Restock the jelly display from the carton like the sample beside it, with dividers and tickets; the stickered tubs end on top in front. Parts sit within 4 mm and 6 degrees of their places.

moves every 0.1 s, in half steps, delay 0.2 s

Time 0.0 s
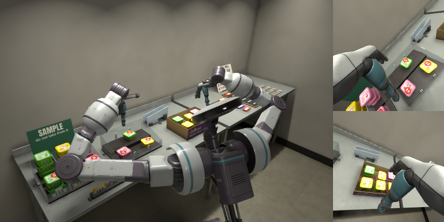C527 R569678632500600500460500592119t521486652i530630654m506630655e685673601 L437683565500600499539499408119t522514652i530370654m506370654e401688454

hold
R500496500 L500496500
R502486499e492504506 L500486500e500500510
R502474499e489500509 L502474499e500496513
R500464500e488488507 L502464499e501486514
R499454498e487478506 L500456497e503478516
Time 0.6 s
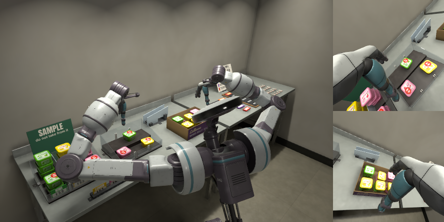C527 R570676632499600500460500592119t521486652i530630654m506630655e684673602 L437681565500600499539499408119t522514652i530370654m506370654e401688455

R500444497e485470504 L500444500e504472520
R499442498e485466504 L500442500e503470523
R500446500e488464502 L500444500501500502500e504470520
R500452500e493464501 L500452500e503468510
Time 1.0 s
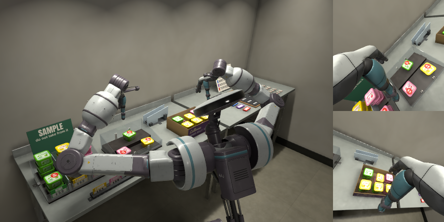C527 R570665631499600500460500592119t521486652i530630654m506630655e682669603 L437670564500600499539499408119t522514652i530370654m506370654e401683459

R500456500503500500500e496466498 L500456500e504466507
R500456500e496464498 L500456500e504464507
R500452500500500500500e494460499 L500452500e503462510
R500458500e494464499 L500458500e504468507
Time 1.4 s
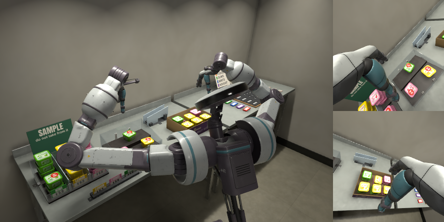C527 R570655631499600501460499592119t521486652i530630654m506630655e680661603 L437660564500600500539500408119t522514652i530370654m506370654e402677462

R500460500e496466498 L500460500e504468507
R500460500e497464497 L500460500e504466505
R500454500e496460498 L500456500e504464507
R500460500e497464497 L500460500e504466505
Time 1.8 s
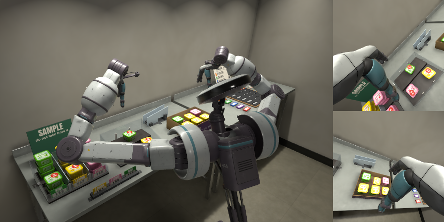C527 R570646631499600500460499592119t521486652i530630654m506630655e679653603 L437651564500600500539500408119t522514652i530370654m506370654e403669463

R500460500e497464497 L500460500e505466506
R500456500e496460495 L501454502e505464506
R500456500e498458494 L501456502e505462506
R498466501e498466494 L501466502e505470503
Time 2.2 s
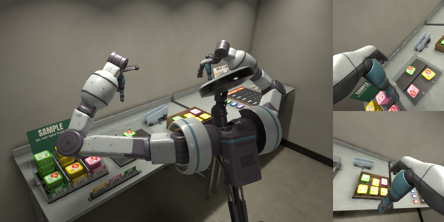C527 R570638631499600500460499592119t521486652i530630654m506630655e678646603 L437643564500600500539500408119t522514652i530370654m506370654e404662465

R500480503e502474493 L498480501499500498500e506476498
R498492504499500498500e500488497 L498492501e506490501
R500504503 L498504501
hold
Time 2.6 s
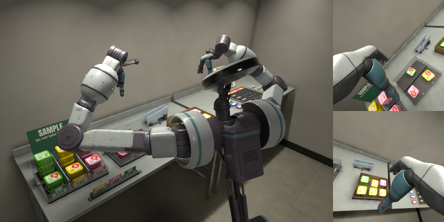C527 R570631632499600500460499592119t521486652i530630654m506630655e678638601 L437635564500600499539499408119t522514652i530370654m506370654e405656465

hold
hold
L502496499
B499500504
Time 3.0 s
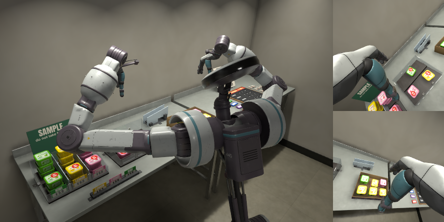C527 R569632632500600500460500592119t521486652i530630654m506630655e677638601 L437636565500600499539499408119t522514652i530370654m506370654e405656465

B498499516
B497498532
L497498497500500500500 B496496547
B494495559
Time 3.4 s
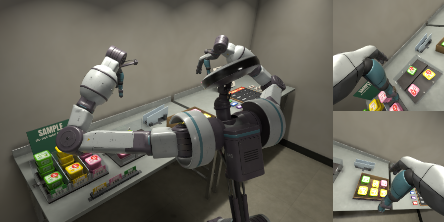C527 R565632631500600500458500591119t521486652i530630654m506630655e675638603 L434636561500600499541499409119t522514652i530370654m506370654e405656462

B493495568
R500498497 B493495573
B493495574
B493495571
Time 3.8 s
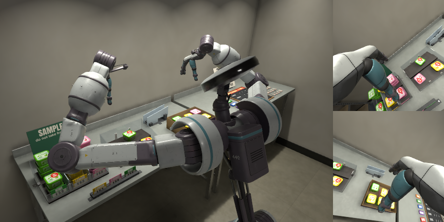C527 R538632625500600500443500582119t521486652i530630654m506630655e654638615 L421636532500600499557499418119t522514652i530370654m506370654e410656433

B494495564
B495496554
B496497540
B497498524
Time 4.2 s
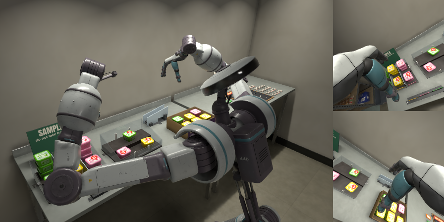C527 R509631611500600500427500569119t521486652i530630654m506630655e623638625 L413636497501600500572499431119t522514652i530370654m506370654e422656397

hold
hold
hold
hold
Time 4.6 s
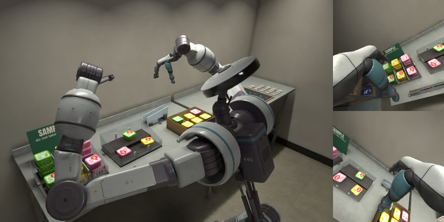C527 R501631606500600500423500564119t521486652i530630654m506630655e611638628 L412636486501600500576499435119t522514652i530370654m506370654e429656383

hold
hold
hold
hold
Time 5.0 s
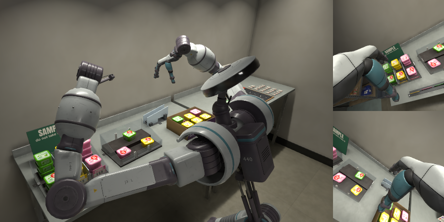C527 R501631606500600500424500564119t521486652i530630654m506630655e611638628 L412636487501600499576499435119t522514652i530370654m506370654e429656384

hold
L480504498500510500500e508492478
L461508493500522500500e514488463
L446510490500530500500e515492459
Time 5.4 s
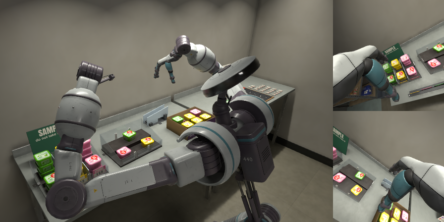C527 R501631606500600500424500564119t521486652i530630654m506630655e611638627 L412636487501600499575499434119t522514652i530370654m506370654e429656384

L440512490501534502500e511504475
L437512490501534502500
L438516491502534499500
L437514492500534500500
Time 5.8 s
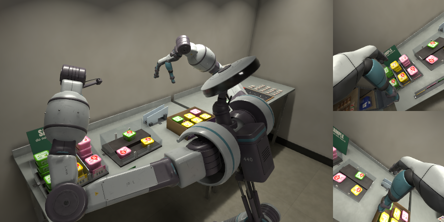C527 R501631606500600500424500564119t521486652i530630654m506630655e611638627 L401638485500600499559499419119t522514652i530370654m506370654e431654378

L437512492501536502500
L438512491501536502500
L440512490500534500500
L438514491498534501500
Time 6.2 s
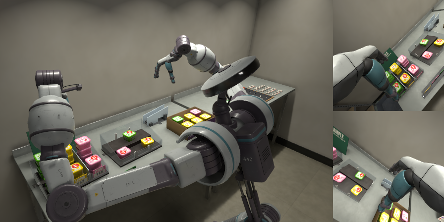C527 R501631606500600500424500564119t521486652i530630654m506630655e611638627 L388641483500600500536500407119t522514652i530370654m506370654e431657379

L442512493498532501500
L451510494500528500500
L462508495500522500500
L479506497
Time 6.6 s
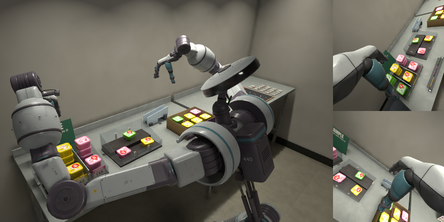C527 R501631606500600500424500564119t521486652i530630654m506630655e611638627 L376644481501600500513500401119t522514652i530370654m506370654e428659386

hold
L502498499500500503500
hold
hold
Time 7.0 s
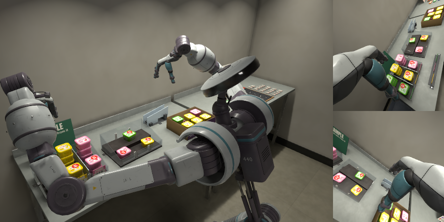C527 R501631606500600500424500564119t521486652i530630654m506630655e611638627 L372645481501600500505500400119t522514652i530370654m506370654e427659390

hold
R499502498
R496504495497500500500
R494508489493498501500
R489512483491498502500e500500500
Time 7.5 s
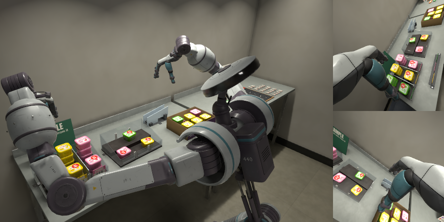C527 R501631606500600500424500564119t521486652i530630654m506630655e611638627 L372645481500600500505500400119t522514652i530370654m506370654e427659389

R487516477488498502500e503498500
R483520470484498503500
R480522462480498504500e497502500
R477528457476498502500e501504502
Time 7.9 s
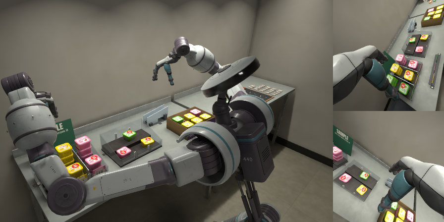C527 R499634602499600492423504563119t521486652i530630654m506630655e611638628 L372645481500600500505500400119t522514652i530370654m506370654e427659390

R478528451471498503500e500502500
R476530445468498503500e498510501
R476528439464500504500e497508500
R475530432459502500500e497504500
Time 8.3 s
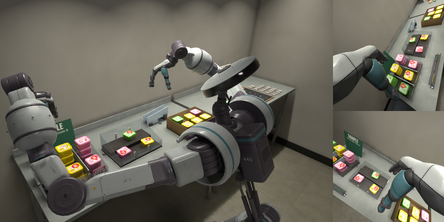C527 R494640591498597474422514560119t521486652i530630654m506630655e610639628 L372645481500600500505500400119t522514652i530370654m506370654e427659390

R476528427455504498500e501508502
R478524423452506498500e497506500
R481522420447508495500e501512502
R480516418442510493500e501512502
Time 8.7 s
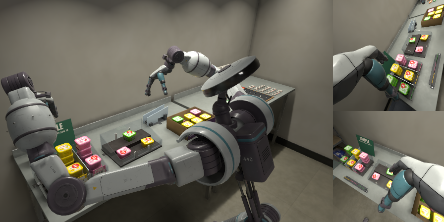C527 R489645575498585448423532555119t521486652i530630654m506630655e609640628 L372644481500600500505500400119t522514652i530370654m506370654e427659389

R480512418437514490500e497510500
R479504421433518485500e497510500
R479500427431520482500e500512500
R475494432428524476500e494512499
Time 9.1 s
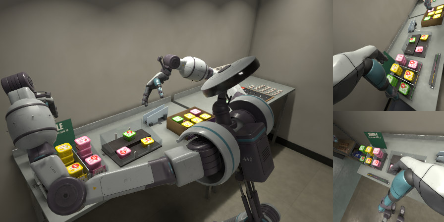C527 R485647559497561421428554544119t521486652i530630654m506630655e608642628 L372644481500600500505500400119t522514652i530370654m506370654e427659390

R472488440426526470500e498512501
R466488453424530467500e497512500
R461486465421532461500e497512500
R453486477419536455500e494512499
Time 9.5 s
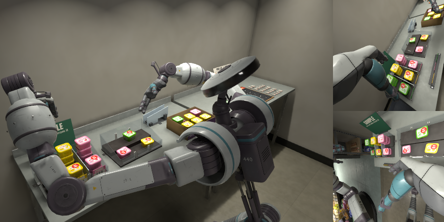C527 R479643542488511401449585515119t521486652i530630654m506630655e607644628 L372645481500600500505500400119t522514652i530370654m506370654e427659390

R445488486418538448500e493510501
R435492496416540442500e487508500
R426494501415540438500e476502499
R421502505416540432500e470498499
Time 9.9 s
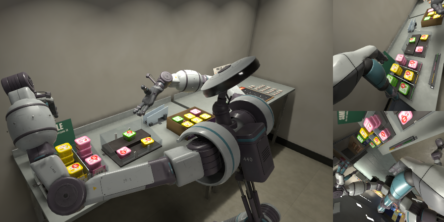C527 R468639538459465416479594472119t521486652i530630654m506630654e605646628 L372645481500600500505500400119t522514652i530370654m506370654e427659390

R421506505419538432500e461492496
R423510501423534431500e459484497
R428518494426532432500e452480495
R435520486428530435500
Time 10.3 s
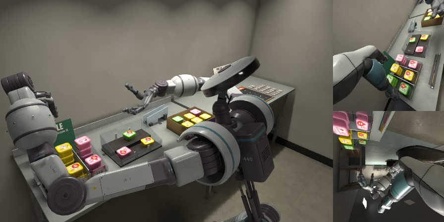C527 R450639541420457458505565424119t521486652i530630654m506630654e599646627 L372644481500600500505500400119t522514652i530370654m506370654e427659390

R441524481431528435500
R448530478434528435500
R456530472436528438500
R465536467438530440500
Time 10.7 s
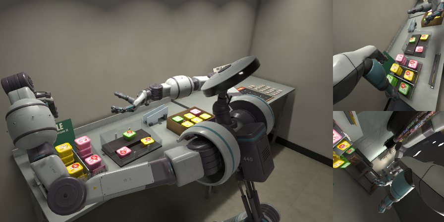C527 R435645539401488492506515401119t521486652i530630654m506630654e588642626 L372645481500600500505500400119t522514652i530370654m506370654e427659389

R471540464438530440500e441466481
R477542462440532443500e446456482
R482542463444532445500
R490542462446534446500e447458476
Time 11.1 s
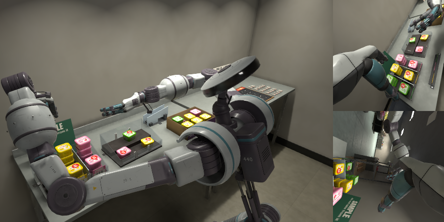C527 R428655534406533509482473406119t521486652i530630654m506630654e576635623 L372645481500600500505500400119t522514652i530370654m506370654e427659389

R498546463450536448500e448462475
R504544463452538451500e453458474
R506542466458540455500e454454473
R510542468460542458500e451460468 L500500500
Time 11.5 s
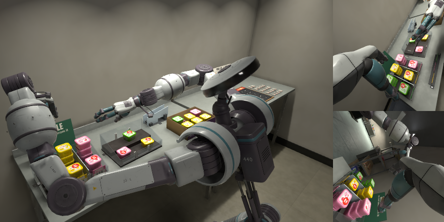C527 R428666526428569510446454430119t521486652i530630654m506630654e565627618 L372645481500600500505500400119t522514652i530370654m506370654e427659390

R516546472464544460500e455464470
R517538476467546463500e459456469
R522536479472546466500e459458466
R524538483475546469500e462462466 Le500496497
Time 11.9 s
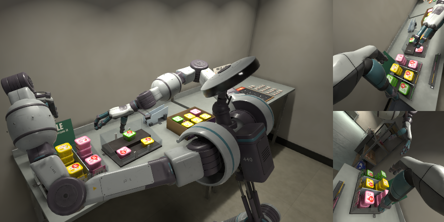C527 R431676519456589505415460464119t521486652i530630654m506630654e555619612 L372645481500600500505500400119t522514652i530370654m506370654e427659390

R525534487479546471500e466462468
R526534491483546473500e465468467
R525524492487544477500e469462466 L498496501500500500500
R527526496489542480500e472468469
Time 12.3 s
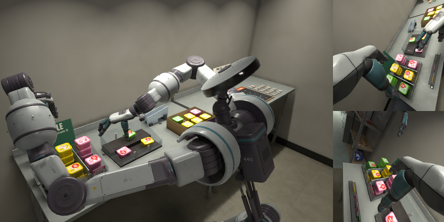C527 R438685516478598499402478502119t521486652i530630654m506630654e548611606 L372645481500600500505500400119t522514652i530370654m506370654e427658389

R530524499492542484500e473468468
R528518503496540485500e476470471
R528518503497538487500e476476471
R524514504500534490500e479474471
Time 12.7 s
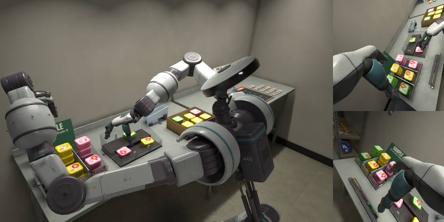C527 R444690516490599496406492533119t521486652i530630654m506630654e542605599 L372644481500600500505500400119t522514652i530370654m506370654e427658389

R524512507501532492500e481478474
R521510506502528493500e483480476
R521506506502526493500e484478474
R519508505503524495500e486482480
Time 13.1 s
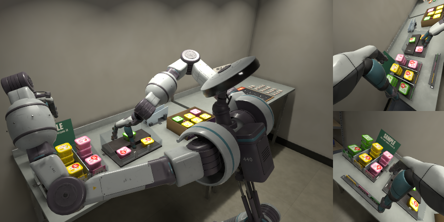C527 R449693517496600497415498553119t521486652i530630654m506630654e538600594 L372645481500600500505500400119t522514652i530370654m506370654e427658390

R517506504502520496500e489488483
R514504507503516497500e491490486
R511502507503512497500e491492486 L500500500
R508502504502510499500e494492489
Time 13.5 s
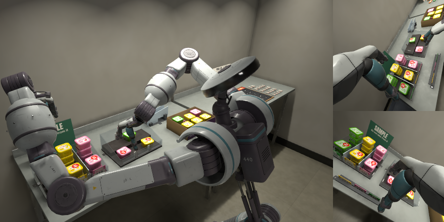C527 R454694518499600498427500568119t521486652i530630654m506630654e535597590 L372644481500600500505500400119t522514652i530370654m506370654e427658390

R506502501502508499500
R503500500
hold
hold
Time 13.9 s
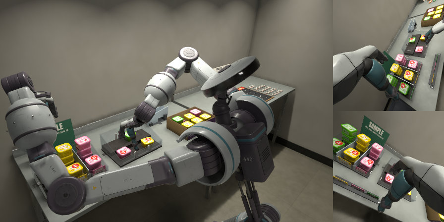C527 R455695519500600500432500573119t521486652i530630654m506630654e534595588 L372644481500600500505500400119t522514652i530370654m506370654e427658389

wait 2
Ri501500500
Ri502500500m501500500
Ri503500500m502500500
Rm503500500
hold
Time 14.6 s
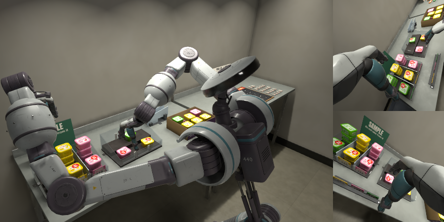C527 R455694519500600500432500573119t521486652i531629654m506630654e534595588 L372644481500600500505500400119t522514652i530370654m506370654e427658389

hold
Ri501500500
hold
R500510503t500502501i500495501m500498500
R490540510t500505501i500491501m500494500
R484570518t500509501i500489500m500491500e481540505
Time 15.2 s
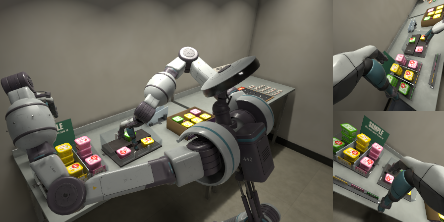C527 R455694519500600500432500573119t521486652i534629654m509630654e534595588 L372644481500600500505500400119t522514652i530370654m506370654e427658389

R482592520t500511501i500490500m500489500e474556506
R486600517t500511501i500490500m500489500e471562503
R490602510i500490500m500489500e471566503
R497594505500500500500i500489500m500489500e479584512 Le500500497
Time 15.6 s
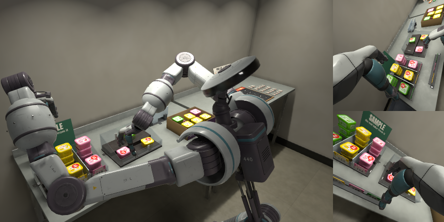C527 R453707522500600500432500573105t522494653i533617654m509621654e531603589 L372645481500600500505500400119t522514652i530370654m506370654e427658389

R498566504t500502498i500489500m500489500e491580520
R501546502t500505499i500489500m500489500e496560517
R498520501t500508499i500489500m500489500
R502512499t500510500i500489500m500489500
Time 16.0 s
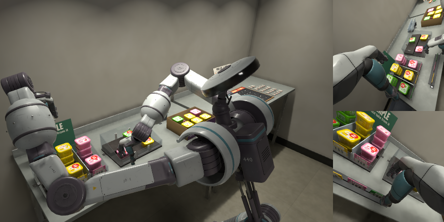C527 R452727523501600500432501573080t522503654i533602655m509605654e526619591 L372645481500600500505500400119t522514652i530370654m506370654e427658389

Rt500511500i500489500m500489500
Rt500511500i500489500m500489500
Rt500511500i500489500m500489500
Rt500511500i500495500m500489500
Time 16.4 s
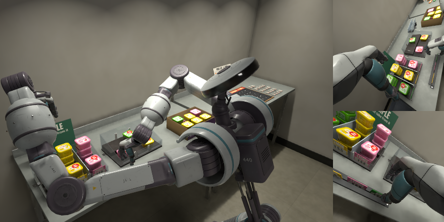C527 R452729523500600500432500573054t522515653i533588655m509591655e525623591 L372644481500600500505500400119t522514652i530370654m506370654e427658389

Rt500511500i500496500m500495500
Rt500511500i500498500m500496500
Rt500511500
Rt500504499i500496499m500495499
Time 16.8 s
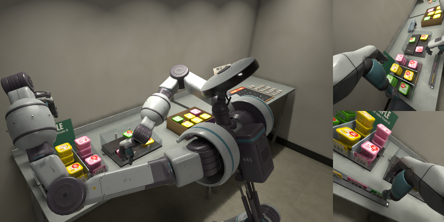C527 R452729523500600500432500573032t522528653i533580655m509580655e525623591 L372645481500600500505500400119t522514652i530370654m506370654e427658389

Rt501513496i499492498m500491497
Rt499501500i500501500m501500500
Rt500502500i500501500m500501500
R502502499t500507498i500498499m500499499
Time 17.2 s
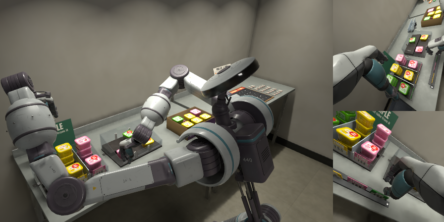C527 R452729523500600500432500573013t522540651i533573653m509573653e525623591 L372644481500600500505500400119t522514652i530370654m506370654e427658389

R511514488t500499501i500502501m500502501
R521528478500498500500
R521540475e490546500
R514544483e496566508
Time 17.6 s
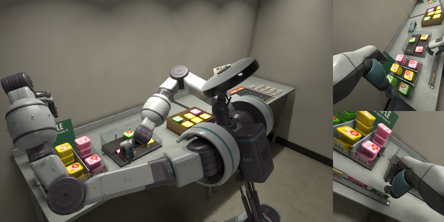C527 R452730523500600500432500573011t522543651i533574654m509575653e525623591 L372644481500600500505500400119t522514652i530370654m506370654e427658389

R506546492e497560505
R503542497
R502524499
R500508500
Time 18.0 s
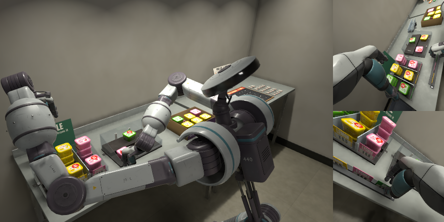C527 R456738519500600500431500573020t522538653i533578655m509578655e523634592 L372644481500600500505500400119t522514652i530370654m506370654e427658389

R500500500
hold
Rt500502500i500497500m500498500
Rt500505500i500494500m500495500
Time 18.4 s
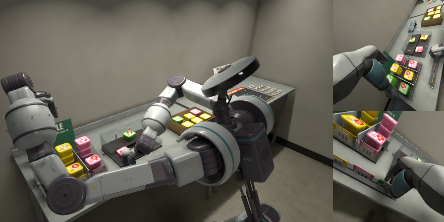C527 R456741519500600500431500573020t522538653i533578655m509578655e523637591 L372644481500600500505500400119t522514652i530370654m506370654e427658389

Rt500505500i500494500m500495500
Rt500505500i500493500m500495500
Rt500504500i500493500m500495500
Rt500504500i500493500m500495500
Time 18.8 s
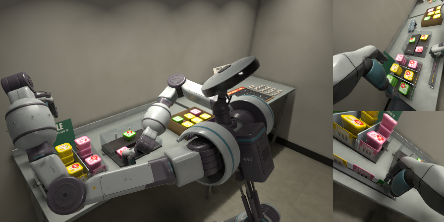C527 R456741519500600500431500573012t522542653i533573655m509574655e523637591 L372645481500600500505500400119t522514652i530370654m506370654e427658389

Rt500505500i500495499m500494500
Rt500505500m500495500
Rt500502499i500496499m500499499
Rt500506497i499494498m499498498
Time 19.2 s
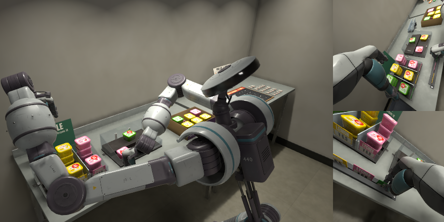C527 R456741519500600500431500573001t522546654i534566655m509568655e523637591 L372644481500600500505500400119t522514652i530370654m506370654e427658389

Rt501510496i498492497m499496497
Rt501512496
R500496500
R499478506
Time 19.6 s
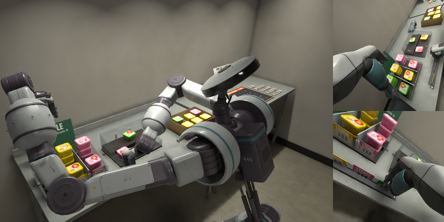C527 R456741519500600500431500573000t522547653i534564655m509566654e523637591 L372645481500600500505500400119t522514652i530370654m506370654e427658389

R497458515502500499500
R493450539504500499500e521456513
R490450563509500498500e529450520
R487454578510500500500e537454526
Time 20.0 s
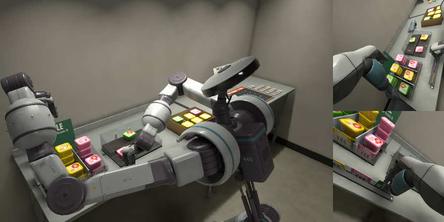C527 R455736521500600501431500573000t521547653i533564655m509566654e524634593 L372645481500600500505500400119t522514652i530370654m506370654e427658389

R485460582510502500500e537464526
R486466571509502498500e530464517
R488474554507500499500
R492482535506500501500
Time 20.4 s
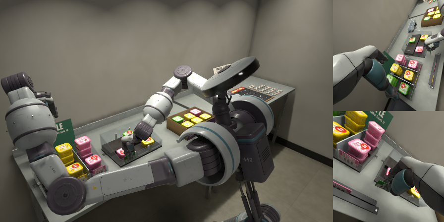C527 R453728535501600507432495573000t521547653i533564655m509566654e532625598 L372645481500600500505500400119t522514652i530370654m506370654e427658389

R498494520
R498496510
R498496507502500499500
hold
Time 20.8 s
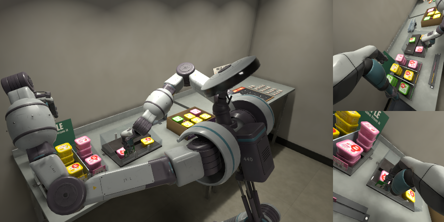C527 R451724544501599510432493573000t521547653i533564655m509566654e535621600 L372645481500600500505500400119t522514652i530370654m506370654e427658389

hold
hold
R497516503504504505500
R497528505505508509500
R495526507504508507500
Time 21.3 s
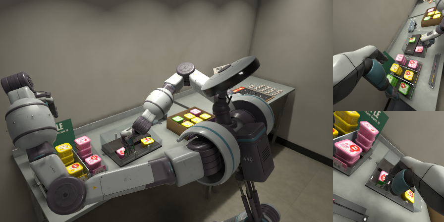C527 R451723545502599511432493573000t521547653i533564655m509566654e535621600 L372644481500600500505500400119t522514652i530370654m506370654e427658389

R494510508501504502500
R494508505
R496512501497500497500e496504498
R495510497e493502495
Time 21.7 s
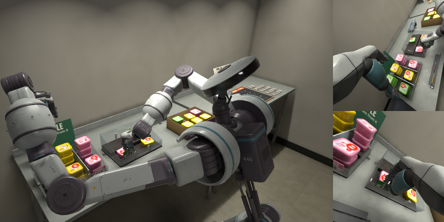C527 R450728546499599513435489576000t521547653i533564655m509566654e533625599 L372645481500600500505500400119t522514652i530370654m506370654e427658389

R492504494497500500500e493504495
R494508499491500505500e513510513
R502520506484498508500e533524530
R505512509486498509500
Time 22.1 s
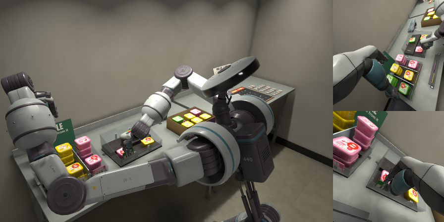C527 R448729546500599512435491576000t521547653i533564655m509566654e532625598 L372644481500600500505500400119t522514652i530370654m506370654e427658389

hold
hold
hold
hold
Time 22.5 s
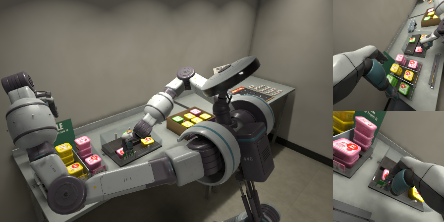C527 R449732546496600504435494576000t521547653i533564655m509566654e537629603 L372644481500600500505500400119t522514652i530370654m506370654e427658389

hold
R500508500
R500516500
R499518498
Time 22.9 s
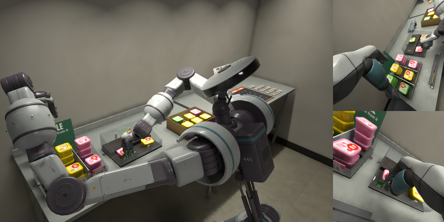C527 R449732546495600504435494576000t521547653i533564655m509566654e537629603 L372644481500600500505500400119t522514652i530370654m506370654e427658389

R499514498
R499508498
R499504498500500500500
hold
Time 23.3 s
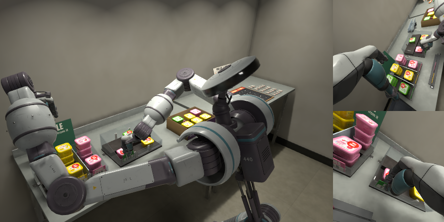C527 R449735546496600504435494576000t521547653i533564655m509566654e537631603 L372644481500600500505500400119t522514652i530370654m506370654e427658389

hold
Rt501506498i499497499m500499499
Rt501500500i500499500m500499500
Rt500499500i500501500m500501500
hold
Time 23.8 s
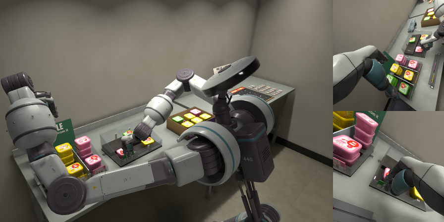C527 R449735546496600504435494576000t521547653i533565655m509566654e536631603 L372644481500600500505500400119t522514652i530370654m506370654e427658389

Rt500499500i500501500m500501500
Ri500502500m500502500
Rt500495500i500506500m500505500
Rt500492500i500513500m500509500
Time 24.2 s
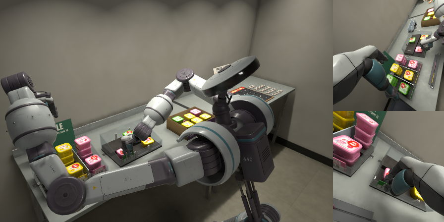C527 R449735546496600504435494576002t521545653i534566655m509568654e536631603 L372645481500600500505500400119t522514652i530370654m506370654e427658389

Ri500510500m500509500
Rt501496500
Rt501499500i500502500
Rm500501501
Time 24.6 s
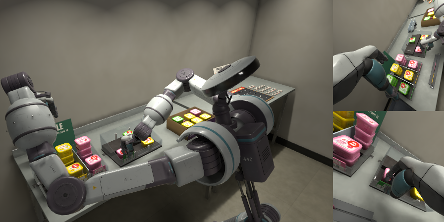C527 R449735546496600504435494576017t521539653i533576655m509576654e536631602 L372644481500600500505500400119t522514652i530370654m506370654e427658389

R499486498
R497462497e503468497
R488440482
R474430456500500497500
R460440432499498496500e454472457
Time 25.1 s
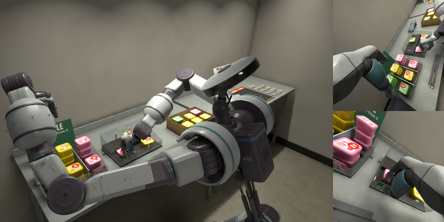C527 R448732546495600504435494576021t521537653i534578655m509579655e537629602 L372645481500600500505500400119t522514652i530370654m506370654e427658389

R449464415e439486444
R442486408497498497500e429498432
R440494405497498497500e428508428
R443498405e431510425
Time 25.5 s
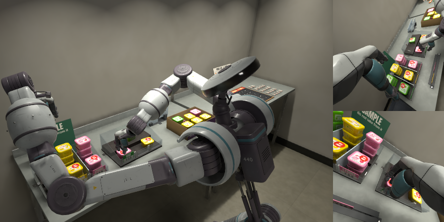C527 R441720533497600503434496575021t521537653i534578655m509579655e528623594 L372645481500600500505500400119t522514652i530370654m506370654e427658389

R443498405499498498500e436524428
R443496405497496500500e442554436
R443498405497496500500e450594445
R444510409e454620444
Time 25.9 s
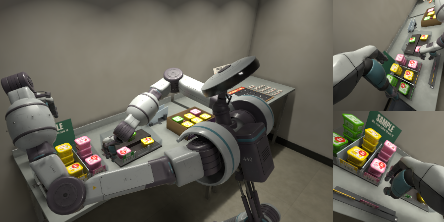C527 R429719513500600502434498575021t521537653i534578655m509579655e514625578 L372645481500600500505500400119t522514652i530370654m506370654e427658389

R447526417499498498500e460632439
R461540436e474624446
R479542465e492598468
R494536489e504572489
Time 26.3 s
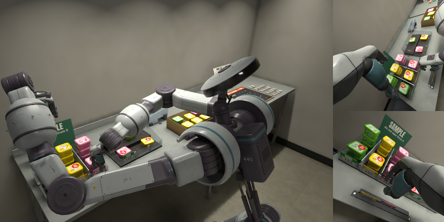C527 R418721494501600500432501573021t521537653i534578655m509578655e504648566 L372645481500600500505500400119t522514652i530370654m506370654e427658389

R500526500e507550499
R501512502e507530502
R500504500
hold
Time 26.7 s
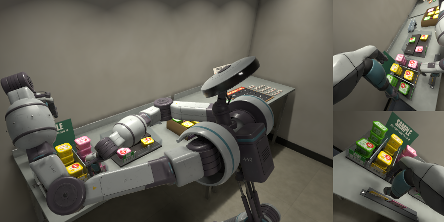C527 R415728489502600500432501573021t521537653i534578655m509578655e503664561 L372645481500600500505500400119t522514652i530370654m506370654e427658389

hold
hold
R513514487
R522528477
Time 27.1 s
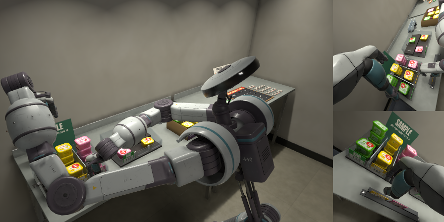C527 R415728489501600500432501573021t521537653i534578655m509578655e503666561 L372645481500600500505500400119t522514652i530370654m506370654e427658389

R522542474e505546488
R516546482e511560488
R510548490e511554491
R503542497e506532495
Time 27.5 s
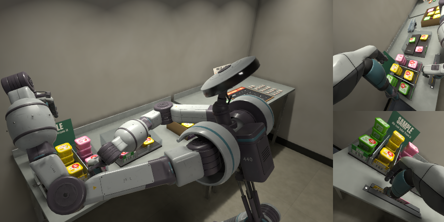C527 R418733485501600500432500573021t521537653i534578655m509578655e504670560 L372644481500600500505500400119t522514652i530370654m506370654e427658389

R501526502
hold
hold
hold
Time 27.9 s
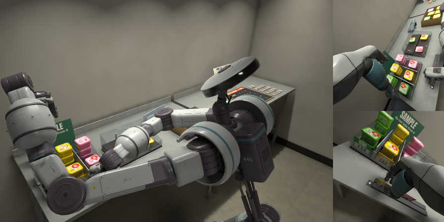C527 R419742484501600500432501573021t521537653i534578655m509578655e505678558 L372645481500600500505500400119t522514652i530370654m506370654e427658389

Rt500501500i500498500m500498500
Rt500504500i500494500m500494500
hold
Rt500504500i500494499m500494499
Rt500504500i500494499m500494499
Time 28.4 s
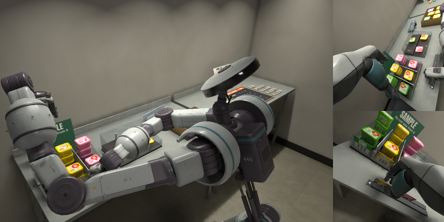C527 R420742484501600500432501573018t522539653i534576655m509576655e505678558 L372644481500600500505500400119t522514652i530370654m506370654e427658389

Rt500504500i500495500m500495500
Rt500504500i500496500m500496500
Rt500504500i500496500m500496500
Rt500504500i500496500
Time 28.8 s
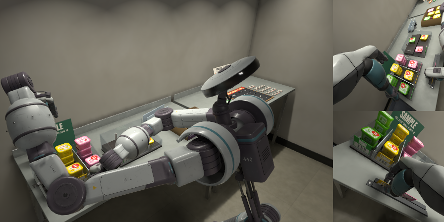C527 R420742484501600500432500573005t522544653i534569654m509569654e505678558 L372644481500600500505500400119t522514652i530370654m506370654e427658389

Rt499500500i499500500m501500500
Rt500505498i499499499m500499499
Rt501509497i499497498m499497498
R500496500t501511496i499495498m499495497
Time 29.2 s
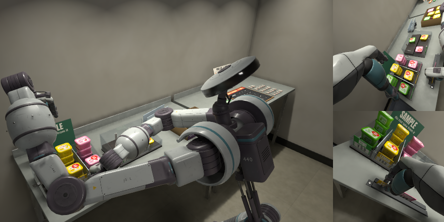C527 R420741484501600500432500573000t522546654i534566655m509566655e505678558 L372644481500600500505500400119t522514652i530370654m506370654e427658389

R500474500
R501448502m500495498
R510426515i499495498e501462523
R524422535e510456541
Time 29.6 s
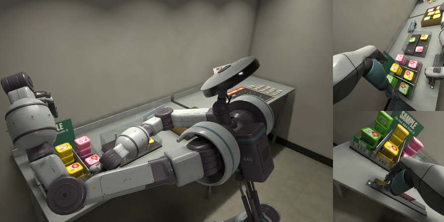C527 R420741484501600500432501573000t522548652i533566654m509566654e505677558 L372645481500600500505500400119t522514652i530370654m506370654e427658389

R539440564502500499500e528466565
R553468583503500497500e543482581
R562488594503500497500e555492586
R562490594504500499500e560490585
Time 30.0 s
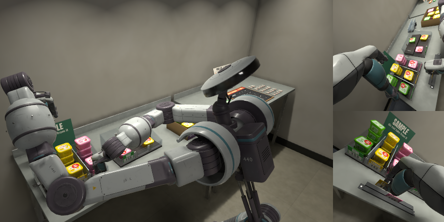C527 R423726489500600500432500573000t522548652i533566654m509566654e507670567 L372644480500600500505500400119t522514652i530370654m506370654e427658389

R562492594504500499500e566488583
R562494594503500497500e569488581
R562490594503500497500e572486578
R562492594505500496500e575488573
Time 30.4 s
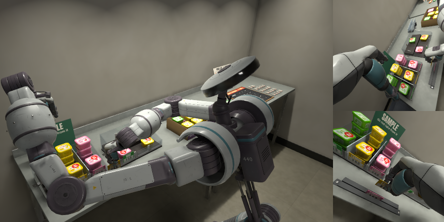C527 R437723511501600503432498573000t522548652i533566654m509566654e520668585 L372645481500600500505500400119t522514652i530370654m506370654e427658389

R562492594e580486569
R562490594504500499500e583480566
R563494593504500499500e586480564
R561492593504500499500e589482559
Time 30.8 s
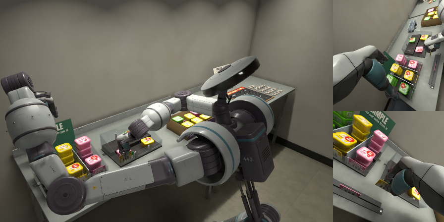C527 R449721531501600506431497573000t522548652i533566654m509566654e536665601 L372644481500600500505500400119t522514652i530370654m506370654e427657389

R561492593503500497500e593480553
R559494591503502497500e597486549
R553500581503502497500e586490538
R541510562e570496528
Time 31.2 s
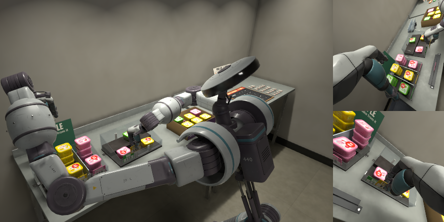C527 R462719550502600509431495572000t522548652i533566654m509566654e555661614 L372644481500600500505500400119t522514652i530370654m506370654e427658389

R525518537502500499500
R508518516
R500516503
R500510500502500499500
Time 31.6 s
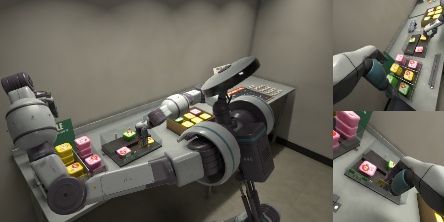C527 R471721564502599510432494573000t522548652i533566654m509566654e570660620 L372644481500600500505500400119t522514652i530370654m506370654e427658389

hold
R500500500
hold
hold
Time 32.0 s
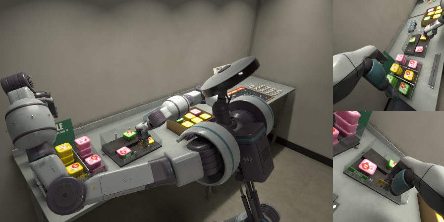C527 R471723564503599511431494573000t522548652i533566654m509566654e571661620 L372645481500600500505500400119t522514652i530370654m506370654e427658389

R500510500503500503500
R500518500505500503500
R503524500507500502500
R501520502505498503500
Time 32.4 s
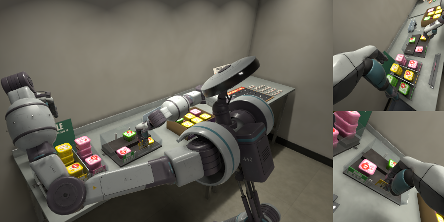C527 R471724564502599512432493573000t522548652i533566654m509566654e571662620 L372644481500600500505500400119t522514652i530370654m506370654e427658389

R497514503
R495508507501500502500m499494497
R495508507e497496500
R496512501499500498500
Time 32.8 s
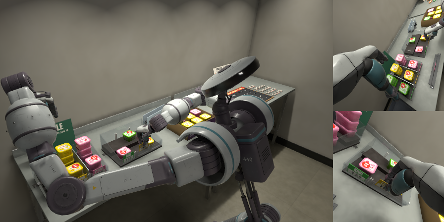C527 R471728565500599515431489572000t522548652i533566654m509566654e571664620 L372645481500600500505500400119t522514652i530370654m506370654e427658389

R492508494
R491506492497500500500
R496510498490500503500
R504518507484500508500
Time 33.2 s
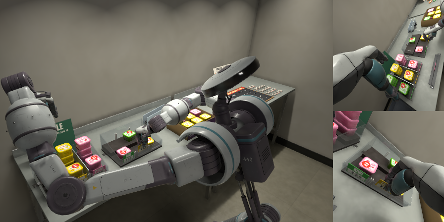C527 R470730565501599515431490572000t522548652i533566654m509565654e570664619 L372644481500600500505500400119t522514652i530370654m506370654e427658389

R505514509485500507500
hold
hold
hold
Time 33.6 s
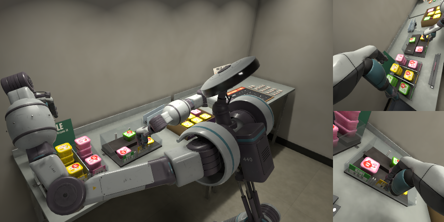C527 R470732565497600506432494573000t521548652i533566654m509565654e575667621 L372644481500600500505500400119t522514652i530370654m506370654e427658389

R500500500
hold
R501504502
R500510500
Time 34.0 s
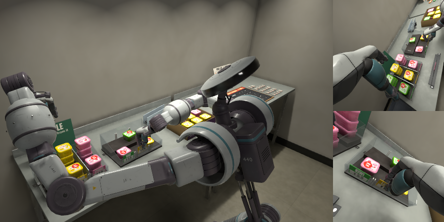C527 R470732565497600506431494573000t521548652i533566654m509565654e575667621 L372645481500600500505500400119t522514652i530370654m506370654e427658389

R500514500
R501514502
R501510502500500503500
R501506502
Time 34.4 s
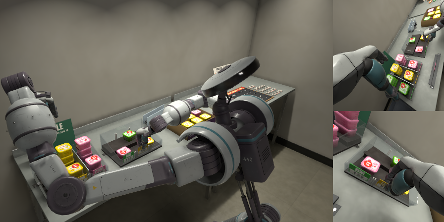C527 R470734565497600505431494573000t521548652i533566654m509565654e575668621 L372644481500600500505500400119t522514652i530370654m506370654e427658389

R500502500500500500500
R500500500
hold
Rt501505499i500498499m500498499
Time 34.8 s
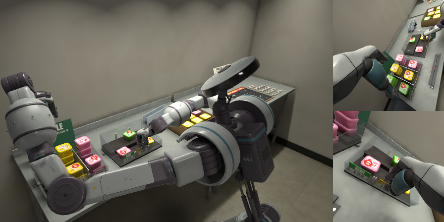C527 R470735565496600505431494573000t521548652i533566654m509565654e576669621 L372644481500600500505500400119t522514652i530370654m506370654e427658389

Rt499500500i500499500m500499500
Rt500499500i500501500m500501500
hold
Rt500499500i500501500m500501500
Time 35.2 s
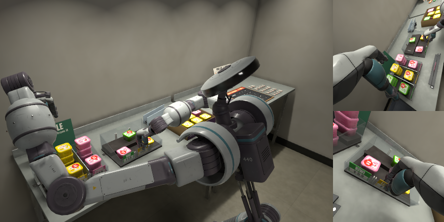C527 R470735565497600505431494573000t521547653i533566654m509566654e576669621 L372644481500600500505500400119t522514652i530370654m506370654e427658389

Ri500502500m500501500
Rt500495500i500505500m500505500
Rt500491500i500510500m500511500
Rt500493500
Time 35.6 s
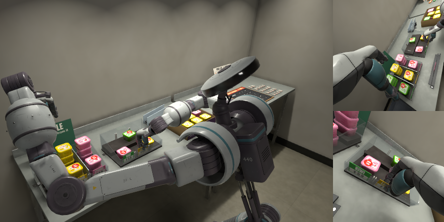C527 R470735565497600505431494573002t521545653i533567654m509567654e576669621 L372645481500600500505500400119t522514652i530370654m506370654e427658389

hold
hold
Ri500501500
R499488498e496486501
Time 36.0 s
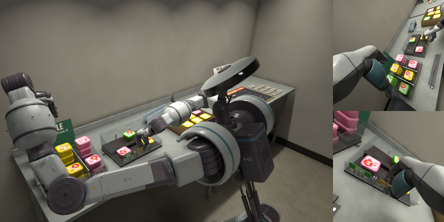C527 R470735565497600505431494573019t521538653i533577654m509578654e576669621 L372644481500600500505500400119t522514652i530370654m506370654e427658389

R496464493e491476502
R484448474e468476495
R466454445499500498500e436486482
R449468423497500497500e408496467
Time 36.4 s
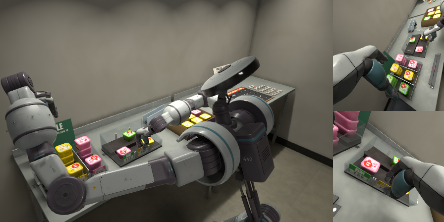C527 R469732565496600505431494573020t521537653i533578654m509578654e575667621 L372644481500600500505500400119t522514652i530370654m506370654e427658389

R440482412e398502457
R441496406497500497500e397510450
R442498408e400510445
R442496408499500498500e405508441
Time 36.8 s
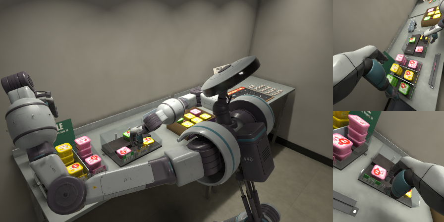C527 R462725553497600504432495573020t521537653i533578654m509578654e559665615 L372644481500600500505500400119t522514652i530370654m506370654e427658389

R442498408497500500500e410510437
R441496409496500498500e414508433
R441496409e417508431
R442496410499500498500e422506427
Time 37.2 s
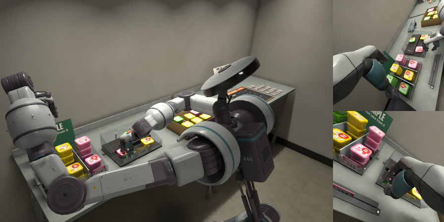C527 R449724531499600502432498573020t521537653i533578654m509578654e538667602 L372644481500600500505500400119t522514652i530370654m506370654e427658389

R445502411497500500500e429508426
R454506429e446508438
R473522458e470516460
R489526483e489514483
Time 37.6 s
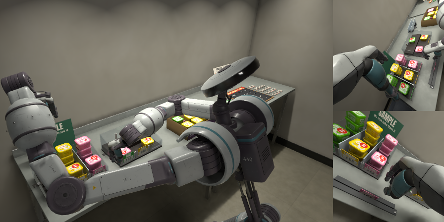C527 R437724512501600500432500573020t521537653i533578654m509578654e522669587 L372644481500600500505500400119t522514652i530370654m506370654e427658389

R498520494
R500508500
hold
hold
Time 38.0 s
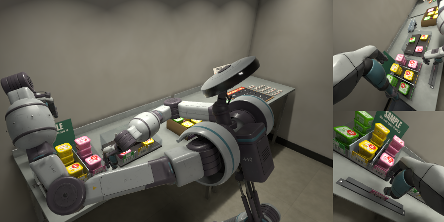C527 R433728506501600500432500573020t521537653i533578654m509578654e518671581 L372645481500600500505500400119t522514652i530370654m506370654e427658389

hold
hold
R512516490499500498500
R522530479
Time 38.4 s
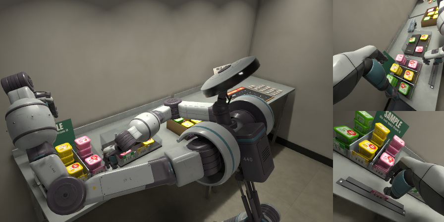C527 R433728506500600500432500573020t521537653i533578654m509578654e518672581 L372644481500600500505500400119t522514652i530370654m506370654e427658389

R522542477
R514544483
R508546491e501520492
R503540497e501512494
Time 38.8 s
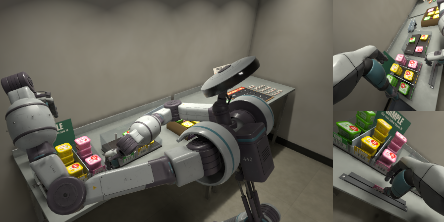C527 R436733503501600500432501573020t521537653i533578654m509578654e518675580 L372644481500600500505500400119t522514652i530370654m506370654e427658389

R500524500
hold
hold
hold
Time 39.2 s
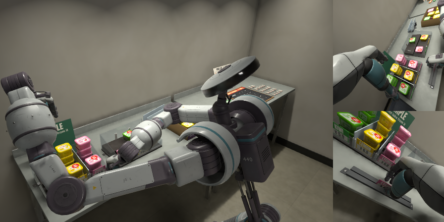C527 R437741502501600500432501573020t521537653i533578654m509578654e518679579 L372644481500600500505500400119t522514652i530370654m506370654e427658389

Rt500502500i500498500m500497500
Rt500504500i500497500m500495500
Ri500497500
Rt500503500i500496500m500495500
Rt500503500i500496500m500495500
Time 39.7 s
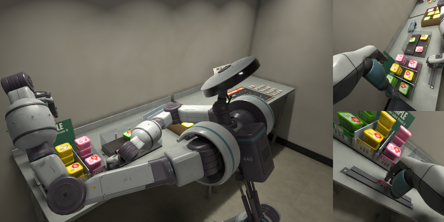C527 R437741502501600499432501573018t521538653i533577654m509577654e519679579 L372644481500600500505500400119t522514652i530370654m506370654e427658389

Rt500503500i500496500m500495500
Rt500503500i500496500m500495500
Rt500503500i500496500m500495500
Rt500503500i500496500
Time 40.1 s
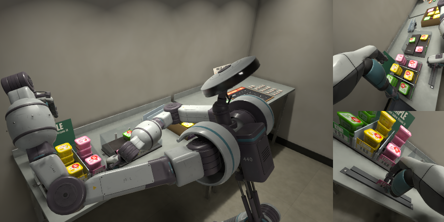C527 R437741502501600499432501573008t521543653i533572654m509569654e519679579 L372644481500600500505500400119t522514652i530370654m506370654e427658389

Rt500503500i500496500
Rt500499500i500501500
Rt500504499i500500499m500497499
Rt501508497i499498498m499495497
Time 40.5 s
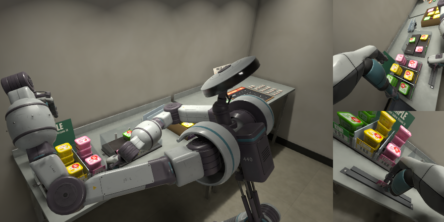C527 R437741502501600499432501573000t522545653i533567654m509566655e519679579 L372644481500600500505500400119t522514652i530370654m506370654e427658389

Rt501511496i499496498m499495497
R504488505t501510497i499497499m499495497
R510466512502500499500m500494497
R524456535
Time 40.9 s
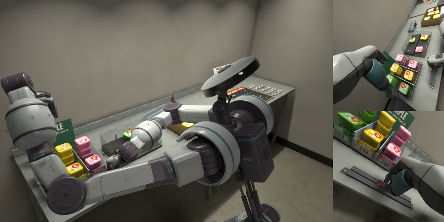C527 R437741502501600499432501573000t522547652i533566653m509565654e519679579 L372645481500600500505500400119t522514652i530370654m506370654e427658389

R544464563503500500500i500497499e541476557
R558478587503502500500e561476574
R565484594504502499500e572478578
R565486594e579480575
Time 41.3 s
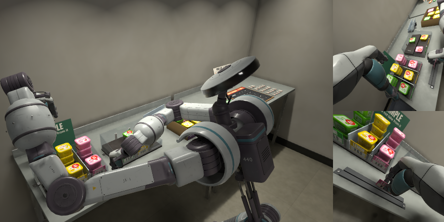C527 R442734509501600501432500573000t522547652i533567653m509564654e523675586 L372645480500600500505500400119t522514652i530370654m506370654e427658389

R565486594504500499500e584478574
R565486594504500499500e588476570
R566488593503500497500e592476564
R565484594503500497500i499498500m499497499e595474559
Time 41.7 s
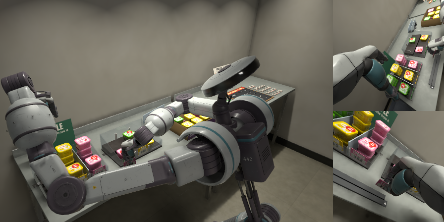C527 R455731529501600504432498573000t522547652i533567653m509564654e539671602 L372644481500600500505500400119t522514652i530370654m506370654e427658389

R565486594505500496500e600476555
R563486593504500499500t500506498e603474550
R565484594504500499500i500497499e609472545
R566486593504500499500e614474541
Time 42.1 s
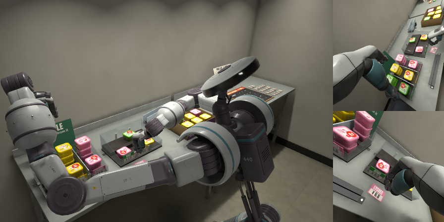C527 R469728549502600506432497573000t522551651i533565653m508562653e560666615 L372645481500600500505500400119t522514652i530370654m506370654e427658389

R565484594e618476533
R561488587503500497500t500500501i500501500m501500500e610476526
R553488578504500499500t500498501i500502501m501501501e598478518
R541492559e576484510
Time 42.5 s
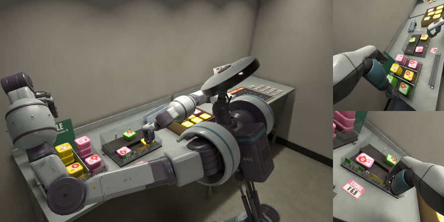C527 R482725569502600509432495573000t522551651i533564653m508562653e584660624 L372645481500600500505500400119t522514652i530370654m506370654e427658389

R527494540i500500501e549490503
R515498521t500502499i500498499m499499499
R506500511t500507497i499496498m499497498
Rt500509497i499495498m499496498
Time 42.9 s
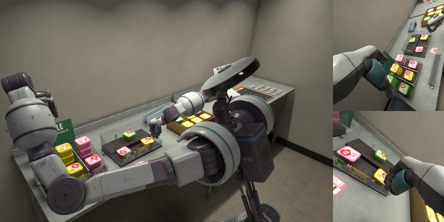C527 R491723581502599511432493573000t522549653i533566654m509563654e601657627 L372644481500600500505500400119t522514652i530370654m506370654e427658389

Rt500505499i500498500m500498499
R500500500t500499501i501500501m500500501
Rt500496501i501505501m500500499
Rt499483504i501518504m499493491
Rt500471505i498537505m498485468
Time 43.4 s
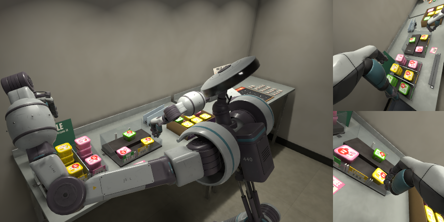C527 R492723583502599511432494573000t522551652i534565654m509562654e602657627 L372645481500600500505500400119t522514652i530370654m506370654e427658389

Rt500456502i490552500m499490450
Rt501458498i491540496m501500454
Rt500468496m502504476
Rt500480496i495514496
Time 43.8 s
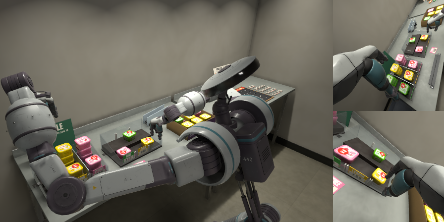C527 R492723583502599511432494573033t522522657i532602659m507548621e602657627 L372644481500600500505500400119t522514652i530370654m506370654e427658389

Rt499490497m500502496
hold
hold
hold
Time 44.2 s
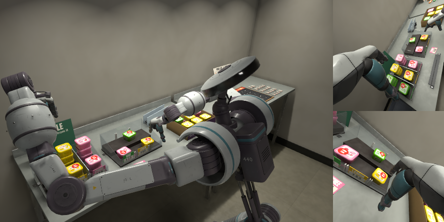C527 R492723583502599511432494573080t522488653i523625654m508552596e602657627 L372644481500600500505500400119t522514652i530370654m506370654e427658389

Rt500507501i499496501
Rt500510501i499495501
Rt500509501i499495501
Rt500506500i500497499
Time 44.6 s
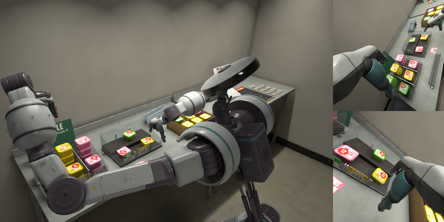C527 R492723583502599511432494573082t521488652i522626654m508554593e602657627 L372644481500600500505500400119t522514652i530370654m506370654e427658389

Rt500506500i500501499
Rt500506500
Rt500506500i500498499
Rt500506500
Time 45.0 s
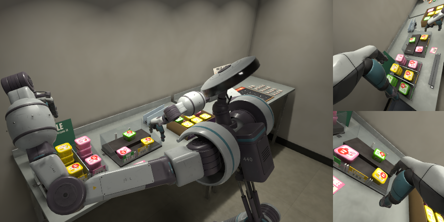C527 R492723583502599511432494573066t522500653i521618655m508554593e602657627 L372644481500600500505500400119t522514652i530370654m506370654e427658389

Rt500506500i500496500
Rt500505500i500495500
Rt500505500i500494500
Rt500505500
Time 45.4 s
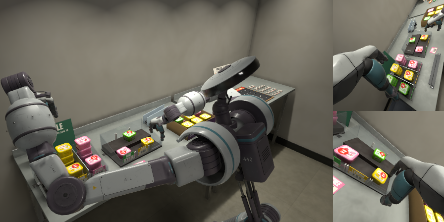C527 R492723583502599511432494573057t522507653i521615655m508554593e602657627 L372644481500600500505500400119t522514652i530370654m506370654e427658389

Rt500504500i500495500
Rt500504500i500495500
Rt500504500i500495500
Rt500504500i500495500
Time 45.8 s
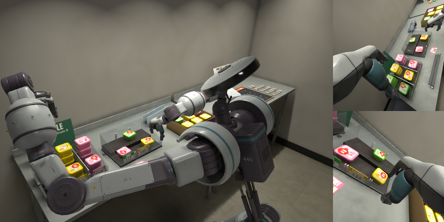C527 R492723583502599511432494573048t522512653i521608655m508554593e602657627 L372644481500600500505500400119t522514652i530370654m506370654e427658389

Rt500504500i500495500
Rt500503500i500495500
Rt500504500i500495500
Ri500495500
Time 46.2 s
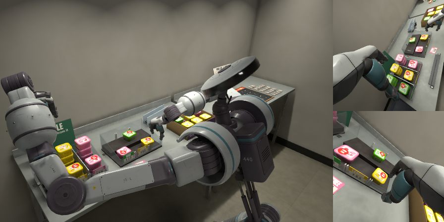C527 R492723583502599511432494573041t522517653i522602655m508554593e602657627 L372644481500600500505500400119t522514652i530370654m506370654e427658389

Rt500503500i500495500
Rt500503500i500495500
Rt500503500i500495500
Rt500503500i500495500
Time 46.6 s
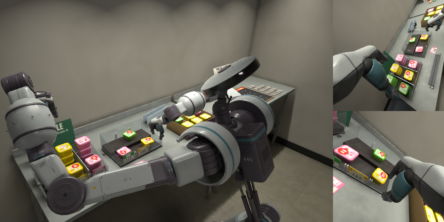C527 R492723583502599511432494573034t522521653i522596655m508554593e602657627 L372644481500600500505500400119t522514652i530370654m506370654e427658389

Rt500503500i500495500
Rt500504500i500495500
Ri500495500
Rt500504500i501495500
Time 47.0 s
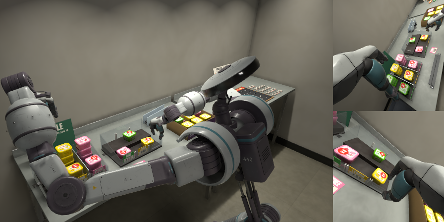C527 R492723583502599511432494573028t521524653i522590655m508554593e602657627 L372644481500600500505500400119t522514652i530370654m506370654e427658389

Rt500504500i501495500
Rt500504500i501495500
Rt500504500i500495500
Rt500504500i500495500
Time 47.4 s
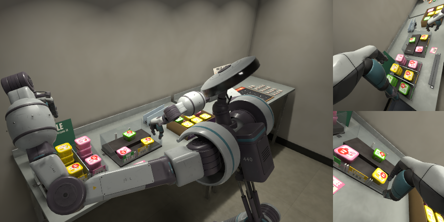C527 R492723583502599511432494573022t522528653i523585655m508554593e602657627 L372644481500600500505500400119t522514652i530370654m506370654e427658389

Rt500504500i500495500
Rt500504500i501495500
Rt500504500i501495500
Rt500504500i501495500
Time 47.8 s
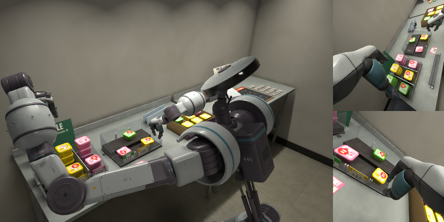C527 R492723583502599511432494573013t522533653i523579655m508554593e602657627 L372644481500600500505500400119t522514652i530370654m506370654e427658389

Rt499504500i500495500
Rt499504500i500495500
Rt500504500i500495500
Rt500505500i500495500
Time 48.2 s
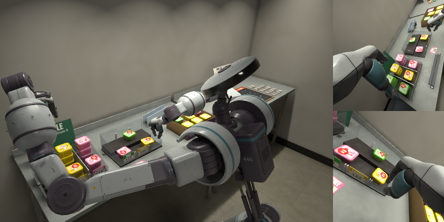C527 R492723583502599511432494573005t521538653i524573655m508554593e602657627 L372644481500600500505500400119t522514652i530370654m506370654e427658389

Rt500505500i501495500
Rt500505500i501496500
Rt500505500
Rt500505500i500498500
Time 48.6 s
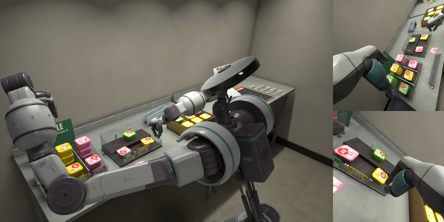C527 R492723583502599511432494573000t521543653i525567655m508554593e602657627 L372644481500600500505500400119t522514652i530370654m506370654e427658389

R491500486498506501500t500505500
R476500465498518501500t500505500
R461500444497528503500t500504499i500496499
R453500430497534503500t500503499i500498499m501500498e376524478
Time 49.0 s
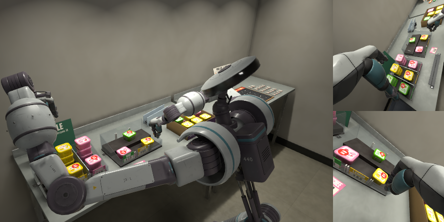C527 R491723581502599510434494575000t521548654i525565655m508554593e601657627 L372644481500600500505500400119t522514652i530370654m506370654e427658389

R450500427496538501500i500499500m501500499e368522469
R450500427496538501500t501505499i501496499m500500498e366504463
R452500426497538503500m500500497e366480457
R452498426497538503500m500500496e370464452
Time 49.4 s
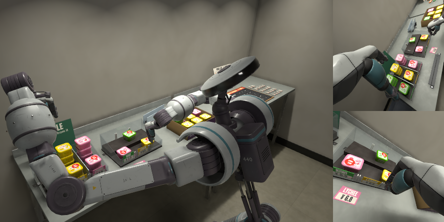C527 R482723567502600506455495589000t521549653i525566655m509554592e578662622 L372645481500600500505500400119t522514652i530370654m506370654e427658389

R450506427497536503500t500502499i500498499e377458445
R452524428496536501500m500500501e384454440
R463548442496530501500t500501499i500499500m500500503e403450445
R478576467498518501500i500502500m500500503e432460458
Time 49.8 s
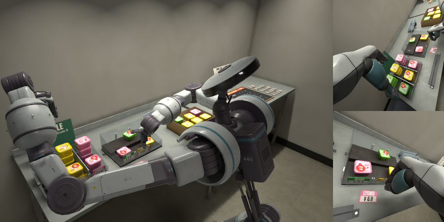C527 R473724554501600504477497597000t521549654i525565655m509554588e552656613 L372644481500600500505500400119t522514652i530370654m506370654e427658389

R491580489498508501500t500503499i500502500m500500502e464490475
R500562500t500504499i500501500e487512490
R503538500i500501500
R502522499
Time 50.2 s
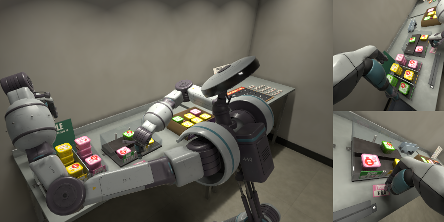C527 R468737545501600502492498600000t521547654i525563655m509554591e536650603 L371645480500600500505500400119t522514652i530370654m506370654e427658389

R499510498
Rt500503499
hold
hold
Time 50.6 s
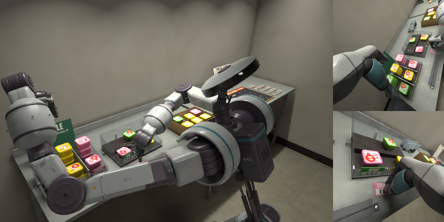C527 R468743545501600502492498600000t521547654i526563655m509554591e536653603 L372644481500600500505500400119t522514652i530370654m506370654e427658389

hold
hold
hold
Ri500502501
hold
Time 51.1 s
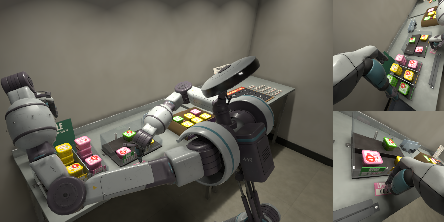C527 R468743545501600502492498600000t521546654i526563654m509554591e536653603 L372644481500600500505500400119t522514652i530370654m506370654e427658389

hold
Rt500504499i500500499m500500499
Rt500505498i500499499m500500498
Rt500503499i500500499m500500497
Ri500502500m500500499
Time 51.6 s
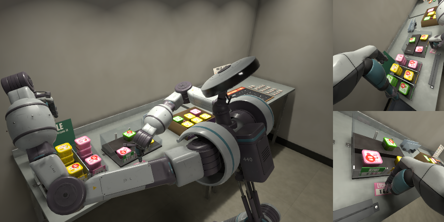C527 R468743545501600502492498600000t521547653i526563655m509554591e536653603 L372644481500600500505500400119t522514652i530370654m506370654e427658389

R500506500
R500516500
R502524499
R502526499
R502524499t500503499
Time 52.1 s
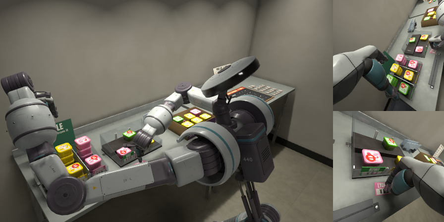C527 R468744545501600502492498600000t521547653i526563654m509554589e536654603 L372644481500600500505500400119t522514652i530370654m506370654e427658389

R501522502
R501514502
R500506500
hold
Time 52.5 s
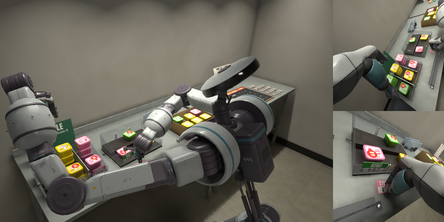C527 R468749545501600502492498600000t521546653i526563654m509554589e535657602 L372645481500600500505500400119t522514652i530370654m506370654e427658389

hold
Rm500500499
hold
R509502498e500494500
R522502495t500503499
R531502493i500503501
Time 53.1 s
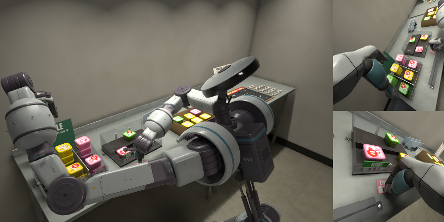C527 R468750545501600502492499600000t521547653i526563655m509554589e535658602 L372644481500600500505500400119t522514652i530370654m506370654e427658389

R533502493
R533502493
R533500493t500506498i501497499m500500499
R532500495t501511496i501491496m500500497
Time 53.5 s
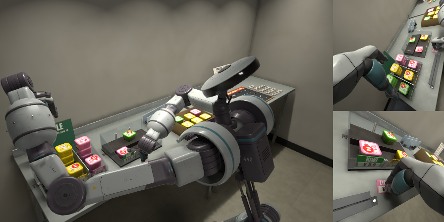C527 R474750544500600501492499600000t521548653i526565655m509554588e537657603 L372645481500600500505500400119t522514652i530370654m506370654e427658389

R527500496t501512496i501490496m500500496e505498503
R517502496t502511497i501493497m500500496
R506500498t502512497i501493497m500500496
Rt502512497i500494498m500500496
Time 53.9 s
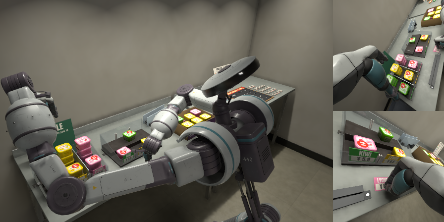C527 R481750543500600502492498600000t520548652i527561654m509554585e539658605 L372644481500600500505500400119t522514652i530370654m506370654e427658389

Rt502510498i500496499m500501497
Rt502508498i500498499m500501500
R500492500t502505499i500499500m500500502
R500468500t502505498i500495498m500500503
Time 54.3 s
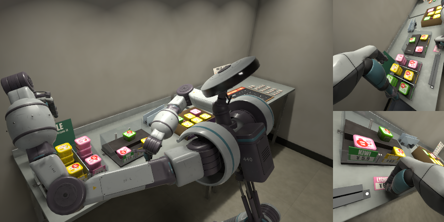C527 R481750542501600502492498600000t520549653i526564655m509555581e539658605 L372645481500600500505500400119t522514652i530370654m506370654e427658389

R500448500501500502500t502510497i501490496m500500501e500460503
R500446500t502512496i501487495m500500499e492436499
R499456498t503512497m500501497e489434496
R499474498m500501497e493460498
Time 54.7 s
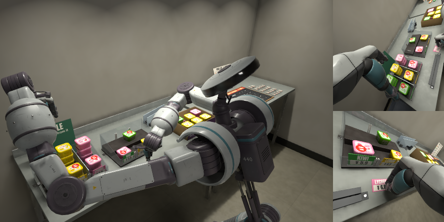C527 R481743543500600502492498600000t520551652i526565655m509555583e540654605 L372644481500600500505500400119t522514652i530370654m506370654e427658389

R500484500m500501497
Rt503509497i502489497m500500498
Rt502502499i501497499m500500498
Rt502501499i501497499m500499501
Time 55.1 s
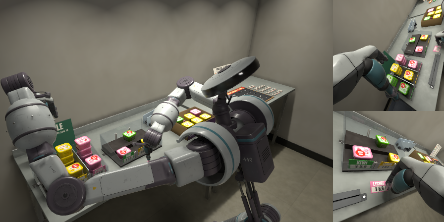C527 R481738542500600502492498600000t519551653i525565655m509556580e538645605 L372645481500600500505500400119t522514652i530370654m506370654e427658389

Rm500499504
Rt502501499i501499500
Rt501490502i499514503m500500504
Rt500472504i497537503m500500505
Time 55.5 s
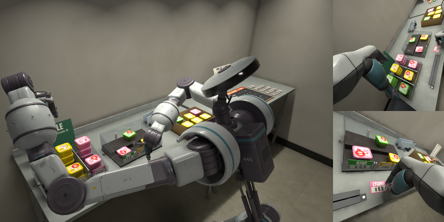C527 R481738543500600502492498600000t520550653i525566655m509555580e538645605 L372644481500600500505500400119t522514652i530370654m506370654e427658389

Rt500448502i496552500m500500507
Rt502451499i498547495m500500507
Rt501463495m500500506
Rt501481496i500514496
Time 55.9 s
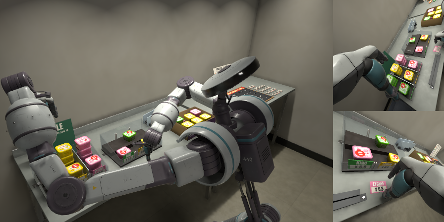C527 R481738543500600502492498600034t520523657i523600659m509555587e538645605 L372644481500600500505500400119t522514652i530370654m506370654e427658389

hold
Rt500497499
Ri499503499
Rt500507502i499499500
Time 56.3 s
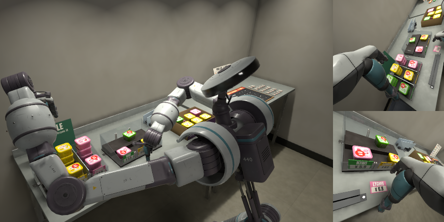C527 R481738542500600502492498600084t521486652i522627654m509555593e538645605 L372644481500600500505500400119t522514652i530370654m506370654e427658389

Rt500511502i499495502
Rt500514501i500491501
Rt500512500i500490501
Rt500511500i500490500
Rt500510500i500491500
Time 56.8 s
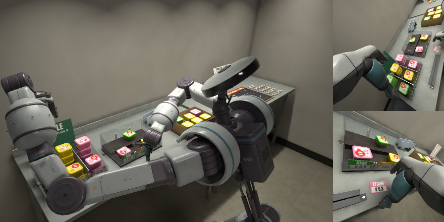C527 R481738542500600502492498600076t522494653i521626654m509555593e538645605 L372644481500600500505500400119t522514652i530370654m506370654e427658389

Rt500509499i500490500
Rt500510493i500489497
Rt502512485i501489491
Rt502510483i502490486
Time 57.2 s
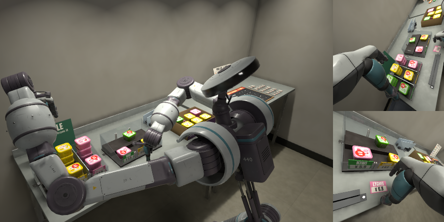C527 R481738542500600502492498600053t522509653i521610655m509555593e538645605 L372644481500600500505500400119t522514652i530370654m506370654e427658389

Rt501505490i502491484
Rt501503494i501497492
R500498500i500501501
R497476500500496500500t500501497i500499498
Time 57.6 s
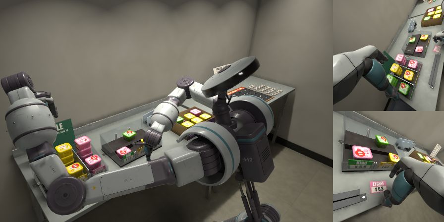C527 R481738542500600502492498600032t524523636i524595640m509555593e538645605 L372644481500600500505500400119t522514652i530370654m506370654e427658389

R497448500500490500500t500500499e506446501
R496446501500480500500e507416499
R493462504500472500500e514424504
R494484505500466497500e519456508
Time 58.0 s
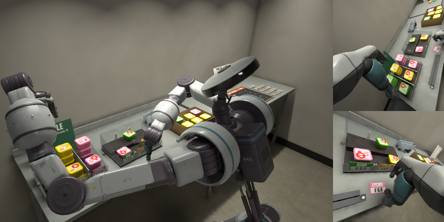C527 R481733543500600502489498599029t524524633i524592636m509555593e539640605 L372645481500600500505500400119t522514652i530370654m506370654e427658389

R491492508499464498500e528474516
R491498508499462498500e530480517
R494506505499464498500e533506522
R492514506498464501500
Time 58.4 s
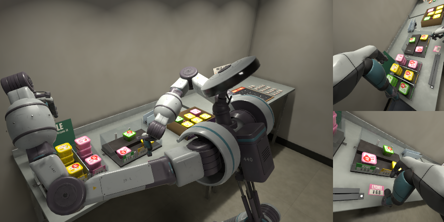C527 R479727543500600502466498594029t524524634i524592635m509555593e543629607 L372644481500600500505500400119t522514652i530370654m506370654e427657389

R492532506498466501500
R498564504498476501500
R498582501e494552502
R500578500e486548496
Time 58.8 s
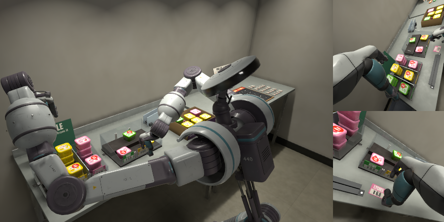C527 R477731545501600502443499582029t524524634i524592635m509555593e549630611 L372644481500600500505500400119t522514652i530370654m506370654e427657389

R500554500
R498528501
R503518500
hold
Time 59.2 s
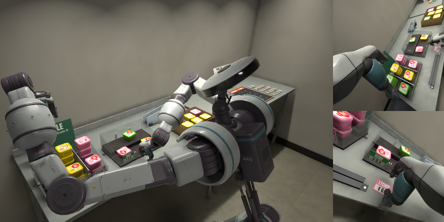C527 R477744545500600501439499580029t524524634i524592635m509555593e547639611 L372645481500600500505500400119t522514652i530370654m506370654e427658389

hold
hold
R500510500
R502520499
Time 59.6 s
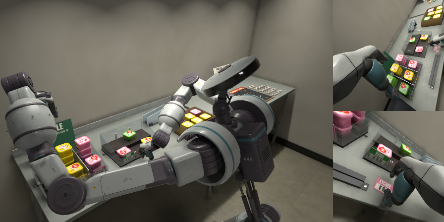C527 R477747545500600501440499580029t524524634i524592635m509555593e547641611 L372644481500600500505500400119t522514652i530370654m506370654e427658389

R502526499
R500524500501502502500e489514493
R499524498
R499524498
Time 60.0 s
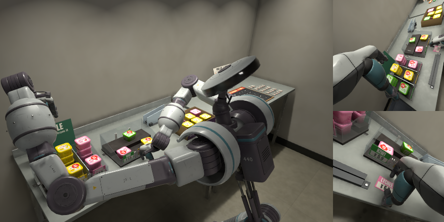C527 R477751545500600501440499580029t524524634i524592635m509555593e547644611 L372644481500600500505500400119t522514652i530370654m506370654e427658389

R500526500
R500522503
R500514503
hold
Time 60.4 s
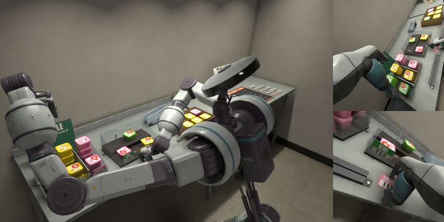C527 R477756544499600502440498580029t524524633i525592635m509555593e545647609 L372644481500600500505500400119t522514652i530370654m506370654e427658389

hold
hold
Rt500501501i500499501
Rt500504501i501496501
hold
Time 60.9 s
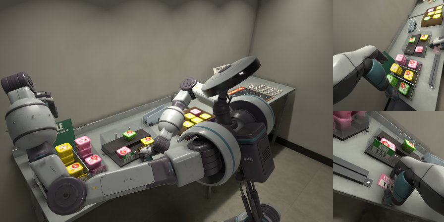C527 R477756544498600502440497580029t524524633i525592635m509555593e545648610 L372644480500600500505500400119t522514652i530370654m506370654e427658389

Rt500505500i501495500
Ri500495500
Rt500501500i500499500
Rt500503499i500497499m500500496
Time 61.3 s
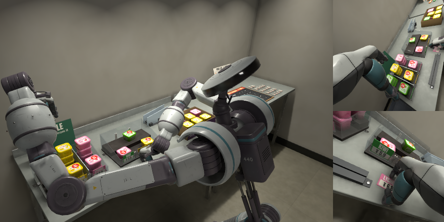C527 R477756544499600502440498580025t524526633i525589635m509555593e546648610 L372644481500600500505500400119t522514652i530370654m506370654e427658389

hold
Ri500496500m500500496
Rm500500496
hold
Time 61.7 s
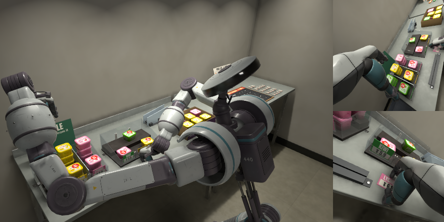C527 R477756544499600502440498580025t524527633i525589634m509555589e546648610 L372644481500600500505500400119t522514652i530370654m506370654e427658389

Rm500500496
hold
Rm500500496
R500510500e509528505
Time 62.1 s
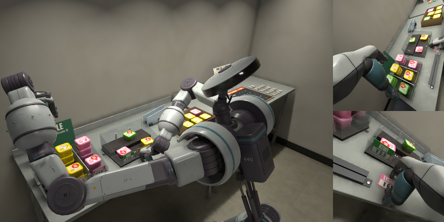C527 R477756544499600502440498580025t524527633i525589634m509555585e546648610 L372644481500600500505500400119t522514652i530370654m506370654e427658389

Re526556512
Re537576514
Re537576511
Re538578508
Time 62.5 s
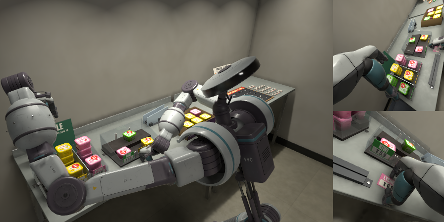C527 R477756544499600502440498580025t524527633i525589635m509555581e548653611 L372644481500600500505500400119t522514652i530370654m506370654e427658389

Re538578505
Re540576501
Re539578497
Re536576494
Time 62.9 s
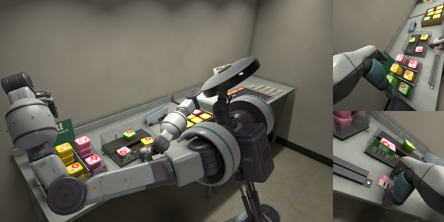C527 R477756544499600502440498580025t524527633i525589635m509555581e556667613 L372644481500600500505500400119t522514652i530370654m506370654e427658389

Re535574492
Re534572488
Re534572485
Re533570483
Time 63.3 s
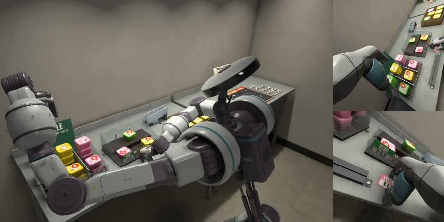C527 R477756544499600502440498580025t524527633i525589635m509555581e563682612 L372644481500600500505500400119t522514652i530370654m506370654e427658389

Re532570479
Re532568476
R500512500502498499500e532568473
Re530566470
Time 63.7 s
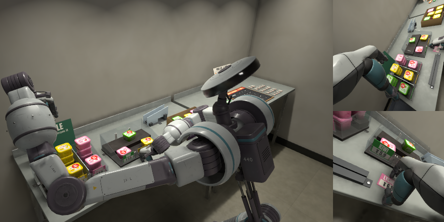C527 R477756544499600502441498580025t524527633i525589635m509555581e570695609 L372644481500600500505500400119t522514652i530370654m506370654e427658389

Re529566469
Re529566466
Re528564464
Re527562460
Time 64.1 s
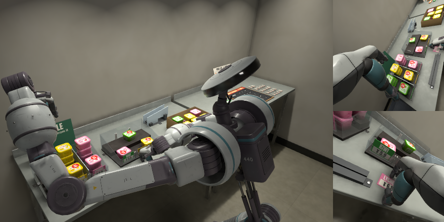C527 R477756544499600502440498580025t524527633i525589635m509555581e575708604 L372644481500600500505500400119t522514652i530370654m506370654e427658389

Re525560458
R500508500500498500500e525554461
R502496499500486500500e524524485
R505484496500472497500
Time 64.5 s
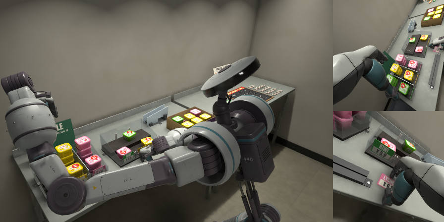C527 R477756544499600502440498580025t524527633i525589635m509555581e581720596 L372644481500600500505500400119t522514652i530370654m506370654e427658389

R507482496500454500500m500501499
R510490497500440500500
R513496497499432498500i501496498e560446554
R512496495497432500500e556440552
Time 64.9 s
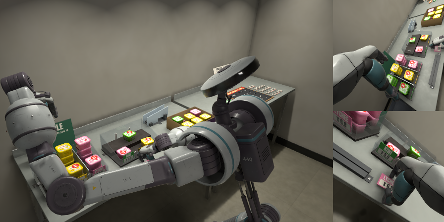C527 R478754544499600502426498567025t525527633i525589636m509555581e586721597 L372644481500600500505500400119t522514652i530370654m506370654e427658389

R509496495496432501500e553440549
R509500495496432501500e547442544
R510498497497432500500
R510496497497432500500
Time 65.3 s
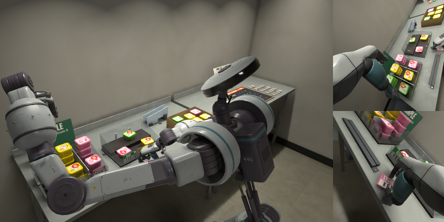C527 R480753543499600502402499519025t525527633i525589635m509556581e597710608 L372644481500600500505500400119t522514652i530370654m506370654e427658389

R510494497496432501500
R510496497497432500500
R507498496497432500500
R506498495496432498500
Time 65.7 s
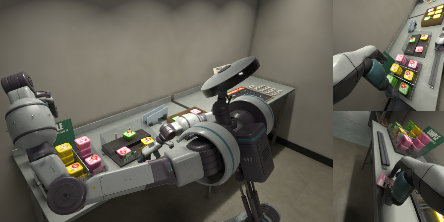C527 R483753542499600501405499470025t525527633i525589635m509556581e602698615 L372644481500600500505500400119t522514652i530370654m506370654e427658389

R507496496496434498500
R507496496499434498500
R509498495499432498500
R508498494497432497500e452486498
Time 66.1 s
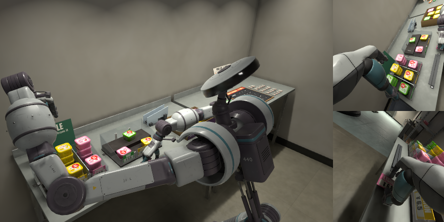C527 R485753541499600500429499429025t525527633i525589635m509556581e599688619 L372644481500600500505500400119t522514652i530370654m506370654e427658389

R508498494497432497500e447490495
R508498494499432498500e441496491
R509498492500430497500e439500488
R509496492500430497500e433500485
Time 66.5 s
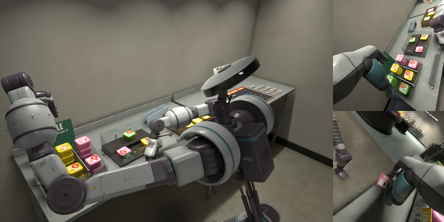C527 R486752540500600499465499406025t525527633i525589635m509556581e590685619 L372644481500600500505500400119t522514652i530370654m506370654e427658389

R509496492500432497500e432498483
R509498492500432497500e431496482
R508498494500432497500e429492480
R508498494500432497500e431490479
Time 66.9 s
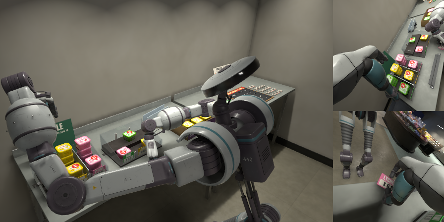C527 R489752538500600498520498402025t525527633i525589635m509556581e578685616 L372645481500600500505500400119t522514652i530370654m506370654e427658389

R508498494502442499500
R506496495502454499500
R505500496502470499500
R502500499502484499500
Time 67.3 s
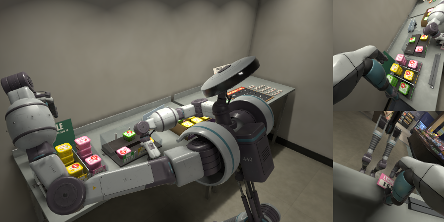C527 R490751537501600498560498420025t525527633i525589635m509556581e565684613 L372645481500600500505500400119t522514652i530370654m506370654e427658389

R500500500502494499500t499502500
hold
hold
hold
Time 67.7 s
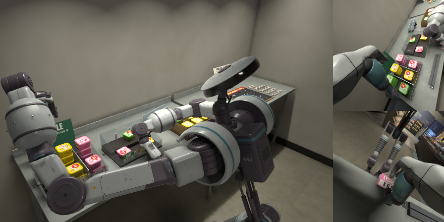C527 R491751537502600499568498427025t525527633i525589635m509556581e561683611 L372644481500600500505500400119t522514652i530370654m506370654e427658389

R502506499500496500500
R503514497500492500500
R503520497
R500518497
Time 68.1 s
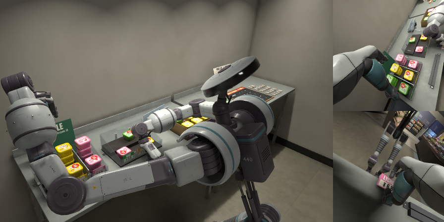C527 R491752537502600499569498428025t524527634i525589635m509556581e561684611 L372644481500600500505500400119t522514652i530370654m506370654e427658389

hold
R502504499
hold
hold
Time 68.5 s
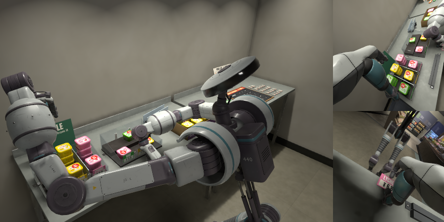C527 R491755536502600499571498429025t524527634i525589635m509556581e560685610 L372644481500600500505500400119t522514652i530370654m506370654e427658389

Ri500497499
Rt500501500i500499500
Rt500499500i500501500
hold
Rt500498500i500502500
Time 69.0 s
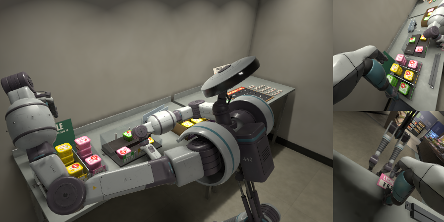C527 R491755536502600499571498429025t524527634i525589635m509556581e561685610 L372644481500600500505500400119t522514652i530370654m506370654e427658389

Rt500497501i499504501m500499504
Rt500495504i499505504m500500507
Ri499504504m500500507
Rt498498502m500500507
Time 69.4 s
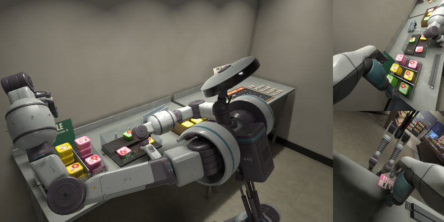C527 R491755536502600499571498429028t524525634i525591635m509555581e561685610 L372644481500600500505500400119t522514652i530370654m506370654e427658389

Rt498498502m500499505
Rm500499504
Rt499498502
R498504501499498498500t499497501
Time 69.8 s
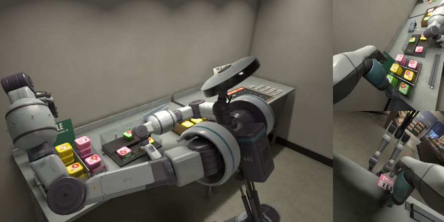C527 R491755536502600499571498429032t523523637i524595639m509555591e561685610 L372644481500600500505500400119t522514652i530370654m506370654e427658389

Rt500497501
Rt500496501
R499502498
R499484498t501495501
R500464500e497478505
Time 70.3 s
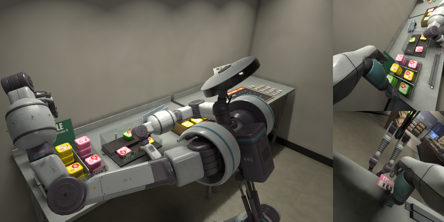C527 R491755536502600499571498430031t523523637i524595639m509554592e560685610 L372644481500600500505500400119t522514652i530370654m506370654e427658389

R498456501t501500500e496472508
R498462501t500502500
R500476497
R500486500
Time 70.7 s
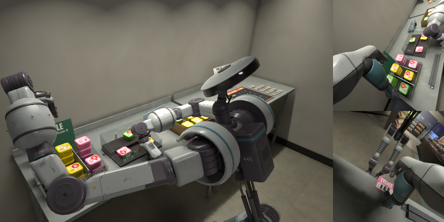C527 R491750536502600499571498430036t523519638i524595639m509554592e560681611 L372644481500600500505500400119t522514652i530370654m506370654e427658389

hold
hold
R500500500
hold
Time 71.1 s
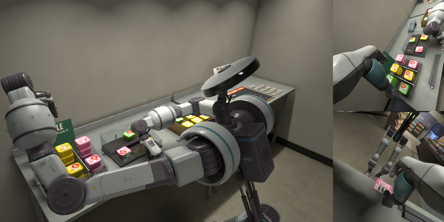C527 R491745536502600499571498430033t523521638i524595639m509554592e560680611 L372644481500600500505500400119t522514652i530370654m506370654e427658389

hold
Rt501498503i500504505m499500505
Rt502488511i502515513m499502525
Rt500477514i503527514m498528550
Rt496472510i505528508m500567553
Rt500477503i507514502m501564534
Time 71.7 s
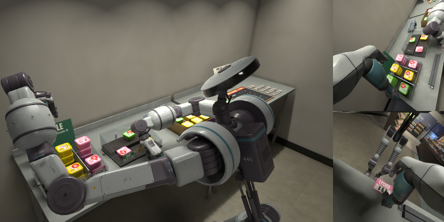C527 R491745536502600499571498430046t525514646i524606649m508554609e560680611 L372644481500600500505500400119t522514652i530370654m506370654e427658389

Rt499489500i507504500m503548510
Rt499495500i505502500m502521501
hold
Rm500503500
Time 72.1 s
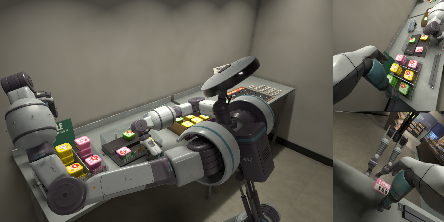C527 R491745536502600499571498430118t523487652i532627654m509624655e560680611 L372644481500600500505500400119t522514652i530370654m506370654e427658389

R502498499501500502500t500506502i500496501m500498500
R505496493509502508500t500510502i500492501m500494500
R510492490518502516500t500513502i500490501m500491500
R513488487525500524500t500512500i500490500m500490500
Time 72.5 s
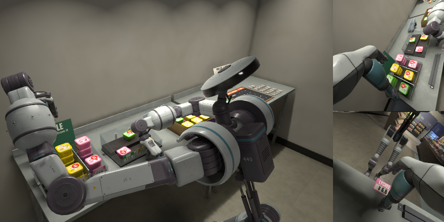C527 R491745536501600500571499430118t522489653i534627654m509629655e560680611 L372645481500600500505500400119t522514652i530370654m506370654e427658389

R515488487527500527500t500509500i500490500m500490500
R516490484527502527500t500508500i500490500m500489500
R516490484526502525500t500509500i500490500m500489500e499472508
R516488484526502525500t500510500i500490500m500489500
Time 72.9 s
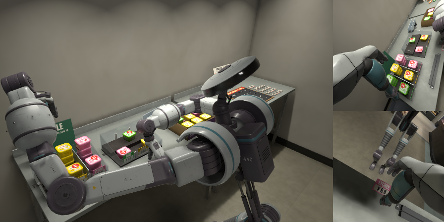C527 R493743535487598515569520431093t522503654i534615655m509618655e562676613 L372644481500600500505500400119t522514652i530370654m506370654e427658389

R516490484526500525500t500509500i500490500m500489500
R516490484527500527500t500508500i500490500m500489500
R516492484527502527500t500508500i500489500m500489500
R514492486527502524500t500508500i500489500m500489500
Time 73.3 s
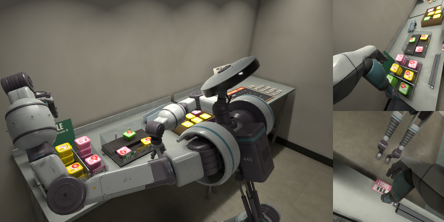C527 R496741532467587536561549438066t522515654i534600655m509602655e561671614 L372645481500600500505500400119t522514652i530370654m506370654e427658389

R513494487526500522500t500509500i500489500m500489500
R510494490521500519500t500510500i500489500m500489500
R508496491514500514500t500510500i500493500m500489500
R506498495509500508500t500511499i500493499m500494499
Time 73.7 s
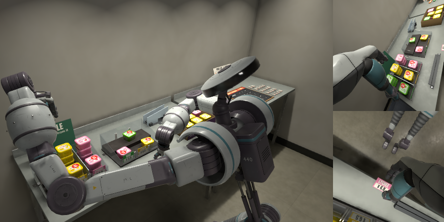C527 R497738530454573551550569448045t522524654i534588655m509590655e555670612 L372644481500600500505500400119t522514652i530370654m506370654e427658389

R503498497505500506500t500505499m500495499
Rt500505500i500497500m500498500
Rt500501500i500499500m500499500
Rt500504499i500497500m500497500
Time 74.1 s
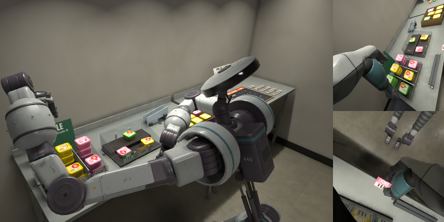C527 R498737529448565556544576453024t522535653i534579654m509580654e552670611 L372644481500600500505500400119t522514652i530370654m506370654e427658389

Rt499501500i500500499m500499500
R500504500i500501500
R500514500m500501500
R503528500m500501500
R503534500502500499500
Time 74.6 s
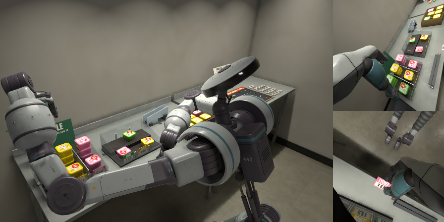C527 R498738529448564556544577453020t521538653i534578654m509577654e553670611 L372644481500600500505500400119t522514652i530370654m506370654e427658389

R501534502
R500534500
R500536500
R503534500
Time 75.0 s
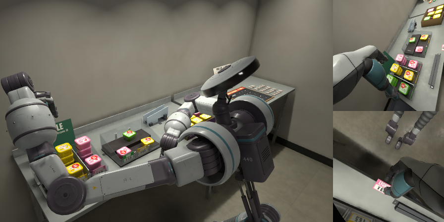C527 R499745530448564557545577454021t521537653i534578654m509578654e553674610 L372644481500600500505500400119t522514652i530370654m506370654e427658389

R500532503500498500500
R493528511
R486520517
R481510521e506488508
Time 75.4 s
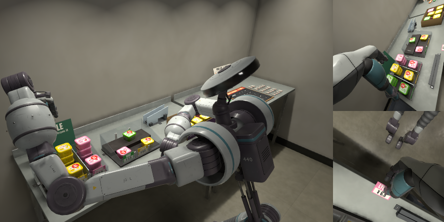C527 R499752530448564556545577454021t521538653i534578654m509578654e554678609 L372644481500600500505500400119t522514652i530370654m506370654e427658389

R479500522
R484486516
R492476506
R497470503
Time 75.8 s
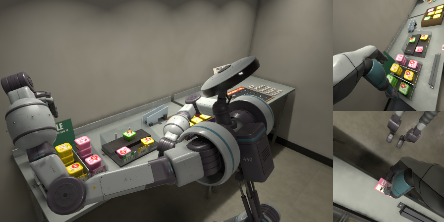C527 R495753534448564556545577454021t521538653i534578654m509578654e555676610 L372644481500600500505500400119t522514652i530370654m506370654e427658389

R498472501
R498482501
hold
hold
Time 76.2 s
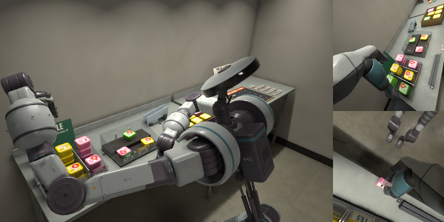C527 R494748535448564556545577454021t521538653i534578654m509578654e555673611 L372644481500600500505500400119t522514652i530370654m506370654e427658389

hold
Rt500504500i500497500m500497500
Rt500506500i500495500m500495500
Rt500506500
Rt500505500i500495500m500495500
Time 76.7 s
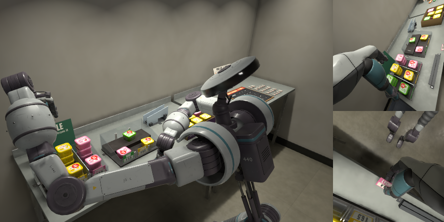C527 R494747535448564556545577454020t521538653i534578654m509578654e555673612 L372645481500600500505500400119t522514652i530370654m506370654e427658389

Rt500505500i500495500m500495500
Rt500505500i500495500m500495500
Rt500505500i500495500m500495500
Rt500505500i500495500m500495500
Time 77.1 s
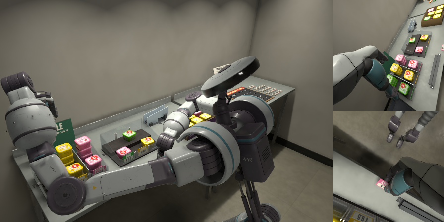C527 R494747535448564556545577454006t521545654i534572655m509571655e555673612 L372644481500600500505500400119t522514652i530370654m506370654e427658389

R500492500t500503499i500499499m500499499
R500480500t501507497i499498498m500498498
R500468500t501512495i498496498m499496497
R500464500
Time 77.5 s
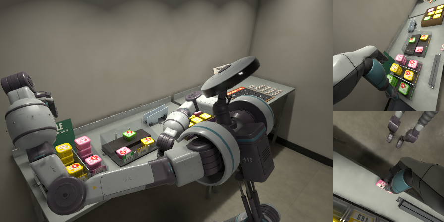C527 R494747535448564556545577454000t521548654i534568655m509567655e555672612 L372644481500600500505500400119t522514652i530370654m506370654e427658389

R500470500m499495498
Ri499494498
hold
hold
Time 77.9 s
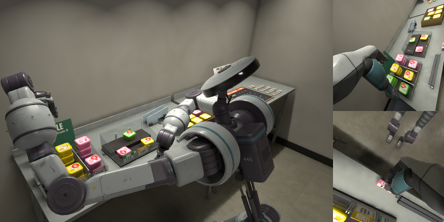C527 R494740535448564556545577454000t521550653i533568655m509568654e555669612 L372644481500600500505500400119t522514652i530370654m506370654e427658389

R498478504496510501500
R496458511491524502500
R494458521486542501500
R493474529481556502500
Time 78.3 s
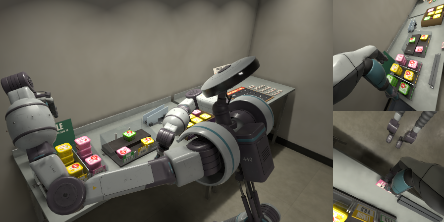C527 R494740535448565556545576454000t521550653i533568654m509567654e555668613 L372645481500600500505500400119t522514652i530370654m506370654e427658389

R491484536478564502500
R490486539478568502500e545508517
R492488538478568505500
R492488538478566505500
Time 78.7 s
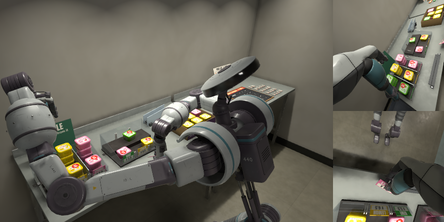C527 R493732541471572563521569431000t521550653i533568654m509567654e562669616 L372644481500600500505500400119t522514652i530370654m506370654e427658389

R495492541478566505500
R493490542479568507500
R494490543482568510500
R494490543485566510500e555504514
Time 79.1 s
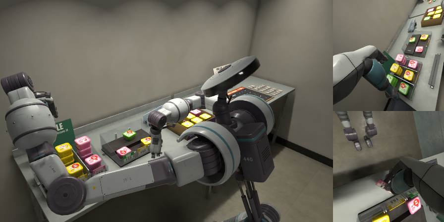C527 R493730548497580559487559420000t521550653i533568654m509567654e572671619 L372645481500600500505500400119t522514652i530370654m506370654e427658389

R496490545486566511500e561502515
R496488542487568516500e564504512
R500490541490568519500
R500490541491566520500
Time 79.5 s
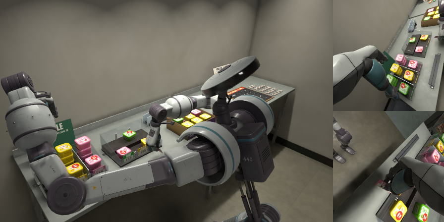C527 R493728557520588542441545433000t521550653i533568654m509567654e584673622 L372645481500600500505500400119t522514652i530370654m506370654e427658389

R500490541494566521500
R500490541497566521500
R502490540499566524500
R502492540502566524500e542508501
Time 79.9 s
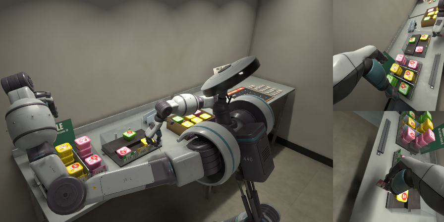C527 R493726565524594524411531468000t521550653i533568654m509567654e597675623 L372644481500600500505500400119t522514652i530370654m506370654e427658389

R503492539503566523500e531508500
R503492539505568522500e520514496
R502490537506568523500e511520494
R502492534506566523500e502522493
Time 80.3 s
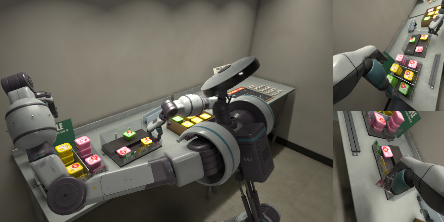C527 R493725573518597514402516515000t521550653i533568654m509567654e606677623 L372645481500600500505500400119t522514652i530370654m506370654e427658389

R503494532507558521500e495524494
R500494526504550517500e488520495
R501496517503536510500
R500498510502522506500
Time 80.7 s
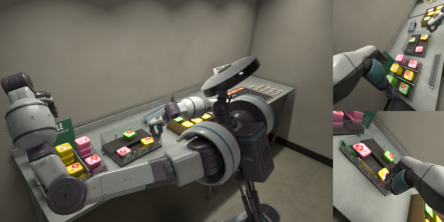C527 R493723581507599511419499558000t521550653i533568654m509567654e608681622 L372644481500600500505500400119t522514652i530370654m506370654e427658389

R499500506503510503500
R501500502503504500500
R500500500
hold
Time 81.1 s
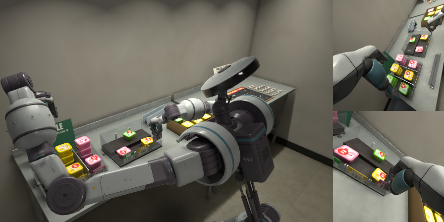C527 R493722584503599511432494573000t521550653i533568654m509567654e606683621 L372644481500600500505500400119t522514652i530370654m506370654e427658389

hold
hold
R500510497503500503500
R500520497505498506500
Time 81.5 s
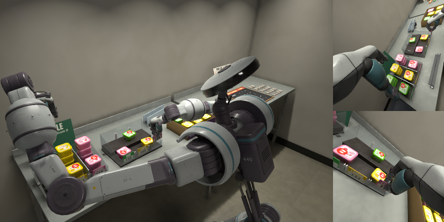C527 R493722584503599511432494573000t521550653i533568654m509567654e606683621 L372645481500600500505500400119t522514652i530370654m506370654e427658389

R499526496505498506500
R499522498505498506500
R497516503t500510497
R495508507
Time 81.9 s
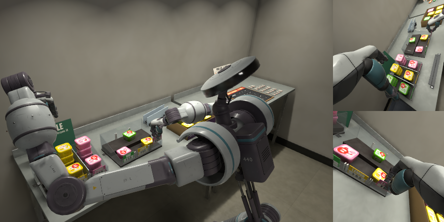C527 R492726583499599514432489572000t521550653i533568654m509567654e607685621 L372644481500600500505500400119t522514652i530370654m506370654e427658389

R494508505499500498500
R496512501
R493510495499500498500
R491506492497500500500
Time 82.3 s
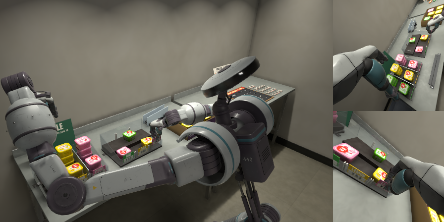C527 R491728584499599515431488572000t521550653i533567654m509567654e608687620 L372644481500600500505500400119t522514652i530370654m506370654e427658389

R496510498491500505500
R504516507484500508500e541496500
R506514508485500507500
hold
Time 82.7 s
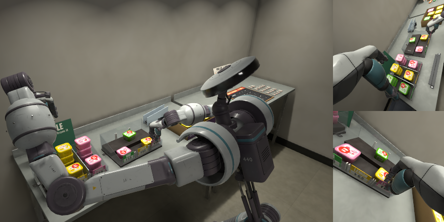C527 R490731583498599511432491572000t520550653i533567654m509567654e607688620 L372645481500600500505500400119t522514652i530370654m506370654e427658389

hold
hold
hold
hold
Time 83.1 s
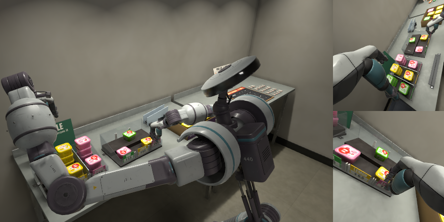C527 R491732584495600506432493573000t521550653i533567654m509567654e612687620 L372644481500600500505500400119t522514652i530370654m506370654e427658389

R501506502
R500514503498498501500
R500518503
R501516502498500501500
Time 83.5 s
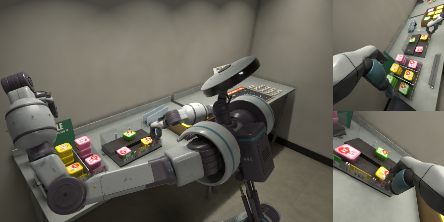C527 R491733584495600506432493573000t521550653i533567654m509567654e612687620 L372644481500600500505500400119t522514652i530370654m506370654e427658389

R501510502
hold
hold
Rt501507498i500496499m500496498
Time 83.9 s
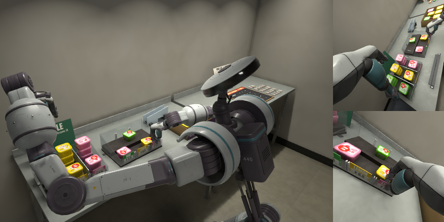C527 R491735584494600505431493572000t521549653i533567654m509567654e614689619 L372644481500600500505500400119t522514652i530370654m506370654e427658389

Rt500502499i500499499m500499499
Rt500499500i500501500m500501500
hold
Ri500501500m500501500
Rt500499500i500501500m500501500
Rt500497500i500503500m500503500
Rt500492500i500507500m500507500
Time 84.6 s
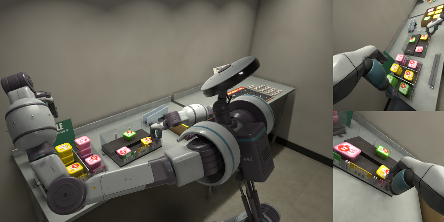C527 R491735584494600505431493572001t521548653i533569654m509569654e614689619 L372644481500600500505500400119t522514652i530370654m506370654e427658389

Rt500491500i500508500m500508500
Rt501493500
Rm500503500
hold
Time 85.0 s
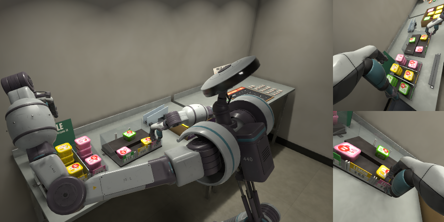C527 R491735584494600505431493572016t521540653i533576654m509576654e614689619 L372644481500600500505500400119t522514652i530370654m506370654e427658389

R500498500
R500490500
R500482500
R501486502
R501494504498500501500
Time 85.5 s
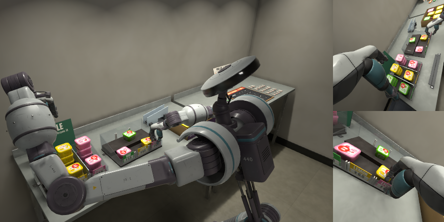C527 R491735584494600505431493572020t521538653i533578654m509578654e614688619 L372644481500600500505500400119t522514652i530370654m506370654e427658389

R501500504
hold
hold
hold
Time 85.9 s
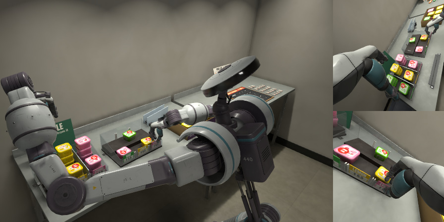C527 R491733585494600504431493572020t521538653i533578654m509578654e615688619 L372644481500600500505500400119t522514652i530370654m506370654e427658389

Rt500498500i500503501
Rt500488502i499516503m499493495
Rt499470503i497534503m498478472
Rt500461501i494541499m499478453
Rt501462497i491534496m500486453
Rt501475495i493519495m501499470
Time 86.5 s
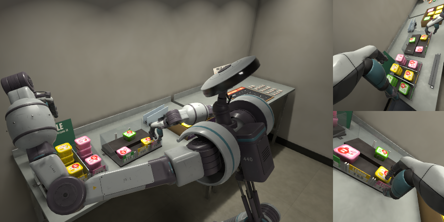C527 R491733585494600504431493572036t521525655i533595658m508567645e615688619 L372644481500600500505500400119t522514652i530370654m506370654e427658389

Ri494508497m501500485
hold
hold
hold
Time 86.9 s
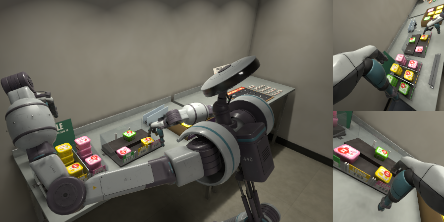C527 R491733585494600504431493572084t522488652i523629653m508555596e615688619 L372644481500600500505500400119t522514652i530370654m506370654e427658389

hold
R488468495500490500500t500510502i500490502
R474440488500476500500t500514502i500486502e486468514
R454446478501456502500t500515501i500485501e483464514
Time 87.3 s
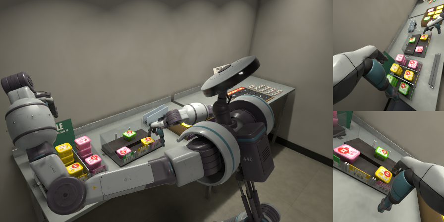C527 R491733585494600504431493572085t522486651i522629653m508554593e615688619 L372645481500600500505500400119t522514652i530370654m506370654e427658389

R437476471500442503500t500513500i500494500e484476508
R426494467500434503500t500504500i500496500m500500499e478486505
R425500468500432503500t500503500i500498500e473488504
R425504468499430506500t500504500i500497500e464488504
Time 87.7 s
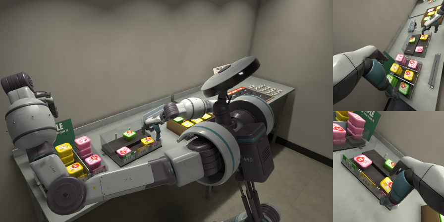C527 R480723580492600502411492545059t522504653i522613654m508554593e611682622 L372644481500600500505500400119t522514652i530370654m506370654e427658389

R425504468499430506500t500509500i500493500m500500498
R426504470498432504500t500501500i500497500m500500501
R423502470498432504500i499500500m500500501
R425504468498432504500i500502500
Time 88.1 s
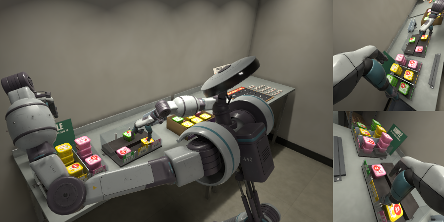C527 R465724573490600499401490497051t522510653i522608654m508554592e602679622 L372645481500600500505500400119t522514652i530370654m506370654e427658389

R425506468498432504500
R423506470500434503500
R429510470500438503500
R447518476500454503500
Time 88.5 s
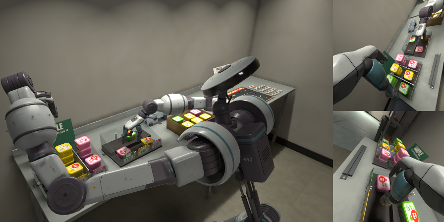C527 R449725566490599493414488450055t522507653i522609654m508554593e586677621 L372644481500600500505500400119t522514652i530370654m506370654e427658389

R470528486500472503500
R489524496
R500514500
R501506502
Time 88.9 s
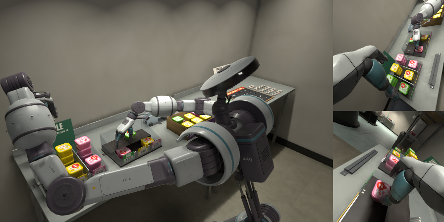C527 R440728561492599490432487428055t522507653i522609654m508554593e569682615 L371645481500600500505500400119t522514652i530370654m506370654e427658389

hold
hold
hold
R503524500502498499500e499504498
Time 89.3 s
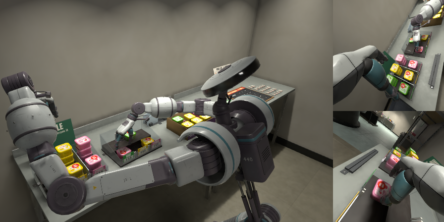C527 R440730561491599490432486428055t522507653i522609654m508554593e569683614 L372644481500600500505500400119t522514652i530370654m506370654e427658389

R504550499e501514494
R504562499e501524492
R502554499e504524492
R502542499
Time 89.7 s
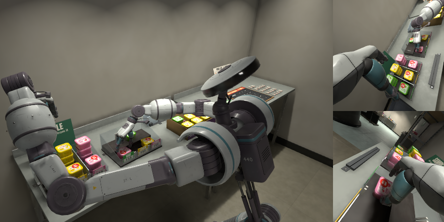C527 R440737561492599490433487427055t522507653i522609654m508554593e569684614 L372644481500600500505500400119t522514652i530370654m506370654e427658389

R500524500500500500500
R500510500
R500504500
hold
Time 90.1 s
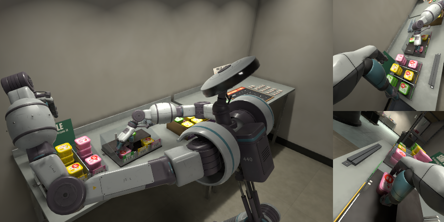C527 R440744561492599490433487427055t522507653i522609654m508554593e569688612 L372644481500600500505500400119t522514652i530370654m506370654e427658389

hold
Rt500504500i500496500
Rt500508500i500492500
Rt500511500i500489500
Rt500501500i500498500
Rt499503500i500496500m500500498
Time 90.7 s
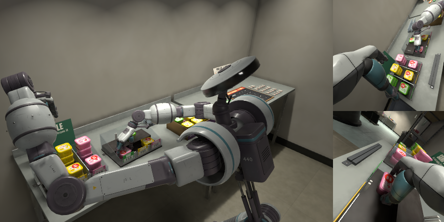C527 R440745561492599490433487427047t522512653i522604654m508554593e569688612 L372644481500600500505500400119t522514652i530370654m506370654e427658389

Rt500507500i501493500m501499496
R501484502t500508500i501492500
R504456502t501511500i501490500m500500496
R513428510500508500500m500500496
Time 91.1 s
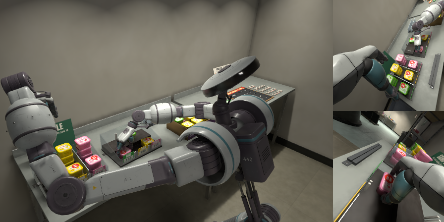C527 R440744561492599490433487427046t521512653i522603655m509554590e569688612 L372645481500600500505500400119t522514652i530370654m506370654e427658389

R528412521500520500500m500500496e542452533
R547416539498534501500t500510499i500490499m500500496e571448540
R564438553498544501500m500500496e600454540
R578464563500552500500
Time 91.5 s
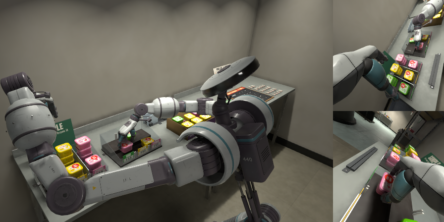C527 R444730564491599491426488434044t522514654i522602655m509553585e573682616 L371645481500600500505500400119t522514652i530370654m506370654e427658389

R583480566500556500500i501491500m500500497
R584488568500558500500
R584492568498560501500m500501498
R584492568500560500500
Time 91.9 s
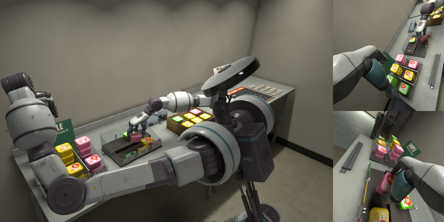C527 R460723578488599496407487466044t522514653i521602654m509554581e596674623 L372645481500600500505500400119t522514652i530370654m506370654e427658389

R584490568500558500500m500502498e597488498
R583492569500558500500e586488494
R581492568502560499500e580488494
R581494568502560499500e570488491
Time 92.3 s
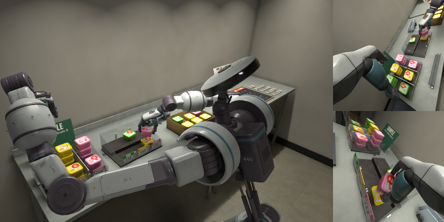C527 R477721593487599501401487508045t522514653i521602655m509555579e618672624 L372644481500600500505500400119t522514652i530370654m506370654e427658389

R583496569502560499500e564488489
R580510569502558499500e555494488
R573530564502554499500e545500489
R560560551500544497500e532512489
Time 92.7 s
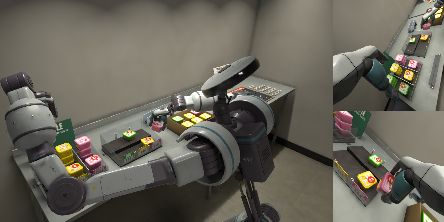C527 R495720608488599507414486549045t522514653i521602655m509556579e635670622 L372644481500600500505500400119t522514652i530370654m506370654e427658389

R542582538500530497500e517522489
R525586521500518497500e506526492
R509566508502508499500
R501540502
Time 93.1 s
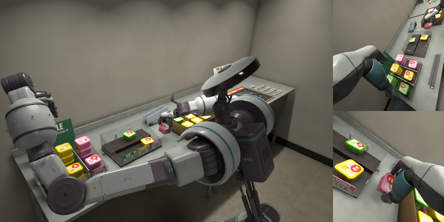C527 R505730617490599510430486570045t522514653i521602655m509556579e643671620 L372644481500600500505500400119t522514652i530370654m506370654e427658389

R500520500
R502510499
hold
hold
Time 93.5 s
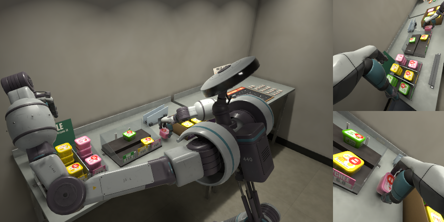C527 R507740618491599511432486572045t522514653i521602655m509556579e643675619 L372644481500600500505500400119t522514652i530370654m506370654e427658389

hold
R503516497500500497500
R507534496500502497500
R507538496500502497500
R504528499
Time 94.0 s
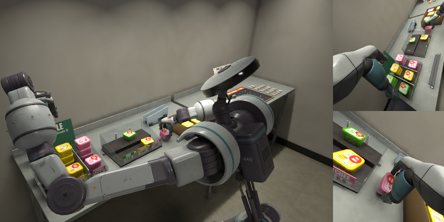C527 R507743618492599511432487572045t522514653i521602655m509556579e642676619 L372644481500600500505500400119t522514652i530370654m506370654e427658389

R503516500
hold
hold
R500504500t501506500i501493500
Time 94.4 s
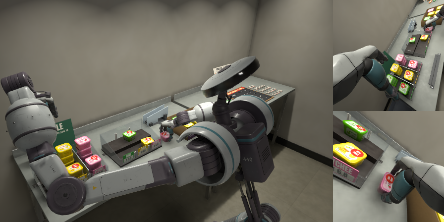C527 R508748618493599511432487573044t522515653i521602655m509556579e642678618 L372644481500600500505500400119t522514652i530370654m506370654e427658389

Rt500502500i500497500
Rt500499500i500501500
hold
Rt500499500
Rt500499500i500501500
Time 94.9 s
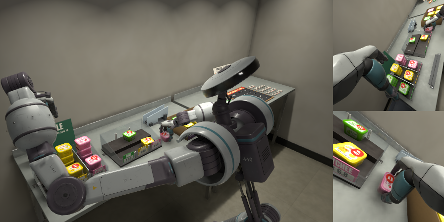C527 R508748618493599511432488573045t522514653i521603655m509556579e642678618 L372645481500600500505500400119t522514652i530370654m506370654e427658389

Rt500497500i500503500
Rt500494500i500505500m500499504
Rt500495500m500500507
Rt500498500i500501500m500500507
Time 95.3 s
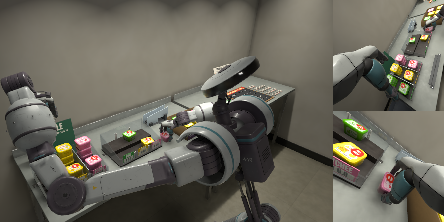C527 R508748618493599511432487573048t521512653i521605655m509556579e642678618 L372644481500600500505500400119t522514652i530370654m506370654e427658389

R500496500i500499500m500500508
R501476502m500500506
R504452502m500499506
R515426509499500498500e518458506
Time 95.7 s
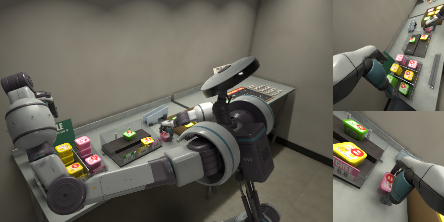C527 R508748617493599511432487573054t521508653i521609655m509555587e642678618 L372644481500600500505500400119t522514652i530370654m506370654e427658389

R529414513496500495500e529446504
R547416526493500495500e549440496
R564430533489500493500e565440488
R578448542488500492500e574440480
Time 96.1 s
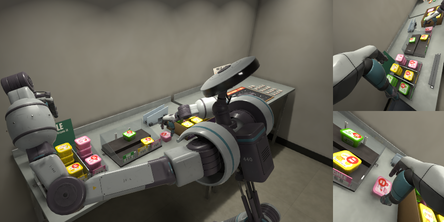C527 R511734619494599510432489573053t521508653i521608655m509554593e646671619 L372645481500600500505500400119t522514652i530370654m506370654e427658389

R585460544488500492500
R588468547488500489500
R588472547488500489500
R586478545487500490500
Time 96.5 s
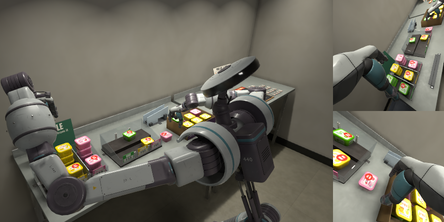C527 R524724626499600504432496573053t521508653i521608655m509554593e661659615 L372644481500600500505500400119t522514652i530370654m506370654e427658389

R580482543488500492500
R557500531492500494500
R528516516
R509522505
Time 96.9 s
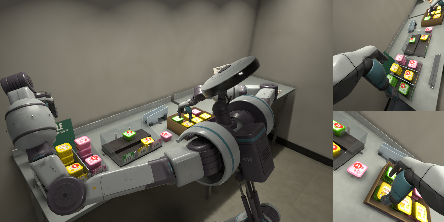C527 R545718636507600494432509573053t521508653i521608655m509554593e674649608 L372644481500600500505500400119t522514652i530370654m506370654e427658389

R501514502
R498506501
hold
hold
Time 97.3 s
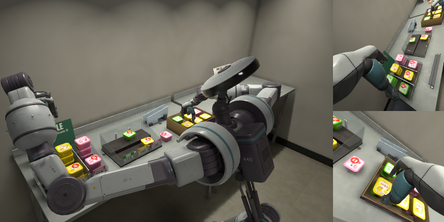C527 R549721638508599493432511573053t521508653i521608655m509554593e676648607 L372645481500600500505500400119t522514652i530370654m506370654e427658389

hold
R500522500t500502500i500499500
R499542498t500503500
R499550498t500507500i500495500m500500498
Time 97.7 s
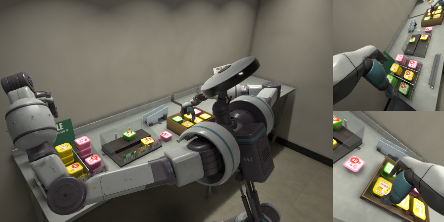C527 R548721638508599493432511573053t521508653i521608655m509554593e676649607 L372644481500600500505500400119t522514652i530370654m506370654e427658389

R500542500t500501500i500501500m500500501
R500532500498500501500t500499500i500499500m500500501
R502520499i500501500
R500508500t500498500
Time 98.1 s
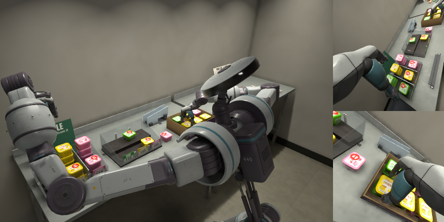C527 R548729638508599493432511573047t522512653i521605655m509554592e675650607 L372645481500600500505500400119t522514652i530370654m506370654e427658389

Rt500499500
hold
hold
Rt500504500i500497500
Rt500508500i500494500
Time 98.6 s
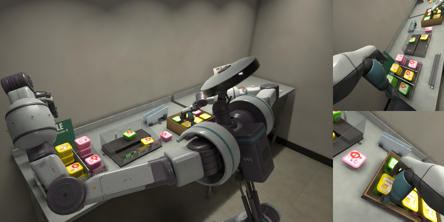C527 R548732638508599492432511573050t522510653i521606655m509554593e675651608 L372644481500600500505500400119t522514652i530370654m506370654e427658389

Rt500511500i500491500
Rt500501500i500495500
Rt500502500i501498500m500500499
Rt500506500i501494500m500500496
Rt500510500i501492500
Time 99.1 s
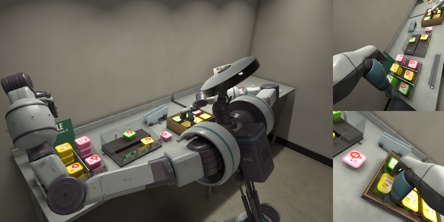C527 R548732638508599492432511573043t522514653i521602655m509554593e675651608 L372644481500600500505500400119t522514652i530370654m506370654e427658389

Rm500500496
R500484500t501510499i501490499m500500496
R500456500m500500496
R492424496m500500496
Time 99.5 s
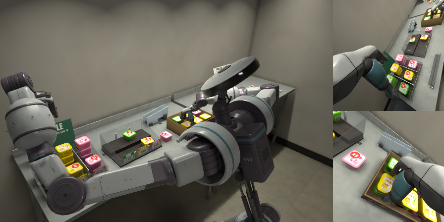C527 R548732638508599492432511573042t521515653i521601655m509554589e675651608 L372644481500600500505500400119t522514652i530370654m506370654e427658389

R480406485m500500496
R456422469
R428458453m500500496e441526535
R408494441e416538546
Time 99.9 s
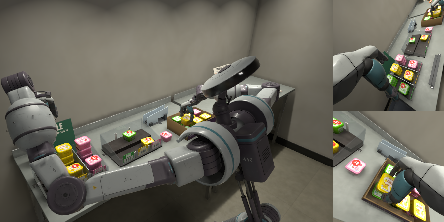C527 R547719637507599492432511573042t522516653i522601655m509554584e675649607 L372644481500600500505500400119t522514652i530370654m506370654e427658389

R401508436
R404512437m500501498
R405510435
R405510435e389544532
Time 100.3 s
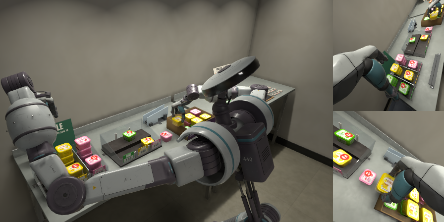C527 R527715624508599492432511573042t522516653i522601655m509554580e660656615 L372645481500600500505500400119t522514652i530370654m506370654e427658389

R405510435e385540527
R404510437e383538521
R404510437e379538514
R405510435e380534508
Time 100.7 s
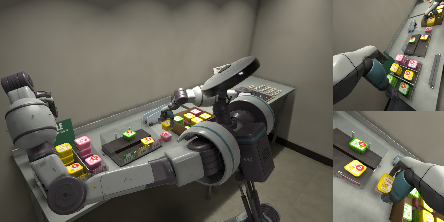C527 R508717610508599492432511573042t522516653i522601655m509555579e638666622 L372644481500600500505500400119t522514652i530370654m506370654e427658389

R407512437e382532501
R407510437e382530496
R407508437e382528488
R405512435e384524484
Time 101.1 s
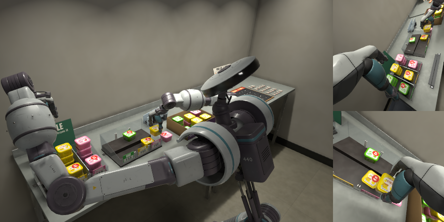C527 R488720597508599492432511573042t522516653i522601655m509555579e613673624 L372644481500600500505500400119t522514652i530370654m506370654e427658389

R405510438e384520479
R412522440e396522474
R427546449e416530470
R448558465e446532475
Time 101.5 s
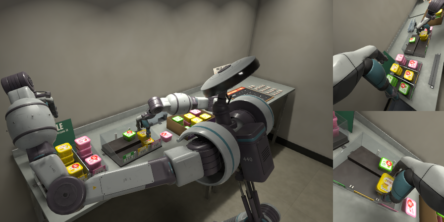C527 R470722585508599492432511573042t522516653i522601655m509555579e588678621 L372644481500600500505500400119t522514652i530370654m506370654e427658389

R476556483e479528484
R495540497501500502500
R503522503
R503510500
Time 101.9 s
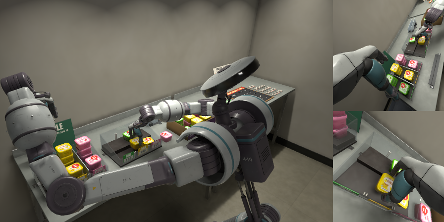C527 R459733577508599492432511573042t522516653i522601655m509555579e575684616 L371645481500600500505500400119t522514652i530370654m506370654e427658389

hold
hold
R500500500
hold
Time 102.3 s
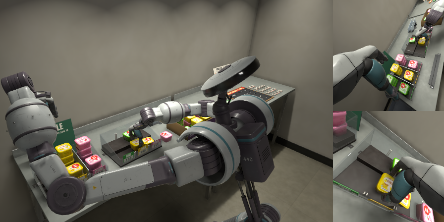C527 R459735577508599493432510573042t522516653i522601655m509555579e576686616 L372644481500600500505500400119t522514652i530370654m506370654e427658389

R502508499
R503522497501498502500
R503530497
R502526499
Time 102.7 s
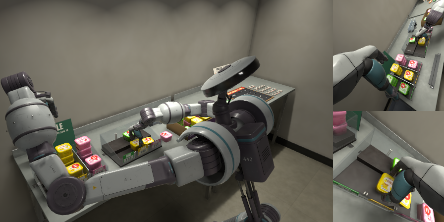C527 R459737577507599493432510573042t522516653i522601655m509555579e576686615 L372644481500600500505500400119t522514652i530370654m506370654e427658389

R500514500
hold
R500500500
R500500500
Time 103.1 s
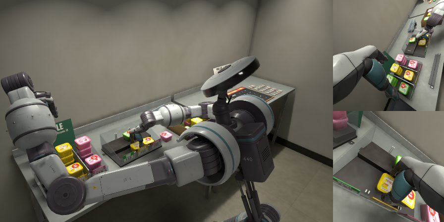C527 R459742577507600493432510572042t522516653i522601655m509555579e577689615 L372645481500600500505500400119t522514652i530370654m506370654e427658389

hold
Rt500505500i500495500
Rt500499500i500499500
Ri500501500
Rt500499500
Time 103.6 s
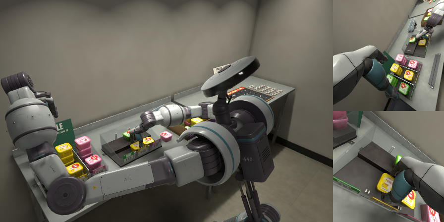C527 R459742577507600493432510572043t522515653i521601655m509555579e577689615 L372644481500600500505500400119t522514652i530370654m506370654e427658389

Ri500501500
Rt500499500i500501500
Rt500496500i500504500
Rt500495500
Ri500502500
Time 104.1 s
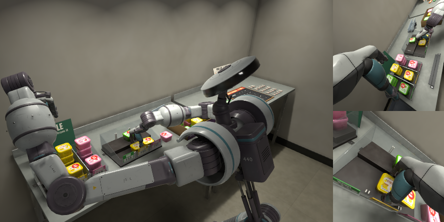C527 R459742577507600493432510572046t522514653i521603655m509555579e577689615 L372645481500600500505500400119t522514652i530370654m506370654e427658389

Rt500495500
R502486499t500495500
R503462500t500494500i500499500e496480508
R513438510500502500500e504468515
R529424526501506502500e522462521
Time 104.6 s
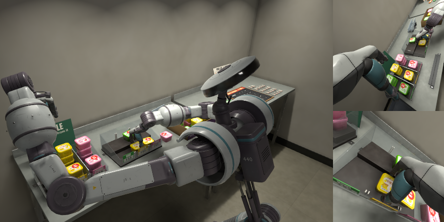C527 R459741577507600493432510572049t522512653i521606655m509555579e577689615 L372645481500600500505500400119t522514652i530370654m506370654e427658389

R547436544501512502500t500501500m500499506e545466523
R562468560500514500500t500503500m500500507e566478521
R562498560502514499500m500501509e568490517
R547510544502510499500m500500507e552496509
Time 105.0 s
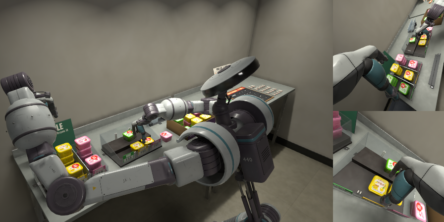C527 R465727582505600494435508575053t522507653i521606655m509555580e582682619 L372645481500600500505500400119t522514652i530370654m506370654e427658389

R527508527500506500500m500499506
R513504515500504500500t499501500m500499504
R505504506
hold
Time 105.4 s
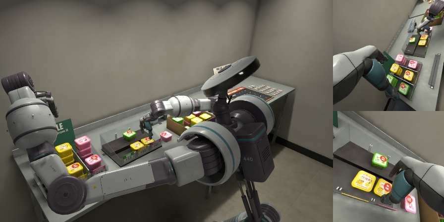C527 R474727591505600494440508580050t522510653i521606655m509555589e594681621 L372644481500600500505500400119t522514652i530370654m506370654e427658389

Rm500500501
hold
hold
R502524499
R502548499500500497500
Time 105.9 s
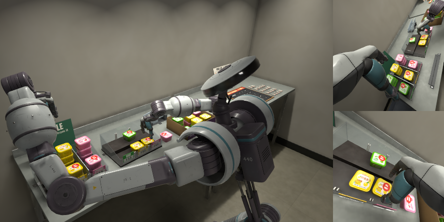C527 R475728593505600494441508581050t521510653i521606655m509554593e595681621 L372644481500600500505500400119t522514652i530370654m506370654e427658389

R500560500
R498552501e501518494
R502540499e503512497
R502524499e503506497
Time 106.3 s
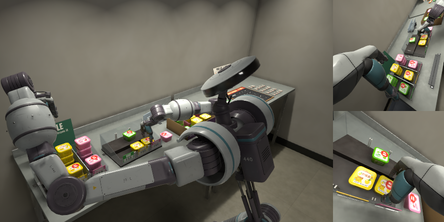C527 R476736593506600494441508581049t521510653i521606655m509554593e595684620 L372644481500600500505500400119t522514652i530370654m506370654e427658389

R500510500t500499500
hold
hold
hold
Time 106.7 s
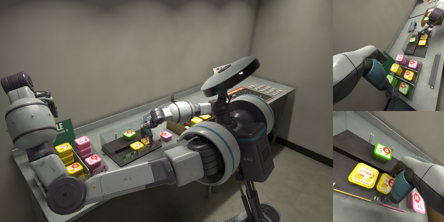C527 R476741593506600494441508581048t521511653i521606655m509554593e595686620 L372644481500600500505500400119t522514652i530370654m506370654e427657389

Rt500501500i500498500
Rt500505500i500495500
Rt500508500i500492500
Rt500510500i500490500
Rt500502500i500498500
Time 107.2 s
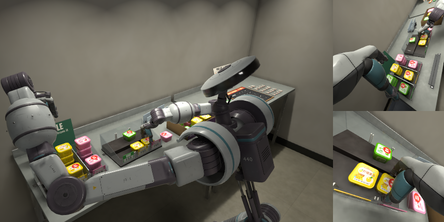C527 R476742593506600494441509581046t521513653i521604655m509554593e595686619 L372645481500600500505500400119t522514652i530370654m506370654e427658389

Rt501505500i501495500m500500497
R500496500t501508499i501492499m500499496
R500474500
R499448498t500510499i501490499m500500496
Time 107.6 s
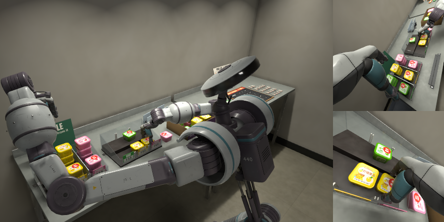C527 R476742593506600494441508581043t521515654i521602655m509554592e595686619 L372644481500600500505500400119t522514652i530370654m506370654e427658389

R493424495m500500496
R483414486500498500500i501490500m500500496e471466508
R465428467500492500500m500500496e450472502
R445450449500488500500e432484493
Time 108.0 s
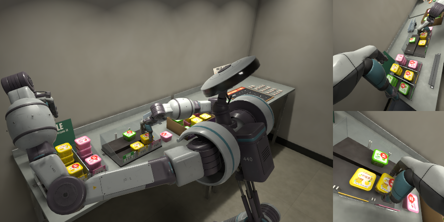C527 R475733592506600494441508581042t521516653i521601654m509554587e594683620 L372644481500600500505500400119t522514652i530370654m506370654e427658389

R436478441500486500500m500500496e425498484
R439494444500488500500e431502482
R457506460500492500500m500501497
R477510478498494501500
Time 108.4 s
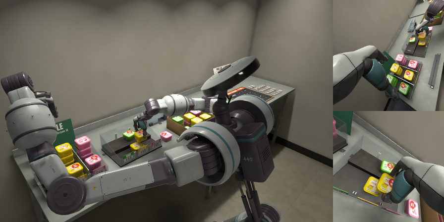C527 R464722582506600495435508575041t521516653i521600655m509554582e582679619 L372645481500600500505500400119t522514652i530370654m506370654e427658389

R492512491
R499508498m500501499
R500504500
hold
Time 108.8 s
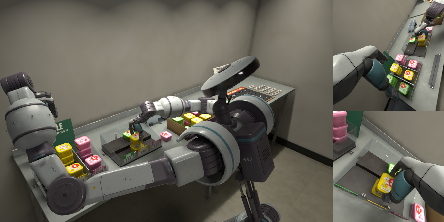C527 R459724577506600494432509573042t521516653i521600655m509555580e575681617 L372645481500600500505500400119t522514652i530370654m506370654e427658389

hold
hold
R502514499503500503500
R502528499505500503500
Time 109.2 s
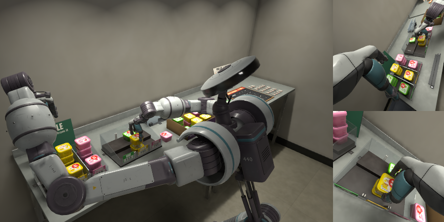C527 R459724577506600494432508573042t521516653i521600655m509556579e575681617 L372645481500600500505500400119t522514652i530370654m506370654e427658389

R502532499504498502500
R500522500
R500512500
hold
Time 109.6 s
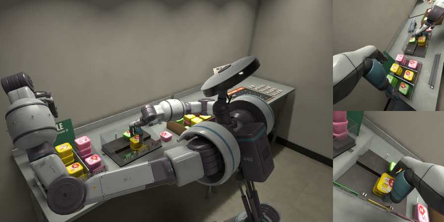C527 R459729577505600497432506573042t521516653i521600655m509556579e576684616 L372644481500600500505500400119t522514652i530370654m506370654e427658389

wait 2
Rt500505500i500495500
Rt500499500i500499500
Ri500501500
hold
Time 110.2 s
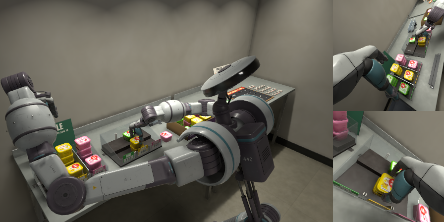C527 R459730577505600497431506573042t521516653i521601655m509556579e576685616 L372644481500600500505500400119t522514652i530370654m506370654e427658389

Rt500499500i500501500
Ri500501500
Rt500496500i500504500
Ri500504500
Ri500502500m500500501
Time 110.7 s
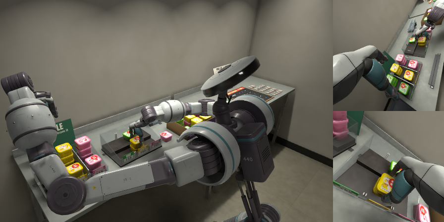C527 R459730577505600497431506573046t521513653i521603655m509556579e576684616 L372645481500600500505500400119t522514652i530370654m506370654e427658389

Rm500499507
R504488502m500500507
R509462505m500500507e503478510
R526446520m500500507e524468519
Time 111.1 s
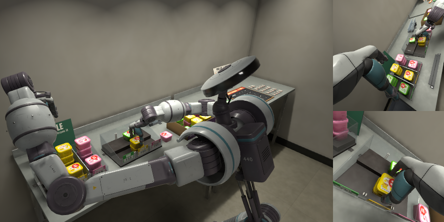C527 R459730577505600497431505573051t521510653i521606655m509555581e576684616 L372644481500600500505500400119t522514652i530370654m506370654e427658389

R556450537499500498500m500499506e560468526
R581466555m500499505e592472528
R593482563496500498500e611476525
R597494565e617480520
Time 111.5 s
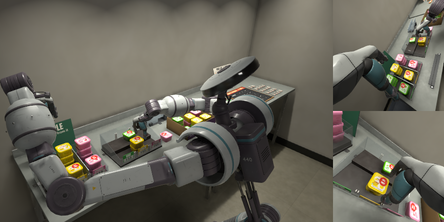C527 R467721582505600497431506573050t521510653i521606655m509554591e582679620 L371645481500600500505500400119t522514652i530370654m506370654e427658389

R595496565497500497500e618478514
R593496563497500497500e617474507
R593492563497500497500e618468502
R596496563e618468496
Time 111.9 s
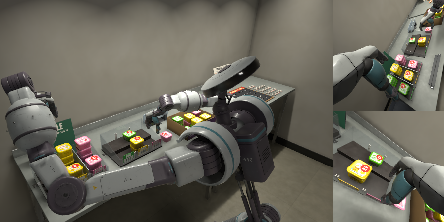C527 R487719596506600495431508572050t521510653i521606655m509554593e606675624 L372644481500600500505500400119t522514652i530370654m506370654e427658389

R596494566497500497500e616464490
R595494565e614462484
R595494565497500497500
R596498563
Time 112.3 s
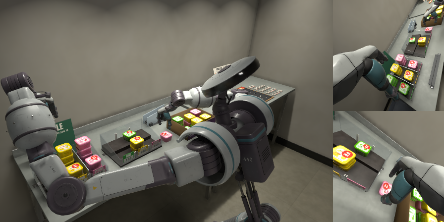C527 R505718608507600494431510572050t521510653i521606655m509554593e631668623 L372645481500600500505500400119t522514652i530370654m506370654e427658389

R595494565499500498500
R595492565497500500500
R595494565496500498500
R593502563497500497500
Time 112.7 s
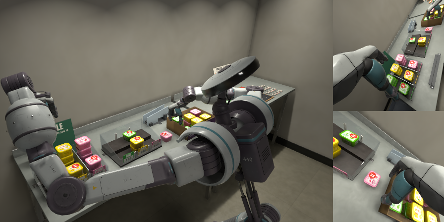C527 R527716623509599492431512572050t521510653i521606655m509554593e654660618 L372644481500600500505500400119t522514652i530370654m506370654e427658389

R588518560
R568534545499500498500
R538542528
R513538510
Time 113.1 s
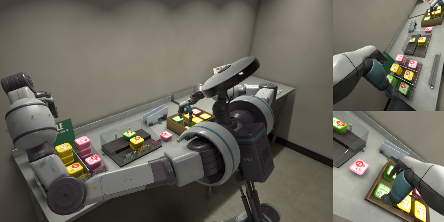C527 R546718636510599491431514571050t521510653i521606655m509554593e672651610 L372644481500600500505500400119t522514652i530370654m506370654e427658389

R503524503
R498512501
hold
hold
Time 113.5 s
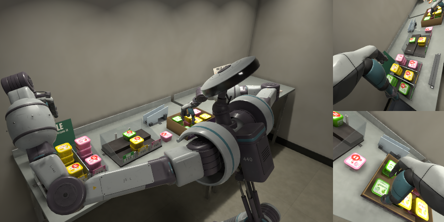C527 R549725638510599490431514571050t521510653i521606655m509554593e675650607 L372645481500600500505500400119t522514652i530370654m506370654e427658389

hold
hold
R499524498
R499546498
R499560498
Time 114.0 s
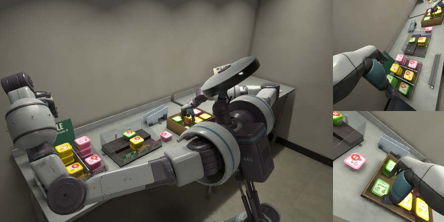C527 R549725638510599490431514571050t521510653i521606655m509554593e675650608 L372644481500600500505500400119t522514652i530370654m506370654e427658389

R498558501
R497556500
R499550498t501499500
R502538499
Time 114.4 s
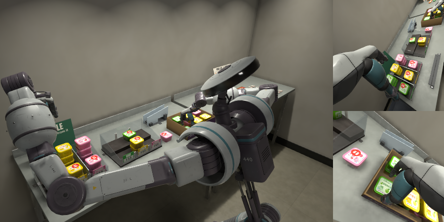C527 R548736638511599490431514571049t521511653i521606655m509554593e673653609 L372644481500600500505500400119t522514652i530370654m506370654e427658389

R502522499
R502512499t501497500
hold
hold
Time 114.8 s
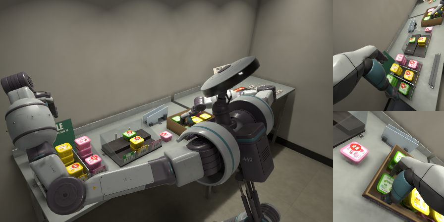C527 R548744638511599490431515571048t521511653i521606655m509554593e672655609 L372645481500600500505500400119t522514652i530370654m506370654e427658389

hold
Rt500503500i500498500
Rt500507500i500494500
Rt500510500i500491500
Rt500499500i500495500
Rt500502500i501498500m500500499
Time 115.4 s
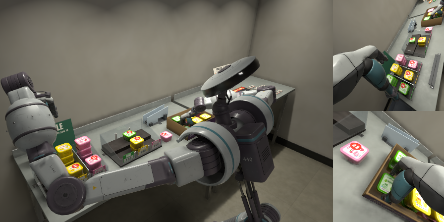C527 R548744638511599490431515571046t521513653i521604655m509554593e672655609 L372645481500600500505500400119t522514652i530370654m506370654e427658389

Rt500505500i501495500m500500496
Rt500510499i501493499
Rm500500496
R500482500t501511499i501491499m500500496
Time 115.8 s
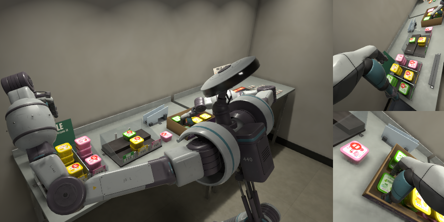C527 R548744638510599490431514571043t521514653i521601655m509554592e672655609 L372644481500600500505500400119t522514652i530370654m506370654e427658389

R499452498i501490500m500500496
R499420498m500500496
R499398498m500500496
R489390493
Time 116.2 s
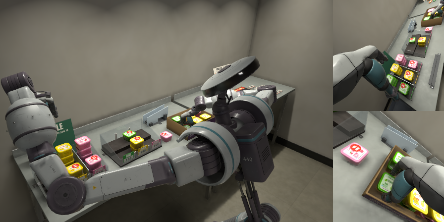C527 R548742638510599490431514571041t522517653i521602654m509554587e673654609 L372645481500600500505500400119t522514652i530370654m506370654e427658389

R472398482i501490499m500500496e488488510
R448426465
R423456447
R408484436499500498500m500502498
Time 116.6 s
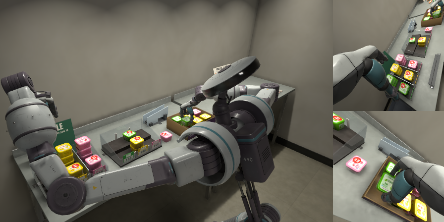C527 R546720636510599491431514571041t522517653i521601655m509554582e673650609 L372644481500600500505500400119t522514652i530370654m506370654e427658389

R406500432
R406500432
R406498432e393536536
R406498432
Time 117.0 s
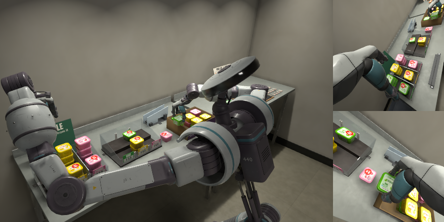C527 R531714626510599490432514572041t522517653i522601655m509555579e658657617 L372645481500600500505500400119t522514652i530370654m506370654e427658389

R407498434500500500500
R407500434
R407498434e382528514
R407500431e380524508
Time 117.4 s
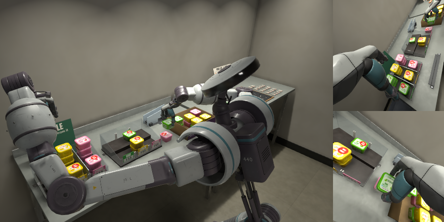C527 R510714610511599490432514572042t522517653i522601654m509556578e635665623 L372644481500600500505500400119t522514652i530370654m506370654e427658389

R407498431e379522501
R407500431500500500500e380522495
R407498434e380518490
R407500434e381516484
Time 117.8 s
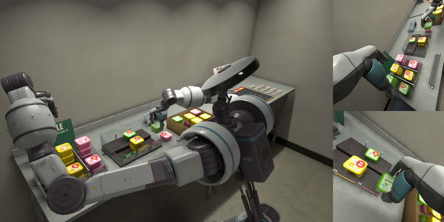C527 R492714598511599490432515572042t522517653i522601654m509556578e610671625 L372644481500600500505500400119t522514652i530370654m506370654e427658389

R407498434e384514479
R409498433e385508473
R409498433e388506468
R409498433e389504462
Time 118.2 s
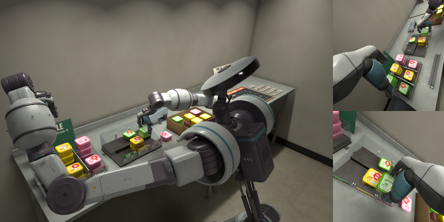C527 R473714583511599490432515572042t522517653i522601654m509556578e585674621 L372645481500600500505500400119t522514652i530370654m506370654e427658389

R409498433501502502500e392502457
R411510436e402506453
R415526440e414512452
R438558455e443528459
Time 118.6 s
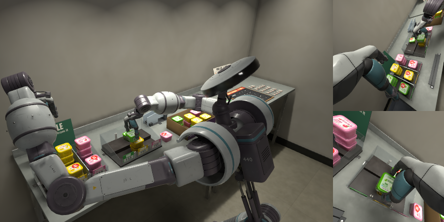C527 R451714568511599490432515572042t522517653i522601654m509556578e561675614 L372645481500600500505500400119t522514652i530370654m506370654e427658389

R467586475e478542474
R492592494e505544488
R503574500498500501500e513536494
R505544503
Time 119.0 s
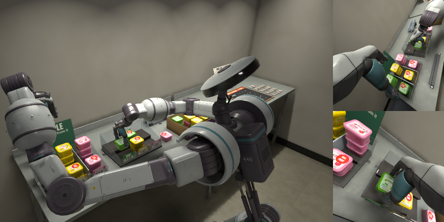C527 R438722558511599490433515572042t522517653i522601654m509556578e548680605 L371645480500600500505500400119t522514652i530370654m506370654e427658389

R503524500
R501512502
hold
hold
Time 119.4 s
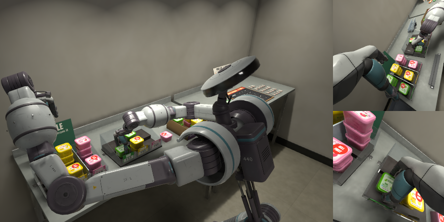C527 R438736558511599490433515572042t522517653i522601654m509556578e550685604 L372644481500600500505500400119t522514652i530370654m506370654e427658389

R500498500
hold
R502506499501500502500
R503520497504498505500
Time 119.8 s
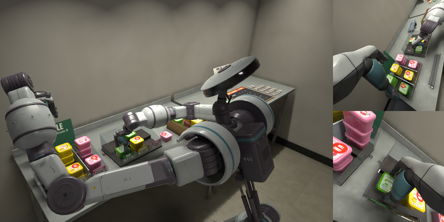C527 R438736558511599490433515572042t522517653i522601654m509556578e550686604 L372644481500600500505500400119t522514652i530370654m506370654e427658389

R505530496504498505500
R503526497
R502516499501500502500
R500506500
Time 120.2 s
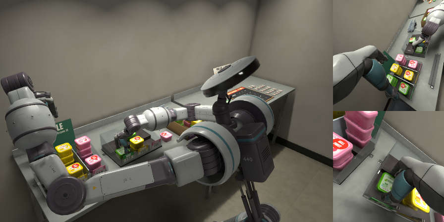C527 R439741557508599492432512572042t522517653i522601654m509556578e551688604 L372645481500600500505500400119t522514652i530370654m506370654e427658389

hold
hold
R500500500t500507500i500493500
Rt500502500i500498500
Rt500499500i500501500
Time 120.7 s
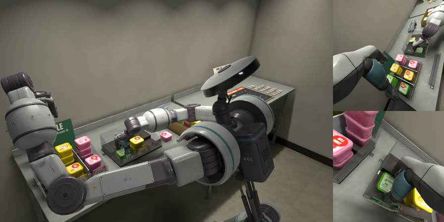C527 R439742557508599492432511572042t522517653i522601654m509556578e552689604 L372644481500600500505500400119t522514652i530370654m506370654e427658389

hold
Rt500499500
Rt500499500i500501500
Rt500497500i500503500
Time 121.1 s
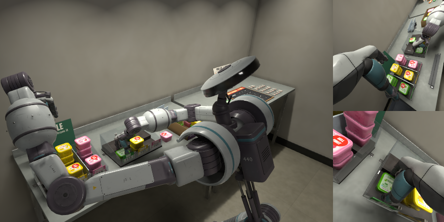C527 R439742558508599492432511572045t522515653i521603655m509556578e552689604 L372645481500600500505500400119t522514652i530370654m506370654e427658389

Rt500495500i500505500m500499504
Rt500494500i500503500m500498509
Rt500494500i500501500m500498509
R502496499t499493500m500500509
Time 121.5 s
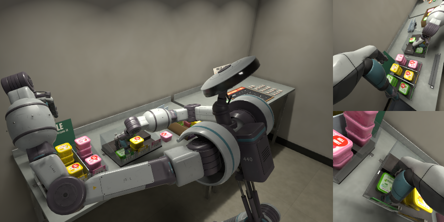C527 R439742558508599492432511572048t522513653i521607655m509555581e552689604 L372645481500600500505500400119t522514652i530370654m506370654e427658389

R502474499500498500500e498482507
R501448504500492500500t499493499m500500504e499468514
R502424519500478500500t500493499e516456529
R506416536500460503500t500499500e537450539
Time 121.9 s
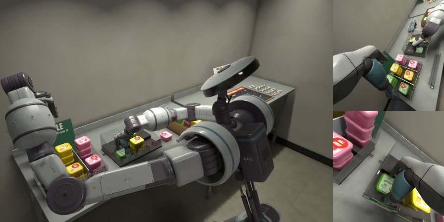C527 R438739558508599492431511571050t521510654i521606655m509555591e552688604 L372645481500600500505500400119t522514652i530370654m506370654e427658389

R506428552498446504500t500503500e558452545
R507448559498438504500e567462544
R508470563498434504500e567474538
R505480563498432507500t501502500e562480532
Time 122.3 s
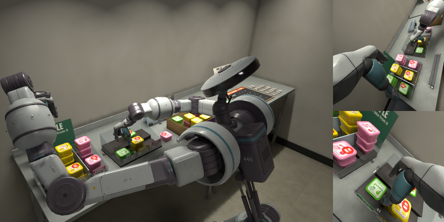C527 R439725564508600494415510552053t521507653i521607655m509554592e558678611 L372644481500600500505500400119t522514652i530370654m506370654e427658389

R505488563498432507500
R508492563498434504500
R508492563498434504500
R505492563497434505500
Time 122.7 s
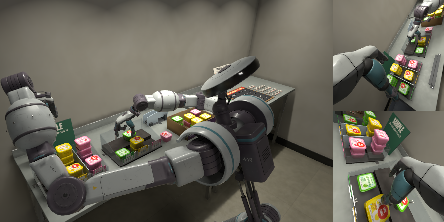C527 R440720576507600498400507506051t521509653i521607655m509554592e570673618 L372645481500600500505500400119t522514652i530370654m506370654e427658389

R505494563498434507500
R507496562499434506500
R507498562500434503500
R506502557500438503500
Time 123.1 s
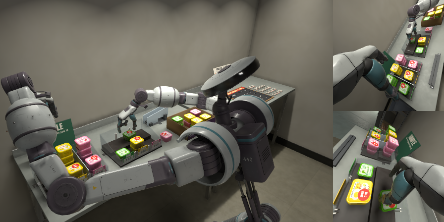C527 R442718591503600499412503454050t522510653i521607655m509554592e573673619 L372644481500600500505500400119t522514652i530370654m506370654e427658389

R505512540500454503500e467500488
R503524523500472500500e477502491
R500522510502488499500
R501516504
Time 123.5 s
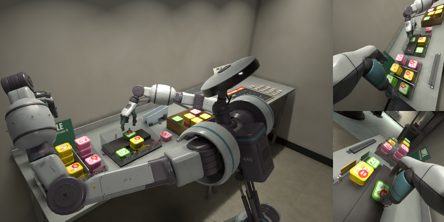C527 R443719600500600499434500425050t522510653i521607655m509554592e568674617 L372645481500600500505500400119t522514652i530370654m506370654e427658389

R501506502
hold
hold
hold
R500522500500498500500t500497500i500502500
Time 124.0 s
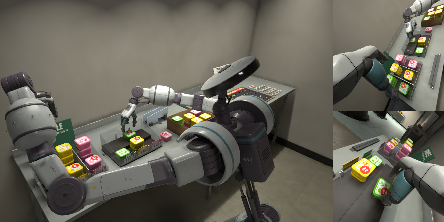C527 R443722602501600500438500422050t522510653i521607655m509554592e566675616 L372644481500600500505500400119t522514652i530370654m506370654e427658389

R503542500
R504552499
R503542500500498500500
R502532499
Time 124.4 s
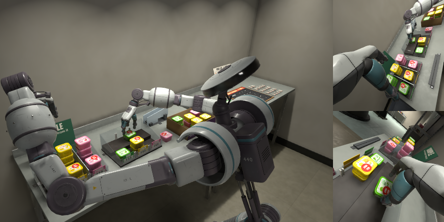C527 R443728602501600500439500421053t521508653i521608655m509554592e566677615 L372645481500600500505500400119t522514652i530370654m506370654e427658389

R500518500
R500508500
R500504500
hold
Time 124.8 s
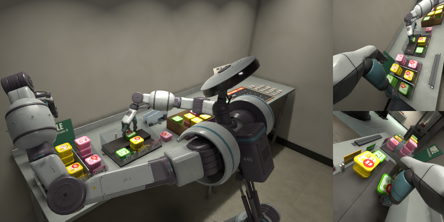C527 R444733602501600499439500421054t521507653i521608655m509554592e566681614 L372644481500600500505500400119t522514652i530370654m506370654e427658389

hold
Rt500504500i500498500
Rt500507500i500495500
Rt500510500i500491500
Rt500506500i500499500
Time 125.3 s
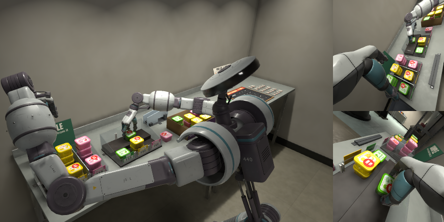C527 R444734602501600500439500421052t521509653i521607655m509554592e566681614 L372644481500600500505500400119t522514652i530370654m506370654e427658389

Rt500503500i501497500
Rt500506500i501494500m500500497
R500494500t500509500i501489500m500499496
R500472497e501480507
R499446493t501511500i501489500m500500496
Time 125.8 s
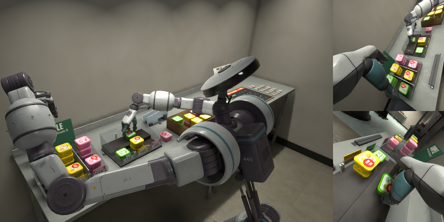C527 R444734602501600500439500421047t521512653i521606654m509554592e566681614 L372644481500600500505500400119t522514652i530370654m506370654e427658389

R497422477500502500500m500500496
R494414455500506500500m500500496
R491426432500508500500m500500496
R489448414500508500500e495480504
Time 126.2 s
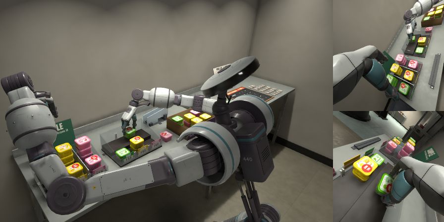C527 R444727601501600500439500421046t521513653i522604655m509553587e566676616 L372644481500600500505500400119t522514652i530370654m506370654e427658389

R488474401500510500500m500500496e493488501
R489486398500510500500e489496496
R487494396497510500500m500501498e485504491
R489502398497510500500e481506490
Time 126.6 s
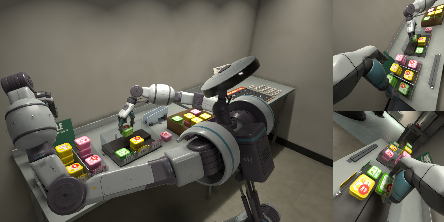C527 R441713583501600501434501425045t522513653i522604655m509554582e565672616 L372645481500600500505500400119t522514652i530370654m506370654e427658389

R490526412498510501500m500502499e484516490
R494546433498508501500
R498552460
R497538484
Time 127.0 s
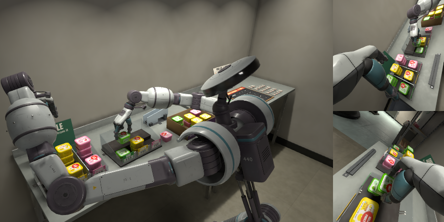C527 R439714563501600500428501430046t522513653i522604655m509555580e562673614 L372644481500600500505500400119t522514652i530370654m506370654e427658389

R500526497
R500514500
R500504500
hold
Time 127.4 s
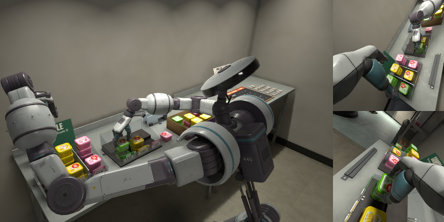C527 R439723557501600499427501432046t522513653i522604655m509556579e561678613 L372645481500600500505500400119t522514652i530370654m506370654e427658389

hold
hold
R503514503
R504528502500498503500
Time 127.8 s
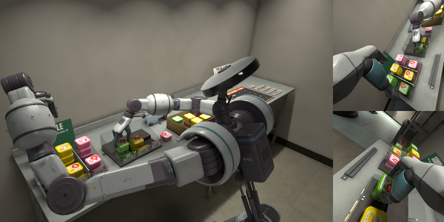C527 R439724557501600499427500431046t522513653i522604655m509556579e561679613 L372645481500600500505500400119t522514652i530370654m506370654e427658389

R504530502
R503520500
R500510500
hold
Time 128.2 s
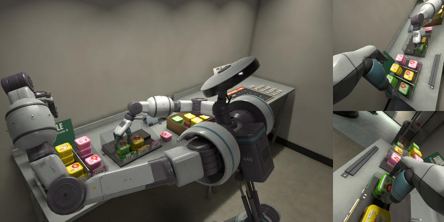C527 R439729558500600499428499431046t522513653i522604655m509556579e563682612 L372645481500600500505500400119t522514652i530370654m506370654e427658389

hold
hold
Rt500507500i500493500
Rt500502500i500497500
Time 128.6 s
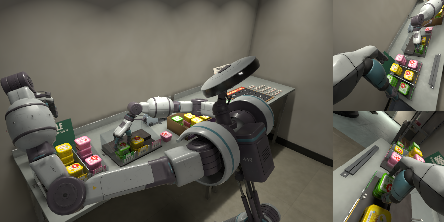C527 R439730557500600499428499431046t522513653i522604655m509556579e563682612 L372645481500600500505500400119t522514652i530370654m506370654e427658389

R500500500t500499500i500501500
hold
Ri500501500
Rt500499500
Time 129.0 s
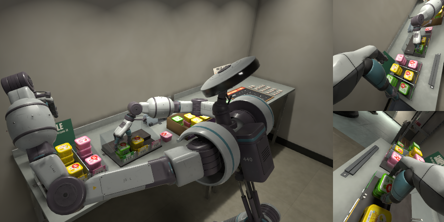C527 R439730557500600499428499431049t522512653i521606655m509556579e563682612 L372645481500600500505500400119t522514652i530370654m506370654e427658389

Rt500497500i500502500
Rt500496500i500503500
hold
Ri500501500m500499505
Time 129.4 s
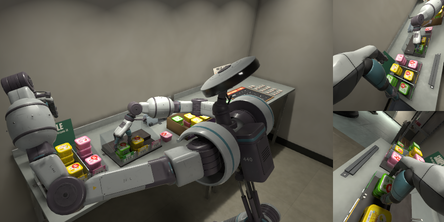C527 R439730557500600499428499431052t522510653i521608655m509556579e563682612 L372644481500600500505500400119t522514652i530370654m506370654e427658389

R500498500i500499500m500498509
R500484500m500498509
R500470500m500500507e499480506
R500464500m500501505
R500466500
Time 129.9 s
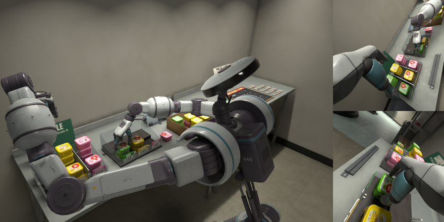C527 R439729557500600499428499431053t522508653i521609655m509553587e563682612 L372645481500600500505500400119t522514652i530370654m506370654e427658389

R500480500
Rm500500501
hold
R500500500
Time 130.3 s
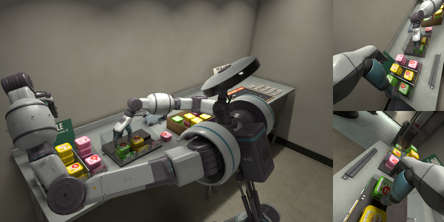C527 R439722558500600499428499431054t522507653i521608655m509554592e562678613 L372644481500600500505500400119t522514652i530370654m506370654e427658389

hold
Rt500498500i501503500m499500505
Rt500491501i505510501m499502525
Rt500484500i509517500m498527550
Rt500482498m500567553
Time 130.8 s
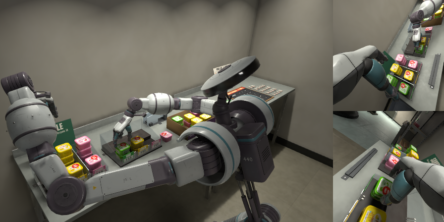C527 R439722558500600499428499431054t522507653i522609655m509554594e562678613 L372644481500600500505500400119t522514652i530370654m506370654e427658389

Ri507509499m501564535
Ri504505499m503548511
Rm502521500
hold
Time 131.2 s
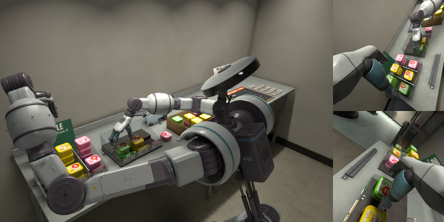C527 R439722558500600499428499431114t521488652i532627654m508616655e562678613 L372644481500600500505500400119t522514652i530370654m506370654e427658389

hold
Rm500501500
R501494502t500506501i500498500m500498500
R506466513500506500500t500510501i500495501m500494500
R511440530500512500500t500512501i500492501m500491500
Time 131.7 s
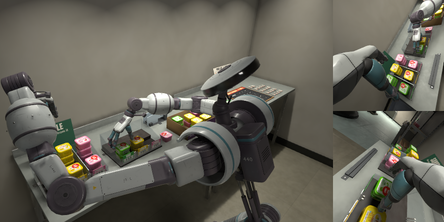C527 R439722558500600499428499431119t521487652i533630654m509630654e562678613 L372644481500600500505500400119t522514652i530370654m506370654e427658389

R524446563500522500500t500511500i500491500m500490500e543468527
R536474592500530500500t500511500i500490500m500489500e567476531
R542494608500536500500t500511500i500490500m500489500e579486531
R540498609500538500500t500511500i500490500m500489500e577488525
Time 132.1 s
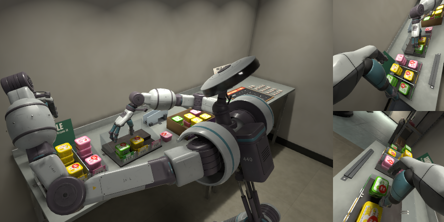C527 R441714562500600499424499435104t522498653i533622655m509623654e567673616 L372645481500600500505500400119t522514652i530370654m506370654e427658389

R542504608499538498500t500511500i500489500m500489500e575492522
R541500606500536500500t500511500i500489500m500489500e572490518
R541502606500536500500t500510500i501489500m500489500e570488515
R539500608500538500500t500509500i501489500m500489500
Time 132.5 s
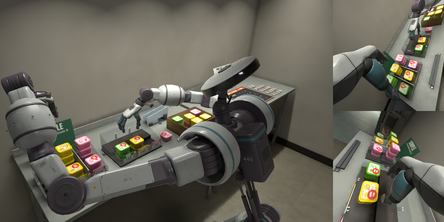C527 R450712587500600499408500460074t522513653i533607655m509607654e583671622 L372644481500600500505500400119t522514652i530370654m506370654e427658389

R542502608502538499500t500508500i500489500m500489500
R542502608502538499500t500508500i500489500m500489500
R540500609502538499500t500508500i500489500m500489500
R539502608502538499500t500509500i500494500m500495500e548488505
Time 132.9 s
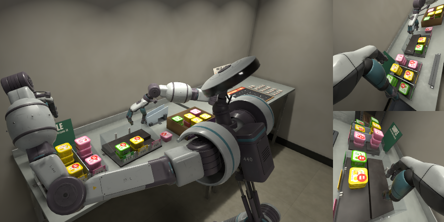C527 R457713606500600499401500483051t522523653i534595655m509595654e596669625 L372644481500600500505500400119t522514652i530370654m506370654e427658389

R541502606503536500500t500502500i500494500m500495500e542486504
R542500608503536500500t500503500m500496500e538488502
R542502608500538500500t500501500m500498500e533492502
R541502606500538500500t500506499i499497499m500497499e527492501
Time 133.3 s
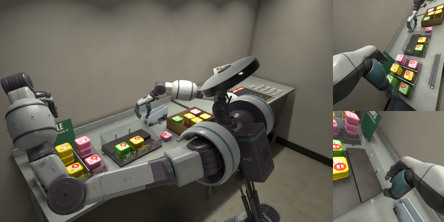C527 R467713632501600499401501514030t522534653i534583655m509584654e606667626 L372645481500600500505500400119t522514652i530370654m506370654e427658389

R539502608502538499500t500502500i500499500m500499500e521492501
R539500608503538500500e514492501
R541502606503538500500i500501500e511494501
R541502606502538499500e506494501
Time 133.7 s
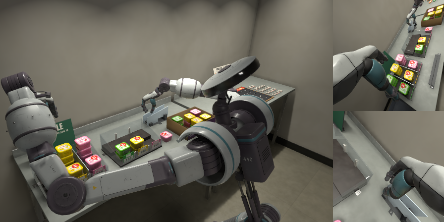C527 R474714652501600499407501537023t522536653i533579654m509580654e612665626 L372645481500600500505500400119t522514652i530370654m506370654e427658389

R541500606502536499500e498494501
R538504600502534499500e496496501
R527516574503526500500
R513526541503516500500
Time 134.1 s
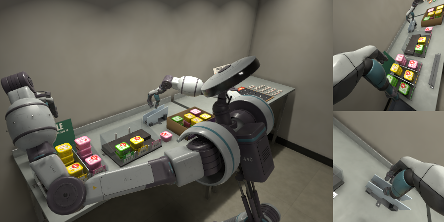C527 R484714677501600499423501564024t522536653i533580654m509580654e613664626 L372644481500600500505500400119t522514652i530370654m506370654e427658389

R506526516
R501516504
hold
hold
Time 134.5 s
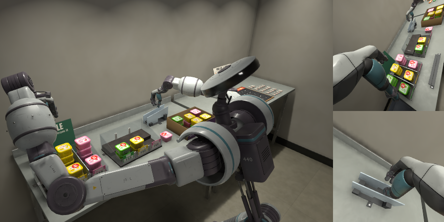C527 R488718688501600499432501573024t522536653i533580654m509580654e612665626 L372645481500600500505500400119t522514652i530370654m506370654e427658389

hold
R510518487
R519534476
R521546475
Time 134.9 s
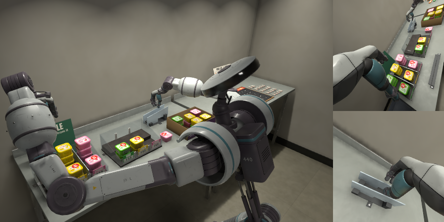C527 R488719688501600500432501573024t522536653i533580654m509580654e612665626 L372644481500600500505500400119t522514652i530370654m506370654e427658389

R516546484
R508550491
R502542496
R499526498
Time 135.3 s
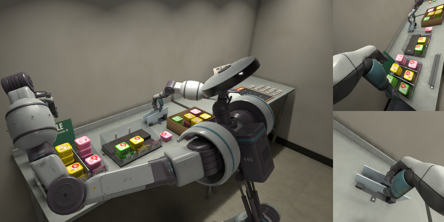C527 R491727684501600500432500573024t522536653i533580654m509580654e617669625 L372644481500600500505500400119t522514652i530370654m506370654e427658389

Rm500501500
R501504502
Rm500503501
Rt500502500i500499500m500500501
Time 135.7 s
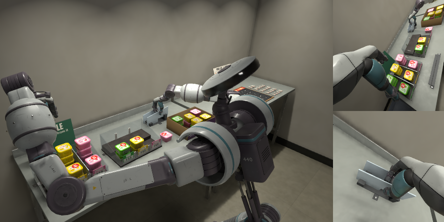C527 R492732683500600500432500573023t522536653i533580654m509578654e618671624 L372644481500600500505500400119t522514652i530370654m506370654e427658389

Rt500505500i500496500m500496501
Rt500505500
Rt500505500i500496500m500495500
Rt500505500i500496500m500494500
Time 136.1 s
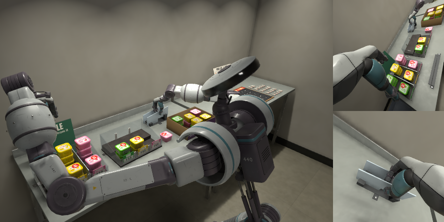C527 R492733683501600500432500573018t522539653i533578654m509576655e618671624 L372645481500600500505500400119t522514652i530370654m506370654e427658389

Rt499505500i500496500m500494500
Rt499505500i500495500m500494500
Rt500505500i500495500m500494500
Rt500505500i500495500
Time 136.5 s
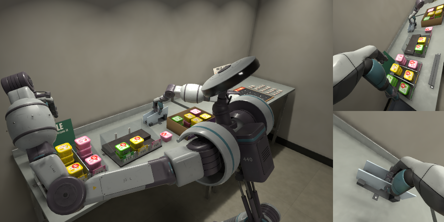C527 R492733683501600500432501573007t521545653i533573655m509570655e618671625 L372644481500600500505500400119t522514652i530370654m506370654e427658389

Rt500500499i500495500m500499499
Ri500495500
Rt501508498i500499499m499495498
Rt501514496i499498498m499492497
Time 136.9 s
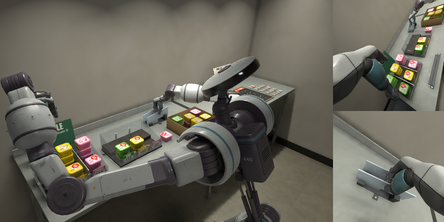C527 R492733683501600500432501573002t521545654i534568655m509568655e618671625 L372644481500600500505500400119t522514652i530370654m506370654e427658389

Rt502518495i499496498m499491497
R500496500i499494498m499491496
R500474500e498484504
R500446500t501515495m499490495e499476506
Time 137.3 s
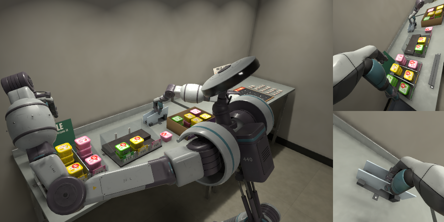C527 R492733683501600500432501573000t521548653i534568654m509567656e618671624 L372644481500600500505500400119t522514652i530370654m506370654e427658389

R499416498500498500500e501466507
R495402491e498464507
R487394477500490500500
R477402459499482498500
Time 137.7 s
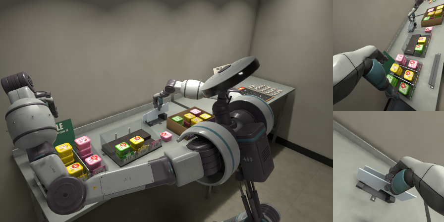C527 R492723683501600500431501573000t521548653i534568655m509567655e618667625 L372645481500600500505500400119t522514652i530370654m506370654e427658389

R468424439499474498500
R459444422500466500500
R455468410499462498500e486490501
R454478409497462500500e481492502
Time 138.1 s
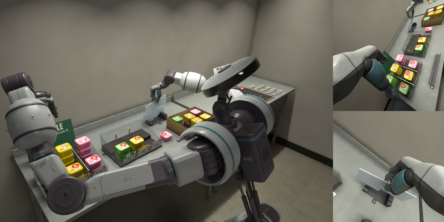C527 R486702673501600500421501562000t521548653i534568655m509567655e617661626 L372644481500600500505500400119t522514652i530370654m506370654e427658389

R454486409497462500500e476498502
R454492409498460501500e474506500
R454488409498460501500e469504500
R455490410497462500500e463504499
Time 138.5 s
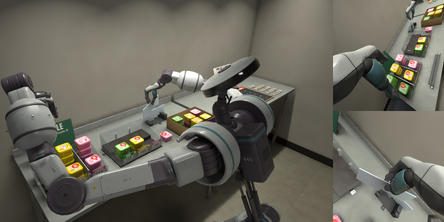C527 R478698657502600500409501541000t521548653i534568655m509567655e613659627 L372645481500600500505500400119t522514652i530370654m506370654e427658389

R454490409497462500500e456502500
R454490409498462501500
R454488409498460501500
R455488410499460498500
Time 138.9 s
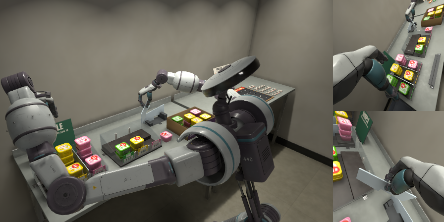C527 R468696635501600500401501510000t521548653i534568655m509567655e606660627 L372645481500600500505500400119t522514652i530370654m506370654e427658389

R455488410499462498500
R455490410497462500500e440502493
R455488410498462501500e438500491
R455488410500462500500e433500488
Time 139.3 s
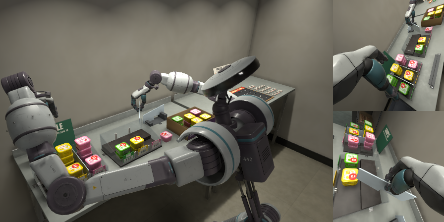C527 R458693616501600500402501482000t521548653i534568655m509566655e595662626 L372644481500600500505500400119t522514652i530370654m506370654e427658389

R456490409499462498500e428504484
R454492409497462500500e428506482
R455506410497462500500i498493497m499492496e425508478
R456520412500462500500
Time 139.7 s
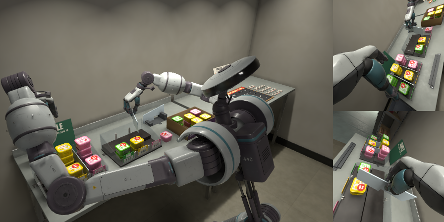C527 R449691597502600500411501455000t521548653i534568655m509567655e581662623 L372644481500600500505500400119t522514652i530370654m506370654e427658389

R465552425500468500500
R473578445500476500500
R486586470497488500500
R495574488498496501500e499532493
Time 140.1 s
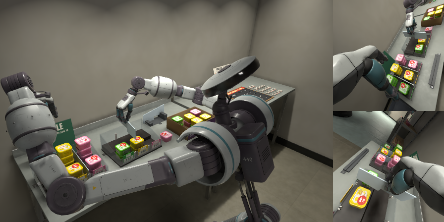C527 R441698580502600500424501434000t521548653i533568654m509567655e567665618 L372645481500600500505500400119t522514652i530370654m506370654e427658389

R502552499
R502530499
R500514500500500500500
R499508498
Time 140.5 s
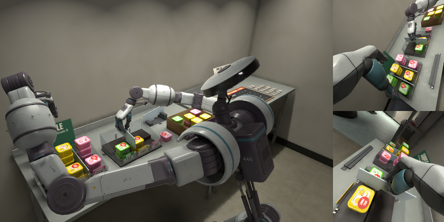C527 R440711577502600499427501432000t521548653i533568654m509567655e565673616 L372645481500600500505500400119t522514652i530370654m506370654e427658389

hold
hold
hold
hold
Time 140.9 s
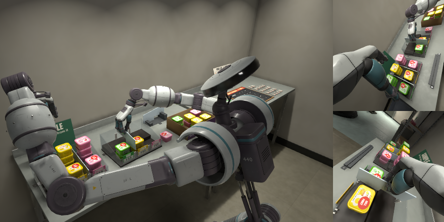C527 R440714577502600499427501432000t521548653i533568654m509567655e565674616 L372645481500600500505500400119t522514652i530370654m506370654e427658389

R498502504497494505500
R495504509493490511500
R496512511
R498516507498498504500
R498514501
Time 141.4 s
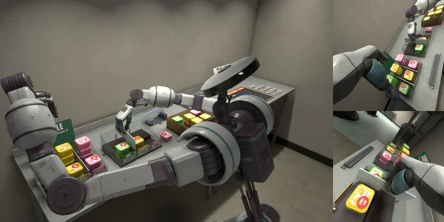C527 R439714578498600497430496429000t521548653i533568654m509567655e566676615 L372645481500600500505500400119t522514652i530370654m506370654e427658389

R498508501
R498502501
hold
hold
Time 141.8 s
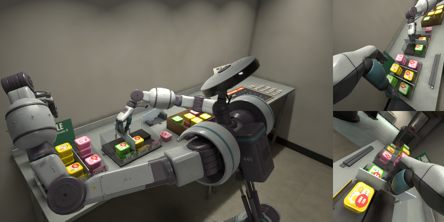C527 R439717579496600496430494428000t521548653i533568654m509567655e566678615 L372644481500600500505500400119t522514652i530370654m506370654e427658389

hold
R500502500
R500506500
R500516500
R500520500
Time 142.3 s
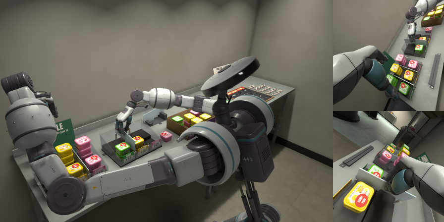C527 R438717579496600496430495428000t521548653i533568654m509567655e566678615 L372644481500600500505500400119t522514652i530370654m506370654e427658389

R502516499
hold
R500500500503500500500
R500498500
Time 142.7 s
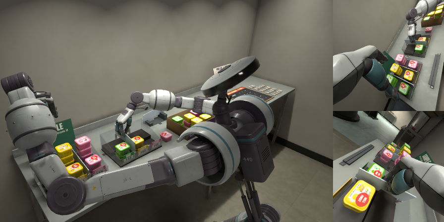C527 R439720579496600496430495428000t521548653i533568654m509567655e567680614 L372645481500600500505500400119t522514652i530370654m506370654e427658389

R499498498500500500500t500514495
R500502500
R500514500
R500526500
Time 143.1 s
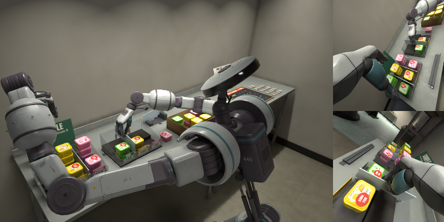C527 R439720579496600497430495428000t521548653i533568654m509567655e567680614 L372644481500600500505500400119t522514652i530370654m506370654e427658389

R502536499
R500536500e504510499
R500534500
R500528500
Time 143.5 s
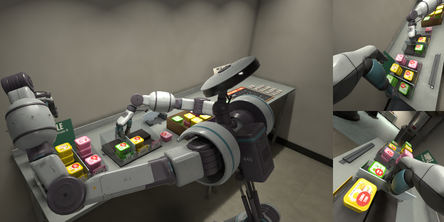C527 R439725579496600497430495428000t521548653i533568654m509567655e567682614 L372645481500600500505500400119t522514652i530370654m506370654e427658389

R500518500
hold
hold
hold
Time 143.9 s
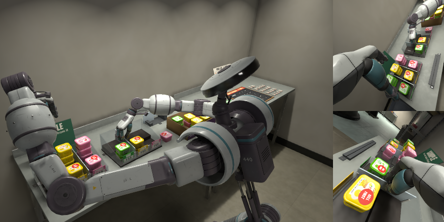C527 R439731579496600497430495428000t521548653i533568654m509566655e567684613 L372644481500600500505500400119t522514652i530370654m506370654e427658389

Rt500507498i499496499m500496498
Rt501500500i500499500m500499500
Rt500499500i500501500m500501500
hold
Rt500499500i500501500m500501500
Ri500502500m500501500
Rt500495500i500505500m500506500
Rt500492500i500509500m500510499
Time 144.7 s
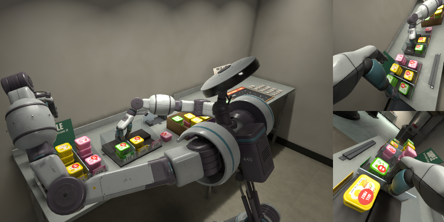C527 R439731579496600497430495428003t521546654i534569655m509568656e567684613 L372645481500600500505500400119t522514652i530370654m506370654e427658389

Rt500491500i500510500m500511499
hold
Ri500503500
hold
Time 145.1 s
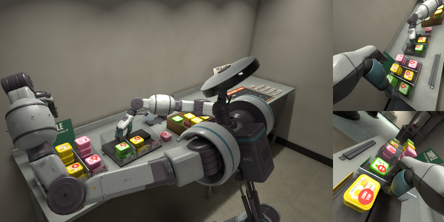C527 R439731579496600497430495428015t521540654i533576654m509575655e567684613 L372644481500600500505500400119t522514652i530370654m506370654e427658389

R500486500500502500500
R501460502
R504434515500506500500
R512416534500512500500
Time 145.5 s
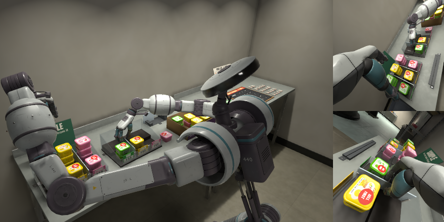C527 R439730579496600497430495429025t521536654i534580654m509581655e567684613 L372645481500600500505500400119t522514652i530370654m506370654e427658389

R520422559500522500500e534454526
R529444582499532498500
R536472597499538498500
R537492604499540498500
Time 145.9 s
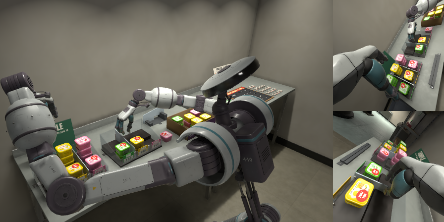C527 R441715585496600497424495435025t521536654i534580654m509581655e571676617 L372645481500600500505500400119t522514652i530370654m506370654e427658389

R536500607502542499500e562484519
R537502604502542499500e560482516
R537500604502542499500e554486512
R537502604499540498500e549490509
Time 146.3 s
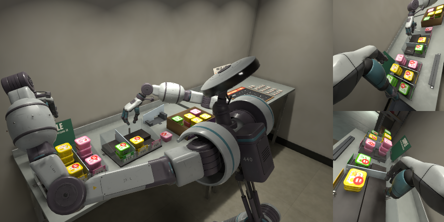C527 R447712604497600498410496456025t521536654i534580654m509581655e584673622 L372644481500600500505500400119t522514652i530370654m506370654e427658389

R538504606499540498500e546488509
R538502606502542499500
R537502604502542499500
R537502604502542499500
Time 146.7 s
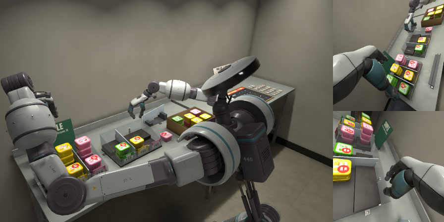C527 R456712629498600498401497489025t521536654i534580654m509581655e594670624 L372644481500600500505500400119t522514652i530370654m506370654e427658389

R537502604502540499500
R538502606502540499500e519486505
R537502604502542499500e514484504
R537502604502542499500e508486504
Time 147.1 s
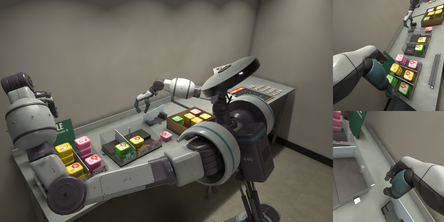C527 R463713651498600499402499519025t521536654i534580654m509581655e601668625 L372644481500600500505500400119t522514652i530370654m506370654e427658389

R537504604500542497500e501490502
R536504607502540496500e493494501
R535502606503540497500e488492502
R535504603502540499500e486492501
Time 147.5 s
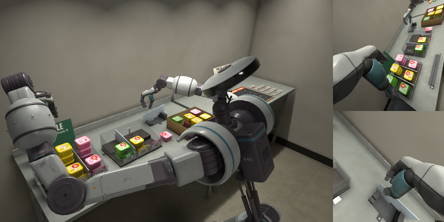C527 R471713673500600499412500547025t521536654i534580654m509581655e603666626 L372645481500600500505500400119t522514652i530370654m506370654e427658389

R529510582502534499500e484494500
R516524551502522499500
R506528523
R501522507
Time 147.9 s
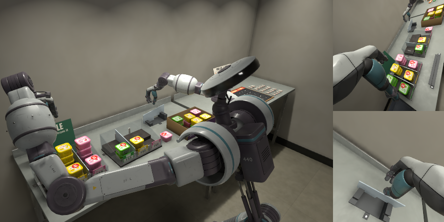C527 R478714694501600498428502570025t521536654i534580654m509581655e600664626 L372644481500600500505500400119t522514652i530370654m506370654e427658389

R500510500
R499504498502502499500
hold
hold
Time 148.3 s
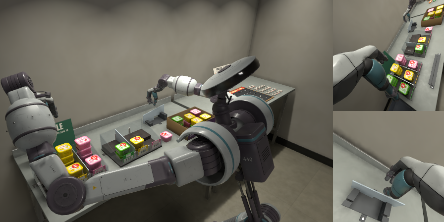C527 R479719697501600499431501572025t521536654i534580654m509581655e599666625 L372645481500600500505500400119t522514652i530370654m506370654e427658389

hold
R510516487
R521532475
R524544475500502500500
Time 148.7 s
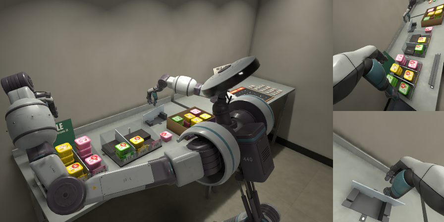C527 R479719697501600500432501573025t521536654i534580654m509581655e598666625 L372644481500600500505500400119t522514652i530370654m506370654e427658389

R514544483
R506548492
R500542497
R499526498
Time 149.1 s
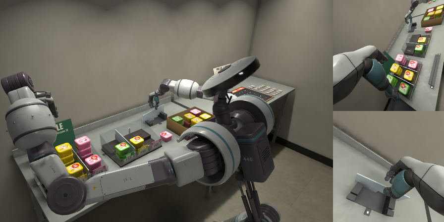C527 R483725693501600500433501574025t521536654i534580654m509581655e605669625 L372644481500600500505500400119t522514652i530370654m506370654e427658389

hold
hold
hold
Rt500504500i500499500m500498500
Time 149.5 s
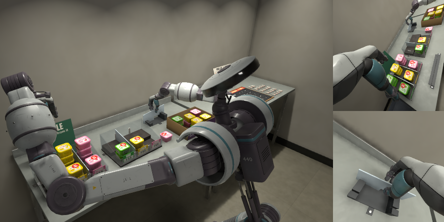C527 R483732692501600500433501574025t521536654i534580654m509581655e605672625 L372645481500600500505500400119t522514652i530370654m506370654e427658389

Rt500507500i500496500m500495500
Ri500496500m500495500
Rt500506500i500495500m500495500
Rt500505500i500495500m500495500
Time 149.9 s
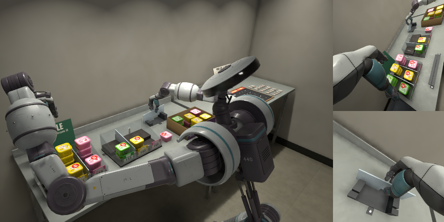C527 R483732692501600500432501574020t521539654i534579654m509579655e605672625 L372644481500600500505500400119t522514652i530370654m506370654e427658389

Rt500505500i500495500m500495500
Rt500505500i500495500m500495500
Rt500505500i500495500m500495500
Rt500505500i500495500m500495500
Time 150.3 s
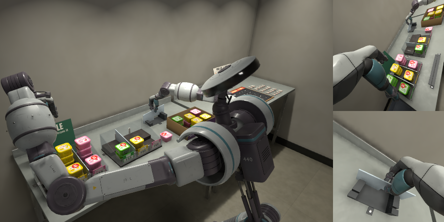C527 R483732692501600500432501574007t521546654i534573655m509572655e605672625 L372644481500600500505500400119t522514652i530370654m506370654e427658389

Rt500500499i500495500m500500499
Rt501507497i499498499m500497498
Rt501513495i499496498m500495497
R498496501t502518494i499495497m499493497
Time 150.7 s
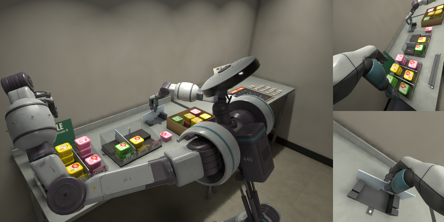C527 R483732692501600500432501574001t521548654i534569655m509569656e605672625 L372644481500600500505500400119t522514652i530370654m506370654e427658389

R498474501i499494497m499493497e503484503
R500448500t501515495e507472505
R500418497i498493498
R498402491500496500500
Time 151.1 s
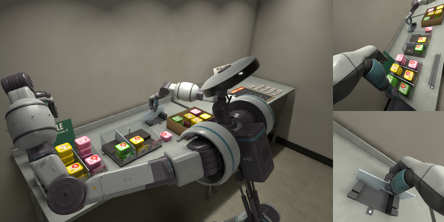C527 R483732692501600500432501574000t521549653i534569654m509569654e605671625 L372645481500600500505500400119t522514652i530370654m506370654e427658389

R494396477500488500500
R490402459500480500500
R485422440500472500500e514472504
R482444427497466500500e513478503
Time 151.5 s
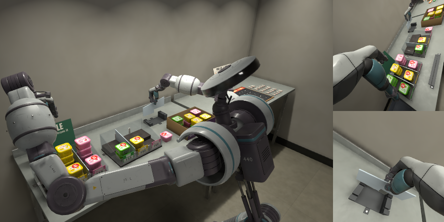C527 R483715691501600500431501572000t521549653i533569655m509569654e606664626 L372644481500600500505500400119t522514652i530370654m506370654e427658389

R481466420497462500500
R480480418497460500500
R481488420499460498500
R481490420499462498500
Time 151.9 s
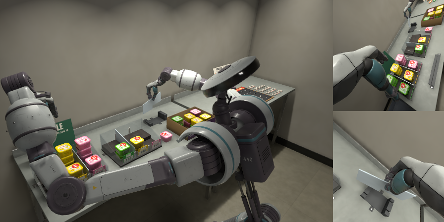C527 R479699676501600500415501553000t521549653i533569655m509569654e609660627 L372644481500600500505500400119t522514652i530370654m506370654e427658389

R480492418498462501500
R480492418498462501500e494502499
R480492418497460500500e490498500
R480490418497460500500
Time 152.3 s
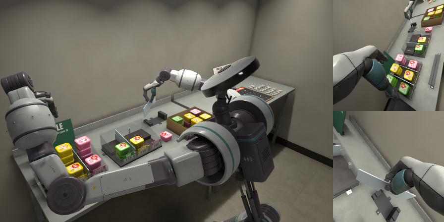C527 R476697662501600501405501531000t521549653i533569655m509569654e609661627 L372645481500600500505500400119t522514652i530370654m506370654e427658389

R480492418497462500500
R480490418497462500500
R480492418499460498500
R480492418499460498500
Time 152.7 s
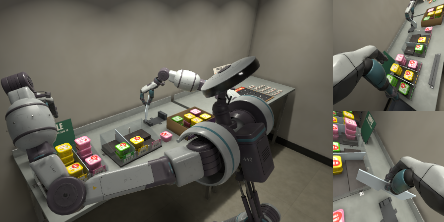C527 R472695645501600501400501504000t521549653i533569655m509569654e606661627 L372645481500600500505500400119t522514652i530370654m506370654e427658389

R480490418497462500500e469504497
R480492418497462500500e466500497
R481492420500462500500e461502496
R481496420500462500500e457506494
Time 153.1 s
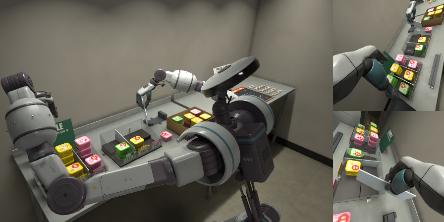C527 R467692626501600500404501472000t521549653i533569655m509569654e600662626 L372644481500600500505500400119t522514652i530370654m506370654e427658389

R479508421497462500500e455512493
R479522421497462500500e457518491
R483554431499468498500e463532489
R487576446499474498500e475538489
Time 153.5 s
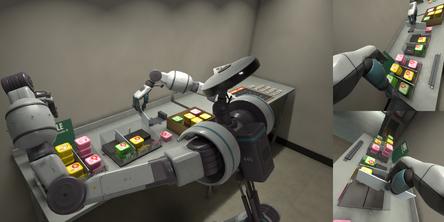C527 R463691609500600500415500447000t521549653i533569655m509569654e592663625 L372644481500600500505500400119t522514652i530370654m506370654e427658389

R493584467499484498500
R498574488
R502550499
R500530500
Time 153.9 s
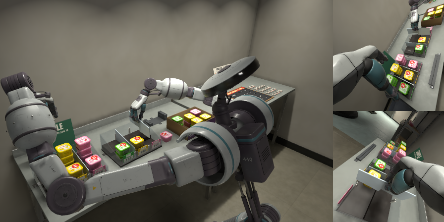C527 R461705597501600500427501432000t521549653i533569655m509569654e586670623 L372645481500600500505500400119t522514652i530370654m506370654e427658389

R500514500
R500508500
hold
R500500500
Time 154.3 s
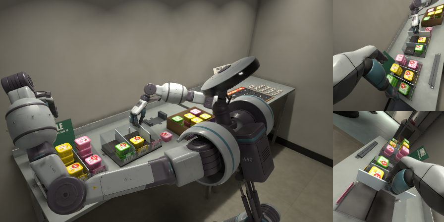C527 R461713597501600499427501432000t521549653i533569655m509569654e587674622 L372644481500600500505500400119t522514652i530370654m506370654e427658389

hold
hold
R497508503498498504500
R494514508495498507500
R495516509494498505500
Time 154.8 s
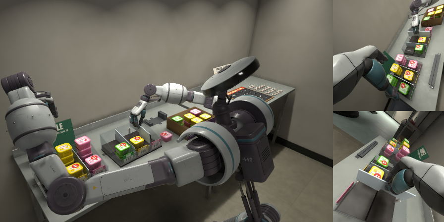C527 R461713597501600499427501432000t521549653i533569655m509569654e587675622 L372644481500600500505500400119t522514652i530370654m506370654e427658389

R495508507495498504500
R498504501
hold
hold
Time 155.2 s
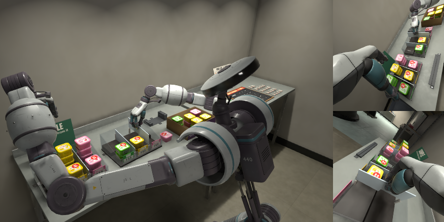C527 R459716598497600496428495430000t521549653i533569655m509569654e588677621 L372645481500600500505500400119t522514652i530370654m506370654e427658389

hold
R498502501i499492497
R500506503499502498500
R500514500
R502520499
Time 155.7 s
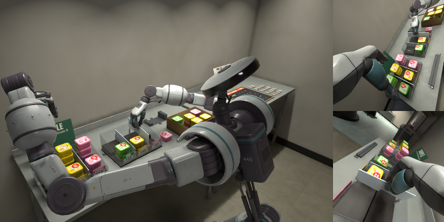C527 R459716598497600496428495430000t521549653i533569655m509569654e588678621 L372644481500600500505500400119t522514652i530370654m506370654e427658389

R502516499
hold
hold
hold
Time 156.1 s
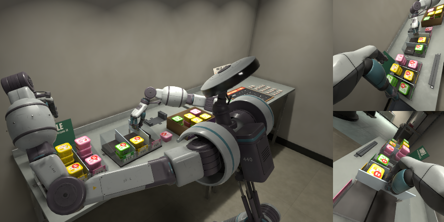C527 R460720598498600495428495431000t521549653i534568655m509569654e588679621 L372645481500600500505500400119t522514652i530370654m506370654e427658389

R500514500501500502500e504500499
R500528500e507506499
R501536502500500503500e506512498
R501536502
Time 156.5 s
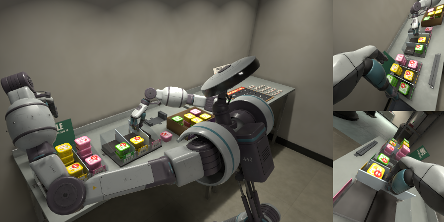C527 R460721598498600496428495431000t521549653i534568655m509569654e588679621 L372644481500600500505500400119t522514652i530370654m506370654e427658389

R500530500
R500530497
R500518500
hold
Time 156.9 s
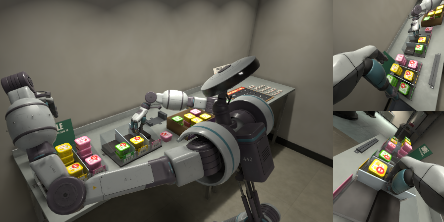C527 R460729598496600495428494431000t521549653i534568655m509569654e589682620 L372644481500600500505500400119t522514652i530370654m506370654e427658389

R500500500
hold
R500502500t501511497i499494498m500495498
Rt500504499i500498499m500498499
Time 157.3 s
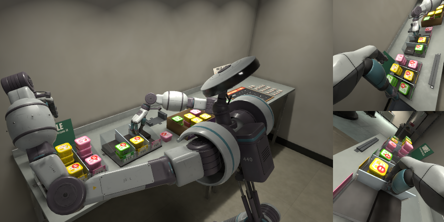C527 R460730598496600496428494431000t521549653i534568655m509569654e589683620 L372644481500600500505500400119t522514652i530370654m506370654e427658389

Rt500499500i500501500m500501500
hold
Rt500499500i500501500m500501500
Ri500501500m500501500
R500500500t500497500i500503500m500503500
Rt500492500i500506500m500507500
Rt500489500i500509500m500509500
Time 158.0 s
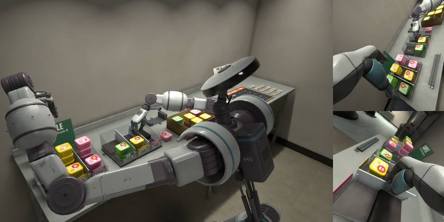C527 R460730598496600496428494431004t521547654i534571655m509571655e589683620 L372645481500600500505500400119t522514652i530370654m506370654e427658389

hold
hold
hold
hold
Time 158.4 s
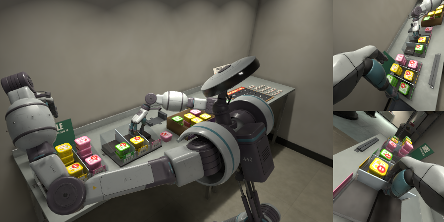C527 R460730598496600496428494431023t521537654i534579655m509580655e589683620 L372644481500600500505500400119t522514652i530370654m506370654e427658389

hold
R500498500
R500488500
R500478500
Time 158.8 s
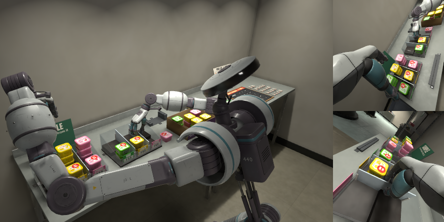C527 R460730598496600496428494431024t521536654i534580655m509580655e589683620 L372644481500600500505500400119t522514652i530370654m506370654e427658389

R500476500
R500480500
hold
hold
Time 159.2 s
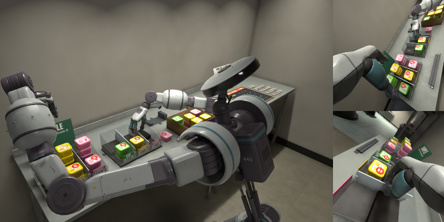C527 R460726598496600496428494431024t521536654i534580655m509580655e589682620 L372644481500600500505500400119t522514652i530370654m506370654e427658389

hold
R499500498
hold
hold
Rt500498500i499503501
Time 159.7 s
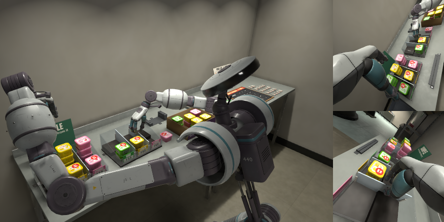C527 R460725598496600496428494431024t521536654i534580655m509580655e589681620 L372645481500600500505500400119t522514652i530370654m506370654e427658389

Rt500488502i498515503m499491493
Rt500471502i497532502m498477472
Rt501463500i491537499m499476453
Rt501466497i491533495m501486451
Rt500476496m501496472
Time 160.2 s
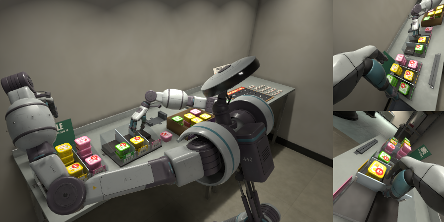C527 R459725598496600496428494431033t521529655i533590657m508574650e589681620 L372644481500600500505500400119t522514652i530370654m506370654e427658389

Ri496509497m501498489
Rm500500494
hold
hold
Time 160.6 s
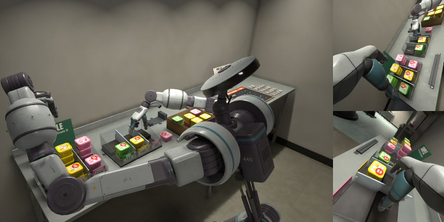C527 R459725598496600496428494431081t521489653i524628653m508554598e589681620 L372644481500600500505500400119t522514652i530370654m506370654e427658389

R503496503500502500500t500504501i499497501
R518480516500508500500t500508501i499489502
R538464531500516500500t500511501i499486502
R562470550500524503500t500511501i500486501e584476517
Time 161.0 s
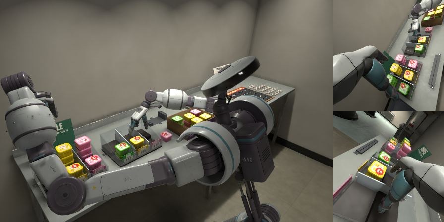C527 R460725598496600496427494431085t521487652i522629653m508554593e589681620 L372645481500600500505500400119t522514652i530370654m506370654e427658389

R578486563501530504500t500511500i500489500e607478513
R587496571500534503500t500511500i500496500e617482507
R586496570500536503500t500504500i500496500e615480501
R586498570500534503500t500504500i500497500e611478497
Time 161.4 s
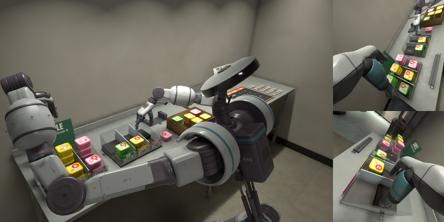C527 R471720608495600497417494444062t521501653i521612655m508554593e605677623 L372645481500600500505500400119t522514652i530370654m506370654e427658389

R584498568500534503500i500498500e607476492
R586498570501534504500t500507500i500494500m500500498e604472487
R586498570501534504500t500501500i500499500m500500501e598468484
R586496570500534503500t500503500i500497500m500500501
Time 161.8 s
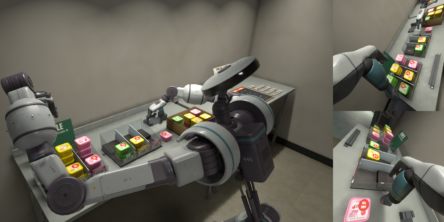C527 R488719623492600499406492467053t521507653i521608655m508554593e628673623 L372645481500600500505500400119t522514652i530370654m506370654e427658389

R584498568500534503500t500499500i500502500
R584498568500534503500
R584498568503534503500
R586496570503536503500
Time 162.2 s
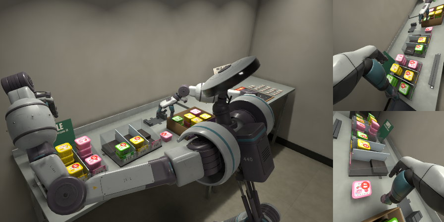C527 R506719637489599501401490491049t521510653i521605655m508554593e648666619 L372644481500600500505500400119t522514652i530370654m506370654e427658389

R586498570500536503500
R584498568500534503500
R584498568503534503500
R583496569503534503500
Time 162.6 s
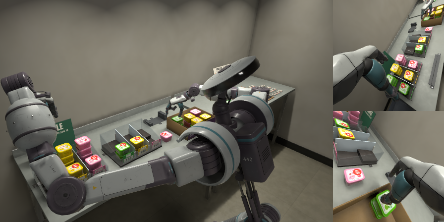C527 R524718652488599505402487517050t521510653i521606655m508554593e664658613 L372644481500600500505500400119t522514652i530370654m506370654e427658389

R584498568500534503500
R584498568500534503500
R586498570503534503500
R584496571503534503500
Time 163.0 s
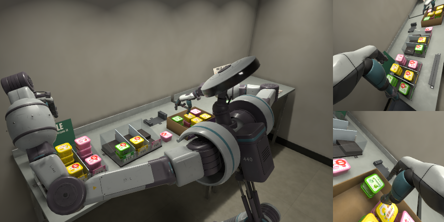C527 R539718665487599508408485537050t521510653i521607655m508554593e675650607 L372644481500600500505500400119t522514652i530370654m506370654e427658389

R584498568501534502500
R581500568501534502500
R575504563501532502500
R554514544501522502500
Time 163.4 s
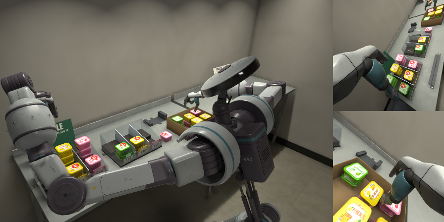C527 R559717682487599512423483561050t521510653i521607655m508554593e682643602 L372644481500600500505500400119t522514652i530370654m506370654e427658389

R529524523501512502500
R509526508
R503516503
hold
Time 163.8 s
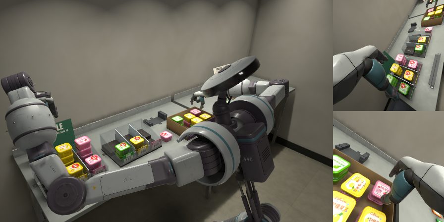C527 R571720691488598514434482573050t521510653i521607655m508554593e685640600 L372644481500600500505500400119t522514652i530370654m506370654e427658389

R500500500
hold
hold
R499522498
R496544498
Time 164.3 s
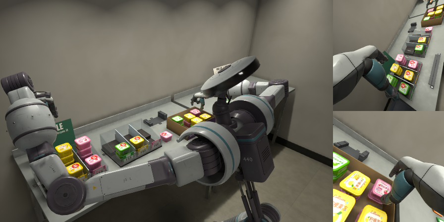C527 R571722692488598514434481573050t521510653i521607655m508554593e684641601 L372644481500600500505500400119t522514652i530370654m506370654e427658389

R495554497
R496546498
R500534497
R502520499
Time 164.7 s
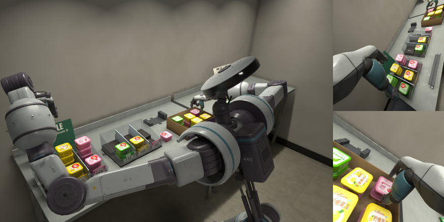C527 R570729691488598514434481573050t521510653i521607655m508554593e683643602 L372645481500600500505500400119t522514652i530370654m506370654e427658389

R500508500
hold
Rt500499500
hold
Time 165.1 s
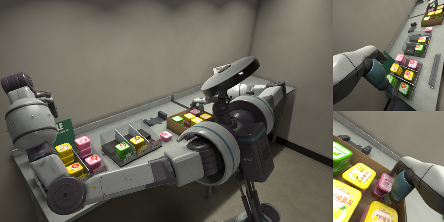C527 R570734691488598514434481573050t521510653i521607655m508554593e682645603 L372644481500600500505500400119t522514652i530370654m506370654e427658389

Rt500502500i500499500
Rt500505500i500495500
Rt500509500i500492500
Rt500510500i500501500
Rt500501500i500499500m500500499
Rt500503500i501495500m500500497
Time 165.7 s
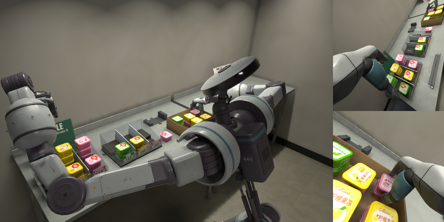C527 R570734691488598515434481573044t521514653i521603655m508554593e682645603 L372644481500600500505500400119t522514652i530370654m506370654e427658389

R500494500t500504500i501489500m500499496
R500470500i501491500m500500496
R499442498t501510499i501490499m500500496
R489414493m500500496
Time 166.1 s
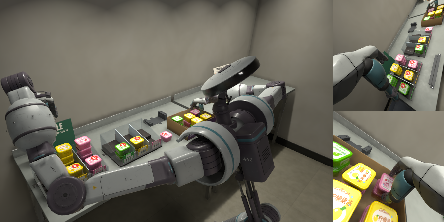C527 R570733691488598514434482573043t521515654i521601655m508554590e682645603 L372645481500600500505500400119t522514652i530370654m506370654e427658389

R476406483t501511499m500500496e509492492 Le500500500
R448428465t500511499m501500496
R423456447
R408480438m500500496
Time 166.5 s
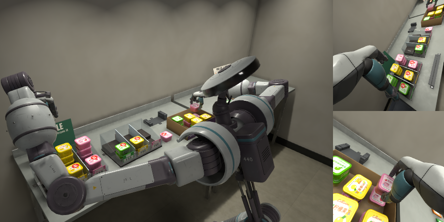C527 R567717689488598515435481573042t522515653i522600654m508554585e684641601 L372644481500600500505500400119t522514652i530370654m506370654e427658389

R408494438499500498500
R408496438
R410494437498498501500t501510499m500501498
R410496437
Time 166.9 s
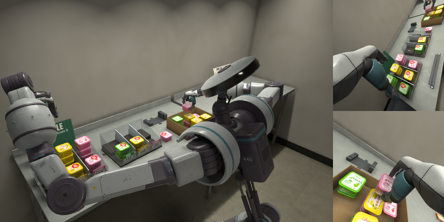C527 R551713678489598515435482573041t521516653i522601654m509554581e679646605 L372645481500600500505500400119t522514652i530370654m506370654e427658389

R408494438
R408496438
R408496438e429540533
R408496438e423538532
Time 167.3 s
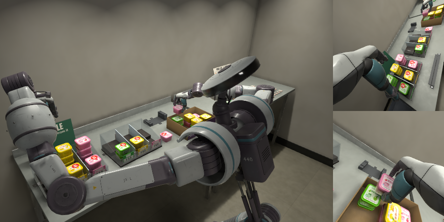C527 R532712665488598514434482573042t522516653i522601654m509555579e669655611 L372644481500600500505500400119t522514652i530370654m506370654e427658389

R408494438e420540529
R410494437502498499500e415544526
R410496437e411540524
R410498437e406538521
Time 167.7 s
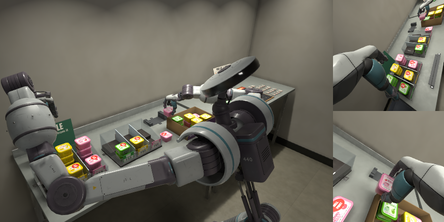C527 R511711651488598514434482573042t522516653i522601654m509555579e653663618 L372644481500600500505500400119t522514652i530370654m506370654e427658389

R408496438e403534517
R408494438e398532514
R410496437e397532510
R410494437e396528505
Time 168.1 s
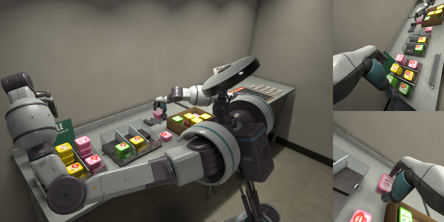C527 R494710639488598514434481572042t522516653i522601654m509555579e634671622 L372644481500600500505500400119t522514652i530370654m506370654e427657389

R410496437e395524501
R411504439500498500500e395524495
R416516442e404526491
R439546457e435532486
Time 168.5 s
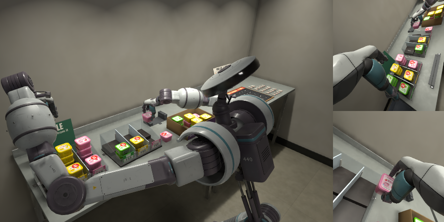C527 R473710624489598514434482572042t522516653i522601654m509555579e612677623 L372644481500600500505500400119t522514652i530370654m506370654e427658389

R466574474e469538484
R490574490e491534486
R499550498e504522492
R503528500
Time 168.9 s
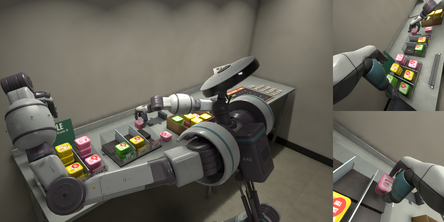C527 R461721616489598514433482572042t522516653i522601654m509555579e598684621 L371645481500600500505500400119t522514652i530370654m506370654e427658389

R500514500
R500506500
hold
hold
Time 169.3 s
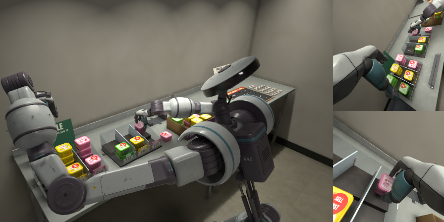C527 R462727616488598514433482572042t522516653i522601654m509555579e598687619 L372644481500600500505500400119t522514652i530370654m506370654e427658389

hold
R497518503502500499500
R494538505
R494546502502502499500
R497534503
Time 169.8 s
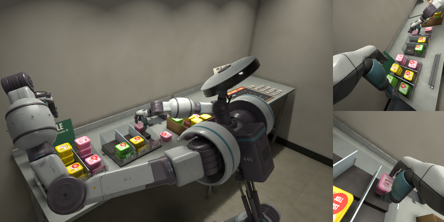C527 R461728617488598515433481572042t522516653i522601654m509555579e598688619 L372644481500600500505500400119t522514652i530370654m506370654e427658389

R500518500502500499500
hold
hold
R500500500
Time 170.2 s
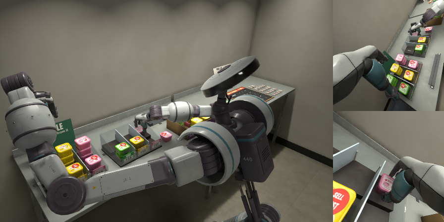C527 R461736617490598515433482572042t522516653i522601654m509555579e597692618 L372645481500600500505500400119t522514652i530370654m506370654e427658389

Rt500507500i500493500m500501500
Rt500502500i500498500m500501500
R500500500t500499500i500501500m500499500
Rm500499500
Rt500499500
Rt500499500i500501500
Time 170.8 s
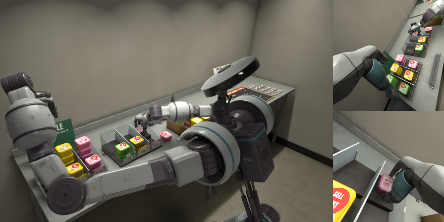C527 R461735617490598516433482572044t522515653i521603654m509555579e597691618 L372645481500600500505500400119t522514652i530370654m506370654e427658389

Rt500497500i500503500
Rt500494500i500505500m500500504
Rt500496500m500500507
Ri500504500m500498509
R498496501i500504500m500500509
R498472501e498482507
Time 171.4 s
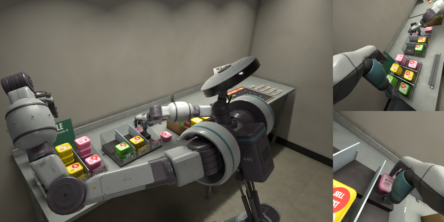C527 R461736617490598516433482572050t522509653i521605655m509554584e597692617 L372644481500600500505500400119t522514652i530370654m506370654e427658389

R501442502i500504500m500501504e497470513
R512414508e507460518
R528404518e522456518
R555416532501502502500i500499500e555456520
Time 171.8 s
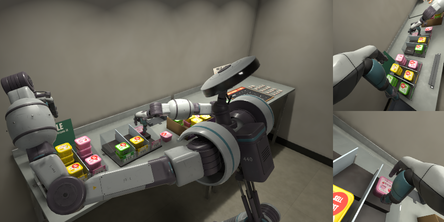C527 R461728617490598516433481572051t522509653i521607655m509554592e597689619 L372644481500600500505500400119t522514652i530370654m506370654e427658389

R580444543i500497500e585462515
R597480552e609472509
R601496557500500503500e618472502
R604514557e620474495
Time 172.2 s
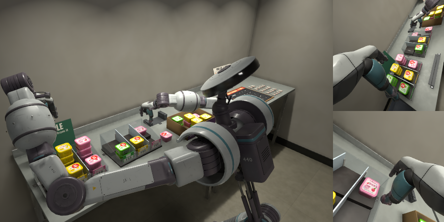C527 R471714623489598517434480572052t522509653i521608655m509554592e607680622 L372645481500600500505500400119t522514652i530370654m506370654e427658389

R603514556e618468489
R601514557501502502500e614462484
R601514554
R603516556
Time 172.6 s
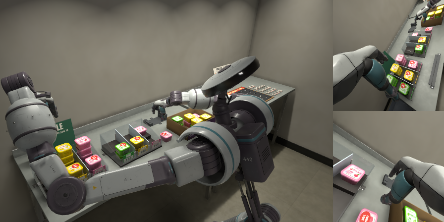C527 R492715635488598517434479572051t522509653i521607655m509554592e632674622 L372644481500600500505500400119t522514652i530370654m506370654e427658389

R601512557500500503500
R601514557
R597512552501500502500
R575510542
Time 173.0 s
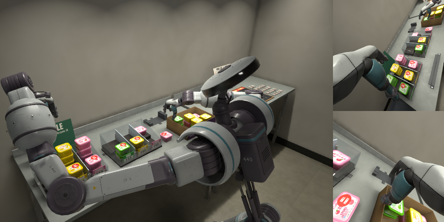C527 R513718647486597518435478573051t522509653i521607655m509554592e654665617 L372644481500600500505500400119t522514652i530370654m506370654e427658389

R553506529
R528504516498502501500
R513502510
R504502505500500500500
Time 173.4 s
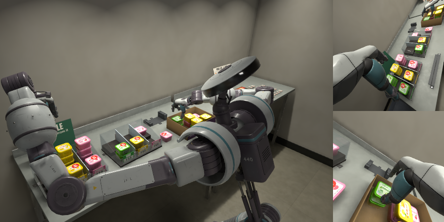C527 R530720656485597518435477572051t522509653i521607655m509554592e669657611 L372644481500600500505500400119t522514652i530370654m506370654e427658389

hold
hold
hold
R500526500t500499500i500501500
R498550501500502500500
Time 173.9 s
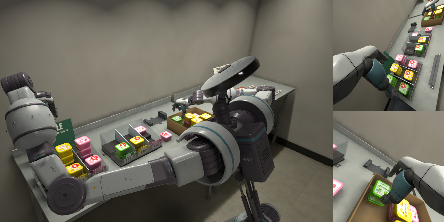C527 R531720657485597518435477573051t522509653i521607655m509554592e670656610 L372644481500600500505500400119t522514652i530370654m506370654e427658389

R498564501
R498556501
R500542500
R500524500
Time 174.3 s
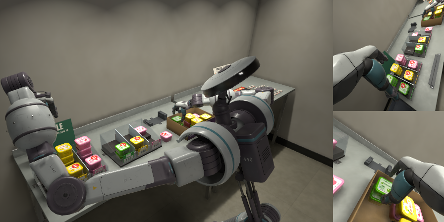C527 R531728657485597518436477573052t522509653i521607655m509554592e669658611 L372645481500600500505500400119t522514652i530370654m506370654e427658389

R500510500
hold
R500500500
hold
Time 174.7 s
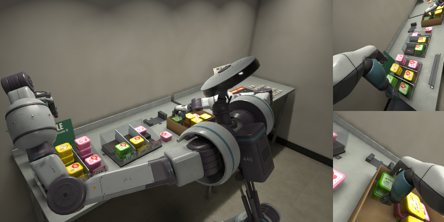C527 R531734657485597518436477573052t522509653i521608655m509554592e668661611 L372644481500600500505500400119t522514652i530370654m506370654e427658389

Rt500502500i500499500
Rt500505500i500495500
Rt500509500i500492500
Rt500511500i500501500
Rt500501500i501500500
Rt500502500i501495500m500500498
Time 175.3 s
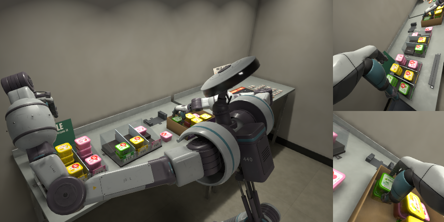C527 R531734657485597518436477573044t522514653i521603655m509554592e668661611 L372644481500600500505500400119t522514652i530370654m506370654e427658389

Rt500503500i501488500m500499496
Rt500505500i500491500
R500494500t500509499i500490499m500500496
R500470500t500510499m500500496
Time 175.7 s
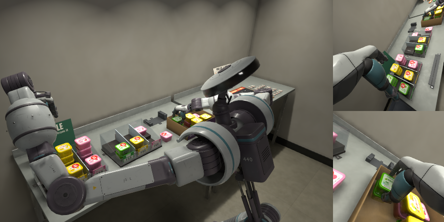C527 R531734657485597518436477573043t522515653i522602655m509554590e668661611 L372644481500600500505500400119t522514652i530370654m506370654e427658389

R497438500t501511499m500500496
R488412492m500500496e504474502
R475406479e491482508
R447428461m500500496e466510518
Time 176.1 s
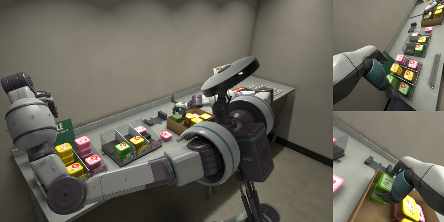C527 R531726657485597518436477573041t522515653i521600654m509554585e669659611 L372644481500600500505500400119t522514652i530370654m506370654e427658389

R422464445e440536528
R407490437e419550533
R404494437t500510499m500501498e410550532
R407496434500498500500
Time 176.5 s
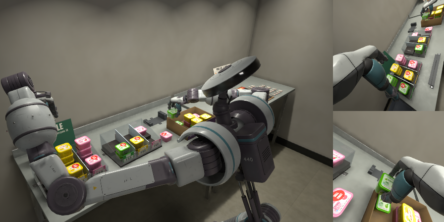C527 R519714648485597518436477573041t522516653i521600654m509554581e662660614 L372644481500600500505500400119t522514652i530370654m506370654e427658389

R409494433
R409494433
R407496434e393542515
R407496434e391534512
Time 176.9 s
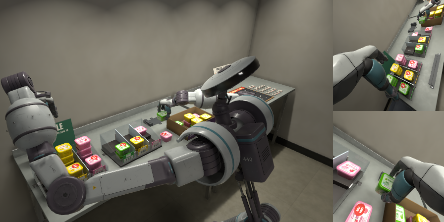C527 R499713635485597518436477573042t522516653i521601654m509555579e643670620 L372644481500600500505500400119t522514652i530370654m506370654e427658389

R407496434e390532508
R409498433500498500500e388532502
R407494434e388528496
R407494434e387524492
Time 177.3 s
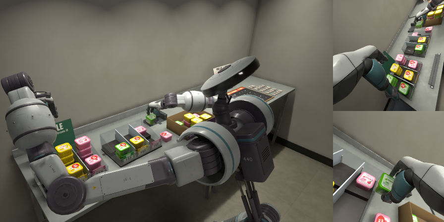C527 R480712621485597518436477573042t522516653i521601654m509555579e620679622 L372645481500600500505500400119t522514652i530370654m506370654e427658389

R408494436e388520486
R410496434e390518482
R408494436501498502500e390514476
R409496433e392510472
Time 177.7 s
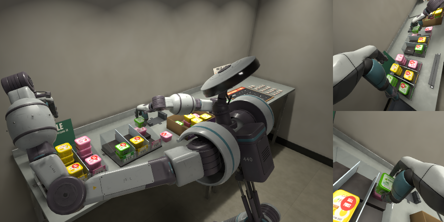C527 R463712609485597517435477572042t522516653i521601654m509555579e596684620 L372645481500600500505500400119t522514652i530370654m506370654e427658389

R409496433e392506467
R409494433e394504463
R410496434500498500500e398502457
R410500434e402502453
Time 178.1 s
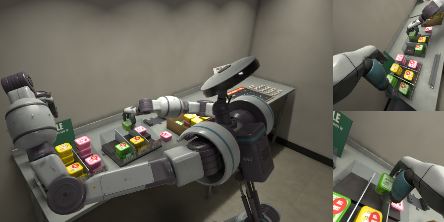C527 R442711593485597518434477572042t522516653i521601654m509555579e573686615 L372644481500600500505500400119t522514652i530370654m506370654e427658389

R414510439e409504453
R435544452e440520459
R460574471e472534469
R485574489e498534481
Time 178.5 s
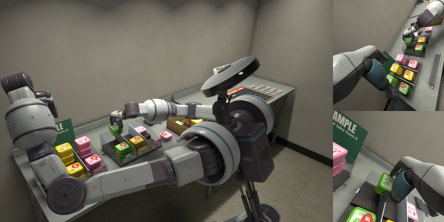C527 R423712580485597517434477571042t522516653i521601654m509555579e552686605 L372645481500600500505500400119t522514652i530370654m506370654e427658389

R499556498e508526491
R503532503
R503518500
hold
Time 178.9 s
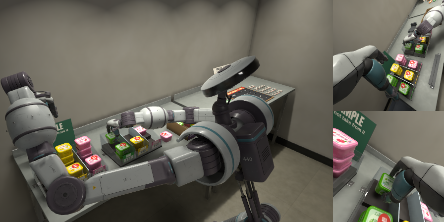C527 R420726577485597518434477571042t522516653i521601654m509555579e549692600 L372644481500600500505500400119t522514652i530370654m506370654e427658389

hold
hold
R501500502
hold
hold
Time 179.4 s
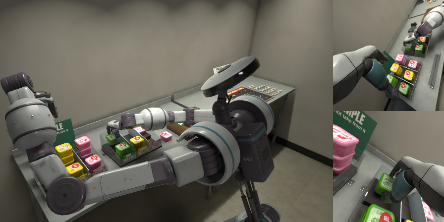C527 R420727577485597518434477571042t522516653i521601654m509555579e550694600 L372645481500600500505500400119t522514652i530370654m506370654e427658389

R498518504
R496538508499498498500
R498546507
R498532504
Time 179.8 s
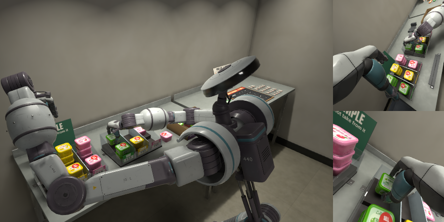C527 R420728578485597518434477571042t522516653i521601654m509555579e550694600 L372644481500600500505500400119t522514652i530370654m506370654e427658389

R498518501e503504500
Re500498503
hold
R502498499
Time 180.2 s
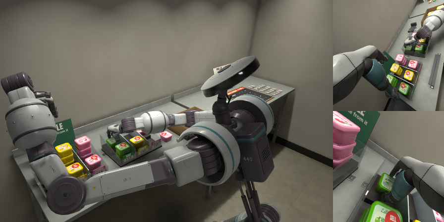C527 R419736579485597517433478571042t522516653i521601654m509555579e551697599 L372645481500600500505500400119t522514652i530370654m506370654e427658389

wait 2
R500500500t500505500i501496500
Rt501500500i500499500
Rt500499500i500501500
hold
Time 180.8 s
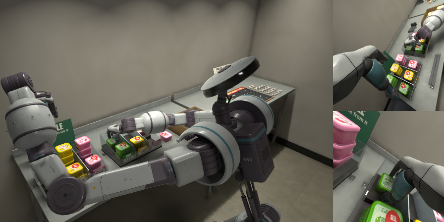C527 R419736579485597517433478571042t522515653i521601654m509555579e551697599 L372644481500600500505500400119t522514652i530370654m506370654e427658389

Rt500499500i500501500
Ri500501500
Rt500496500i500504500
Rt500496500i500505500
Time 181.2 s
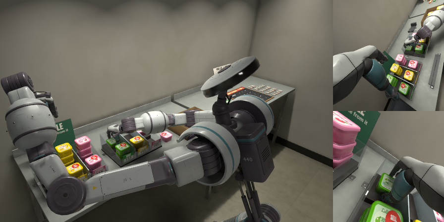C527 R419736579485597517433478571045t522513653i521603654m509555579e551697599 L372645481500600500505500400119t522514652i530370654m506370654e427658389

Ri500503500m500500501
Rt500499500i500501500m500499503
R500486500
R500458500
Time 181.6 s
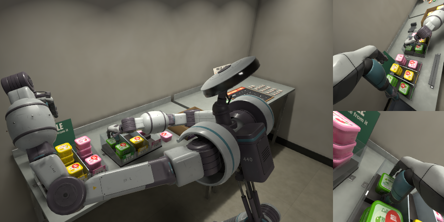C527 R419736579485597517433478571051t522510653i521606654m509555579e551697599 L372644481500600500505500400119t522514652i530370654m506370654e427658389

R505428506500502500500e495468512
R516406513500506500500e498456520
R537408524500514500500m500500501e508460525
R561428540499522498500m500500506e526474528
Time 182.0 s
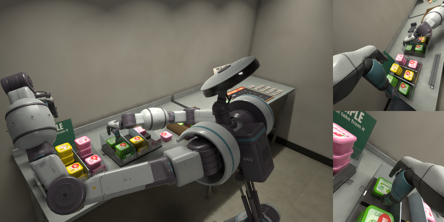C527 R420728579485597517434477571050t522510653i521606654m509554582e551694600 L372645481500600500505500400119t522514652i530370654m506370654e427658389

R581458555499528498500m500500508e543488530
R590480563500532500500m500501508e553496529
R595500565502534499500m500501505e557506526
R595506565500534497500e557508523
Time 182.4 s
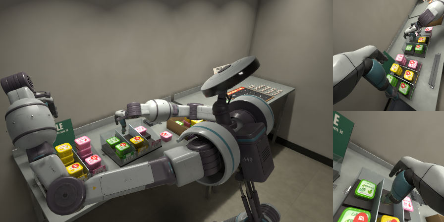C527 R433712588487597519446477581050t522510653i521606654m509554588e555688606 L372644481500600500505500400119t522514652i530370654m506370654e427658389

R596508563500534497500m500500502e559506521
R596510563500534497500e561506520
R595508565502534499500e559506519
R596510566500534497500e560506516
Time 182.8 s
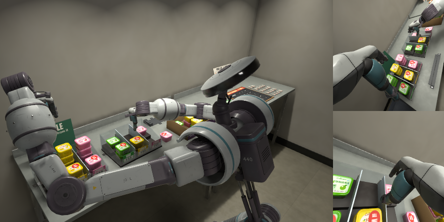C527 R453713602492597522467477592050t522510653i521606654m509554593e568689611 L372645481500600500505500400119t522514652i530370654m506370654e427658389

R596510566500536497500e561494520
R595508565500534497500e565442538
R596510563500534497500e566398549
R597504568502536499500e566384546
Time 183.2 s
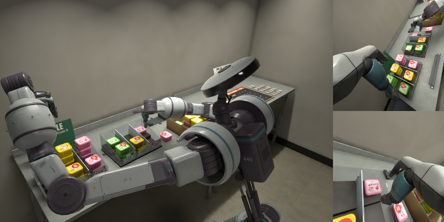C527 R473715615498597523490477597050t522510653i521606654m509554593e582690615 L372644481500600500505500400119t522514652i530370654m506370654e427658389

R599508567499536498500e564400533
R597508565499534498500e562418525
R596506566499534498500e561430517
R596508566499534498500e559442511
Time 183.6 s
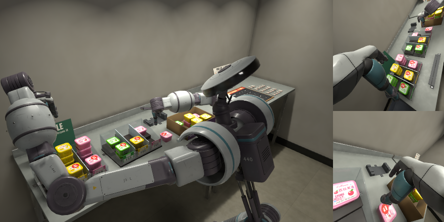C527 R493716629504597524514476596050t522510653i521606654m509554593e595669624 L372644481500600500505500400119t522514652i530370654m506370654e427658389

R593504566499534498500e558450507
R596508563500534497500e558458504
R595504565502534499500e555466501
R595504565500534500500e556472498
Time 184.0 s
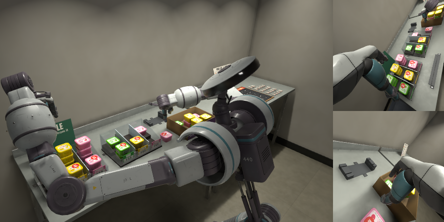C527 R513718642509597522536476590050t522510653i521606654m509554593e608657627 L372645481500600500505500400119t522514652i530370654m506370654e427658389

R595506565499534498500e554478497
R595506565500532497500e553482495
R595508565502532499500e552486494
R592506564500534500500e546488493
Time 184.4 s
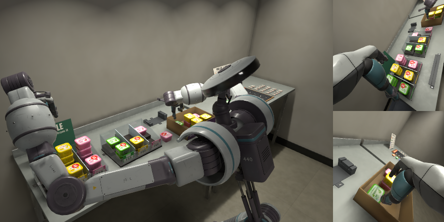C527 R534719656515597519557476579050t522510653i521606654m509554593e621651627 L372644481500600500505500400119t522514652i530370654m506370654e427658389

R580504556500530500500e539492494
R560502541502520499500e525496495
R537504524502512499500e516496497
R519500513502506499500e504498499
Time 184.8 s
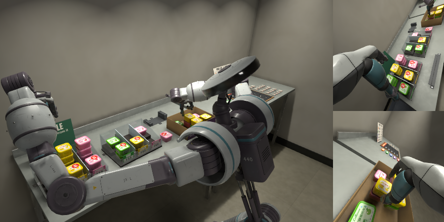C527 R551720668518597516573476564050t522510653i521606654m509554593e631648626 L372645481500600500505500400119t522514652i530370654m506370654e427658389

R508502506
R503498503500502500500
hold
hold
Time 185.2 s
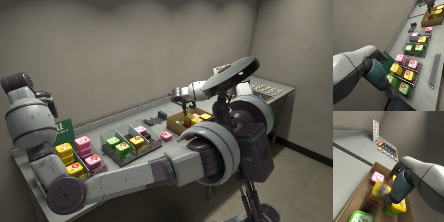C527 R555720671520597516575475561050t522510653i521606654m509554593e633648625 L372644481500600500505500400119t522514652i530370654m506370654e427658389

hold
R497524500t499499500i500501500
R496548501
R498560501
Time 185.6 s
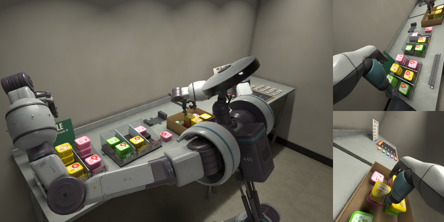C527 R556720671520597515576475561050t522510653i521606654m509554593e633648625 L372644481500600500505500400119t522514652i530370654m506370654e427658389

R497552503500500500500
R500540500
R499524498
R500510500
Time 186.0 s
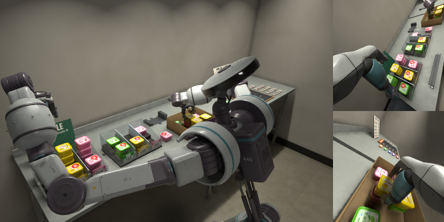C527 R555732671520597515576475561051t521509653i521607654m509554593e631652625 L372645481500600500505500400119t522514652i530370654m506370654e427658389

R500502500e496494501
hold
hold
Rt500502500i500498500
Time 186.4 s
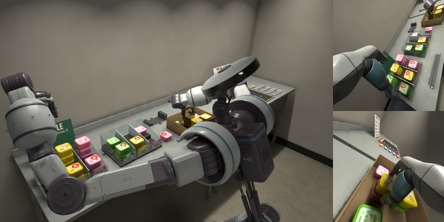C527 R555734671520597515576475561051t521509653i521607654m509554593e630653626 L372644481500600500505500400119t522514652i530370654m506370654e427658389

Rt500505500i500494500
Rt500508500i500491500
Rt500510500i500494500
Rt500501500i500498500m500500499
Rt500504500i501495500m500500497
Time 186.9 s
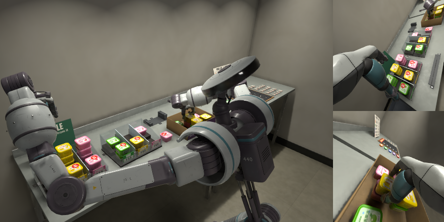C527 R555734671520597515576475561045t521513653i521602654m509554593e630652626 L372644481500600500505500400119t522514652i530370654m506370654e427658389

R500494500t501507500i502492500m500499496
R500470500i501492500m500500496
R497440500t501510499i501490499m500500496
R488416492500496500500t500511499m500500496e510470500
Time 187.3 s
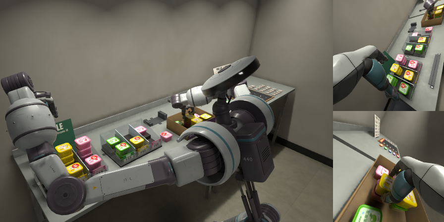C527 R555733671520597515575475561043t521514654i522600655m509554590e630652626 L372645481500600500505500400119t522514652i530370654m506370654e427658389

R475408482500490500500m500500496e498454501
R448428465500478500500m500500496e483456504
R423458450499468498500e464474506
R409486440499464498500m500500496e459490507
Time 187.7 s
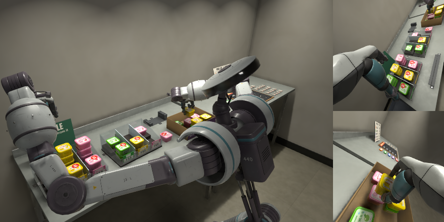C527 R551716669519597516572475564042t521514653i522599654m509554585e632646625 L372644481500600500505500400119t522514652i530370654m506370654e427658389

R405492441500462500500e454492507
R408498438500460500500e453494505
R408496436500460500500t501510499m500501498e450494505
R407494437498462501500e449492503
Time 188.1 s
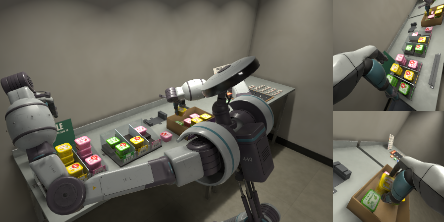C527 R533713657515597520553475581042t521514653i522599654m509554580e623642627 L372645481500600500505500400119t522514652i530370654m506370654e427658389

R408498438498462501500e449496503
R405494438498460501500e446492500
R408498438498460501500e449494501
R406492440500462503500e450490499
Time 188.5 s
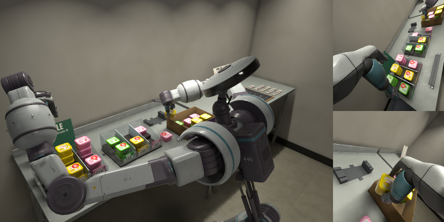C527 R515712645509597523531475592043t521514653i522599654m509555579e612641628 L372644481500600500505500400119t522514652i530370654m506370654e427657389

R411498439498462501500e446496498
R406494440498460501500e448492496
R408496438498460501500e449494495
R406496440500460500500e445494493
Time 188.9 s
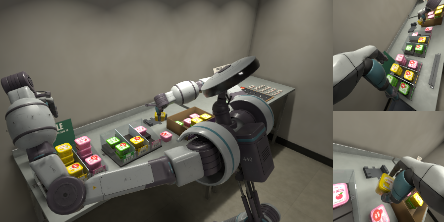C527 R493712631502597524501476597043t521514653i522599654m509555579e600640627 L372644481500600500505500400119t522514652i530370654m506370654e427658389

R408496441498460501500e450494492
R409498440498462501500e452496492
R408494441500462503500e447496489
R408496441500460503500e449496488
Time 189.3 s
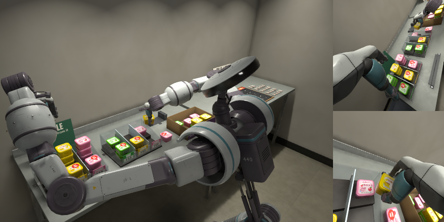C527 R473711618496597523473477593043t521514653i522599654m509555579e588638626 L372645481500600500505500400119t522514652i530370654m506370654e427658389

R408498441498460501500e451498488
R408500441498460501500e450500487
R412512443498462501500e449508485
R432540458498472504500e463524489
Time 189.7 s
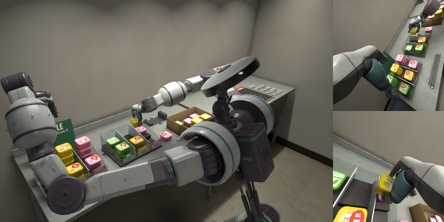C527 R454711605490597521448477582043t521514653i522599654m509555579e577637623 L372644481500600500505500400119t522514652i530370654m506370654e427657389

R458572475498482504500e472540492
R484580490498490501500e487544497
R494558499e493532498
R500532503
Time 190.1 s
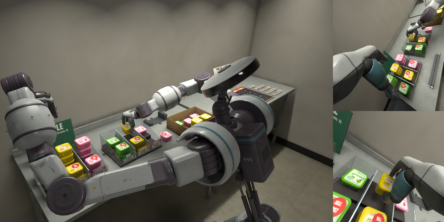C527 R441721596486597518434477571043t522514653i522599654m509555579e567641620 L372645481500600500505500400119t522514652i530370654m506370654e427658389

R503518500
hold
hold
hold
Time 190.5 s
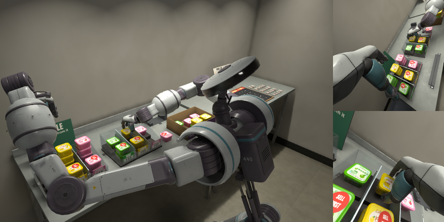C527 R441727596485597517433477571043t522514653i522599654m509555579e566646620 L372644481500600500505500400119t522514652i530370654m506370654e427658389

R495520507501502502500
R490540510503502500500
R492548509503502500500t502511500i500492500m500501500e484524493
R494534505503502500500e488514495
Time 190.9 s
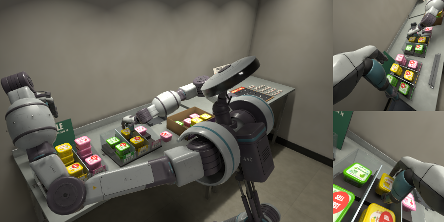C527 R441730597485597518434476571043t522514653i522599654m509555579e566647620 L372644481500600500505500400119t522514652i530370654m506370654e427658389

R498520501e492508496
hold
Rt500509499i501490499
hold
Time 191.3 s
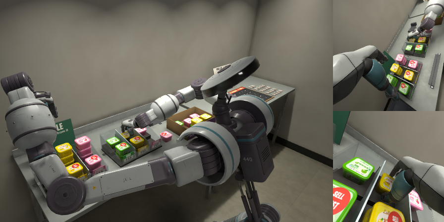C527 R439736598485597519435476572043t523515654i521600655m509556579e563651619 L372645481500600500505500400119t522514652i530370654m506370654e427658389

R500502500t500507500i501492500
Rt500503500i500498500
Rt501500500i500501500
Rt500499500
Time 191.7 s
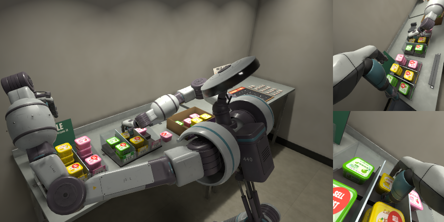C527 R439736598485597519435476572043t522515653i521600654m509556579e563651619 L372645481500600500505500400119t522514652i530370654m506370654e427658389

Ri500501500
Rt500499500
Rt500497500i500502500
Rt500495500i501504500m500499504
Rt499496500i501505500m500498508
Rt499498500m500498509
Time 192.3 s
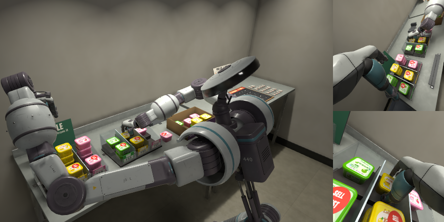C527 R440737598485597519435476572047t523513653i521603654m509556579e563651619 L372645481500600500505500400119t522514652i530370654m506370654e427658389

R498496501i500504500m500499509
R498474501i500504500m500500506
R500444503i500504500
R509414505500504500500i500504500m500501502e516452507
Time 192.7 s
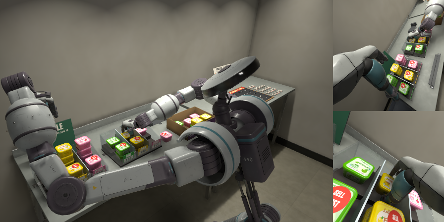C527 R440736598485597519435476572050t522509653i521605655m509554590e563651619 L372644481500600500505500400119t522514652i530370654m506370654e427658389

R526406512497510500500i500505500e526444510
R554428525496520501500i500501500e544458516
R586466538494530499500i500498500e561482520
R602492546494534499500e565498519
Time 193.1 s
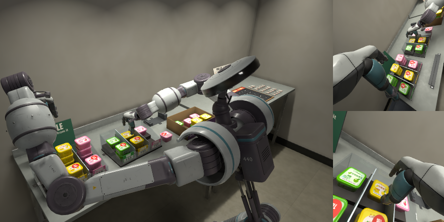C527 R443719600485597519438476575053t522509653i521609655m509555593e567643620 L372644481500600500505500400119t522514652i530370654m506370654e427658389

R603498547494536499500i500498500e569500518
R605504546493538498500e568504517
R605504546493538498500e568504514
R605504546493538498500e569504511
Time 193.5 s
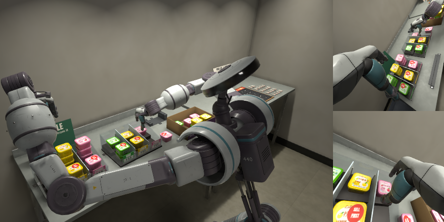C527 R461717608489598518456479587052t522509653i521607655m509555593e581641624 L372644481500600500505500400119t522514652i530370654m506370654e427658389

R603502547494538499500e573502510
R605504546494538499500e573504507
R606504547494538499500e573506504
R606502547493538498500e574504502
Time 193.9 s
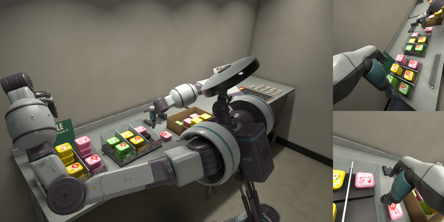C527 R486718619493599516484483597051t522509653i522607655m509555593e596642627 L372645481500600500505500400119t522514652i530370654m506370654e427658389

R606504547493538498500e578504501
R605502546494538499500e581500498
R606504547494538499500e580506494
R606502547493536498500e580504491
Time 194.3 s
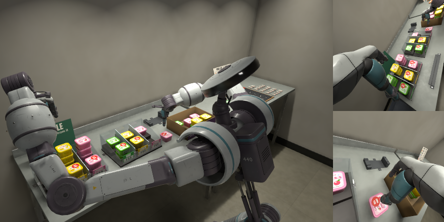C527 R508719628497599512510488599051t522509653i522607655m509555593e612643628 L372645481500600500505500400119t522514652i530370654m506370654e427658389

R606504547492536499500e578500488
R605506546493538501500
R603502547494538499500
R605502546493536498500
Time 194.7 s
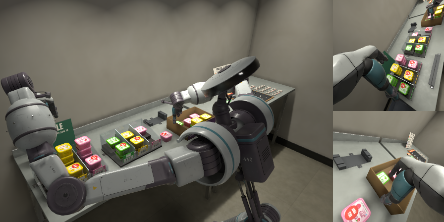C527 R530719638499600508536493593051t522509653i522607655m509555593e630644626 L372645481500600500505500400119t522514652i530370654m506370654e427658389

R605504546493536498500e570502478
R605504546494536499500e571500476
R599502545494534499500e563496476
R579504536494528499500
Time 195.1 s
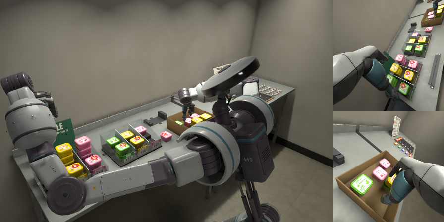C527 R552720647501600503559497581051t522509653i522607655m509555593e646645622 L372644481500600500505500400119t522514652i530370654m506370654e427658389

R553502524497520500500
R529500513499512498500
R514500507
hold
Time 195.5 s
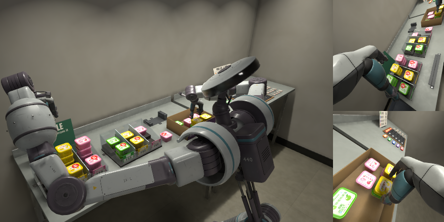C527 R567720654500600500573500569051t522509653i522607655m509555593e657645617 L372644481500600500505500400119t522514652i530370654m506370654e427658389

R501500502
hold
hold
R501520502t500498500i500502500
R501540502502500499500
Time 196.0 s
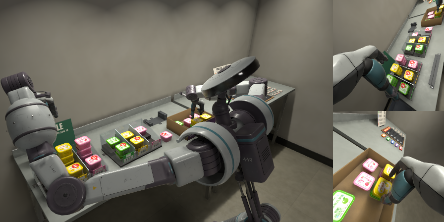C527 R568720655501600499573500568051t522509653i522607655m509555593e658645617 L372644481500600500505500400119t522514652i530370654m506370654e427658389

R503548503
R501540504
R500528503501500502500
R500518500
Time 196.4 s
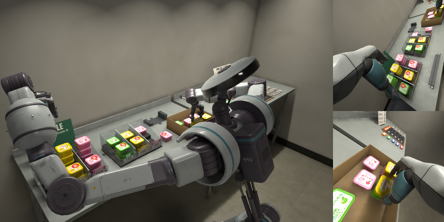C527 R568728655502600500573499568054t521508653i521608655m509555593e657647618 L372645481500600500505500400119t522514652i530370654m506370654e427658389

hold
hold
hold
Rt500503500i500497500
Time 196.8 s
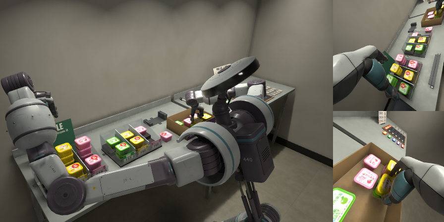C527 R568731655501600501573499568054t521508653i521608655m509555593e657648618 L372644481500600500505500400119t522514652i530370654m506370654e427658389

Rt500506500i500494500
Rt500509500i500491500
Rt500499500i500501500
Rt500502500i500498500m500500499
Rt500506500i501494500m500499496
Rt500509500i501491500
Rm500500496
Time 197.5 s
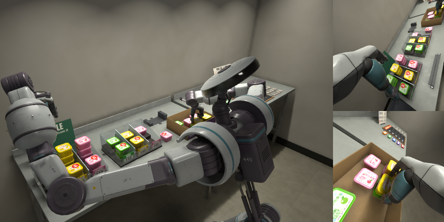C527 R568731655501600501573499568050t522510654i521605655m509555593e657648618 L372644481500600500505500400119t522514652i530370654m506370654e427658389

R499484498t500510500i500490500m500500496
R495456497m500500496
R475432489m500500496
R450424477m500500496e461476516
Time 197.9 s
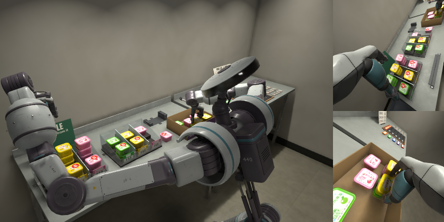C527 R568730655501600500573499568047t521512654i522604655m509554587e657648618 L372645481500600500505500400119t522514652i530370654m506370654e427658389

R422440465
R405464459t501509499m500500496
R396488456
R395492457
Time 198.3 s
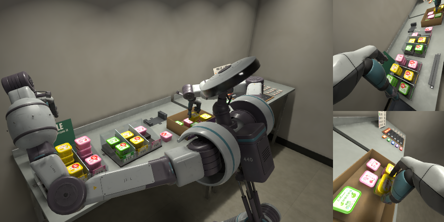C527 R559716651500600501573499568047t521512654i521603655m509554582e650644620 L372644481500600500505500400119t522514652i530370654m506370654e427658389

R396494456m500502498e394492522
R397492453e387468517
R397492453e382444511
R397492453e378428502
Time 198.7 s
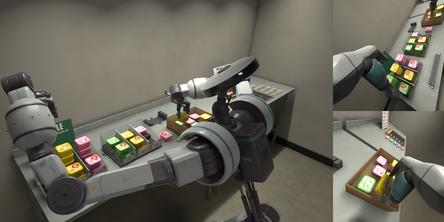C527 R537714642501600501573499568047t522512653i521603655m509555579e629644626 L372645481500600500505500400119t522514652i530370654m506370654e427658389

R395488457498500501500e378428494
R395490457e385444489
R401496455e381454481
R396490456e384462476
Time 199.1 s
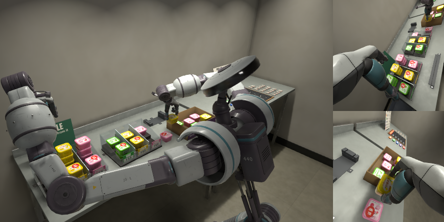C527 R515713632501600501573499568048t522512653i521603655m509556578e603630627 L372644481500600500505500400119t522514652i530370654m506370654e427657389

R396488456e390480474
R398494454e394480468
R398492454e392470460
R396492456e395482457
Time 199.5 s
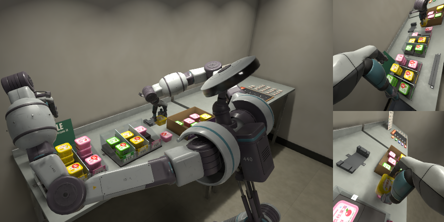C527 R494712623501600500574499568048t522512653i521603655m509556578e579623622 L372644481500600500505500400119t522514652i530370654m506370654e427658389

R396490456e403500458
R396492456e406508455
R396490456e406504448
R399496453t499509500i502491500e400490435
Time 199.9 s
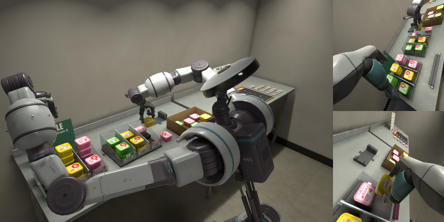C527 R475711614502600500573499568048t522512653i521603655m509556578e557620613 L372645481500600500505500400119t522514652i530370654m506370654e427658389

R398494454e407490431
R399502456e410510431
R422520465e431528448
R455532483e459526469
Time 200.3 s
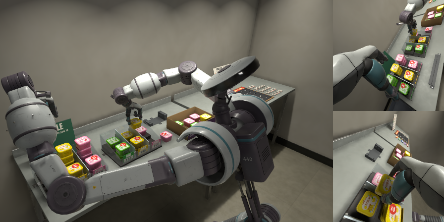C527 R453709605502600500574499568048t521512653i522603655m509556578e536619600 L372644481500600500505500400119t522514652i530370654m506370654e427658389

R483534496e483520488
R498522501
R503506500
hold
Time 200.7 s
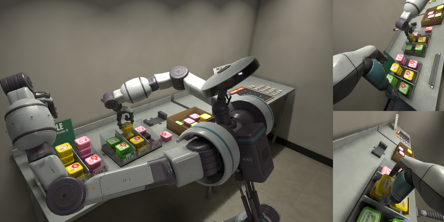C527 R439715598502600500573499568048t520512653i522603655m509556578e525625592 L371645481500600500505500400119t522514652i530370654m506370654e427658389

hold
Rt502509499i500491499
hold
R500508500
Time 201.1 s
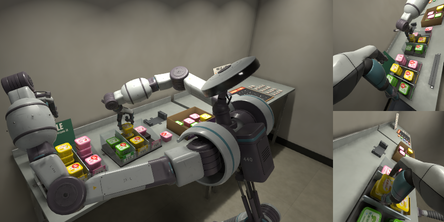C527 R440716598501600500573499568048t520512653i522603655m509556578e526625592 L372644481500600500505500400119t522514652i530370654m506370654e427658389

R500522497504500499500
R500530497507502499500
R499526498
R498516501502500499500
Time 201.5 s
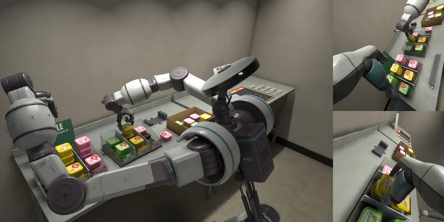C527 R440718598501600501573498568048t522512653i521603655m509556578e525627592 L372644481500600500505500400119t522514652i530370654m506370654e427658389

hold
hold
hold
hold
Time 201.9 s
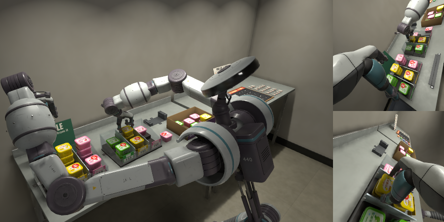C527 R439722598502600503574496568048t522512653i521603654m509556578e524629591 L372645481500600500505500400119t522514652i530370654m506370654e427658389

Rt500505500i501496500
R500500500t500501500i500499500
Rt500499500i500501500
Rt500499500
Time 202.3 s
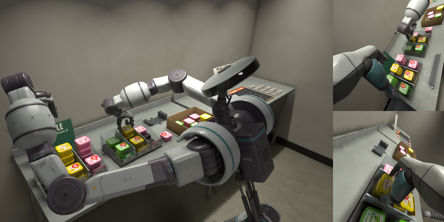C527 R439722598502600503574496568048t522512653i522604654m509556578e524629591 L372645481500600500505500400119t522514652i530370654m506370654e427658389

Rt500499500i500501500
Rt500499500
Rt500495500i500504500m500500501
Rt500494500i500506500m500499506
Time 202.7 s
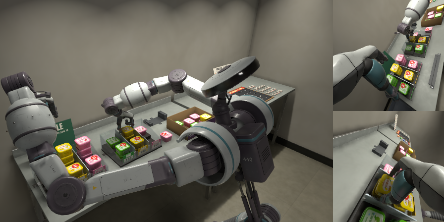C527 R439722598502600503574496568051t522510653i521606654m509556578e524629591 L372644481500600500505500400119t522514652i530370654m506370654e427658389

Rt500495500m500499507
Rt499496500i500501500m500500507
Rt499496500m500500507
Rt499495500m500500506
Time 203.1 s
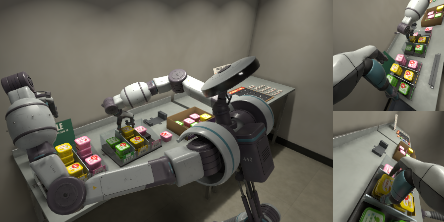C527 R440722598502600503574496567055t522508653i521611655m509555584e524629591 L372644481500600500505500400119t522514652i530370654m506370654e427658389

R502486499m500499505
R508462501500498500500m500499503
R533450515500490500500t500499500e540452527
R566458534497480500500t500502500e573442551
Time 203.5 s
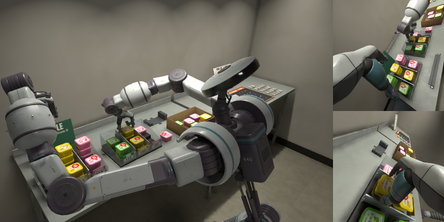C527 R440720598502600503574496568058t521504653i521610655m509555592e524629591 L372645481500600500505500400119t522514652i530370654m506370654e427658389

R593478548497472500500
R606498553496470498500
R606504553494470499500e617472570
R604506551494470499500e619474560
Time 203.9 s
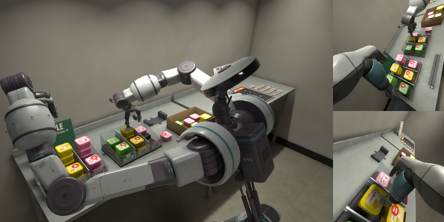C527 R451713604502600503564497576057t521505653i521610655m509554592e537619601 L372645480500600500505500400119t522514652i530370654m506370654e427658389

R603506550497468500500e621478553
R605508549497468500500e626490549
R606506550497470500500e631492543
R606506553497470500500e632492534
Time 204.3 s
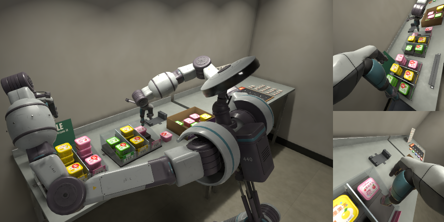C527 R476715616501600500543499591057t521505653i521610655m509554592e562614614 L372645481500600500505500400119t522514652i530370654m506370654e427658389

R606508553496470498500e638502529
R604508551496470498500e643508523
R604508551497468500500e646514514
R603504553497468500500e653518506
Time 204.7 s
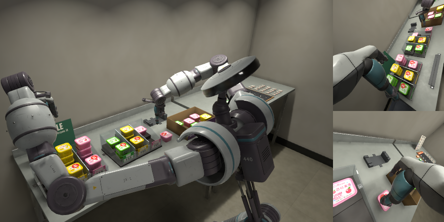C527 R498716627502600498522502598057t521505653i521610655m509554592e590612622 L372645481500600500505500400119t522514652i530370654m506370654e427658389

R604506551497470500500e651528498
R606508550497470500500e653536488
R604508551497470500500e656544478
R603506553496470501500e655554468
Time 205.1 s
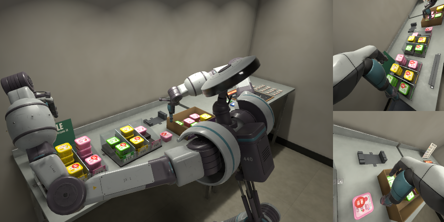C527 R520717638503600496499504600057t521505653i521610655m509554592e622616624 L372645481500600500505500400119t522514652i530370654m506370654e427658389

R600508550496470501500e649572461
R598506547498470501500e642590453
R598510547497470500500e629594446
R602508551497470500500
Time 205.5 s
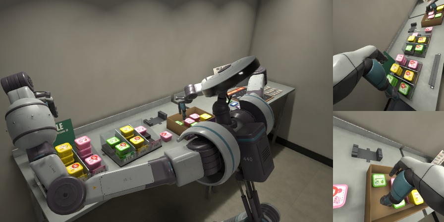C527 R538718648504600494479507598057t521505653i521610655m509554592e654628618 L372644481500600500505500400119t522514652i530370654m506370654e427658389

R603504553498470501500
R606504553498470501500e592552435
R604506551497468500500e574536442
R604508551499468498500
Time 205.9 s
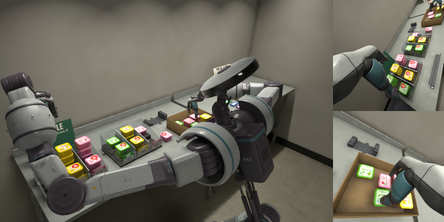C527 R562720659505600493456509589057t521505653i521610655m509554592e678646605 L372645481500600500505500400119t522514652i530370654m506370654e427658389

R595512546499472498500
R570502538500480500500
R546502524499486498500
R526502512499492498500
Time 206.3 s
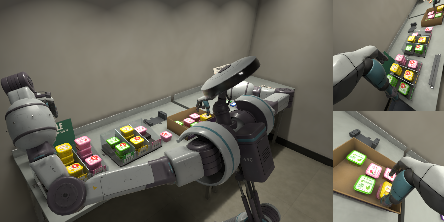C527 R581721668507599493440510579057t521505653i521610655m509554593e692653594 L372645481500600500505500400119t522514652i530370654m506370654e427658389

R511500507500496500500
R504500502
hold
hold
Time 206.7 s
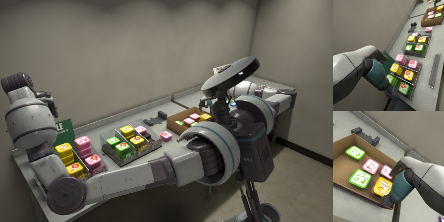C527 R588721672508599492434511574057t521505653i521610655m509554593e694654591 L372645481500600500505500400119t522514652i530370654m506370654e427658389

hold
R498522501499500498500t500503500i500497500
R498540501
R498548501t500507500i500494500m500500498e492504506
R500540500t500503500i500498500m500500501
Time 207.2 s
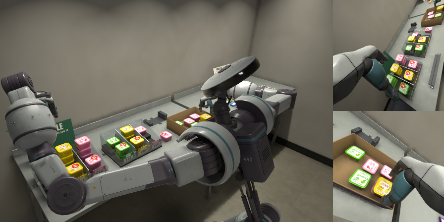C527 R588723672508599492434511574056t521506653i521610655m509554592e694653591 L372644481500600500505500400119t522514652i530370654m506370654e427658389

R500526500500500500500t500503500i500496500m499500500
R502518499t500499500i500501500m500500501
hold
hold
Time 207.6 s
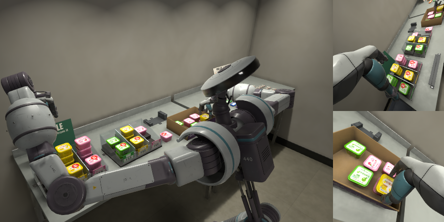C527 R588731672509599492434512574049t521511653i522605655m509554593e693654593 L372644481500600500505500400119t522514652i530370654m506370654e427658389

Rt500498500
hold
Rt500501500i500498500
Rt500505500i500494500
Rt500509500i500491500
Rt500510500i500495500
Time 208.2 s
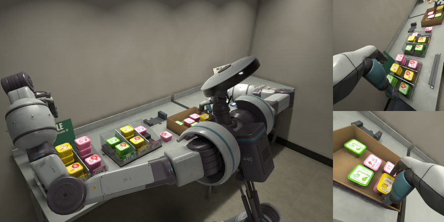C527 R588732672509599492434512574048t521511653i521606655m509554593e693653593 L372645481500600500505500400119t522514652i530370654m506370654e427658389

R500500500t500502500i500498500
Rt501505500i501494500m500500497
R499496498t500507500i501490500m500499496
R493472498
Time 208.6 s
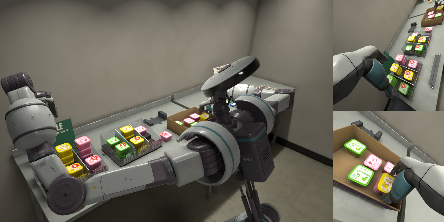C527 R588732672509599492434512574043t521515653i521602655m509554592e693654593 L372644481500600500505500400119t522514652i530370654m506370654e427658389

R482448491t500510499i501490499m500500496
R454442478m500500496
R425452463m500500496
R406468455m500500496
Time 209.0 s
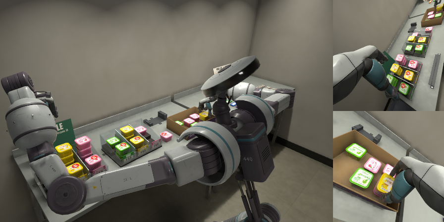C527 R585725671508599492434512574042t521515653i522601655m509554587e693653593 L372644481500600500505500400119t522514652i530370654m506370654e427658389

R400480450
R398486452500498500500m500500496
R401486452
R403488451
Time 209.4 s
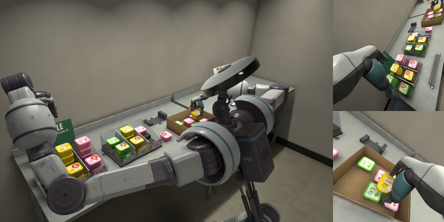C527 R566719661509599492434512574041t521516653i522601654m509554583e686648600 L372645481500600500505500400119t522514652i530370654m506370654e427658389

R401486449m500502498
R401486452e424462547 Le500502500
R401486452
R401484452
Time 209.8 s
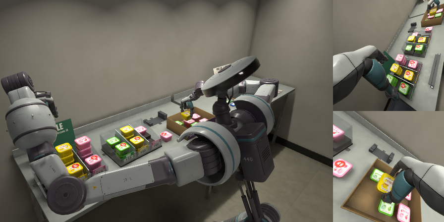C527 R545717651509599492434512574042t521516653i522601654m509555579e672643609 L372644481500600500505500400119t522514652i530370654m506370654e427658389

R403486451498498501500
R401488452e407466535
R401486452e400462530
R401486452
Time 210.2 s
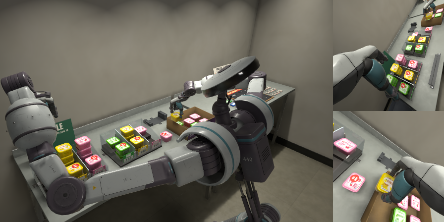C527 R525714641509599492433512573042t521516653i522601654m509556579e655635618 L372645481500600500505500400119t522514652i530370654m506370654e427658389

R403486451
R401484452e397470517
R403486451
R401486452
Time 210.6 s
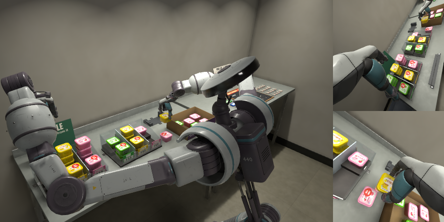C527 R504712630508599492433512573042t521516653i522601654m509556579e634629624 L372644481500600500505500400119t522514652i530370654m506370654e427658389

R401486452e394482504
R401486452e395478498
R401486452e393478492
R403486451e392484488
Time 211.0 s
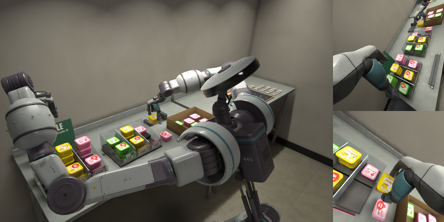C527 R483709620509599492433512573042t521516653i522601654m509556579e611624626 L372645481500600500505500400119t522514652i530370654m506370654e427658389

R403486451e396488484
R403486451501498502500e398490480
R401486452e400492476
R402484453e402492472
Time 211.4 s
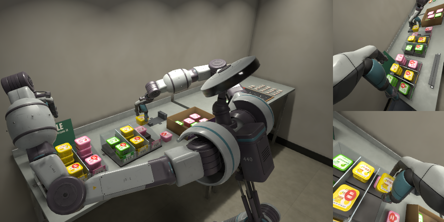C527 R463707610509599492433512573042t521516653i522601654m509556579e588620623 L372645481500600500505500400119t522514652i530370654m506370654e427658389

R409488456e408494470
R431494466
R457502479
R482510491
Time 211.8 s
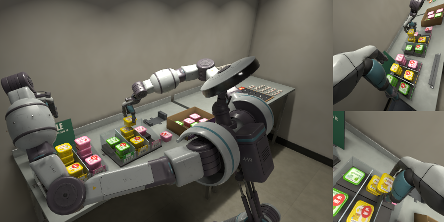C527 R443704600509599492432512573042t521516653i522601654m509556579e568618617 L372645481500600500505500400119t522514652i530370654m506370654e427658389

R497508500
R503504503
hold
hold
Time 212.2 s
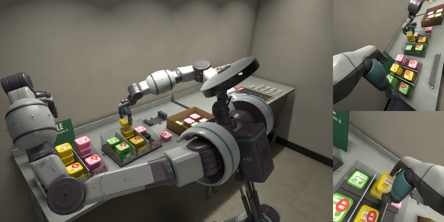C527 R439706598508599492432511573042t521516653i522601654m509556579e562620615 L372644481500600500505500400119t522514652i530370654m506370654e427658389

hold
R502512499501500502500
R503526497503500503500
R503530497
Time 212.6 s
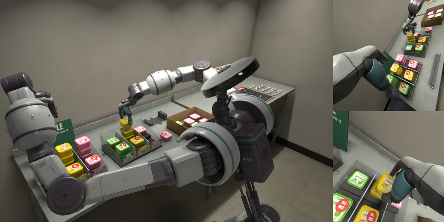C527 R439706598508599492432511573042t521516653i522601654m509556579e562620615 L372645481500600500505500400119t522514652i530370654m506370654e427658389

R500522500501498502500
R500510500
hold
hold
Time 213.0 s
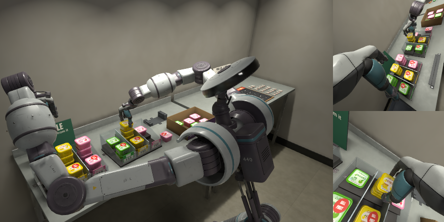C527 R439711598507600493432509573042t521516653i522601654m509556579e562623616 L372644481500600500505500400119t522514652i530370654m506370654e427658389

hold
R500500500t501507500i501493500
Rt500502500i500498500
R500500500t500499500i500501500
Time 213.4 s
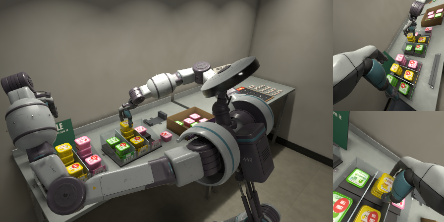C527 R440712598506600494431509572042t521516653i522601654m509556579e562623616 L372644481500600500505500400119t522514652i530370654m506370654e427658389

hold
Rt500499500
Rt500499500i500501500
Rt500497500i500503500
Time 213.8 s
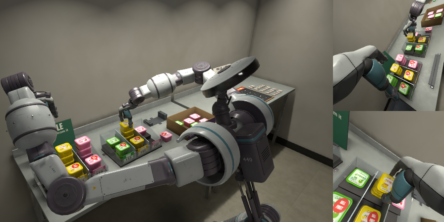C527 R440712598506600494432509572045t521514653i521603654m509556579e562623616 L372645481500600500505500400119t522514652i530370654m506370654e427658389

Rt500495500i500505500m500499504
Rt500496500i500503500m500500507
Rt500498500i500501500m500500507
R500496500m500500508
R505474503m500500506e506478498
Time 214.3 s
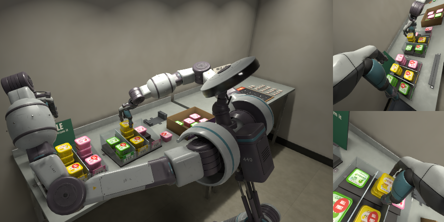C527 R440712598506600494432509572051t521510653i521607654m509555582e562623616 L372645481500600500505500400119t522514652i530370654m506370654e427658389

R516452510m500499505
R544452531503502503500
R576478552504502502500m500500502e583492528
R593496566504502502500e599500532
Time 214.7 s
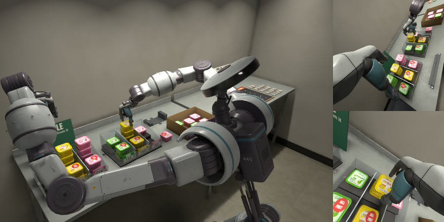C527 R441706599506600494431509572051t521509653i521607654m509555591e564619616 L371644481500600500505500400119t522514652i530370654m506370654e427657389

R594508568503500503500e604502526
R596516566503500503500e608512525
R595514565505502503500e607516521
R595514565504502502500e605518515
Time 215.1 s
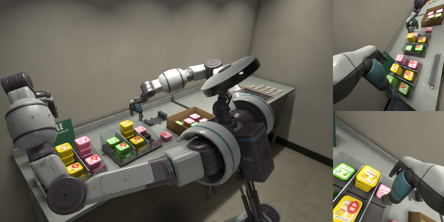C527 R455704610504600497432505573051t521509653i521607654m509555593e583619622 L372644481500600500505500400119t522514652i530370654m506370654e427658389

R595512565503502503500e609516509
R596516566503502503500e608522505
R594514568505500503500e608522499
R593514566505500503500e607524495
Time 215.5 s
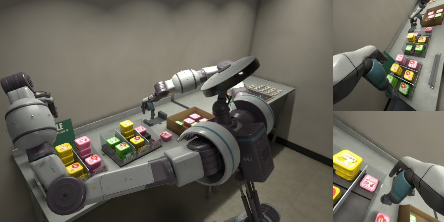C527 R475707624502600500433501574051t521509653i521607654m509555593e606622626 L372644481500600500505500400119t522514652i530370654m506370654e427658389

R595514565504502502500e603528490
R595514565504502502500e602528486
R596516566503502503500e601532482
R594514568504502505500e597530477
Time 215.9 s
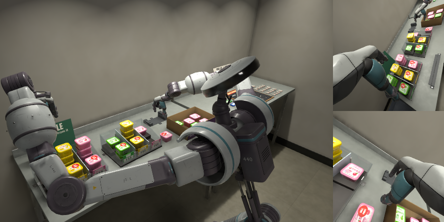C527 R497710640498600503433497574051t521509653i521607654m509555593e629628625 L372644481500600500505500400119t522514652i530370654m506370654e427658389

R594514568505502503500e594530472
R593514566505500503500e591530469
R595514565505500503500e586530466
R595514565504502505500
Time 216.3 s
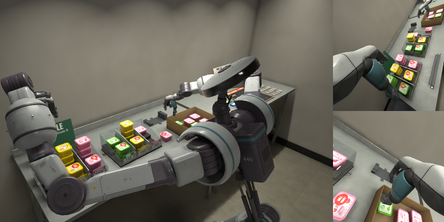C527 R517713654496600506434493575051t521509653i521607654m509555593e649634620 L372644481500600500505500400119t522514652i530370654m506370654e427658389

R593512566504502505500
R596516566504502502500
R596514566504502502500
R595514565504502505500
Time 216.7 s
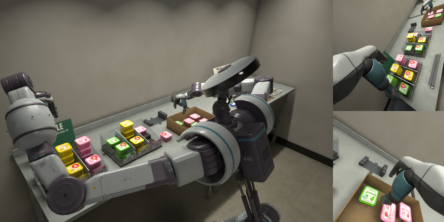C527 R534715666493599509435489575051t521509653i521607654m509555593e667641613 L372644481500600500505500400119t522514652i530370654m506370654e427658389

R594514568505502503500
R593516566505502503500
R586516561505502503500
R565524545e523516478
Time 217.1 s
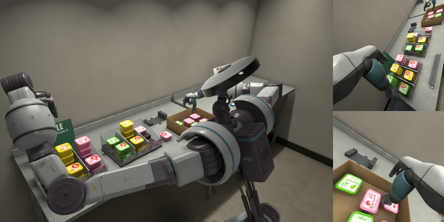C527 R556719682491599512436485575051t521509653i521607654m509555593e679646605 L372644481500600500505500400119t522514652i530370654m506370654e427658389

R536530525501500502500
R515526511
R503514503
R500508500
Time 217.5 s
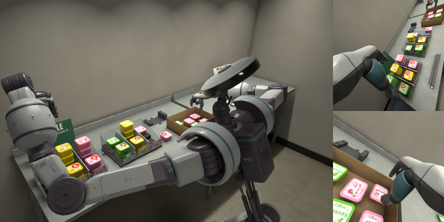C527 R570724691489598514437482575051t521509653i521607654m509555593e685649601 L372645481500600500505500400119t522514652i530370654m506370654e427658389

hold
R500500500
hold
R500504500
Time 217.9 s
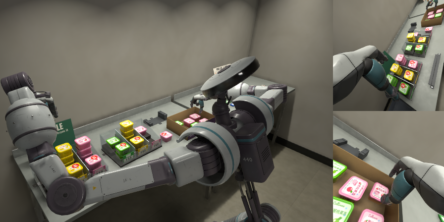C527 R570726692489598514437482575051t521509653i521607654m509555593e684649601 L372645481500600500505500400119t522514652i530370654m506370654e427658389

R500524500
R502544499
R500556497
R500558497
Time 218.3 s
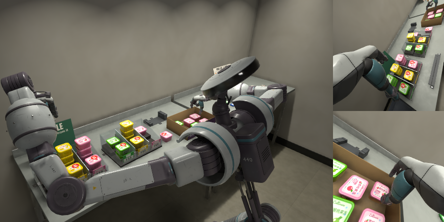C527 R570728692489598514437482575051t521509653i521607654m509555593e684649601 L372644481500600500505500400119t522514652i530370654m506370654e427658389

R500554497501500502500
R502548499
R502536499
R500522500
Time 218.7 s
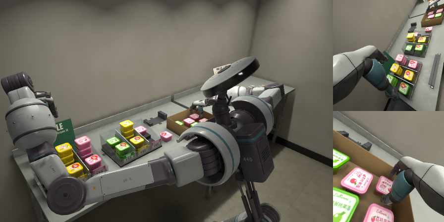C527 R570740691489598514437482575051t521509653i521607654m509555593e681649603 L372645481500600500505500400119t522514652i530370654m506370654e427658389

R500510500
hold
Rt500499500
hold
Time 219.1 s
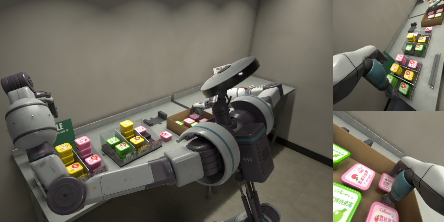C527 R570745691489598514437482575051t521510653i521607654m509555593e680649604 L372645481500600500505500400119t522514652i530370654m506370654e427658389

Rt500501500i500498500
Rt500505500i500494500
Rt500509500i500491500
Rt500511500i500500501
Rt500501500i500498500m500500499
Rt501503500i501494500m500500497
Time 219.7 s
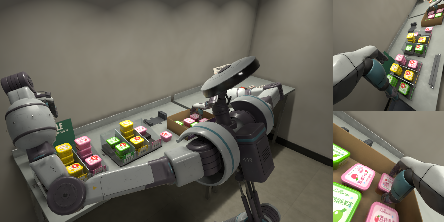C527 R571745691489598514437482575044t521514653i521602655m509555593e680649604 L372645481500600500505500400119t522514652i530370654m506370654e427658389

R500494500t500504499i501488499m500499496
R500468500i501491500m500500496
R497436500t500510499i501490499m500500496
R495406497t501512499m500500496
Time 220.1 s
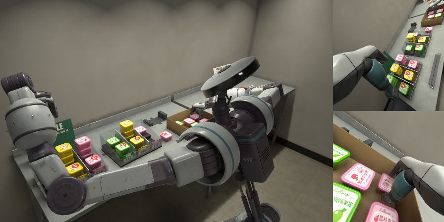C527 R571744691489598514437482575043t521514653i522600655m509554589e680649604 L372645481500600500505500400119t522514652i530370654m506370654e427658389

R491394492m500500496
R464408475m500500496
R436434457
R413464445m500500496
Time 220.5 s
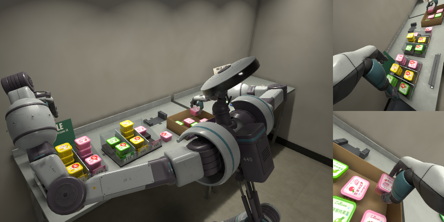C527 R570728691488598515437481575042t522515653i522599654m509554585e684648601 L372644481500600500505500400119t522514652i530370654m506370654e427658389

R405482441502498499500
R402492438
R403492435500498500500m500501498e446484539
R404492434e441480538
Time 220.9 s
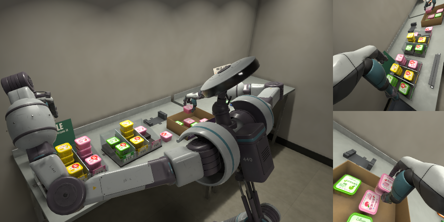C527 R554718680489598515437481575042t522515653i522599654m509555580e680647605 L372645481500600500505500400119t522514652i530370654m506370654e427658389

R405490435498498501500e434480539
R405494435e431480539
R404492437499498498500e425482538
R404490437
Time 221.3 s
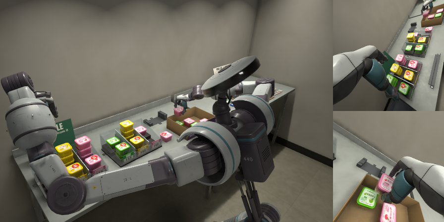C527 R534717667488598515436481574043t522515653i522599654m509556579e667643612 L372644481500600500505500400119t522514652i530370654m506370654e427658389

R404490437500498500500
R405492435
R405490435500498500500e408484529
R404492437500496500500e399480526
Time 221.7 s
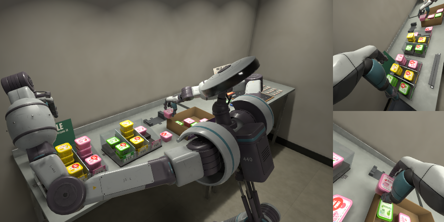C527 R511715652489598514435482574043t522515653i522599654m509556579e651640620 L372645481500600500505500400119t522514652i530370654m506370654e427658389

R402490438e401482522
R404492437e396484518
R405490435e395488514
R405492435500498500500e393492508
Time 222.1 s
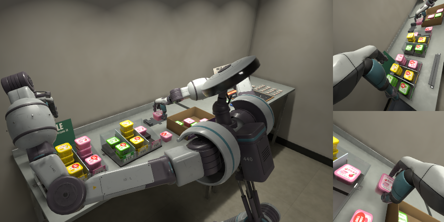C527 R491713638488598514434482573043t522515653i522599654m509556579e631637625 L372644481500600500505500400119t522514652i530370654m506370654e427657389

R402486438e393490502
R407498437e389492498
R415510440e401502496
R440520459e428510494
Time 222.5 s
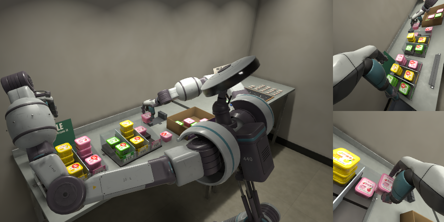C527 R473712627488598514433482572043t522515653i522600654m509556579e608634627 L372644481500600500505500400119t522514652i530370654m506370654e427657389

R471532480e458516496
R492528496501498502500
R502518499
hold
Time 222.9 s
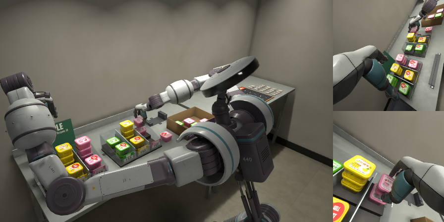C527 R460717617488598514433482572043t522515653i522599654m509556579e592636626 L371645481500600500505500400119t522514652i530370654m506370654e427658389

R500500500
R500500500
hold
R500500500
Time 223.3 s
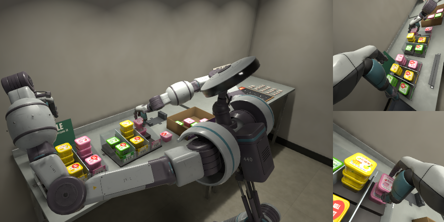C527 R460718617488598514433481572043t522515653i522599654m509556579e592637626 L372644481500600500505500400119t522514652i530370654m506370654e427658389

R501512502
R500526503502502499500
R500530503
R498522501
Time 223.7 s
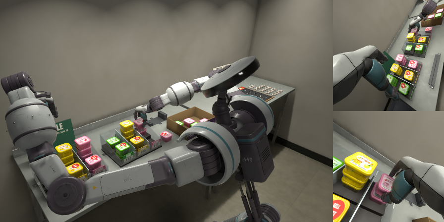C527 R461720618488598514433481572043t522515653i522599654m509556579e591638626 L372644481500600500505500400119t522514652i530370654m506370654e427658389

R500510500501500502500
R502502499
hold
hold
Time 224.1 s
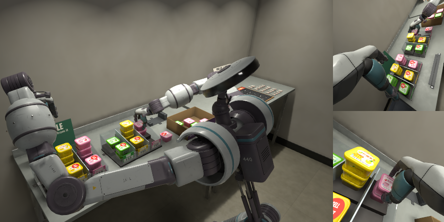C527 R460724618488598515433481572043t522515653i522599654m509556579e590641626 L372645481500600500505500400119t522514652i530370654m506370654e427658389

Rt500508500i500493500
Rt500503500i500498500
Rt500499500i500501500
R500500500
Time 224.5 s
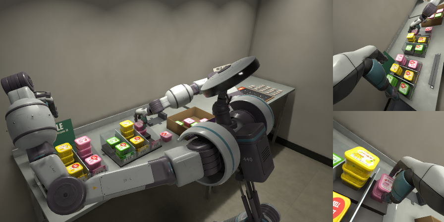C527 R460724618488598515433480572043t522515653i521600654m509556579e591641626 L372645481500600500505500400119t522514652i530370654m506370654e427658389

Rt500499500
Rt500499500i500501500
Rt500497500i500503500
Rt500495500i500505500m500499504
Rt500496500i500505500m500500507
Rt500498500i500502500m500500507
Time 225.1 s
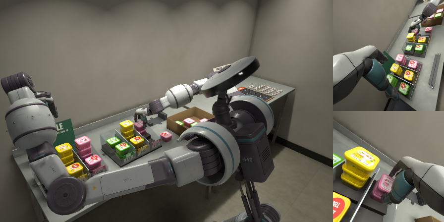C527 R460724618488598515433480572047t522512653i522603654m509556579e590641626 L372645481500600500505500400119t522514652i530370654m506370654e427658389

R500496500m500500508e500490500
R503472503t500501500i500501500m500500507e504478499
R509446505499504498500m500499506e513470500
R538436521496518501500e533470502
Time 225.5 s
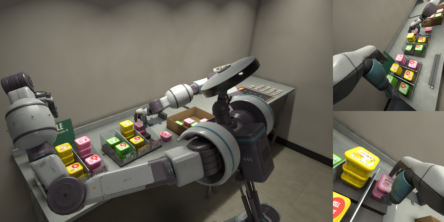C527 R460724618488598515433480572052t522509653i522606655m509555587e590640626 L372645481500600500505500400119t522514652i530370654m506370654e427658389

R566448536493532501500e553478505
R587472550490540500500e563492505
R595500556490546500500e557502503
R599518558489548499500e559510503
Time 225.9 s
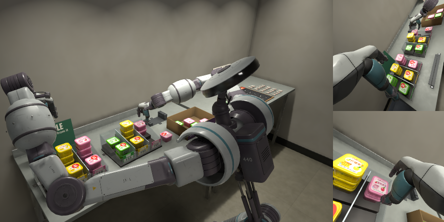C527 R468713622489598514443482580051t521509653i522607655m509554593e597635627 L372645481500600500505500400119t522514652i530370654m506370654e427658389

R599522558490548498500e555512501
R601520557490548498500e560512500
R601518557492548499500e557510497
R601522557489548499500e554512497
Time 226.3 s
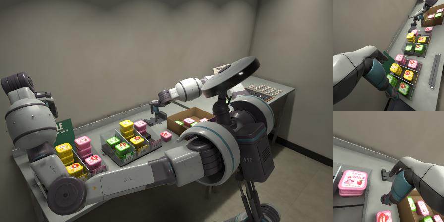C527 R488714633493599510472489595051t521509653i522607655m509554593e610636627 L372645481500600500505500400119t522514652i530370654m506370654e427658389

R599518558490548500500e550508495
R602524558490548498500e557514494
R601516560492548499500e551510492
R599518558489548499500e552508491
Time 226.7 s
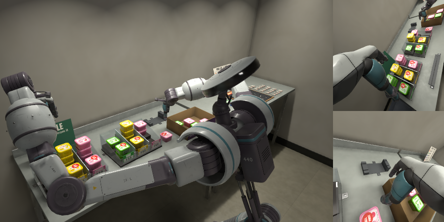C527 R509719645495600504506496600051t521509653i522607655m509554593e623639627 L372645481500600500505500400119t522514652i530370654m506370654e427658389

R601522557489548499500e549512491
R601518560490548500500e548508489
R604522557492548499500e545510489
R598518557492548499500e542508489
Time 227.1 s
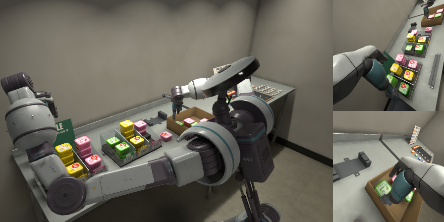C527 R530722657495600499539503592051t521509653i522607655m509554593e634641625 L372644481500600500505500400119t522514652i530370654m506370654e427658389

R593522553490544498500e534508491
R569530539493532498500
R539534522496518498500
R515526509
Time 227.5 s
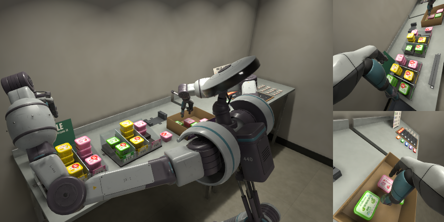C527 R548726667494600495565508576051t521509653i522607655m509554593e644643623 L372644481500600500505500400119t522514652i530370654m506370654e427658389

R504516502
hold
hold
hold
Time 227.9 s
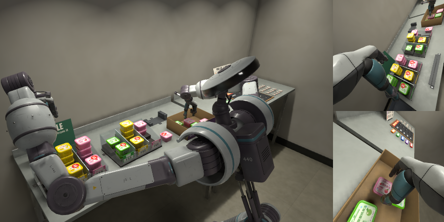C527 R556732672494599492574510567051t522509653i522607655m509554593e645644622 L372644481500600500505500400119t522514652i530370654m506370654e427658389

R500524500i500499500
R501546502
R501554502
R498546501501500502500
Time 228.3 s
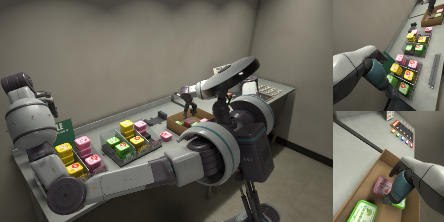C527 R556732671494600493573510567051t522509653i522607655m509554593e644645622 L372644481500600500505500400119t522514652i530370654m506370654e427658389

R498534501e491504502
R500520500
R500506500
hold
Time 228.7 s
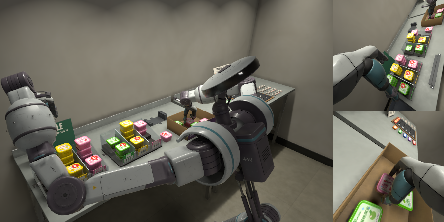C527 R556743672493600493573510567051t521509653i522606655m509554593e642648623 L372645481500600500505500400119t522514652i530370654m506370654e427658389

hold
hold
Rt500503500i500498500
Rt500506500i500495500
Rt500509500i500491500
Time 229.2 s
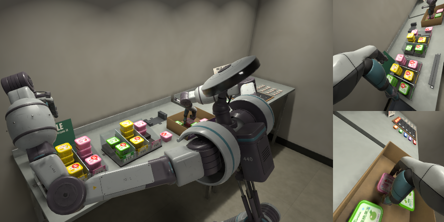C527 R556744672493600493573510567050t521509653i522606655m509554593e642647623 L372645481500600500505500400119t522514652i530370654m506370654e427658389

Rt500511500i500490500
Rt500502500i500498500
Rt500505500i500496500m500500497
R500496500t500508500i501492500m500499496
R500472500
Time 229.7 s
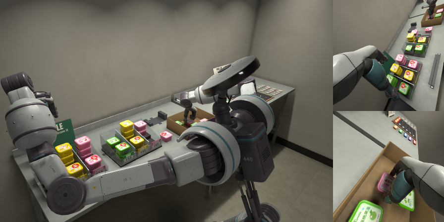C527 R556744672493600493573510567042t521515653i521601655m509554593e642647623 L372644481500600500505500400119t522514652i530370654m506370654e427658389

R499442498t500510499i501490499m500500496
R495412497500498500500i501490499m500500496
R491398489500494500500t501510499m500500496e515472496
R475398476500486500500m500500496e510470497
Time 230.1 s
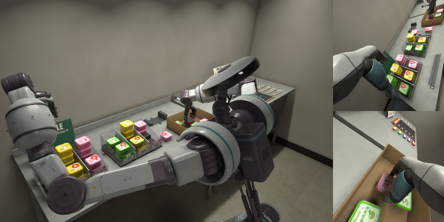C527 R556739672493600493573510567041t521515653i521600655m509553588e644646622 L372645481500600500505500400119t522514652i530370654m506370654e427658389

R460412461499476498500e500476500
R440436446499466498500m500500496e490482503
R430460433499460498500e477486506
R423476429500456500500e472486507
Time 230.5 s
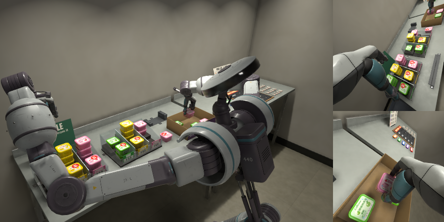C527 R552721668493600493568510572041t521516653i521600655m509554584e646641622 L372644481500600500505500400119t522514652i530370654m506370654e427658389

R421488425500454500500m500501498
R422496424499454498500
R422492424498454501500
R419492424498454501500m500501499e464490509
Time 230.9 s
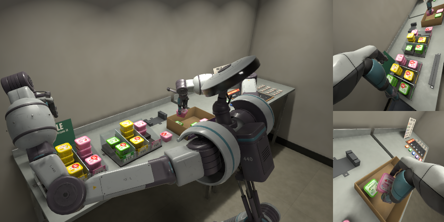C527 R536713652497600491541509591041t522516653i521600655m509554580e640638623 L372645481500600500505500400119t522514652i530370654m506370654e427658389

R421492423498454501500e455486508
R421492423498454501500e452488508
R422494424498454501500e452492508
R422494424498454501500e449492508
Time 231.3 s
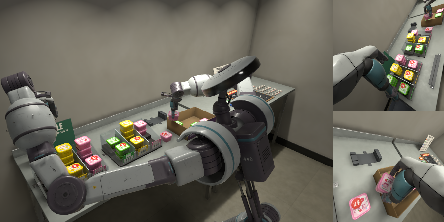C527 R520711636501600490508510599042t522516653i521600655m509555579e631637625 L372644481500600500505500400119t522514652i530370654m506370654e427657389

R421492425498454501500e445492506
R421488425498454501500e444490504
R422494424498454501500e437492502
R424506423498454501500e440498503
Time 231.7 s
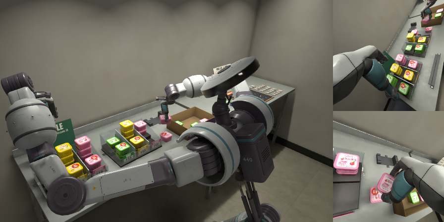C527 R503710620504599491475510596042t522516653i521600655m509555578e620635627 L372645481500600500505500400119t522514652i530370654m506370654e427658389

R422516427498456501500e433504501
R434542438498462501500e440516500
R449572451498470501500e452532501
R469590471498482501500e464542501
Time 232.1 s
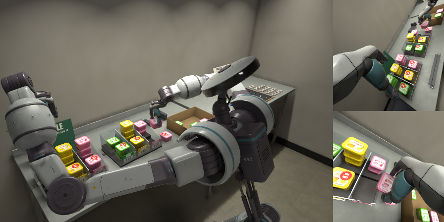C527 R487711604507599492445511583042t522516653i521600655m509555578e606634627 L372644481500600500505500400119t522514652i530370654m506370654e427658389

R486596486498490501500e477546501
R497578497e493538501
R501552502e497526500
R501528502e500514500
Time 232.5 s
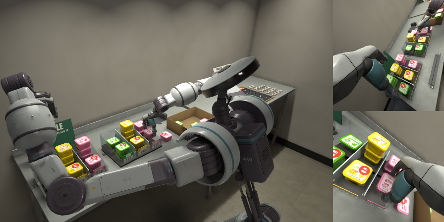C527 R480728597509599493432512573042t522516653i521600655m509555578e597641627 L372645481500600500505500400119t522514652i530370654m506370654e427658389

R502516499
R500506500
hold
hold
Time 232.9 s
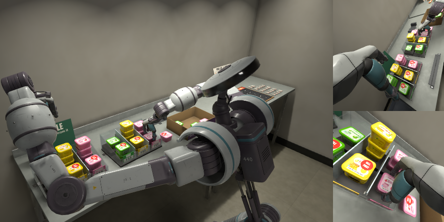C527 R480735597508599492432511573042t522516653i521600655m509555578e596645627 L372644481500600500505500400119t522514652i530370654m506370654e427658389

hold
R502514499503500503500
R502530499504498505500
R503536497
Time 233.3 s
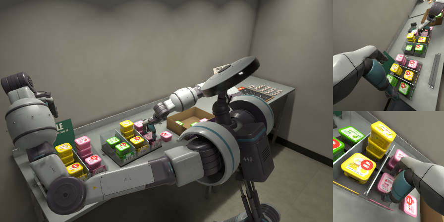C527 R480736597508599493432511573042t522516653i521600655m509555578e596645627 L372644481500600500505500400119t522514652i530370654m506370654e427658389

R500526500
R500514500501500502500
hold
hold
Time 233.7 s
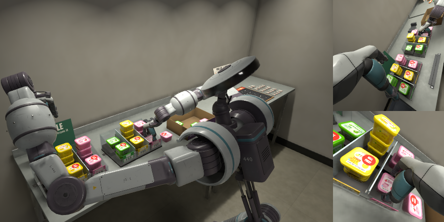C527 R480742597506600494431509572042t522516653i521600655m509555578e596649627 L372644481500600500505500400119t522514652i530370654m506370654e427658389

Rt500507500i501493500
Rt500502500i500498500
Rt500499500i500501500
hold
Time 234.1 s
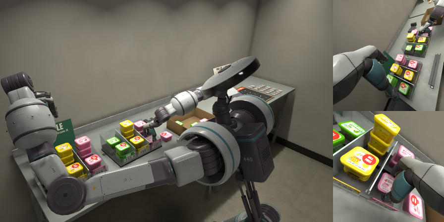C527 R480742596506600495431508572042t522516653i521600655m509555578e596650627 L372644481500600500505500400119t522514652i530370654m506370654e427658389

Rt500499500
Rt500499500i500501500
Rt500497500i500502500
Rt500495500i500505500m500499504
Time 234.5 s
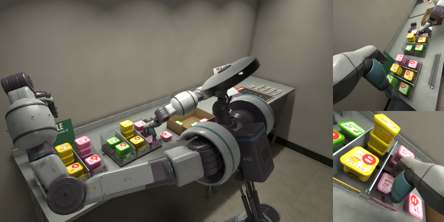C527 R480743596506600495431508572045t521514653i521602655m509555578e596650627 L372645481500600500505500400119t522514652i530370654m506370654e427658389

Rt500494500m500500507
Rt500494500i500502500m500501509
R502496499t500493500m500500508
R502476499m500500506e500482500
R502450499t500493500m500499505e503468500
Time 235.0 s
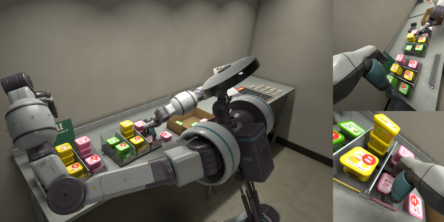C527 R480743597506600495431508572047t521513653i521605655m509555584e596650627 L372645481500600500505500400119t522514652i530370654m506370654e427658389

R500420497t500493499e508458501
R502402499500498500500t500498500e520454502
R507398505500486500500t500503500e538452502
R516412513500472500500e555458501
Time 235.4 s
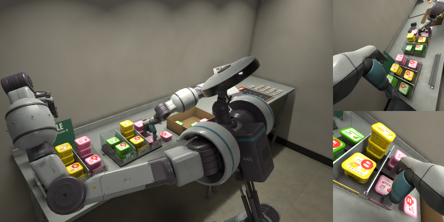C527 R480733597506600495431508572054t522506653i521606655m509554592e597644627 L372645481500600500505500400119t522514652i530370654m506370654e427658389

R526446522498456501500t500503500e575478500
R536480528498442504500e592494499
R541504534498436504500
R541514534498434504500
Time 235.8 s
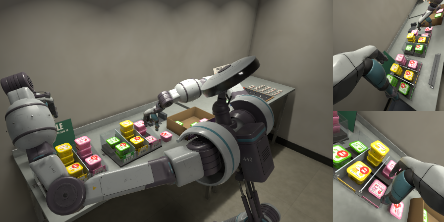C527 R483716599506600496419507558052t521509653i521606655m509554593e608636627 L372645481500600500505500400119t522514652i530370654m506370654e427658389

R537514532498438504500
R537518529498440504500
R534518529500444503500e539508494
R534518529500446503500e532508495
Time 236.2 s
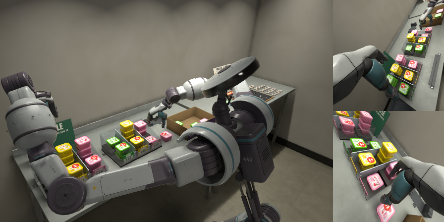C527 R491717605505600498401506516051t521509653i521606655m509554593e625638627 L372644481500600500505500400119t522514652i530370654m506370654e427658389

R533518527500444503500e523522497
R537522529500442503500e516542497
R537526529500440503500
R535538530498440501500
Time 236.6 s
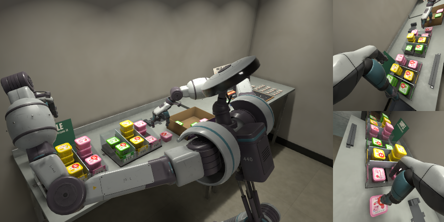C527 R498720611503600500403503475051t521509653i521606655m509554593e632641625 L372644481500600500505500400119t522514652i530370654m506370654e427658389

R533554527498446501500
R522554518500464500500
R509544508500482500500
R503526500
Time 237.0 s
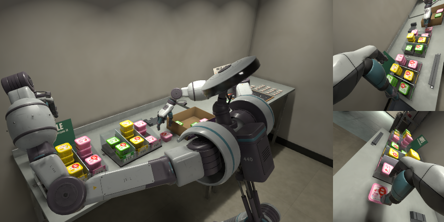C527 R505726616501600500419501441051t521509653i521606655m509554593e632649625 L372644481500600500505500400119t522514652i530370654m506370654e427658389

R500514500
R500506500
hold
hold
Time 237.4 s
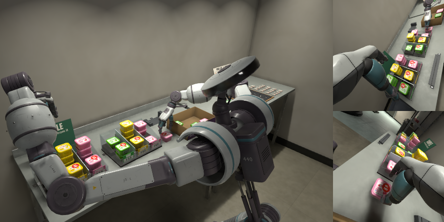C527 R507734618500600500427500432051t521509653i521606655m509554593e631652625 L372645481500600500505500400119t522514652i530370654m506370654e427658389

hold
R507520502
R514540501t500504500i500496500m500500499e500506500
R514548501500500497500t500501500i500499500m500500501
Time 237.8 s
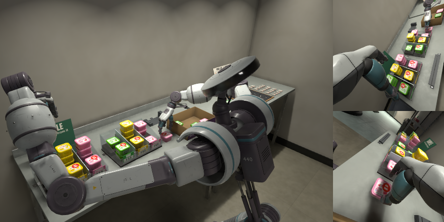C527 R507735618500600500427500432051t521509653i521606655m509554593e631652625 L372644481500600500505500400119t522514652i530370654m506370654e427658389

R508540501
R503530500i500502500m500500501
R502520499
R500508500
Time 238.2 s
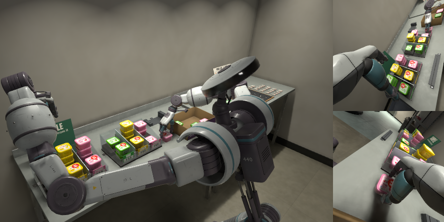C527 R509744618502600500427501432049t522511653i521605655m509554593e631654625 L372644481500600500505500400119t522514652i530370654m506370654e427658389

hold
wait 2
Rt500504500i500497500
Rt500507500i500494500
Rt500510500i500491500
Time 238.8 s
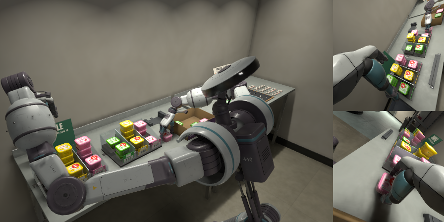C527 R509746618502600500427501432050t522510653i521606655m509554593e630655625 L372644481500600500505500400119t522514652i530370654m506370654e427658389

Rt499500500i500499500
Rt500502500i501498500m500500498
Rt500506500i501494500m500499496
Rt501508500i501492500
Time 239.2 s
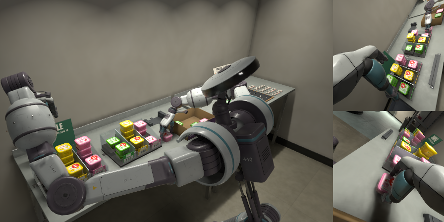C527 R509746618502600500427501432043t521515653i521602655m509554593e630655625 L372644481500600500505500400119t522514652i530370654m506370654e427658389

Rm500500496
R500484500t501510499i501490499m500500496
R500458500m500500496
R495428497500506500500m500500496
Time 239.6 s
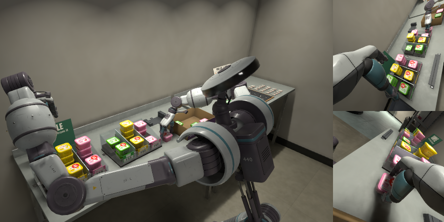C527 R509746618502600500427501432041t522516654i522601655m509554588e630655625 L372645481500600500505500400119t522514652i530370654m506370654e427658389

R487406490500518500500m500500496e522464498
R476408481500534500500e519458498
R466424474498550501500m500500496e516462497
R462450469498558501500e512470498
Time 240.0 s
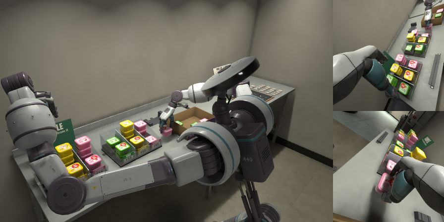C527 R508733617502600500423501436040t522516653i522600655m509554584e633651625 L372644481500600500505500400119t522514652i530370654m506370654e427658389

R463468471498558501500e500476500
R464480472501556502500m500502498
R464488472501554502500
R466492471500554500500e475508505
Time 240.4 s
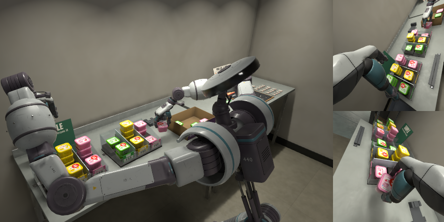C527 R500721611502600499403502475040t522516653i522600655m509554580e635644625 L372645481500600500505500400119t522514652i530370654m506370654e427658389

R463494471500558500500e468536505
R459496469501562502500e454542507
R456498469501566502500e435526509
R456498469503566500500e421514511
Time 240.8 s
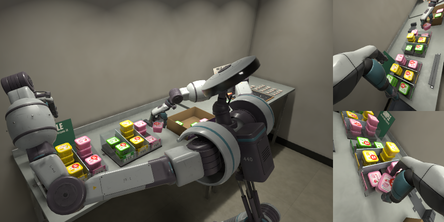C527 R492719605502600499401502516041t522516653i522600655m509556579e630645626 L372644481500600500505500400119t522514652i530370654m506370654e427658389

R456502469503564500500e408512508
R459514469502562499500e400516504
R470526476502548499500
R481534487502530499500
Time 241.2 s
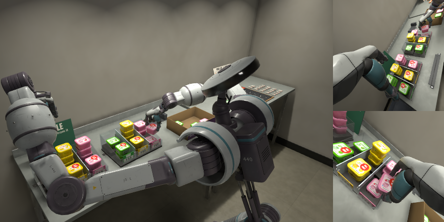C527 R484718600501600499416501554041t522516653i522600655m509556579e615649627 L372645481500600500505500400119t522514652i530370654m506370654e427658389

R493530495502514499500
R500518500
R503508500
R502502499
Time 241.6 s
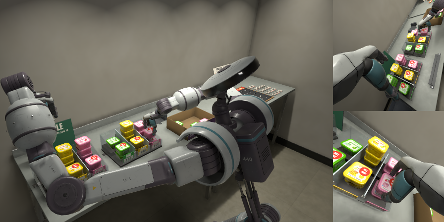C527 R480724597501600499432501573041t522516653i522600655m509556579e602654627 L372645481500600500505500400119t522514652i530370654m506370654e427658389

hold
hold
R499514498503498500500
R500528497504498502500
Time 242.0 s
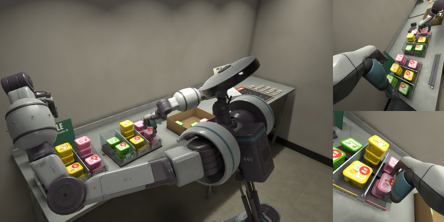C527 R480725597501600500432501573041t522516653i522600655m509556579e602654627 L372644481500600500505500400119t522514652i530370654m506370654e427658389

R500532497
R499524498
hold
R500504500
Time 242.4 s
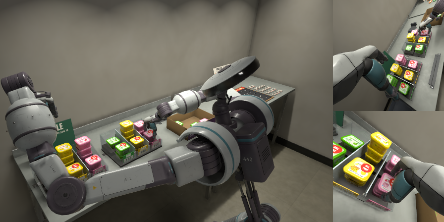C527 R480730596500600501431499573041t522516653i522600655m509556579e602657627 L372645481500600500505500400119t522514652i530370654m506370654e427658389

hold
hold
hold
R500500500
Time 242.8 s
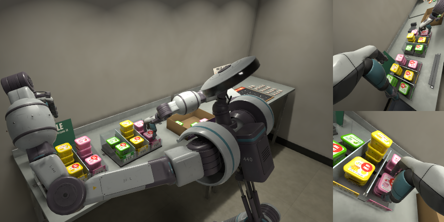C527 R480731596500600501431499573041t522517653i522600655m509556579e602658627 L372644481500600500505500400119t522514652i530370654m506370654e427658389

Re497492500
hold
hold
Rt501505500i500495500
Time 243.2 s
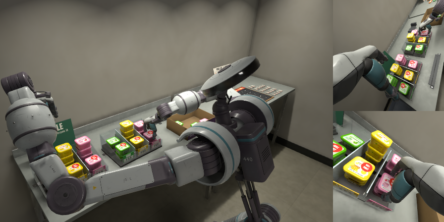C527 R480731596500600501431499573041t522517653i522600655m509556579e602657627 L372645481500600500505500400119t522514652i530370654m506370654e427658389

Rt500501500i500499500
Rt500499500i500501500
hold
Rt500499500i500501500
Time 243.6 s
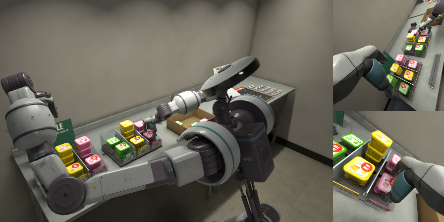C527 R480731596500600501431499573042t522516653i522601655m509556579e601657627 L372645481500600500505500400119t522514652i530370654m506370654e427658389

Rt500499500
Rt500496500i500503500
Ri500503500
hold
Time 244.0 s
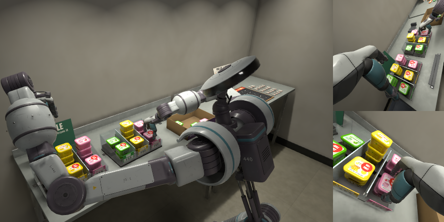C527 R480731596500600501431499573045t522514653i522603655m509556579e601657627 L372644481500600500505500400119t522514652i530370654m506370654e427658389

Ri501500500m500499506
R501488502i500499500m500498509
R507464505m500498509
R524448517499500498500m500500507
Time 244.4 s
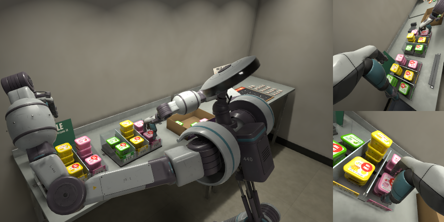C527 R480731596500600501431499573049t522511653i522606655m509555582e601657627 L372644481500600500505500400119t522514652i530370654m506370654e427658389

R553452536497500497500m500501505
R580468556496502495500m500501504e599474501
R591482567495502497500e609476494
R593490566495500497500e615482489
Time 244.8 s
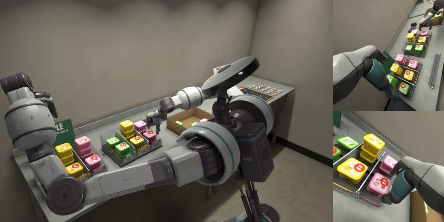C527 R487722601502600501431501573048t522511653i522605655m509554591e609653627 L371645481500600500505500400119t522514652i530370654m506370654e427658389

R593494566493500495500e613486483
R593496566493502495500e606488478
R593494566496502495500
R593496566496502495500
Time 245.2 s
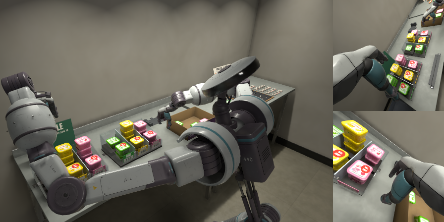C527 R504720614504600497432505573048t522511653i522605655m509555593e632649625 L372645481500600500505500400119t522514652i530370654m506370654e427658389

R593494566495500494500
R594496568493500495500
R593496569495502497500
R593496566496502495500
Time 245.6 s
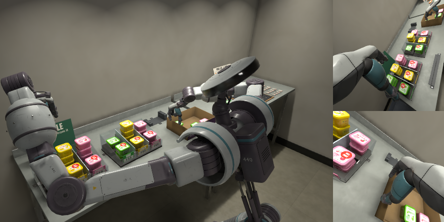C527 R526719629508599493433510573048t522511653i522605655m509555593e653648619 L372644481500600500505500400119t522514652i530370654m506370654e427658389

R593496566496502495500
R593496566495502494500
R593496569495502494500
R591496567496500495500
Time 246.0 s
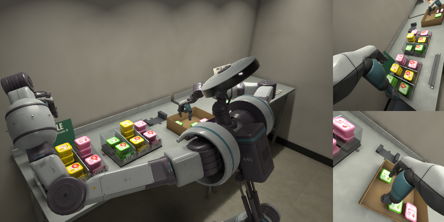C527 R546718643511599490434515574048t522511653i522605655m509555593e670647611 L372644481500600500505500400119t522514652i530370654m506370654e427658389

R593496566495500497500
R595496565495502497500
R594496568496502495500
R590502566496502495500
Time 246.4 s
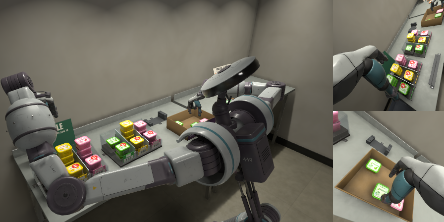C527 R566717657514598485434520573048t522511653i522605655m509555593e681646603 L372645481500600500505500400119t522514652i530370654m506370654e427658389

R586518561496500495500
R569532549496500495500e512506490 Le502500499
R541540531
R516538513
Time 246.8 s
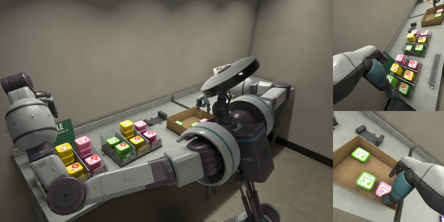C527 R584719670516597482436524573048t522511653i522605655m509555593e687644598 L372644481500600500505500400119t522514652i530370654m506370654e427658389

R504530502
R500512500
R500504500
hold
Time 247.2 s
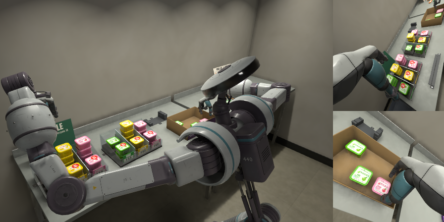C527 R588726673517597481436525572048t522511653i522605655m509555593e687646598 L372645481500600500505500400119t522514652i530370654m506370654e427658389

hold
hold
R499524498t500497500i500502500
R499546498502500499500
R499560498
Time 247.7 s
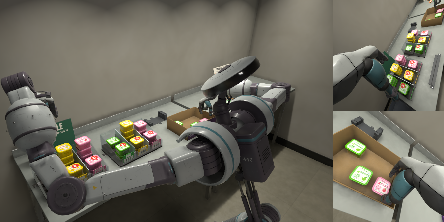C527 R588726673517597482436525573048t522511653i522605655m509555593e687646598 L372644481500600500505500400119t522514652i530370654m506370654e427658389

R499558498i500501500
R499556498
R499548498
R502536499t500499500
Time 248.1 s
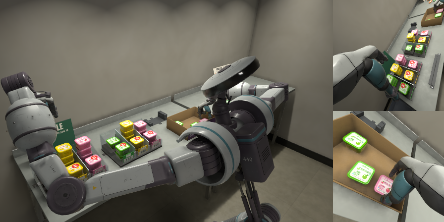C527 R588738672518597482436525573051t522509653i521607655m509555593e686646600 L372645481500600500505500400119t522514652i530370654m506370654e427658389

R503522500
R502512499t499500500
hold
hold
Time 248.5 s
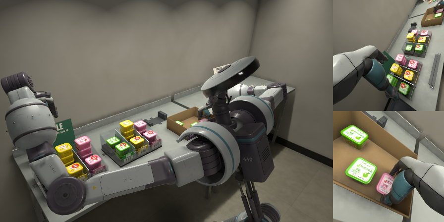C527 R588745672518597482436525573052t522509653i521607655m509555593e684647601 L372644481500600500505500400119t522514652i530370654m506370654e427658389

Rt500499500
Ri500498500
Ri500495500
Ri500491500
Ri500490500
Rt500503500i500499500
Rt501507500i501498500m500500497
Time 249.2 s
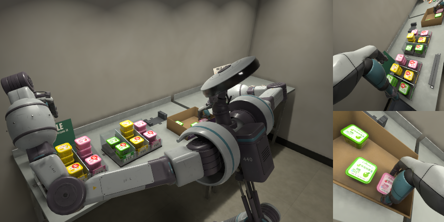C527 R588745672518597482436525573049t521509653i521602655m509555593e684647601 L372645481500600500505500400119t522514652i530370654m506370654e427658389

R500494500t501511500i501496500m500499496
R500468500t501509500i501494500
R497438500t500510499i501490499m500500496
R486412496i501489499m500500496
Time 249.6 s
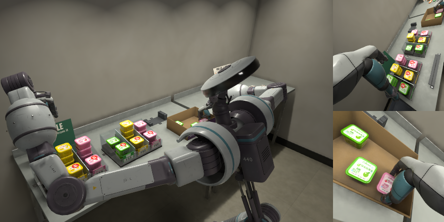C527 R588745672518597482436525573046t521511653i522600655m509555591e684647601 L372645481500600500505500400119t522514652i530370654m506370654e427658389

R469402487m500500496
R439422473m500500496
R411452464m500500496
R396474459
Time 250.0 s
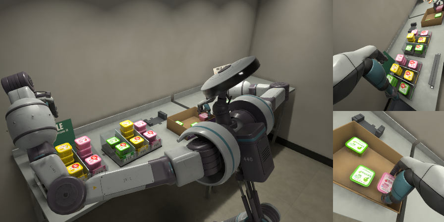C527 R585729671517597483436525573043t521514653i522600655m509554585e686645600 L372644481500600500505500400119t522514652i530370654m506370654e427658389

R393482458m500500497
R394484455500498500500e439502545
R395482454m500501498e430496544
R395478457
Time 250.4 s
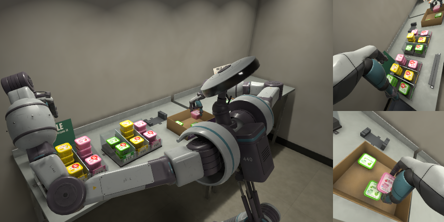C527 R565722663518597483436525573043t521514653i522600655m509554581e677646606 L372645481500600500505500400119t522514652i530370654m506370654e427658389

R395484454
R394486455498498501500
R395484457
R395482457
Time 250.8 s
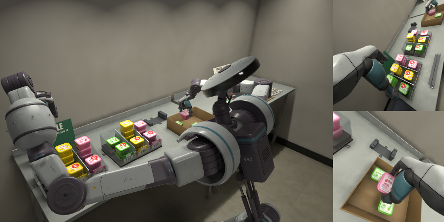C527 R543718653518597483436525573043t521514653i522600655m509555579e662646615 L372644481500600500505500400119t522514652i530370654m506370654e427658389

R396482456e407492532
R395482457e405488529
R395480457e404490525
R395484454e398496521
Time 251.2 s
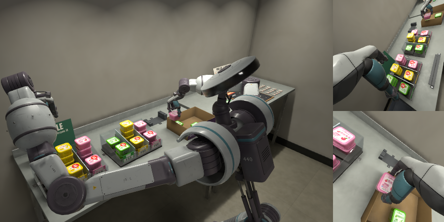C527 R521715644518597482435525572043t521514653i522600655m509555579e644646622 L372644481500600500505500400119t522514652i530370654m506370654e427658389

R395482457e397494517
R396482456501498502500e401494512
R395480457e397492507
R395482454e393492502
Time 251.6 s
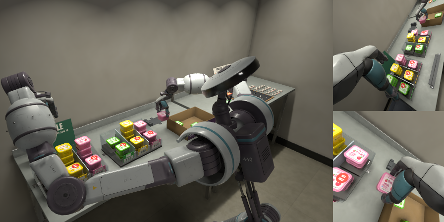C527 R499712635518597482435525572043t521514653i522600655m509555579e623644627 L372645481500600500505500400119t522514652i530370654m506370654e427658389

R396484456e392494498
R395480457e396492493
R402486459e400494489
R424492467e423496488
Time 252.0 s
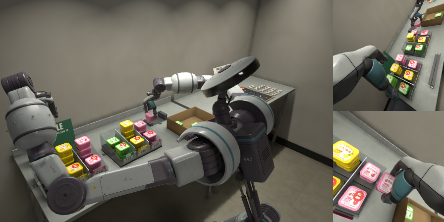C527 R480709627518597483434525571043t521514653i522600655m509555579e601642627 L372645481500600500505500400119t522514652i530370654m506370654e427658389

R451502478e451500491
R477506491
R494508499
R501506502
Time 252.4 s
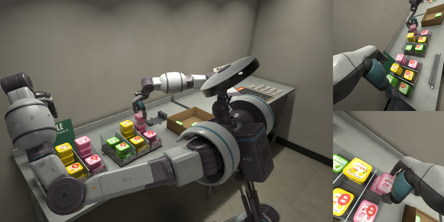C527 R461707618518597483434525571043t521514653i522600655m509555579e584641625 L371645481500600500505500400119t522514652i530370654m506370654e427658389

hold
hold
hold
hold
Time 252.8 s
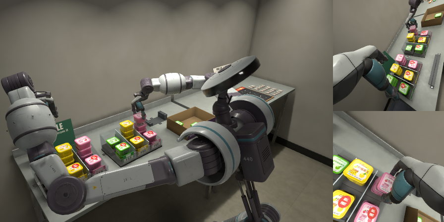C527 R460708618517597483434524571043t521514653i522600655m509555579e583642625 L372644481500600500505500400119t522514652i530370654m506370654e427658389

R502512496501498502500
R502524496505496503500
R502528496505496503500
R502518499
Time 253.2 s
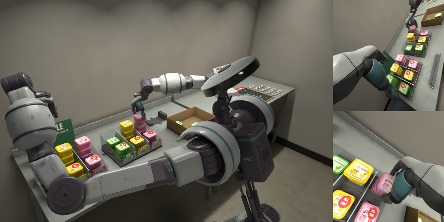C527 R460709618517597483434524571043t521514653i522600655m509555579e584643625 L372644481500600500505500400119t522514652i530370654m506370654e427658389

R502510499
hold
hold
R500500500t501506500i500492499
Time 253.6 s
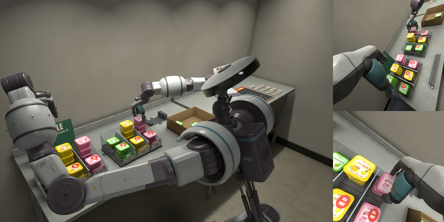C527 R460713618516598486432521571043t521514653i522600655m509555579e584645625 L372645481500600500505500400119t522514652i530370654m506370654e427658389

Rt500502500i500497500
Rt500499500i500501500
hold
Rt500499500i501501500
Rt500499500i500501500
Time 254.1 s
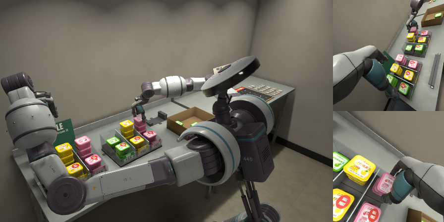C527 R460713617516598486432521571045t521513653i522600655m509555579e584645625 L372644481500600500505500400119t522514652i530370654m506370654e427658389

Rt500497500i500503500
Rt500494500i500507500m500499504
Rt500495500i500506500m500500507
Rt500498500m500500507
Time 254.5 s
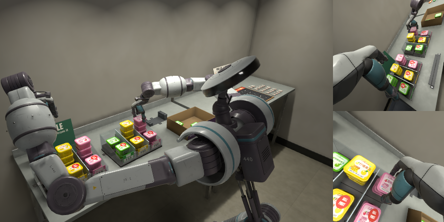C527 R460713617516598486432521571048t521511653i522603655m509555579e584645625 L372644481500600500505500400119t522514652i530370654m506370654e427658389

R500496500m500500508
R500472500m500500507
R505446503e507472502
R531438516505500503500e539468507
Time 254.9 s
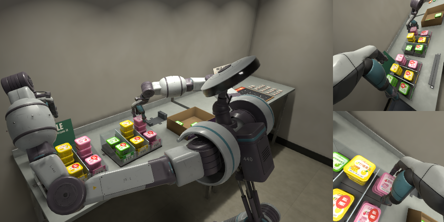C527 R460713617516598486432521571055t521507653i522609655m509555586e584645625 L372645481500600500505500400119t522514652i530370654m506370654e427658389

R562450532508500506500i499500500e577482512
R586480545509500511500e605498512
R599516551510500512500e621514509
R601532554513498513500e626520502
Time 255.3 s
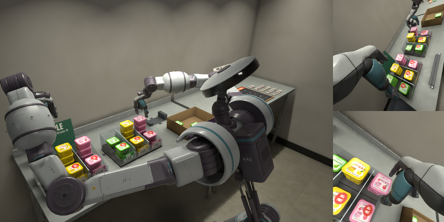C527 R466702621513599489432517571054t521507653i522609655m509555592e592640627 L371645481500600500505500400119t522514652i530370654m506370654e427658389

R600536552512498511500e628522496
R599532551512500511500e628518488
R600536550512500511500e623518482
R602534551512500511500e625518475
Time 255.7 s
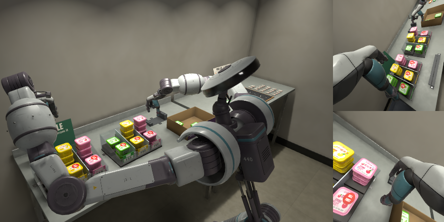C527 R484706631505600497430506571054t521507653i521609655m509555592e618643627 L372645481500600500505500400119t522514652i530370654m506370654e427658389

R601532554511500514500e621518468
R601532554511498514500e619512462
R600534552512498511500e613508459
R599532551512500511500e601504456
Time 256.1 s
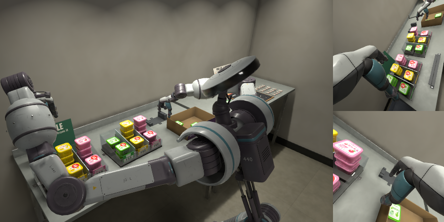C527 R506713644495600507430492571054t521507653i521609655m509555592e644647622 L372644481500600500505500400119t522514652i530370654m506370654e427658389

R593534548512500511500
R566538534508500509500
R536540519504500505500
R512530508
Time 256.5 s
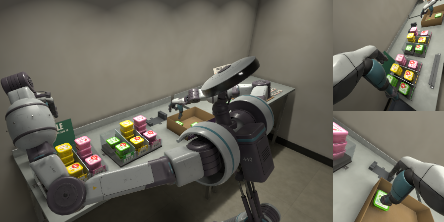C527 R524719654487598514431481570054t521507653i521609655m509555592e665648613 L372644481500600500505500400119t522514652i530370654m506370654e427658389

R504518505
R500506500
R500502500
hold
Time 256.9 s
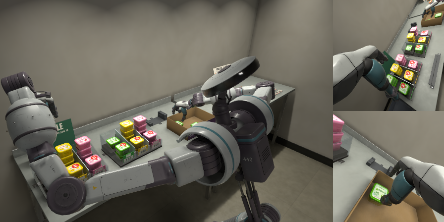C527 R531726658484597517431477569054t521507653i521609655m509555592e669649611 L372645481500600500505500400119t522514652i530370654m506370654e427658389

hold
R500524497501500502500t500501500i500499500
R502546496t500504500i500497500
R503560495t500501500i500499500
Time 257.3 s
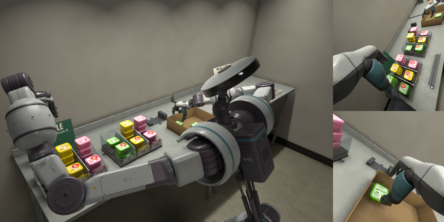C527 R532727658484597517431477569054t521507653i521609655m509555592e669649611 L372644481500600500505500400119t522514652i530370654m506370654e427658389

R503556497500502500500
R500554497
R500548497
R500536500
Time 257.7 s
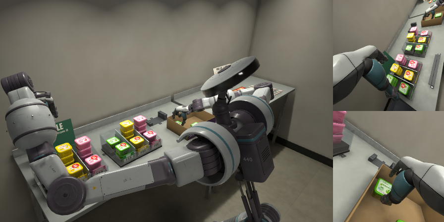C527 R532737657484597517432476569052t521509653i521607655m509555592e667652612 L372644481500600500505500400119t522514652i530370654m506370654e427658389

R501522502
R500510500
hold
hold
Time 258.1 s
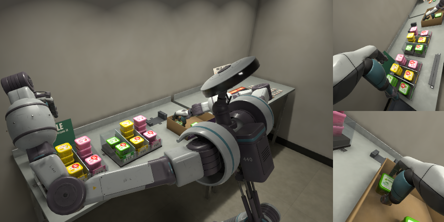C527 R532744657484597517432476569052t521509653i521608655m509555592e665654613 L372645481500600500505500400119t522514652i530370654m506370654e427658389

hold
Rt500504500i500497500
Rt500508500i500493500
Rt500511500i500490500
Rt500501500i501499500
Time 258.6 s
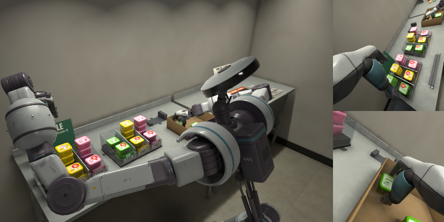C527 R532745657484597517432476569052t521509653i521607655m509555592e665654613 L372644481500600500505500400119t522514652i530370654m506370654e427658389

Rt500502500i501498500m500500499
Rt500506500i501494500m500499496
R500484500i501492500
R500454500t501510500i501490500m500500496
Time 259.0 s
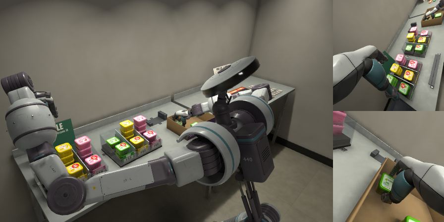C527 R532745657484597517432476569045t521514653i521603655m509555592e665654613 L372644481500600500505500400119t522514652i530370654m506370654e427658389

R500420500t501511499m500500496
R500396500i500491499m500500496
R497384497m500500496
R493384495m500500496
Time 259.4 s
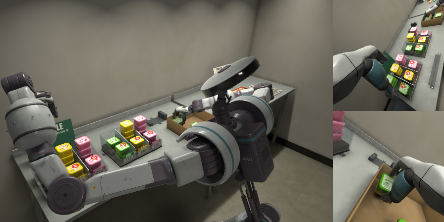C527 R532734657484597518432476569042t522516653i522601655m509554586e667652612 L372645481500600500505500400119t522514652i530370654m506370654e427658389

R479392487500500500500e501478502
R458402475m500500496
R437420458
R423448447
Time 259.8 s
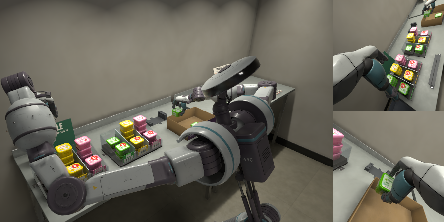C527 R529711655484597518432476569042t522516653i521601654m509554582e670648611 L372644481500600500505500400119t522514652i530370654m506370654e427658389

R411470439m500502499
R407482437e406498541
R404488437e402496539
R405488435e394494535
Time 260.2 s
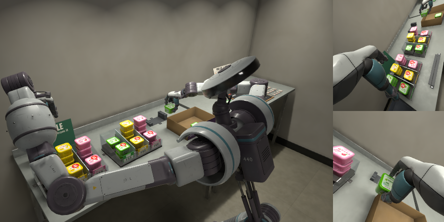C527 R513701643484597517432476569042t522516653i521601654m509555579e658647617 L372645481500600500505500400119t522514652i530370654m506370654e427658389

R407492434e393496531
R408492436500502500500e389498526
R404486437e388498522
R405488435e383498516
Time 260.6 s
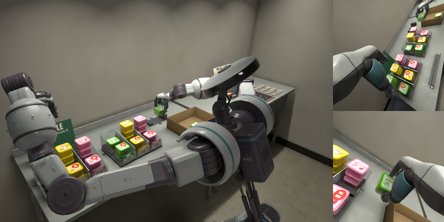C527 R496700632484597517432476570043t522516653i521601654m509556579e637646624 L372645481500600500505500400119t522514652i530370654m506370654e427658389

R405488435e384496510
R407488434e387496505
R407490434e384496497
R407490434e384496491
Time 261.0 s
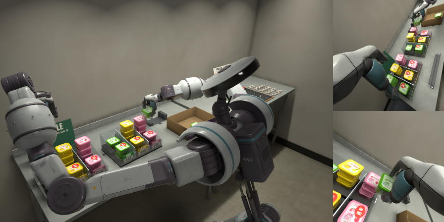C527 R473697616484597518433476570043t522516653i521601654m509556579e613645628 L372645481500600500505500400119t522514652i530370654m506370654e427658389

R407490437e385496486
R407490437500500500500e385496480
R407488434e385496473
R407488434e388494468
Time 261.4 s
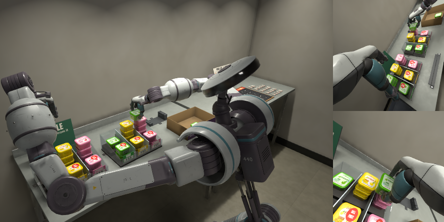C527 R454695603484597517433476570043t522516653i521601654m509556579e589644626 L372645481500600500505500400119t522514652i530370654m506370654e427658389

R408492436e393498464
R408498436e393500458
R414518439e402510456
R423546447e415524456
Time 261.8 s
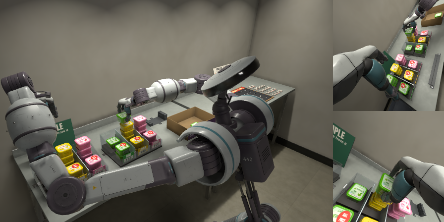C527 R434693589485597517433477571043t522516653i521601654m509556579e565643620 L372645481500600500505500400119t522514652i530370654m506370654e427658389

R443574462e438540465
R468596477e463552476
R490596490e484552487
R498570501500502503500e499538496
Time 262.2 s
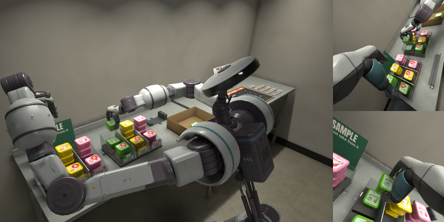C527 R420704579485597517433477570042t522516653i521601654m509556579e547648611 L372645481500600500505500400119t522514652i530370654m506370654e427658389

R501542502
R502524499500500500500
R502510499
hold
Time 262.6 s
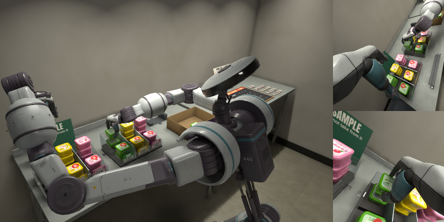C527 R419717578484597517434477571043t522516653i521601654m509556579e545656609 L372645481500600500505500400119t522514652i530370654m506370654e427658389

Rt499510499i502491500
R500500500
hold
R500508500
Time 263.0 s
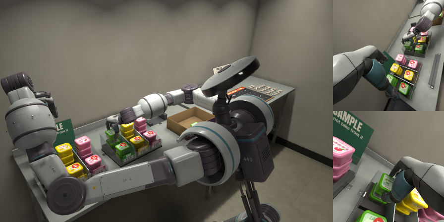C527 R419719578484597517433477571043t521516653i522601654m509556579e545657609 L372645481500600500505500400119t522514652i530370654m506370654e427658389

R498520501499500498500
R500528503
R500526500500500497500
R500518500
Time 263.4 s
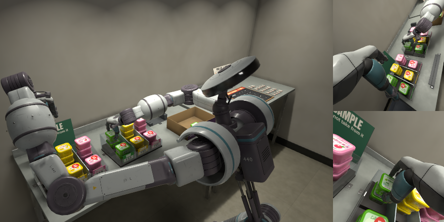C527 R419721578485597517433477571042t521516653i522601655m509556579e545658609 L372644481500600500505500400119t522514652i530370654m506370654e427658389

hold
Rt502510499
hold
hold
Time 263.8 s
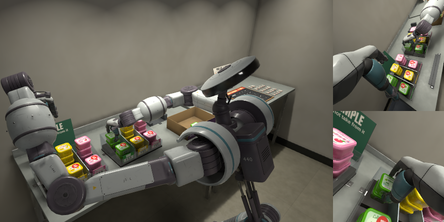C527 R419725578486598517433478571043t521516653i522601655m509556579e545660608 L372644481500600500505500400119t522514652i530370654m506370654e427658389

Rt500505500i500496500
Rt499500500i500499500
Rt499499500i500501500
R502500499
Rt499500500i500501500
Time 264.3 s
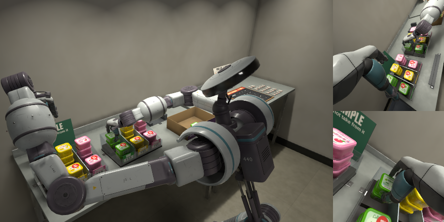C527 R419725578486598517433478571044t521514653i522602655m509556579e545660608 L372645481500600500505500400119t522514652i530370654m506370654e427658389

Rt500499500i500501500
Rt500496500i500504500
Rt500496500
Rm500500501
Ri499500500m500499506
R500486500i500499500m500500507e498486501
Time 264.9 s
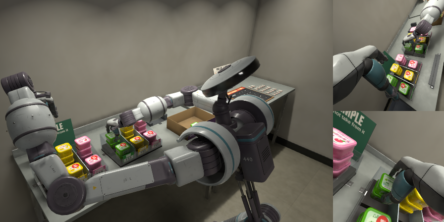C527 R419725578486598517433478571050t521511653i522606655m509556579e545660608 L372645481500600500505500400119t522514652i530370654m506370654e427658389

R500460500i500499500m500500507e501474504
R501428502m500500507e504460507
R505406503m500499506e509450511
R522398511499494498500t501500500m500499505e528444521
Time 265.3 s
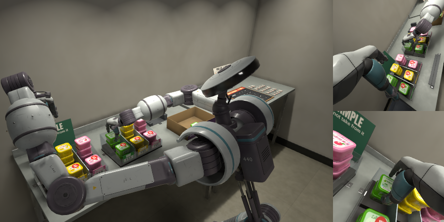C527 R419721578486597517433478571051t521510653i522606655m509556586e545658608 L372645481500600500505500400119t522514652i530370654m506370654e427658389

R545408523499486498500e556448534
R570436538499480496500e592462549
R591466547499474496500e617478554
R599494551498470494500e631492553
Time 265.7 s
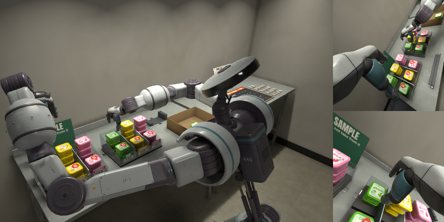C527 R423702580486598516430478568050t521510653i522606655m509555592e551647613 L371645480500600500505500400119t522514652i530370654m506370654e427658389

R600510552498468494500e635500545
R600516552498470494500e639502536
R603520553498470494500e639502528
R603518553498470494500e637500519
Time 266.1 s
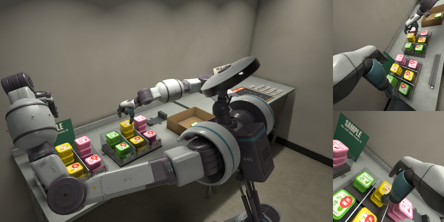C527 R442698591486598513417481552050t522510653i522606655m509555593e576644623 L372644481500600500505500400119t522514652i530370654m506370654e427658389

R603520553498470494500e633500510
R600516552499470496500e632498503
R602518551498468494500e626498495
R601518554498468494500e620498489
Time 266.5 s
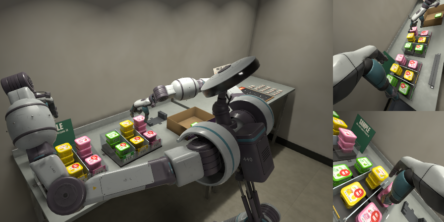C527 R461701600487599511408484536050t522510653i522606655m509555593e604644628 L372645481500600500505500400119t522514652i530370654m506370654e427658389

R601516554498470494500e614496484
R601520554498470494500e606496481
R600518552498470494500
R601518554498470494500
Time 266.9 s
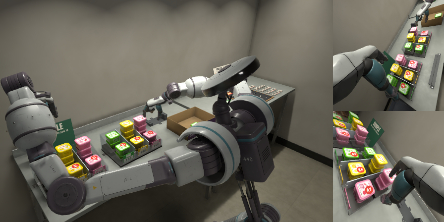C527 R484705612489599507401488511050t522510653i522606655m509555593e629644626 L372645481500600500505500400119t522514652i530370654m506370654e427658389

R601518554498470494500
R601518554498470494500
R601518554499470493500
R600520552499470493500
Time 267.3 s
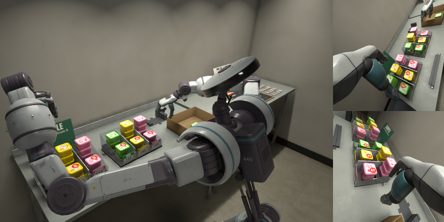C527 R505708622491599504401491490050t522510653i522606655m509555593e649645621 L372644481500600500505500400119t522514652i530370654m506370654e427658389

R600520552499470493500
R601520554499470493500
R601518554499470493500
R600520552499470493500e525496487
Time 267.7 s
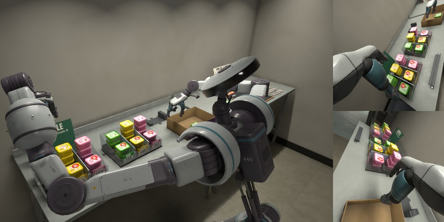C527 R526711633493600502405495468050t522510653i522606655m509555593e662646615 L372644481500600500505500400119t522514652i530370654m506370654e427658389

R600518552499470493500e521494488
R600520552499470493500
R602526551498470491500
R592544546499472493500
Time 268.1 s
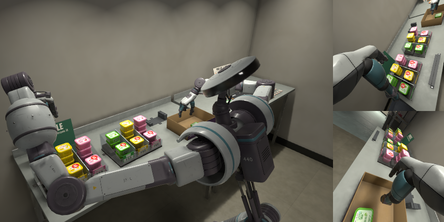C527 R547714643496600501414497448050t522510653i522606655m509555593e669646612 L372644481500600500505500400119t522514652i530370654m506370654e427658389

R573566538499478493500
R550574526499484493500
R527566514
R509546505
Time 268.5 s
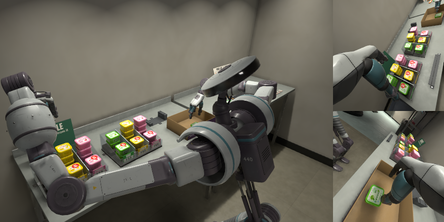C527 R563720652498600500425499434050t522510653i522606655m509555593e671647610 L372644481500600500505500400119t522514652i530370654m506370654e427658389

R503526500
R500510500
R503504500
hold
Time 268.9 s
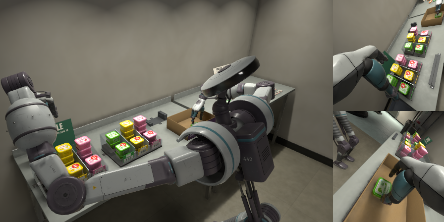C527 R568732655501600500428500430050t522510653i522606655m509555593e669649611 L372645481500600500505500400119t522514652i530370654m506370654e427658389

hold
hold
R502522499t500497500i500503500
R503542497500498500500
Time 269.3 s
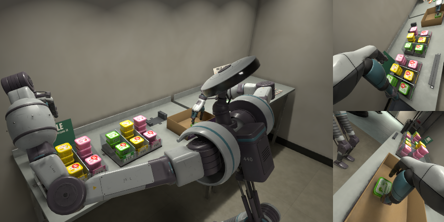C527 R569733655501600500428501430050t522510653i522606655m509555593e669649611 L372644481500600500505500400119t522514652i530370654m506370654e427658389

R503550497
R500540500t500499500
R500530500
R499518498501500502500
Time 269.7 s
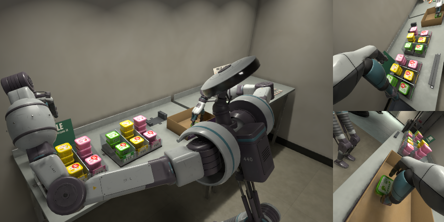C527 R569740654501600500429501430054t521507653i522608655m509555593e668650612 L372645481500600500505500400119t522514652i530370654m506370654e427658389

R499508498
hold
hold
hold
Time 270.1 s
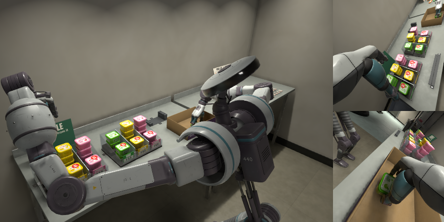C527 R569744654501600500429501430055t521507653i522609655m509555593e667651612 L372644481500600500505500400119t522514652i530370654m506370654e427658389

Rt500504500i500496500
Rt500507500i500493500
Rt500510500i500490500
Rt500501500i500499500
Rt500503500i500497500m500500499
Rt500506500i500493500m500499496
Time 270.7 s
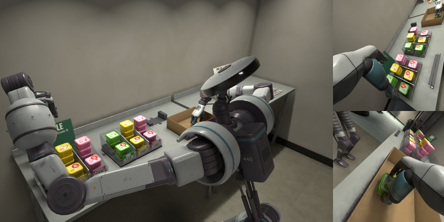C527 R569744654501600500429501430048t521511653i521604655m509555593e667651612 L372644481500600500505500400119t522514652i530370654m506370654e427658389

R500484500t500508500i501491500
R496454498t500510500i501490500m500500496
R484424493i501490500m500500496e509478498
R468406483t501510499m500500496
R444400473m500500496
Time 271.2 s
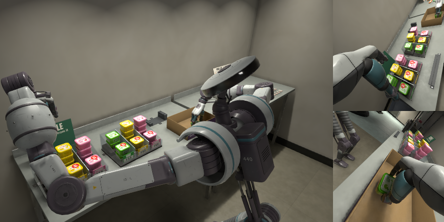C527 R569738654500600500429500430046t521512653i522603655m509554588e668650612 L372644481500600500505500400119t522514652i530370654m506370654e427658389

R424414464m500500496
R412446456
R404458452t500510500m500500496
R401468452
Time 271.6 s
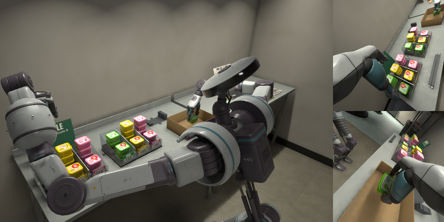C527 R556721648501600501429501430045t522513653i522602655m509554583e666647613 L372644481500600500505500400119t522514652i530370654m506370654e427658389

R400470450498500501500
R400468450m500502499e441492525
R401468449498502501500e435488525
R401470449e434490523
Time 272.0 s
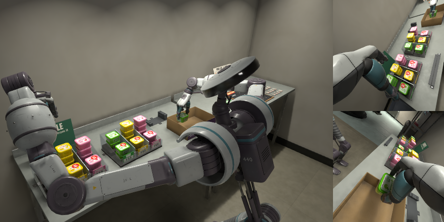C527 R536714638501600500429501430045t522513653i522603655m509554579e656647618 L372644481500600500505500400119t522514652i530370654m506370654e427658389

R400470450e428492523
R400470450e424492521
R400466450e420488519
R401468449e417488516
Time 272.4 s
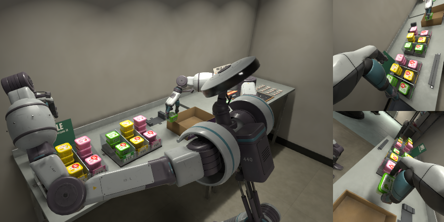C527 R515708627501600500428501431046t522513653i522603655m509556579e641645623 L372645481500600500505500400119t522514652i530370654m506370654e427658389

R401470449e418488513
R400466450e412484510
R403472451e410486507
R401468452e412484503
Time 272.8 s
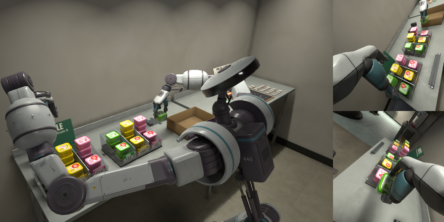C527 R497702618501600500428501431046t522513653i522603655m509556579e623642627 L372644481500600500505500400119t522514652i530370654m506370654e427658389

R401470452e406486499
R401470449e405484495
R401468449e404484491
R401466449e408478485
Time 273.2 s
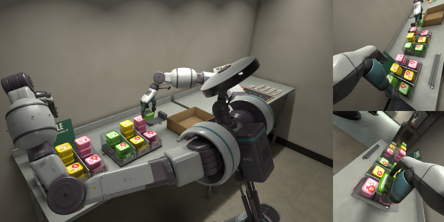C527 R476696608501600500428501431046t522513653i522603655m509556579e603639627 L372645481500600500505500400119t522514652i530370654m506370654e427658389

R403470451e404478481
R403468451500502503500e404482478
R403472451e403486473
R400472450e401486468
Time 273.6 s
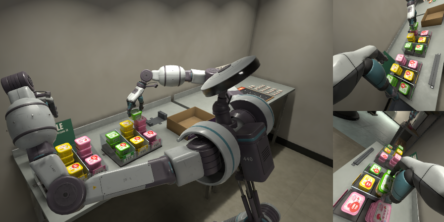C527 R453689596501600500428501431046t522513653i522603655m509556579e583635624 L372644481500600500505500400119t522514652i530370654m506370654e427657389

R398470452e400480460
R403494451
R411524454
R432564465e431532469
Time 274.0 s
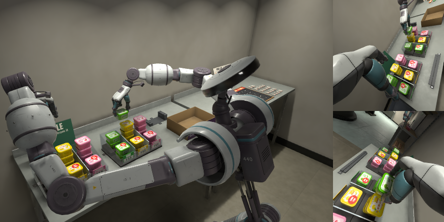C527 R432684585501600499428500431046t522513653i522603655m509556579e562632617 L372644481500600500505500400119t522514652i530370654m506370654e427658389

R459590482e460540483
R482592494
R497574500
R504544502
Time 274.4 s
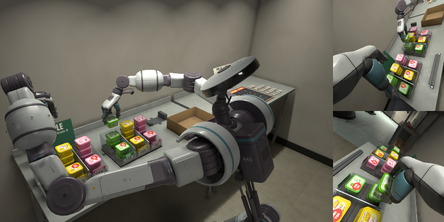C527 R419698578501600499428500431046t522513653i522603655m509556579e547637610 L371645481500600500505500400119t522514652i530370654m506370654e427658389

R503524500500500500500
R502510499
hold
hold
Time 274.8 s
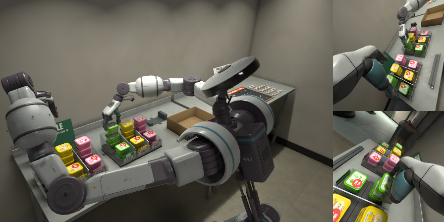C527 R419706578501600499427500431046t522513653i522603655m509556579e547643610 L372644481500600500505500400119t522514652i530370654m506370654e427658389

hold
hold
hold
R501514502501500502500
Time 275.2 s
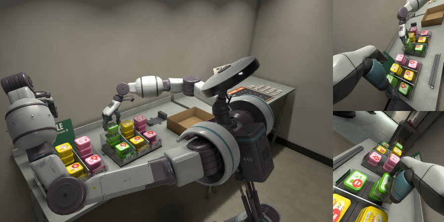C527 R419707578501600499428500431046t522513653i522603655m509556579e546643610 L372645481500600500505500400119t522514652i530370654m506370654e427658389

R504528502501498504500e509510505
R504532502
R501522502
hold
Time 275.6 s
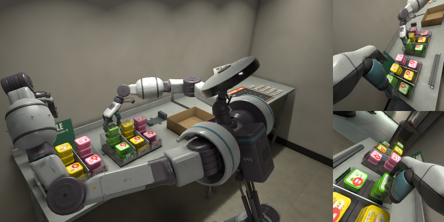C527 R419710579499600500428499431046t522513653i522603655m509556579e547645611 L372645481500600500505500400119t522514652i530370654m506370654e427658389

hold
hold
hold
R500500500t500507500i501493500
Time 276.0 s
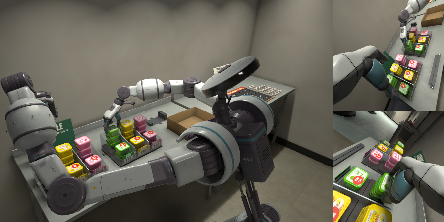C527 R419713579499600500428499431046t522513653i522603655m509556579e548646611 L372645481500600500505500400119t522514652i530370654m506370654e427658389

Rt500502500i500497500
Rt500499500i500501500
hold
Ri500501500
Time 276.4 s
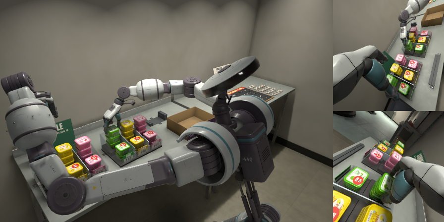C527 R419713579499600500428499430047t521512653i522603655m509556579e547646611 L372645481500600500505500400119t522514652i530370654m506370654e427658389

Rt500499500i500501500
Rt500497500i500503500
Rt500496500i500504500
R502498499t500497500i500502500
R503480497m500499506
R509458492m500498509
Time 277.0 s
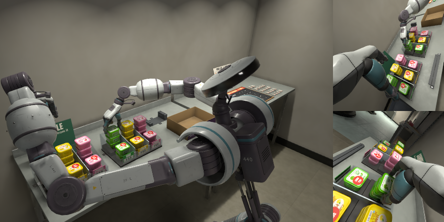C527 R419713579499600500428499430052t522509653i521607655m509556579e547646611 L372644481500600500505500400119t522514652i530370654m506370654e427658389

R530440480m500498509
R555440466m500500507e549456525
R574450455m500500505e563452529
R586464447499500498500e564460528
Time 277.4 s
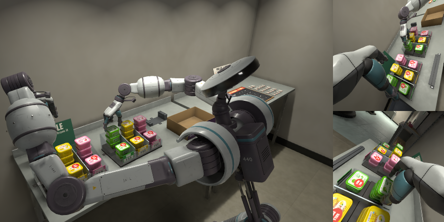C527 R421707578499600500428499431054t521507653i521608655m509554586e550642613 L372645481500600500505500400119t522514652i530370654m506370654e427658389

R589472445e568468527
R588474443t500501500e566472524
R588474443497500497500m500500501e562470519
R588474443e560470516
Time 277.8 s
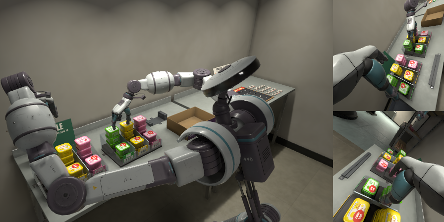C527 R439696567499600500428499431054t521507653i521608655m509554592e564633618 L372644481500600500505500400119t522514652i530370654m506370654e427658389

R586474445499500496500
R583476447
R567480458
R548486471e529486504
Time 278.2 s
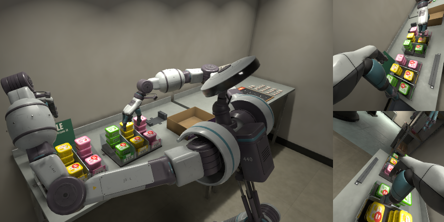C527 R457691555500600500428500431053t522508653i521608655m509554593e577627622 L372645481500600500505500400119t522514652i530370654m506370654e427658389

R524492485e514490501
R506498495e506492501
Re497502500
hold
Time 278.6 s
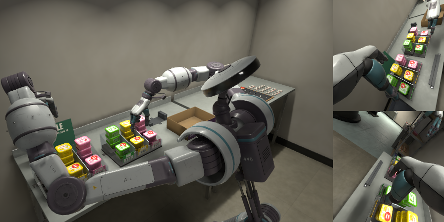C527 R468687549500600501428500431053t522508653i521608655m509554593e584624623 L372644481500600500505500400119t522514652i530370654m506370654e427658389

hold
hold
hold
hold
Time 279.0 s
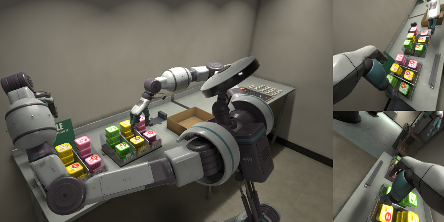C527 R468688548501600500428501431053t522508653i521608655m509554593e583624623 L372645481500600500505500400119t522514652i530370654m506370654e427658389

R500500500
hold
hold
hold
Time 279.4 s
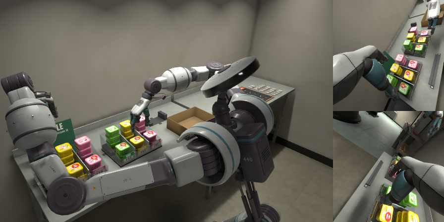C527 R468688548501600500428501431053t522508653i521608655m509554593e583624623 L372644481500600500505500400119t522514652i530370654m506370654e427658389

hold
hold
hold
hold
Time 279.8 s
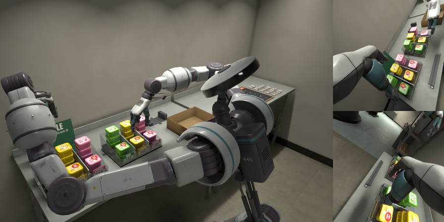C527 R468688548501600500428501431053t522508653i521608655m509554593e583624623 L372644481500600500505500400119t522514652i530370654m506370654e427658389

done
